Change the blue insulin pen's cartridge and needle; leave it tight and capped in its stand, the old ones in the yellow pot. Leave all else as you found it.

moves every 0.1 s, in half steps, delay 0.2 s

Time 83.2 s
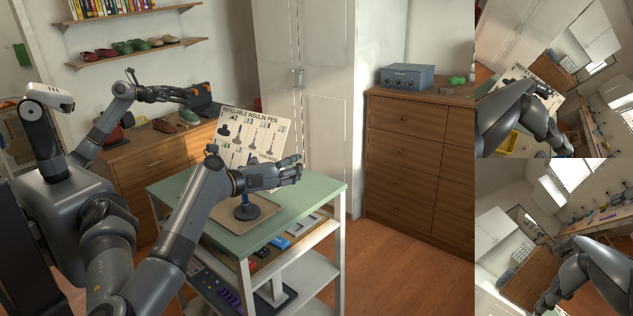C525 R513602452537518591593498463096t517487622i529606624m506607625r482607621e443609336 L434581572577515438441478422096t517513622i529394624m506393625r482393621e326631551

hold
R500498500 L500498500
R500490500e500490500 L500490500e500490500
R500478500e500476500 L500478500e500478500
R500468500e500466500 L500466500e500466500
R498458499e500462500 L498458499e500460500
R500450500e500458500 L498452499e502454501
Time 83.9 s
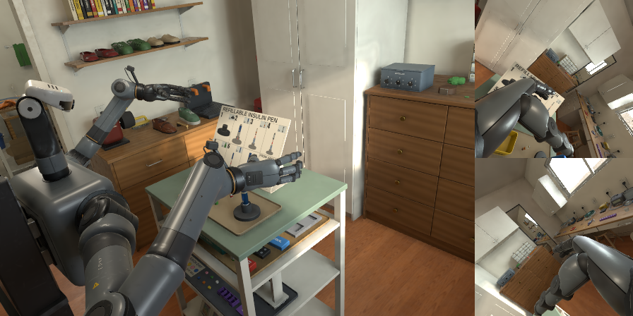C525 R513599452536518591593498463096t517487622i529606624m506607625r482607621e443607336 L434579572577515438441478422096t517513622i529394624m506393625r482393621e326629551

R500446500e502454501 L500448500e502450504
R500456500e500458500 L500454500e501456503
R500464500e500466500 L500464500e500464500
R500462500e500464500 L500462500e500464500
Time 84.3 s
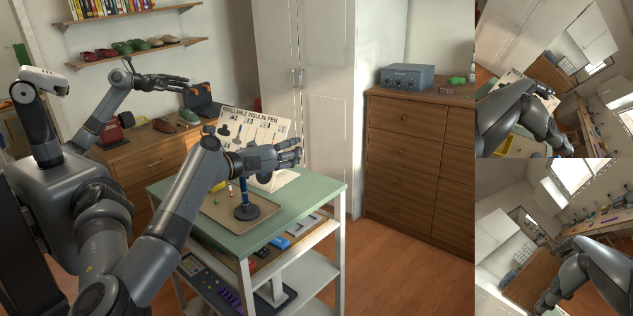C525 R513589452536518591593498463096t517487622i529606624m506607625r482607621e443597336 L434568572577515438441478422096t517513622i529394624m506393625r482393621e326619552

R500466500e498464499 L500466500e500466500
R500468500e498466499 L500466500e500466500
R500466500e500466500 L500464500e500464500
R500464500e500464500 L500464500e500464500
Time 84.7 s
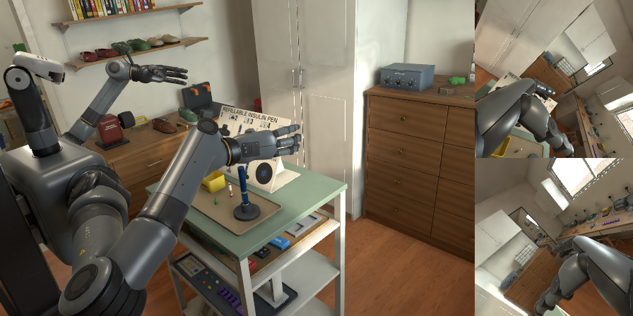C525 R513581452536518591593498463096t517487622i529606624m506607625r482607621e443589336 L434560572577515438441478422096t517513622i529394624m506393625r482393621e326611552

R500464500e498464499 L500464500e500464500
R500464500e498464499 L500464500e500464500
R500464500e498466499 L500464500e500464500
R501464498e498464499 L500466500e498464499
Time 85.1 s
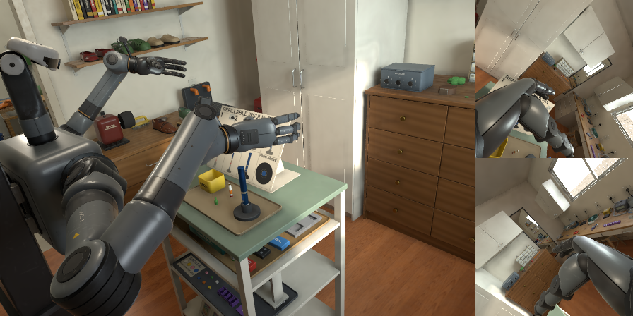C525 R513573452536518591593498463096t517487622i529606624m506607625r482607621e443582336 L434552572577515438441478422096t517513622i529394624m506393625r482393621e326603552

R500462500e498462499 L500464500e498464499
R498462499e500462500 L498462499e500462500
R498462499e500464500 L498462499e500464500
R500464500e500464500 L500464500e500464500
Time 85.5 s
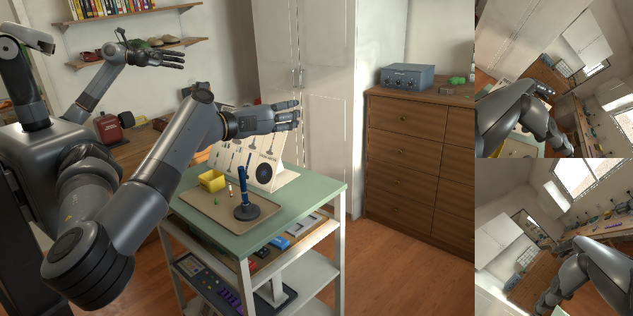C525 R513565452536518591593498463096t517487622i529606624m506607625r482607621e443574336 L434545572577515438441478422096t517513622i529394624m506393625r482393621e326595552

R500464500e500462500 L500462500e500462500
R500464500e500462500 L500462500e500462500
R500464500e500464500 L500464500e500464500
R500468500e500466500 L500470500e499468497
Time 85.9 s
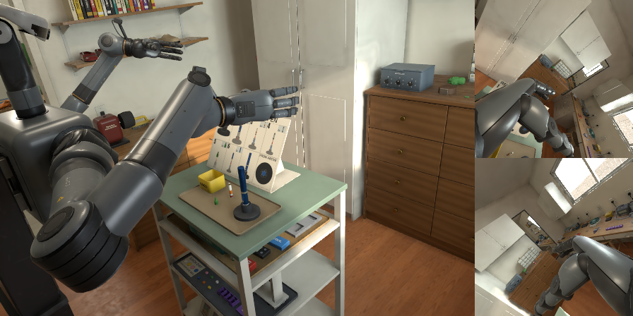C525 R513557452536518591593498463096t517487622i529606624m506607625r482607621e443566336 L434536572577515438441478422096t517513622i529394624m506393625r482393621e326587552

R500476500e498468499 L500478500e498474496
Re498480496 L500490500
L500498500
hold
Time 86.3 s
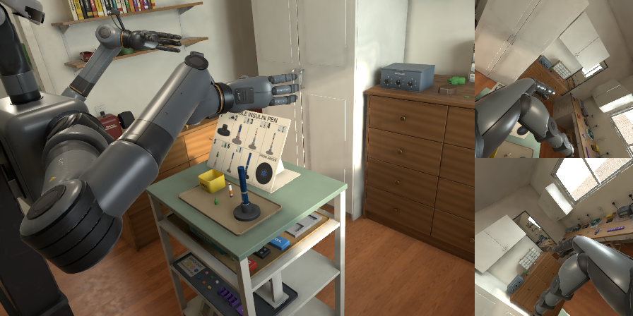C525 R513550452536518591593498463096t517487622i529606624m506607625r482607621e443558336 L434530572577515438441478422096t517513622i529394624m506393625r482393621e326580551

hold
hold
hold
B500500495
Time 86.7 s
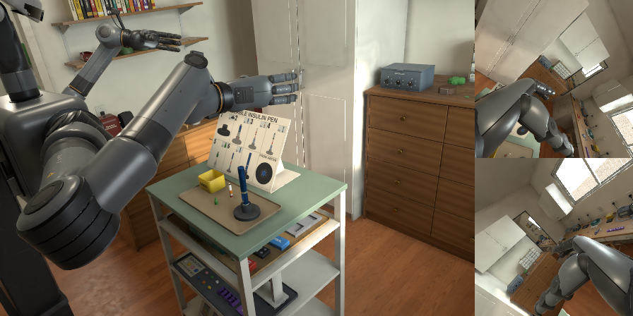C525 R513550452537518591593498463096t517487622i529606624m506607625r482607621e443557336 L434530573577515438441478422096t517513622i529394624m506393625r482393621e326580551

B501500485
B502500470
R502500497 L504500498 B503500455
L507500495 B504500444
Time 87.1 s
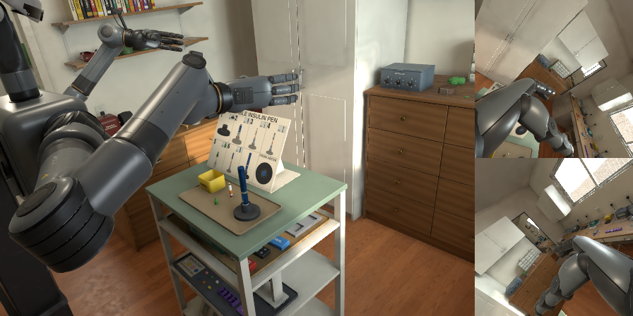C525 R513550448539518590592498461096t517487622i529606624m506607625r482607621e442557335 L437529571575515436439478424096t517513622i529394624m506393625r482393621e328580552

R504500496 B505500436
R502500496 L503498497 B505500430
B505500426
R498498499 B505500425
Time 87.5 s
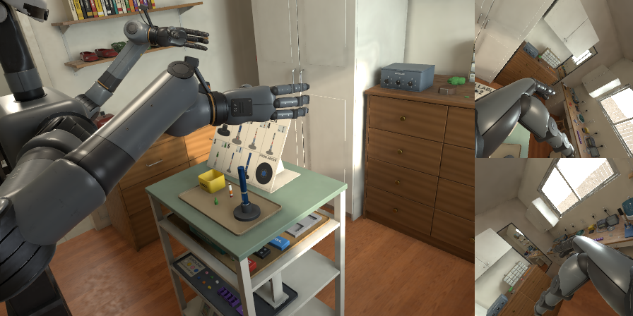C525 R516550424554518582584498446096t517487622i529606624m506607625r482607621e426557325 L463529558563515424427478435096t517513622i529394624m506393625r482393621e349580558

B505500427
B505500431
B505500438
B504500448
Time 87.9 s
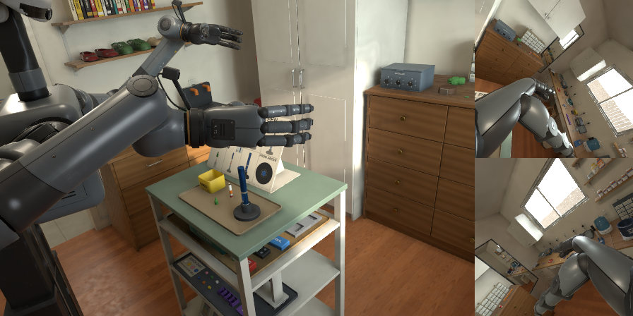C525 R512550393571518569570498428096t517487622i529606623m506607625r482607621e403557317 L490529535544515412414478453096t517513622i529394623m506393625r482393621e379580561

L498500502 B503500460
R498498504 B502500473
L496498504 B501500487
R500500504 L496500506
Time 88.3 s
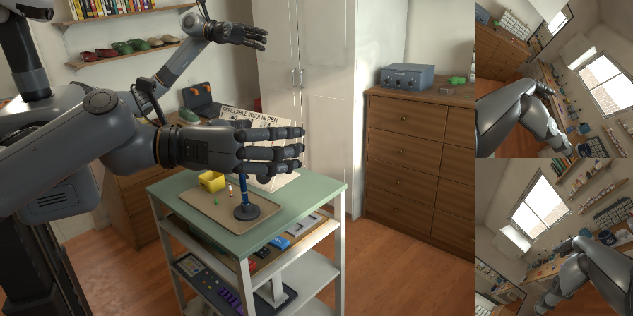C525 R506550373580518557559498419096t517487622i529606623m506607625r482607621e385557314 L505530517531515406408478466096t517513622i529394624m506393625r482393621e401580558

R500500504
hold
hold
L500498498
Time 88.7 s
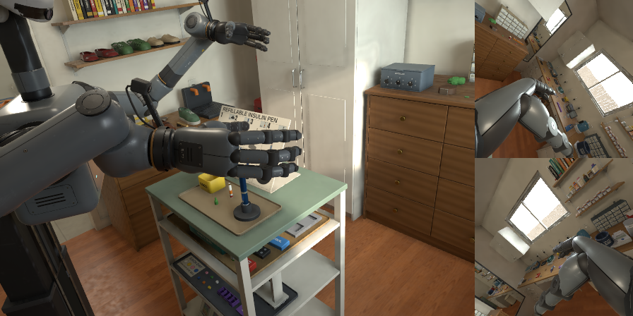C525 R505550372581518556557498418096t517487622i529606623m506607625r482607621e383557313 L506530516530515406408478467096t517513622i529394623m506393625r482393621e404580558

hold
hold
hold
E504502
E521510
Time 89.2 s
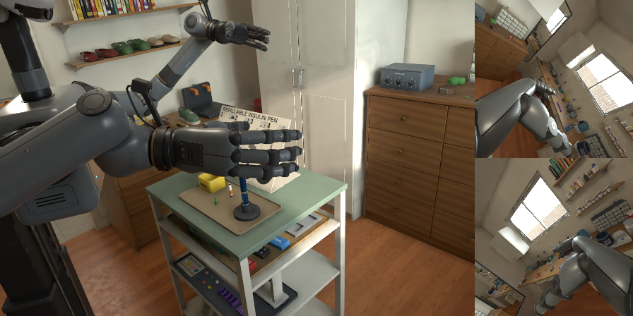C525 R505550372581518556558498418096t517487622i529606623m506607625r482607621e383557313 L506529516530515406408478467096t517513622i529394624m506393625r482393621e404580558

E551523
E585539
E614553
E632561
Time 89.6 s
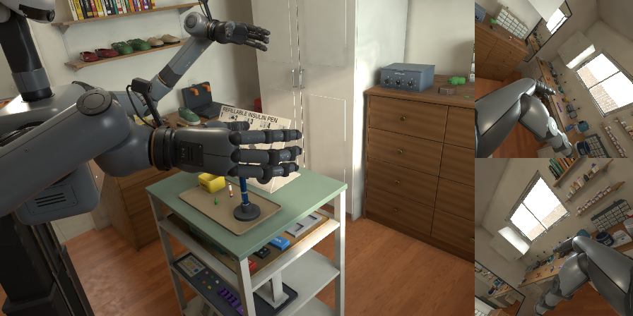C525 R506550372581518556558498418096t517487622i529606623m506607625r482607621e383557313 L506529516530515406408478467096t517513622i529394624m506393625r482393621e404580558

E636563
E627558
E603548
E569532
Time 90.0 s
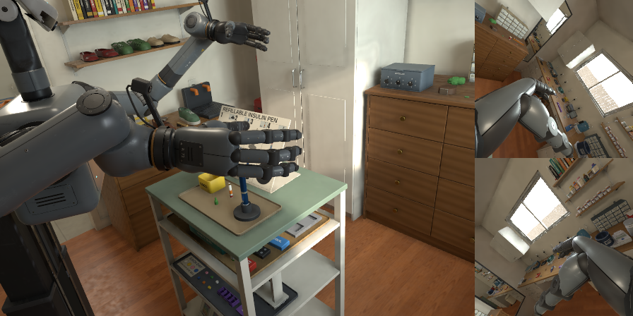C525 R505550372581518556558498418096t517487622i529606623m506607625r482607621e383557313 L506529516530515406408478467096t517513622i529394624m506393625r482393621e404580558

hold
hold
hold
hold
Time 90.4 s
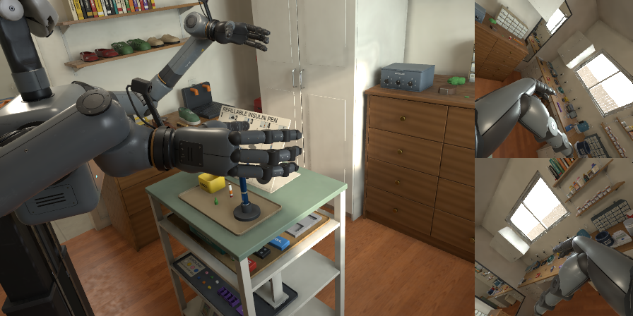C525 R505550372581518556558498418096t517487622i529606623m506607625r482607621e383557313 L506529516530515406408478467096t517513622i529394624m506393625r482393621e404580558

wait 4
Lr501511502
Lr504542495
Lr505563468
Lr503550450
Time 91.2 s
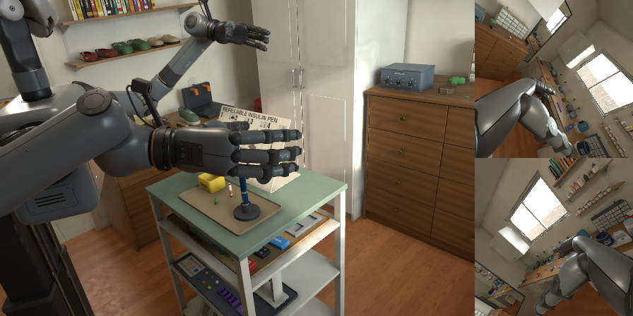C525 R505550372581518556558498418096t517487622i529606623m506607625r482607621e383557313 L506529516530515406408478467096t517513622i529394624m506393625r482396622e404580558

Lr501522458
hold
Lr500501493
Lr500500495
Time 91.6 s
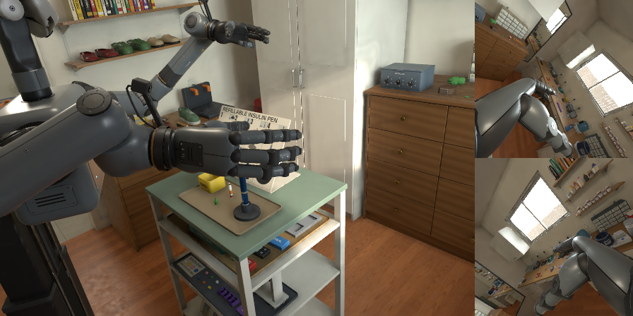C525 R505550372581518556558498418096t517487622i529606623m506607625r482607621e383557313 L506529516530515406408478467096t517513622i529394623m506393625r487460576e404580558

Lr500499496
Rr501490501
Rr504458495
Rr505437468
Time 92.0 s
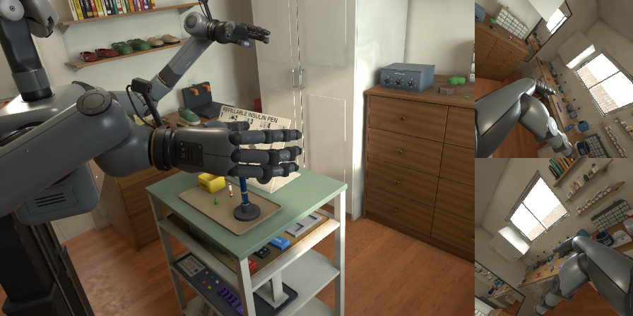C525 R505550372581518556558498418096t517487622i529606623m506607625r482607621e383557313 L506529516530515406408478467096t517513622i529394624m506393625r487460567e404580558

Rr503450449
Rr501479455
hold
Rr500500493
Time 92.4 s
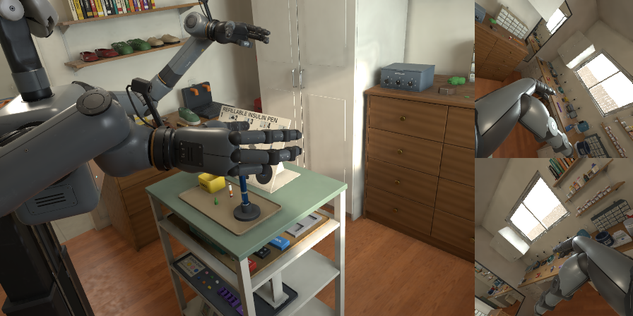C525 R505550372581518556558498418096t517487622i529606623m506607625r487543590e383557313 L506529516530515406408478467096t517513622i529394624m506393625r487460567e404580558

hold
Rr500500499
R501504494
R505512486500500503500e497512502
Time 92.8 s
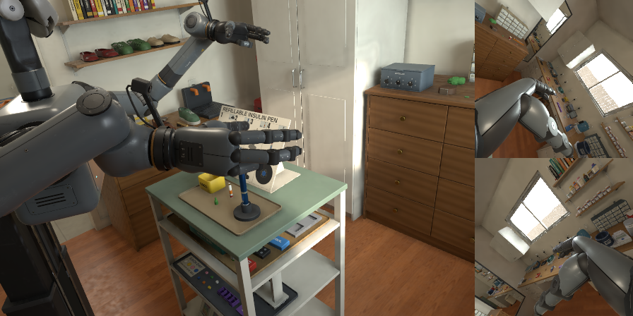C525 R505550372581518556558498418096t517487622i529606623m506607625r487540567e383557313 L506529516530515406408478467096t517513622i529394624m506393625r487460567e404580558

R509522479499502506500e498524501
R512530472500502507500e497532502
R514542468501500509500e494538505
R515552467501500509500e495546506
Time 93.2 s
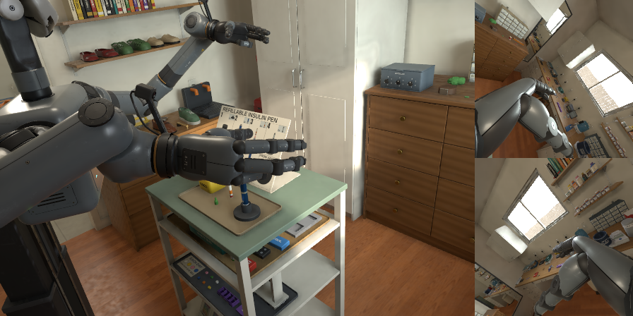C525 R507553368581520556557500418096t517487622i529606623m506607625r487540567e383560313 L506529516530515406408478467096t517513622i529394624m506393625r487460567e404580558

R517564468501498512500e493558507
R517578473502496513500e497564512
R520590483502492513500e502568516
R519602496505488514500e506574523
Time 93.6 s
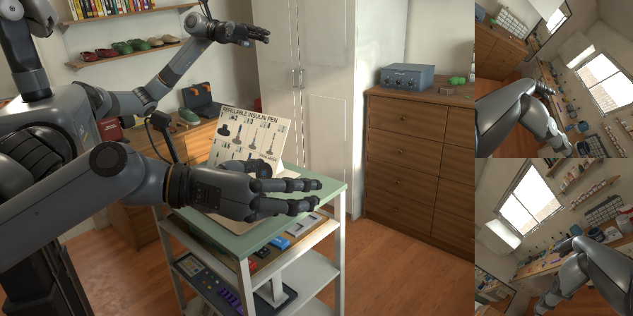C525 R510566361578525557558505418096t517487622i529606623m506607625r487540567e382570315 L506529516530515406408478467096t517513622i529394624m506393625r487460567e404580558

R521610515505486514500e509580526
R520616538505482511500e516582533
R519620563507478510500e523582538
R515620588507474510500e527582544
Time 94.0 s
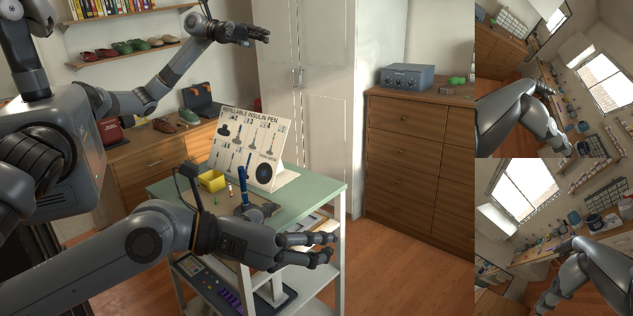C525 R515589363570531565564513424096t517487622i529606623m506607625r487540567e383586319 L506529516530515406408478467096t517513622i529394623m506393625r487460567e404580558

R512616615506468508500e534578550
R505606640505466504500e539574553
R496594658504464499500e541568557
R487578673503462498500e543562560
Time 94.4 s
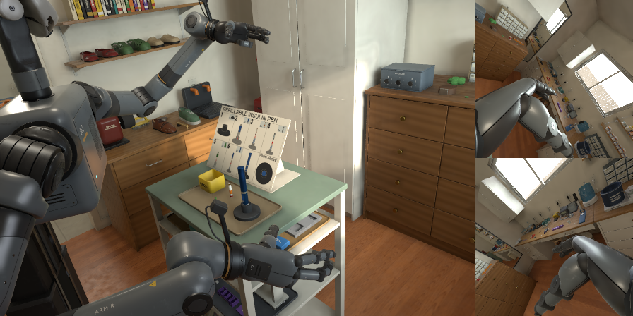C525 R518614384553530579578521441096t517487622i529606623m506607625r487540567e389604329 L506529516530515406408478467096t517513622i529394624m506393625r487460567e404580558

R477562682504462495500e545552562
R465548686501460492500e543546563
R454534682502462489500e542538561
R447520672501464487500e539532558
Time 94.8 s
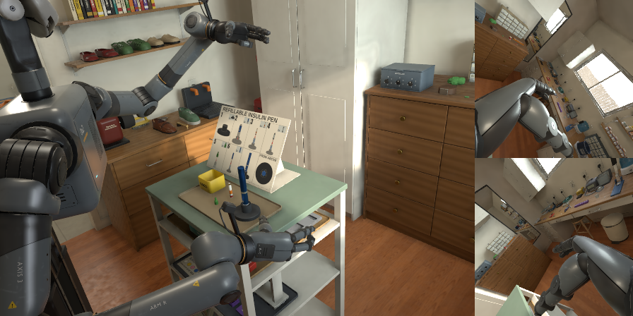C525 R514630423529527592592519465096t517487622i529606623m506607625r487540567e399618342 L506529516530515406408478467096t517513622i529394624m506393625r487460567e404580558

R442510655499466486500e538526552
R441504637499470486500e534520547
R443500615499474488500e528514542
R449498594499478488500e523508535
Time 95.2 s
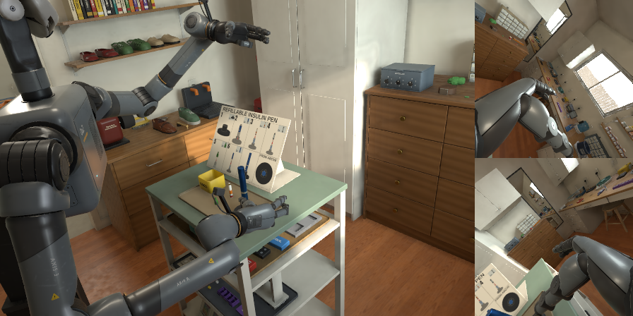C525 R501634460507525597599509491096t517487622i529606623m506607625r487540567e407625355 L506529516530515406408478467096t517513622i529394624m506393625r487460567e404580558

R459498569499482491500e519506526
R470496547500488493500e513504518
R482498526500494497500
R494500509500498500500
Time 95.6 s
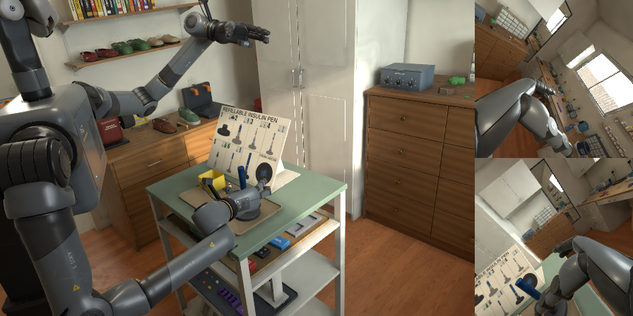C525 R491634479494526596600501506096t517487622i529606623m506607625r487540567e413628363 L506529516530515406408478467096t517513622i529394623m506393625r487460567e404580558

R498500501
hold
hold
R500514500t500503501i500498501m500497500 L497508500501498512500t500497501i500502501m500503500
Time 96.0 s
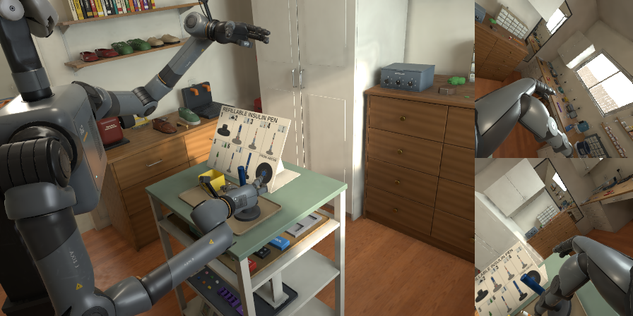C525 R489634481493526596600500508096t517487622i529606623m506607625r487540567e413628365 L506529516530515406408478467096t517513622i529394623m506393625r487460567e404580558

R498530504t500508502i499492501m500492500 L494516499502494526500t500492502i499508501m500508500
R499546508500498500500t500512501i499489501m500488500 L490526497503490542500t500488502i499511501m500512500
R499554513t500510501i499488500m500488500 L488534497503486555500t500490501i499512500m500512500
R501560512t500511500i499489500m500488500 L488536497502482558500t500489500i499511500m500512500
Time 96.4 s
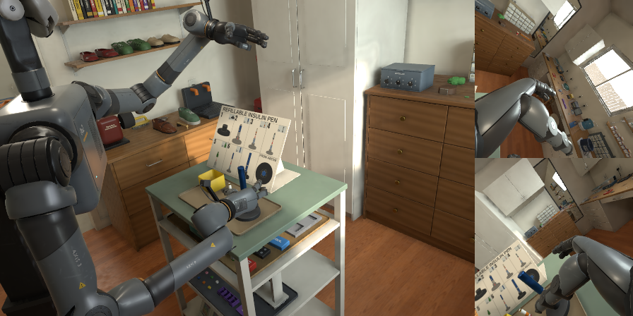C525 R489638482492526596600500508091t517493623i528600625m506601625r487540567e415628363 L505532516530520407413467464091t517507623i528400625m506399625r487460567e403577559

R501556512t500511500i499488500m500488500 L489536498504480556500t500491500i499512500m500512500
R501544509t500511500i499488500m500488500 L489536498504478556500t500490500i499512500m500512500
R500532510t500511500i499490500m500489500 L486536498504476556500t500490500i499511500m500512500
R497524512t500509500i500495500m500495500 L486536498503474555500t500491500i499506500m500511500
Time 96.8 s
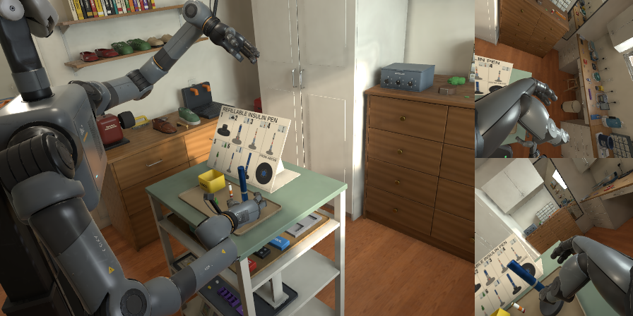C525 R489650485492526596600500509061t517507624i527584625m506585625r487540567e433621359 L502541516532535412440435453062t517494624i527416625m506415625r487460567e402564562

R497518512t500502500i500497500m500496500 L486536498502472553500t500491500i500505500m500505500
R497514510t500502500 L488538497503470552500t500500499
R500512507i500498500r500500499 L488538494505468551500t501488498i499510499m500507498r500500498
Rt500508499i500495499m500496499r500500498 L488538494504466549500t500497500i500502500m500502500r500500499e523464488
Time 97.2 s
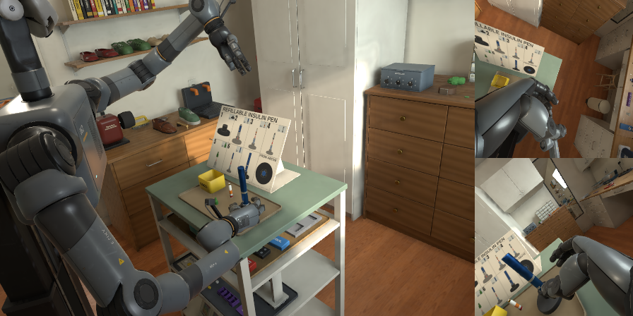C525 R488655487492525596600500509045t517515624i526577625m506577625r487540567e438619361 L499549516532549419482419444041t517483624i526425625m506426625r487460567e407556560

Rt500501500i500499500m500499500r500500499e494504502 L488538497502466548500t500492499i500504499m500504499e515450489
Ri500501500m500501500r500500501 L486536498502462548500t499501500i500497500m500497501r500500501e512450489
Rt500498500r500500501 L485536496503460545500e515458487
L486538495504458544500m500498501e517464485
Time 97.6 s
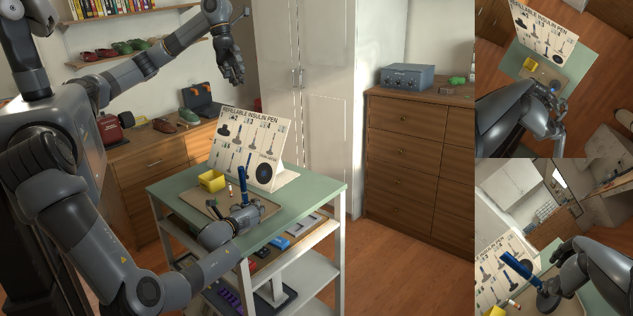C525 R489656488492526596600500509039t517519624i526574624m506574624r487540566e438619363 L497558515531563429527422443030t517477623i526430624m506430624r487460566e412548558

Ri500501500 L488540497503458542500e512466486
L490538497502456540500e517476485
L488538497503452538500e519496489
L486538495504452536500e516502491
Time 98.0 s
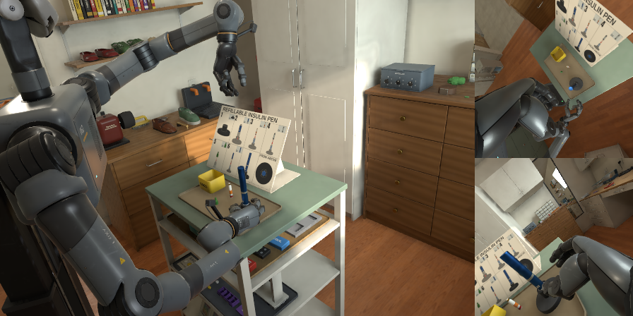C525 R489656488492526596600500509041t517518623i526576625m506576624r487540567e438620363 L494567515530575441567439457034t517478623i526428624m506428625r487460566e415540555

L486540498505450534500e508498494
L488540497503448532500e508504497
L488538497504448529500
L488538497506448528500
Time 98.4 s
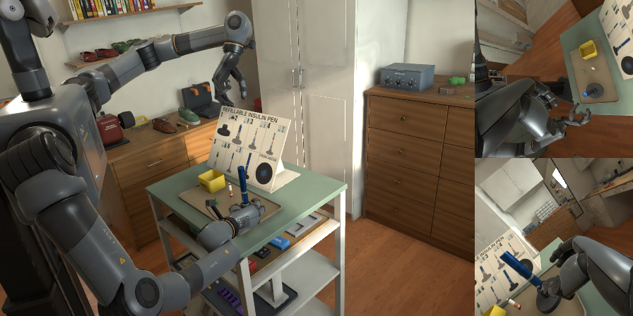C525 R489656488492526596600500509041t517518623i526576625m506576624r487540567e438620363 L491576515529584454591461486034t517478623i526428624m506428625r487460566e418539553

L488540497504446526500
L489540495505444524500
L488540497505444521500
L488538497506442518500
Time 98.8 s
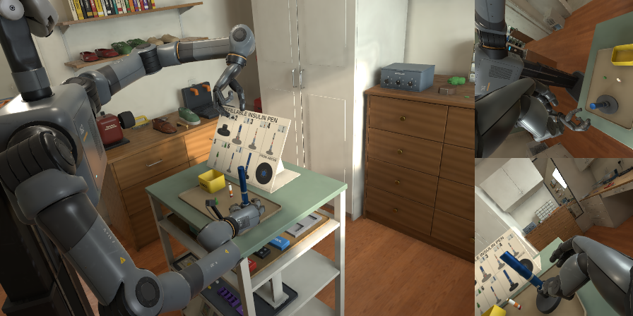C525 R489656488492526596600500509041t517518623i526576625m506576624r487540567e438619363 L488584514526591469595481524034t517478623i526428624m506428625r487460566e419542553

L489538495506442515500
L489538495505442514500
L490540497507442513500
L490540497507440510500
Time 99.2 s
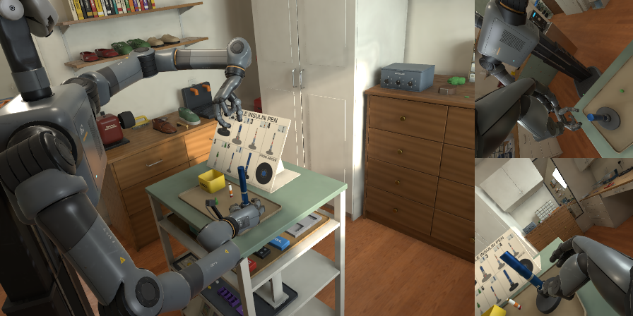C525 R488656488492526596600500509041t517518623i526576625m506576624r487540567e438619363 L486593514524596485578490562034t517478623i526428624m506428625r487460566e415545556

L492542496507442507500
L490554497505452504500
L490564497504464502500
L492564499503480500500
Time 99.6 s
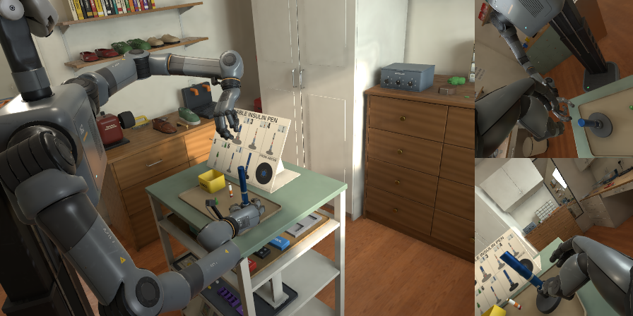C525 R488656488491526596600500509041t517518623i526576625m506576624r487540567e438619363 L484603514521598500545490589034t517478623i526428624m506428625r487460566e408546559

L494556499
L499540498
L499526498
L500512500
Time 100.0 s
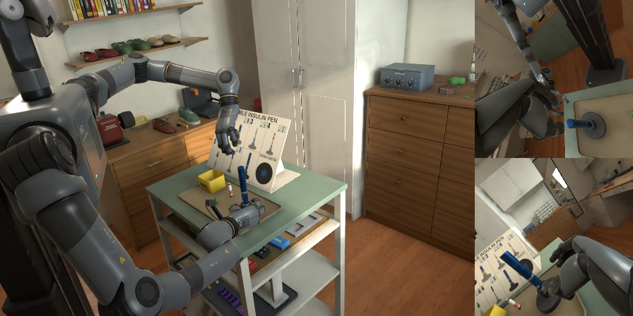C525 R488656488492526596600500509041t517518623i526576625m506576624r487540567e438619363 L483616514520598504533489594034t517478623i526428624m506428625r487460566e405550561

hold
hold
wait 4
R499506513 L508512501499500508500
R501512529 L518528504496500518500
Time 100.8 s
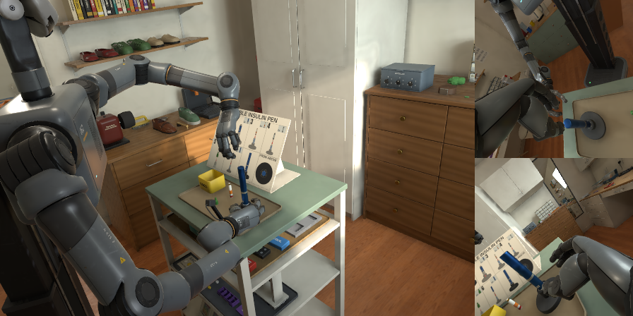C525 R488656488492526596600500509041t517518623i526576625m506576624r487540567e438619363 L483618514520598504534489594034t517478623i526428624m506428625r487460566e405551561

R502520548 L527546507494500526500
R503526559 L530556508494500529500
R500524562 L518554504497500520500
R498520558 L504546502
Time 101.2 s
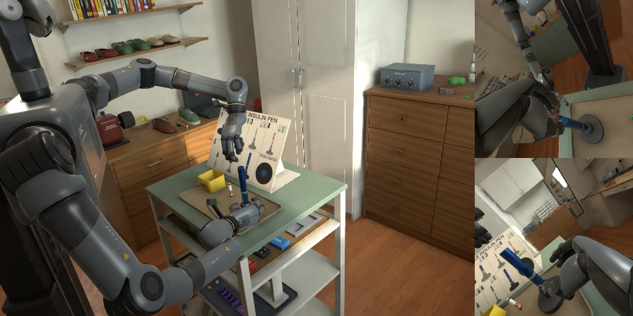C525 R489659494491525596600500509042t517518623i526576625m506576624r487540567e439621369 L486624514508600502535495594034t517478623i526428624m506428625r487460566e413556557

R494516549 L497532500
R494510539 L496522498
R497508530 L498512497
R500508520t500503500i500497500m500497500 Lt500498501i500502501m500503500
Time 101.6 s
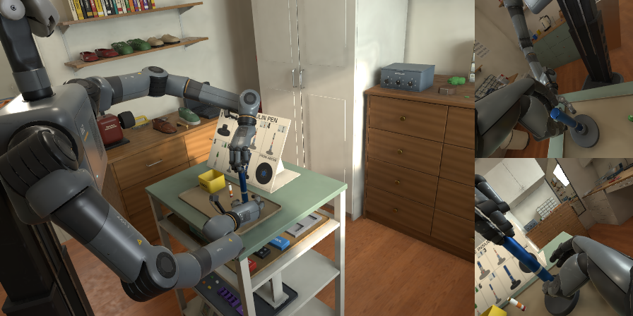C525 R489663507491525596600500509042t517518623i526576625m506576624r487540567e442621382 L488634515500600500535500594034t517478623i526428624m506428625r487460566e420562554

R501504512t500505500i500495500m500495500 Lt500496501i500504501m500506500
L500500500t500495500i500505500
R500500503t500504500i500495500m500495500 L498502501t500494500i499507500m500506500
Rt500504500i500495500m500495500 Lt500495500i499507500m500506500
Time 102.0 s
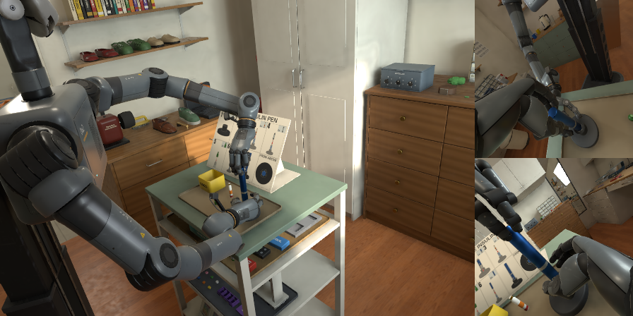C525 R488665512491526596600501509037t517520623i526573625m506573624r487540567e442621387 L488636515500600500535500594030t517477624i526429625m506431625r487460566e420563553

R500500503i500495500m500495500 L500502500t500496500i499507500m500506500
Rt500504500i500495500m500495500 L502502499i499507500m500503500
Rt500504500i500495500m500495500 L502502499500502500500t501493498i500505498m500503498
Rt500504500i500499500m500495500 L500502500t502479493i499510496m500509495r500500498
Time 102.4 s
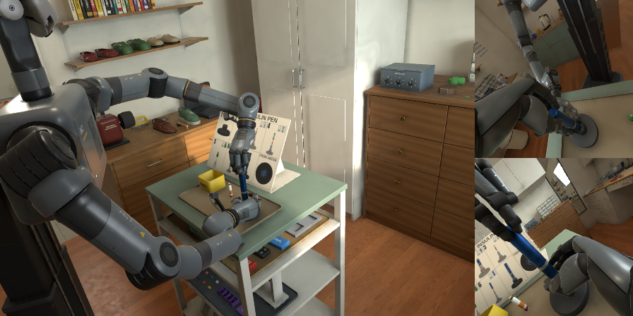C525 R488665512492526596600500509026t517525624i525567625m506567624r487540567e442621388 L488636515500600500535500594018t517472624i525437625m506437625r487460566e420563553

R498500501t500504500i500501500m500501500 L498502501500502500500t504467486i499515493m500515492r500500497
Rt500506499i500496499m500497499 Lt503472490i499514495m500513495r500500497
Rt502519494i499488497m500490496r500500497 Lt503476491i499512495m500512495r500500497
Rt503530487i499482494m500483492 L500500500i499512496r500500497
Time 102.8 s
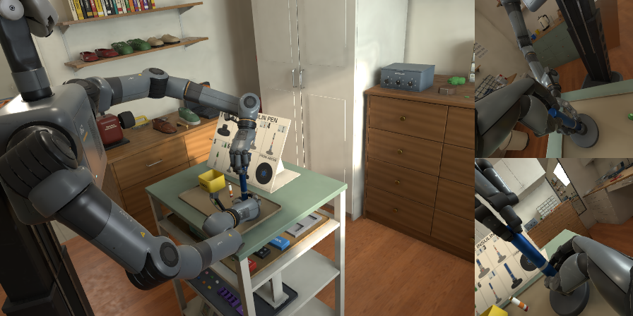C525 R488665512492526596600500509020t517528624i525565625m506564625r487540567e442621388 L488636515500600500536500593014t517469623i525440625m506438624r487460565e420563553

Rt504533485i499482493m500482491r500500497 Lr500500497
Rt504533485i498481493m500482491r500500497 L500498500
Rm500482492r500500497 Lr500499497
Rr500500497 L500496500
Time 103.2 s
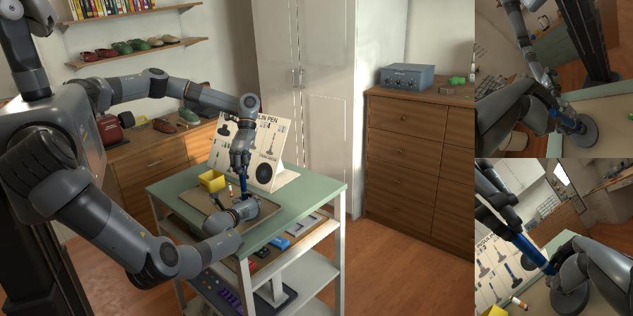C525 R488665512492526596600501509016t517531623i525563625m506563624r487540564e442621388 L488636515500600500536500593014t517469623i525439625m506438624r487460561e420563553

Rr500500497 L500494500
L500492500t502477491i499513495r500499498
Rr500501498 L500490500
L500490500
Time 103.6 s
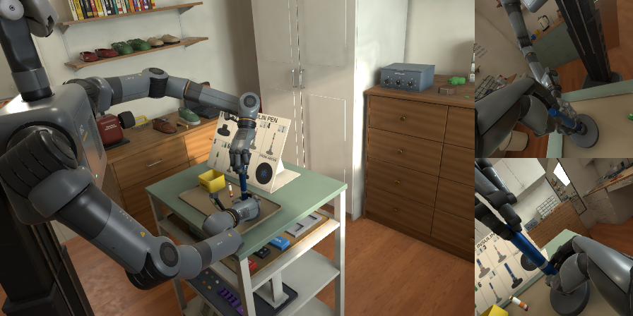C525 R488665512492526596600500509016t517531623i525564625m506563624r487540560e442621388 L488636515500600500536500593014t517469623i525439625m506438624r487459558e420563553

L500490500
Rt505532486r500501499 L500492500
Rt504525490i499485495m500486494 L500494500
Rt501509498i500495499m500495499 L500488500
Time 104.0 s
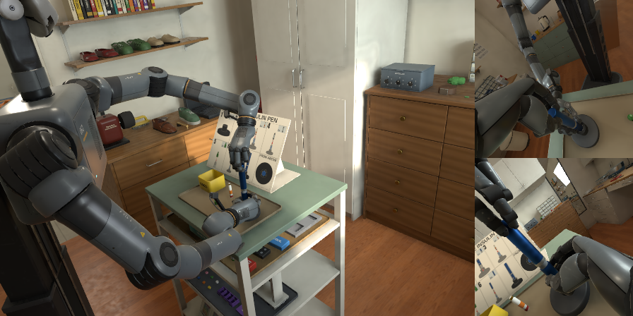C525 R488665512492526596600501509016t517531623i525564625m506563624r487541558e442621388 L488633515500600500536500593014t516469623i525440624m506438624r487458556e420562553

Rt500499500i500501500m500501500r500499501 L500480500
Rt500499500i500501500m500501500 L500468500
Rt500499500i500502500m500502500 L500460500
Rt500499500i500502500m500502500 L500456500
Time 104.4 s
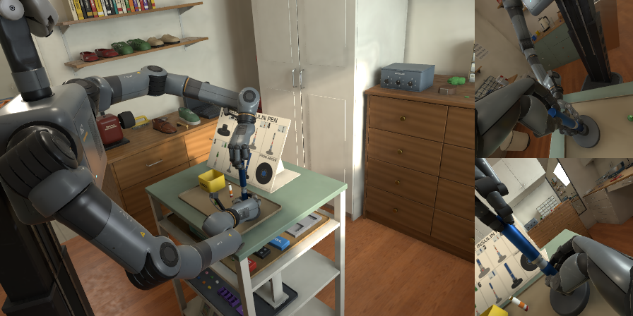C525 R488665512492526596600500509018t517529623i525565625m506564625r487542557e442621388 L488631515500600500536500593014t516469623i525440624m506438624r487458556e420561554

R499498498t500494500i501505500m500505500r500500501 L499456498
R501496487t500489500i501510500m500511500r500499504 L500456500
R503492473i501508500m500509500r500499506 L500456500
R504490465r500499506 L499456498
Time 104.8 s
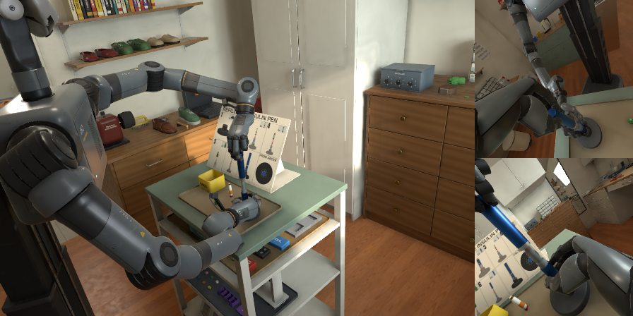C525 R488665512491526596600501509024t517527623i525568625m506568625r487541558e442621388 L488622515500600500536500593014t516469623i525440624m506438624r487458556e418557555

R504490465m500501500r500500504 L500456497e496476501
R503492466e497500465 L500464500
R502492469r500500501e500494470 L501476502
R502494482r500500501e504492482 L500488500
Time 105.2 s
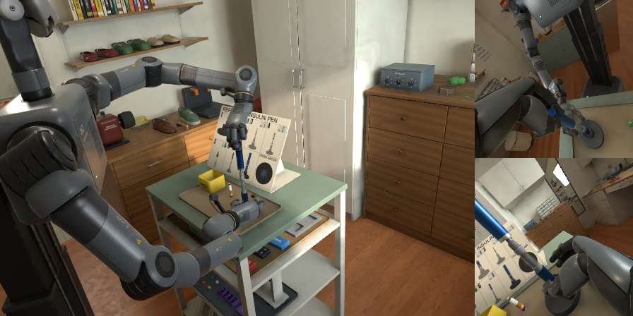C525 R489663506492526596600501509042t517518623i526576625m506576625r487540565e441622381 L488612515500600500536500593014t516469623i525440624m506438624r487458556e418552555

Re503498493 L500498500
Lt504476492r500499500
hold
hold
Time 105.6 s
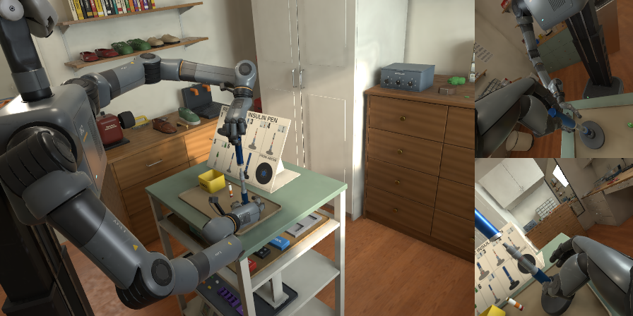C525 R489662501492526596600501509042t517517623i526576625m506576625r487540566e441622376 L488609515500600500536500593014t516469623i525440624m506438624r487458556e417550555

L482500496500518500500
L462504495500538500500
L443530492500558500500
L430562492500574500500t504473489i499514495m500514494
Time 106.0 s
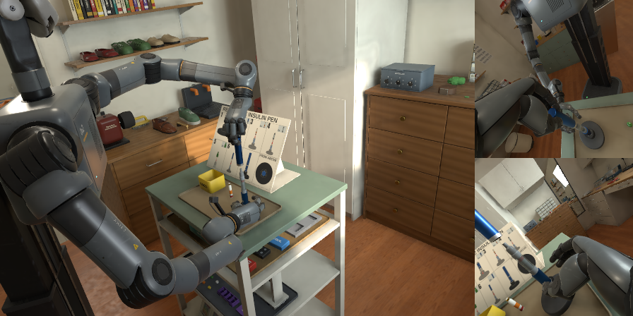C525 R489662501492526596600501509042t517517623i526576625m506576625r487540567e441622377 L487609515500600500541500591014t517469623i525440624m506438624r486457556e418550555

L433584489500580500500t504469487i499515494m500515493
L444594491500582500500t505466485i499517493m500517492
L461602494500582500500t505467485
L476606495500582500500
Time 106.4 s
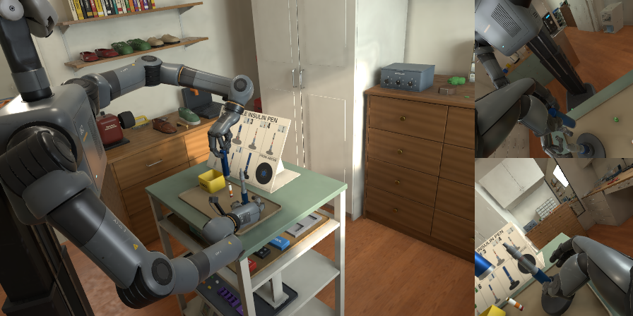C525 R489662501492526596600500509042t517517623i526576625m506576625r487540567e441622377 L473620513501600500580499560013t517469623i525440625m506438624r486457556e418553555

L490606497500578500500
L497600500500574500500
L499578498500558500500
L499554498502542499500
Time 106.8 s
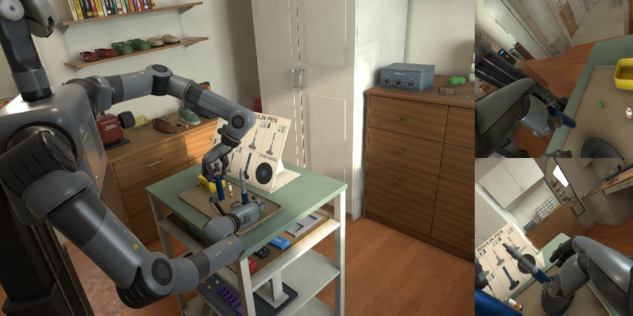C525 R489662501492526596600501509042t517517623i526576625m506576625r487540567e441622377 L467643512500600500600500503013t517468623i525440625m506438624r486457556e426561549

L500536500502528499500
L499522498500516500500
L500512500
L500508500500502497500
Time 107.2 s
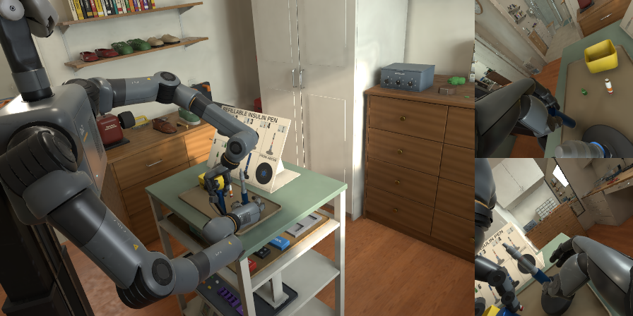C525 R489662501492526596600501509042t517517623i526576625m506576625r487540567e441622377 L467657512499600500595501468013t517468623i525440625m506438624r486457556e431566544

L500506500
L498504501500500500500t503475490i499513495m500513494
Lt501491498i500505499m500505499
L499502498500502500500t500501500i500499500m500499500
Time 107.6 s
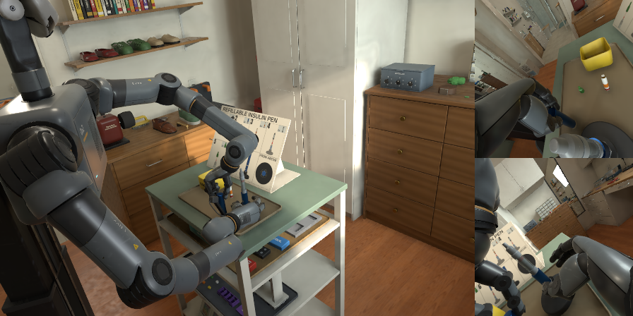C525 R489662501492526596600501509042t517517623i526576625m506576625r487540567e441622377 L467659512500600500594500465013t517468623i525440625m506438624r486457556e431567543

L500502500500504500500t500501500i500499500m500499500
L500502500500504500500t500501500i500498500m500498500
Lt500501500i500498500m500498500
Lt500504500i501494500m500495500r500501502
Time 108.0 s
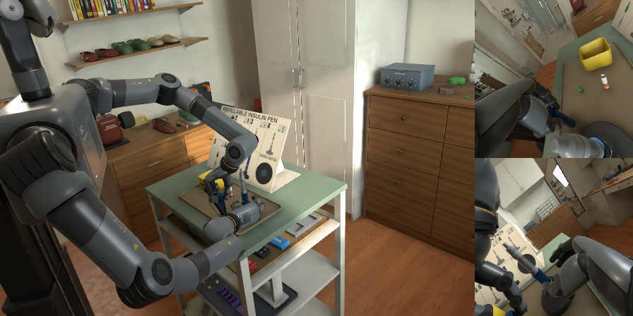C525 R489662501492526596600500509042t517517623i526576625m506576625r487540567e441622377 L467659512500600500593500464017t517471623i525438625m506437625r486457556e431567543

Lt500509500i501490500m500490500r500501505
Lt500507500i501492500m500493500r500501505
Lr500501505
L500498500t500495500i500505500m500505500r500502506
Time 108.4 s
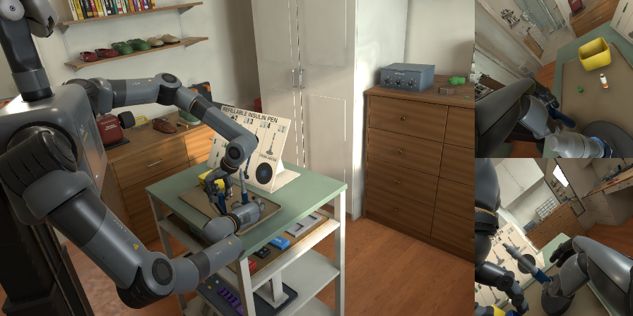C525 R489662501492526596600501509042t517517623i526576625m506576625r487540567e441622377 L467660512500600500593500463028t516475623i525432625m506431625r487458559e431567543

L500490500500502500500t500493500
L500478500500506500500m500506500
L500458500500510500500t501493499i500504499m500504499r500499500
L500436500500512500500t500499500i500501500m500502500r500499500
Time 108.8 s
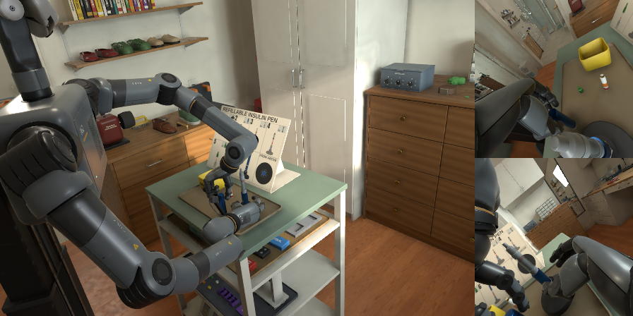C525 R489662501492526596600501509042t517517623i526576625m506576625r487540567e441622377 L467659512500600500593500462027t516475623i525432625m506431625r487460566e431567543

L506408501500518500500
L518392501500522500500r500500501
L550404504500524500500
L577430508501524502500e533460467
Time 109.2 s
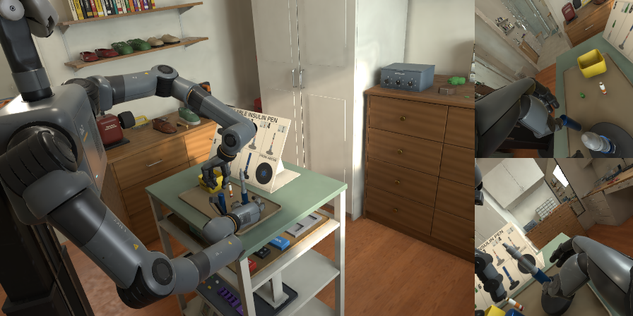C525 R489662501492526596600501509042t517517623i526576625m506576625r487540567e441622377 L468645512500600500588500453021t517471623i525434625m506434625r487459566e430559546

Re500500500 L583462509501520502500e538480460
L571488506501514502500
L547500503500510500500
L525502504
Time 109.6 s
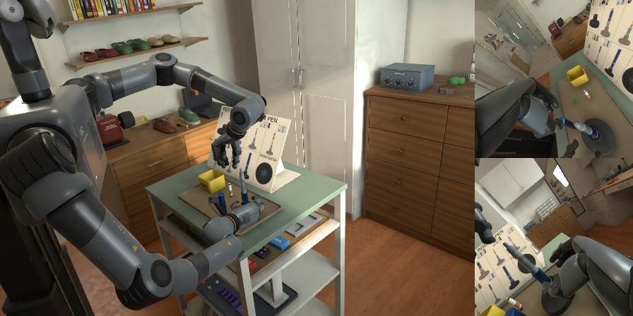C525 R489662501492526596600500509042t517517623i526576625m506576625r487540567e441622376 L481629514500600500579500439021t517472623i525434625m506434625r487459567e435551541

L510500503500502497500
hold
hold
hold
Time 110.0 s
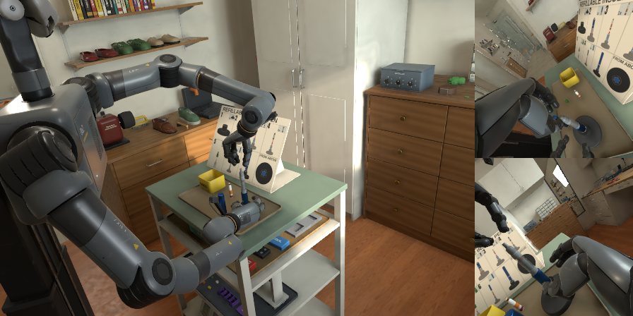C525 R489662501492526596600500509042t517517623i526576625m506576625r487540567e441621377 L488629514500600500576500435021t517472623i525434625m506434625r487459567e438551537

hold
hold
L500500500
hold
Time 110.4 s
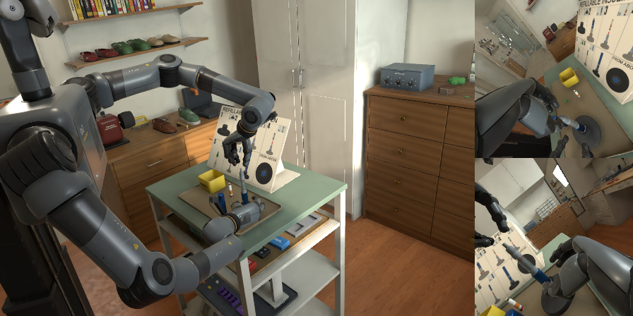C525 R489662501492526596600501509042t517517623i526576625m506576625r487540567e441621377 L489629514500600500576500435021t517472623i525434625m506434625r487459567e438551537

L500500500
hold
L500500500500504500500
L500500500500524500500
L499500498500550500500
L499498498500578500500
L497498500499600498500
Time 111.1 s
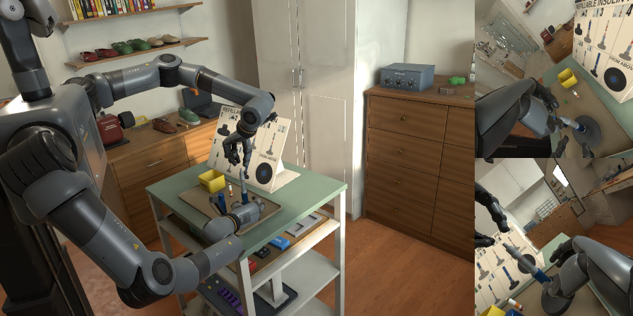C525 R489662501492526596600501509042t517517623i526576625m506576625r487540567e441621377 L489629514500600500571500430021t517472623i525434625m506434625r487459567e438551538

L496498498499610498500
L496498498499612498500
L497498500500612500500
L499498498500612497500e433464544
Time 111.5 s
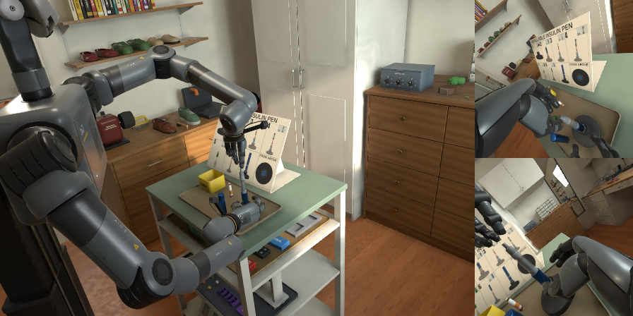C525 R489662501492526596600501509042t517517623i526576625m506576625r487540567e441621377 L489629514500600500509500400021t517472623i525434625m506434625r487459567e432543543

L497500500499612498500
L496498498499608498500
L497498500499588498500
L498498501499564498500
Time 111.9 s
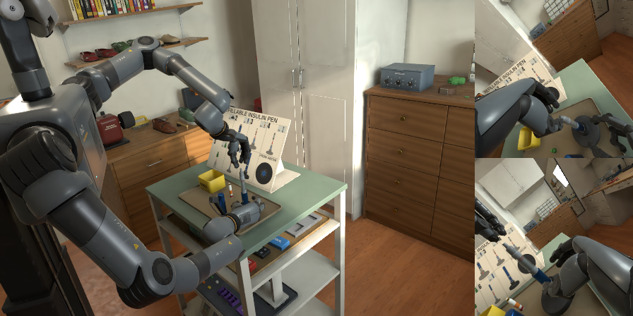C525 R489662501491526596600501509042t517517623i526576625m506576625r487540567e441621377 L488629514500600500431500427021t517472623i525434625m506434625r487459567e418536552

L501498502499534498500
L503500500
hold
hold
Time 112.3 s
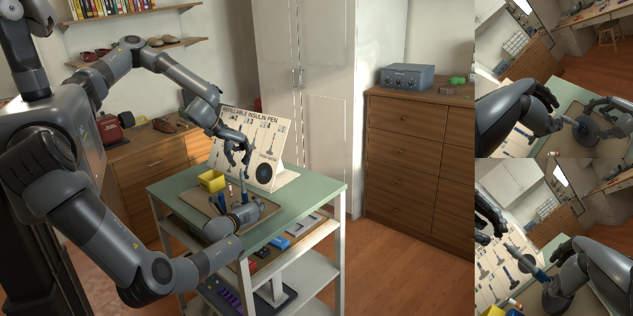C525 R489662502492526596600500509042t517517623i526576625m506576625r487540567e441621377 L488629514500600501405500470021t517472623i525434625m506434625r487459567e407535557

hold
hold
hold
hold
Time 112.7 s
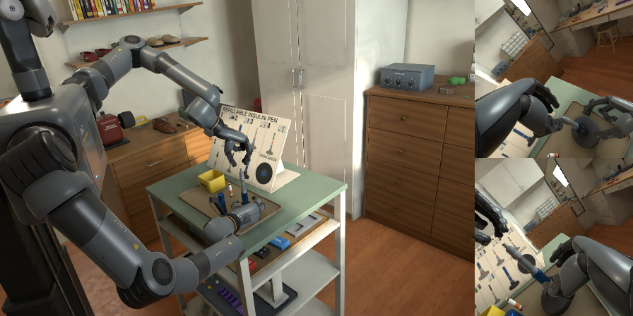C525 R489662501492526596600501509042t517517623i526576625m506576625r487540567e441621377 L488629514500600500405500470021t517472623i525434625m506434625r487459567e407535557

L498518501
L498536504
L498544504
L500542503t500497500i500504500m500504500e519514496
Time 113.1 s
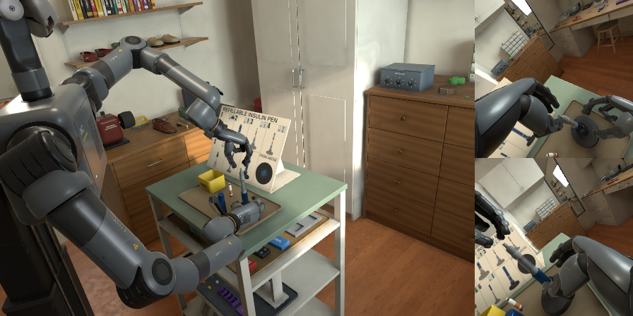C525 R489662501492526596600500509042t517517623i526576625m506576625r487540567e441621377 L488631514500600500405500470021t517472623i525434625m506434625r487459567e407535557

L500528500t500495500i499506500m500506500
L499510498i499506499m500506499
L499502498t500496500i499506499m500506499
Lt500496500i500505500m500506500
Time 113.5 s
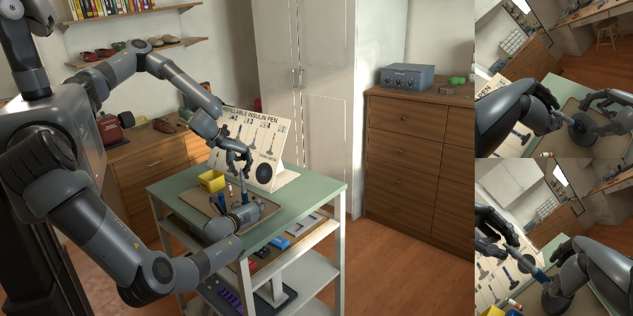C525 R489662501492526596600501509042t517517623i526576625m506576625r487540567e441621377 L488639515500600500405500470014t517469623i525438625m506439625r487459567e411539557

L500502500t500501500i500499500
hold
Lt502486496i499507498m500505497r500500498
L498502501500498500500t503474491i499513496m500509494r500500497
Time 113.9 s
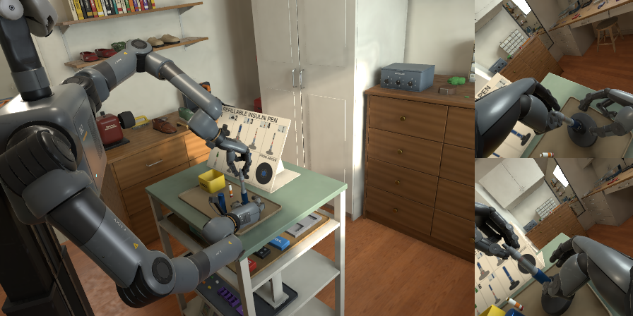C525 R489662501492526596600500509042t517517623i526576625m506576625r487540567e441621377 L488639514500600500405500469009t516468624i525441625m506444625r487459567e411539557

L498502501500496500500t502477492i499512496m500508495r500500497
Lt503477490i499514494m500509495r500500497
Lt504474488i499516493m500511494r500500497
R500500500 Lt505471487i499518493m500513493r500500497
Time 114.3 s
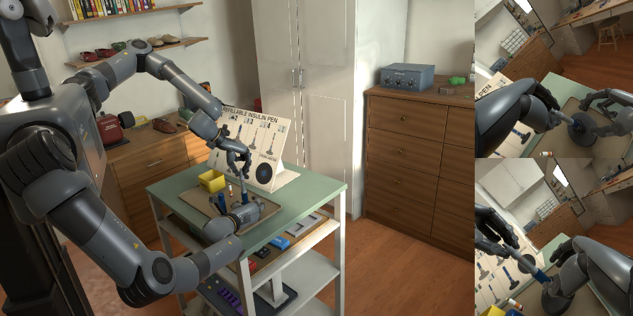C525 R489662501492526596600500509042t517517623i526576625m506576625r487540567e441621377 L488639515500600500405500468004t516464623i525441625m506446624r487459564e411539557

Lt505469485i498519492m500514492r500500497
Lr500500497
hold
Lr500499498
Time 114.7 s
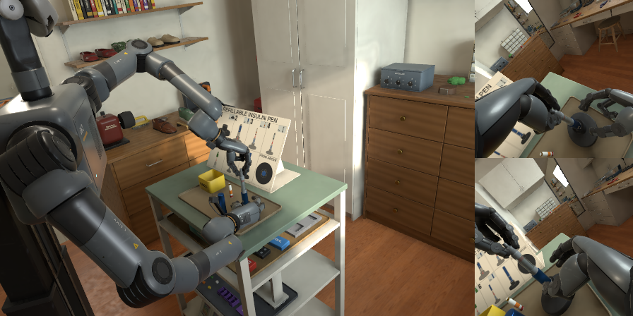C525 R489662501492526596600500509042t517517623i526576625m506576625r487540567e441621377 L488639515501600500405501468003t516463623i525441625m506446624r487459560e411539557

L499504498500498503500
L499504498500490503500
L500504500500482500500r500499499
L500504500500472500500
L500504500501462502500
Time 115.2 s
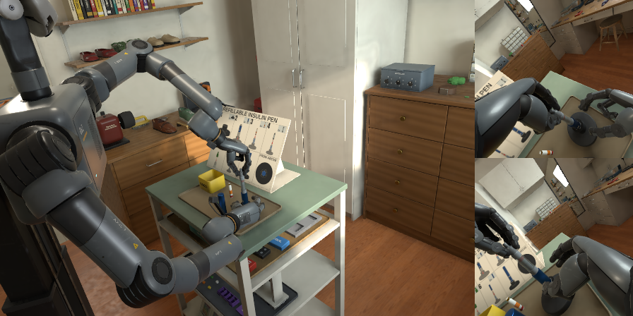C525 R489662501492526596600500509042t517517623i526576625m506576625r487540567e441621377 L488639514500600500406500465003t516463623i525441625m506446624r487458558e412539556

L500504500501460502500
L500504500498456501500
L502504499498438501500
L502504499501418502500t509469485e561518461
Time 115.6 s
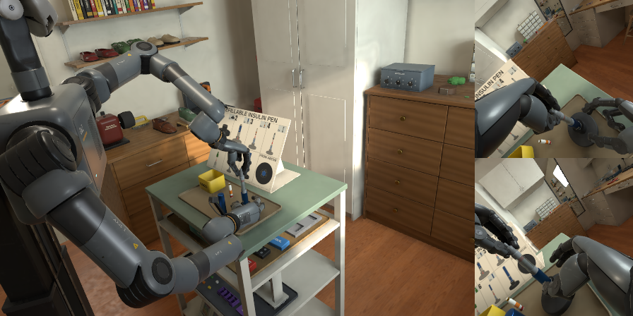C525 R489662501492526596600500509042t517517623i526576625m506576625r487540567e441621377 L488639514500600500418500443003t514463623i525442625m506445624r486457557e417541554

L502504499501402502500
L502504499500392503500
L502504499500388503500
L503504500501386502500
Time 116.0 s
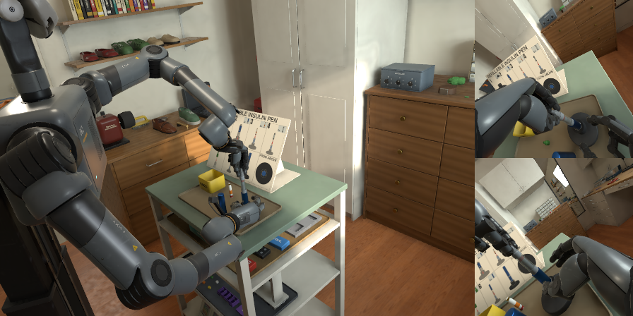C525 R489662501492526596600500509042t517517623i526576625m506576625r487540567e441622376 L488639514501600500462500408003t514463623i524442624m506445624r486457557e427545547

L501502502501386502500
L501504502500388503500t509469485i498519492
L501504502500388503500
L501504502500388500500e513532483
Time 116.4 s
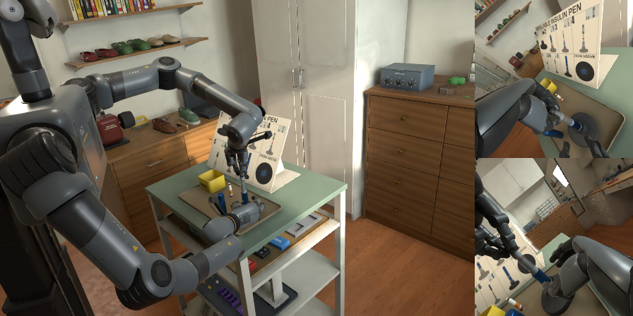C525 R489662501492526596600500509042t517517623i526576625m506576625r487540567e441622376 L488639514500600500543500410003t514463623i524442624m506445624r486457557e436555539

Re503496500 L500504503500388500500
L500504503500388500500
L501504504500386500500i498521491m500513493
L501504504500386500500
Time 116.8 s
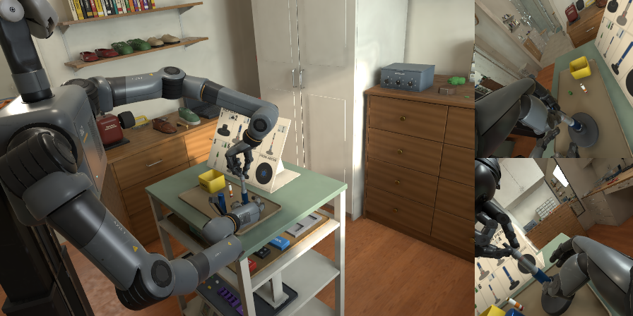C525 R489662501492526596600500509042t517517623i526576625m506576625r487540567e441622376 L488639514500600500596500471003t517463623i525441625m506447624r486457557e439562536

L498504504498388501500
L498504504498388501500
L498504504500386500500
L498502504499386498500
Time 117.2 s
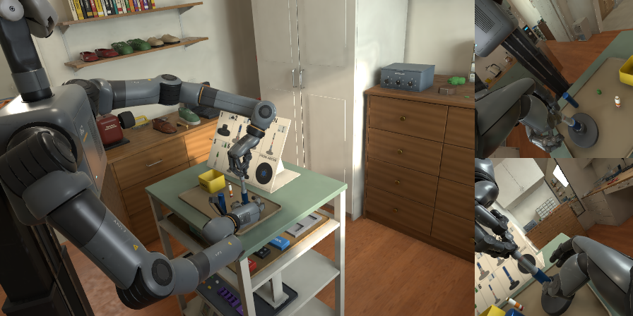C525 R489662501492526596600501509042t517517623i526576625m506576625r487540567e441622376 L488639514500600501585500552002t517463623i525441625m506447623r486457557e432568543

L498502504499388498500
L498502504500388500500
L497502502500386500500
L498502501499390498500
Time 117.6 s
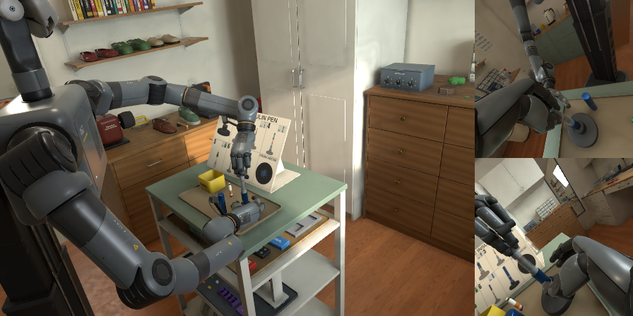C525 R489662501491526596600500509042t517517623i526576625m506576625r487540567e441622376 L488639515500600501518499598002t518463623i525441625m506447624r486457557e415569555

L498500501499412498500i498521490m500511494
L498500501499436498500t503476490i499517493m500508495
L500500500499466498500t501492497i500506498m500503498
Lt500501500i500499500m500499500
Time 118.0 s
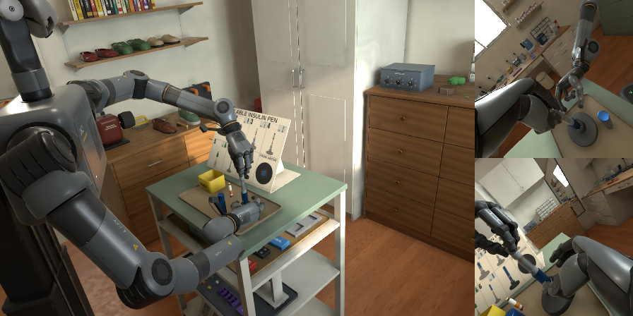C525 R489662501491526596600500509042t517517623i526576625m506576625r487540567e441622376 L487639515499600500445499584002t518463623i525441625m506447624r486457557e399563563

L500502500500502500500t500501500i500499500m500499500
L500500500500504500500t500501500i500499500m500498500
L500500500t500502500i500498500m500498500
Lt500505500i500495500m500492500r500501501
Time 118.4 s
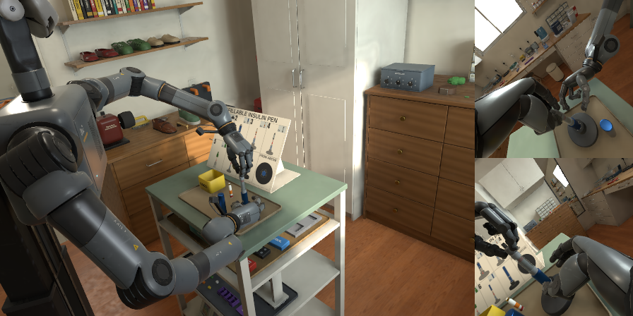C525 R489662501492526596600500509042t517517623i526576625m506576625r487540567e441622376 L487639515500600500434500575006t518466623i525439625m506446624r486457557e397561563

Lt500507500i501493499m500487500r500501505
Lt499505500i500495499r500502506
Li500499500m500496501r500501506
L500500500500504500500r500501505
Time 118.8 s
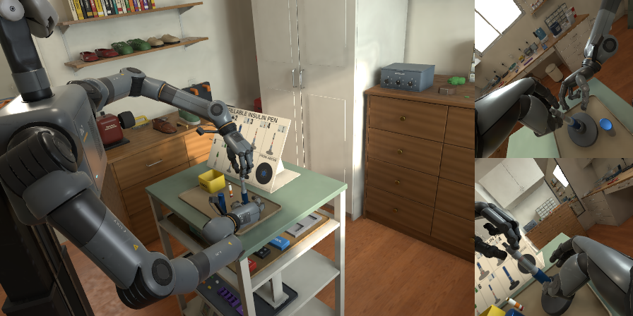C525 R489662501492526596600501509042t517517623i526576625m506576625r487540567e441622376 L487639515500600500434500575017t518470623i525434625m506438624r487458559e397562563

L500500500500524500500i500502500
L502500499500548500500
L503502500502578499500r500500501
L504502499500602500500
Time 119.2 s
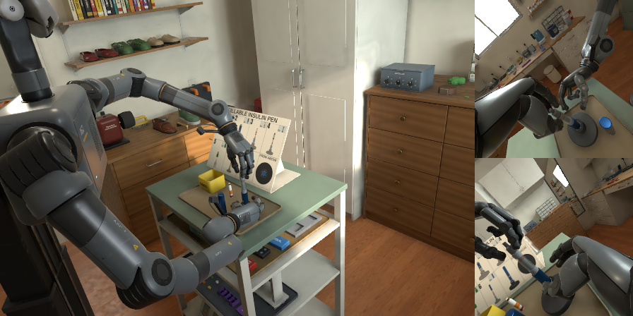C525 R489662501492526596600500509042t517517623i526576625m506576625r487540567e441622376 L487639515500600500440500580023t517473623i525433625m506434625r487460566e398563563

L504500499500612500500
L503498498500614500500
L503500498500612500500
L500500497503614500500
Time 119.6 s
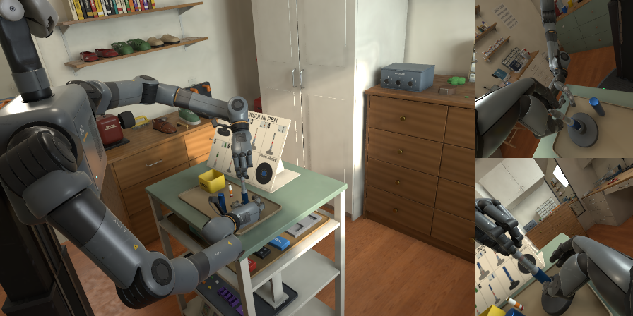C525 R489662502492526596600500509042t517517623i526576625m506576625r487540567e441622376 L488639515500600500506500600022t517473623i525434625m506434625r487460567e412570557

L502500499503614500500
L502498499503614500500
L500498500503614500500
L500500500502614499500
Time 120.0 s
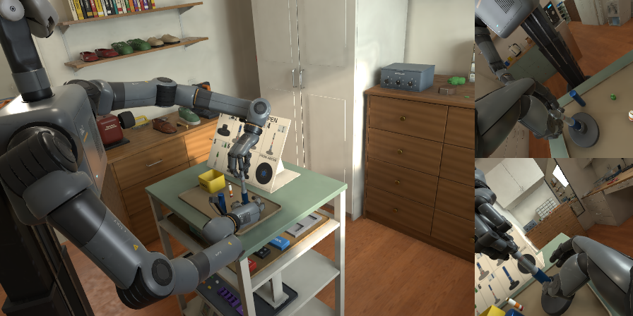C525 R489662501492526596600501509042t517517623i526576625m506576625r487540567e441622376 L488639514500600499579500561022t517473623i525434625m506434625r487460567e430570544

L500500500502614499500e528462474
L500498500503614498500
L499498498503614498500
L499500498502614499500
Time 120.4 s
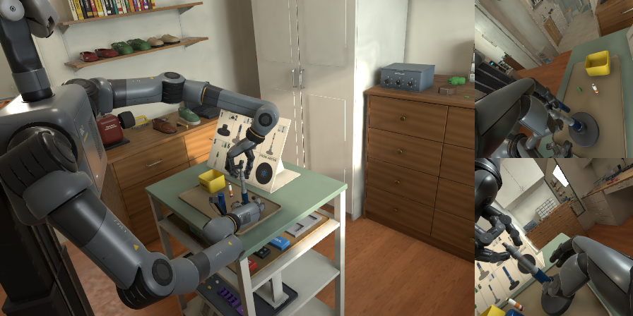C525 R489662501492526596600501509042t517517623i526576625m506576625r487540567e441622376 L489639514500600499598500481022t517473623i525434625m506434625r487460567e438564537

L499500498500612500500
L500498500500612500500
L499498498500612497500
L496498498500612497500
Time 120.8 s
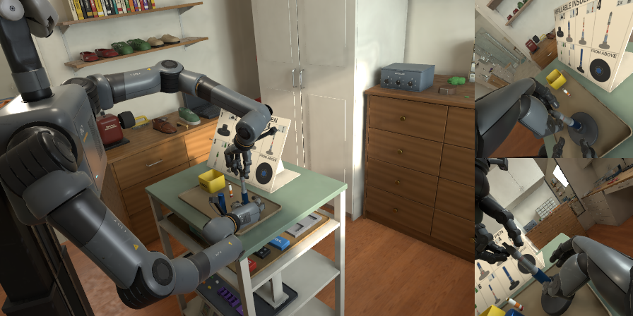C525 R489662501492526596600501509042t517517623i526576625m506576625r487540567e441622376 L489639514500600500550500413022t517473623i525434625m506434625r487460567e437555538

L496498498500612500500
L497500500500612500500e443456541
L497500500499612498500
L496498501499608498500
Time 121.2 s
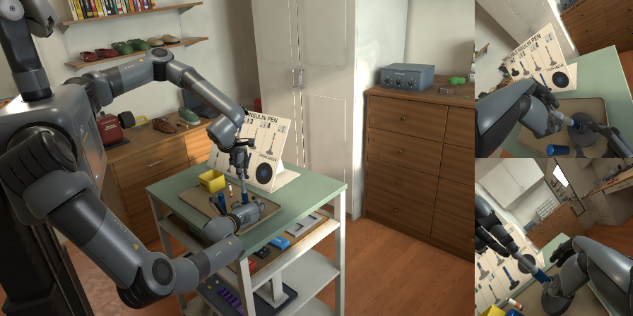C525 R489662501491526596600501509042t517517623i526576625m506576625r487540567e441621376 L488639514500600500467500406022t517473623i525434625m506434625r487460567e429546546

L496498501499588498500
L498500501499564498500
L501500502497534500500
hold
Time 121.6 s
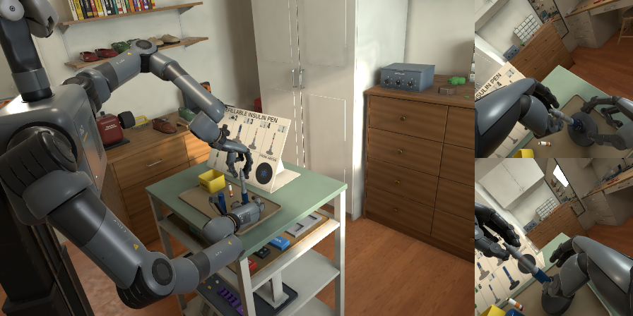C525 R489662501491526596600500509042t517517623i526576625m506576625r487540567e441622376 L488639514500600501410500456022t517473623i525434625m506434625r487460567e415539555

hold
L500500500500498500500
hold
L500500500
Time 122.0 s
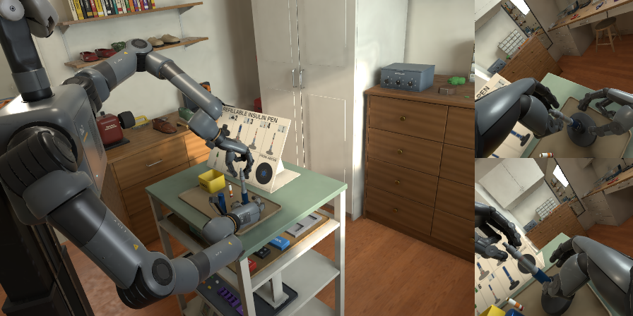C525 R489662501492526596600501509042t517517623i526576625m506576625r487540567e441622376 L488639514500600500405500470022t517473623i525434625m506434625r487460567e411538556

hold
hold
L503500500500498500500t500498500i500502500m500503500
Lt500496500i500504500m500505500
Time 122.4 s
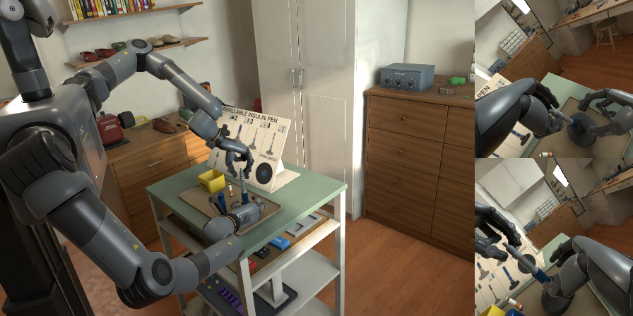C525 R489662501492526596600500509042t517517623i526576625m506576625r487540567e441622376 L488639514500600500405500470022t517473623i525434625m506434625r487460567e412538556

L501500502500496500500i500504500m500505500
L500500500500496500500t500497500i500505500m500505500
L500500500500496500500t500497500i500505500m500505500
L500500500500496500500t500497500i500505500m500505500
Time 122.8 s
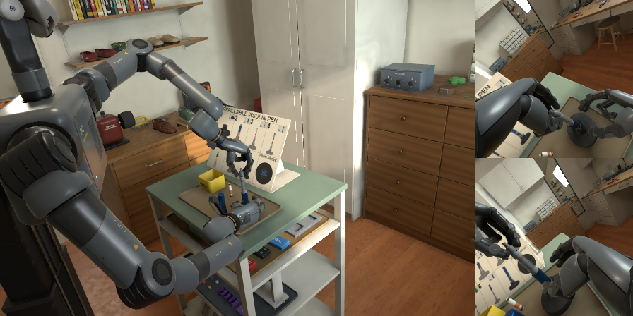C525 R489662501492526596600501509042t517517623i526576625m506576625r487540567e441622376 L488639514500600500405500468014t517469623i525438625m506439625r487460567e412539556

L500500500500496500500t500497500i500505500m500505500
Lt500499500i500501500m500501500
L500500500500496500500t501491497i500504498m500504497r500500499
L500500500500492500500t502482494i499507497m500507496r500500497
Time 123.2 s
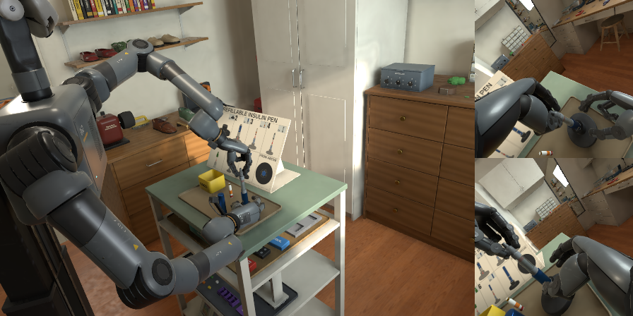C525 R489662501492526596600501509042t517517623i526576625m506576625r487540567e441622376 L488639514500600500406500465008t517468624i524443625m506444625r487460567e412539556

L500500500500474500500t503477491i499511495m500510494
L502500499501452502500t502479492m500510495r500500497
L502500499501422502500i499512496m500511495r500500497e558514468
L502500499501400502500i499511496r500500497
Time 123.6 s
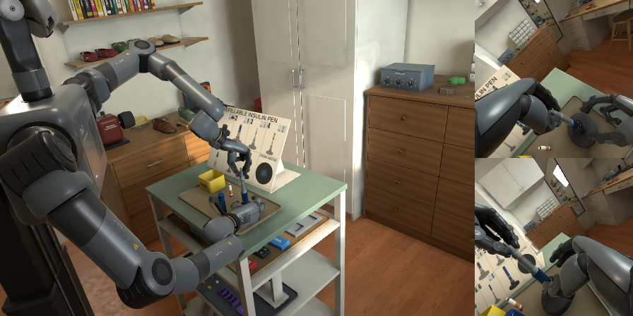C525 R489662502492526596600500509042t517517623i526576625m506576625r487540567e441622376 L488639515500600500412500452005t517465623i524443624m506444624r487460564e414539555

L502498499501390502500r500500497
L502500499501386502500
L502500499501386502500t503479492r500499497
L500500500501386502500
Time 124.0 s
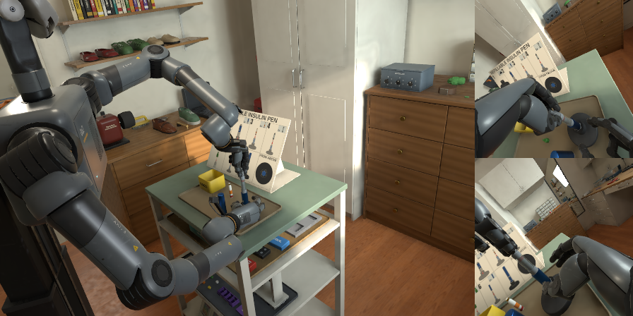C525 R489662501492526596600500509042t517517623i526576625m506576625r487540567e441622376 L489639514500600500468500405005t516465623i524443624m506444624r487460560e427544548

L500500500501386502500
L500500500500388503500r500499499
L501500502498388501500
L501500502500388500500
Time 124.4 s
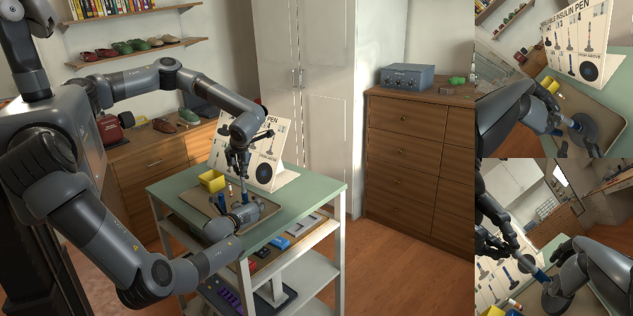C525 R489662501492526596600501509042t517517623i526576625m506576625r487540567e441622376 L489639514500600500550500414005t516465623i524443624m506444625r487459558e437554539

L500500503501390502500
L500500503500390500500
L500500503500388500500
L498500504500388500500
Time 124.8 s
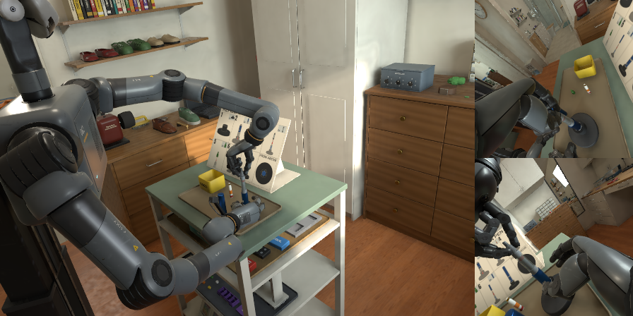C525 R489662501492526596600501509042t517517623i526576625m506576625r487540567e441622376 L489639514499600500598501480005t516465623i524443624m506444625r487458557e438563536

L497500502500388500500
L497500502502388499500e441510555
L497500502502388499500
L496500501499388498500
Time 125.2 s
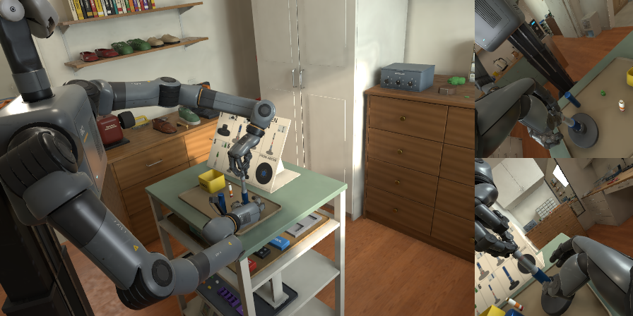C525 R489662501492526596600501509042t517517623i526576625m506576625r487540567e441622376 L488639514499600500580500560005t516465623i524443624m506444625r487458557e432570542

L496498501499388498500
L496498501500388497500
L496500498500388497500
L496498495499392498500
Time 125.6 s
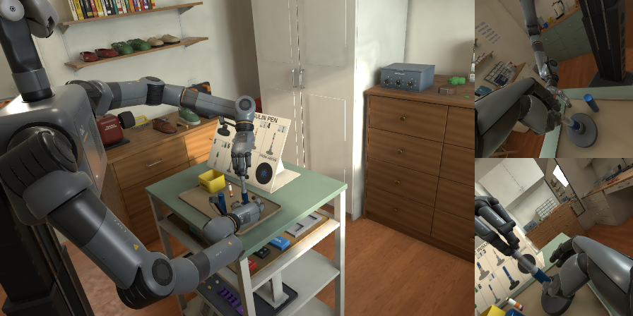C525 R489662501491526596600501509042t517517623i526576625m506576625r487540567e441622376 L488639515499600501508499600005t516465623i524443624m506444624r487458557e415570555

L496498495499412498500
L498498497500438497500t503484495i499508497m500508496r500499499
L499498498500468497500t501495499i500503499m500503499r500499500
L499500498499492498500t500501500i500499500m500499500r500501500
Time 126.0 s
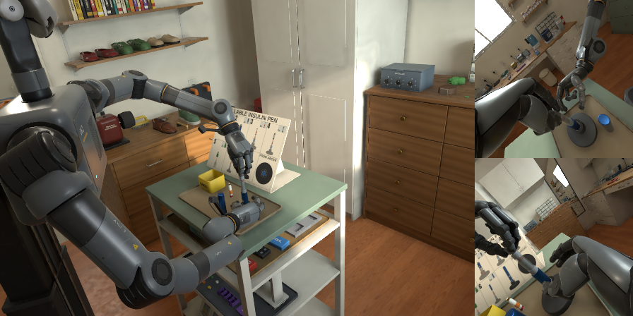C525 R489662501491526596600500509042t517517623i526576625m506576625r487540567e441622376 L487639515499600500440499580005t517465623i524443624m506444624r487458557e399564563

Lt500501500i500499500m500499500r500501501
L500500500500504500500t500501500i500498500m500498500
Lt500502500i500498500m500498500
Lt500505500i501494500m500493500r500500501
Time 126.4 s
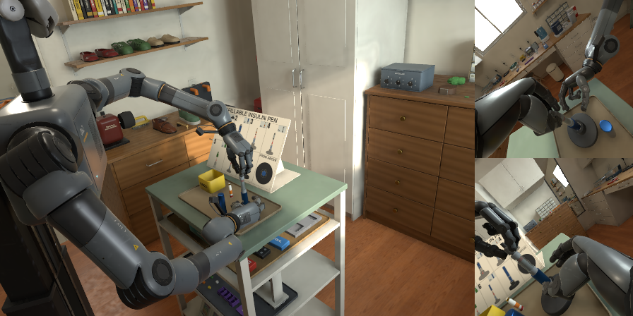C525 R489662501492526596600500509042t517517623i526576625m506576625r487540567e441622376 L487639514500600500433500575009t517468623i525441625m506443625r487458557e397562563

Lt500506500i501493500m500491500r500501505
L499500498t500503500m500494500r500502506
Li500498500r500501506
L500500500500504500500r500500504
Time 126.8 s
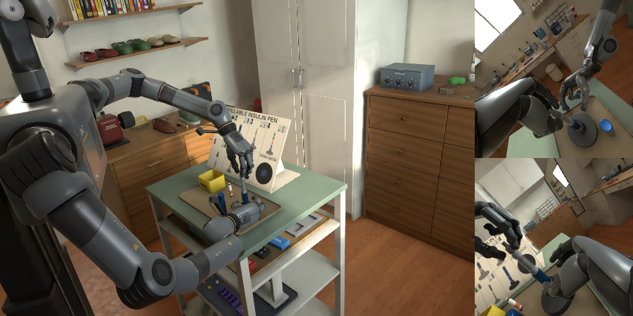C525 R489662501492526596600501509042t517517623i526576625m506576625r487540567e441622376 L487639514500600500434500575021t517473623i525435625m506435625r487459561e397562563

L500500500502524499500r500500503
L500500500502550499500
L501500502500578500500
L504500502500600500500
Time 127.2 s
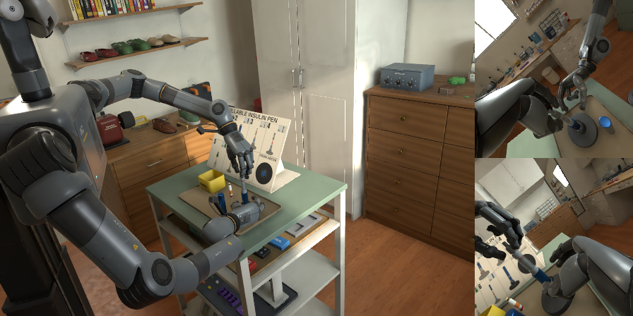C525 R489662501492526596600500509042t517517623i526576625m506576625r487540567e441622376 L487639514500600501444500583022t517473623i525434625m506434625r487460566e398563563

L504500502500612500500
L503500500500614500500
L503500498501614502500
L503498498503614500500
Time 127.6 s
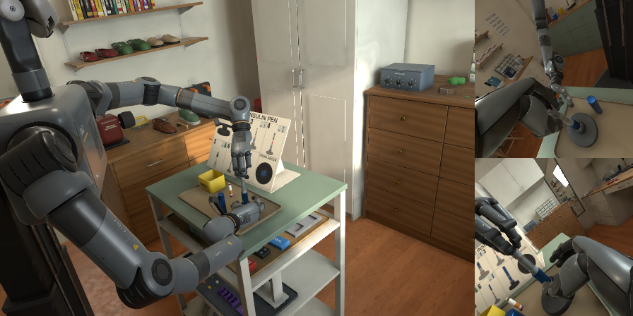C525 R489662502492526596600501509042t517517623i526576625m506576625r487540567e441622376 L488639515501600499516500599022t517473623i525434625m506434625r487460566e411570557

L503498500503614500500
L503498500503614500500e565476443
L502498499503612500500
L502498499502614499500
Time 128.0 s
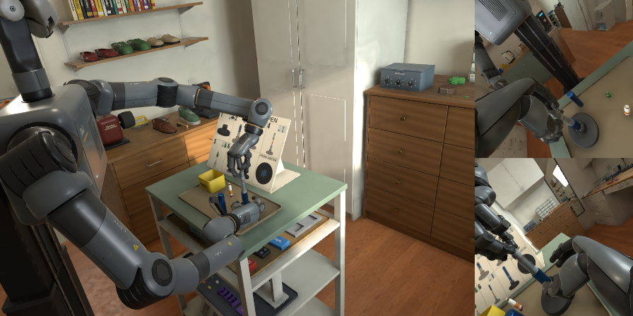C525 R489662501492526596600501509042t517517623i526576625m506576625r487540567e441622376 L488639515500600499585500552022t517473623i525434625m506434625r487460566e429570545

L502500499502614499500
L502500499503614498500
L502500499503614498500
L500498500502614499500
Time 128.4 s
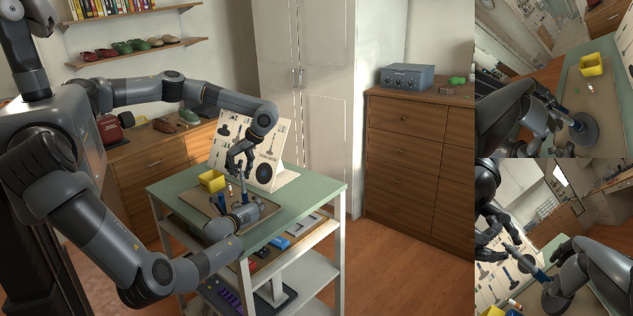C525 R489662501492526596600501509042t517517623i526576625m506576625r487540567e441622376 L489638514500600499596500471022t517473623i525434625m506434625r487460566e438564537

L499498498502612499500
L499498498502612499500
L499500498500612500500
L497500500499612498500e461450535
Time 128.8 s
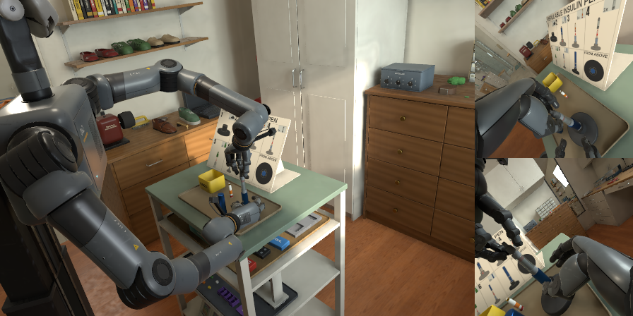C525 R489662501491526596600501509042t517517623i526576625m506576625r487540567e441622376 L489639514500600500540500408022t517473623i525434625m506434625r487460566e437555539

L497498500499612498500
L497498500499612498500
L497500500499612498500
L496500501499608498500
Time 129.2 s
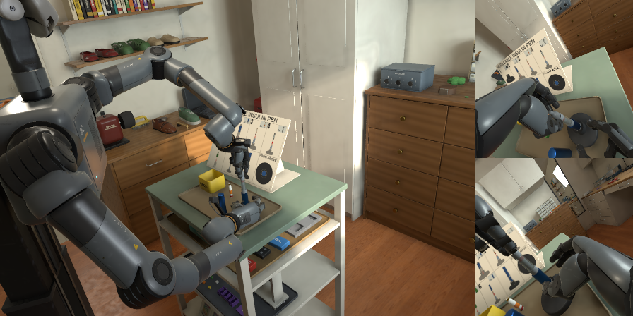C525 R489662501491526596600501509042t517517623i526576625m506576625r487540567e441621376 L489638514500600500457500410022t517473623i525434625m506434625r487460566e429545546

L498498501499588498500
L498498501499564498500
L500500500499534498500
hold
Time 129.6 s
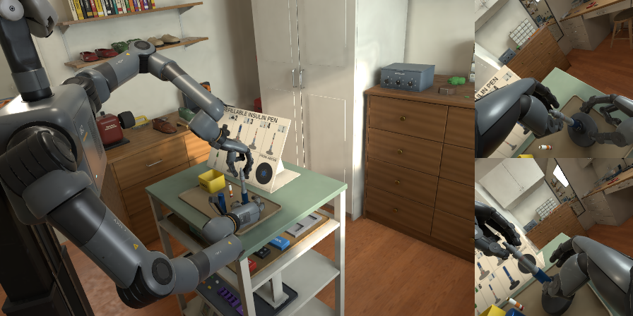C525 R489662502491526596600500509042t517517623i526576625m506576625r487540567e441622376 L488639514500600501408500461022t517473623i525434625m506434625r487460566e414540555

hold
L501500502
hold
L500500500500500500500
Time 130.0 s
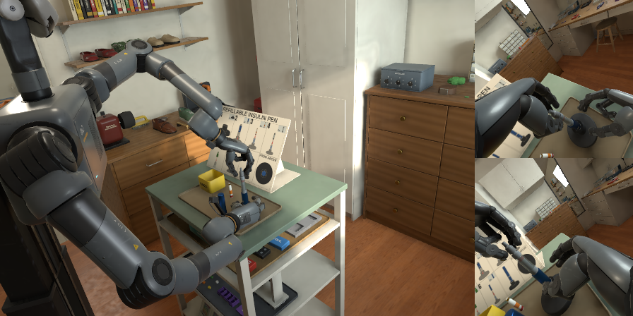C525 R489662501492526596600501509042t517517623i526576625m506576625r487540567e441622376 L488639514500600500405500470022t517473623i525434625m506434625r487460566e411539557

L500500500
hold
Lt500498500i500503500m500503500
L498500501500498500500t500496500i500505500m500506500
Lt500496500i500505500
L500500500500496500500t500496500i500505500m500506499
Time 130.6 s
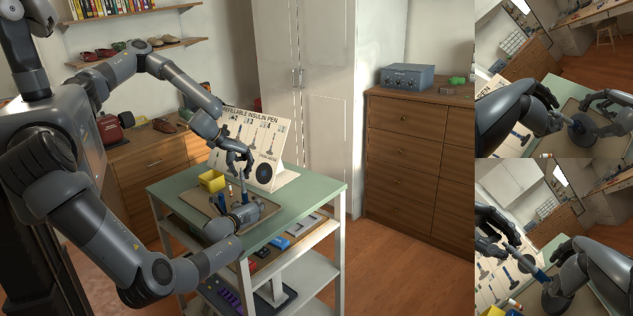C525 R489662501492526596600501509042t517517623i526576625m506576625r487540567e441622376 L488639514500600500405500470020t517472623i525435625m506436625r487460566e411539557

Lt500496500i500505500m500506500
L499498498500496500500i500505500m500505500
L499498498500496500500t500501500i500501500m500505500
L500500500500496500500t501492498i500504498m500503498r500500499
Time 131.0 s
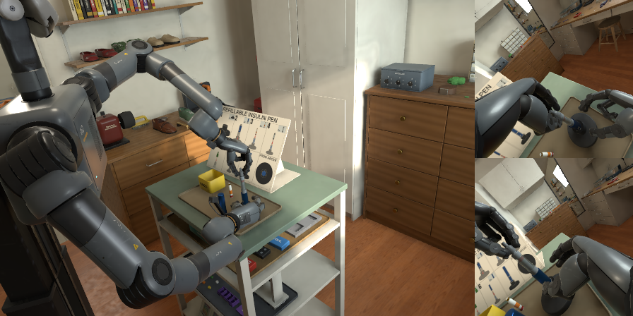C525 R489662501492526596600501509042t517517623i526576625m506576625r487540567e441622376 L488639514500600500405500467009t517468624i525441625m506443625r487460566e411539557

L500500500500496500500t502482494i499508497m500506496r500500497
L500500500500496500500t503479492i499509496m500507495
L500500500500494500500t502481493r500500497e508494494
L500500500500474500500t502481493i499511496m500509495r500500497
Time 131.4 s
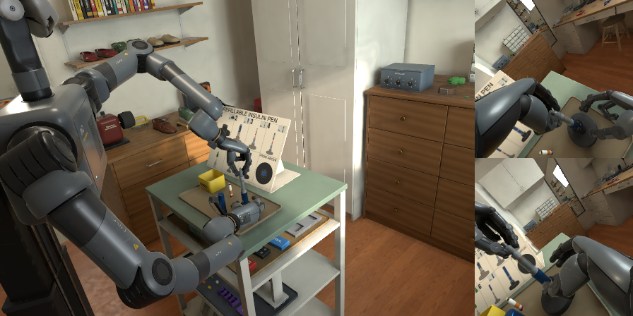C525 R489662501492526596600501509042t517517623i526576625m506576625r487540567e441622376 L488639514500600500407500464006t517466623i524442625m506444624r487460564e412540556

L502498499501450502500r500500497
L502500499500422503500t503480493i499512496m500511495r500500497
L503500498501400502500t503479492r500500497
L502500499501390502500
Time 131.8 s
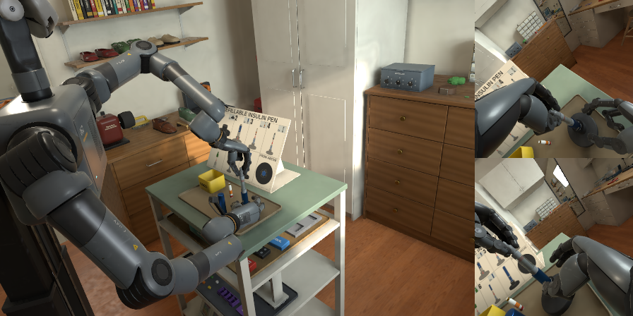C525 R489662501492526596600500509042t517517623i526576625m506576625r487540567e441622376 L488638514500600500419500441005t516465623i524443624m506444624r487460561e416540554

L502500499501388502500r500499498
L502500499501386502500
L500500500501386502500
L501500502501386502500r500499499e537542463
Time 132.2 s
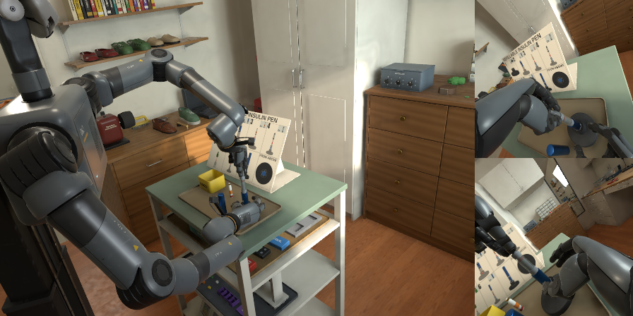C525 R489662501492526596600501509042t517517623i526576625m506576625r487540567e441622376 L489638514500600499488500401005t516465623i524443625m506444624r487459558e430547546

L501500502501388502500
L501500502500388503500
L501500502498388501500
L500500503500390500500
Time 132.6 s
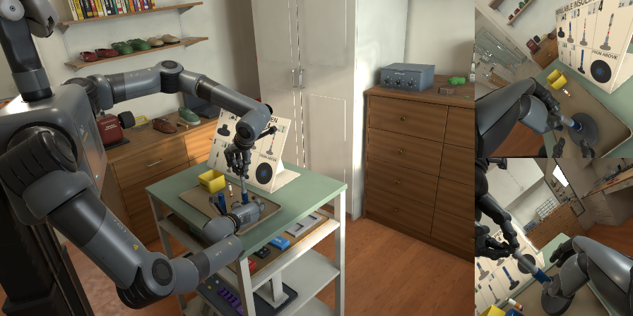C525 R489662501492526596600501509042t517517623i526576625m506576625r487540567e441622376 L489638514500600500567500426005t516465623i524443625m506444625r487458557e438556538

L498500504500390500500
L498500504500388500500
L498500504500388500500
L497500502500388500500
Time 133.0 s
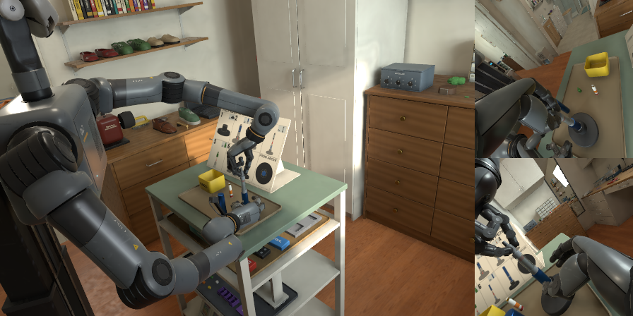C525 R489662501492526596600501509042t517517623i526576625m506576625r487540567e441622376 L489638515500600500600500501005t516465623i524443625m506444625r487458557e437565537

L497500502500388500500
L497500502500388500500
L497500502500388500500
L496500501500388500500e412492559
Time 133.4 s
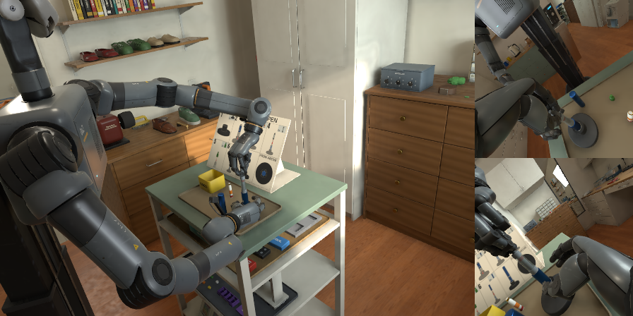C525 R489662501492526596600501509042t517517623i526576625m506576625r487540567e441622376 L488638515499600500565500576005t516465623i524443625m506444624r487458557e428571546

L496500501500388497500t505479492r500499500
L494500499500388497500
L494500499500392497500
L496500498500412497500
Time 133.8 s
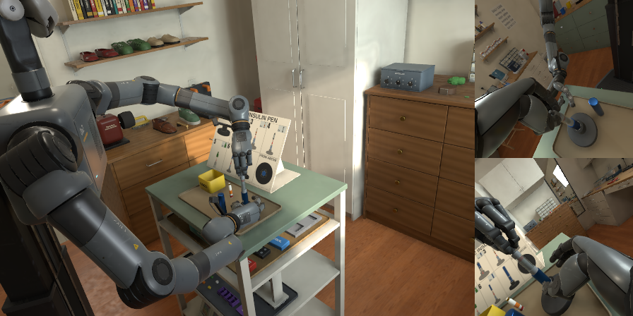C525 R489662501491526596600501509042t517517623i526576625m506576625r487540567e441622376 L488638515499600501486499599005t516465623i524443625m506444624r486458557e410570558

L498500497499438498500t502484495i499509497m500508496
L499500496499468498500t501495499i500503499m500503499
Lt500501500i500499500m500499500
L499500498502504499500m500499500
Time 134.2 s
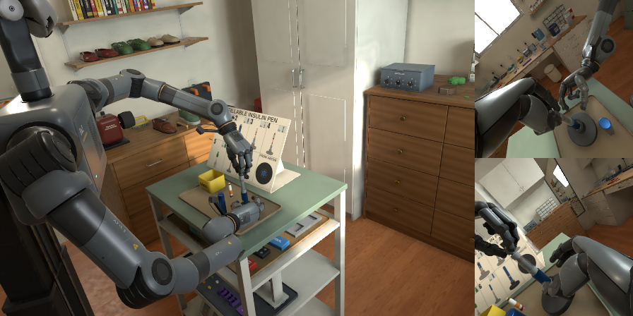C525 R489662501492526596600500509042t517517623i526576625m506576625r487540567e441622376 L487639515499600500434500575005t517465623i524443625m506444624r486457557e397563563

Lt500501500i500498500m500498500
L498500501500504500500t500502500i500498500m500498500
Lt500506500i501493500m500492500r500501501
Lt500506500i501492499m500490499r500501505
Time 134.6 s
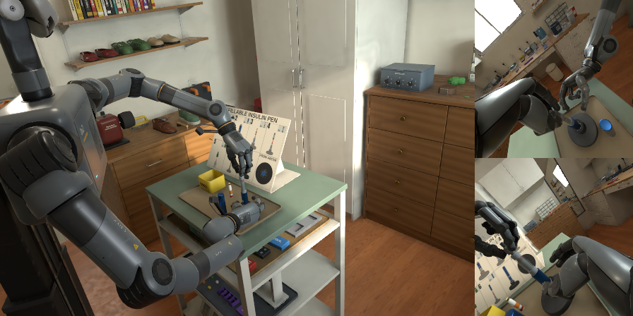C525 R489662501492526596600500509042t517517623i526576625m506576625r487540567e441622376 L487638515500600500434500575009t517467623i525440625m506442625r486457557e396562563

Lt500503500i501495500m500493500r500502506
Lm500498500r500502506
L502500499500504500500r500501505
L502500499500524500500i500501500
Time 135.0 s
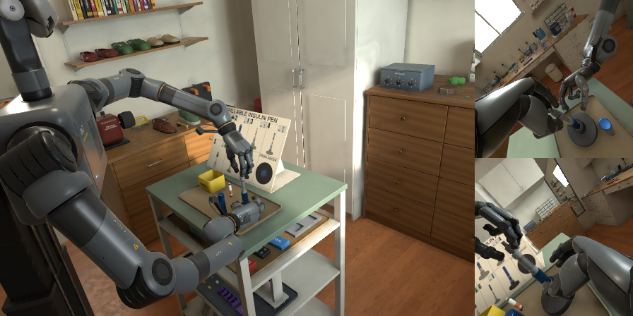C525 R489662501492526596600501509042t517517623i526576625m506576625r487540567e441622376 L487639515500600500435500576023t517473623i525433625m506433624r487459562e396562563

L500500500500548500500r500500502
L501500502500578500500
L503502500500602500500
L504500499500612500500
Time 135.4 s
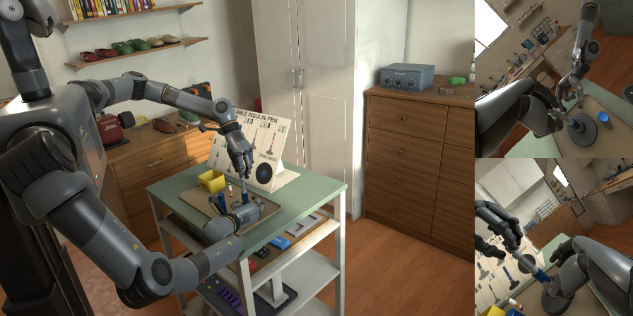C525 R489662501492526596600500509042t517517623i526576625m506576625r487540567e441622376 L487639515500600500456500590022t517472623i525434625m506434624r487460566e399565563

L504500499500614500500
L504498499500614500500
L502498499503614500500
L502498499503614500500
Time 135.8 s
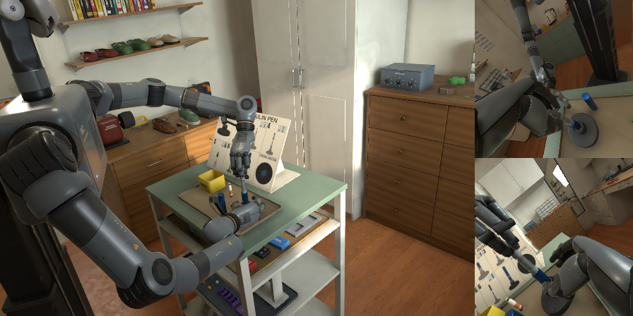C525 R489662501492526596600501509042t517517623i526576625m506576625r487540567e441622376 L488639515501600499537501593022t517472623i525434625m506434624r487460566e416571554

L503500500503614500500
L503500498503616500500
L502498499502616499500
L502498499502614499500
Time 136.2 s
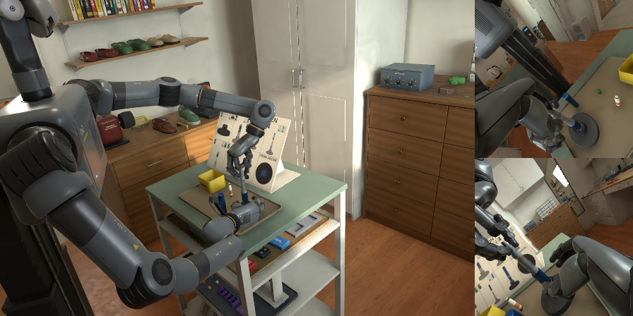C525 R489662501492526596600501509042t517517623i526576625m506576625r487540567e441622376 L488638515500600499595500532022t517472623i525434625m506434624r487460566e432570542

L502500499503614498500e516458488
L499500498503616498500
L499498498502614499500
L499498498500614500500
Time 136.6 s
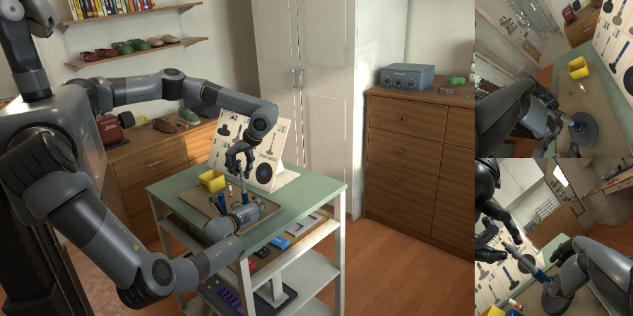C525 R489662501492526596600500509042t517517623i526576625m506576625r487540567e441622376 L489638514500600499586500449022t517472623i525434625m506434624r487460566e438563537

L499498498500614500500
L499498498500614497500
L499500498500612497500
L496500498500612500500e449454542
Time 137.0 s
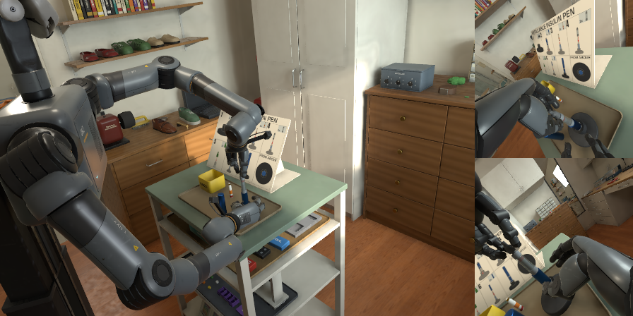C525 R489662501492526596600501509042t517517623i526576625m506576625r487540567e441622376 L489638514500600500517500401022t517472623i525434625m506434624r487460566e435553541

L496498498500612500500
L497498500499612498500
L496500501497610500500
L497500502499590498500
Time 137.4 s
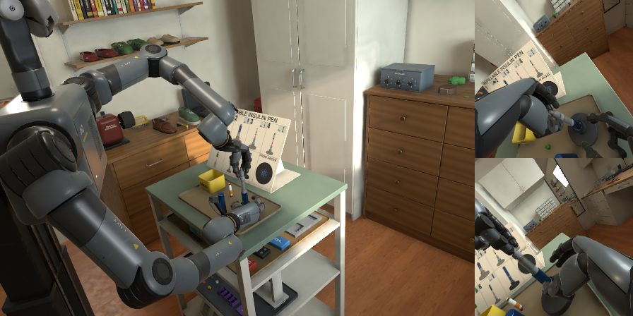C525 R489662501491526596600501509042t517517623i526576625m506576625r487540567e441621376 L488638514500600501437500423022t517472623i525434625m506434624r487460566e425543549

L500498503499564498500
L501498502499534498500
L503500500
hold
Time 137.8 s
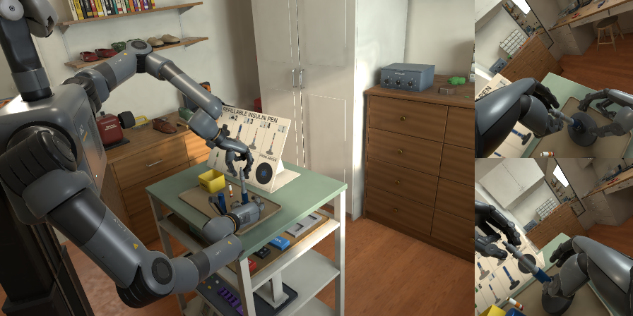C525 R489662502491526596600500509042t517517623i526576625m506576625r487540567e441621376 L488638514500600501404500472022t517472623i525434625m506434624r487460566e411539557

hold
hold
L501500502498498501500t500498500i500503500m500503500
L501500502498496501500t500496500i500505500m500505500
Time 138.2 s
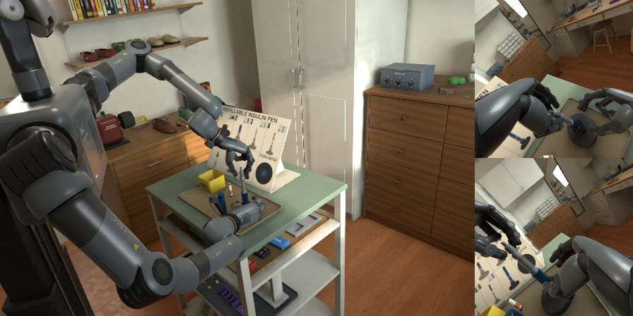C525 R489662501492526596600501509042t517517623i526576625m506576625r487540567e441621376 L488638514500600500404500474022t517472623i525434625m506434624r487460566e410539557

L503502500500496500500i500505500m500505500
L502500499500496500500t500496500i499505500m500505500
L500500500500496500500t500496500i499505500m500505500
L499500498500496500500i499506500m500505500
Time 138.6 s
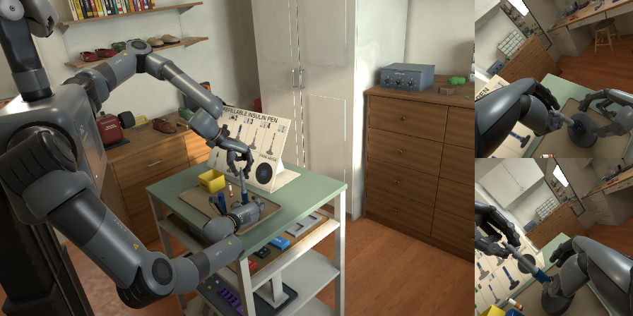C525 R489662501492526596600501509042t517517623i526576625m506576625r487540567e441621376 L488639514500600500404500471014t517469623i525439625m506439625r487460566e410540557

L497500500500496500500t500501500i499506500m500505500
L498500501500496500500t501495499i500503499m500502499
L500500500500496500500t502485495i500505497m500504497r500500498
L502500499500494500500t503476491i499508495m500507495r500500497
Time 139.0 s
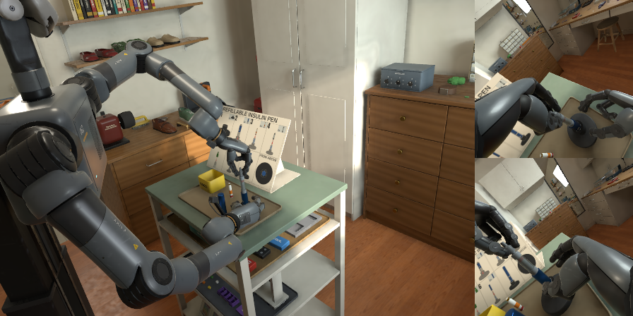C525 R489662501492526596600501509042t517517623i526576625m506576625r487540567e441621376 L488638514500600500405500468009t516469624i524444626m506444625r487460566e411540557

L502500499500476500500t503477491i499511495m500509495r500500497e520498490
L500500500501450502500m500510495r500500497
L502500499501422502500r500500497
L503500498501400502500r500500497
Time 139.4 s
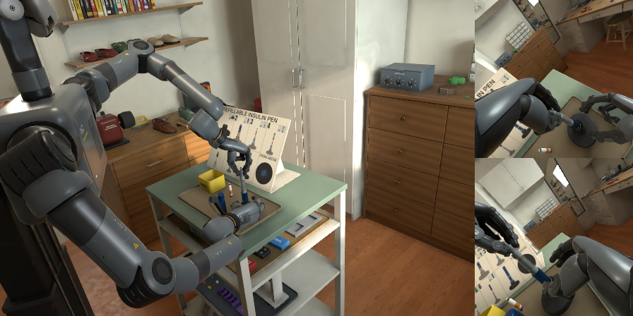C525 R489662502492526596600500509042t517517623i526576625m506576625r487540567e441621377 L488639514500600499410500455005t517465623i524443624m506443624r487460563e413540556

L503500500501388502500r500500497
L502500499501386502500
L500500500501388502500t502480492r500499498e559538452
Re499502498 L500498500502388503500
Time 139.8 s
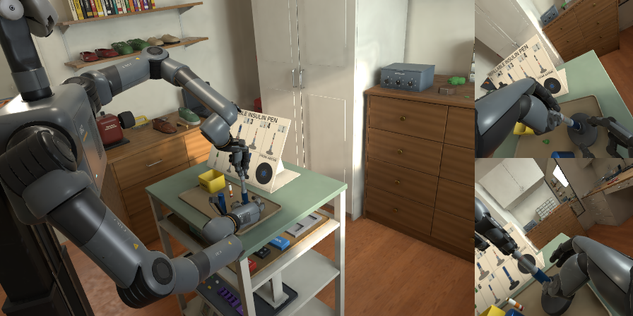C525 R489662501492526596600501509042t517517623i526576625m506576625r487540567e441621377 L489638514500600499465499406005t517465623i524444624m506443624r487460559e426545549

L500500500502386503500
L500500500501386502500r500499499
L500500503500388500500e518536477
L500500503500388500500e513520481
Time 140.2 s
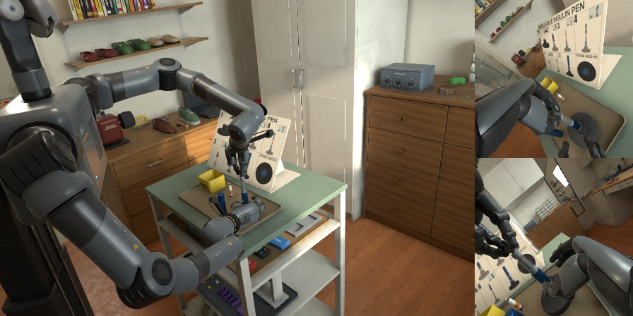C525 R489662501492526596600500509042t517517623i526576625m506576625r487540567e441622376 L489638514500600500547500412005t516465623i524444624m506443624r487459558e436554540

Re500500500 L500500503501390502500
L500500503500390500500
L498500504500388500500
L498498504500388500500
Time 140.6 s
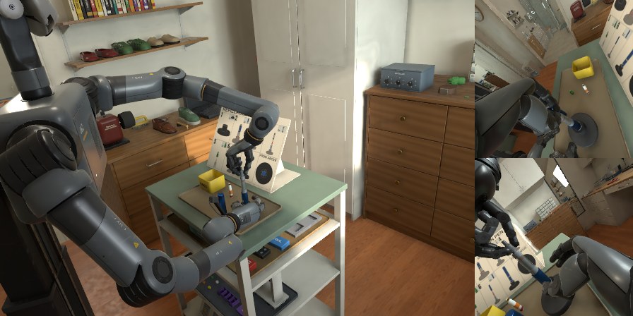C525 R489662501492526596600501509042t517517623i526576625m506576625r487540567e441621377 L489638514500600501597500477005t516465622i524444624m506443624r487458557e439561536

L497500502500388500500
L497500502499388498500e444508555
L497500502499388498500e429510562
L494498502499388498500t504480492m500511495r500499499
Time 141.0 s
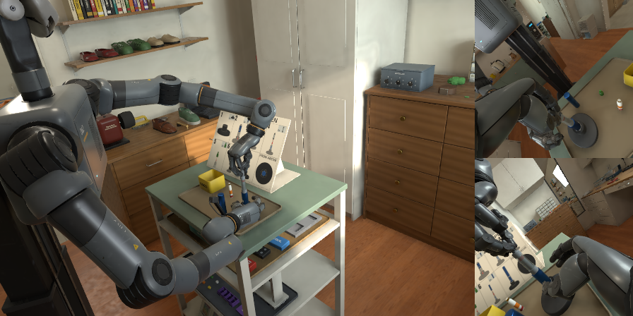C525 R489662501492526596600501509042t517517623i526576625m506576625r487540567e441622376 L488638515499600501582500557005t516465622i524444624m506443624r487458557e433568542

L496496501499388498500
L496496501499388498500
L496498498499388498500
L496498498500392497500
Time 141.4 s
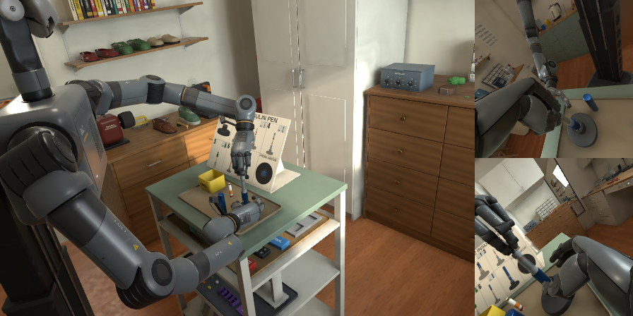C525 R489662501491526596600501509042t517517623i526576625m506576625r487540567e441622376 L488638515499600501511500599005t517464622i524444624m506443624r486457556e416569555

L498496497500412497500
L496496495499438498500
L498494497499468498500
L499492498
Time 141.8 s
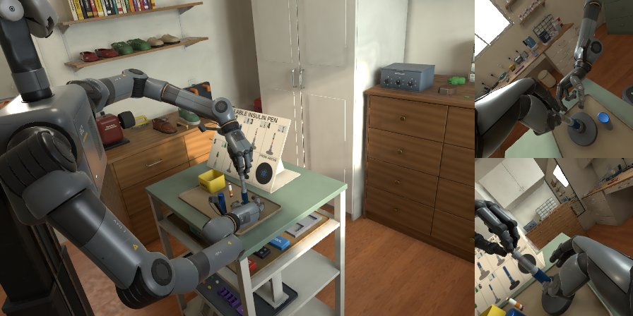C525 R489662501491526596600500509042t517517623i526576625m506576625r487540567e441622376 L487638515499600500442499582005t517464622i524444624m506443624r486457556e399563563

L500492500
L500492500500500500500
hold
hold
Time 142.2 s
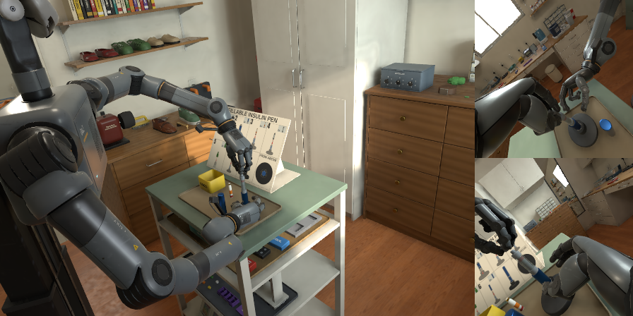C525 R489662501492526596600501509042t517517623i526576625m506576625r487540567e441622376 L487637515500600500435500576005t517464622i524444624m506443624r486457556e397560564

hold
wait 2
L492502513502502496500
L481508531505502494500
L460518564512506489500
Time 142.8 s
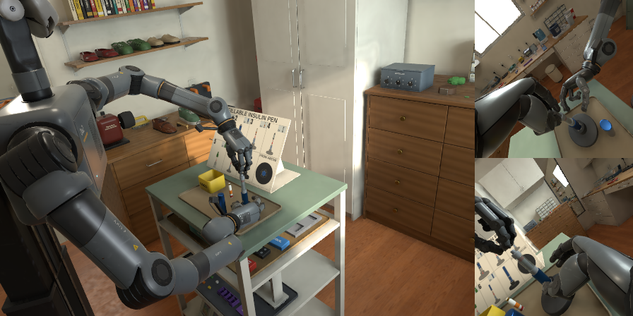C525 R489662501492526596600501509042t517517623i526576625m506576625r487540567e441622376 L487636515500600500435500576005t517464622i524444624m506443624r486457556e397560564

L444528593518510484500
L437532607521510482500
L435534609521510482500
L437536610523510484500
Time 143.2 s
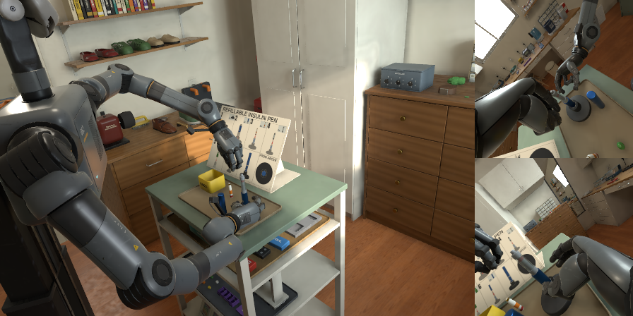C525 R489662501491526596600501509042t517517623i526576625m506576625r487540567e441622376 L478641531510599510439498579005t517464622i524444624m506443624r486457556e386557565

L435536609523510484500
L435536609523510484500
L437538605524510485500
L451540585521508488500
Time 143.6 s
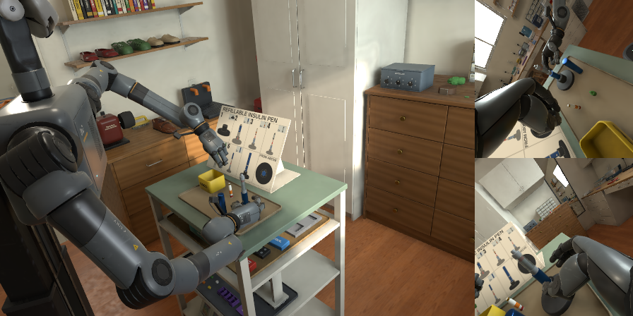C525 R489662501491526596600501509042t517517623i526576625m506576625r487540567e441622376 L465648555524594524444493583005t517464622i524444624m506443624r486457556e371553565

L465538557516506491500
L482532530513504493500
L494524512
L500512503503500498500
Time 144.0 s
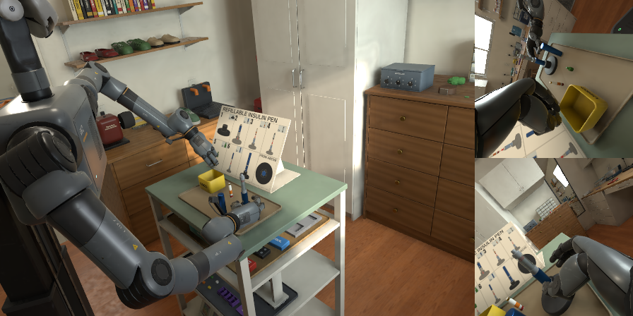C525 R489662501492526596600500509042t517517623i526576625m506576625r487540567e441622376 L455656572533588534448487584005t517464622i524444624m506443624r486457556e364553564

hold
hold
hold
hold
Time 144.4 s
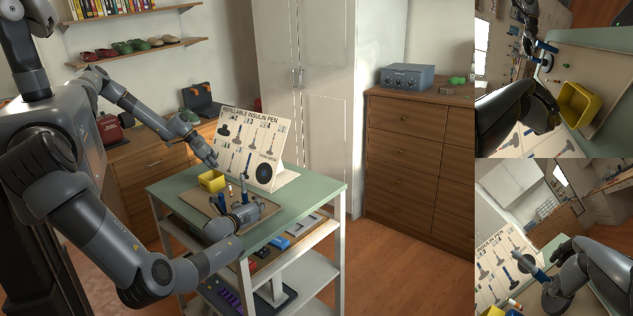C525 R489662501492526596600501509042t517517623i526576625m506576625r487540567e441622376 L455658573534587536448486584005t517464622i524444624m506443624r486457556e363555564

L502518489511500487500
L499536481519502479500
L492540489515500487500
L496530498t502485495i499508497m500508496
L500518500502502499500t501495499i500503499m500503499
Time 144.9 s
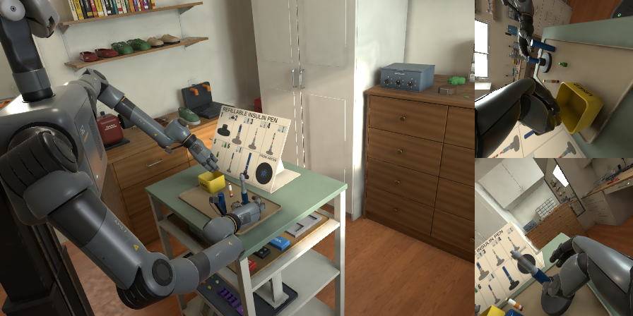C525 R489662501492526596600501509042t517517623i526576625m506576625r487540567e441622376 L456662571541581541448484584004t517464622i524444624m506443624r486457556e359561563

Lt500501500i500499500m500499500
L500502500500502500500
L500500500500504500500t500501500i500498500m500498500
Lt500502500i500498500m500498500
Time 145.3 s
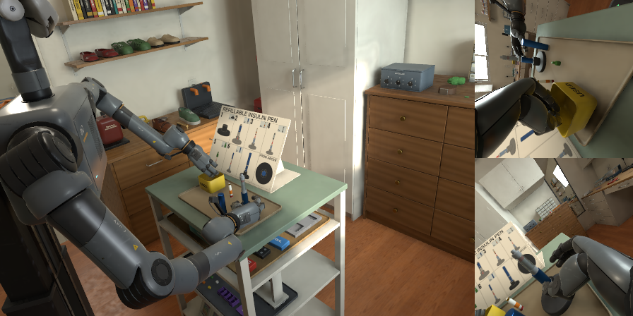C525 R489662501492526596600501509042t517517623i526576625m506576625r487540567e441622376 L455667571543579543448483583007t517466623i524443624m506442624r486457556e357566562

Lt500503500i500497500m500496500
Li500497500
Lt500501500i500497500m500497500r500501503
Li500497500r500502506
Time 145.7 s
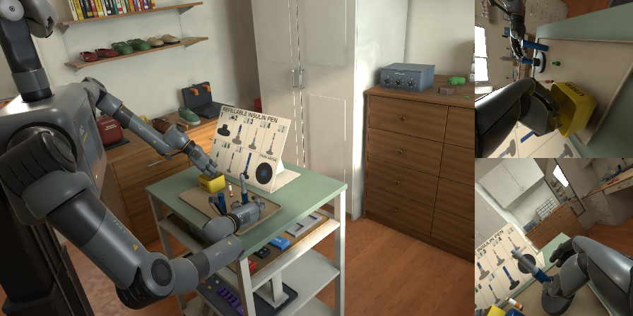C525 R489662501492526596600500509042t517517623i526576625m506576625r487540567e441622376 L455667571544579543449483584012t517469623i525440624m506439624r486457556e358566563

Lt500501500r500502507
Lr500501506
Lr500501504
Lr500500503
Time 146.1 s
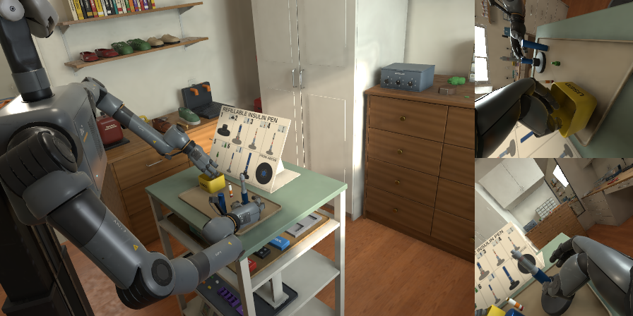C525 R489662501492526596600501509042t517517623i526576625m506576625r487540567e441622376 L455667571544579543449483584017t516470623i525437624m506436624r487459562e358566563

L499498498t500503500i500497500m500497500
L502492496504510505500i500496500m500496500
L504484495509522513500t500503500
L508474494512532521500
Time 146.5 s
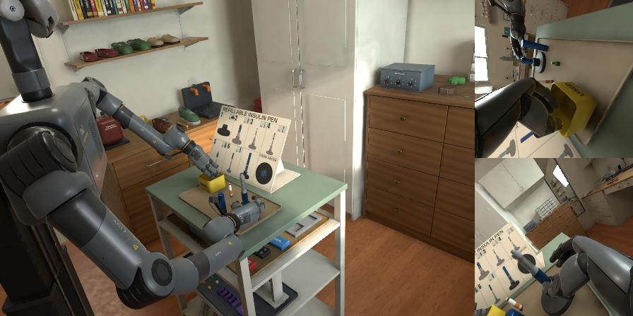C525 R489662501492526596600501509042t517517623i526576625m506576625r487540567e441622376 L455666571544579543449483584019t516471623i525436624m506436624r487460566e358566563

L509472489514540527500
L508472487516544528500
L509472481518550531500
L517468468522568541500t500500501
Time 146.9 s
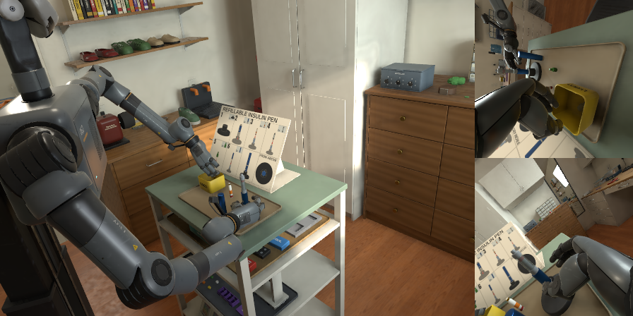C525 R489662501492526596600500509042t517517623i526576625m506576625r487540567e441622376 L457662569543581540472469591025t516474623i525432624m506432624r487459567e368556565

L527464458526586550500
L533466454530594552500
L537468449529596550500
L537468446525598548500
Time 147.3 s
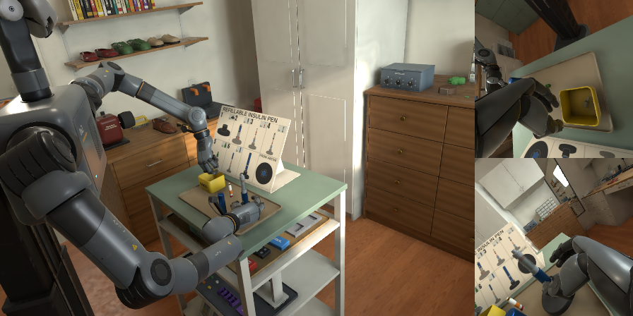C525 R489662502492526596600500509042t517517623i526576625m506576625r487540567e441622376 L460655562538586534529454584025t516474624i525432624m506432624r487459567e380555566

L535470445523602545500
L533470444519604543500
L535470443518604541500e598494461
Re503498500 L535470443517606537500
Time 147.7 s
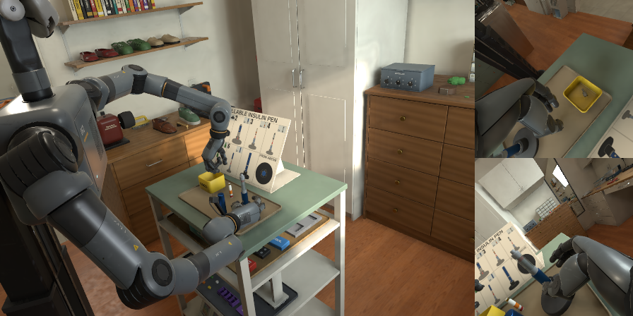C525 R489662501492526596600501509042t517517623i526576625m506576625r487540567e441622376 L467649551529592527589463529025t516474624i525432624m506432624r487459567e402560562

L535470443513606535500
L534472441511608532500
L533474444510608530500
L532470445506608528500
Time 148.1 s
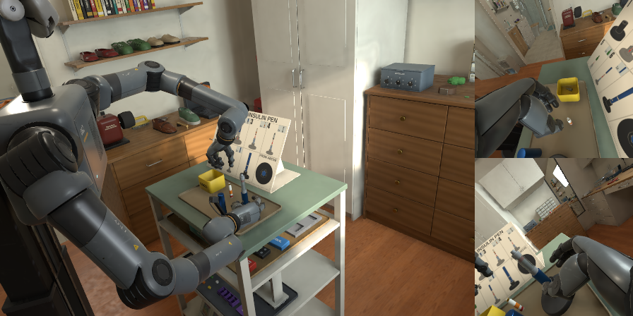C525 R489662501492526596600501509042t517517623i526576625m506576625r487540567e441622376 L474642539520596518587491452025t516474624i525432624m506432624r487459567e419557554

L532470445503610525500
L532472445500610520500
L533476447497608520500
L531484450495602516500e475480516
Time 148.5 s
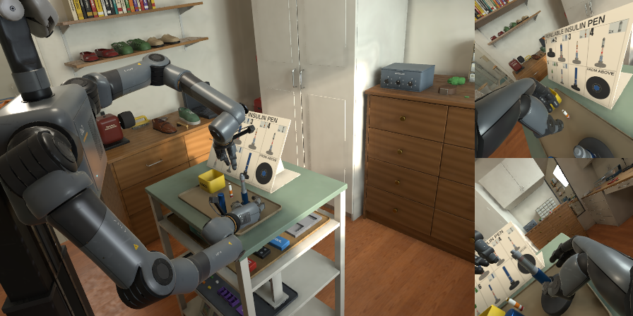C525 R489662501492526596600501509042t517517623i526576625m506576625r487540567e441622376 L481636527511599510524507403025t516474624i525432624m506432624r487459567e425550550

L527492456494590512500e471488518
L518504470493566507500e476492515
L507512485494542505500e481498511
L502510496497520502500e491496504
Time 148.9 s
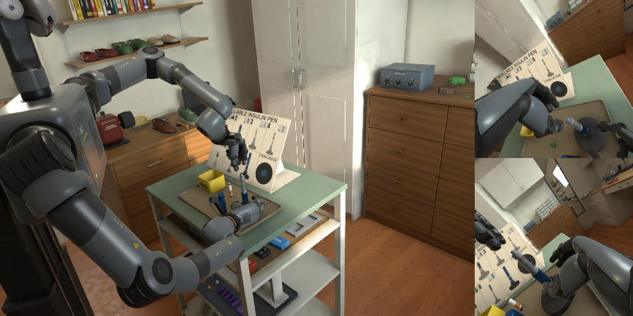C525 R489662501492526596600500509042t517517623i526576625m506576625r487540567e441621377 L488632516502600503450503414025t516474624i525432624m506432624r487459567e421545552

Le497500502
hold
hold
hold
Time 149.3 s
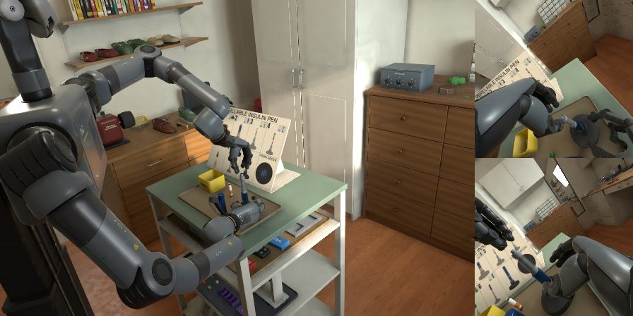C525 R489662501492526596600501509042t517517623i526576625m506576625r487540567e441621376 L489634514500600501434500425025t516474624i525432624m506432624r487459567e419544553

hold
hold
L497518500
L496536498
L497544500
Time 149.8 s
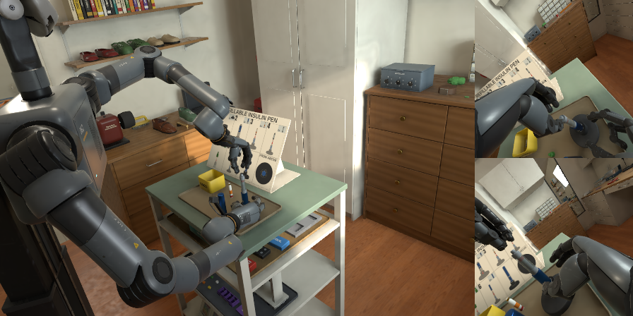C525 R489662501492526596600500509042t517517623i526576625m506576625r487540567e441621377 L489634514500600500434500425025t516474624i525432624m506432624r487459567e419544554

L498540501t500496500i500502500m500503500
L499526498t500494500i500504500m500505500
L500510500t500494500i500504500
Lt500494500i500504500m500505500
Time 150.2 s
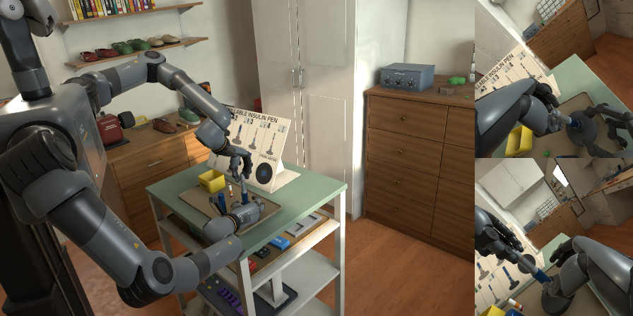C525 R489662501492526596600501509042t517517623i526576625m506576625r487540567e441621377 L488643514500600500434500425021t516472624i525433624m506434624r487459567e421549553

L498502501t500495500i500504500m500505500
L500502500t500494500i500504500m500505500
Lt501498499i500501500m500501500
L499502498t502485494i500506498m500505497r500500499
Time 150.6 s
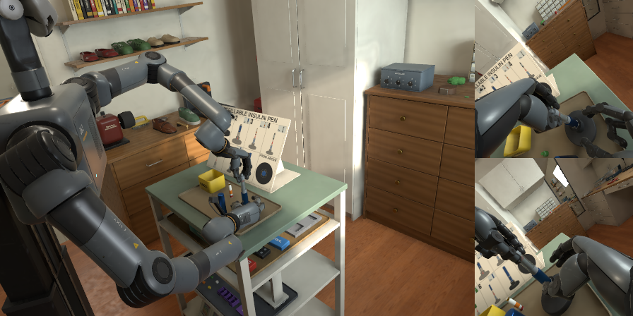C525 R489662501492526596600501509042t517517623i526576625m506576625r487540567e441621377 L488644514500600500434500425011t516466624i525438625m506440625r487459567e421549553

L499502498500498500500t504472487i499512495m500512493r500500497
L500502500500496500500t505464482i499518493m500517491
L500500500500496500500t505466483r500500497
Lt505467483r500500497
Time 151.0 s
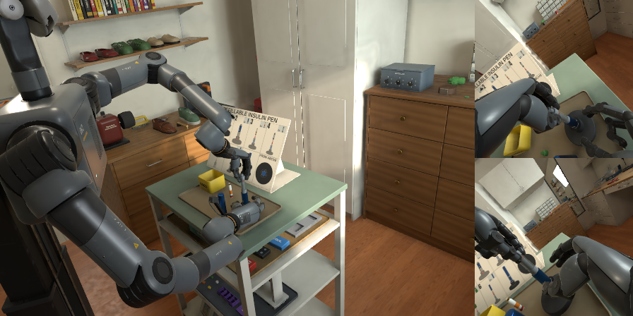C525 R489662501492526596600501509042t517517623i526576625m506576625r487540567e441621377 L488644514500600500435500424007t517463623i525439624m506440624r487459565e422550552

Lr500500497
Lr500500497
hold
Lr500499497
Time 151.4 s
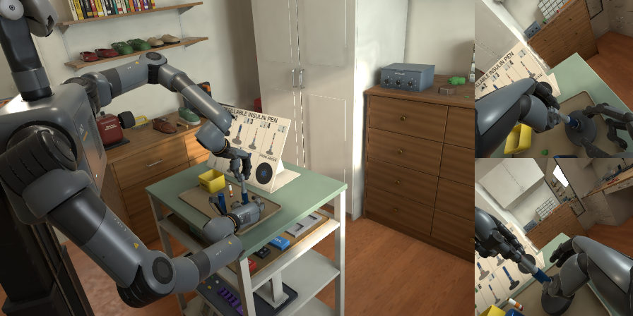C525 R489662501492526596600500509042t517517623i526576625m506576625r487540567e441621377 L488644514500600501436500423006t517462623i525439624m506440624r487459561e422550552

hold
L500502500
Lr500499499
L500502500498496501500
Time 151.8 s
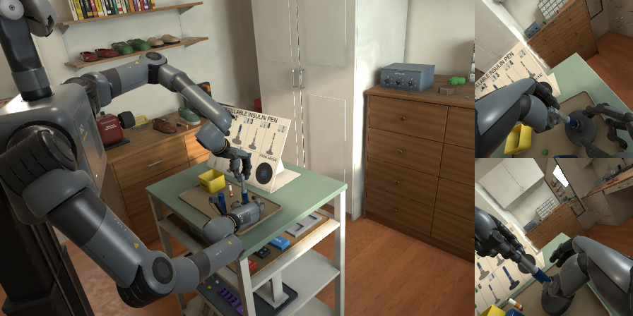C525 R489662501492526596600501509042t517517623i526576625m506576625r487540567e441621377 L488644514500600501436501423006t517462623i525439624m506440624r487458558e422550552

L500504500498488501500
L500504500500478500500
L499502498500468500500
L499502498498462501500
L500502500498460501500
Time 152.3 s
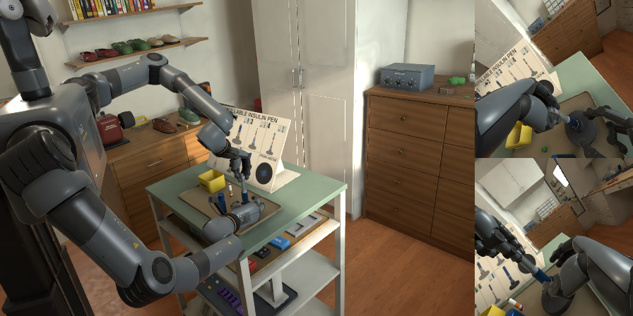C525 R489662501492526596600500509042t517517623i526576625m506576625r487540567e441621377 L488644514500600501442501418006t516462623i525439624m506440624r486458557e424551551

L500502500500452500500
L500502500500434500500t509468484m500519490
L501502502500416503500
L501502502500402503500
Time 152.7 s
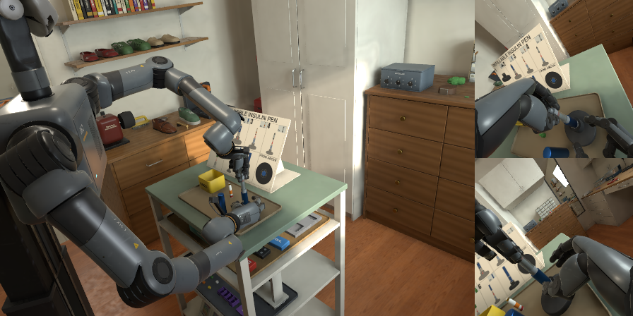C525 R489662501492526596600501509042t517517623i526576625m506576625r487540567e441621377 L488644514501600500470500405006t512462622i525440624m506439625r486458557e428554547

L501502502498394501500
L500500503500390500500t512468484e525534467
L500502503501390502500e522522469
L502502503501390502500e518516474
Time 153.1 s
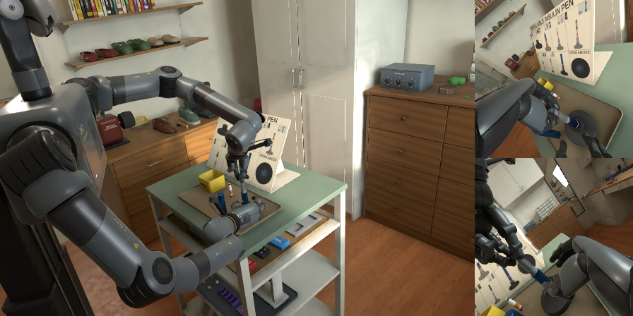C525 R489662501492526596600501509042t517517623i526576625m506576625r487540567e441621377 L488644514500600500539500408005t513462623i525440624m506440624r486458557e435562540

L502500503500390500500
L501502504500392500500
L499502506500392500500e482526513
L499502506499390498500i499518492m500515491
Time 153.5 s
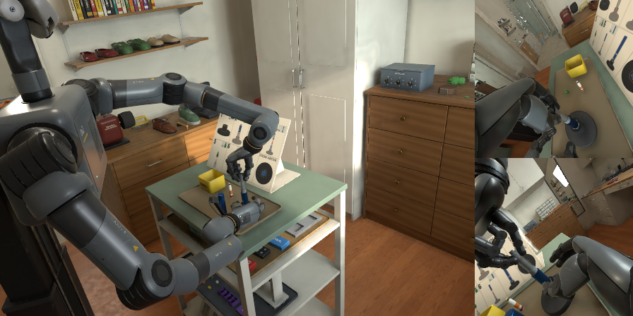C525 R489662501492526596600501509042t517517623i526576625m506576625r487540567e441622376 L489644514500600501594500466006t517462623i525439624m506442624r486458557e439567535

L499502506499390498500
L499502506500390500500
L498502504500390500500
L498500504499390498500
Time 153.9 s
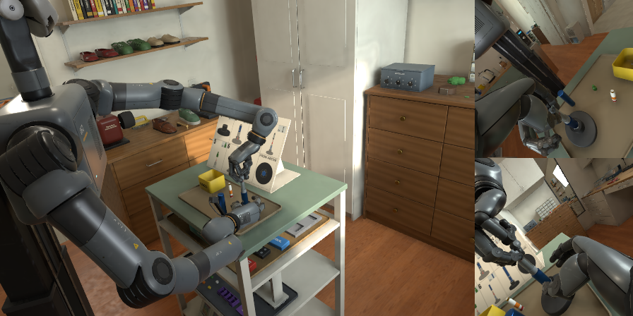C525 R489662501492526596600501509042t517517623i526576625m506576625r487540567e441621377 L488644514500600500589500545006t517463623i525439624m506442624r486458557e433572540

L496500505499390498500
L495500504500390500500
L497500502500390500500
L496500501499390498500t505468483m500515492
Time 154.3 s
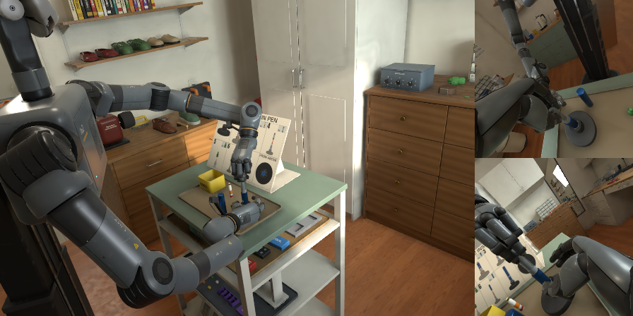C525 R489662501491526596600501509042t517517623i526576625m506576625r487540567e441621377 L488644515500600501528500596006t518463623i525439624m506442623r486458557e417575553

L496500501499400498500
L497500500499422498500
L499500498499450498500t502481493i499511496m500508496
Lt500498500i500501500m500501500
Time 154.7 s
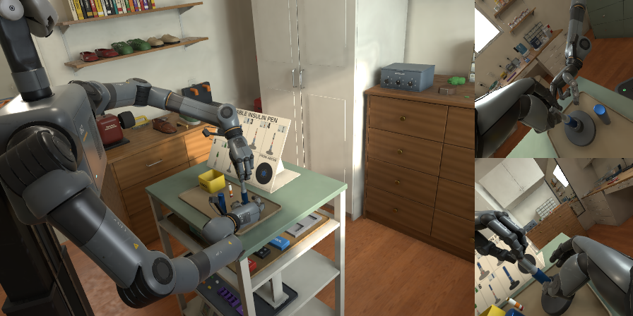C525 R489662501491526596600500509042t517517623i526576625m506576625r487540567e441621377 L487644515499600500451499587006t518462623i525438624m506442624r486458557e400570562

L500500500502498499500t500501500i500499500m500499500
L498500501502504499500t501501500m500499500
L498500501500504500500t501501499i500498499m500498499
Lt501502500i500498500
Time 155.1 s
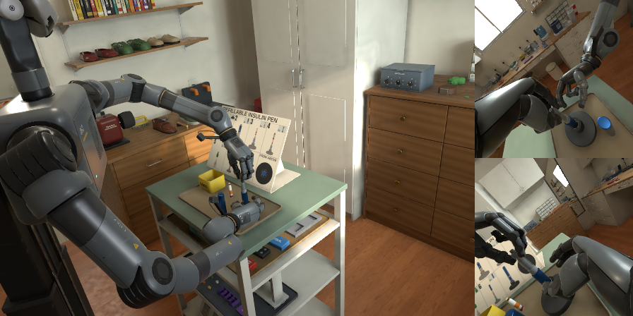C525 R489662501492526596600500509042t517517623i526576625m506576625r487540567e441621377 L487644515500600500433500575009t517464624i525437625m506440624r486458557e396567563

Lt500509500i501493500m500493500r500501503
Li501493500m500492500r500502506
Lt499506500i500496500m500495501r500502506
Li500501500m500499501r500501505
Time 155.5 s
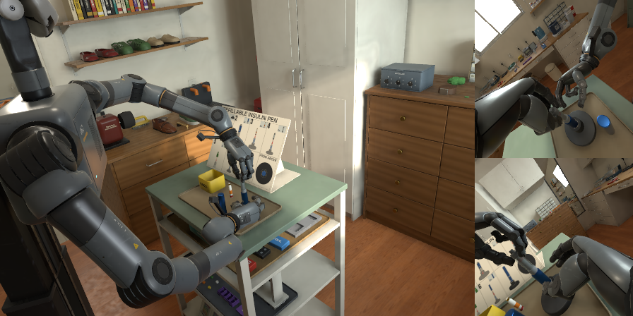C525 R489662501492526596600501509042t517517623i526576625m506576625r487540567e441621377 L487644515500600500435500576016t518468623i525433624m506437623r487458558e396567563

Li500503500r500500504
hold
hold
L500500500500516500500
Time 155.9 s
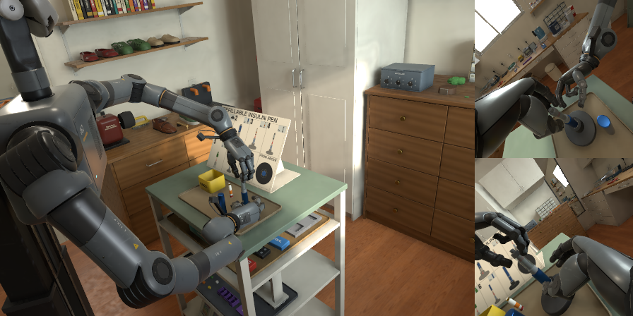C525 R489662501492526596600501509042t517517623i526576625m506576625r487540567e441621377 L487644515500600500435500576026t517474623i526431624m506432625r487460565e396567563

L502500499500540500500
L503502500500568500500
L506502501500594500500
L507500500500606500500
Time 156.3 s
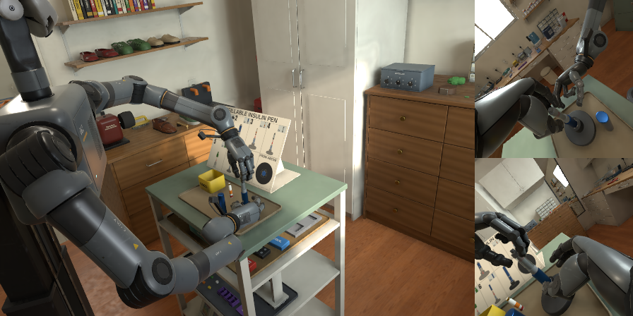C525 R489662501492526596600500509042t517517623i526576625m506576625r487540567e441621377 L487644515500600500446500584025t517474623i525432624m506432625r487460566e398569562

L506498498500610500500
L503498498500612500500
L502498496503612500500
L500498497503610500500
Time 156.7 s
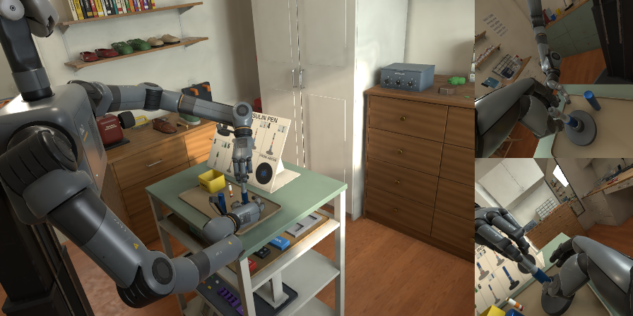C525 R489662502492526596600501509042t517517623i526576625m506576625r487540567e441621377 L488644515501600499518501598025t517474623i525432624m506432625r487460566e414575554

L502498499503610500500
L502500499503610500500
L500500497502612499500
L500498497502612499500
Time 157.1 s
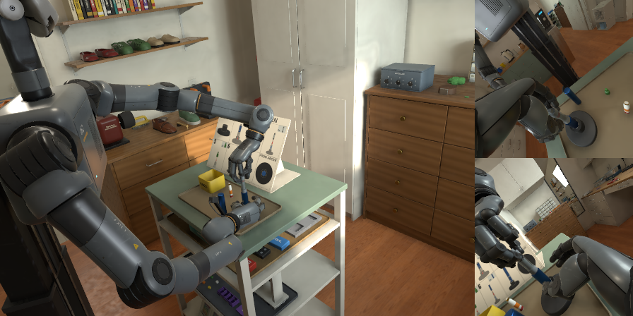C525 R489662501492526596600501509042t517517623i526576625m506576625r487540567e441621377 L489644515500600499585500553025t517474623i525432624m506432625r487460566e431574542

L499498498502610499500
L499500498502610499500
L499500498502612499500
L500498497502612499500
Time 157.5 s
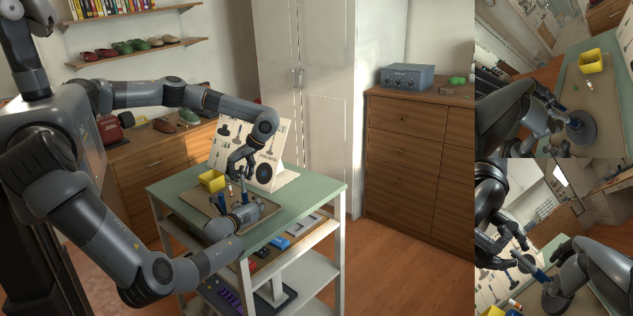C525 R489662501492526596600501509042t517517623i526576625m506576625r487540567e441621377 L489644514500600499596500473025t517474623i525432624m506432625r487460566e438568536

L498498497502610499500
L498498497502608499500
L498500497499608498500
L498500497499610498500
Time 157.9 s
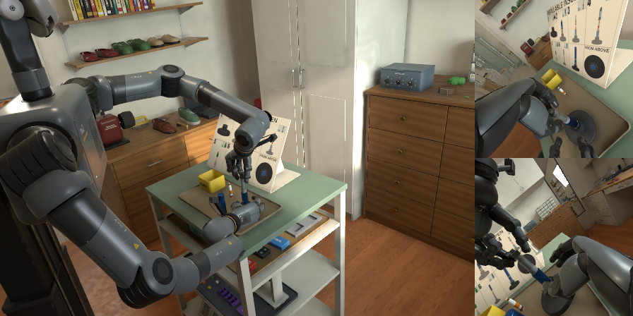C525 R489662501491526596600501509042t517517623i526576625m506576625r487540567e441621377 L489644514500600500544500410025t517474623i525432624m506432625r487460566e437559538

L496500498500610500500
L497498500500592500500
L497498500499570498500
L497500500499540498500
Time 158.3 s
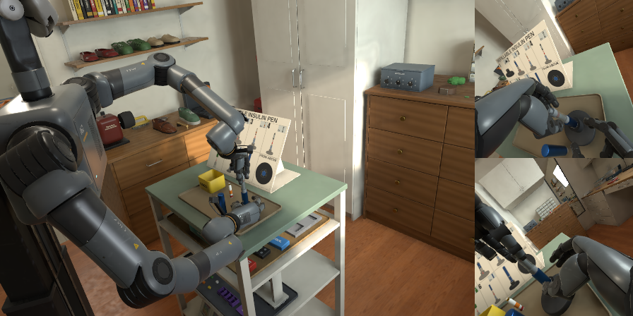C525 R489662501491526596600501509042t517517623i526576625m506576625r487540567e441621377 L488644514500600500463500407025t517474623i525432624m506432625r487460566e429549546

L500500500500514500500
L503500500500502500500
hold
hold
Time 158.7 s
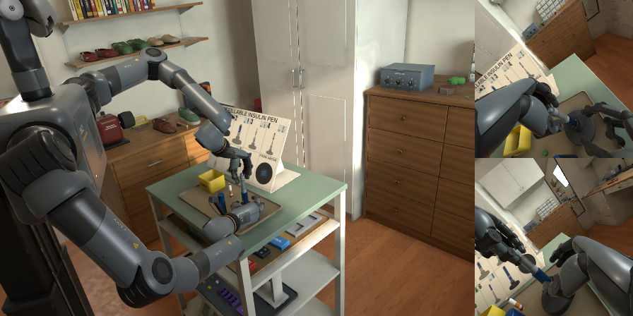C525 R489662501491526596600500509042t517517623i526576625m506576625r487540567e441621377 L488644514500600500434500425025t517474623i525432624m506432625r487460566e423546551

hold
hold
L500500503500498500500i500499500m500501500
L500500503500496500500t500496500i500503500m500505500
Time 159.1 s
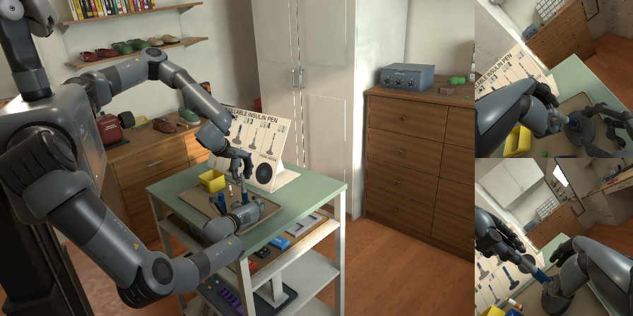C525 R489662501492526596600501509042t517517623i526576625m506576625r487540567e441621377 L488644514500600500434500425025t517474623i525432624m506432625r487460566e423546551

L500498503500496500500
L498498501500496500500t500496500m500505500
L500500500500496500500t500496500i500503500m500505500
Li500503500m500505500
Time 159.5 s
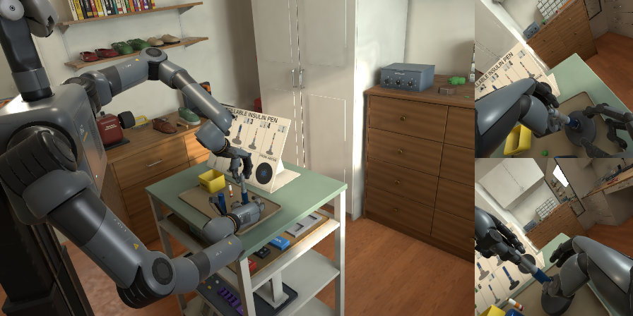C525 R489662501492526596600501509042t517517623i526576625m506576625r487540567e441621377 L488644514500600500435500424019t517471623i525434624m506436625r487460566e423546551

L500500500500496500500t500497500i500503500m500505500
Lt500496500i500503500
L500500500500496500500t500501500i500503500m500500499
L499500498500492500500i500503500
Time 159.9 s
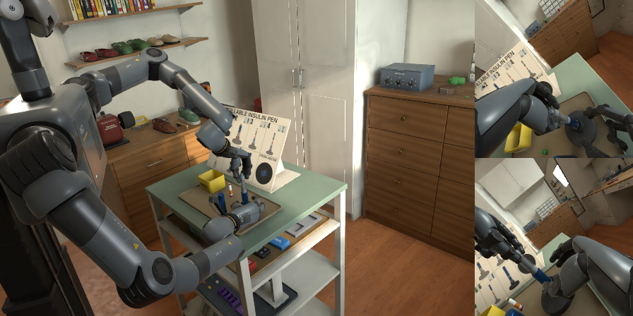C525 R489662501492526596600501509042t517517623i526576625m506576625r487540567e441621377 L488644514500600500437500422012t517468624i525438624m506441625r487460566e424546551

L499500498500476500500t500495499i500501500m500504499
L500500500500452500500t501484496i500504499m500508498r500500498
L503500500501424502500t502479493i500506497m500510496r500500497
L503500500501402502500t503480493i499508497m500510495e550530456
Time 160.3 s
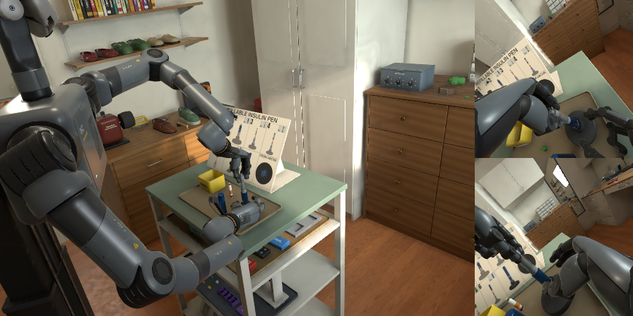C525 R489662501492526596600500509042t517517623i526576625m506576625r487540567e441621377 L488644514500600500445500417011t517469624i525440624m506442624r487460566e425547550

L503500500501392502500t503480492i499510496m500511494r500500497
L503500500501390502500t503478491i499511496m500512494r500500497
L501500502500390500500t503477491i499512496
L500500503500392500500r500500497
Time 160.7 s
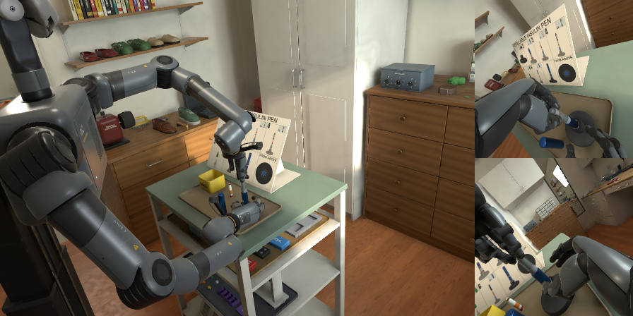C525 R489662501492526596600500509042t517517623i526576625m506576625r487540567e441622376 L488644514500600500509500400007t517465623i525439624m506444625r487460563e434554542

L501500504500392500500
L502500503500392500500
L501500502500392500500r500499498
L500500503500392500500
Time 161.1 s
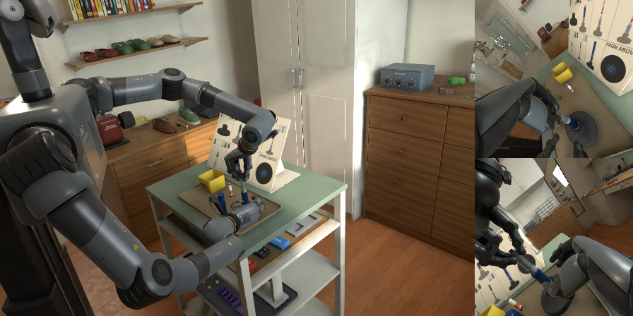C525 R489662501492526596600500509042t517517623i526576625m506576625r487540567e441622376 L488644514500600500580500440006t517464623i525439624m506444624r487460559e438564536

L498500504500390500500
L498500504500390500500r500499499
L498500504500392500500
L498500504499392498500
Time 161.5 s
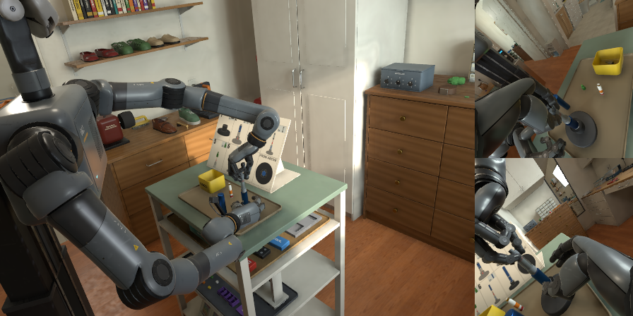C525 R489662501492526596600501509042t517517623i526576625m506576625r487540567e441622376 L488644514500600500598500518006t517464623i525439624m506444624r487459557e436571537

L497500502500390497500
L497500502502390499500
L496500501500392500500
L497500500499390498500
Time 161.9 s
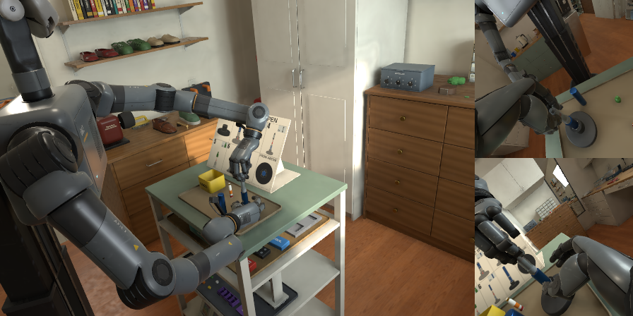C525 R489662501491526596600501509042t517517623i526576625m506576625r487540567e441622376 L488644515500600500554500584006t517464623i525439624m506444624r487458557e423575548

L497500500500390497500
L496500498500396497500
L496500498499414498500
L496500498499438498500t502483494i499509497m500510495
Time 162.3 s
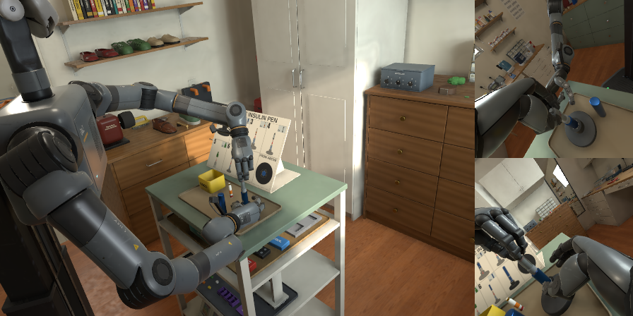C525 R489662501491526596600501509042t517517623i526576625m506576625r487540567e441622376 L488644515499600500475499597006t517464623i525439624m506444624r487458557e404574559

L498500497500470497500t501494498i500503499m500503498
Lt500501500i500499500m500499500
L499500498502502499500t500501500i500499500
L500500500500504500500t500501500i500498500m500498500
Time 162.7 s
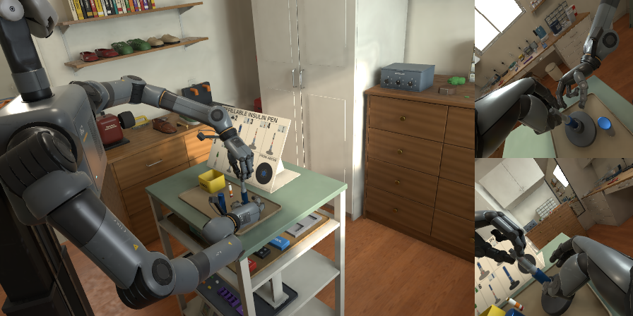C525 R489662501491526596600500509042t517517623i526576625m506576625r487540567e441622376 L487644514500600500433500574007t517465623i525439624m506444624r487458557e396568563

Lt500502500i500498500m500498500
Lt500506500i501494500m500493500r500501502
Lt500507500i501493500m500489500r500501505
Li500496500m500493500r500502506
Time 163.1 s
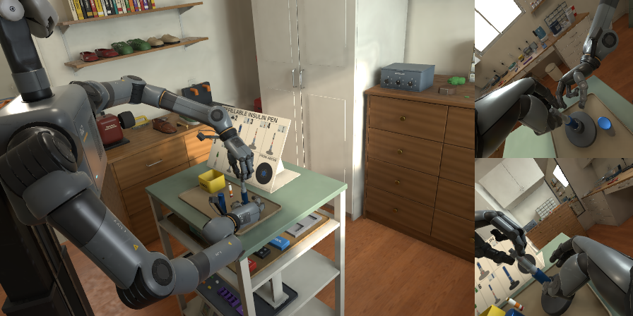C525 R489662501492526596600500509042t517517623i526576625m506576625r487540567e441622376 L487644514500600500434500575012t517467623i525436624m506441625r486458557e396568563

Li500500501r500501506
Li500502500r500500505
Lr500500503
Lr500500502
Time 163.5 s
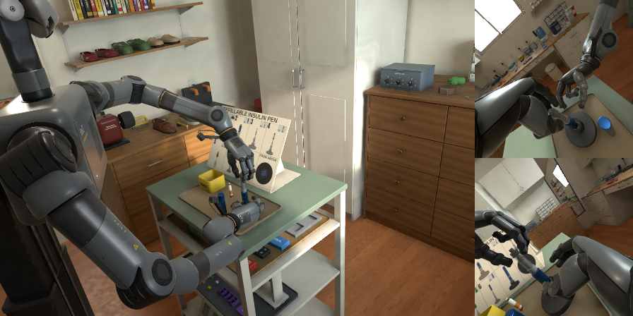C525 R489662501492526596600501509042t517517623i526576625m506576625r487540567e441622376 L487644514500600500434500575026t517474623i526431625m506432625r487460563e396568563

hold
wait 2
L500500500500524500500
L500500500500552500500
L501500502500580500500
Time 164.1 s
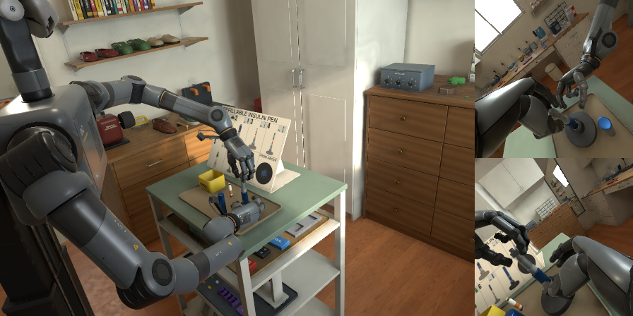C525 R489662501492526596600501509042t517517623i526576625m506576625r487540567e441622376 L487644514500600500434500575025t517474623i525433624m506432625r487460567e396568563

L504500502502602499500
L506500501500612500500
L504500499501614502500
L503500498503614500500
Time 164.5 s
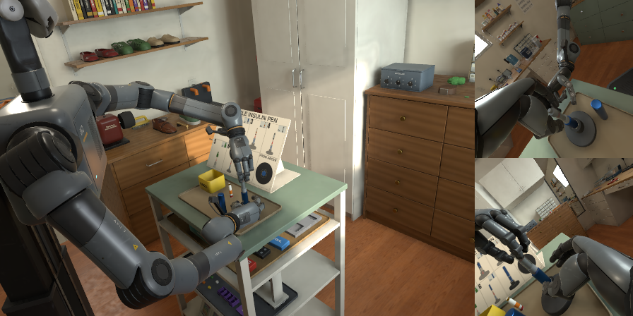C525 R489662502492526596600500509042t517517623i526576625m506576625r487540567e441622376 L487644515501600500485500599025t517474623i525433624m506432625r487460567e406575558

L503498498502614499500
L502498499503616500500
L502498499503616500500
L502498499503614500500
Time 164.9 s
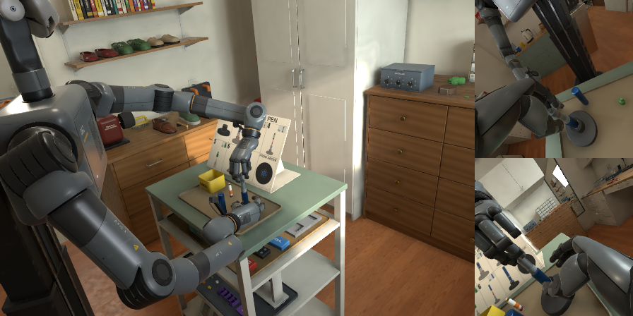C525 R489662501492526596600501509042t517517623i526576625m506576625r487540567e441622376 L488644515501600499565500576025t517474623i525433624m506432625r487460567e425576547

L502498499503614500500
L500500497502614499500
L499500498502616499500
L499498498503616498500
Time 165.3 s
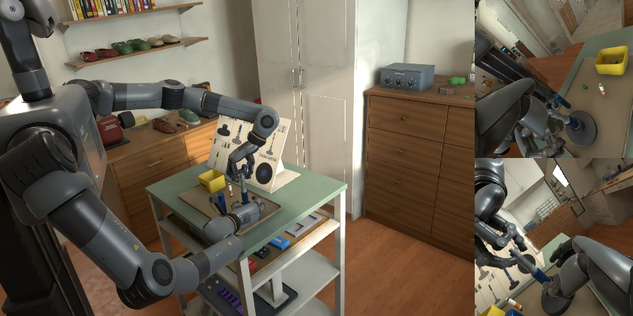C525 R489662501492526596600501509042t517517623i526576625m506576625r487540567e441622376 L489643515500600499600500501025t517474623i525433624m506432625r487460567e437571537

L499498498502614499500
L499498498502614499500
L499500498500614500500
L498500497500612500500e475450530
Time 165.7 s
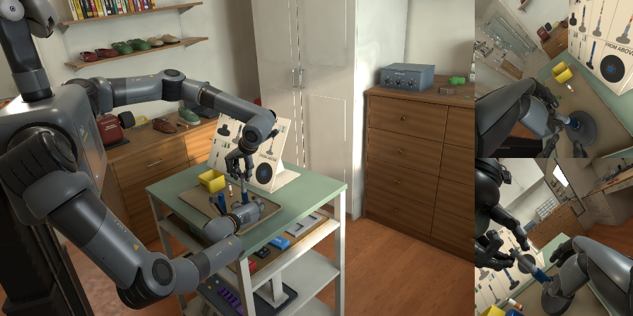C525 R489662501492526596600501509042t517517623i526576625m506576625r487540567e441622376 L489643514500600500565500424025t517474623i525433624m506432625r487460567e438562537

L496498498499612498500
L497498500499612498500
L497500500499614498500
L497500500499612498500
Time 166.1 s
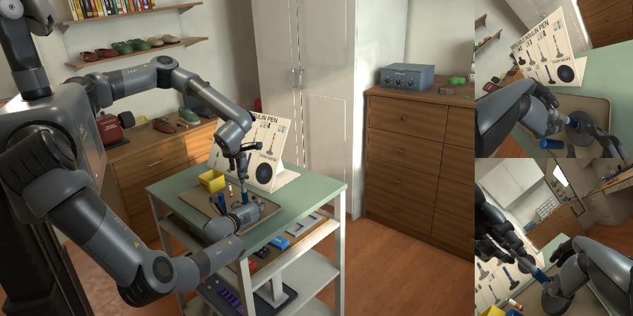C525 R489662501492526596600500509042t517517623i526576625m506576625r487540567e442620377 L489643514500600500485500401025t517474623i525433624m506432625r487460567e432552544

L498500501499608498500
L498500501499588498500
L500498503499564498500
L502498503499534498500
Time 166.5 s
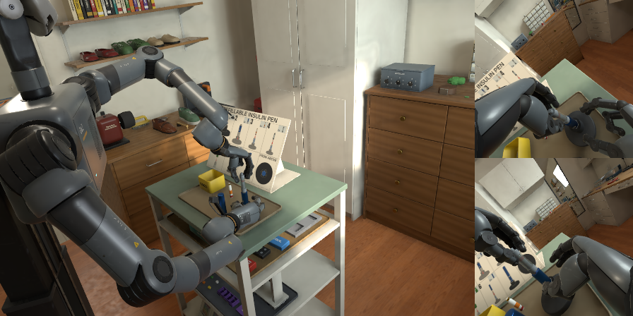C525 R489662501491526596600500509042t517517623i526576625m506576625r487540567e441621377 L488644514500600500416500445025t517474623i525433624m506432625r487460567e418544554

hold
L501500502498500501500
hold
L500500500
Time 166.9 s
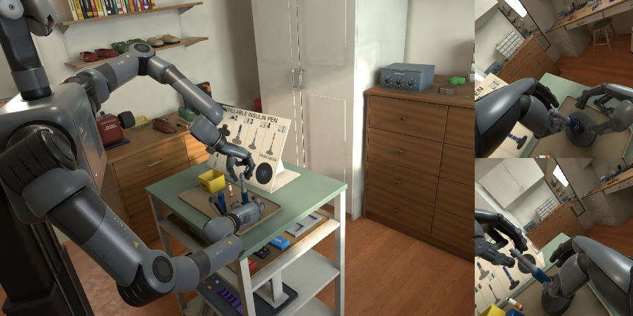C525 R489662501492526596600500509042t517517623i526576625m506576625r487540567e441621377 L488643514500600501404501474025t517474623i525433624m506432625r487460567e412542557

hold
hold
L500500500500498500500t500498500i500502500m500503500
L499500498500496500500t500496500i500504500m500505500
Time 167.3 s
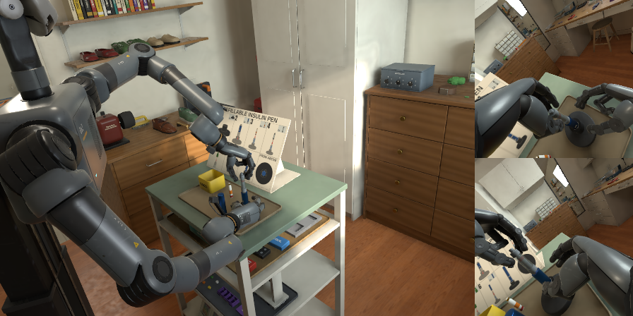C525 R489662501492526596600501509042t517517623i526576625m506576625r487540567e441621377 L488643514500600500404500473025t517474623i525433624m506432625r487460567e412542557

Lt500496500m500505500
L498500501500496500500t500496500i500504500m500505500
L498500501500496500500t500497500i500504500m500505500
L500500500500496500500t500497500i500504500m500505500
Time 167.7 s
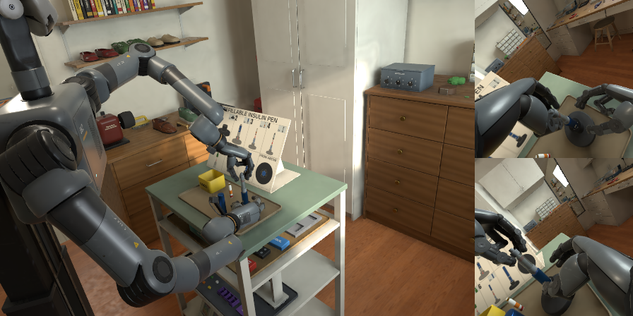C525 R489662501492526596600501509042t517517623i526576625m506576625r487540567e441621377 L488644514500600500404500471017t517470623i525436624m506437625r487460567e412542557

Lt500496500i500504500m500505500
L500500500500496500500t500501500i500505500m500501500
L500500500500496500500t500495498i500502499m500502498
L500500500500494500500t501485495i500505497m500507496r500500498
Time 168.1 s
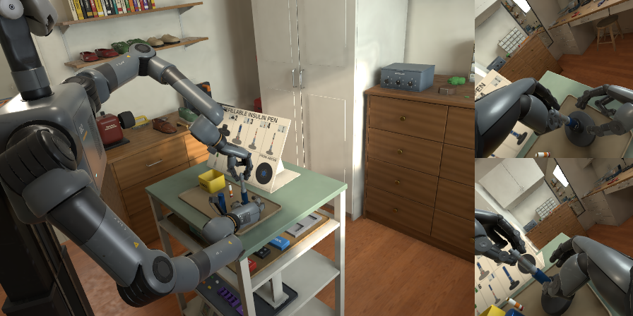C525 R489662501492526596600501509042t517517623i526576625m506576625r487540567e441621377 L488644514500600500405500469011t517468624i525440625m506442625r487460567e413542557

L500500500500476500500t502477492i499508496m500510495r500500497e519500489
L500498497500452500500t502483495i499507498m500508497r500500497
L500498497501424502500t502483494i499508497m500509496r500500497
L502500499501402502500t503481493i499510497m500511495r500500497
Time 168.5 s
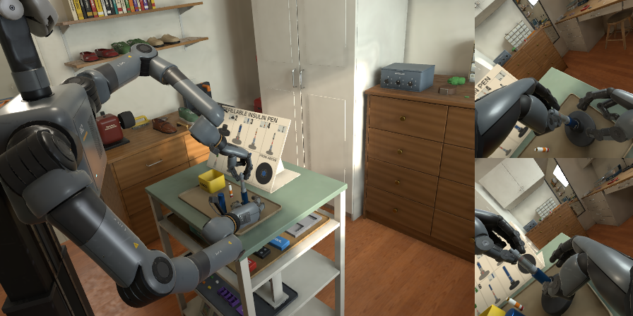C525 R489662502491526596600501509042t517517623i526576625m506576625r487540567e441621377 L488644514500600500410500456007t517466623i525441624m506442624r487460564e414542556

L502500499501392502500t503479492i499511496m500512494r500500497
L502500499501388502500t503478491m500513494r500500497
L502500499501388502500
L500500500501390502500r500499497
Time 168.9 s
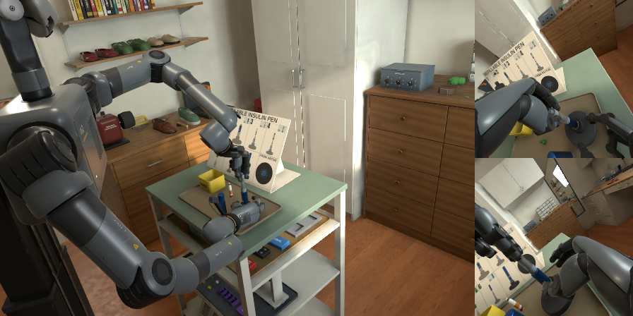C525 R489662501492526596600501509042t517517623i526576625m506576625r487540567e441621376 L488643514501600499462500407007t517465623i525442624m506442624r487460561e426548549

L500500500500390503500
L501500502500390503500
L501500502501392502500r500499499
L500500503500392500500e513532481
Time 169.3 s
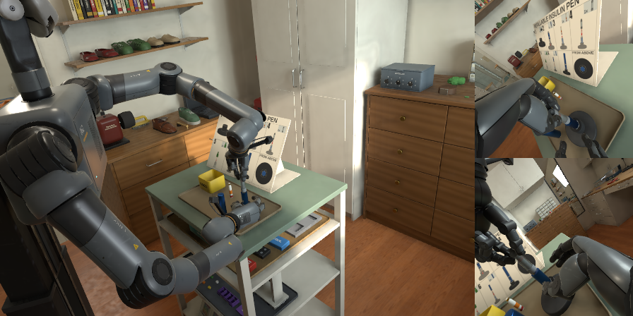C525 R489662501492526596600501509042t517517623i526576625m506576625r487540567e441621377 L488643514500600500544500410007t517465623i525442624m506442625r487459557e436558540

L500500503500392500500e508520487
L501500504500392500500
L500500503500392500500
L498500504500390500500
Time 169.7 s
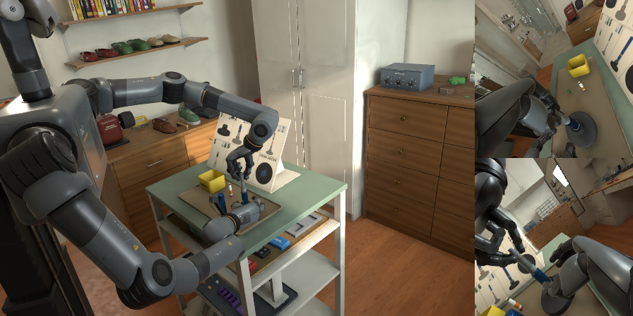C525 R489662501492526596600501509042t517517623i526576625m506576625r487540567e441622376 L489643514500600500596500470007t517465623i525442624m506442625r487458557e439565535

L498500504500390500500
L500498503500390500500
L498498501500392500500
L497498502500392497500
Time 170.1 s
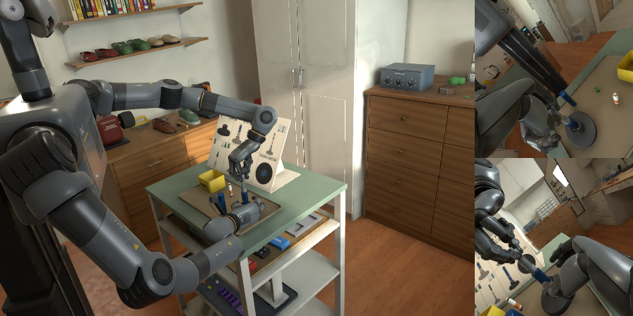C525 R489662501492526596600501509042t517517623i526576625m506576625r487540567e441622376 L488643515499600500586501551007t517465623i525441624m506442625r487458557e434571540

L496496501500390497500
L496496501499394498500
L497496500499414498500
L499498498499438498500
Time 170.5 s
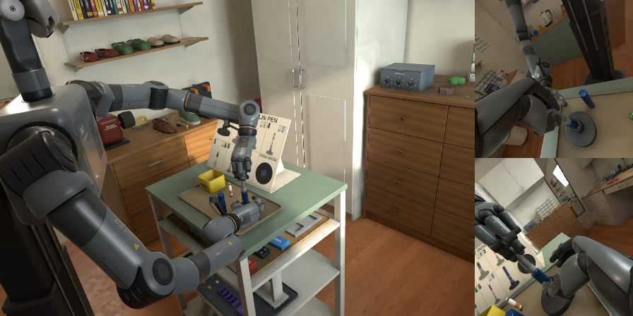C525 R489662501491526596600501509042t517517623i526576625m506576625r487540567e441622376 L488643515499600500522500598007t517465623i525441624m506442625r487458557e418574552

L499496498500468497500
L499494498
hold
L499500498500500500500
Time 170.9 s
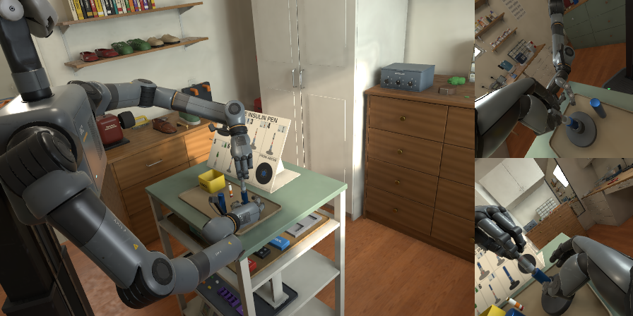C525 R489662501491526596600500509042t517517623i526576625m506576625r487540567e441622376 L488642515500600500483500599006t517465623i525441624m506442625r487458557e406572559

hold
hold
L500500500
hold
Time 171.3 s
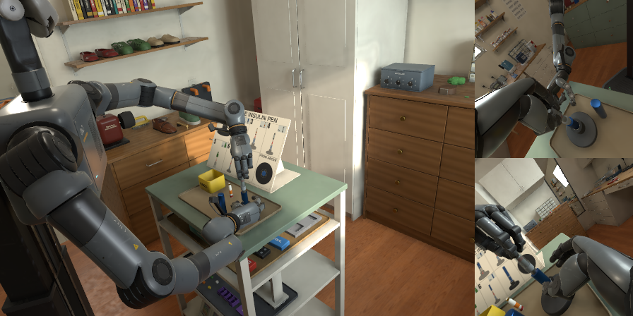C525 R489662501492526596600500509042t517517623i526576625m506576625r487540567e441622376 L487642515500600500483500599006t517465623i525441624m506442625r487458557e406572559

hold
hold
hold
hold
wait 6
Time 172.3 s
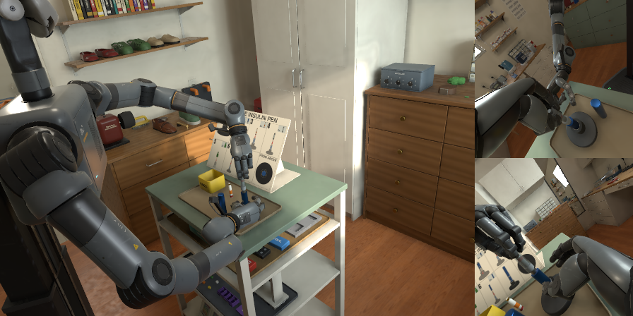C525 R489662501492526596600501509042t517517623i526576625m506576625r487540567e441622376 L488642515500600500483500599006t517465623i525441624m506442625r487458557e406572559

hold
hold
hold
hold
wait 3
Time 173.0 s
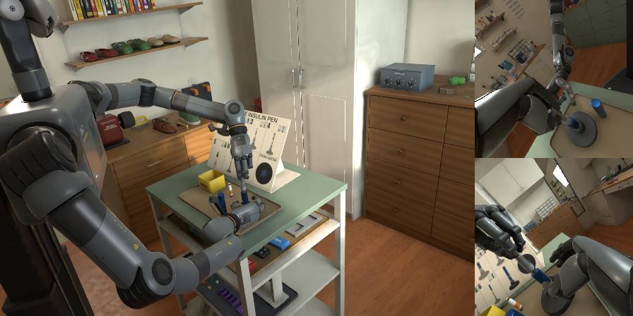C525 R489662501492526596600501509042t517517623i526576625m506576625r487540567e441622376 L488642515500600500483500599006t517465623i525441624m506442625r487458557e406572559

L500498497499500498500
L500496497496500498500
L500490497t503479492i499511496m500513493r500499500
L500482500
L500470500
L500460500
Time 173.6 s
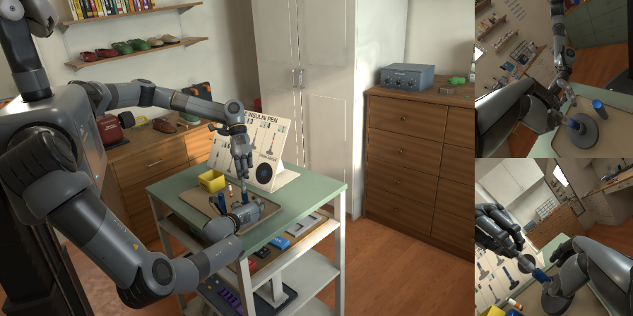C525 R489662501492526596600501509042t517517623i526576625m506576625r487540567e441622376 L488641514501600498483502599006t517465623i525441624m506442625r486458557e406572559

L500454500
L499452498
L499462498
L500472500
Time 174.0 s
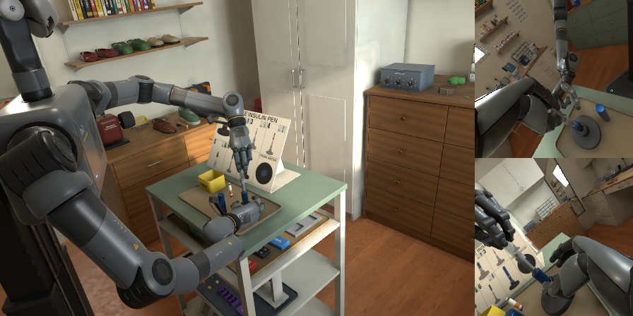C525 R489662501492526596600501509042t517517623i526576625m506576625r487540567e441622376 L488633514501600498483502599007t518465623i525441624m506442624r486457557e405568560

L500486500
L500496500
L500500500
hold
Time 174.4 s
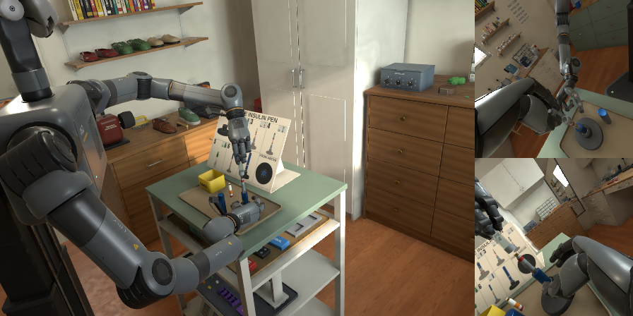C525 R489662501492526596600500509042t517517623i526576625m506576625r487540567e441622376 L488627514501600498483502599007t518465623i525441624m506442624r486457557e404565561

hold
hold
hold
L503500518500510500500
L505506538500522500500
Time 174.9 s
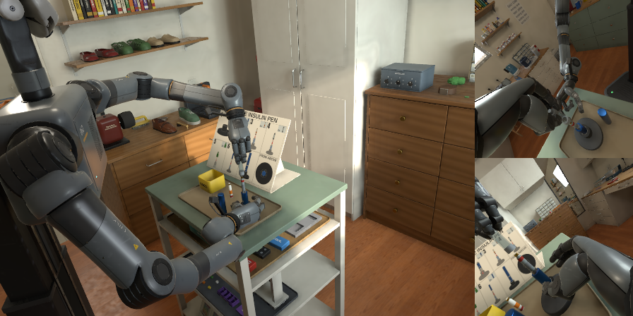C525 R489662501492526596600501509042t517517623i526576625m506576625r487540567e441622376 L488627514501600498483502599007t518465623i525441624m506442624r486457557e404565561

L509536557500532500500t501479492
L512570571503540500500
L511592566503544500500
L509600553503544500500
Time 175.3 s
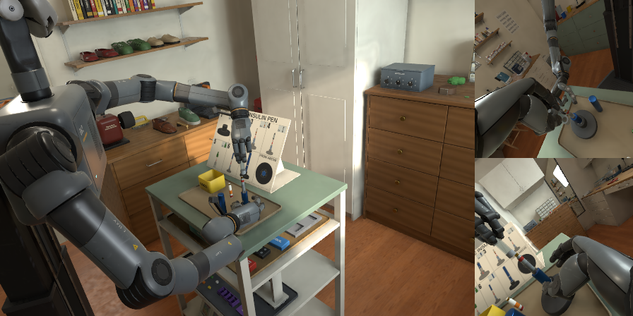C525 R489662501492526596600500509042t517517623i526576625m506576625r487540567e441622376 L489632524501600498502502600007t517465623i525441624m506442624r486457557e408568559

L503606532503544500500
L502606516503542500500
L501588504504534499500
L500564500503526498500
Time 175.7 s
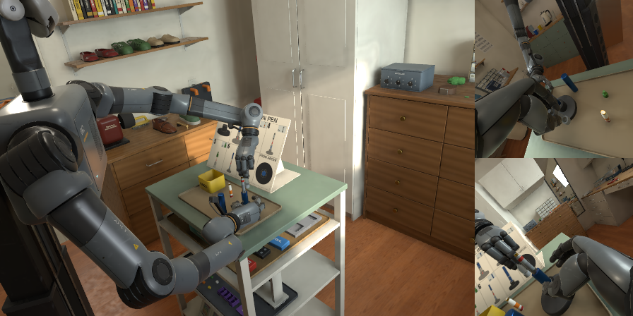C525 R489662501492526596600501509042t517517623i526576625m506576625r487540567e441622376 L491654534500600498534502594007t517465623i525442624m506442624r486457557e420578549

L500540500502518499500
L500524500502510499500
L500514500503504500500
L500508500
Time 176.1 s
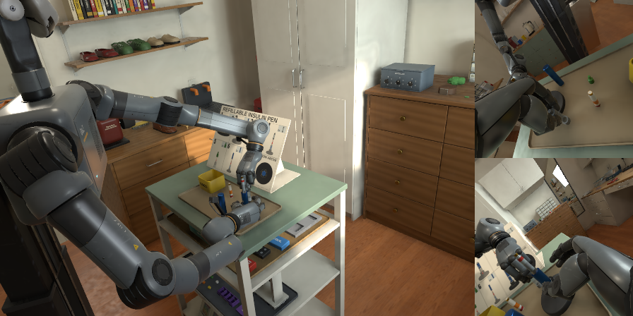C525 R489662501492526596600501509042t517517623i526576625m506576625r487540567e441622376 L491666534500600499550501587007t517465623i525442624m506442624r486457557e429586538

L500506500
L500506500t502484494i499508497m500510495
L500506500500502500500t501494498i500503499m500503498
Lt500501500i500499500m500499500
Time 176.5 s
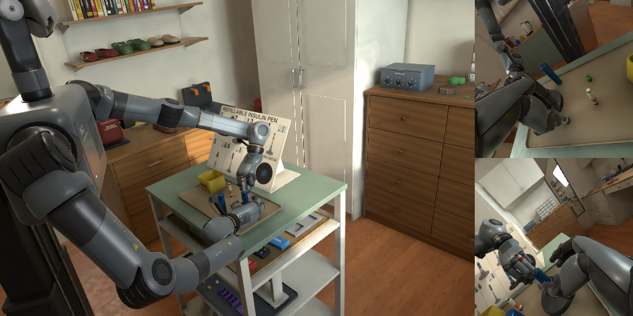C525 R489662501492526596600500509042t517517623i526576625m506576625r487540567e441622376 L491668534500600500551500586007t517465623i525442624m506442624r486457557e431587536

L500506500500504500500t500501500i500498500m500498500
Lt500501500i500498500m500498500
Lt500502500i500498500m500497500
Lt500505500i501494500m500493500r500501501
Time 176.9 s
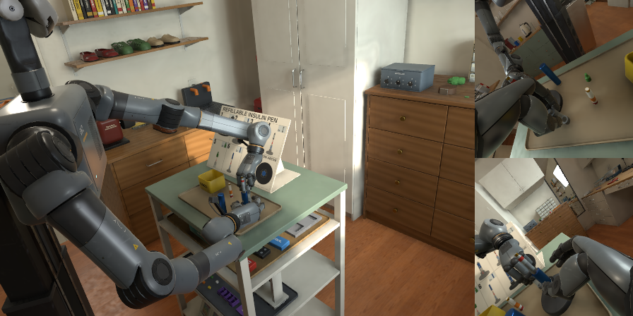C525 R489662501492526596600500509042t517517623i526576625m506576625r487540567e441622376 L491668534500600500553500585011t517468623i525440624m506441624r486457557e431587535

Lt500507500i501493500m500492500r500501505
Lt500504500i500495500m500495500r500501505
Lr500501505
Lr500501505
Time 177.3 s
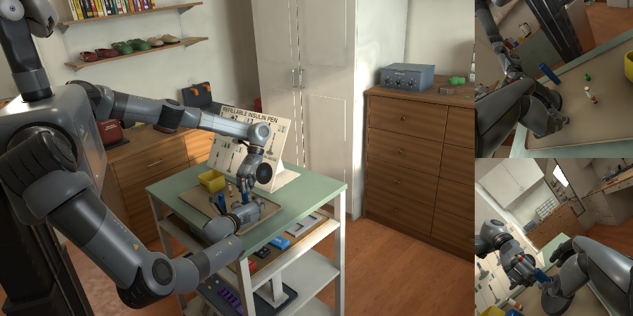C525 R489662501492526596600501509042t517517623i526576625m506576625r487540567e441622376 L491668534500600500553500585023t517473623i525433624m506433624r487458560e431587534

Lt500500501r500501504
Lr500501503
Li500499500
L500492500500508500500t500499500
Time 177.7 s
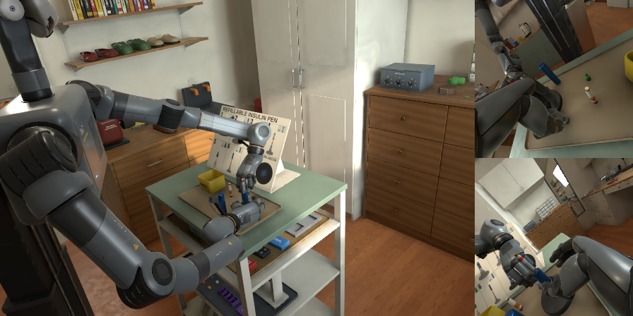C525 R489662501492526596600501509042t517517623i526576625m506576625r487540567e441622376 L491668534500600500553500585025t517474624i525433624m506433624r487460566e431587534

L500484500500518500500t501492498i500503500m500503499r500500499
L500466497500538500500t500497500i500501501m500502501r500500501
L499446496500562500500t500497499i500499500m500500501r500500501
L501426487500586500500t501490498i500504499m500504499r500500498
L497416475500602500500t500501500i500501500m500501500r500500499
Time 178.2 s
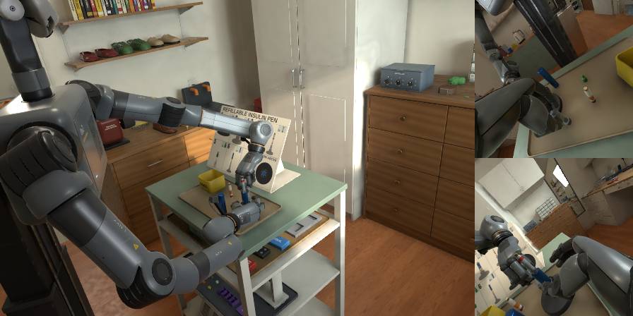C525 R489662501492526596600501509042t517517623i526576625m506576625r487540567e441622376 L491665534500600500565500576019t517469623i525434625m506434624r487460566e433585534

L494416457500610500500t500497499i500503499m500503499r500500499
L493424443500612500500t499506502i500500501m500499501r500500501
L493438436501602502500
L493452439501588502500t500504501r500500501
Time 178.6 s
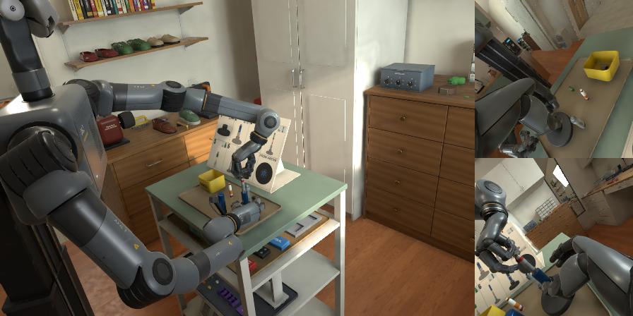C525 R489662501492526596600501509042t517517623i526576625m506576625r487540567e441622376 L490648529501600500599499514014t517467622i525435624m506436624r487460565e436571537

L494468450501566502500
L495480469498544501500
L497490485498524501500
L499498496
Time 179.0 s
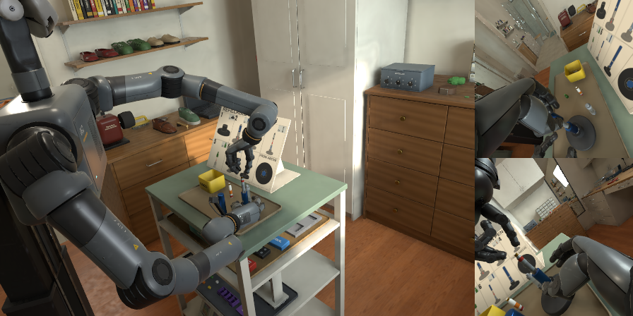C525 R489662501492526596600500509042t517517623i526576625m506576625r487540567e441622376 L489637516500600501587500451019t517471624i525435625m506436625r487460566e438560537

hold
hold
hold
L500518500
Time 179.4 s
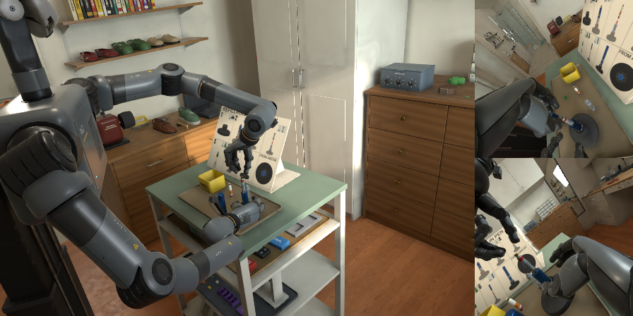C525 R489662501492526596600500509042t517517623i526576625m506576625r487540567e441622376 L489636514500600500581500442019t517471624i525435625m506436625r487460566e438558537

L500538500
L500548500
L500546500t500497500i500504500m500503500
L499528498t500495500i499506500m500505500
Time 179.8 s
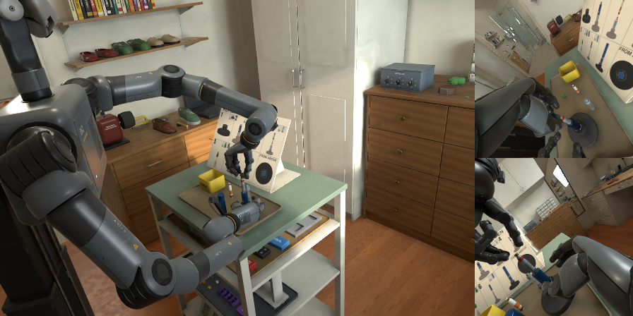C525 R489662501492526596600500509042t517517623i526576625m506576625r487540567e441622376 L489640514500600500581500442019t517471624i525435625m506436625r487460566e439561536

L499510498t500495500i499507500m500506500
L500502500t500495500i499507500m500506500
Lt500496500i499507500m500506500
L500502500t500496500i499506499m500506500
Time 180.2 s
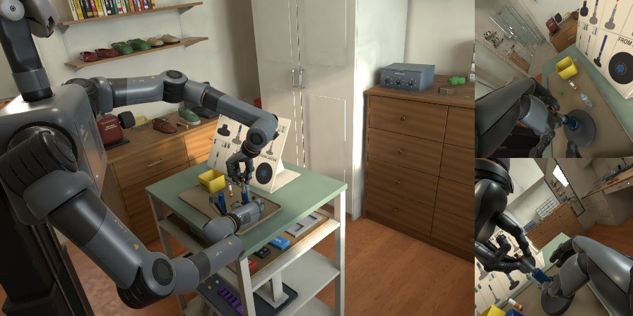C525 R489662501492526596600501509042t517517623i526576625m506576625r487540567e441622376 L489647514500600500581500442010t517467624i525441625m506440625r487460566e439564534

Lt500497499i500504499m500502499
Lt501490496i500505497m500503497r500500498
L500500500t502483494i499507497m500505496r500500497
L500498500t502483493i499508496m500507496r500500497
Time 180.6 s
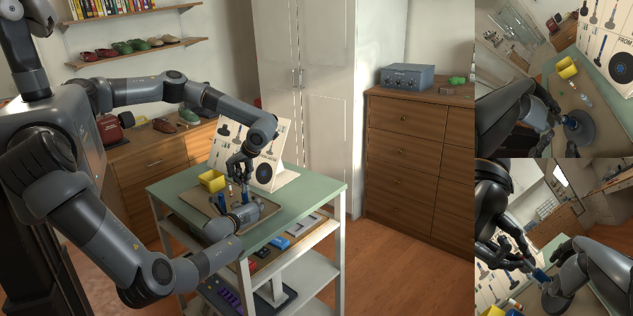C525 R489662501492526596600500509042t517517623i526576625m506576625r487540567e441622376 L489647514500600500581500442003t517465624i524446625m506445625r487460566e440564534

L500496500t501487495i499507497m500507497r500500497
L500492500t501488496r500500497
L500488500r500500497
L500486500r500500497
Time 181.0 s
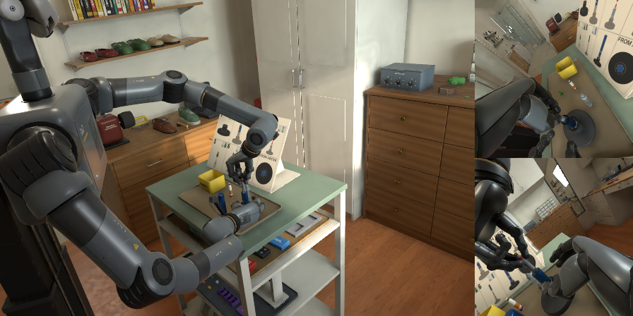C525 R489662501492526596600501509042t517517623i526576625m506576625r487540567e441622376 L489647514500600500581500442001t517462623i524446624m506444624r487460563e440564534

L500486500
L500486500r500499498
L499486498
hold
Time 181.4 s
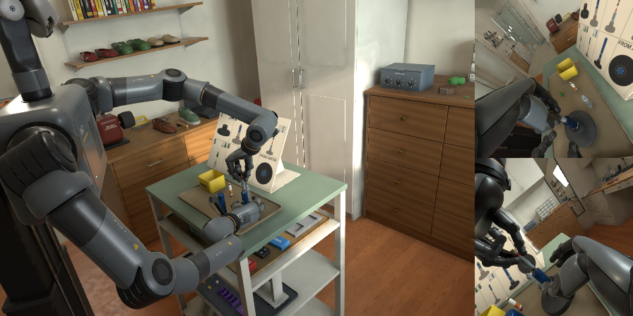C525 R489662501492526596600501509042t517517623i526576625m506576625r487540567e441622376 L489644514500600500581500442001t517463623i524446624m506445624r487460559e439563535

Lr500499498
hold
hold
hold
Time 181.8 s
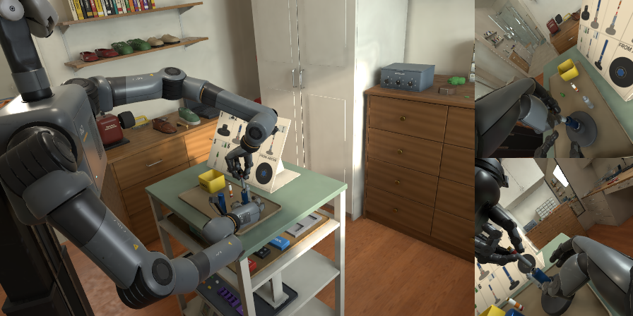C525 R489662501492526596600500509042t517517623i526576625m506576625r487540567e441622376 L489642514500600500581500442001t517463623i524446624m506445624r487458557e439562536

hold
hold
hold
hold
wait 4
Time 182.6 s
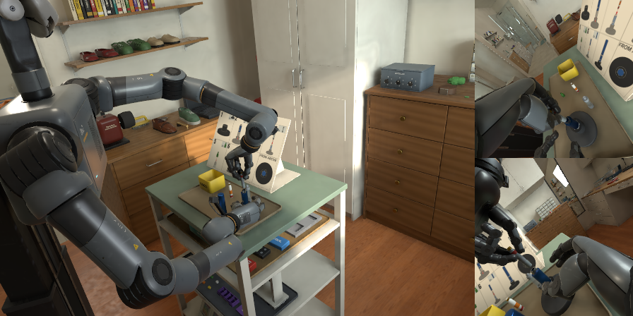C525 R489662501492526596600501509042t517517623i526576625m506576625r487540567e441622376 L489642514500600500581500442001t517463623i524446624m506445624r487458556e439562536

L498500504
L487504519505500496500
L471508541509500491500
L453512568514502485500
L439516589517502483500
L432518594520502483500
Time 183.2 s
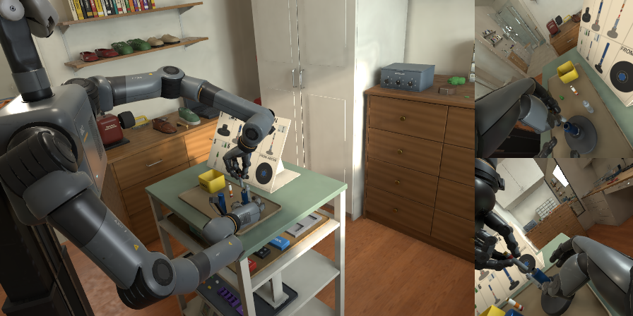C525 R489662501492526596600501509042t517517623i526576625m506576625r487540567e441622376 L486643519503600503581499442001t517463623i524446624m506445624r487458556e436561539

L432518594520502483500
L435518594520502483500t501487496r500499500
L435520594520502483500
L435520591520502483500e441482531
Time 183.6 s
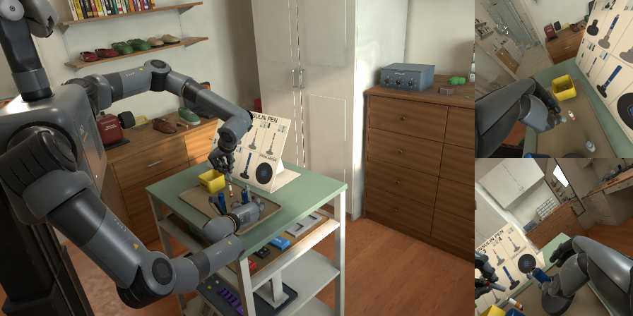C525 R489662502491526596600500509042t517517623i526576625m506576625r487540567e441622376 L473647539517597517580497440001t517463623i524446624m506445624r487458556e422556552

L440518588520502483500t501486495m500508496e446484524
L452514570515500487500t501485494i499508497
L464510549510500490500
L478506531508500494500
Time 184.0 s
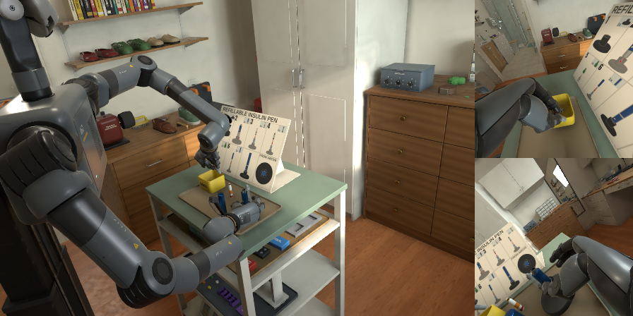C525 R489662501492526596600501509042t517517623i526576625m506576625r487540567e441621377 L460651560530590530578495438001t517462623i524446624m506444624r486457556e408552560

L487502519505500496500
L494502509
hold
hold
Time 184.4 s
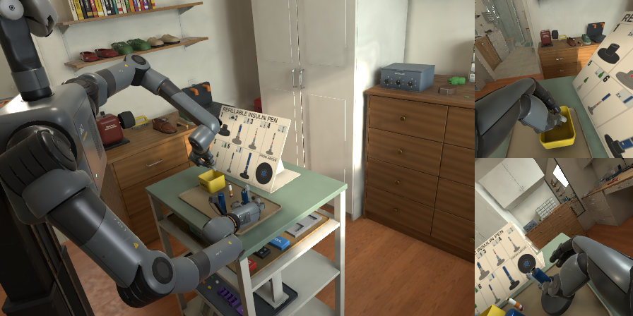C525 R489662501492526596600500509042t517517623i526576625m506576625r487540567e441621377 L454653568535587535578494438000t517462623i524446625m506444624r486457556e403551562

hold
hold
L498518501
L495538504
L497548502
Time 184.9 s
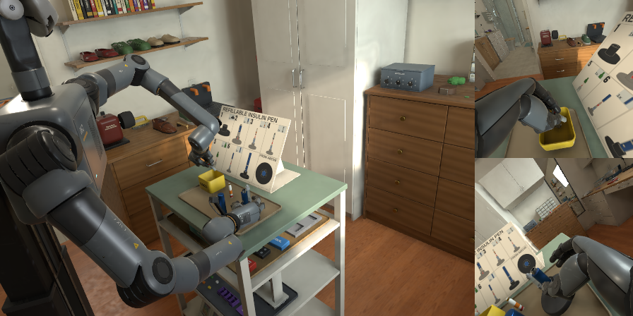C525 R489662501492526596600501509042t517517623i526576625m506576625r487540567e441621377 L454653569535587536578494438000t517462623i524446625m506444624r486457556e402551562

L498544501
L499538498
L499530498t500489497i500506498m500507497
L499516498500502500500t500496499i500502499m500502499
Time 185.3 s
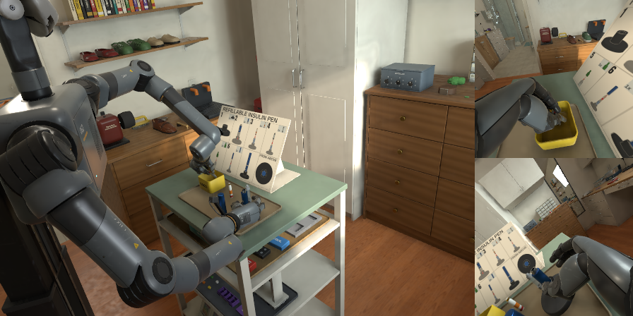C525 R489662501492526596600501509042t517517623i526576625m506576625r487540567e441621377 L453663569535587536578495438000t517462623i524446625m506444624r486457556e406556561

L500504500t500501500i500499500m500499500
L500500500500504500500m500499500
Lt500501500i500498500m500498500
L500500500500502500500t500502500i500498500m500498500
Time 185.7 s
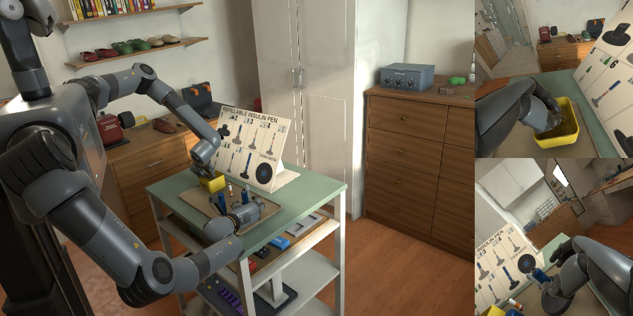C525 R489662501492526596600501509042t517517623i526576625m506576625r487540567e441621377 L453666569535587535577495437003t517464623i524445625m506443625r486457556e407559560

Lt500505500i501494500m500495500r500501502
Lt500505500i501492500m500495500r500501505
Lt500503500i500495500m500497500r500503506
Lr500502506
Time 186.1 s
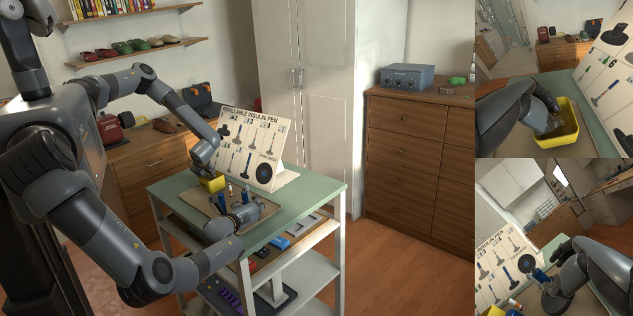C525 R489662501492526596600501509042t517517623i526576625m506576625r487540567e441621377 L453666569535587535576495435011t517467623i525441625m506439625r487458558e407559560

Lr500501505
hold
Lr500500502
hold
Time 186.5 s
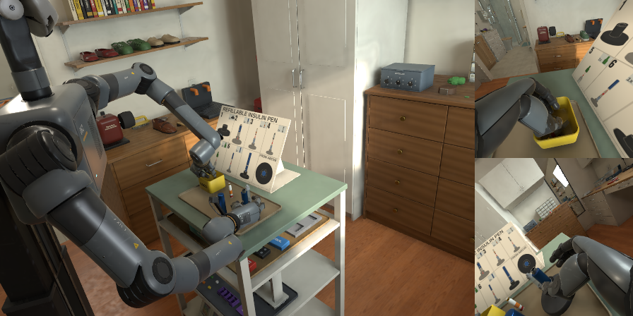C525 R489662501492526596600500509042t517517623i526576625m506576625r487540567e441621377 L453666569535587535576495436015t517469623i525437625m506437625r487460565e407559560

hold
L500498500t500501501i500499500m500499500
L502490499498502504500t500502501i500498500m500498500
L504480495496506508500t500502500
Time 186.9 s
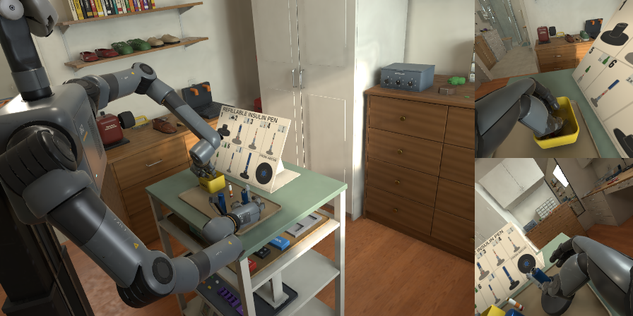C525 R489662501492526596600501509042t517517623i526576625m506576625r487540567e441621377 L453666569535587535576495436015t517469623i525437625m506437625r487460566e407559560

L519468482492512516500
L537464463487520527500
L560474437478528538500
L577488419472534543500
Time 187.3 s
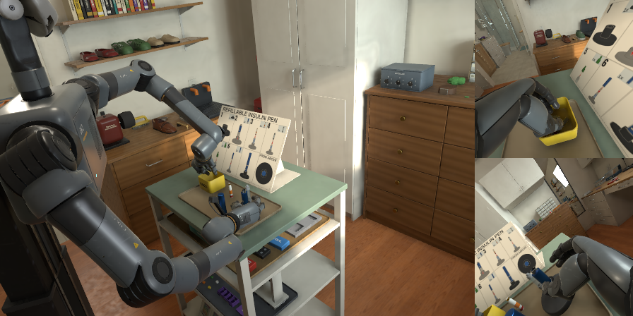C525 R489662502492526596600500509042t517517623i526576625m506576625r487540567e441621377 L456661566529591529572498431019t517471624i525435625m506435625r487460566e407556560

L574494424471530536500
L555498443477524526500e549506472
Re497504500 L535500463485516516500
L518500477491510509500
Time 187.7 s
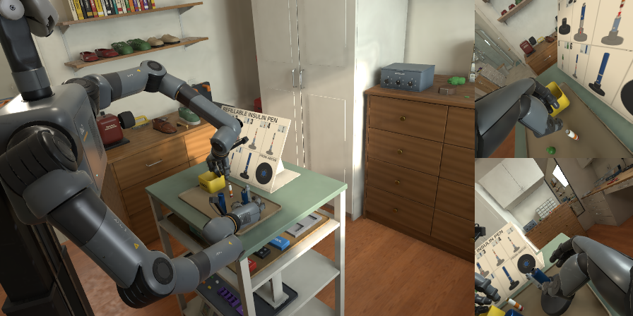C525 R489662501492526596600501509042t517517623i526576625m506576625r487540567e441621377 L470659550506600506555502417020t517471623i525435625m506435625r487460566e418557555

L506500491
L502502499498502501500
L500500500
hold
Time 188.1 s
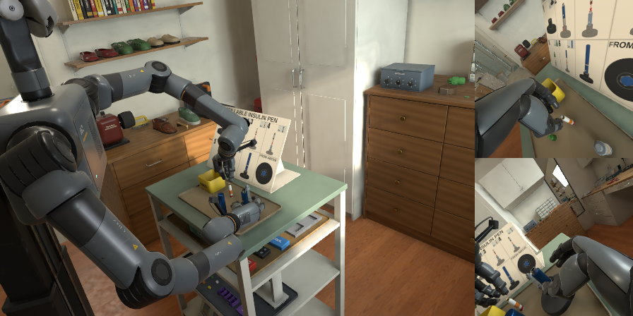C525 R489662501492526596600501509042t517517623i526576625m506576625r487540567e441622376 L473659546500600500549500413020t517471623i525435625m506435625r487460566e423558551

hold
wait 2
L503520500
L506540501
L503548500
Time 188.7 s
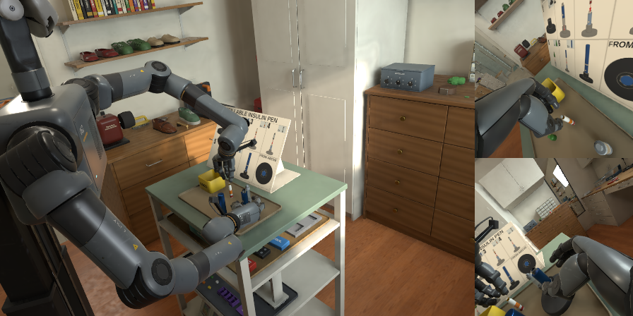C525 R489662501492526596600500509042t517517623i526576625m506576625r487540567e441622377 L473659546500600500549500413020t517471623i525435625m506435625r487460566e423558552

L502544499t500497500i500503500m500503500
L500526500t500495500i500505500m500506500
L500510500t500495500i499505500
L498502501t500496500i499506500m500506500
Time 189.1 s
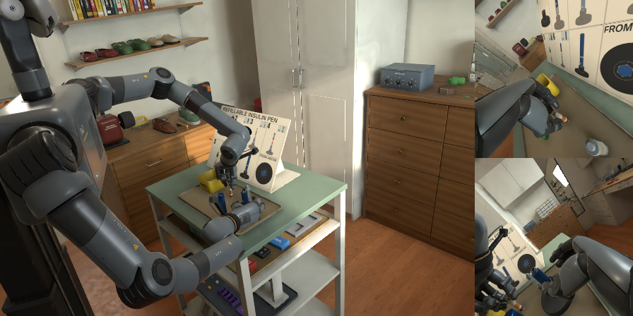C525 R489662501492526596600501509042t517517623i526576625m506576625r487540567e441622376 L474668546499600500549500413018t517471623i525436625m506436625r487460566e426564549

Lt500496500i499506500m500506500
L500502500t500496500i499506500m500506500
Lt500499500m500503500
Lt501494498i500503498m500503498
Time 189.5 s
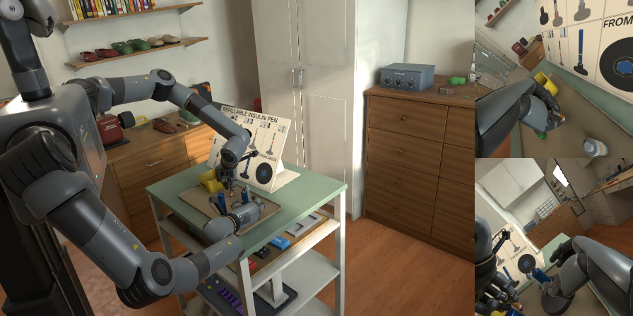C525 R489662501492526596600501509042t517517623i526576625m506576625r487540567e441622377 L474670546500600500549500413006t517465624i524443625m506444625r487460566e426564549

Lt502487495i500505497m500505496r500500497
L500500500t502482494i499507497m500507496
Lt502485494i499508497r500500497
Lt501485495i499509497r500500497
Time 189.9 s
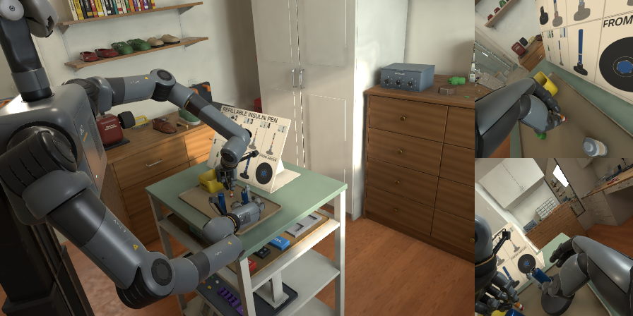C525 R489662501492526596600500509042t517517623i526576625m506576625r487540567e441622377 L474670546500600500549500413002t517464623i524445624m506446624r487460566e426565549

Lt501486495r500500497
Lr500500497
hold
Lr500499497
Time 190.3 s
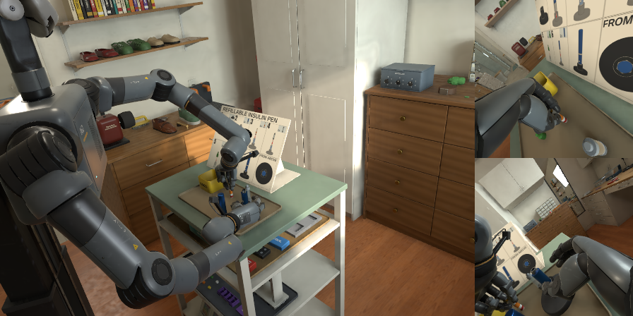C525 R489662501492526596600500509042t517517623i526576625m506576625r487540567e441622377 L474670546500600500549500413001t517462623i524445625m506446624r487460561e426565549

hold
hold
Lr500499499
hold
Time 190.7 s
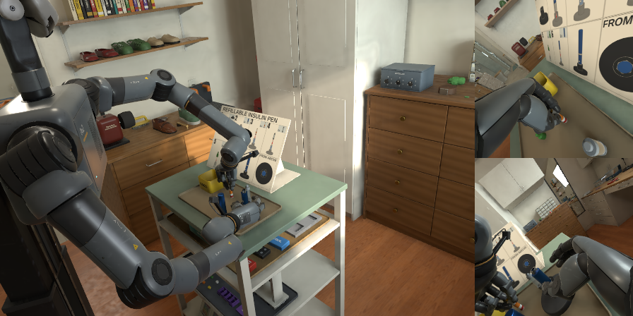C525 R489662501492526596600501509042t517517623i526576625m506576625r487540567e441622376 L474670546500600500549500413001t517462623i524445625m506446624r487459558e426565549

hold
hold
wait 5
L500490497
L501478494
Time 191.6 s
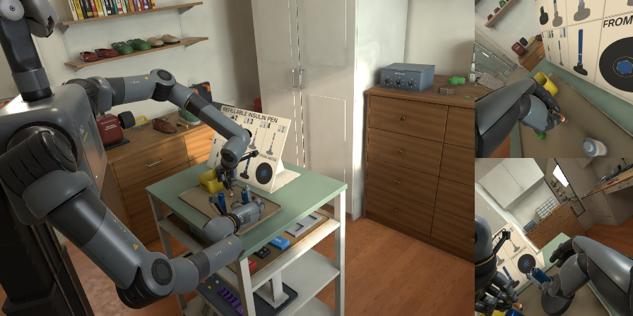C525 R489662501492526596600501509042t517517623i526576625m506576625r487540567e441622376 L474670546500600500549500413001t517462623i524445625m506446624r487458557e426565549

L508462484500502500500
L515450467500506500500
L528436440500508500500
L537430419500508500500
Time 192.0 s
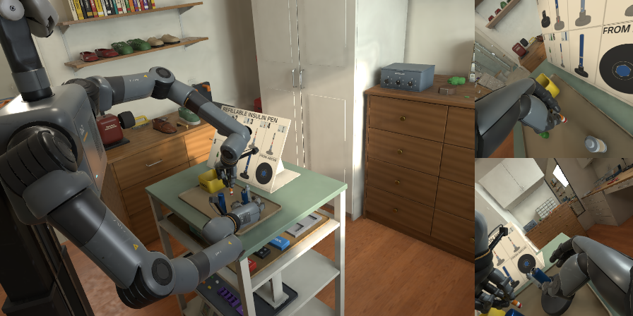C525 R489662501492526596600501509042t517517623i526576625m506576625r487540567e441622377 L475665544500600500549500413001t517462623i524445625m506446624r487458557e426562549

L543428410500510500500
L541434411501510502500
L535448423500506500500
L527466441500504500500
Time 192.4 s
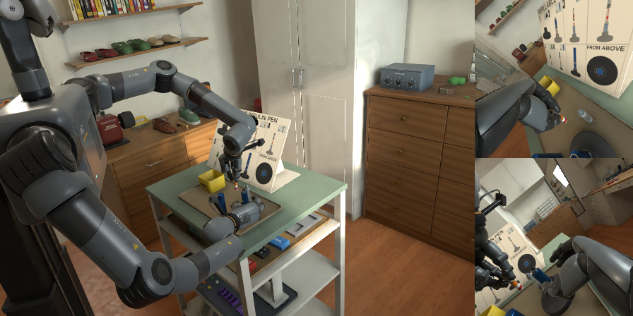C525 R489662501492526596600500509042t517517623i526576625m506576625r487540567e441622377 L482651528500600500543500410001t517462623i524445625m506446624r487458557e431556545

L516486464500504500500
L509500481
L504504492
hold
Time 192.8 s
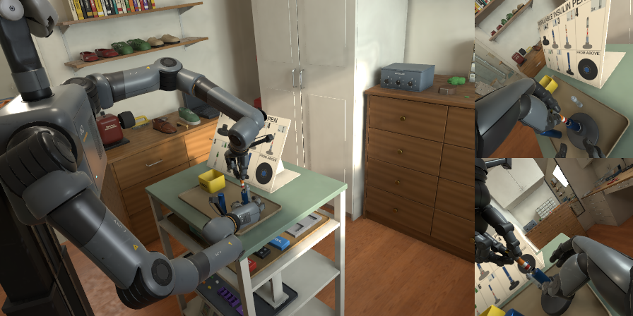C525 R489662501492526596600501509042t517517623i526576625m506576625r487540567e441622376 L488643515500600501539501408001t517462623i524445625m506446624r487458557e437554538

hold
hold
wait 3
L502502499505500504500
L502506499511500505500
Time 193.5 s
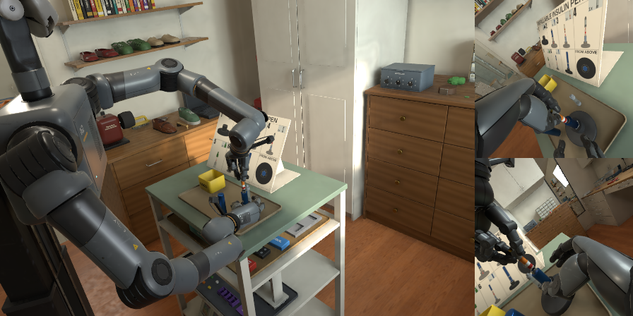C525 R489662501492526596600501509042t517517623i526576625m506576625r487540567e441622377 L489643514500600500539500408001t517462623i524445625m506446624r487458557e438555538

L500508497511500505500
L502508499507498503500
L500506500504486502500
L500504503501470502500
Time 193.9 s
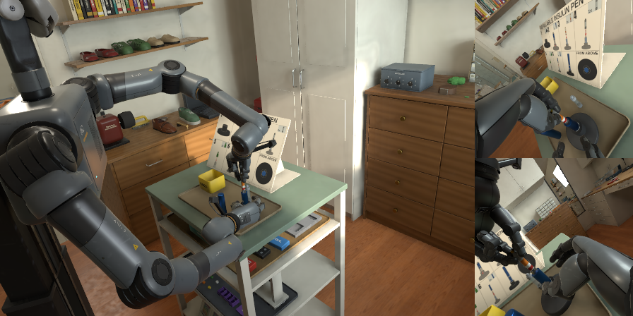C525 R489662501492526596600501509042t517517623i526576625m506576625r487540567e441622377 L489644514497600506539507408001t517462623i524445625m506446624r487458557e440556535

L501504502500464500500
L501502502500464500500
L500502500500464500500
L500502500500466500500t501487495i499510496r500499499
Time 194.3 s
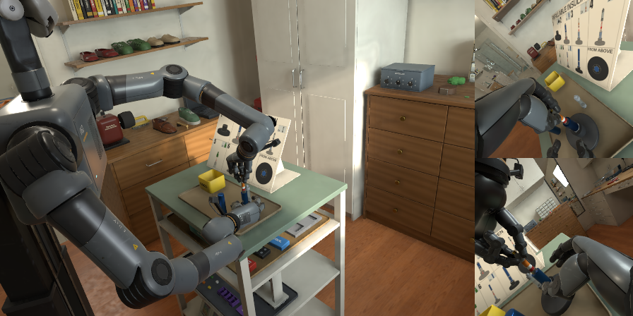C525 R489662501492526596600501509042t517517623i526576625m506576625r487540567e441622376 L489645514495600507557508418001t517462623i524445625m506446624r487458557e441559532

L500502500500478500500
L500504500
hold
hold
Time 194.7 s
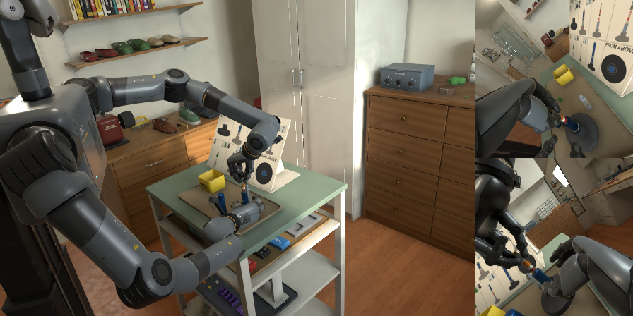C525 R489662501492526596600501509042t517517623i526576625m506576625r487540567e441622376 L489646514494600505572508432001t517463623i524445625m506446624r486457556e442563531

hold
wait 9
L500502500
L500506500t501490497i499507498m500505498
L500506500500502500500t500496499i500502499m500502499
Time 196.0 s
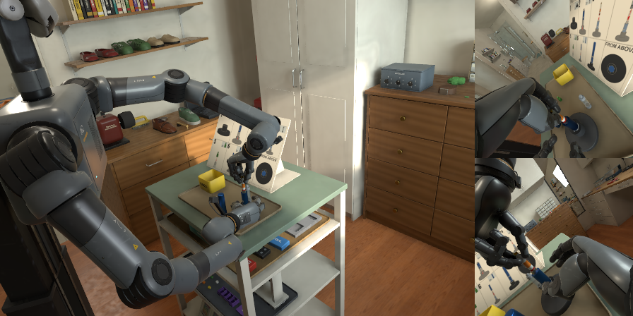C525 R489662501492526596600501509042t517517623i526576625m506576625r487540567e441622377 L489646514494600505572508431001t517463623i524445625m506446624r486457556e442563531

Lt500501500i500499500m500499500
L498500501500504500500t500501500i500499500
Lt500502500i500498500m500498500
L500500500500502500500t500502500i500498500m500498500
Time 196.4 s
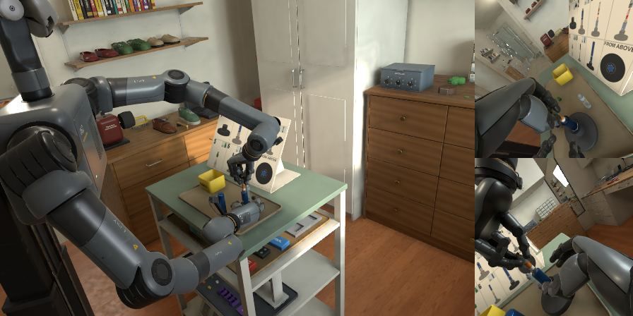C525 R489662501492526596600500509042t517517623i526576625m506576625r487540567e441622376 L489647514494600505572508431003t517464623i524444625m506445625r486457556e442563530

Lt500506500i501493500m500492500r500501502
Lt500506500i501492499m500490499r500501505
Li501494500m500494500r500503506
Lt500501500i500498500r500502506
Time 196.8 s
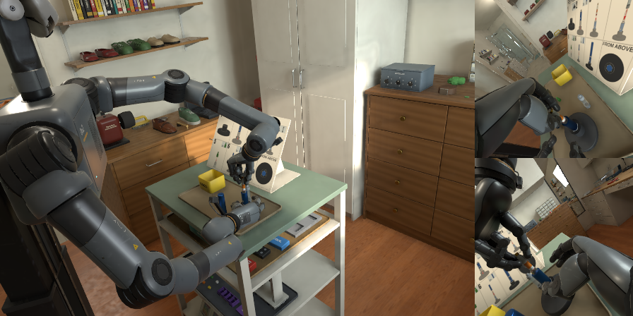C525 R489662501492526596600501509042t517517623i526576625m506576625r487540567e441622377 L489647514494600506570508429010t517467623i525441625m506441625r486458556e442563531

Lr500501505
Lr500500504
hold
hold
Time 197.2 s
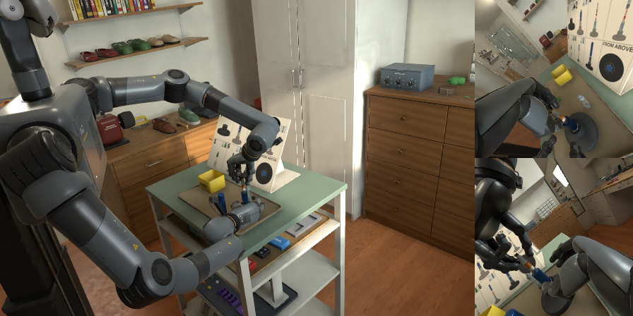C525 R489662501492526596600501509042t517517623i526576625m506576625r487540567e441622376 L489647514494600506570508430019t516471623i525435625m506435625r487460564e442563531

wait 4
L500492500500496500500t500503500i500497500m500497500
L500484503499492498500
L501480519498486497500
L504488536499478496500
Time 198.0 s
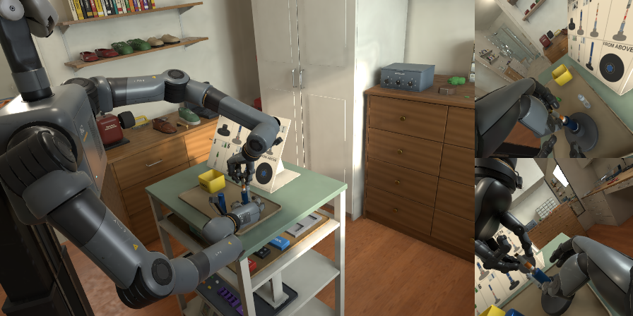C525 R489662501492526596600501509042t517517623i526576625m506576625r487540567e441622376 L489646514494600506571508430020t516471623i525435625m506435625r487460566e442563531

L507520561498466494500
L508554576495458494500
L507558571496462495500
L506544550496472495500
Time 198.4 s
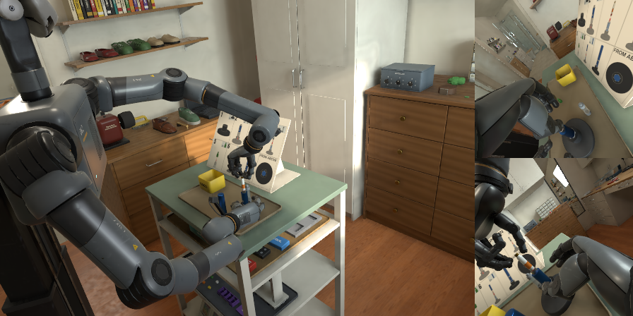C525 R489662501492526596600500509042t517517623i526576625m506576625r487540567e441622376 L490646522497600503582505443025t516474623i525432625m506432625r487460566e440563534

L504528529498482497500
L502516516500490497500
L500508507
L500502503
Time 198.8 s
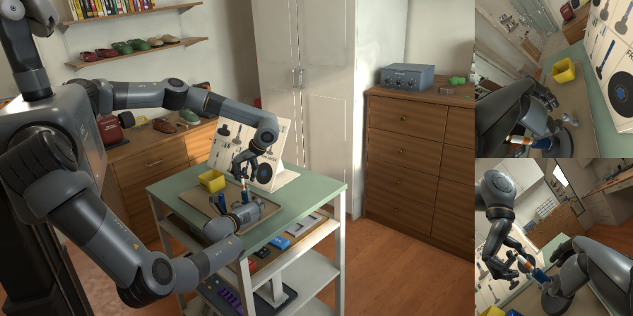C525 R489662502492526596600501509042t517517623i526576625m506576625r487540567e441622377 L492656534499600500593501463025t516474623i525432625m506432625r487460566e439571534

L498500501500500500500
hold
hold
hold
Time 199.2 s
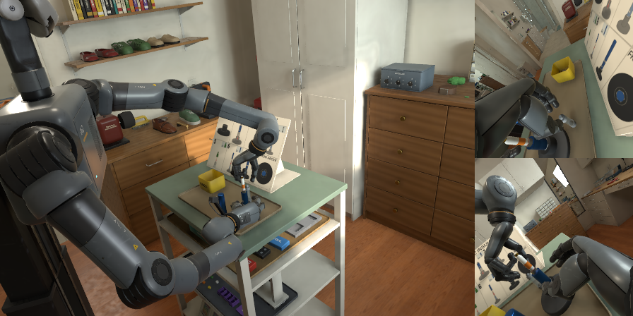C525 R489662501492526596600501509042t517517623i526576625m506576625r487540567e441622377 L492657535500600500594500465025t516474623i525432625m506432625r487460566e438571534

hold
L502518499
L502536499
L499544498
L499540498t500498500i500502500m500503500
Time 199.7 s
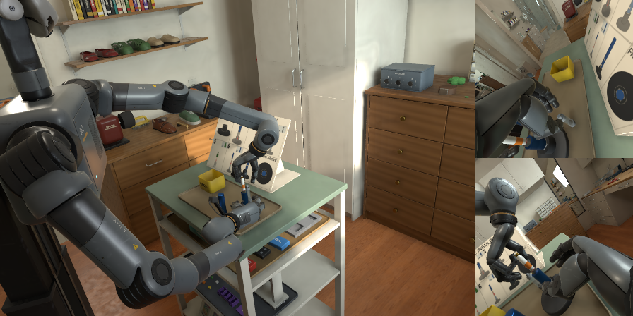C525 R489662501492526596600500509042t517517623i526576625m506576625r487540567e441622377 L492659534500600500594500465025t516474623i525432625m506432625r487460566e439572533

L500526500t500496500i500505500m500505500
L500510500m500505500
L498502501t500497501i500505500m500505500
L499502498t500497501i500505500m500505500
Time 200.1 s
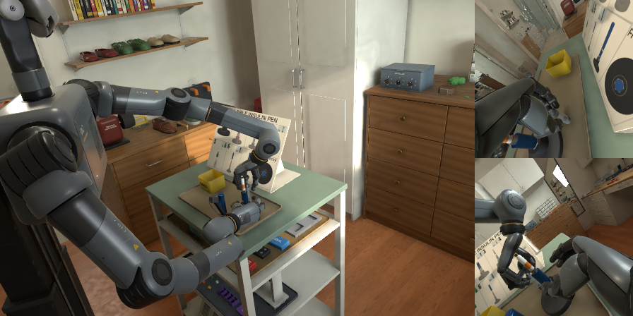C525 R489662501492526596600501509042t517517623i526576625m506576625r487540567e441622376 L492666534500600500594500465019t516471623i525436625m506436625r487460566e440578529

L500502500t500496500i500505500m500505500
L500502500t500494500i500505500m500505500
Lt500497499i500501499m500501499
L500498500t501489497i500504498m500504498r500499499
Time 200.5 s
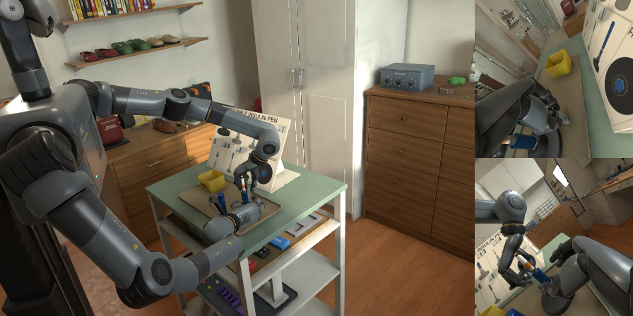C525 R489662501492526596600501509042t517517623i526576625m506576625r487540567e441622377 L492667534500600500594500465011t516468624i525441625m506441625r487460566e440578529

Lt502481493i499508497m500508496r500500497
Lt503476491i499512496m500511495
Lt503478491m500511494r500500497
L499500498i499512495m500512494r500500497
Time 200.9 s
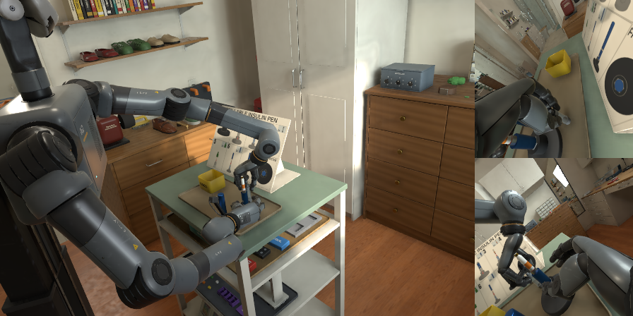C525 R489662501492526596600501509042t517517623i526576625m506576625r487540567e441622377 L492667534500600500594500465007t517465623i525441625m506442625r487460564e440578529

Lt502479492r500500497
Lr500500497
hold
Li499511496r500499497
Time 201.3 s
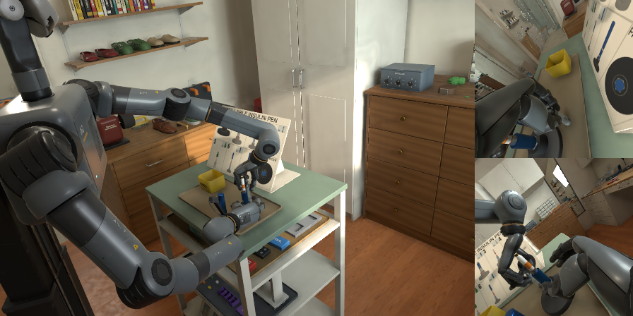C525 R489662501492526596600500509042t517517623i526576625m506576625r487540567e441622377 L492667534500600500594500465007t517465623i525442624m506442624r487460561e440578529

hold
hold
Lr500499499
hold
hold
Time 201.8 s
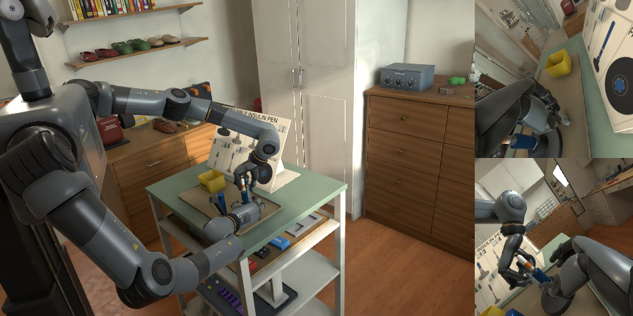C525 R489662501492526596600501509042t517517623i526576625m506576625r487540567e441622376 L492667534500600500594500465007t517465623i525442624m506442624r487459557e440578529

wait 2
L500490500500504500500
L500476500500508500500
L500452500500516500500
L500430497500526500500
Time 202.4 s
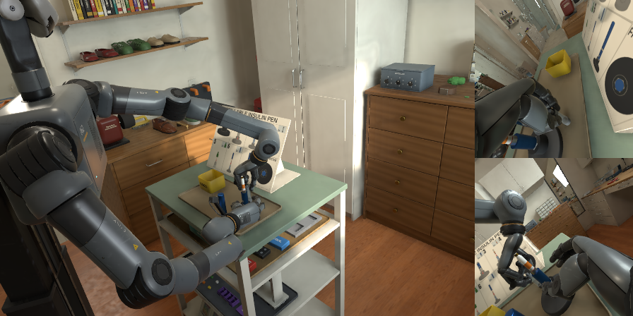C525 R489662501492526596600501509042t517517623i526576625m506576625r487540567e441622376 L492666534500600500593500464007t517465623i525442624m506442624r487458557e440577529

L499402488500538500500
L496382474498546501500
L492382449498550501500
L490396428500548500500
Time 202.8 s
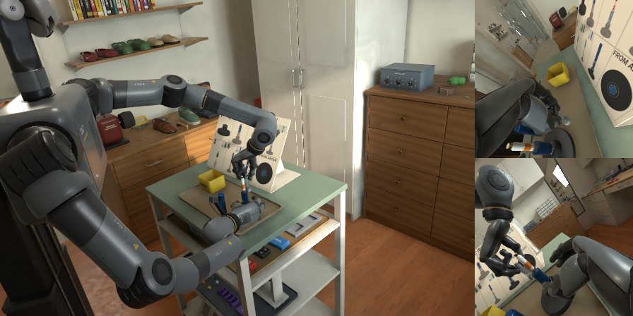C525 R489662501491526596600501509042t517517623i526576625m506576625r487540567e441622376 L492651533500600500585500447007t517465623i525442624m506442624r487458557e437566537

L490422428500540500500
L493448439500530503500
L495476459500520503500
L498496477500512500500
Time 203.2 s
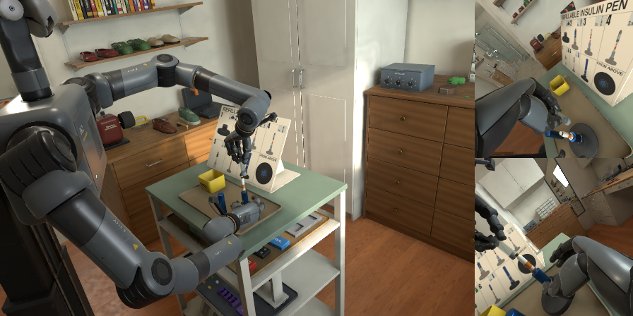C525 R489662501491526596600500509042t517517623i526576625m506576625r487540567e441622376 L489629520501600500561499421007t517465623i525442624m506442624r487458557e435550541

L499504491500506500500
hold
hold
hold
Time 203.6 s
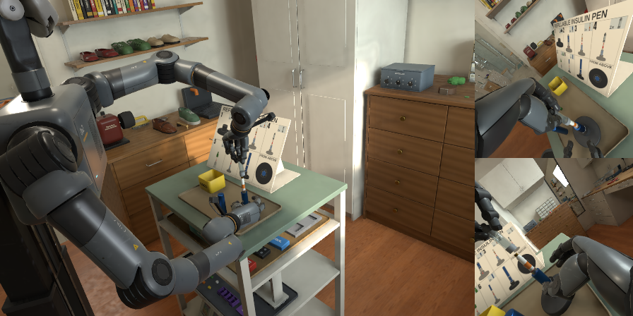C525 R489662501492526596600501509042t517517623i526576625m506576625r487540567e441622376 L489626514500600500552500415007t517465623i525442624m506442624r487458557e436548540

hold
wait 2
L499502498501500502500
L500504497504500505500e513490483
L500508497506500505500e516488478
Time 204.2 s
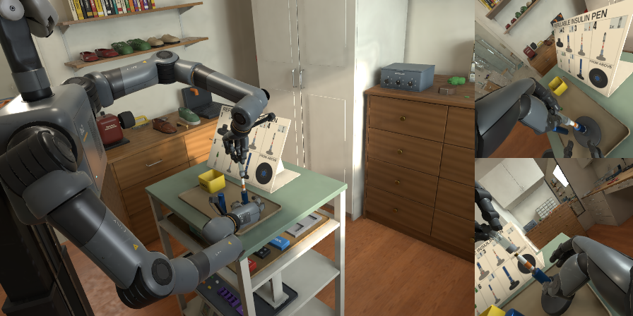C525 R489662501492526596600501509042t517517623i526576625m506576625r487540567e441622377 L489627514500600500552500415007t517465623i525442624m506442624r487458557e436549540

L503512498505500504500e514498482
L502522499502500503500e511506487
L498530501e509514491
L498538501
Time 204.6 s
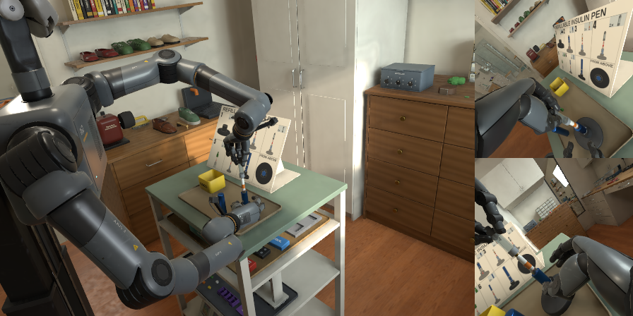C525 R489662501492526596600501509042t517517623i526576625m506576625r487540567e441622376 L489629514496600504552505415007t517465623i525442624m506442624r487458557e439547536

L500544500
L500544500
L499536498
L499522498
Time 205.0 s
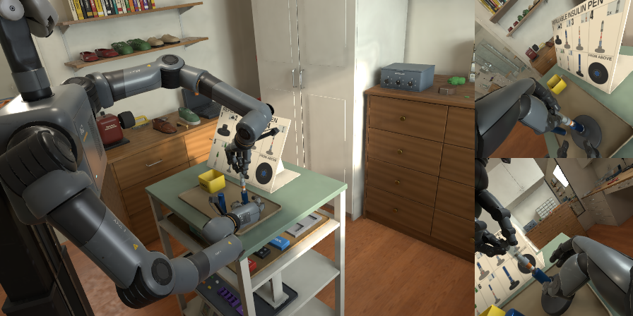C525 R489662501492526596600500509042t517517623i526576625m506576625r487540567e441622377 L489638514496600504552505415007t517465623i525442624m506442624r487458557e440551534

L500510500502498499500
L498504501500484500500t501479493i499512496m500512494r500499500
L498502501500470500500
L501502502500464500500
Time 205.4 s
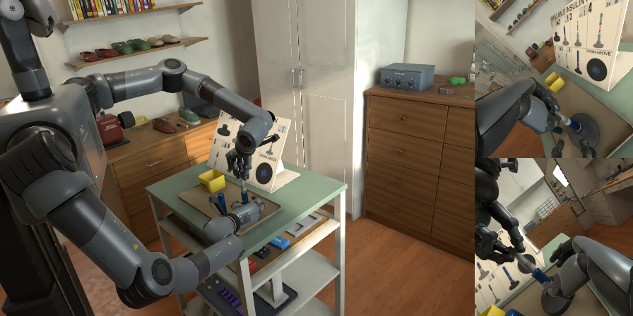C525 R489662501492526596600501509042t517517623i526576625m506576625r487540567e441622377 L489642514496600504554506416007t517465623i525442624m506442624r487458557e441555533

L501502502500464500500
L501502502500464500500
L501502502500466500500
L500502500500478500500
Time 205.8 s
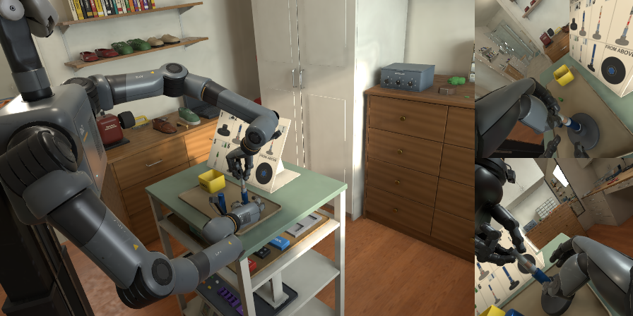C525 R489662501492526596600501509042t517517623i526576625m506576625r487540567e441622377 L489642514495600503574506433007t516465624i524443624m506442624r486457557e442558532

hold
L500502500t505478492i499510496m500513494
hold
hold
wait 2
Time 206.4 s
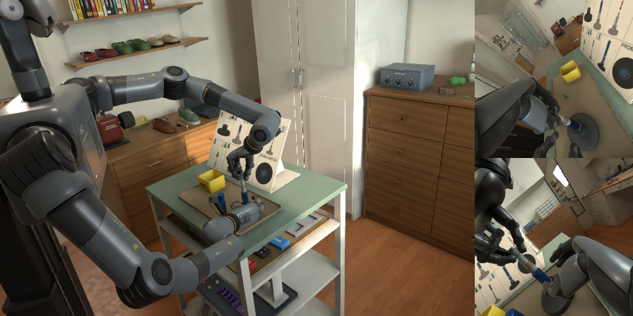C525 R489662501492526596600500509042t517517623i526576625m506576625r487540567e441622377 L489643514495600502582505444007t515466624i524443624m506441625r486457557e442560532

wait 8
Lt506478491
hold
hold
hold
L500502500
hold
hold
hold
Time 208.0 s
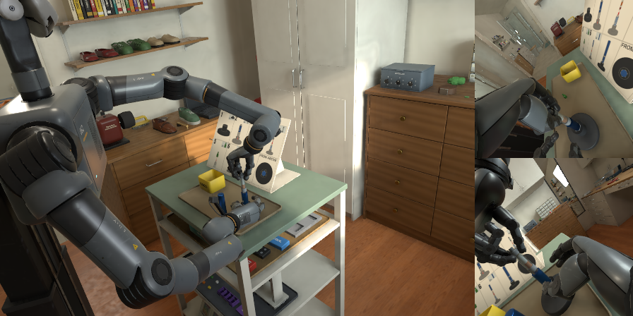C525 R489662501492526596600500509042t517517623i526576625m506576625r487540567e441622377 L489643514495600502582506443007t516465623i524442624m506442625r486457557e442560532

hold
L500502500
L500502500500506500500t505477491i499512495m500514493
L500502500500526500500
L499502498499550498500
L498502497499578498500i499512495
L498502497500596500500t503477491
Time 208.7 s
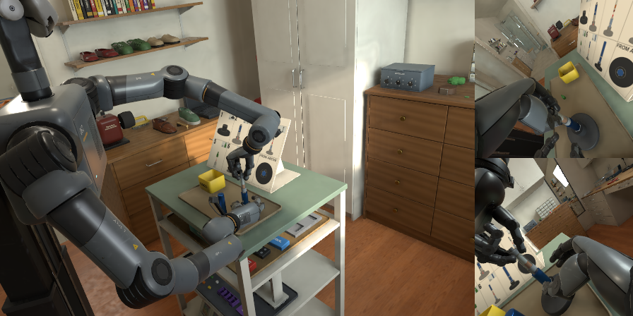C525 R489662501492526596600501509042t517517623i526576625m506576625r487540567e441622377 L489643514495600503577506437006t517465623i524442624m506442624r486457557e442559532

L498502497500602500500t501477491i499513495
L498502497500604500500
L496502498499604498500
L496502498499602498500
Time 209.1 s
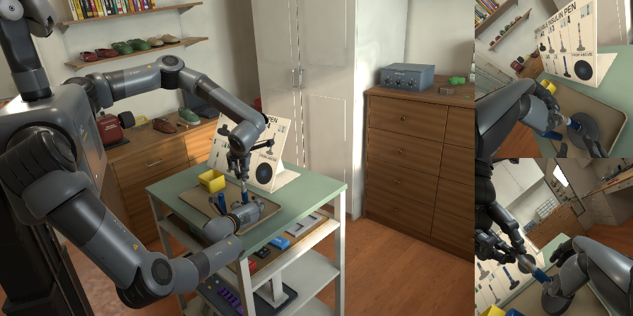C525 R489662501492526596600500509042t517517623i526576625m506576625r487540567e441622376 L489643514498600505522505402006t519465623i524442624m506443624r486457557e439551536

L496502501499602498500
L496502501499602498500e445458540
L496502501499602498500
L498502501499602498500
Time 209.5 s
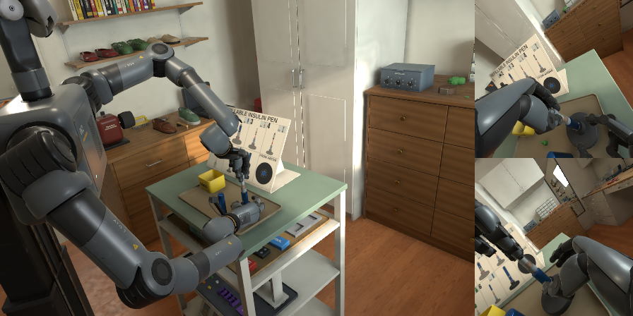C525 R489662501491526596600500509042t517517623i526576625m506576625r487540567e441621376 L488643514502600505446505416006t519465623i524442624m506443624r486457557e430542544

L498504504499602498500t500477491
L498502504497596500500e449482525
L498504504497578500500e468488513
L502504503497552500500t500485495i499509497m500508496e488492504
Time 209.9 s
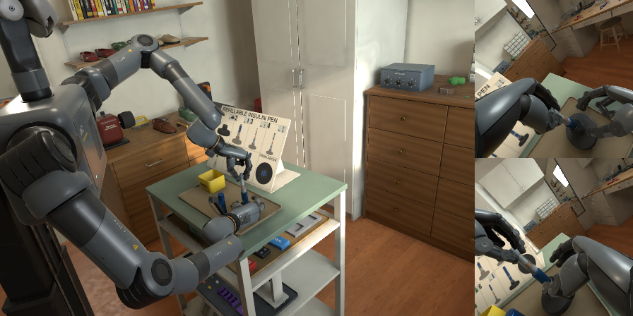C525 R489662501492526596600500509042t517517623i526576625m506576625r487540567e441622376 L488643514505600503403505478006t519465623i524442624m506443624r486457557e417535552

L502502503t500496499i500502499m500502499
Lt500501500i500499500m500499500
L502502503500496500500t500501500i500499500m500499500
L502502503500494500500t500502500i500498500m500498500
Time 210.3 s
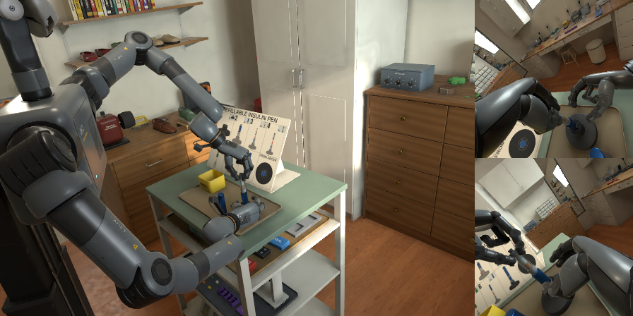C525 R489662501492526596600501509042t517517623i526576625m506576625r487540567e441622377 L487643514505600500402505519007t518466624i525441625m506443624r486457557e413532554

Lt500502500i500498500m500498500
Lt500507500i501493500m500492500r500501502
Lt499506500i501493500m500491500r500502506
Lt499504500m500494500r500502507
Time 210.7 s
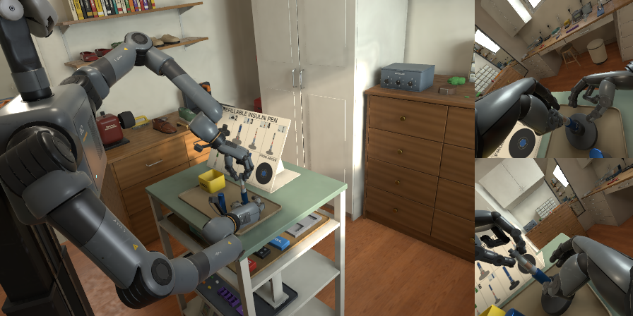C525 R489662501492526596600500509042t517517623i526576625m506576625r487540567e441622377 L487644514505600500402505517012t518469624i525439625m506440624r486457557e412533554

Li500498500r500501506
Lr500501504
hold
hold
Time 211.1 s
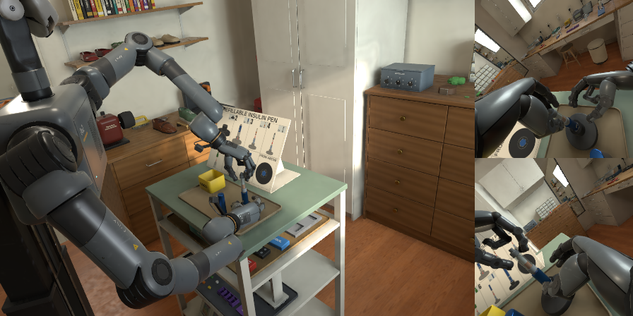C525 R489662501492526596600501509042t517517623i526576625m506576625r487540567e441622376 L488644514505600500402505517025t517474624i525432625m506432624r487459564e412533554

Lr500500501
hold
hold
hold
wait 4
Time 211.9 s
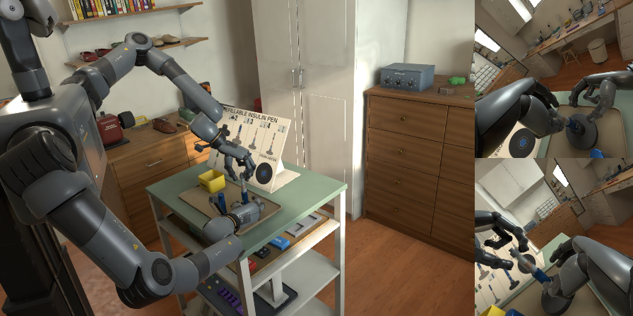C525 R489662501492526596600501509042t517517623i526576625m506576625r487540567e441622377 L488644514505600500402505517025t517474624i525432625m506432624r487460567e412533554

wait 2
L502500499500478500500
L502500499500450503500
L502500499500422503500e517534500
L502500496501402502500
L504498495501392502500
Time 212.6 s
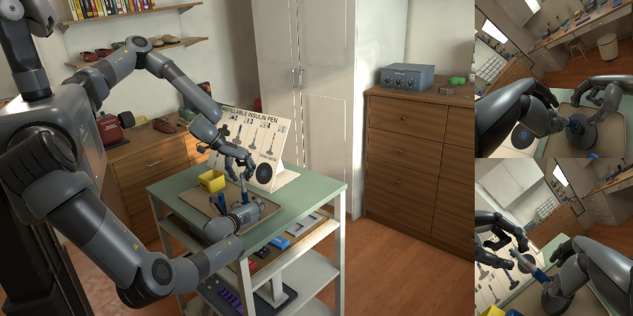C525 R489662501492526596600501509042t517517623i526576625m506576625r487540567e441622377 L488644514504600501400504499025t517474624i525432625m506432624r487460567e411537556

L505498496501390502500
L504500499500388503500e575534450
L503502500500388503500
L503500500500390503500
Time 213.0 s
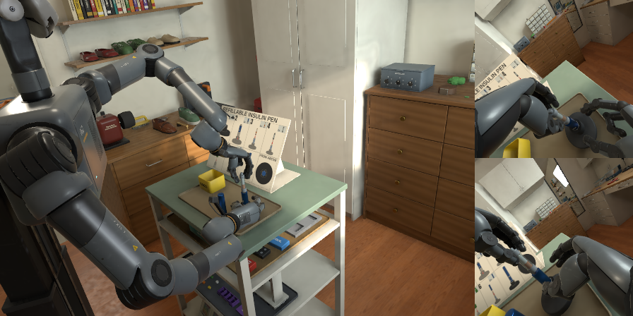C525 R489662501492526596600500509042t517517623i526576625m506576625r487540567e441622376 L488643514502600502429503430025t517474624i525432625m506432624r487460567e423544551

L500500500500390503500
L501500502500390503500
L501502502500390500500
L502502503500390500500
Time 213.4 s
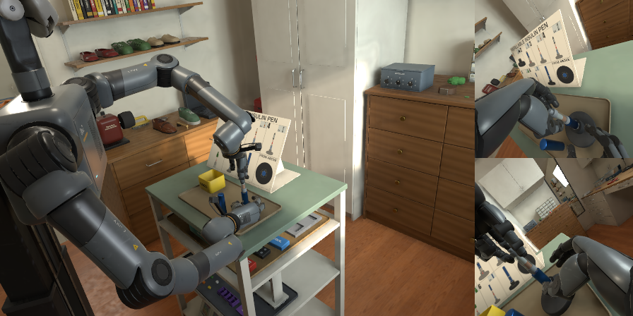C525 R489662501492526596600500509042t517517623i526576625m506576625r487540567e441622376 L489643514500600501505501400025t517474624i525432625m506432624r487460567e435553541

L501500504500392500500
L500500503500392500500
L498500504500392500500
L498500504500390500500
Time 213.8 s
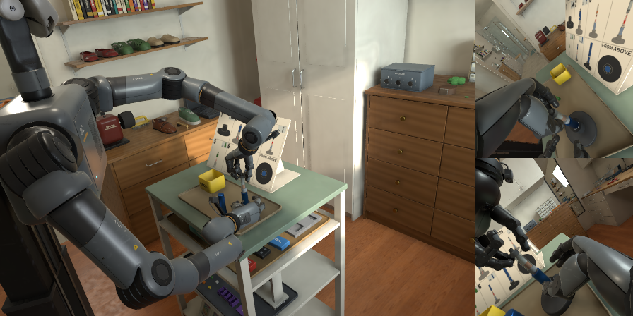C525 R489662501492526596600501509042t517517623i526576625m506576625r487540567e441622376 L489643514499600500577501436025t517474624i525432625m506432624r487460567e439563535

L498500504500390500500
L500500503500392500500
L497500502502392499500
L497500502502390499500
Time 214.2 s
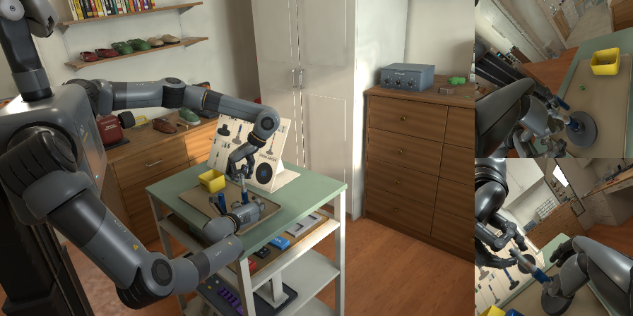C525 R489662501492526596600501509042t517517623i526576625m506576625r487540567e441622376 L489643515499600500599501514025t517474624i525432625m506432624r487460567e436571537

L497500502499390498500
L496500501499392498500
L496500501500392500500
L496498498499390498500
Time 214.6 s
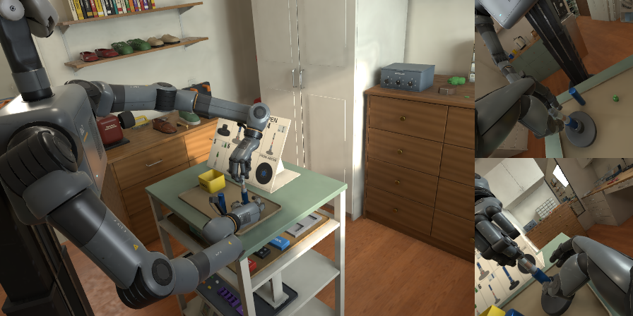C525 R489662501491526596600501509042t517517623i526576625m506576625r487540567e441622376 L488644515499600500557500582025t517474624i525432625m506432624r487460567e424575547

L498498497500390497500
L496498495502392499500e418460540
L496498495500396497500
L498498494499414496500
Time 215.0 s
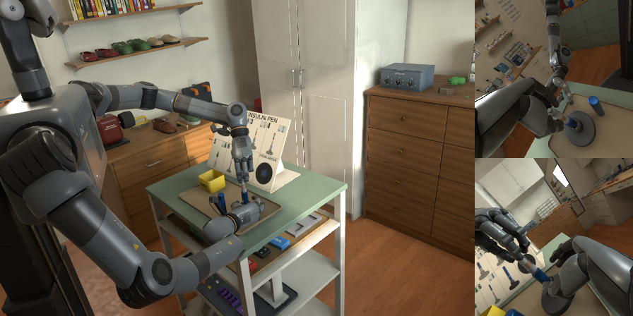C525 R489662501491526596600501509042t517517623i526576625m506576625r487540567e441622376 L488644515499600500478499598025t517474624i525432625m506432624r487460567e405573559

L498498494500438497500
L499498496499468498500
L500500497499490498500
hold
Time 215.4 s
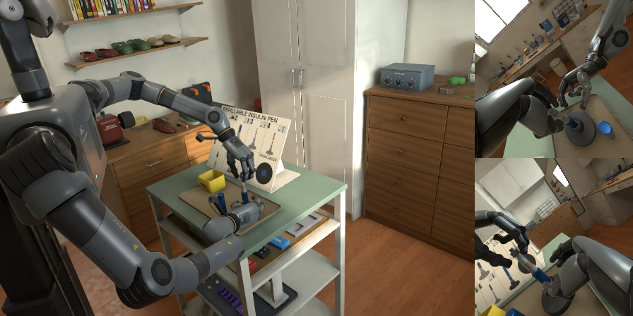C525 R489662501492526596600500509042t517517623i526576625m506576625r487540567e441622376 L487644514499600501423499564025t517474624i525432625m506432624r487460567e396564563

hold
hold
L500498500500502500500t499495500i500505500m500504500
L500498500500504500500
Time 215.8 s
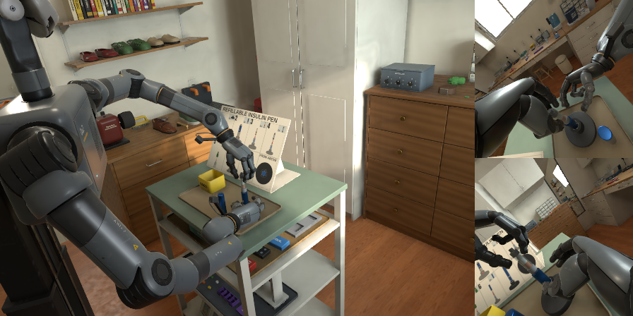C525 R489662501492526596600501509042t517517623i526576625m506576625r487540567e441622376 L487644514500600500421500561025t517474624i525432625m506432624r487460567e396563564

Lt500495500i500505500m500504500
L500500500500504500500t500495500i500505500m500504500
Lt500496500i500505500m500504500
L500500500500504500500t500495500i500505500m500504500
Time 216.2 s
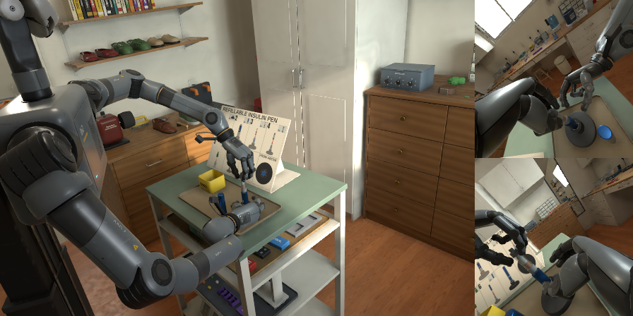C525 R489662501492526596600501509042t517517623i526576625m506576625r487540567e441622376 L487644514500600500422500562015t517469624i525437625m506437624r487460567e396563564

L500500497500504500500t500500499i500501500m500505500
L499500498500504500500t501495498i500503499m500502499
L500500500500504500500t502484495i499508497m500505497r500500498
L501500502500506500500t502480493i499509496m500506496r500500497
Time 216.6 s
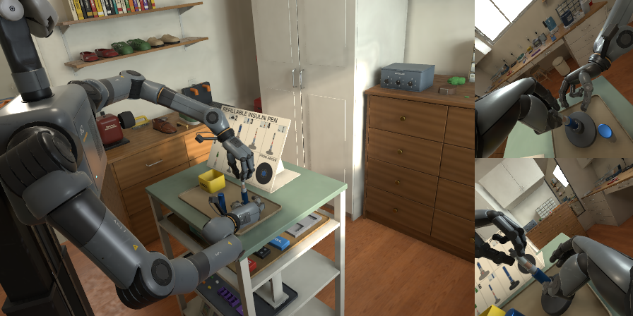C525 R489662501492526596600501509042t517517623i526576625m506576625r487540567e441622376 L487644514500600500424500565011t517468624i525440625m506441625r487460567e396564563

L500500500500524500500t502482494i499509497m500507497r500500497
L501500502500548500500r500500497
L501500502500576500500t502482494i499510497m500508497r500500497
L502500503500598500500t502480493i499511496m500510496r500500497
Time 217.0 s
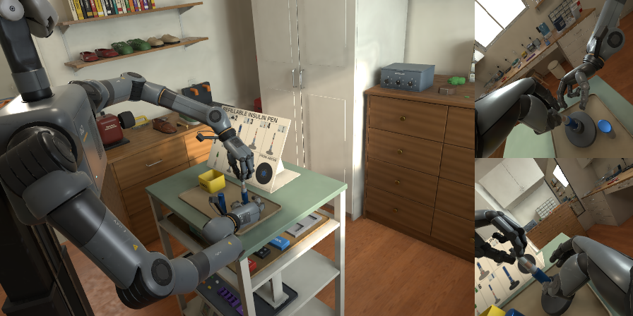C525 R489662501492526596600500509042t517517623i526576625m506576625r487540567e441622376 L487644514500600500434500575007t517465623i525441625m506440624r487460564e396566563

L504502502500608500500t502478491i499513495m500511495r500500497
L504502502500608500500t502477490m500512494r500500497
L503500500502608499500
L503500500502610499500r500499498
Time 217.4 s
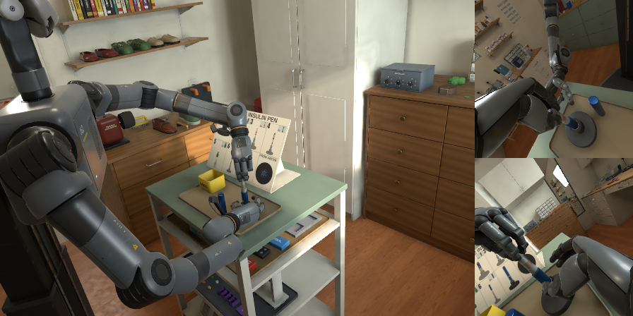C525 R489662501492526596600500509042t517517623i526576625m506576625r487540567e441622376 L488644515500600499500501600006t517464623i525442625m506440624r487460560e408574558

L503502500503610500500
L503502500503610500500
L502500499503610500500r500499499
L502500499504610499500
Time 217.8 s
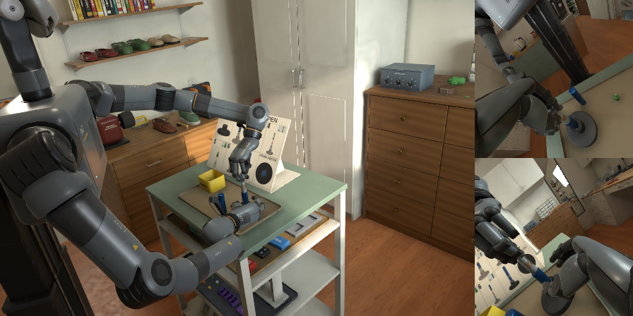C525 R489662501492526596600501509042t517517623i526576625m506576625r487540567e441622376 L488644515501600499573501568006t517464623i525442625m506440624r487459557e426575546

L503500498503610498500
L502500499502610499500
L500500500502610499500
L499500498503610498500
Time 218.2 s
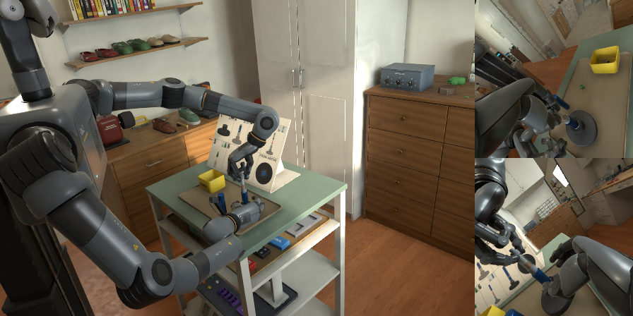C525 R489662501492526596600501509042t517517623i526576625m506576625r487540567e441622376 L489644514500600498600500493006t517464623i525442625m506440624r487458557e437570537

L499500498503610498500
L499500498502610499500
L499500498500610497500
L499500498500610497500
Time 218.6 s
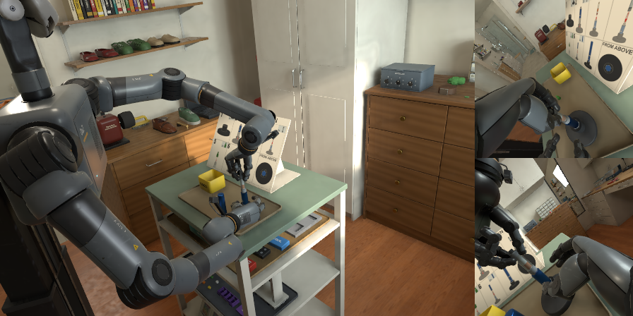C525 R489662501492526596600501509042t517517623i526576625m506576625r487540567e441622376 L489644514499600500563500422006t517464623i525442625m506440624r487458557e438562537

L497500500499610498500
L497500500499608498500e458454541
L497500500499608498500
L497500500499608498500
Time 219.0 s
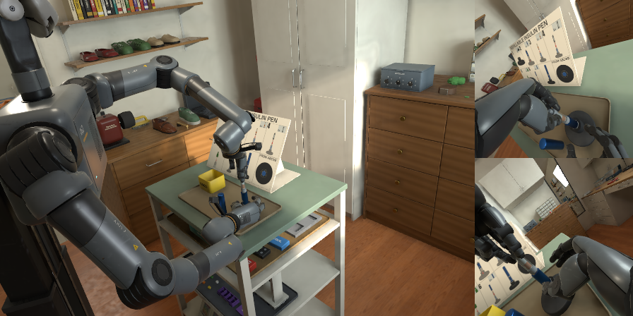C525 R489662501491526596600501509042t517517623i526576625m506576625r487540567e441622376 L488644514500600500484500401006t517464623i525442625m506440624r487458557e433553543

L497500500499608498500
L498500501499608498500e433466536
L498500504499608498500
L497500502497606500500
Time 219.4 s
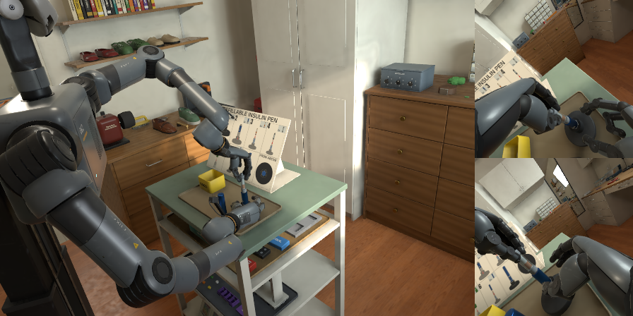C525 R489662501491526596600500509042t517517623i526576625m506576625r487540567e441621377 L488644514500600500417500444006t517464623i525442625m506440624r487458557e421544552

L500500503497586500500
L502500503497560500500t501483494i499510497m500509496r500499500
L504500505497530500500t500494498i500503499m500503499
Lt500501500i500499500m500499500r500501500
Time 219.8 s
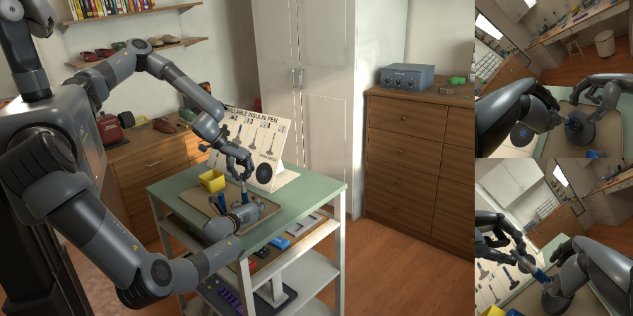C525 R489662501492526596600500509042t517517623i526576625m506576625r487540567e441622376 L487644514500600501401499511006t517464623i525442625m506440624r487458557e411538557

L501500502497496500500t500501500i500499500r500501500
Lt500501500i500498500m500498500
L501500502500496500500t500501500i500498500m500498500
Lt500506500i501494500m500494500r500500502
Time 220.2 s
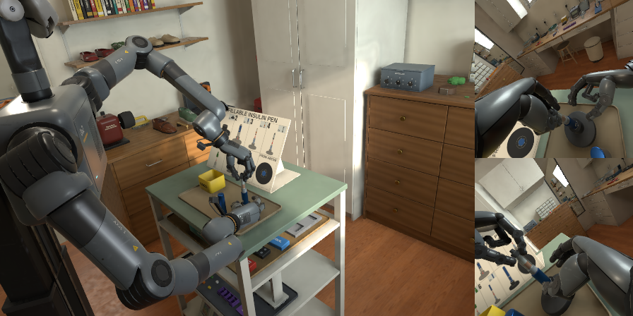C525 R489662501492526596600501509042t517517623i526576625m506576625r487540567e441622376 L488644515500600500402500518011t517466623i525440625m506439624r487458557e411536556

Lt500508500i501492500m500492500r500501505
Lt500506500i501495500m500496500r500502506
Lr500501506
Lm500501500r500500505
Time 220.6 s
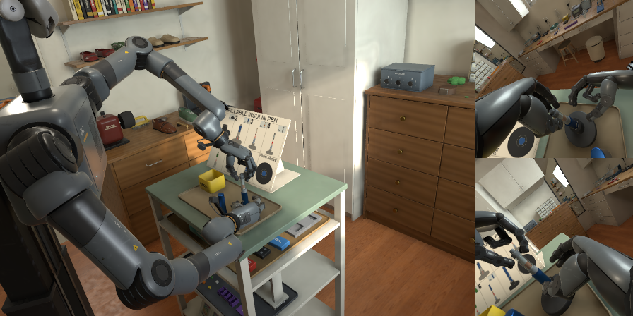C525 R489662501492526596600501509042t517517623i526576625m506576625r487540567e441622376 L488644515500600500401500517024t517473623i525433625m506432624r487459560e411536556

hold
hold
Lr500500501
hold
hold
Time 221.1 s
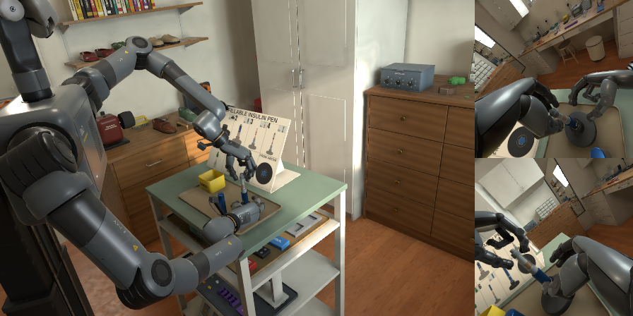C525 R489662501492526596600501509042t517517623i526576625m506576625r487540567e441622376 L488644515500600500401500517025t517474623i525432625m506432624r487460566e411536556

hold
hold
hold
hold
hold
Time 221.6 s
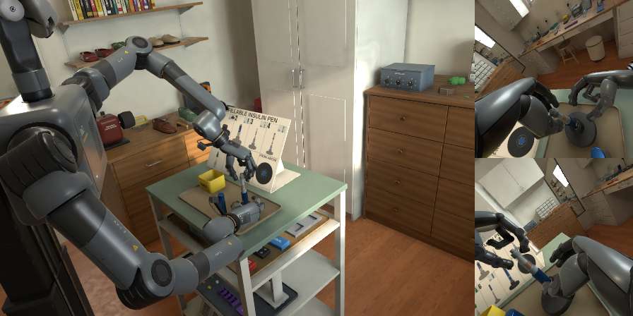C525 R489662501492526596600501509042t517517623i526576625m506576625r487540567e441622376 L488644515500600500401500517025t516474623i525432625m506432624r487460567e411536556

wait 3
L498500497501478502500
L498500497501450502500e500526507
L500498500500418500500
L502498499502396499500e546528482
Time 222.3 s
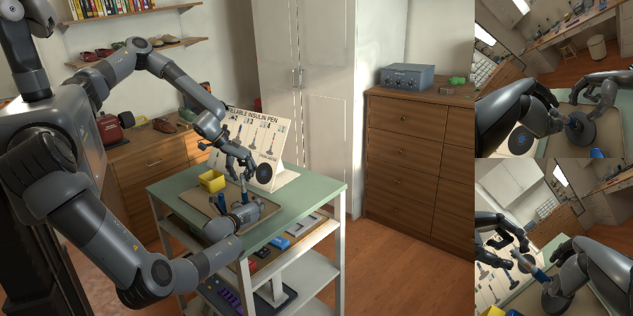C525 R489662501492526596600501509042t517517623i526576625m506576625r487540567e441622376 L488644514499600500401499511025t517474623i525432625m506432624r487460567e411538556

L503500498503386500500
L505498496503384500500
L503500498503384500500
L500500497502384503500
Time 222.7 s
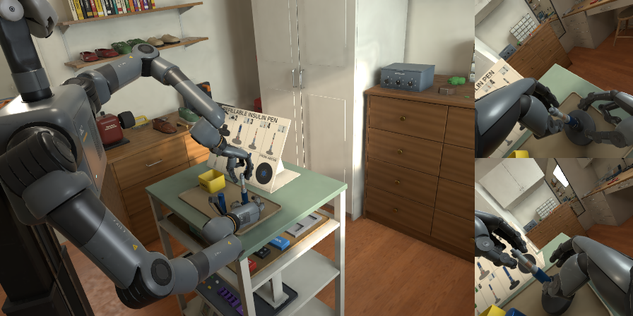C525 R489662501492526596600500509042t517517623i526576625m506576625r487540567e441622376 L488644514500600499418499443025t517474623i525432625m506432624r487460567e418544554

L502500499502384503500
L502500499501384502500
L502500499501384502500
L503500500501386502500
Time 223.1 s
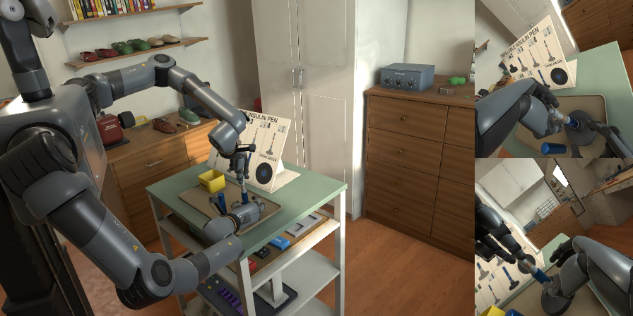C525 R489662501492526596600500509042t517517623i526576625m506576625r487540567e441622376 L488644514500600500491500400025t517474623i525432625m506432624r487460567e432553544

L502502503501386502500
L501502504501386502500
L500500503500386500500
L500500503500386500500
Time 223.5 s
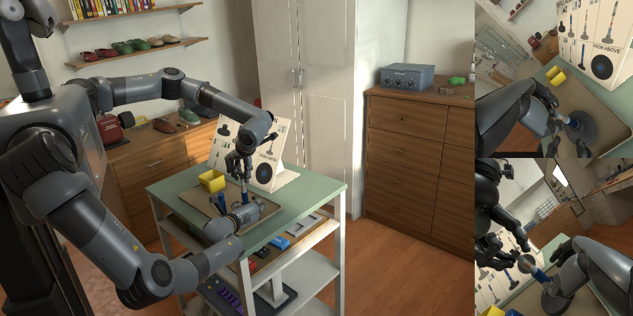C525 R489662501492526596600501509042t517517623i526576625m506576625r487540567e441622376 L489644514500600500570500429025t517474623i525432625m506432624r487460567e438563537

L500500503500386500500
L498500504500386500500
L498500504500386500500
L497500502500386500500
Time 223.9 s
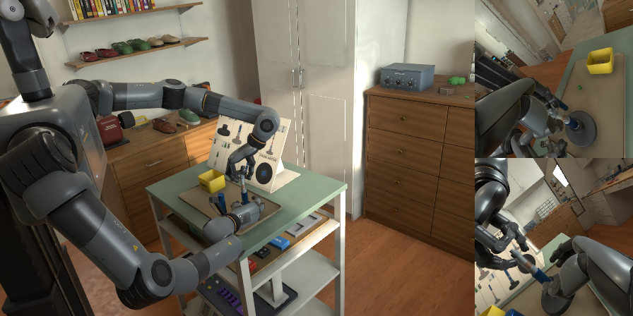C525 R489662501492526596600501509042t517517623i526576625m506576625r487540567e441622376 L489644514500600500600500508025t517474623i525432625m506432624r487460567e436572536

L497500502499386498500
L497500502500386497500e414506565
L496498501500386500500
L496498498499390498500
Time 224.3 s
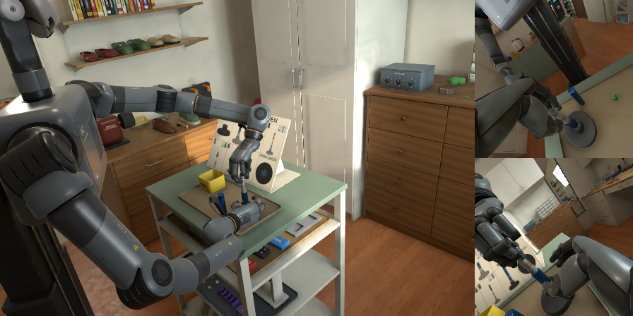C525 R489662501492526596600501509042t517517623i526576625m506576625r487540567e441622376 L488644515499600500559500581025t517474623i525432625m506432624r487460567e425577547

L498498497499410498500
L498498497499436498500
L499498496500466497500
L500500497500488497500
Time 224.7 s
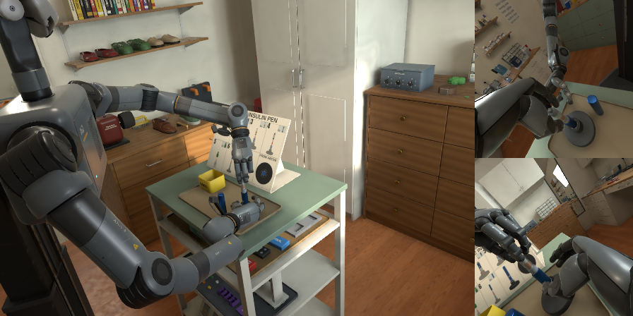C525 R489662502491526596600500509042t517517623i526576625m506576625r487540567e441622377 L488644515499600500484500599025t517474623i525432625m506432624r487460567e406576558

hold
hold
hold
L497500500500502500500t500498500i500504500m500502500
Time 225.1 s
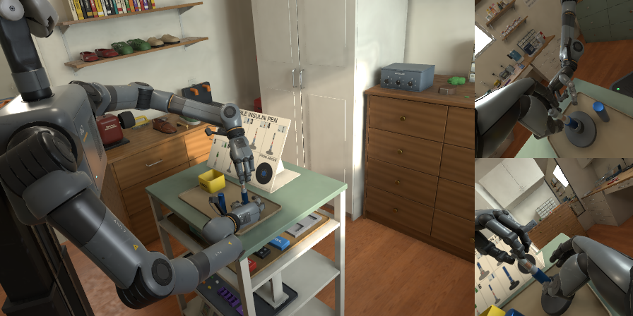C525 R489662501492526596600501509042t517517623i526576625m506576625r487540567e441622376 L488644514500600500469500595025t517474623i525432625m506432624r487460567e402574560

L497500500500504500500t500496500i499506500m500505500
L499500498500504500500t500496500i499506499
L500500500500504500500t500496500i499506499m500505500
L500500500500504500500t500497500i500505500m500505500
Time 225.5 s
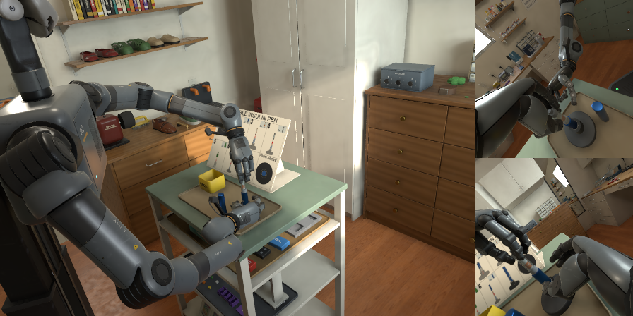C525 R489662501492526596600500509042t517517623i526576625m506576625r487540567e441622376 L487644514500600500470500596019t517472623i525437625m506435624r487460567e402574560

L500500500500504500500t500497500m500505500
L500500500500504500500t500496500i500504500m500505500
L500500500500504500500t500501500i499505500m500499500
L500500500500504500500t501493498i500504499m500503498
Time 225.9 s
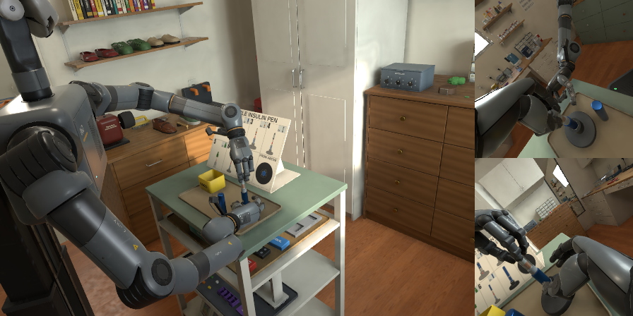C525 R489662501492526596600501509042t517517623i526576625m506576625r487540567e441622376 L487644514500600500473500596011t517469624i525442625m506441625r487460567e403575559

Lt502479493i499509496m500510495r500500498
L500500500500502500500t503473489i499511494m500513494r500500497
Lt503475490i499511495r500500497
Li499512495m500513494r500500497
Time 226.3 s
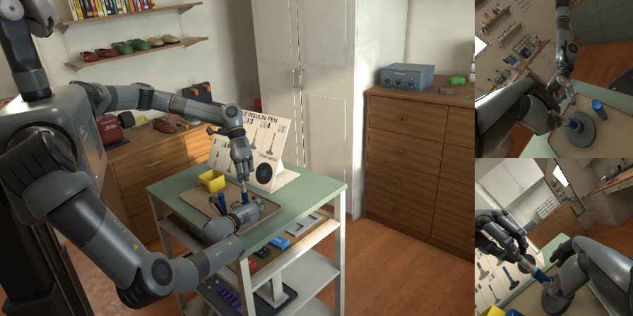C525 R489662501492526596600501509042t517517623i526576625m506576625r487540567e441622376 L487644514500600500475500597007t517467623i524444624m506442624r487460565e404575559

Lt502477491r500500497
Lr500500497
hold
L500500500500510500500r500500497
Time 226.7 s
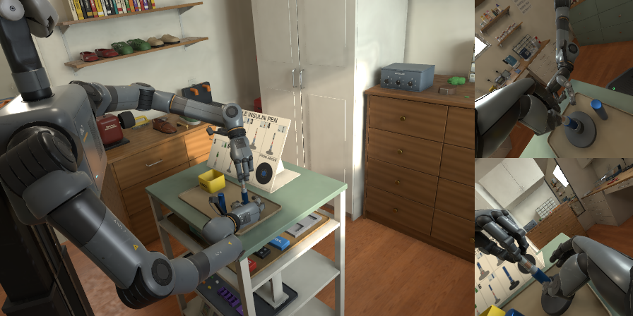C525 R489662501492526596600501509042t517517623i526576625m506576625r487540567e441622376 L487644514500600500476500597006t517466623i524444624m506442624r487460561e404575559

L500500500500532500500
L501500502500558500500
L503500500500586500500r500499499
L503500500502604499500t503473488i499514494m500515493
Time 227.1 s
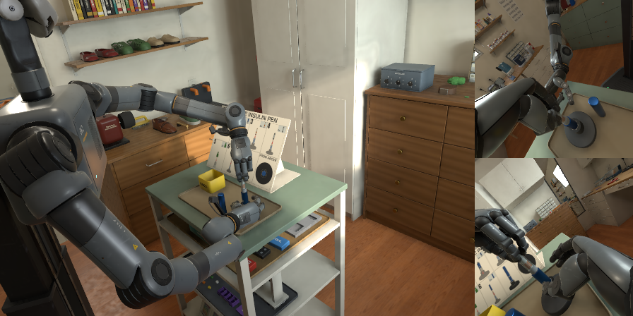C525 R489662501492526596600500509042t517517623i526576625m506576625r487540567e441622376 L487644514500600499492501600006t517466623i524444624m506442624r487460558e406576558

L504500499502610499500t503470486i499516493m500516492r500499499
L504500499503610500500t504467484i499517493m500518491r500499499
L503500500503610500500r500499499
L502500499503610500500r500499499
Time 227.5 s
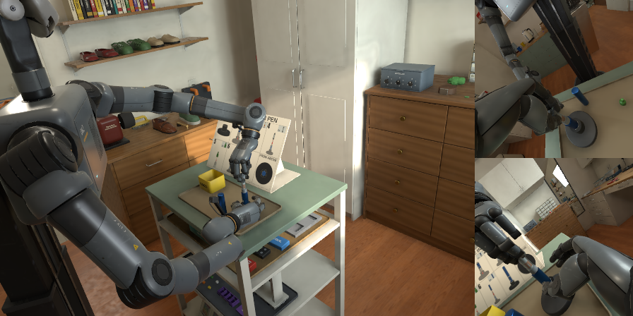C525 R489662501492526596600501509042t517517623i526576625m506576625r487540567e441622376 L488644515501600499563500577006t517465623i524444624m506442624r487459557e423577548

L503500498502610499500m500518490
L503500498502610499500
L502500499502610499500
L500500497502612499500
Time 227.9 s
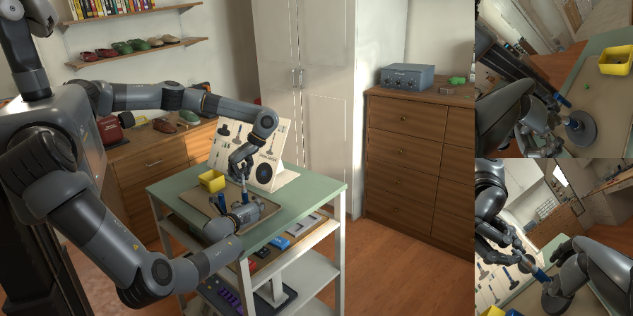C525 R489662501492526596600501509042t517517623i526576625m506576625r487540567e441622376 L489644515500600499600500506006t517465623i524444624m506442625r486457556e435572538

L500500497502612499500
L500500497500610497500
L499500496500610497500
L498500497500610497500
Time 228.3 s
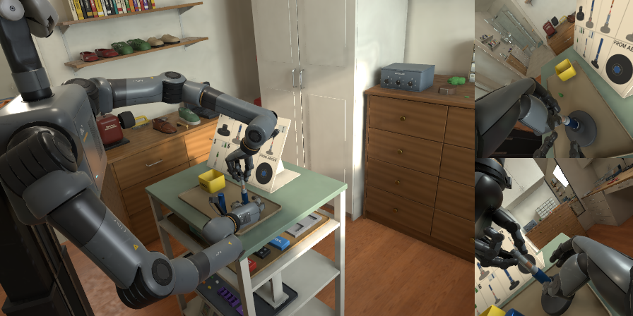C525 R489662501492526596600501509042t517517623i526576625m506576625r487540567e441622376 L489644514499600500572500431006t517465623i524445624m506442624r486457556e438565536

L498500497499610498500
L498500497500610500500e467448533
Re500500500 L496500495500608500500
L495498496499608498500
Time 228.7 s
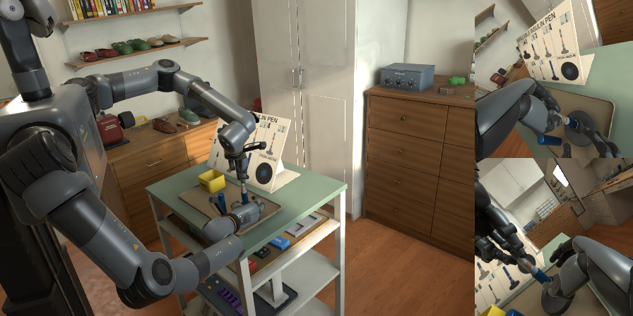C525 R489662501491526596600500509042t517517623i526576625m506576625r487540567e441622376 L489644514500600500497500400006t517465623i524445624m506442624r486457556e434556542

L496500498497608500500
L496500501497600500500
L496498501499584498500
L497498500497570500500
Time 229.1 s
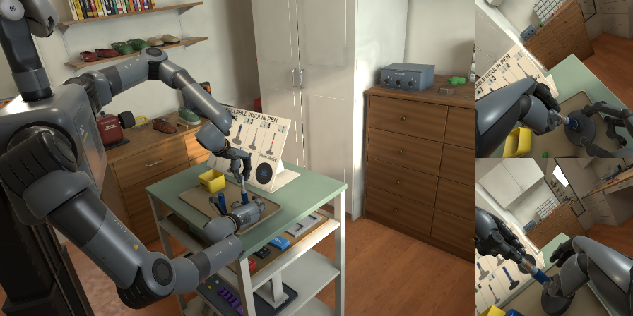C525 R489662501491526596600501509042t517517623i526576625m506576625r487540567e441622376 L488645514499600501425500434006t517465623i524444624m506442624r486457556e424546551

L500500500497564500500
L500498503497556500500t500469485i499517492m500518490
L498498504497542500500
L500498503496526498500
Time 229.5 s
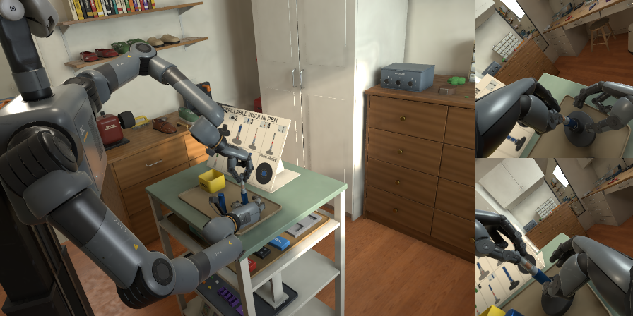C525 R489662501492526596600501509042t517517623i526576625m506576625r487540567e441622376 L488645514500600501402500481004t521464623i524444624m506442624r486457556e413542556

L503498500497512500500
Lt498469485
hold
L502498499
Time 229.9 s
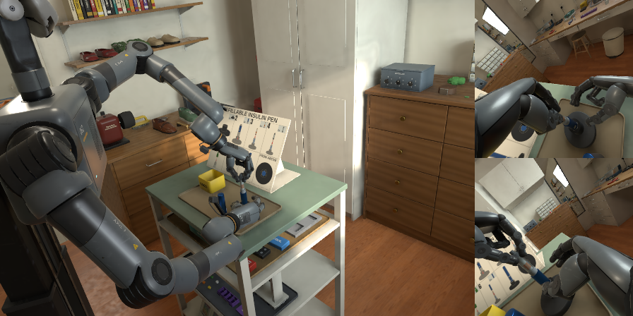C525 R489662502492526596600500509042t517517623i526576625m506576625r487540567e441622376 L488645514500600501400500498004t521464623i524445624m506442624r486457556e410540557

hold
Lt498482493i499509496m500510495
Lt500498500i500501500m500501500
L499500498500498500500t500501500i500499500m500499500
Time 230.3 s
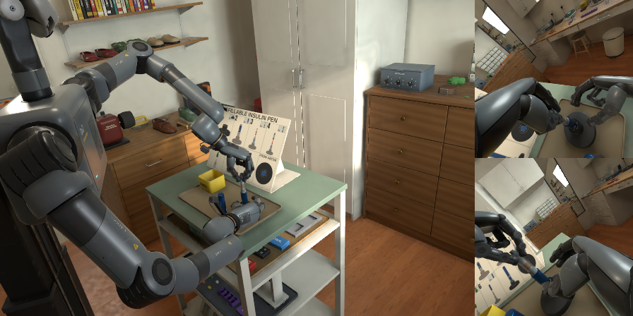C525 R489662502492526596600501509042t517517623i526576625m506576625r487540567e441622376 L488645514500600500400500498005t520464623i524445624m506442624r486457556e410540557

L499500498500496500500t500501500i500499500m500498500
Lt500501499i500499499m500498499
Lt500501500i500498500m500497500
Lt499507500i501490500m500492500r500501503
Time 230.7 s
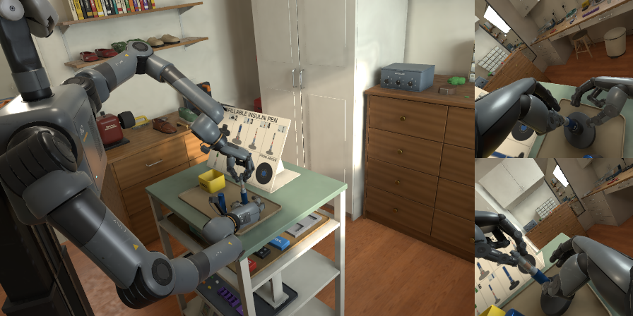C525 R489662501492526596600501509042t517517623i526576625m506576625r487540567e441622376 L488645514500600500400500496010t520467623i524442625m506440625r486457556e410540557

Lt498508500m500492500r500502506
Lt497505500m500496500r500503507
Lr500501506
Lr500500504
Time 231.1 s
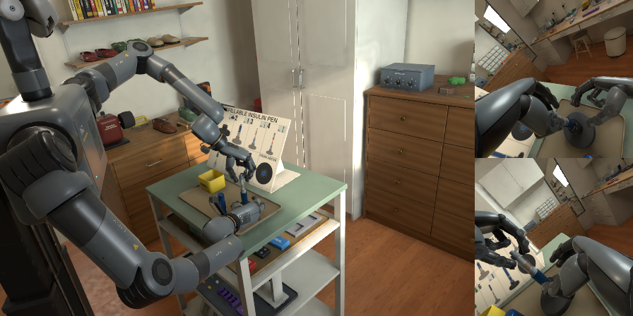C525 R489662501492526596600501509042t517517623i526576625m506576625r487540567e441622376 L488645514500600500400500496025t519474623i525433624m506432624r487459561e411540557

Lr500499503
Lr500500502
hold
hold
L500490500500490500500t500499500i500501500m500501500
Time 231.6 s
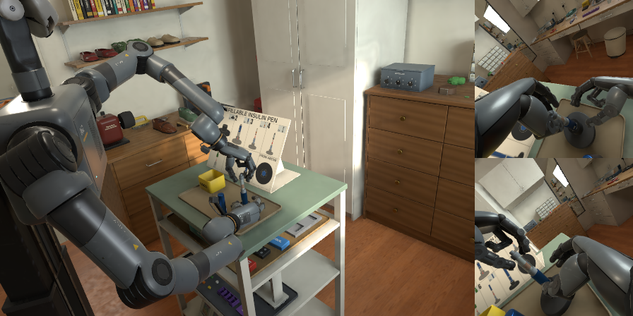C525 R489662501492526596600501509042t517517623i526576625m506576625r487540567e441622376 L488645514500600500400500496026t517475623i525432624m506432624r487460567e411540557

L498480501500476500500t500498500
L490468507500456500500t500492499i500504500m500504499r500500498
L477466516501436502500t500499500i500501500m500501500r500499500e497488500
L462492530501418502500t500494499i500503499m500503499r500500499e511500495
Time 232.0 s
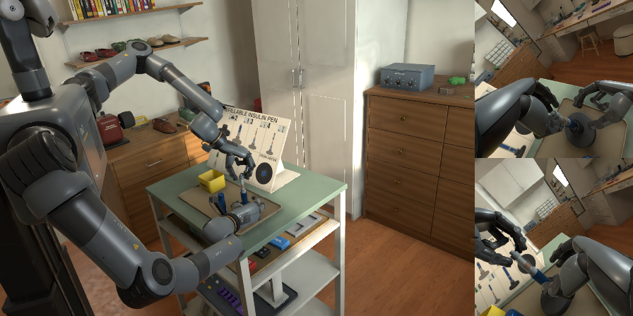C525 R489662501492526596600501509042t517517623i526576625m506576625r487540567e441622376 L487642514500600500401500483023t517473623i525433624m506433624r487460567e410540557

L449524539501406502500t500503501i500499500m500499501r500500501e523520494
L444548543501400502500e535538490
L447556543501398502500
L446558542502396503500m500499500
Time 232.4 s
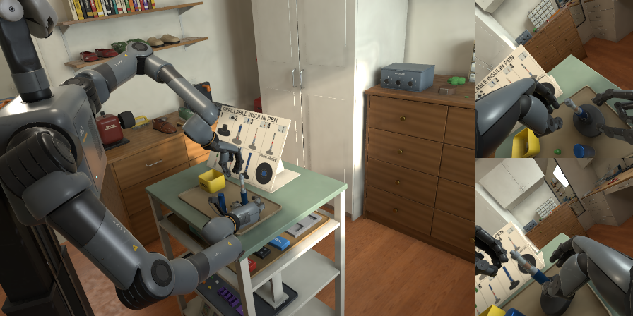C525 R489662501492526596600500509042t517517623i526576625m506576625r487540567e441622376 L479642521500600499431500428018t517470623i525435624m506435624r487460566e411541557

L445558540502396503500
L447560539501398502500
L451562538501402502500
L461556531501416502500
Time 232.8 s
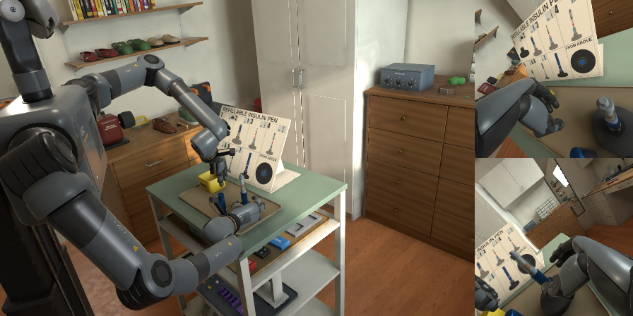C525 R489662501492526596600500509042t517517623i526576625m506576625r487540567e441622376 L467655530500600500501500400022t517472624i525434624m506434625r487460567e418552555

L472546523501432502500
L484534512501454502500
L492522503500472500500
L499512498500486500500
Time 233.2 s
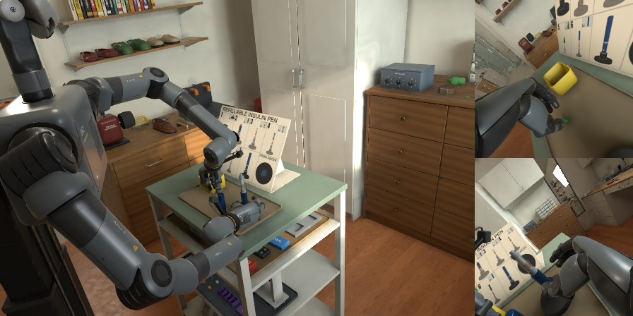C525 R489662501492526596600501509042t517517623i526576625m506576625r487540567e440622376 L459666537500600500556500417022t517473624i525434624m506434625r487460567e419563554

hold
hold
hold
hold
hold
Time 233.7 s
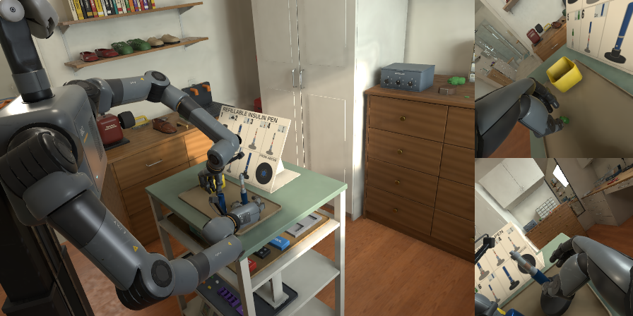C525 R489662501492526596600501509042t517517623i526576625m506576625r487540567e441622376 L459668537500600500564500423022t517473624i525434624m506434625r487460567e419566553

hold
L500518500
L499536498
L499544498
L502540499t500497500i500502500m500503500
L499526498t500494500i500504500m500505500
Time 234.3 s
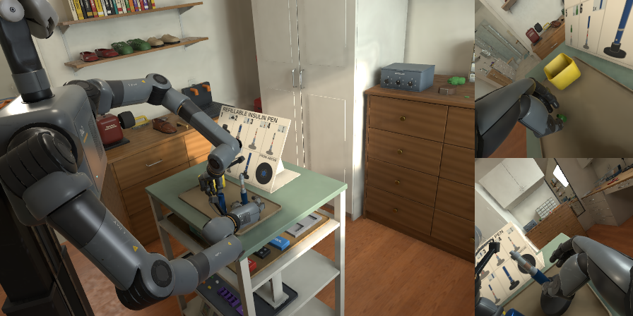C525 R489662501492526596600500509042t517517623i526576625m506576625r487540567e441622376 L459673536500600500564501423022t517473624i525434624m506434625r487460567e420568552

L499510498i500504500m500505500
L500502500t500495500i500504500m500505500
L500502500t500495500i500504500m500505500
Lt500495500i500504500m500505500
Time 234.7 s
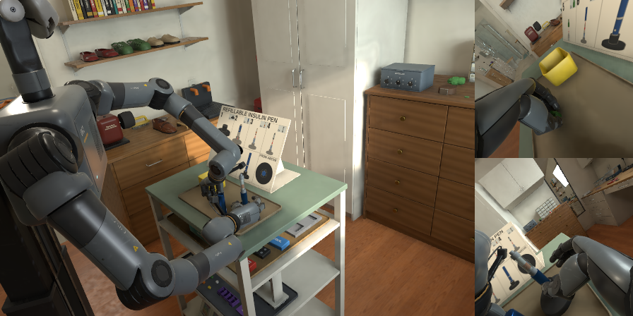C525 R489662501492526596600501509042t517517623i526576625m506576625r487540567e441622376 L459678536500600500563501423012t517467624i525438624m506439625r487460567e421572551

L500502500t499500500i500505500m500501500
Lt500493497i500503499m500504498r500500499
L500500500t502484494i500506497m500507496r500500497
Lt503478491i499508496m500510495
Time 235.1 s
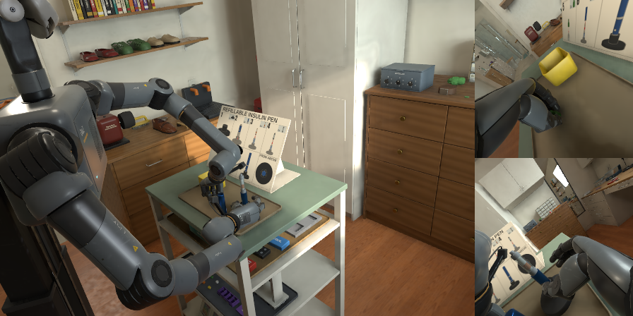C525 R489662501492526596600500509042t517517623i526576625m506576625r487540567e441622376 L459678537500600501563501423008t517466624i525441625m506442625r487460567e421572551

Lt502480492r500500497
Lt502481493i499509497r500500497
Lr500500497
Lr500500497
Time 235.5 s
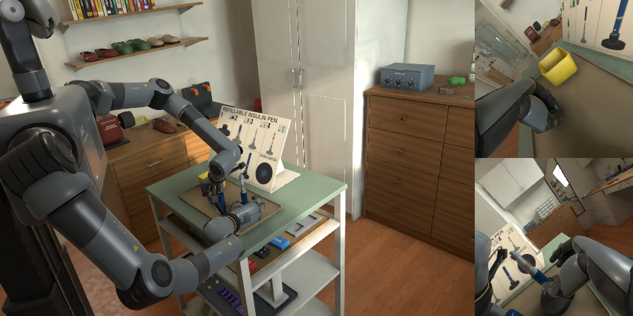C525 R489662501492526596600501509042t517517623i526576625m506576625r487540567e441622376 L459678536500600500563500423004t517463623i525441624m506442624r487460563e421572551

hold
Lr500499497
hold
hold
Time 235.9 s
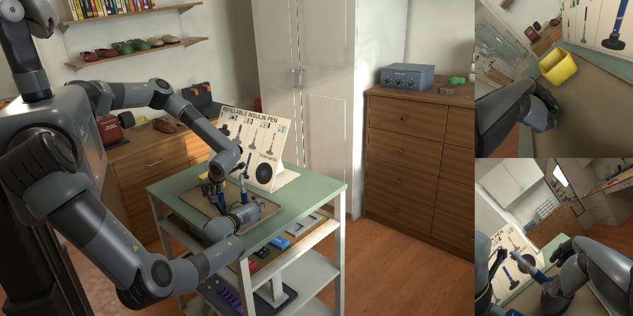C525 R489662501492526596600500509042t517517623i526576625m506576625r487540567e441622376 L459678536500600500563500423004t517463623i525441624m506442624r487460560e421572551

Lr500499499
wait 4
L499498498
L499490498
L500478500
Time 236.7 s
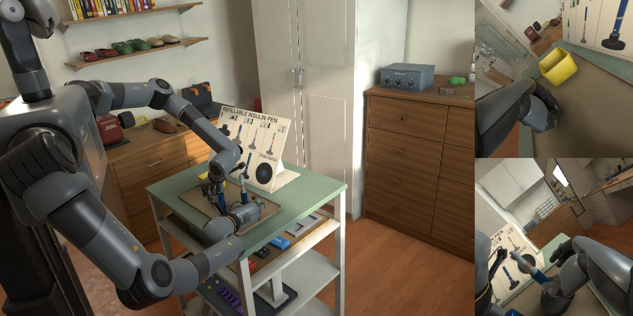C525 R489662501492526596600501509042t517517623i526576625m506576625r487540567e441622376 L459678536500600500563500423004t517463623i525441624m506442624r487458557e421572551

L503454500
L503428498
L513402491
L528388480e501442504
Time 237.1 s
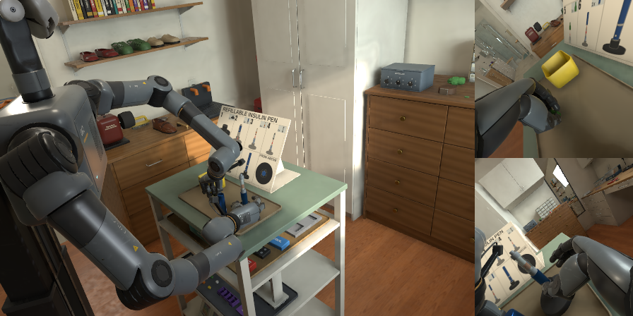C525 R489662501492526596600501509042t517517623i526576625m506576625r487540567e441622376 L459673536500600500563500423004t517463623i525441624m506442624r487458557e420569552

Re501494502 L552394462e523452488
L573412447
L585426436
L588434434
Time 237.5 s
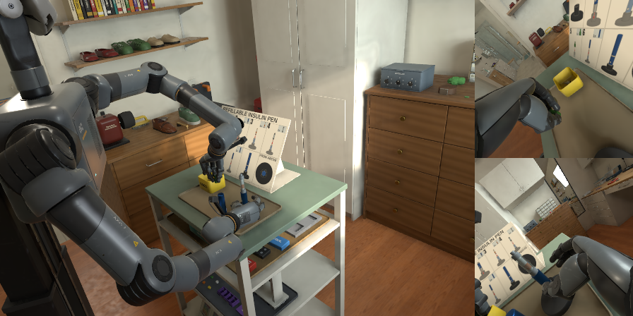C525 R489662502492526596600500509042t517517623i526576625m506576625r487540567e441621377 L465650532500600500564500423004t517463623i525441624m506442624r487458557e421557553

L575452443
L556468457
L534488473
L519500486
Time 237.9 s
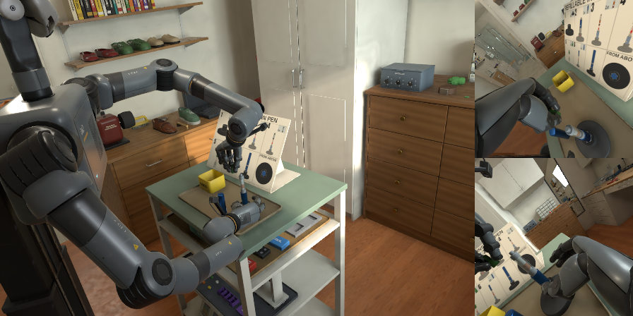C525 R489662501492526596600501509042t517517623i526576625m506576625r487540567e441622377 L483636518499600500564501423004t517463623i525441624m506442624r487458557e433555543

L508504494
hold
hold
hold
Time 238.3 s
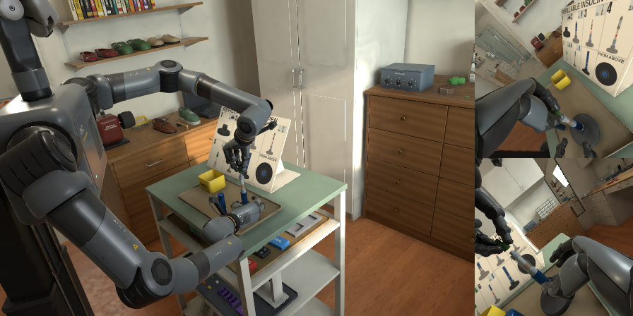C525 R489662501492526596600501509042t517517623i526576625m506576625r487540567e441622377 L488635514500600500564501423004t517463623i525441624m506442624r487458557e437556538

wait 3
L500504500504500505500
L502508499507500510500t502483493i499510496m500510495r500499499e518498477
L502508499506500508500e520494476
L502508499505498506500e513494483
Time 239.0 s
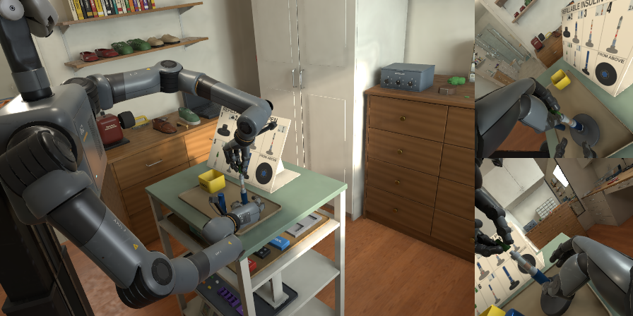C525 R489662501492526596600500509042t517517623i526576625m506576625r487540567e441621377 L488635514498600501564502423004t517463623i525441624m506442624r487458557e438556538

L500506500502486503500e511498485
L500502500501470502500e509498486
L501500502500464500500
L501502502500464500500
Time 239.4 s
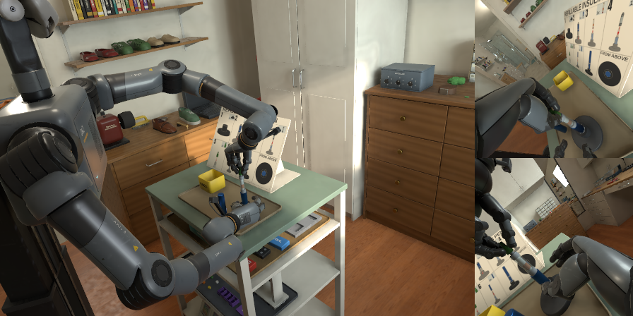C525 R489662501492526596600501509042t517517623i526576625m506576625r487540567e441622376 L488637514493600505567508426004t517463623i525441624m506443624r486457556e441556533

L500502503498464501500e500506497
L500502503500466500500
L500504500500478500500
Le500498497
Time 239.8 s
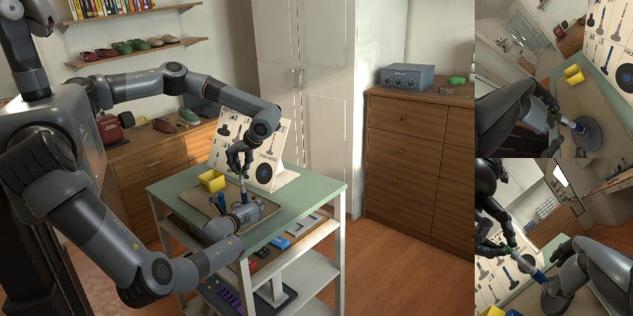C525 R489662501492526596600500509042t517517623i526576625m506576625r487540567e441621377 L488637515492600502584508447004t516463623i525442624m506442624r486457556e442557532

hold
hold
Lt505482494
hold
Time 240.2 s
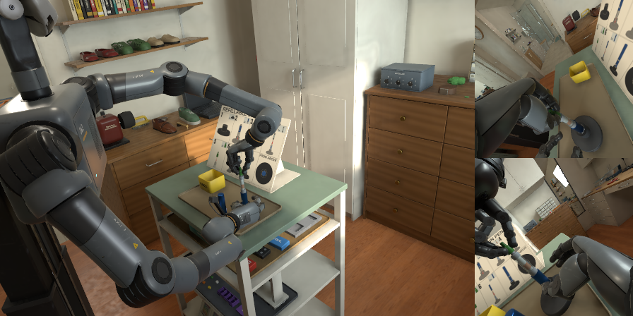C525 R489662501492526596600500509042t517517623i526576625m506576625r487540567e441621377 L489637515492600502589508455004t515463623i524442624m506442624r486457556e442557531

hold
hold
hold
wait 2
Lt506482493
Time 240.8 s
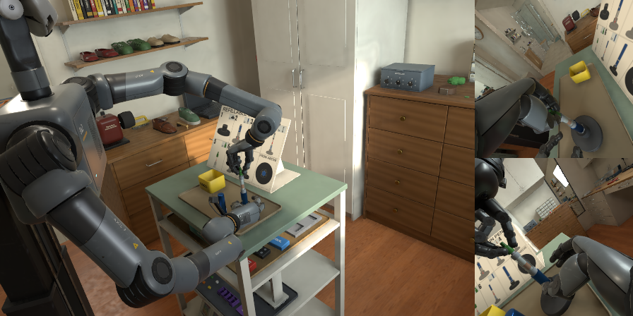C525 R489662501492526596600500509042t517517623i526576625m506576625r487540567e441621377 L489637515492600501589508455004t515463623i525442624m506442624r486457556e442557531

hold
hold
hold
hold
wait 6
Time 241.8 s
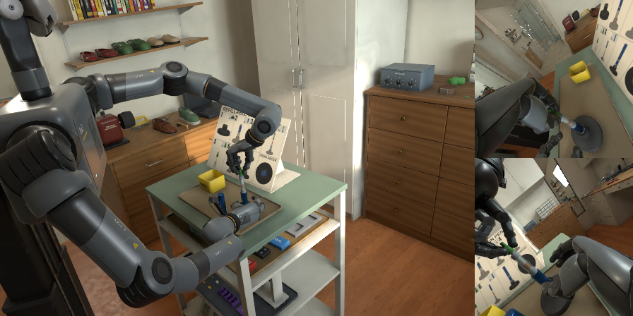C525 R489662501492526596600500509042t517517623i526576625m506576625r487540567e441621377 L489637515492600501589508455004t516463623i525442624m506442624r486457556e442557531

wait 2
Lt507482493m500511494
hold
L500504500500510500500t507480493i499509497m500512494
L500504500500532500500t506479492
L499502498500558500500i499510496
L498504497500586500500
L498504497499604498500t504480492
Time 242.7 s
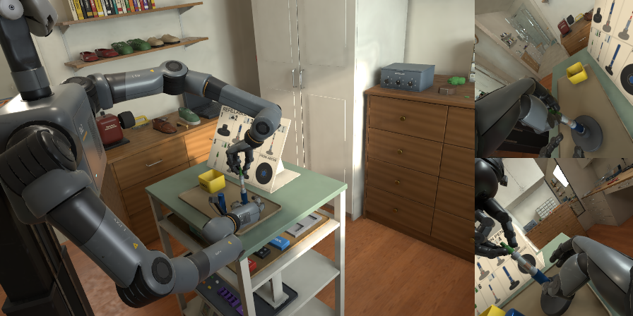C525 R489662501492526596600500509042t517517623i526576625m506576625r487540567e441621377 L489637515492600502584508446004t517463623i525441624m506443624r486457556e442556531

L498502497499610498500
L496502498500612500500t500481492i499513495m500508495
L496504498500612500500
L496502498500610500500
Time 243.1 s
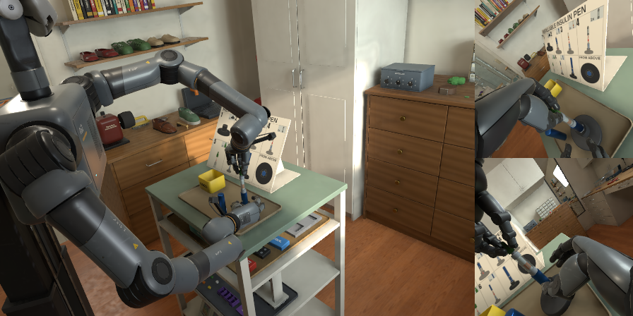C525 R489662501492526596600500509042t517517623i526576625m506576625r487540567e441621377 L488637514496600506528507404003t522462623i525440624m506445623r486457556e440546534

L494502499499610498500t498482493m500507497e448452538
L494502499499610498500
L494502499499608498500
L497502502499608498500
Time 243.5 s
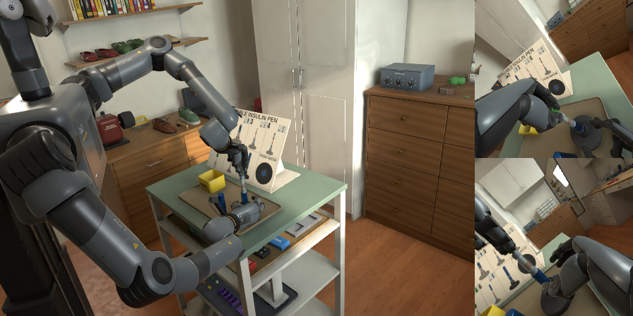C525 R489662501491526596600500509042t517517623i526576625m506576625r487540567e441621377 L488638514502600508448508415003t521462623i525440624m506445623r486457556e431535542

L495502504497610500500e416490548
L496502505497600500500t498481492m500508496e426502541
L498502504499578498500e453504524
L501502504499550498500t499490497i499508498m500505498e481502508
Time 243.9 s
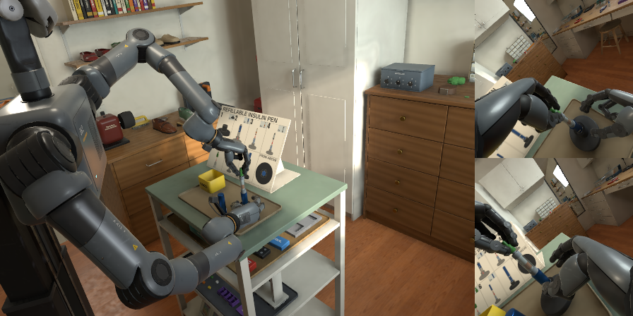C525 R489662501492526596600500509042t517517623i526576625m506576625r487540567e441622376 L487638514506600504402507480003t521462623i525440624m506445623r486457556e414530552

Lt500499500i500501500m500501500
L503502500499502498500t501501500i500499500m500499500
L503502500499496498500t500501500i500498500m500498500
Lt500501500i500498500m500498500
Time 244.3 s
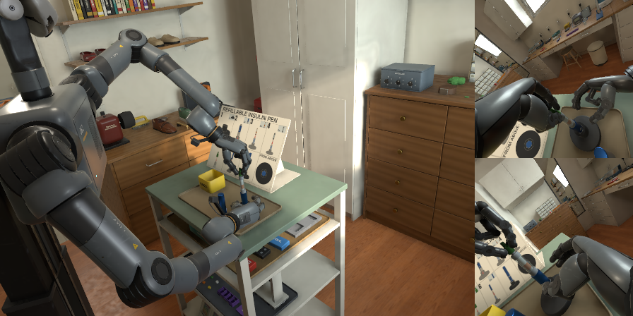C525 R489662501492526596600500509042t517517623i526576625m506576625r487540567e441621377 L487638514508600501402507520005t520463623i525439625m506444624r486457556e408530555

Lt500502500i500498500m500497500
L501500502500498500500t498508500i501494500m500492500r500501503
Lt497508500i501494500m500490501r500501505
Li500497500m500494501r500501505
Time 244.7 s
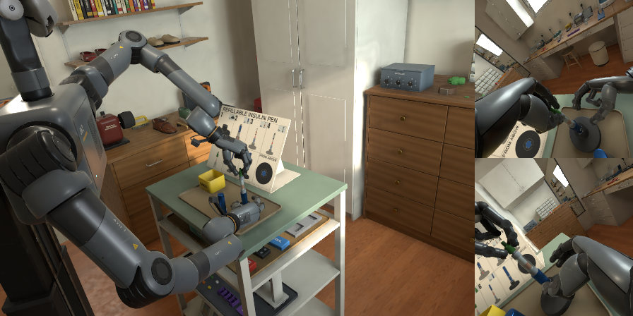C525 R489662501492526596600500509042t517517623i526576625m506576625r487540567e441621377 L487638514508600501402508518009t521465623i525437625m506442624r486457556e408531556

Lt498502500i500501500r500501505
Li500503500r500501505
Li500502500m500501500r500501504
Lr500501503
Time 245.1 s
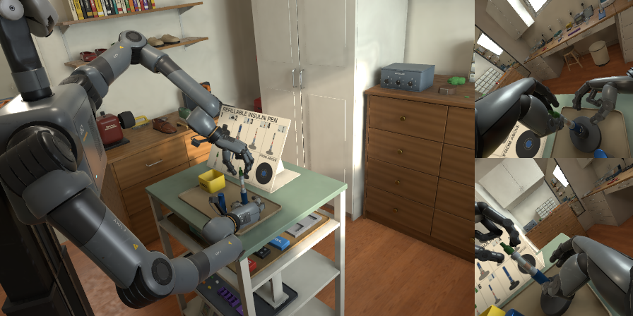C525 R489662501492526596600501509042t517517623i526576625m506576625r487540567e441621377 L487638514508600501402508518023t518472623i525432625m506433625r487458562e407531556

hold
L500500500500496500500
L499500498500478503500
L500502497500452503500
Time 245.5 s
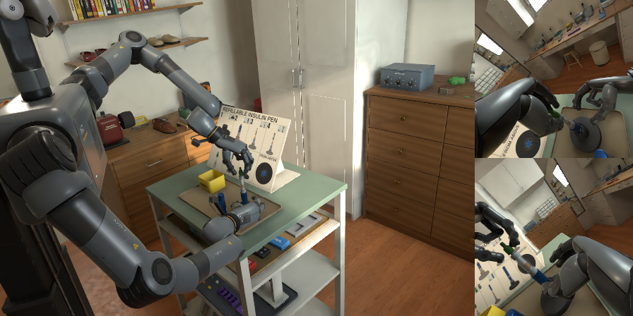C525 R489662501492526596600501509042t517517623i526576625m506576625r487540567e441621377 L487638514508600501402508517022t517472623i525434625m506434625r487460567e407531556

L503502498500424503500e531526492
L505500496500402503500
L506498495501392504500
L505500496501388504500
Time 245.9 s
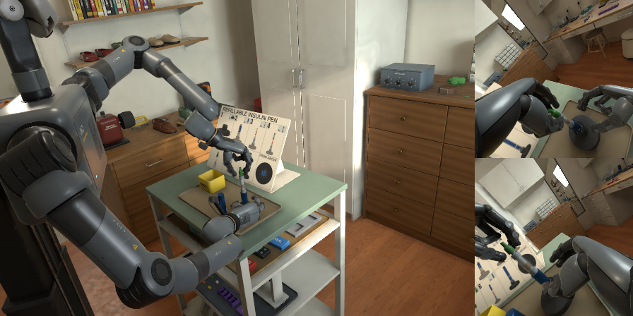C525 R489662502492526596600500509042t517517623i526576625m506576625r487540567e441622376 L487638515505600502404506474022t517472623i525434625m506434625r487460567e410535556

L504502499500388503500
L503502500500390503500
L501502502500390503500
L501502502500390503500
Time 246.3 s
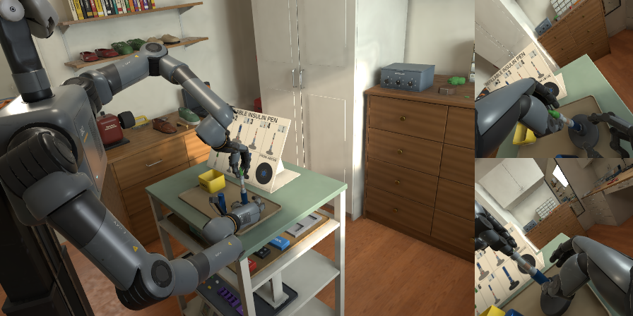C525 R489662501492526596600501509042t517517623i526576625m506576625r487540567e440622376 L488638514501600503454504411022t517472623i525434625m506434625r487460567e425542548

L501502502498390501500
L501500502499390498500
L501500504499390498500
L501502504499390498500
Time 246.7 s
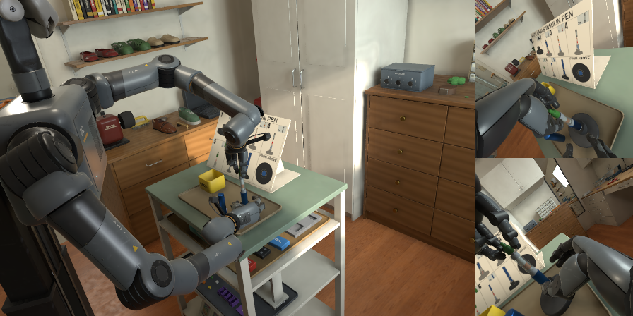C525 R489662501492526596600501509042t517517623i526576625m506576625r487540567e440622376 L488638514499600502535502406022t517472623i525434625m506434625r487460567e436552540

L500502503500392500500
L500500503500392500500
L500500503500392500500
L498500504500392500500e478524521
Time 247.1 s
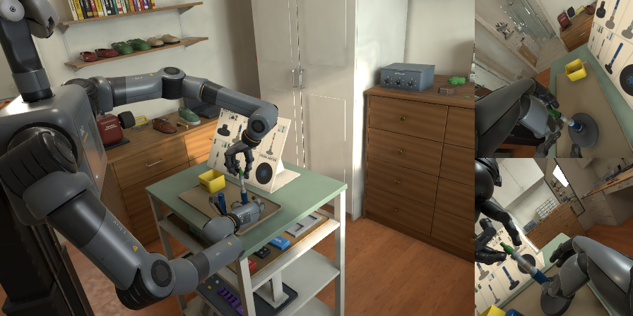C525 R489662501492526596600501509042t517517623i526576625m506576625r487540567e440622376 L488638515499600500593501462022t517472623i525434625m506434625r487460567e438561536

L498500504500390500500
L498500501502390499500
L497502502502390499500
L496500501499392498500
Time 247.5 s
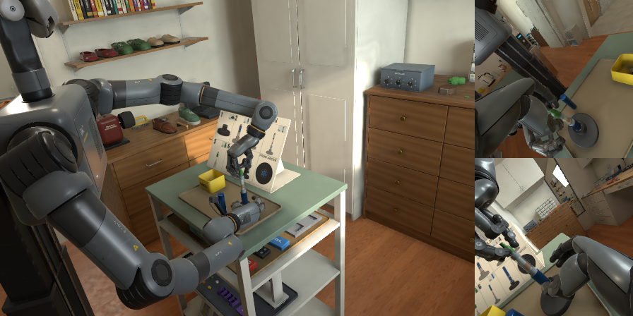C525 R489662501492526596600501509042t517517623i526576625m506576625r487540567e441622376 L488638515499600500590501543022t517472623i525434625m506434625r487460567e434568540

L496498501499392498500
L497498500499390498500
L496500498500390497500
L496500498500390497500
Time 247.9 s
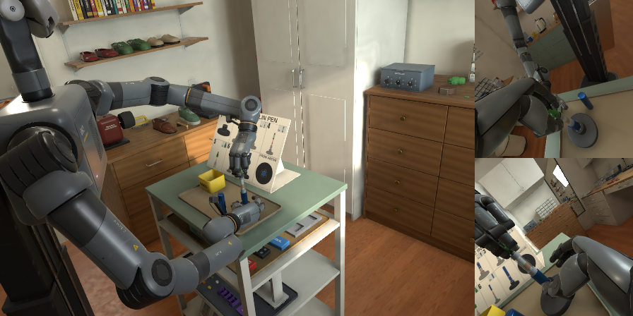C525 R489662501491526596600501509042t517517623i526576625m506576625r487540567e441622376 L488639515499600501530500595022t517472623i525434625m506434625r487460567e420570552

L496498495499390498500
L496498495499394498500
L496498495500414497500
L499498496500440497500
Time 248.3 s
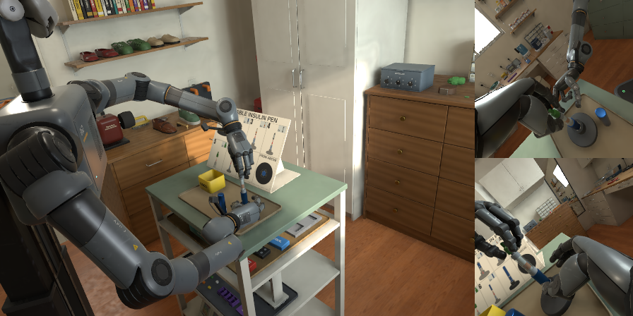C525 R489662501491526596600500509042t517517623i526576625m506576625r487540567e441622376 L487639515498600500450499586022t517472623i525434625m506434625r487460567e401566562

L499498496499468498500
hold
hold
L500500500
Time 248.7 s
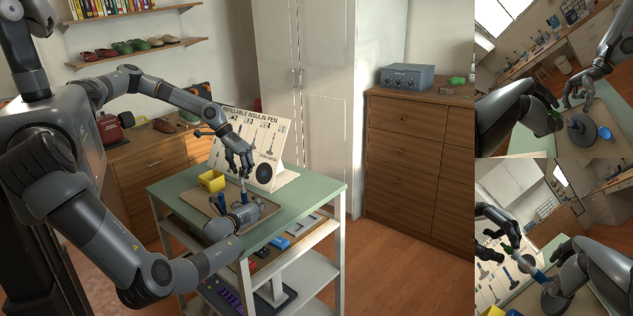C525 R489662501492526596600500509042t517517623i526576625m506576625r487540567e441622376 L487639514499600500420500561022t517472623i525434625m506434625r487460567e395559564

hold
hold
L500498500t500498500i500503500m500503500
L501498502500504500500t500496500i500505500m500505500
Lt500496500i499505500m500505500
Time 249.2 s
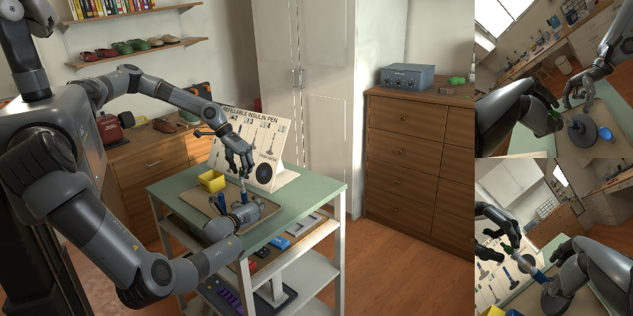C525 R489662501492526596600500509042t517517623i526576625m506576625r487540567e441622376 L487639514500600500421500561021t517472623i525434625m506434625r487460567e395558564

L500500500500504500500t500496500i499506500m500505500
Lt499496500i499506500m500505500
L500500500500504500500t499496500i499506500m500505500
Lt500501500i500501500m500506500
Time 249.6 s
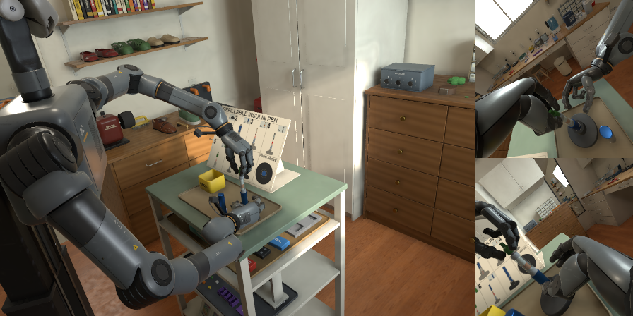C525 R489662501492526596600501509042t517517623i526576625m506576625r487540567e441622376 L487639515500600500423500563010t517468624i525441625m506441625r487460567e395559564

L498500501500504500500t501492497i500505498m500504498r500500499
L498500501500504500500t502482494i499509496m500506496r500500497
L500500500500508500500t502481494
L500500500500524500500t502484494r500500497
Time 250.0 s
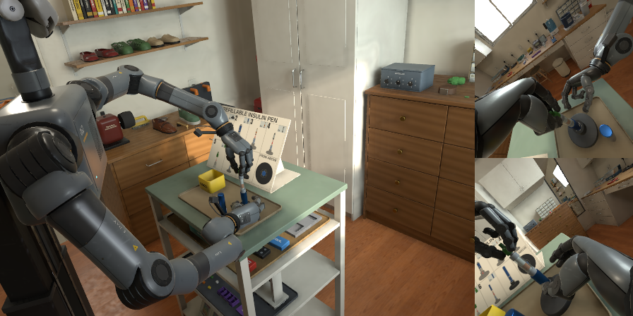C525 R489662501492526596600501509042t517517623i526576625m506576625r487540567e441622376 L487639515500600500424500566007t517467623i524444625m506444625r487460566e395559564

L500500500500546500500t502484495m500507497r500500497
L500500500500576500500t502484494i499509496m500508496r500500497e538530487
L501502502500598500500t502481493i499511496m500509495r500500497
L504502502499608498500t502479492i499512496m500510495r500500497
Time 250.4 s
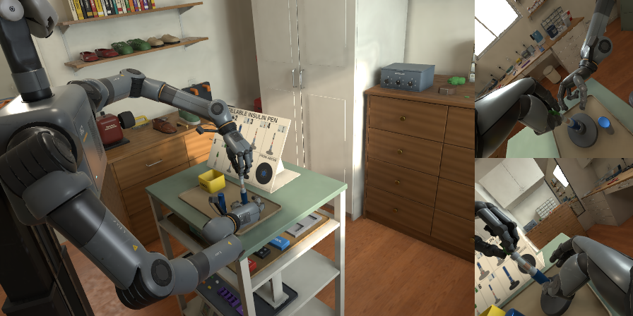C525 R489662501492526596600500509042t517517623i526576625m506576625r487540567e441622376 L487639515499600500444500583005t517465623i524443625m506443624r487460562e397563563

L504500499500610500500
L504500499502610499500i499512495r500499498
L503502500502608499500
L502502499503610500500
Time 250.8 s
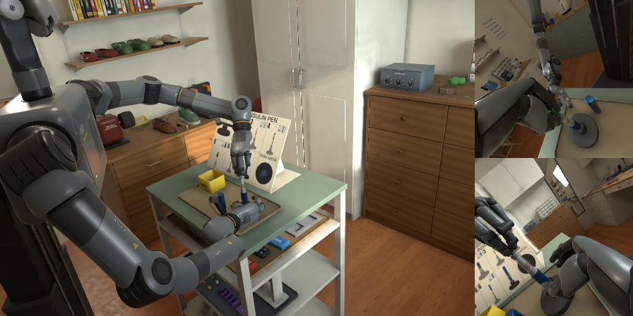C525 R489662502492526596600500509042t517517623i526576625m506576625r487540567e441621377 L487639515500600499521501598005t517465623i524444625m506444624r487460559e412569557

L502502499503610500500r500499499
L503500500503610500500
L503500500503610500500
L502502499503610498500
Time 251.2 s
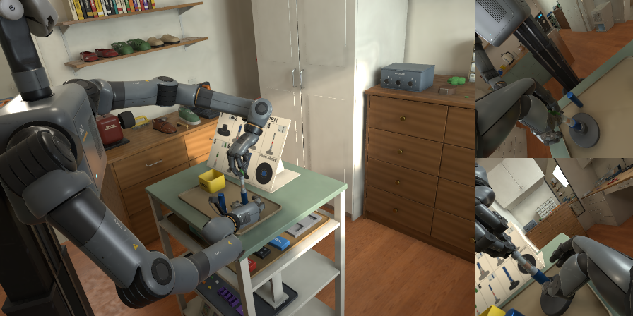C525 R489662501492526596600501509042t517517623i526576625m506576625r487540567e441621377 L488638515500600498586501552005t517465623i524444624m506444624r487458557e429570545

L500502497503610498500
L500500500503610498500
L502500499502610499500
L500500500502610499500
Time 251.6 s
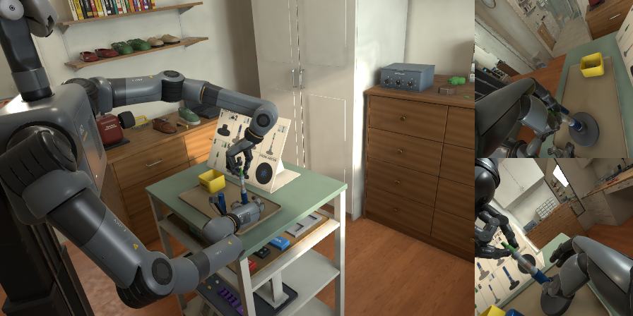C525 R489662501492526596600500509042t517517623i526576625m506576625r487540567e441621377 L488638515500600499596500472005t517465623i524444624m506444624r487458557e437564537

L499500498502610499500
L499500498502610499500e482450520
L497500500500608497500
L497500500499608498500
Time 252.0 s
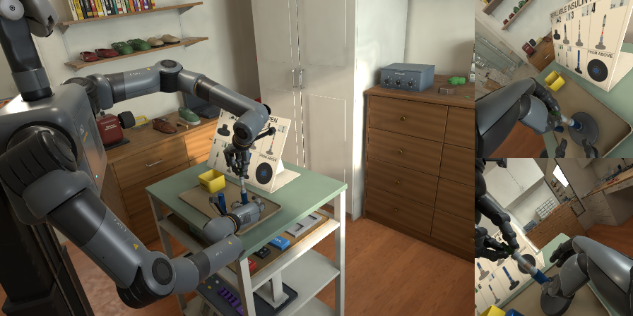C525 R489662501491526596600501509042t517517623i526576625m506576625r487540567e441621377 L488638514500600500545500410005t517465623i524444624m506444624r487458557e437556539

L497500500500608500500
L497500500499608498500
L497500500499608498500
L497500500499608498500
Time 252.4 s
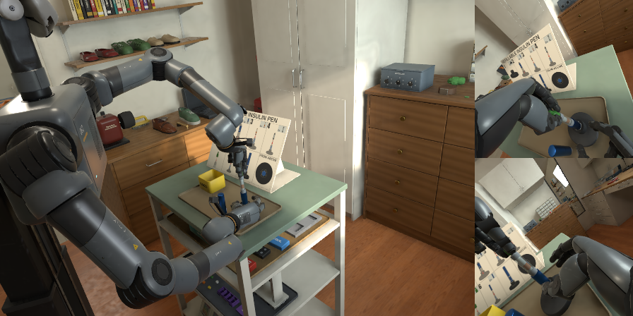C525 R489662501491526596600501509042t517517623i526576625m506576625r487540567e441621376 L488639514499600500465500406005t517465623i524444624m506444624r487458557e429546546

L497500502499608498500e425468537
L497500502499606498500
L497500502497602500500e447476519
L500500503497586500500
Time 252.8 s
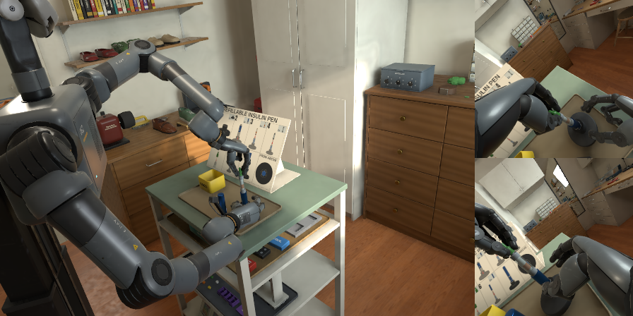C525 R489662501492526596600500509042t517517623i526576625m506576625r487540567e441622376 L487639515499600501408500462005t517465623i524444624m506444624r487458557e415539555

L502500503496562498500t501483494i499509497m500508497r500499499e494474495
L506498505498532497500t500493498i500503499m500503499r500499500
L506498505499508498500t500501500i500499500m500499500r500501500
L501500502498496501500t500501500r500501501
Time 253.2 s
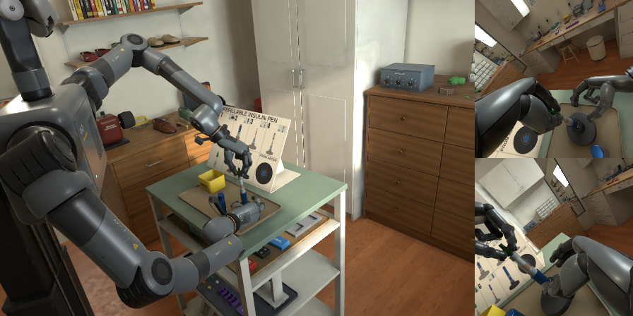C525 R489662502492526596600500509042t517517623i526576625m506576625r487540567e441622377 L487639515500600501402500518005t517465623i524443625m506444624r486457556e408534557

Lt500502500i500499500m500498500
Lt500502500i500498500
L501500502500498500500t500505500i501494500m500494500r500500501
Lt500505500i501491499m500492499r500501505
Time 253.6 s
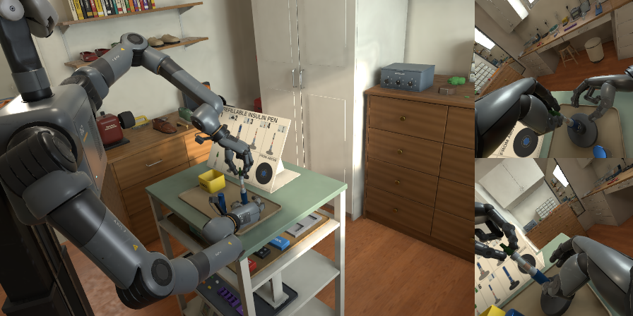C525 R489662501492526596600501509042t517517623i526576625m506576625r487540567e441622376 L487639515500600500402500518010t517468623i525442625m506441625r487458557e408533556

L500500500t500503500i501494500m500494500r500502506
Lr500501506
Lr500500504
Lr500500503
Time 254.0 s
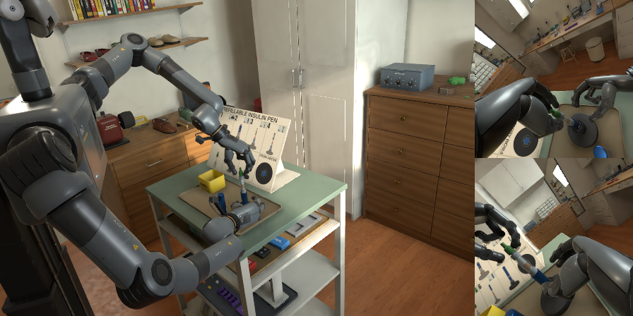C525 R489662501492526596600501509042t517517623i526576625m506576625r487540567e441622376 L487639515500600500402500517022t517472623i525434624m506434624r487460563e408533556

hold
hold
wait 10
L498500497501478502500
L498502497501450502500
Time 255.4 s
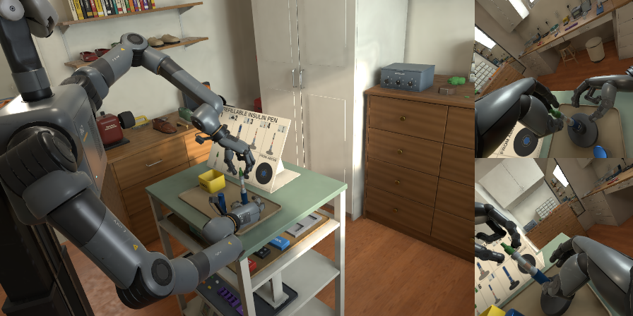C525 R489662501492526596600501509042t517517623i526576625m506576625r487540567e441622376 L487639515500600500402500517022t517472623i525433625m506434625r487460566e408533557

L502500499500422500500
L503498498500400500500
L503498498503392500500
L502498496503390500500
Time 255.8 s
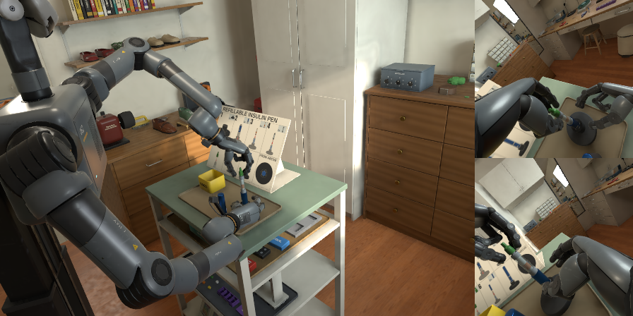C525 R489662501492526596600500509042t517517623i526576625m506576625r487540567e441622376 L487639515499600499403499474022t517472623i525433625m506434625r487460566e409537557

L502500496503388500500
L503500498504388502500
L502500499502390503500
L502500499501390502500
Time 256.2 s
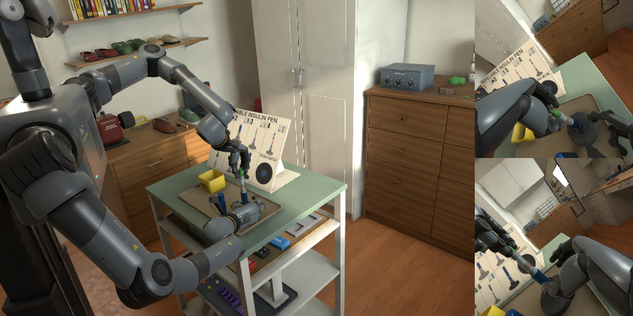C525 R489662501492526596600501509042t517517623i526576625m506576625r487540567e441622376 L488639514500600499454499411022t517472623i525433625m506434625r487460566e423543550

L503502500501390502500
L503502500501390502500
L501500502501390502500
L501500502501390502500e515538479
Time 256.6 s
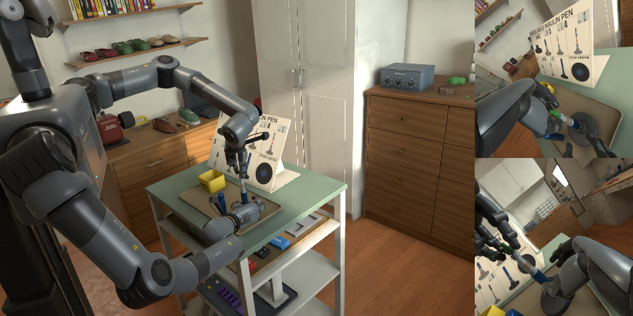C525 R489662501492526596600501509042t517517623i526576625m506576625r487540567e441622376 L488639514500600500534500406022t517472623i525433625m506434625r487460566e435552541

Re503498500 L500500503500390500500
L500500503500392500500
L500500503498392501500
L498502504498392501500
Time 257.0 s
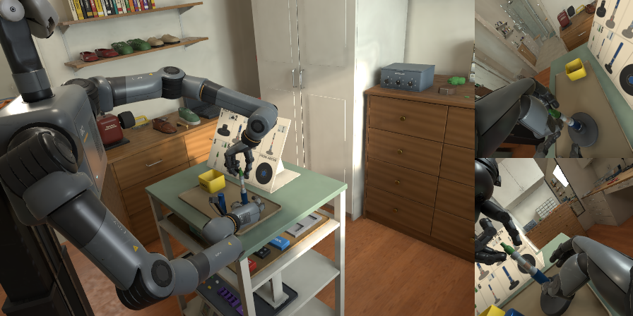C525 R489662501492526596600500509042t517517623i526576625m506576625r487540567e441622376 L488638515500600500593500463022t517472623i525433625m506434625r487460566e438561537

L498502504500390500500
L497500502500390500500
L497498502500392500500
L497500502500392500500
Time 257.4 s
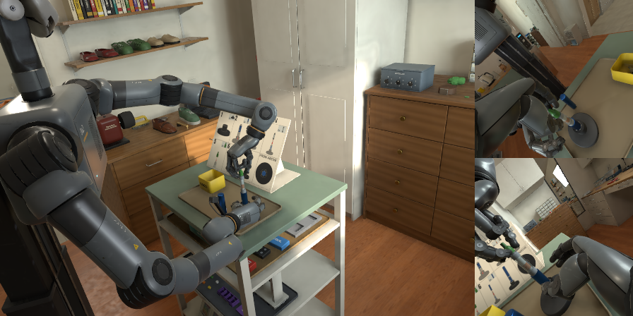C525 R489662501492526596600501509042t517517623i526576625m506576625r487540567e441622376 L488639515500600500590500543022t517472623i525433625m506434625r487460566e434568540

L496500501500390500500
L497498500502390499500
L496498498500390497500
L496498498500390497500
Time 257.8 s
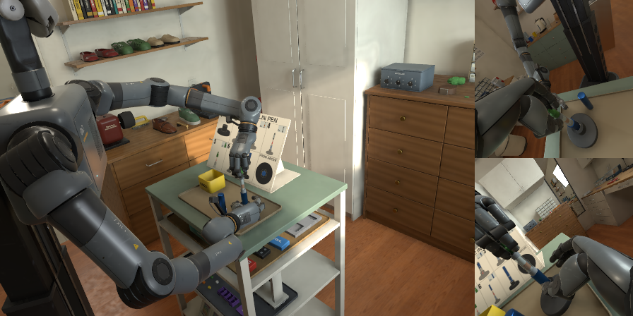C525 R489662501491526596600501509042t517517623i526576625m506576625r487540567e441621376 L487639515499600500530500595022t517472623i525433625m506434625r487460566e420571552

L496498498500390497500
L498498497500396497500
L498498494499416498500
L500496493498438497500
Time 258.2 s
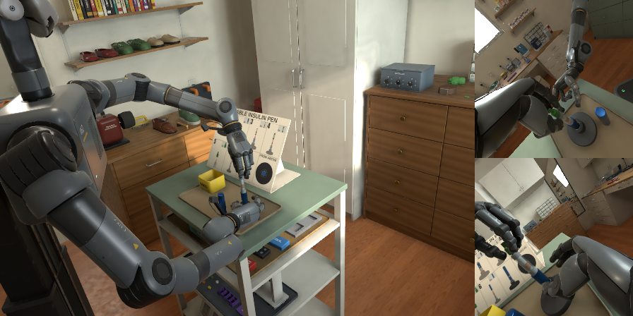C525 R489662501491526596600500509042t517517623i526576625m506576625r487540567e441621376 L487639515498600501450498586022t517472623i525433625m506434625r487460566e401566562

L499498496500466497500
hold
hold
L500500500
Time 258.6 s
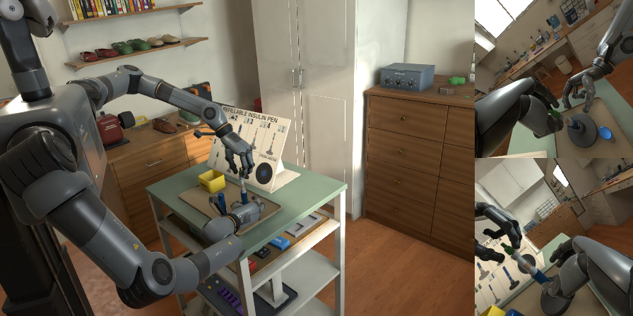C525 R489662501492526596600500509042t517517623i526576625m506576625r487540567e441621376 L487639514499600500421499561022t517472623i525433625m506434625r487460566e395559564

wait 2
L500498500500502500500t500496500i499505500m500505500
L501498502500504500500
Lt500496500i499506500m500505500
L500500500499504498500t500497500i499506500m500505500
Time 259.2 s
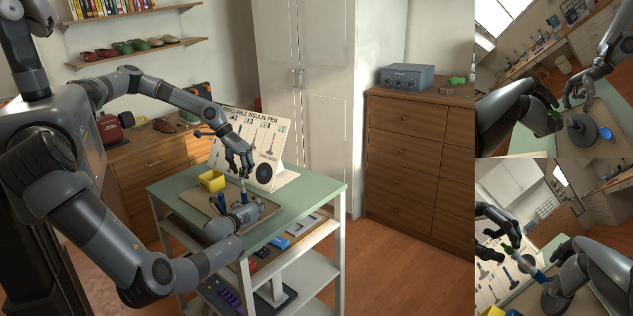C525 R489662501492526596600501509042t517517623i526576625m506576625r487540567e441622376 L487639514500600500421499561020t517472623i525435625m506435625r487460566e395559564

Lt500497500i499506500m500505500
L499500498500504500500t500497501i499506500m500506500
Lt500501500i500501499m500506500
L500500500500504500500t500495499i500504499m500502499
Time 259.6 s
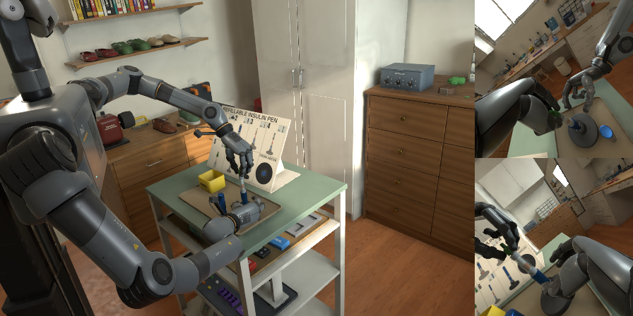C525 R489662501492526596600501509042t517517623i526576625m506576625r487540567e441622376 L487639515500600500423500563009t517468623i525441625m506442625r487460566e395560564

L498502501500504500500t501486495i499508497m500505497r500500498
L498502501500508500500t502481494i499510497m500506496r500500497
L500500500500524500500r500500497
L501500502500548500500i499511496m500508496r500500497
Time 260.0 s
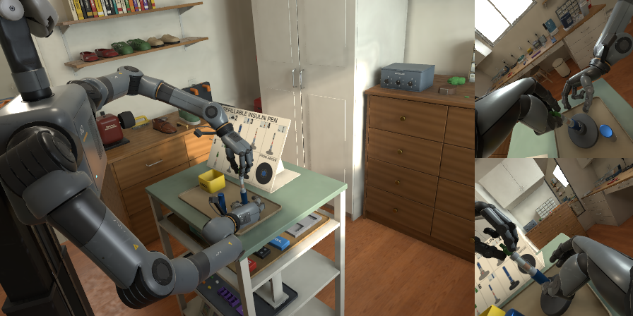C525 R489662501492526596600501509042t517517623i526576625m506576625r487540567e441622376 L487639515500600500425500566007t517467624i524444625m506444625r487460566e395560564

L501502502500576500500t502482494r500500497e542530487
L501502502500598500500t502480492i499512495m500509495r500500497
L503502500500608500500t502478492i499513495m500510495r500500497
L503502500500608500500t502477491i499514495m500511495
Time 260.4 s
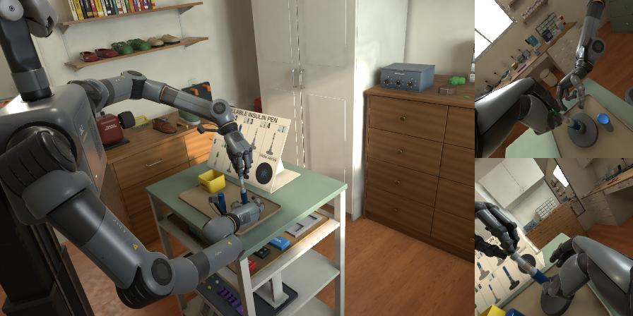C525 R489662501492526596600500509042t517517623i526576625m506576625r487540567e441622376 L487639515500600500452500588005t517466623i524444625m506445625r487460562e399565562

L503502500502608499500r500499498
L503502500503610500500r500499498
L503502500503610500500
L504502499503610500500
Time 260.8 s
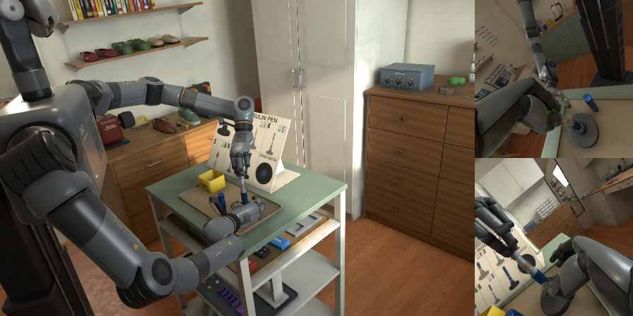C525 R489662501492526596600501509042t517517623i526576625m506576625r487540567e441622376 L487639515501600499530501595005t517466623i524444625m506445625r487460559e416570554

L503502500503610500500i499514494r500499499
L502502499503610500500
L502502499503610498500
L502502499503610498500
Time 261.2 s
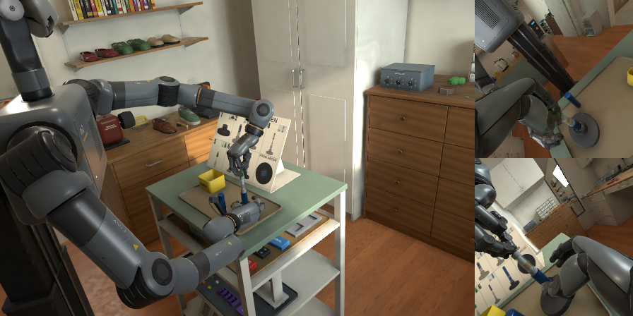C525 R489662501492526596600501509042t517517623i526576625m506576625r487540567e441622377 L488639515500600499591501542004t517465623i524444625m506445625r487459557e432569542

L502502499502610499500
L502502499502610499500
L500502500502610499500
L499500498500610497500
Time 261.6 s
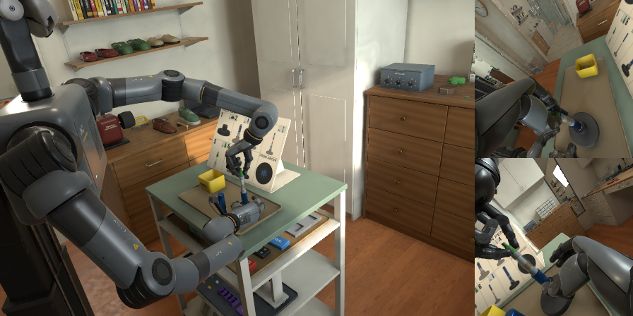C525 R489662501492526596600501509042t517517623i526576625m506576625r487540567e441622377 L488639514500600499593500463004t517466623i524444625m506445625r487458556e438563537

L499500498500610497500
L499500498500610497500
L499500498500610497500
L496500498499610498500e455454537
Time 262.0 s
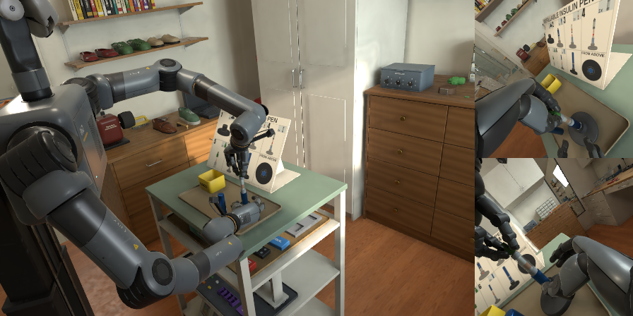C525 R489662501491526596600501509042t517517623i526576625m506576625r487540567e441621376 L488639514500600500536500407004t517466623i524444625m506445625r487458556e436554540

L496500498500608500500
L497500500499608498500
L498500501499608498500
L497500502499608498500
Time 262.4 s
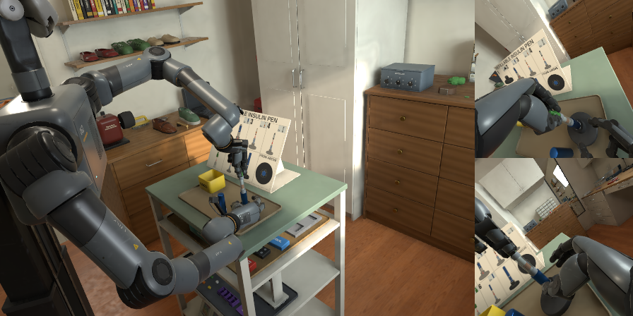C525 R489662501491526596600500509042t517517623i526576625m506576625r487540567e441622376 L488639514500600500455500411004t517466623i524444625m506445625r487458556e426544548

L497500502497606500500e429474532
L497500502497602500500e449466515
L500500503497584500500
L502500503496562498500t502482494i499511496m500508496r500499500
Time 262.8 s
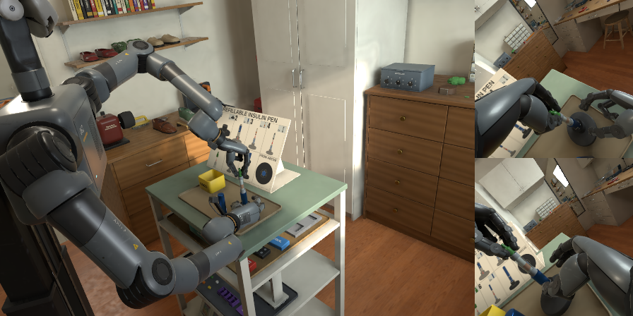C525 R489662501491526596600500509042t517517623i526576625m506576625r487540567e441621376 L487639514499600501404499472004t517466623i524444625m506445625r487458556e411539557

L505500504498532497500t501493498i500504498m500503498
Lt500501500i500499500m500499500r500501500
L501500502498498501500t500501500i500499500m500499500r500501500
L501498502498496501500t500501500i500499500m500498500
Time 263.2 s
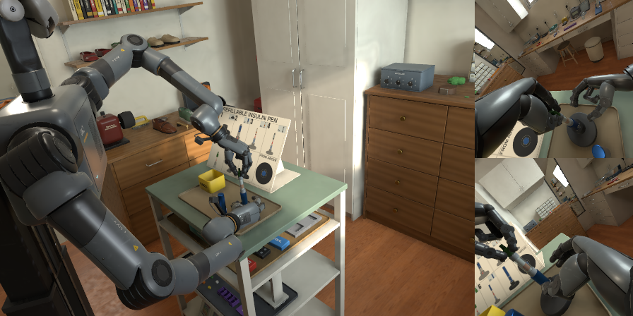C525 R489662501492526596600501509042t517517623i526576625m506576625r487540567e441622376 L487639515500600501402500519005t517466623i524444625m506445625r486457556e407534557

Lt500502500i500498500m500498500
L500500500500498500500t500505500i501495500m500494500r500500501
Lt500507499i501489499m500490499r500501505
Lt500504500i501493499m500492500r500500506
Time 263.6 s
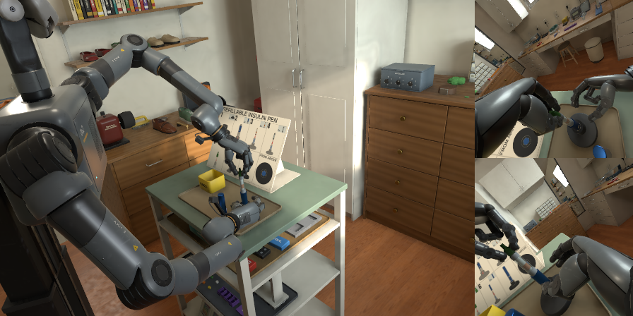C525 R489662501492526596600500509042t517517623i526576625m506576625r487540567e441622376 L487639515500600500402500518010t517468624i525441625m506442625r487458556e407534557

Lt500501500m500497500r500501506
Lr500501505
Lt500499500i500501500r500501504
hold
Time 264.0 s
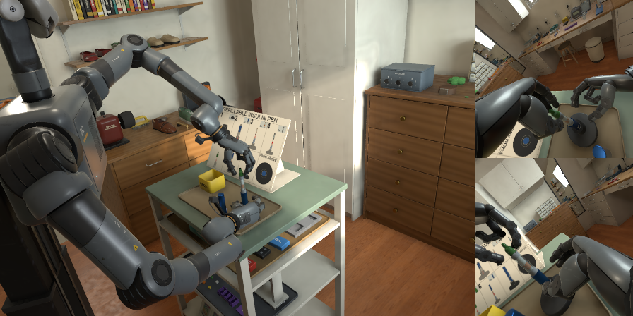C525 R489662501492526596600500509042t517517623i526576625m506576625r487540567e441622376 L487639515500600500402500518024t517474623i525433624m506433625r487459562e407534557

hold
hold
hold
hold
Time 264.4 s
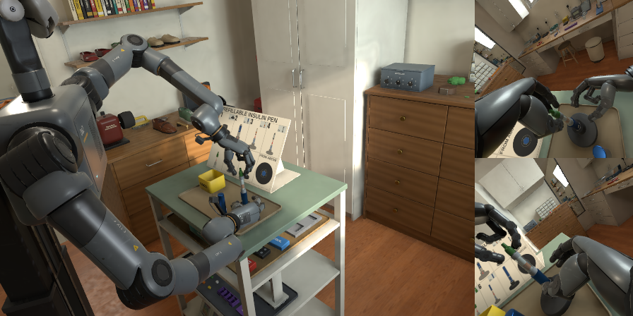C525 R489662501492526596600501509042t517517623i526576625m506576625r487540567e441622376 L487639515500600500402500518022t517473623i525434624m506434625r487460566e407534557

L500500500500496500500
L499500498500478500500
L498502497501454502500
L500500497501424502500
L503498498501400502500
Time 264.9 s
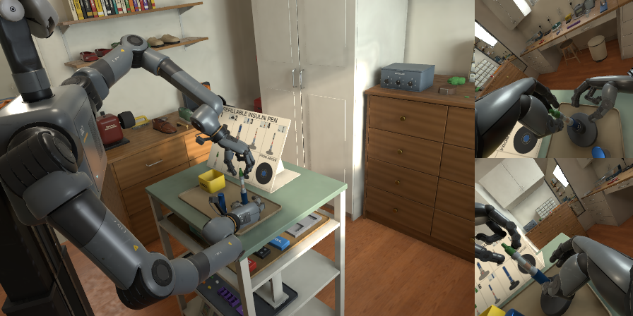C525 R489662501492526596600501509042t517517623i526576625m506576625r487540567e441622376 L487639515500600500401500511022t517473623i525434624m506434625r487460566e407535557

L503498498502390499500
L503500498503388500500
L503502498504388502500
L503500498502390503500e575530450
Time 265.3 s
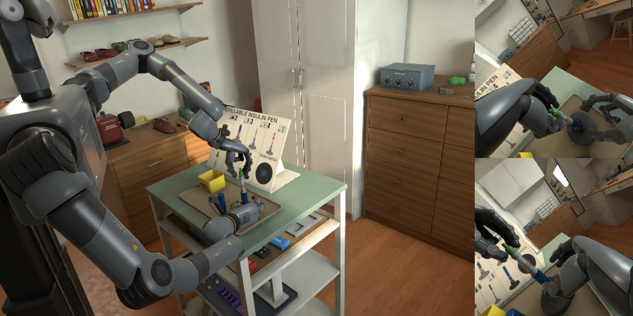C525 R489662501492526596600500509042t517517623i526576625m506576625r487540567e441622376 L487639514500600499416499446022t517473623i525434624m506434625r487460566e415541555

L502500499501390502500
L500500500501390502500
L500502500502390503500
L503502500502390503500
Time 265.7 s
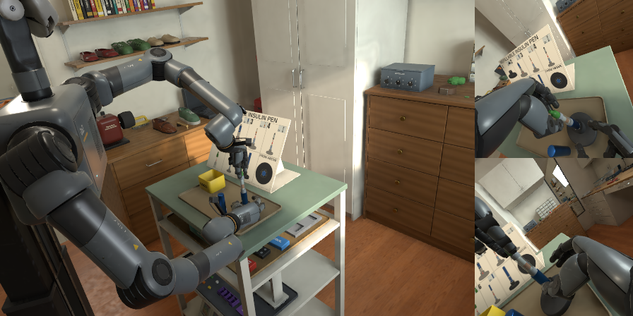C525 R489662501492526596600501509042t517517623i526576625m506576625r487540567e441621376 L488639514501600499483499401022t517473623i525434624m506434625r487460566e430547545

L501502502501390502500
L500500503500390500500
L500500503498390501500e506534488
L500502503498392501500
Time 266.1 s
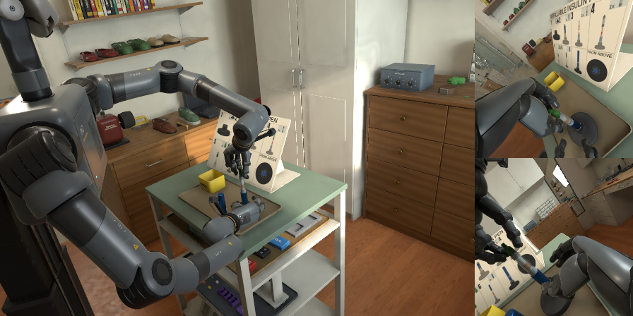C525 R489662501492526596600501509042t517517623i526576625m506576625r487540567e441622376 L488639514500600500562500421022t517473623i525434624m506434625r487460566e437557538

L500500503501392502500
L498500504501392502500
L498500504500392500500
L498500504502390499500
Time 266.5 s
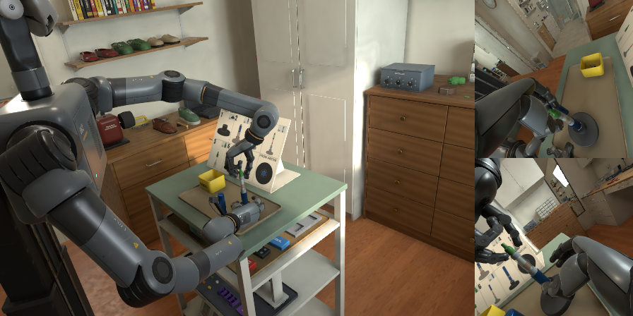C525 R489662501492526596600501509042t517517623i526576625m506576625r487540567e441621377 L488639515499600500600501492022t517473623i525434624m506434625r487460566e437565537

L497500502502390499500
L496500501499390498500e429504562
L496500501499390498500
L497498500499390498500
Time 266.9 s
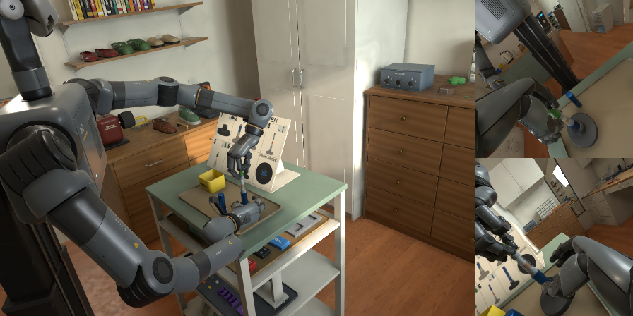C525 R489662501492526596600501509042t517517623i526576625m506576625r487540567e441621377 L488639515499600501573500568022t517473623i525434624m506434625r487460566e428570546

L496498498499392498500
L496498498499392498500
L498498497500390497500
L498498497500394497500
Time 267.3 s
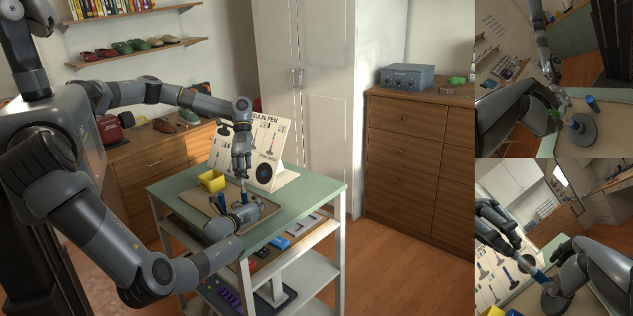C525 R489662501491526596600501509042t517517623i526576625m506576625r487540567e441622376 L487639515499600500499500600022t517473623i525434624m506434625r487460566e410569558

L498498494500414497500
L499498496499440498500
L500498497499468498500
L500498497
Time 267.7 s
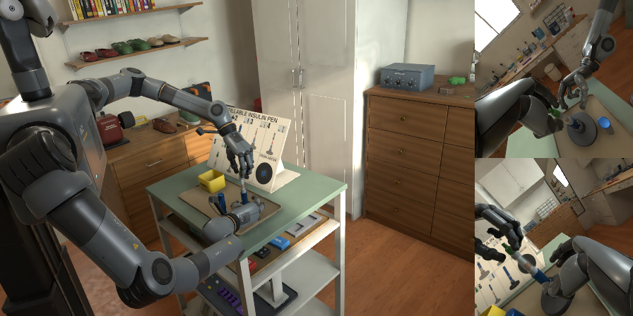C525 R489662501491526596600500509042t517517623i526576625m506576625r487540567e441621376 L487640515499600500430499572022t517473623i525434624m506434625r487460566e397561563

hold
hold
hold
Lt500496500i500504500m500505500
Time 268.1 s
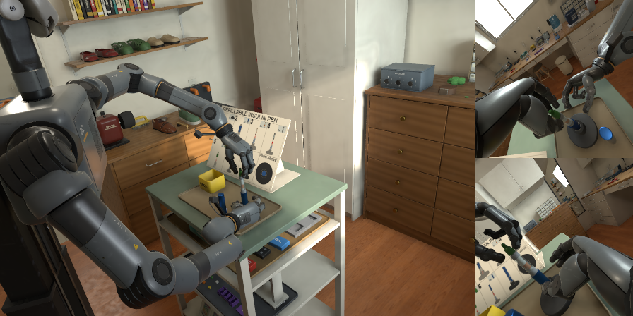C525 R489662501492526596600501509042t517517623i526576625m506576625r487540567e441622376 L487639515500600500421500561022t517473623i525434624m506434625r487460566e396558564

L499500498500502500500
L497500500500504500500t500496500i500504500m500505500
L498498501500504500500t500496500i500504500m500505500
L500500500500504500500i500504500m500505500
L500500500500504500500t500496500i500504500m500505500
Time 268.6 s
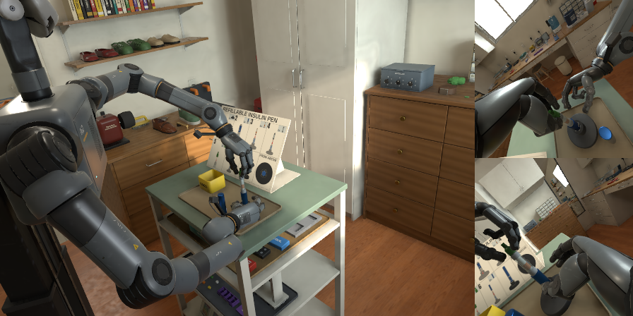C525 R489662501492526596600501509042t517517623i526576625m506576625r487540567e441622376 L487639514500600500422500562014t517469623i525438624m506439625r487460566e396558564

L500500500500504500500t500501500i500504500m500500499
L500500500500504500500i500505500m500500499
L500502500500504500500i500505500
L500500500500508500500t501490498i500502499m500505499r500500499
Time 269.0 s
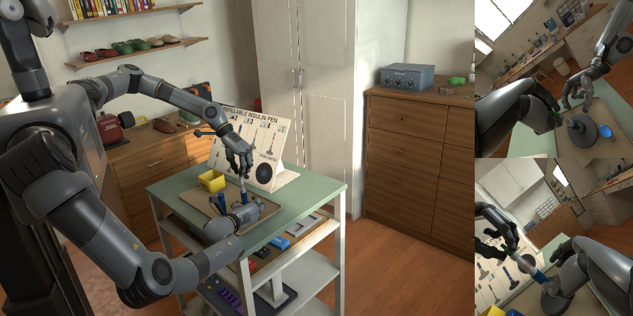C525 R489662501492526596600501509042t517517623i526576625m506576625r487540567e441622376 L487639515500600500424500565009t517468624i524442625m506442625r487460566e396559564

L498500501500526500500t501484496i500504498m500507498r500500497
L500502503500550500500t501486496i500503498
L501502502500578500500t501487495i500506497m500507496r500500497
L501502502500602500500t501485495i499507497m500509496r500500497
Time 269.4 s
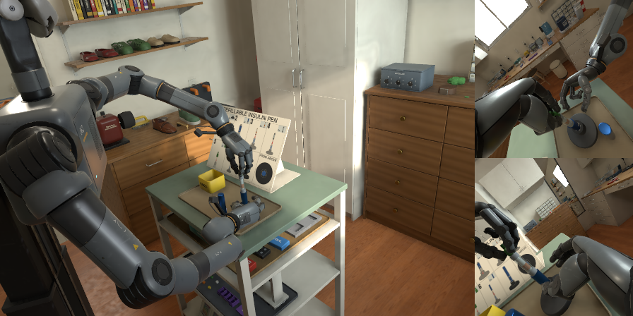C525 R489662501492526596600500509042t517517623i526576625m506576625r487540567e441622376 L487639515500600500431500572006t517466623i524444625m506443625r487460565e396560564

L503502500500612500500t501483494i499509497m500510495r500500497
L506502501500614500500t501481493i499509496m500511495r500500497
L504502499500616500500t501479492i499510496m500512494r500500497
L503502500503616500500
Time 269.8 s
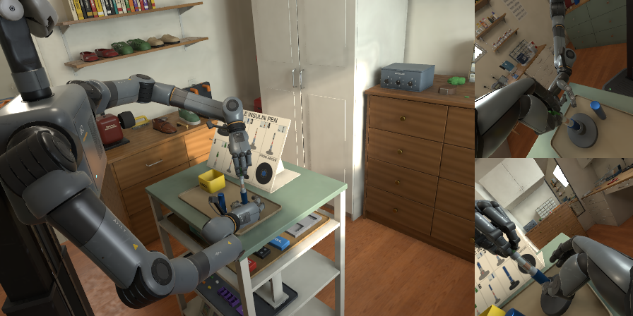C525 R489662501492526596600500509042t517517623i526576625m506576625r487540567e441622376 L487639515500600500493500600005t518465623i524444624m506443624r487460561e408569559

L503502500503614500500r500499498
L503502500503614500500
L503502498502616499500
L503502498503616498500r500499499
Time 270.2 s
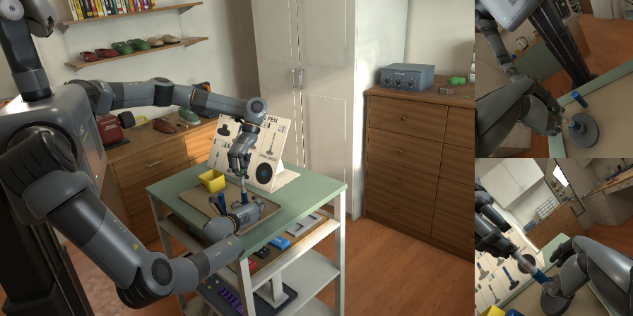C525 R489662501492526596600501509042t517517623i526576625m506576625r487540567e441622376 L487639515500600499571501570004t518465623i524445624m506443624r487459558e427570547

L502502499503614498500
L502502499504616499500e522458479
L502502499503616498500
L502502499502612499500
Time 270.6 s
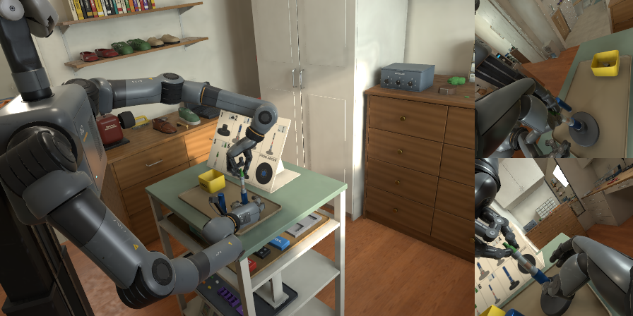C525 R489662501492526596600501509042t517517623i526576625m506576625r487540567e441622377 L488639515500600498600500492004t518465623i524445624m506443624r487458557e437566538

L499502498502590499500
L500500500502566499500t500484495i500507498m500509496r500499500
L500500500502534499500t500495498i500502499m500503498r500499500
Lt500501500i500499500m500499500r500501500
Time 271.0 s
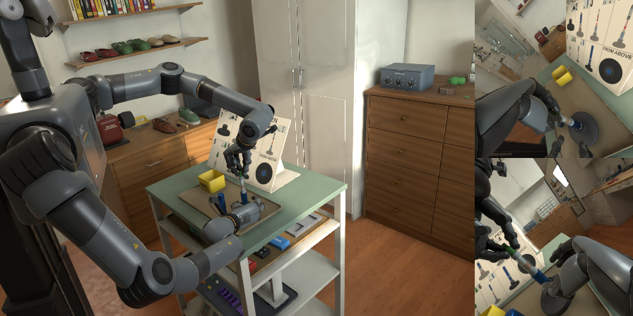C525 R489662501492526596600500509042t517517623i526576625m506576625r487540567e441621377 L488639514499600499564500424004t518465623i524445624m506443624r487458557e438557538

L501502502500498500500t500501500i500499500m500499500r500501500
L500502500500496500500t500501500i500498500m500498500
Lt500502500i500498500m500498500
L500500500t500506500i501493500m500493500r500500502
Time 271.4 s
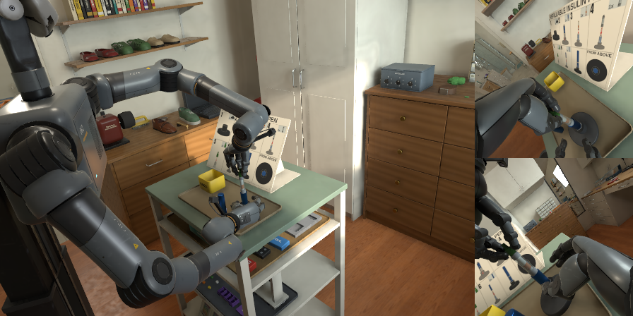C525 R489662501492526596600500509042t517517623i526576625m506576625r487540567e441621377 L488639514500600500553500415008t518467623i524443624m506442624r487458557e437555538

Lt500506500i501491500m500492500r500501505
Lt499503500m500495500r500501505
Li500497500r500501506
Lr500501505
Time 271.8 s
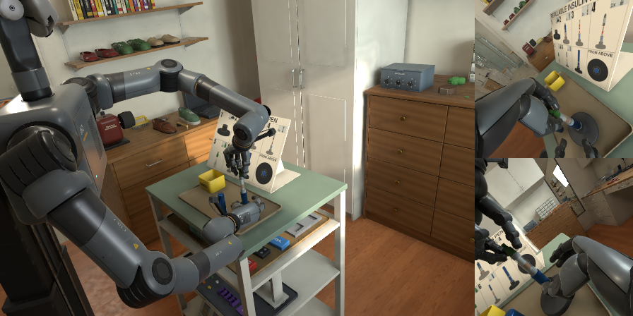C525 R489662501492526596600501509042t517517623i526576625m506576625r487540567e441621377 L488639514500600500554500416019t517472623i525437624m506435624r487459559e437555538

hold
Lr500500502
hold
hold
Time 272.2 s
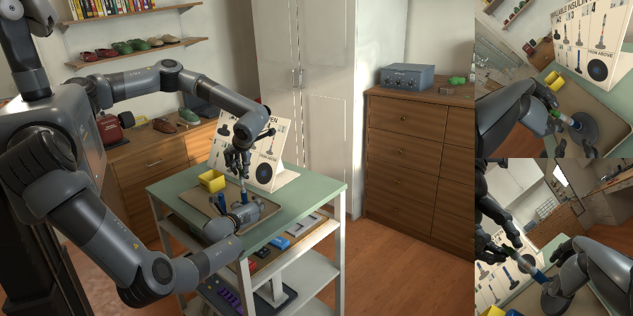C525 R489662501492526596600501509042t517517623i526576625m506576625r487540567e441621377 L488639514500600500554500416022t517472623i525434624m506434624r487460565e437555538

hold
hold
L501500502500464500500
L502500503500426500500
L501502502500412500500
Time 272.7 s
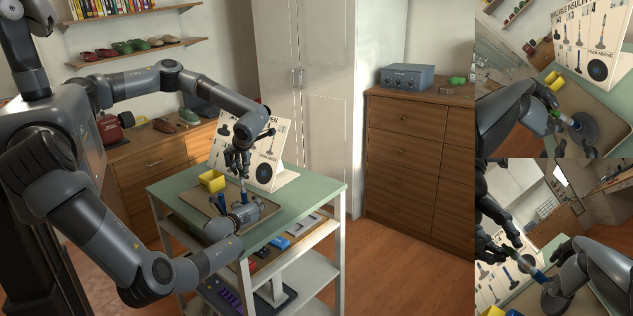C525 R489662501492526596600501509042t517517623i526576625m506576625r487540567e441621377 L488639514500600500554500416022t517472623i525434624m506434624r487460566e437555538

L500502503500412500500
L500502503501414502500
L498500501501420502500
L498500501500450500500
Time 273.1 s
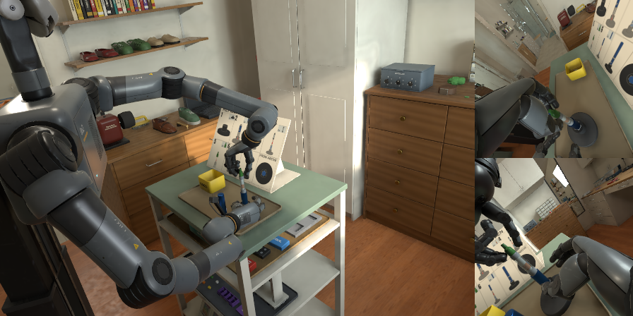C525 R489662501492526596600501509042t517517623i526576625m506576625r487540567e441621377 L488639515500600500592500461022t517472623i525434624m506434624r487460566e438562537

hold
hold
hold
L500500500500500500500
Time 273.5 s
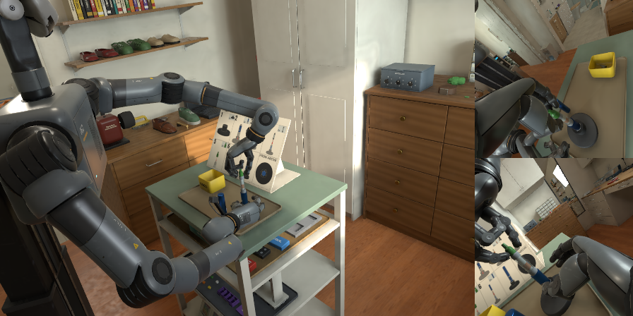C525 R489662501492526596600501509042t517517623i526576625m506576625r487540567e441621377 L488639515500600500600500499022t517472623i525434624m506434624r487460566e437566537

hold
hold
L499498498500502500500t500498500m500502500
L499498498500504500500t500496500i500503500m500505500
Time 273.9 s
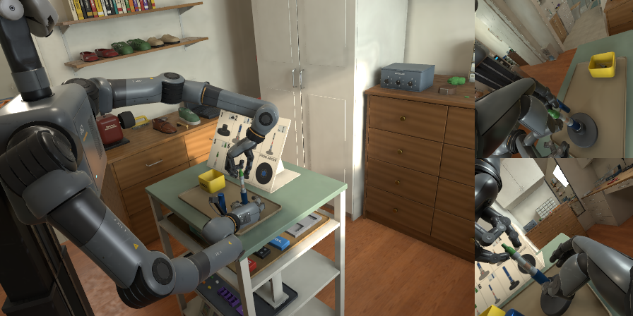C525 R489662501492526596600501509042t517517623i526576625m506576625r487540567e441621377 L488639515500600500600500499022t517472623i525434624m506434624r487460566e437566537

L499498498500504500500
L499500498500504500500t500496500i500503500m500505500
L500500500500504500500t500497500i500503500m500505500
L500500500500504500500t500497500i500503500m500505500
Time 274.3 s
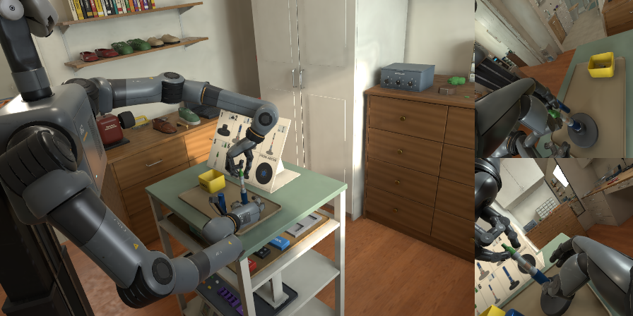C525 R489662501492526596600501509042t517517623i526576625m506576625r487540567e441621377 L488639515500600500600500497016t517469623i525436624m506438624r487460566e437566537

Lt500497500i500503500m500505500
L500500500500504500500t500501500i500503501m500500499
Li500503500m500499499
L500500500500504500500i500505500
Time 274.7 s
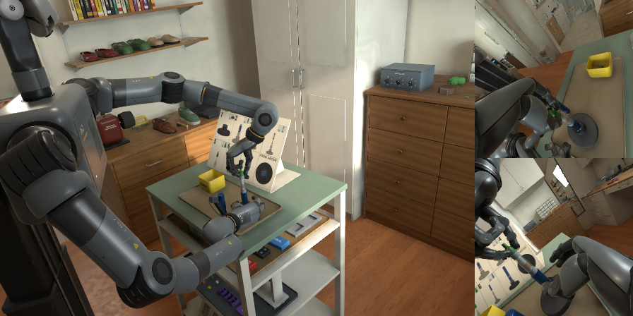C525 R489662501492526596600501509042t517517623i526576625m506576625r487540567e441621377 L488639515500600500600500494009t517467624i525439624m506442625r487460566e437565537

hold
Lt501487496i500505498m500505498r500500499
Lt502478492i499508496m500509496r500500497
Lt502483494i500506497m500506497
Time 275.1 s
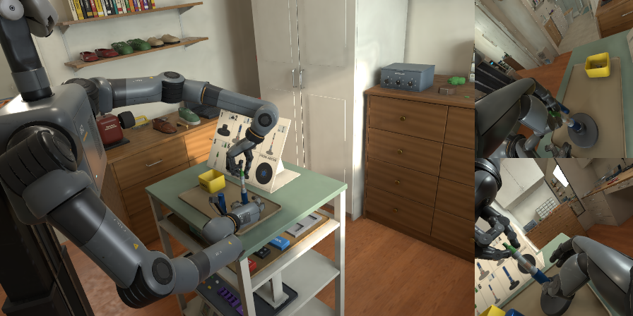C525 R489662501492526596600501509042t517517623i526576625m506576625r487540567e441621377 L488639515500600500600500492010t517469624i524443625m506441624r487460566e437565537

Lt503483494i499509497m500508497r500500497
Lt503480493i499511496m500510496r500500497
L499500498500512500500t503478492i499512495m500511495r500500497
L499500498499534498500r500500497
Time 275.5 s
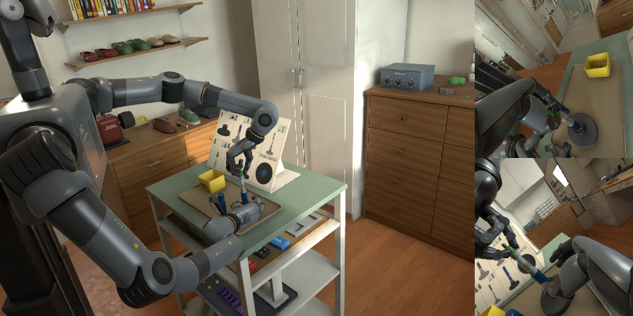C525 R489662501492526596600501509042t517517623i526576625m506576625r487540567e441621377 L488639515500600500600500492005t517464622i524442624m506443624r487460563e437565537

L500500500499564498500r500500497
L502500499500592500500
L500500497500608500500t503475489i499513494m500513493r500499498
L500500497500612497500t504472487i499515494m500514492
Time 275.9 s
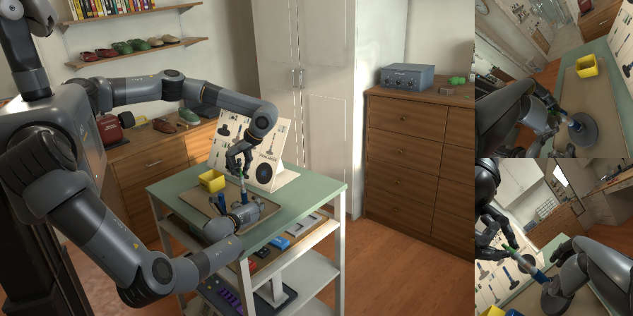C525 R489662501492526596600501509042t517517623i526576625m506576625r487540567e441621377 L488639515500600499594500466005t517464623i524443624m506443624r487460559e438563537

L499500498500612497500t504469485i499516493m500516491r500499499
L497500500500612500500r500499499e478448524
L499500498500612500500t504470485r500499499
L498500497499610498500r500499499
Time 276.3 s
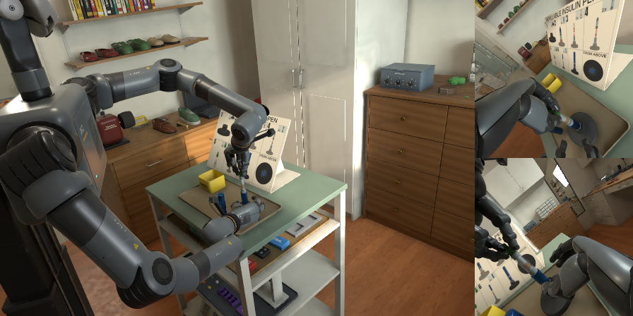C525 R489662501492526596600500509042t517517623i526576625m506576625r487540567e441621377 L488639515500600500539500408004t517464623i524443624m506443624r487459557e436554540

L498500497499602498500
L496500498499586498500
L497500500499572498500
L499500498500566500500t502474488i499516493m500514492
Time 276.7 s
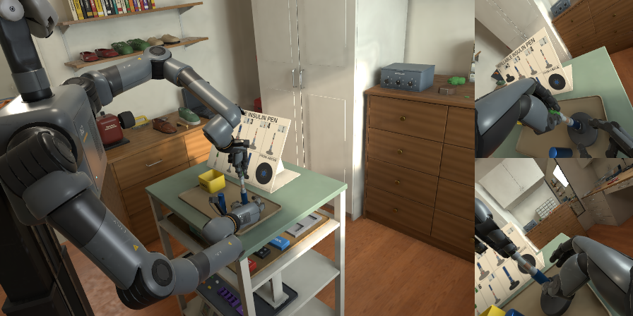C525 R489662501492526596600500509042t517517623i526576625m506576625r487540567e441622376 L488639514500600500459500409004t518463622i524443624m506443624r486457556e427544547

L499500498500556500500t501475489
L499498498497544500500t499481493i499514495m500510495
L500498500497528500500t497481492
Lt497478490i499516493m500510494
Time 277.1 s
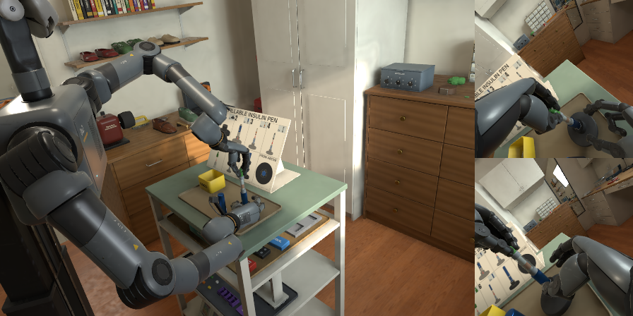C525 R489662501491526596600500509042t517517623i526576625m506576625r487540567e441622376 L487639514500600501420500440003t520463622i525441624m506445623r486457556e418541553

Lt497475488i498519492m500511493
Lt497472486i498520491m500513492
hold
hold
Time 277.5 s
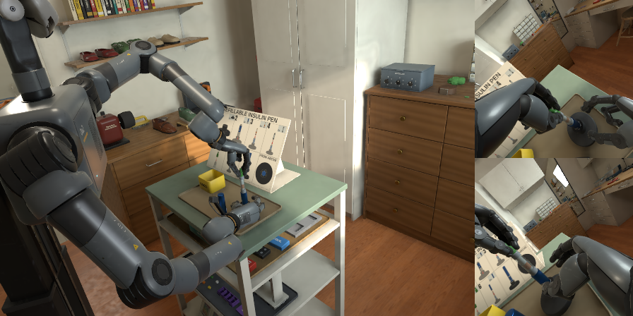C525 R489662502492526596600500509042t517517623i526576625m506576625r487540567e441622376 L487639515500600500413500450003t521463622i525441625m506445623r486457556e415540555

Lt498485494i499510496m500507496
L500500497500498500500t500501500i500501500m500501500
Li500499500m500499500
L502500499500498500500t499501500i500499500m500498500
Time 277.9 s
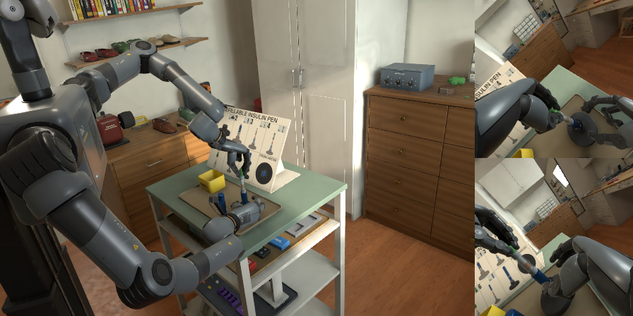C525 R489662501492526596600501509042t517517623i526576625m506576625r487540567e441622376 L487639515500600500413500450003t521462622i525441625m506445623r486457556e415540555

L500500500500498500500t499501500i500498500m500497500
Lt499502500i500498500m500496500
Lt497507500i501494499m500490500r500501504
Lt496508501i500495500m500489501r500501505
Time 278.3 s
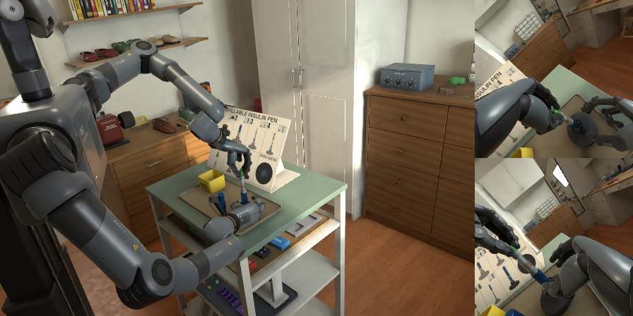C525 R489662501492526596600501509042t517517623i526576625m506576625r487540567e441622376 L488639514500600500414500448008t522465623i525438625m506444623r486457556e416540555

Lt497505501i500497500m500493501r500501505
Lt498502500m500499501r500501506
Lt499500500i500501500r500501505
Lt499500500r500501504
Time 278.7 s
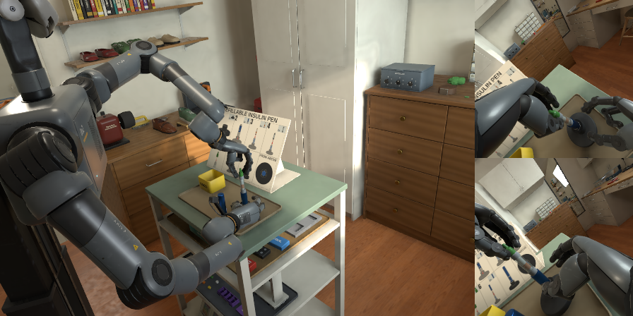C525 R489662501492526596600501509042t517517623i526576625m506576625r487540567e441622376 L488639514500600500414500449023t518472624i525433625m506433624r487459561e416540555

hold
hold
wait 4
L500492500500490500500t500506500i501494500m500494500
L499480498500478500500
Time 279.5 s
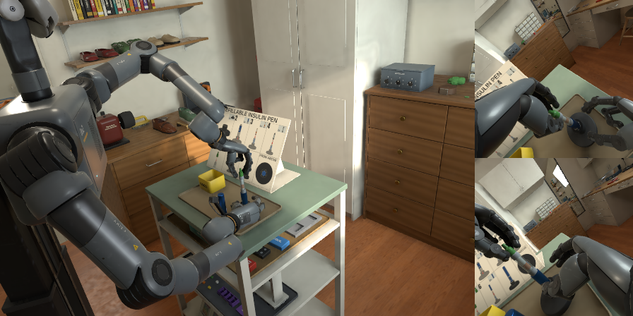C525 R489662501492526596600501509042t517517623i526576625m506576625r487540567e441622376 L488639514500600500414500448022t517473624i525434625m506434624r487460566e416540555

L493466497500462500500t500505500m500495500
L485460496500446500500i500498500e519488486
L461484494501424502500e536500479
L439520490500408503500e550524471
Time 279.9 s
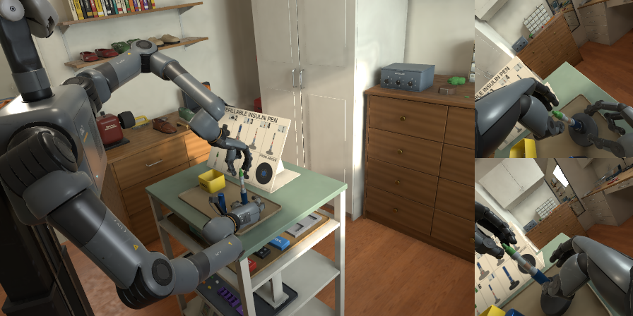C525 R489662501492526596600501509042t517517623i526576625m506576625r487540567e441622376 L487635514500600500424500435033t517478624i526428625m506428625r487460566e417539554

L433550489501402502500
L440562492501402502500
L454560494501416502500
L468550496501436502500
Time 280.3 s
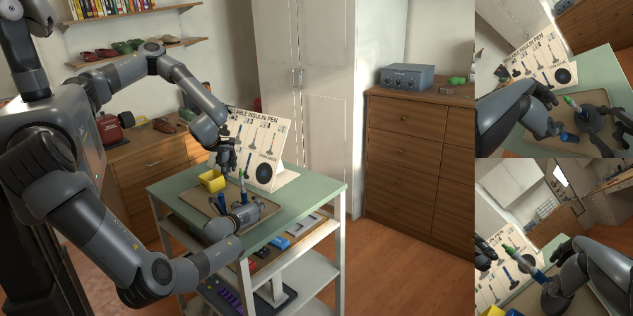C525 R489662501492526596600500509042t517517623i526576625m506576625r487540567e441622376 L476637512501600499477500403034t517479624i526428625m506428625r487460566e425543549

L480536497501456502500
L492524499501472502500
L499512498498486501500
hold
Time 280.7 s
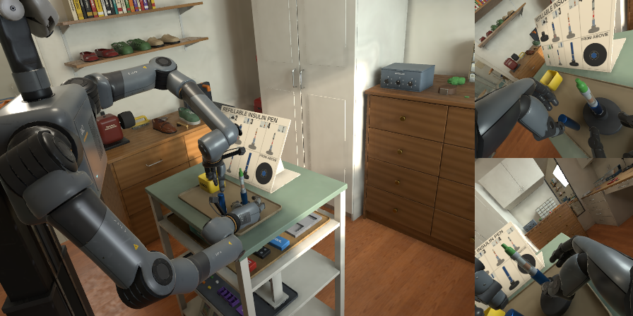C525 R489662501492526596600501509042t517517623i526576625m506576625r487540567e441622376 L468648512500600500527500404034t517479624i526428625m506428625r487460566e431555545

hold
L497500500
hold
L500500500
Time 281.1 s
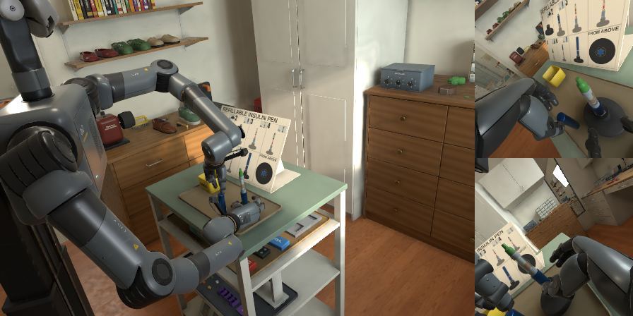C525 R489662501492526596600501509042t517517623i526576625m506576625r487540567e441622376 L468650511500600500533500406034t517479624i526428625m506428625r487460566e431556545

hold
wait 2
L500516500
L500534500
L498540501
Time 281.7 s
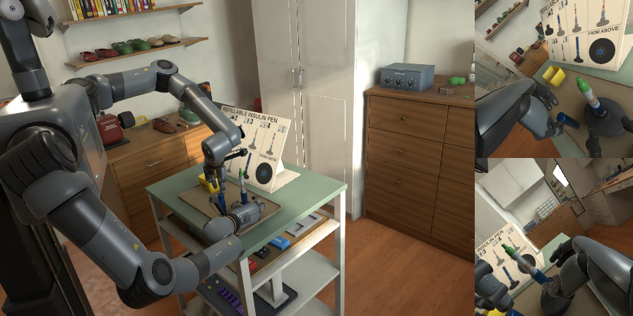C525 R489662501492526596600501509042t517517623i526576625m506576625r487540567e441622376 L468650511500600500533500406034t517479624i526428625m506428625r487460566e431556545

L500536500t500497500i500503500m500503500
L499524498t500494500i500505500m500505500
Li500505500m500505500
L500502500t500495500i500505500m500505500
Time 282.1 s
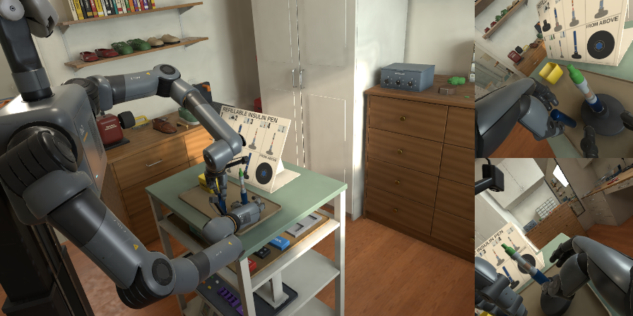C525 R489662501492526596600501509042t517517623i526576625m506576625r487540567e441622376 L468658512500600500533500406033t517478624i526428625m506428625r487460566e432561543

Lt500496500i500505500m500505500
L500502500t500497500i500505500m500505500
Lt500496500i500505500m500505500
Lt500501500i499505500m500500499
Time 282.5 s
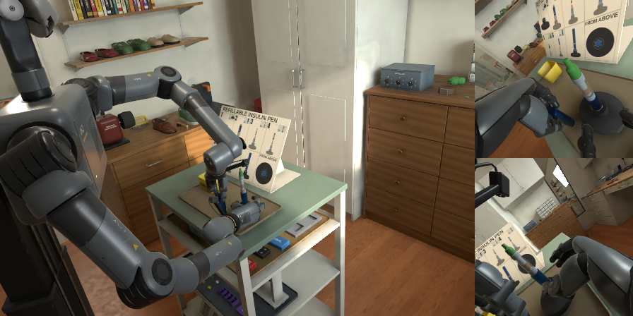C525 R489662501492526596600501509042t517517623i526576625m506576625r487540567e441622376 L468659511500600500533500406020t517471624i525435625m506435625r487460566e433562543

Lt500493498i500503499m500503499
Lt502479493i499509497m500509496r500499498
Lt503473490i499511495m500512495r500500497
Lr500500497
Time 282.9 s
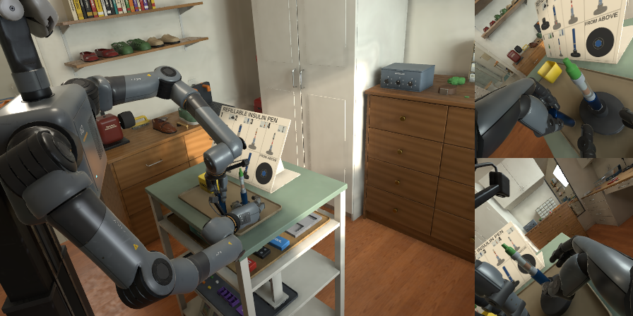C525 R489662501492526596600500509042t517517623i526576625m506576625r487540567e441622376 L468659511500600500533500406017t517472624i525439625m506437624r487460566e433562543

Lt503476491i499513495m500512495r500500497
L498496501r500500497
L498490501t503476491m500513495r500500497
L500480500
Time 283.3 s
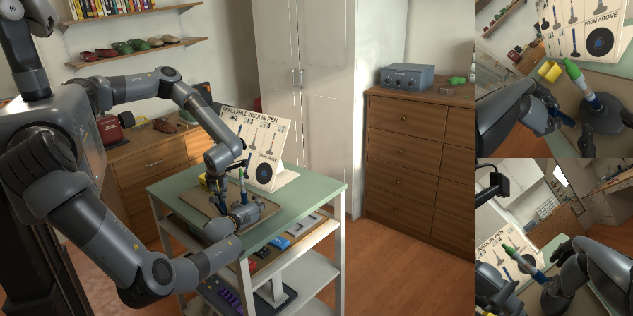C525 R489662501492526596600501509042t517517623i526576625m506576625r487540567e441622376 L468659512500600500533500406014t517468623i525438624m506438624r487460563e433562543

L502458499t503474490i499514495m500513494r500499497
L502436499500498500500
L501410502t503473490m500514494r500499498
L504390502500498500500t504471488i499515494m500515493r500499498
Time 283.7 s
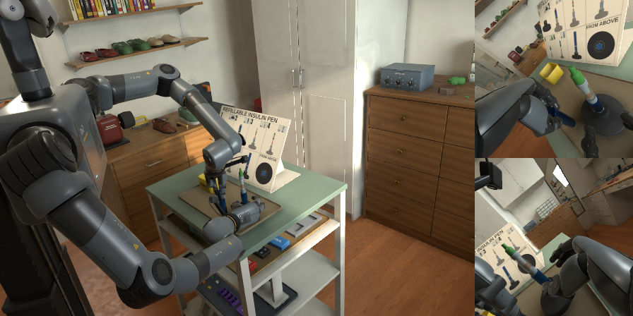C525 R489662501492526596600501509042t517517623i526576625m506576625r487540567e441622376 L468654512500600500533500406014t517468623i525438624m506438625r487459559e432559544

L517382503501496502500t504468486i499517494m500516492
L534384505501496502500t505467485i499518493m500517492r500499499
L556396509e504444485
L570412511501496502500e516442471
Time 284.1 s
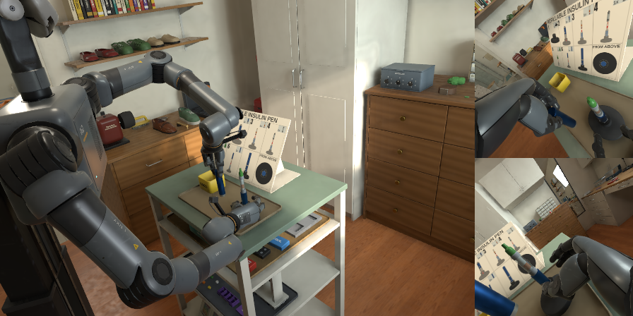C525 R489662501492526596600500509042t517517623i526576625m506576625r487540567e441622376 L470632512500600500535500406013t517468623i525438624m506438624r487458557e428547547

L567434508e519458472
L555456507e517466473
L535482507e512476479
L520496503e509494489
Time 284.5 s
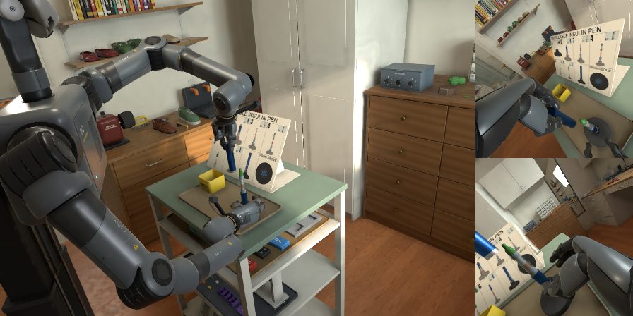C525 R489662501492526596600501509042t517517623i526576625m506576625r487540567e441622376 L483612514499600500538500407013t517468623i525438624m506438624r486457556e430536543

L508502501
hold
hold
hold
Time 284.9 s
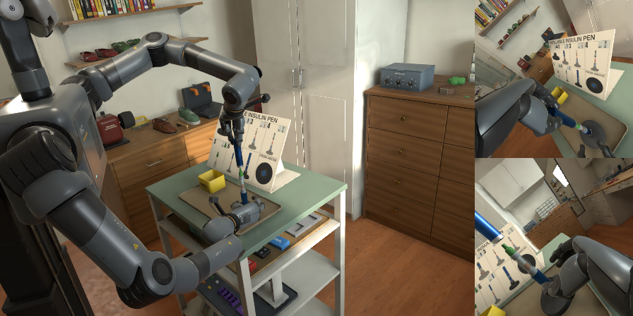C525 R489662501492526596600501509042t517517623i526576625m506576625r487540567e441621377 L488610515499600500538500407013t517468623i525438624m506438624r486457556e432534540

hold
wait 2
L502502499501500502500
L502506499502500503500
L502514499504500505500
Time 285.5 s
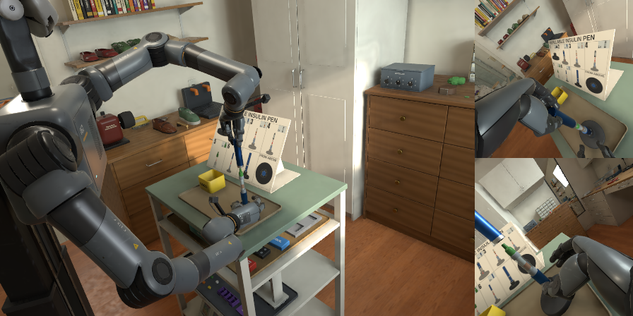C525 R489662501492526596600500509042t517517623i526576625m506576625r487540567e441621377 L488610515499600500538500407013t517468623i525438624m506438624r486457556e432534540

L502520499
L502526499
L499534498
L497542500
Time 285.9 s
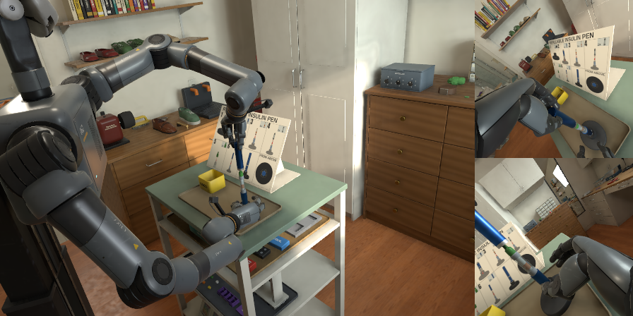C525 R489662501492526596600501509042t517517623i526576625m506576625r487540567e441621377 L489614514497600502538503407013t517468623i525438624m506438624r486457556e434535539

L498546501
L500548500
L499550498
L499544498
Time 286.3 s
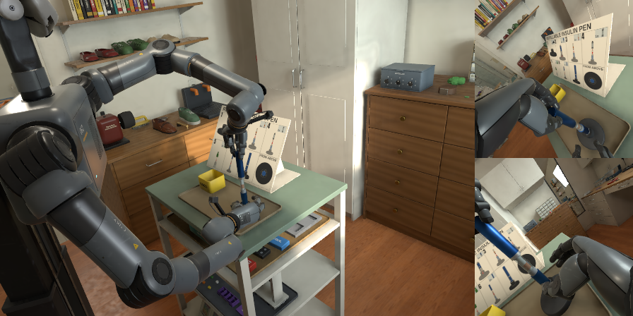C525 R489662501492526596600500509042t517517623i526576625m506576625r487540567e441621377 L488623514497600502537503407013t517468623i525438624m506438624r486457556e436540538

L500536500500500500500
L500522500
L500510500500502500500
L499504498500514500500
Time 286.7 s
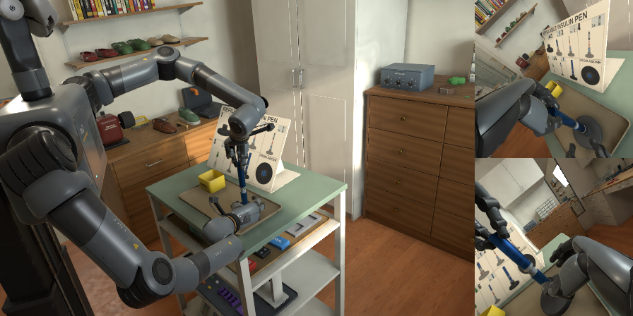C525 R489662501492526596600501509042t517517623i526576625m506576625r487540567e441621377 L488632514497600502538503407013t517468623i525438624m506438624r486457556e438545537

L499502498500530500500
L499500498500536500500
L499500498499536498500
L497502500499536498500
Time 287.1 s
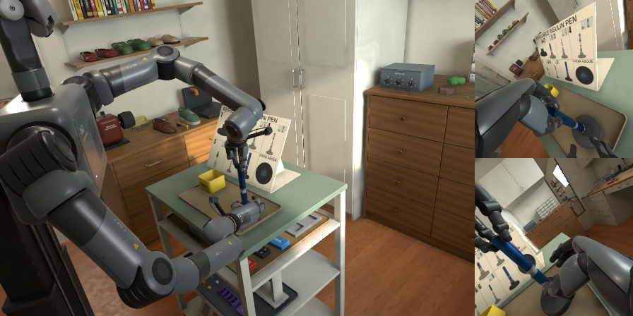C525 R489662501492526596600501509042t517517623i526576625m506576625r487540567e441621377 L489633514497600503523504403013t517468623i525438624m506438624r486457556e437544537

L497502500500534500500
L499502498500522500500
hold
hold
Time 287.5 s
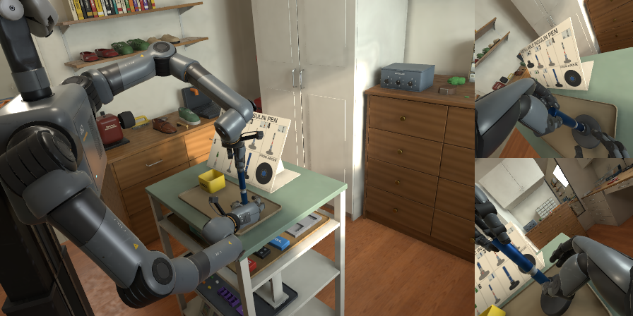C525 R489662501492526596600500509042t517517623i526576625m506576625r487540567e441621377 L488634514498600503498503400013t517468623i525438624m506438624r486457556e435542539

hold
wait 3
L500500500
hold
hold
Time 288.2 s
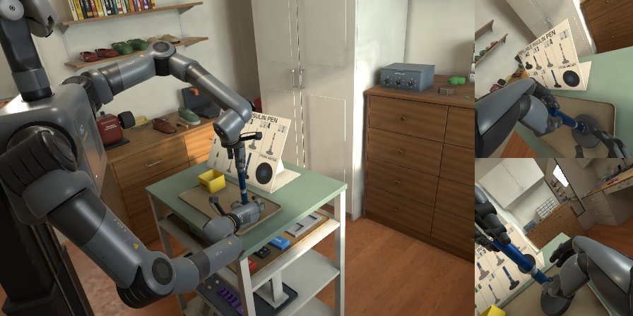C525 R489662501492526596600500509042t517517623i526576625m506576625r487540567e441621377 L488634514498600503497503400013t517468623i525438624m506438624r486457556e435541540

hold
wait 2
L500500500
Lm500518491
L500502500
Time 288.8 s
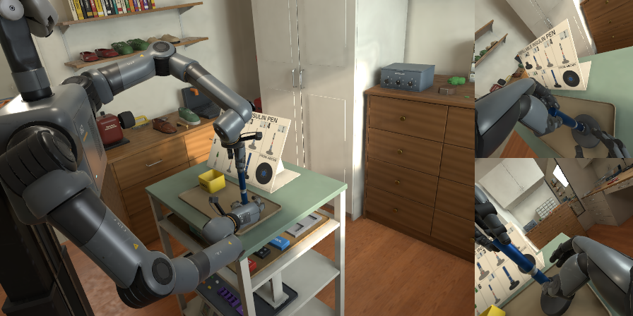C525 R489662501492526596600501509042t517517623i526576625m506576625r487540567e441621377 L488634514498600503497503400013t517468623i525438624m506438624r486457556e435541540

L500506500
L500508500
L500510500
L500510500
L499510498
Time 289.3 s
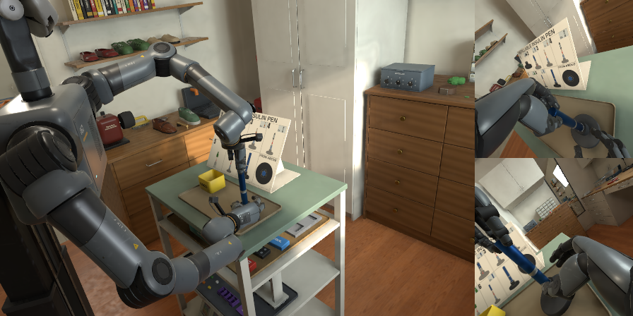C525 R489662501492526596600501509042t517517623i526576625m506576625r487540567e441621377 L488635514498600503497503400013t517468623i525438624m506438624r486457556e435542539

L499510498
L497512500
L498514501
L500516500
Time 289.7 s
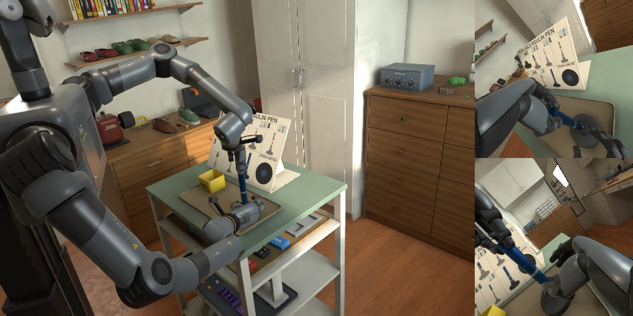C525 R489662501492526596600500509042t517517623i526576625m506576625r487540567e441621377 L488636514498600503497503400013t517468623i525439624m506438624r486457556e435543539

L500514500
hold
L498510501
L498504501
L498500501
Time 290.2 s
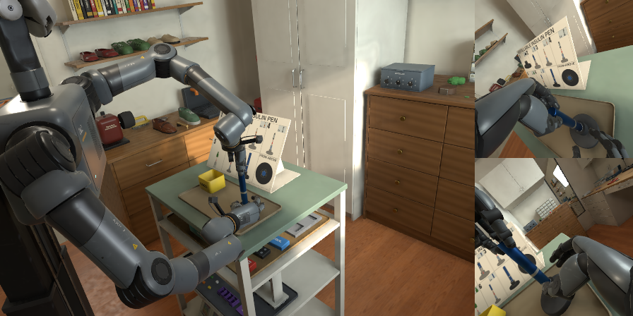C525 R489662501492526596600500509042t517517623i526576625m506576625r487540567e441621377 L488636514498600504497504400013t517468623i525439624m506438624r486457556e435543539

L500496500
L500492500
L499488498
L499490498
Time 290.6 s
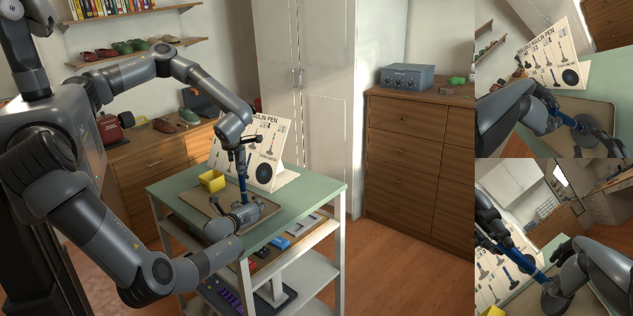C525 R489662501492526596600501509042t517517623i526576625m506576625r487540567e441621377 L488636514498600503497503400013t517468623i525439624m506438624r486457556e435543539

hold
hold
hold
hold
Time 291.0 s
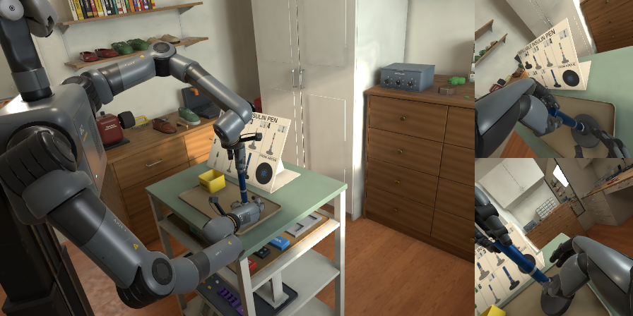C525 R489662501492526596600501509042t517517623i526576625m506576625r487540567e441621377 L488634514498600503497503400013t517468623i525439624m506438624r486457556e435542540

hold
hold
hold
hold
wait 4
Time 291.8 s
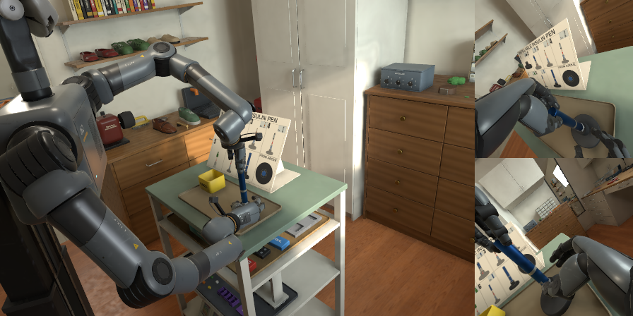C525 R489662501492526596600501509042t517517623i526576625m506576625r487540567e441621377 L488634514498600503497503400013t517468623i525439624m506438624r486457556e435542540

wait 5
L500502500
L500506500
L500508500
L500506500t504474490i499514495m500514494
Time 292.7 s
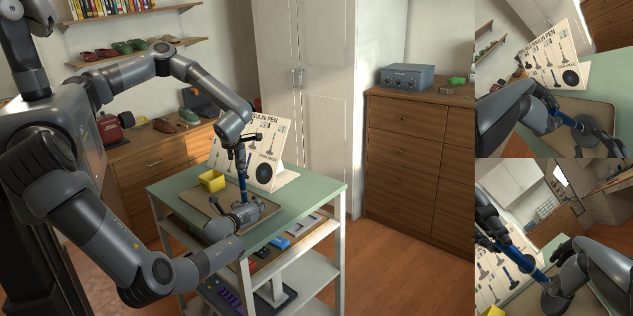C525 R489662501492526596600501509042t517517623i526576625m506576625r487540567e441621377 L488635514498600503497503400013t517468623i525439624m506438624r486457556e435542540

L499502498500502500500t501491497i500505498m500505498
L499500498500504500500t500501500i500499500m500499500
L500500500500504500500t500501500i500499500m500499500
Lt500501500i500498500m500498500
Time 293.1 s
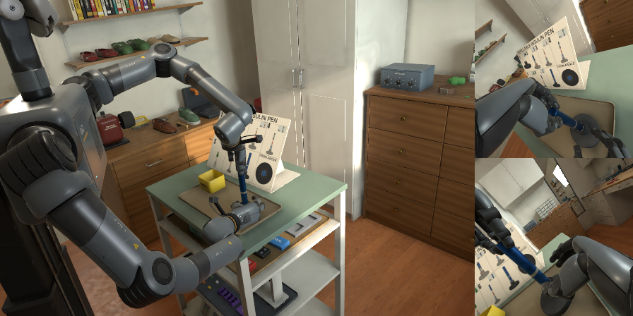C525 R489662501492526596600501509042t517517623i526576625m506576625r487540567e441621377 L488636514498600503496503400015t517469623i525438624m506438625r486457556e435543539

L500500500500502500500t500501500i500498500m500498500
Lt500505500i501495500m500494500r500501502
Lt500511500i501489500m500488500r500501505
Lm500490500r500502506
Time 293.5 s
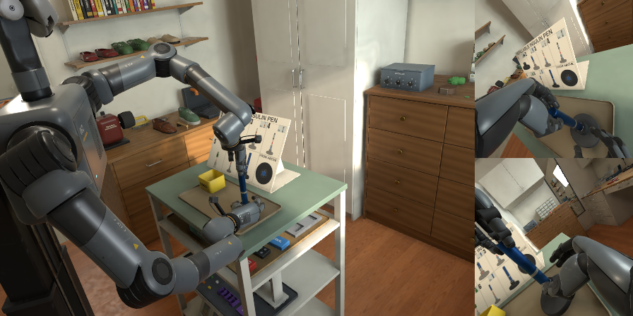C525 R489662501492526596600501509042t517517623i526576625m506576625r487540567e441621377 L488636514498600503494503400020t517471623i525435625m506435625r486457556e435542540

Lr500502506
Lm500499500r500501505
hold
Lr500500502
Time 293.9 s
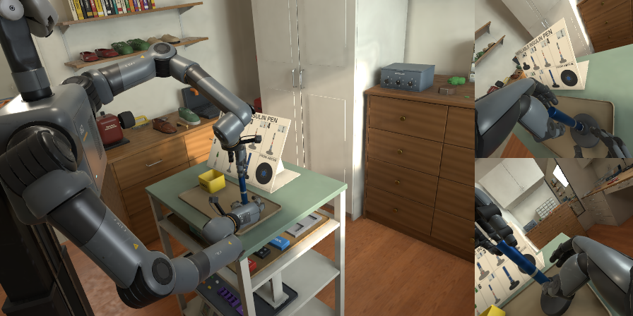C525 R489662501492526596600501509042t517517623i526576625m506576625r487540567e441621377 L488636514498600503494503400040t517481623i526425625m506424625r487460564e435542540

R500498497 L498496501502500499500
R500490490 L498490501501500494500r500500501
R502480479 L496480498500500490500
R501468467 L490466497503500483500
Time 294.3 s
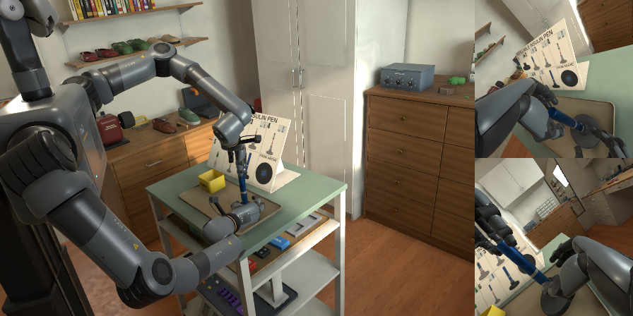C525 R489662501492526596600500509042t517517623i526576625m506576625r487540567e441621376 L488636514499600504494504400041t517482623i526425625m506424625r487460566e435542540

R502462459 L483450497504500475500e473460514
R501460457 L469430495503500463500
R502460459 L459424495504500458500
R503462463 L460436497506500464500
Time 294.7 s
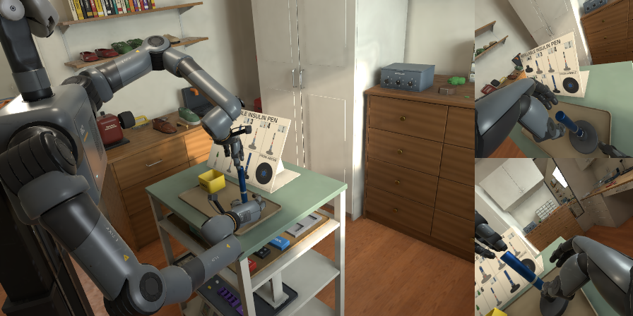C525 R490655493492526596600501508042t517517623i526576625m506576625r487540567e437622369 L486627514515599505495506400041t517482623i526424625m506424625r487460567e431537542

R502468469 L470456497504500475500
R504478478 L483472497503500483500
R502488486 L492484499502500489500
R501494494
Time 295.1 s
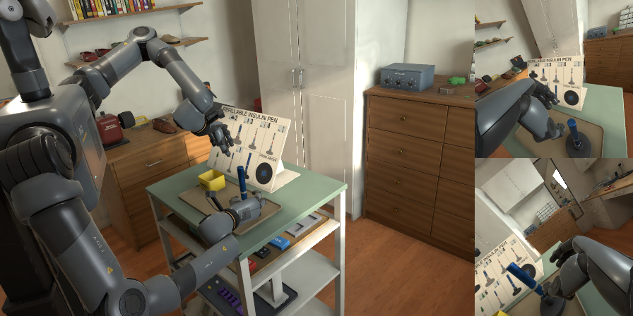C525 R490648486492526596600500509042t517517623i526576625m506576625r487540567e432622361 L479614513539592507496510401041t517482623i526424625m506425625r487460567e422529547

R499498498 L498500501
hold
hold
hold
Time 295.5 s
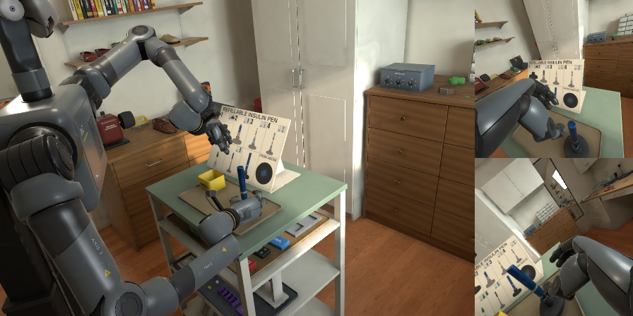C525 R490646484492526596600500509042t517517623i526576625m506576625r487540567e431622359 L479613513542590508496511401041t517482623i526424625m506425625r487460567e420528548

hold
hold
hold
hold
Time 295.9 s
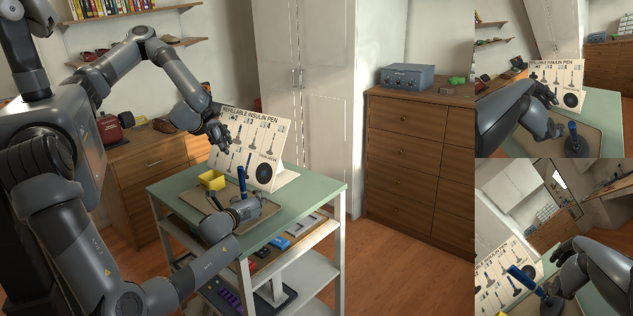C525 R490646484492526596600500509042t517517623i526576625m506576625r487540567e431622359 L479613513542591508496511401041t517482623i526424625m506425625r487460567e420528548

hold
hold
hold
hold
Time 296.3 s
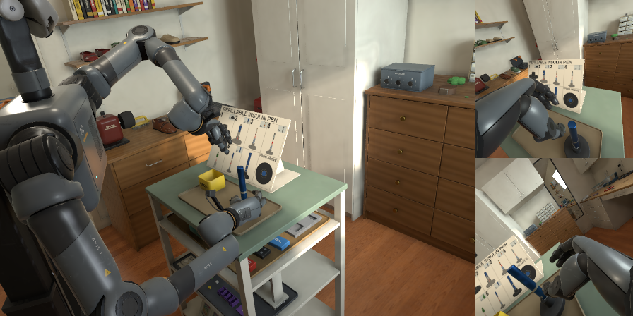C525 R490646484492526596600500509042t517517623i526576625m506576625r487540567e431622359 L479613513542591508496511401041t517482623i526424625m506425625r487460567e420528548

done
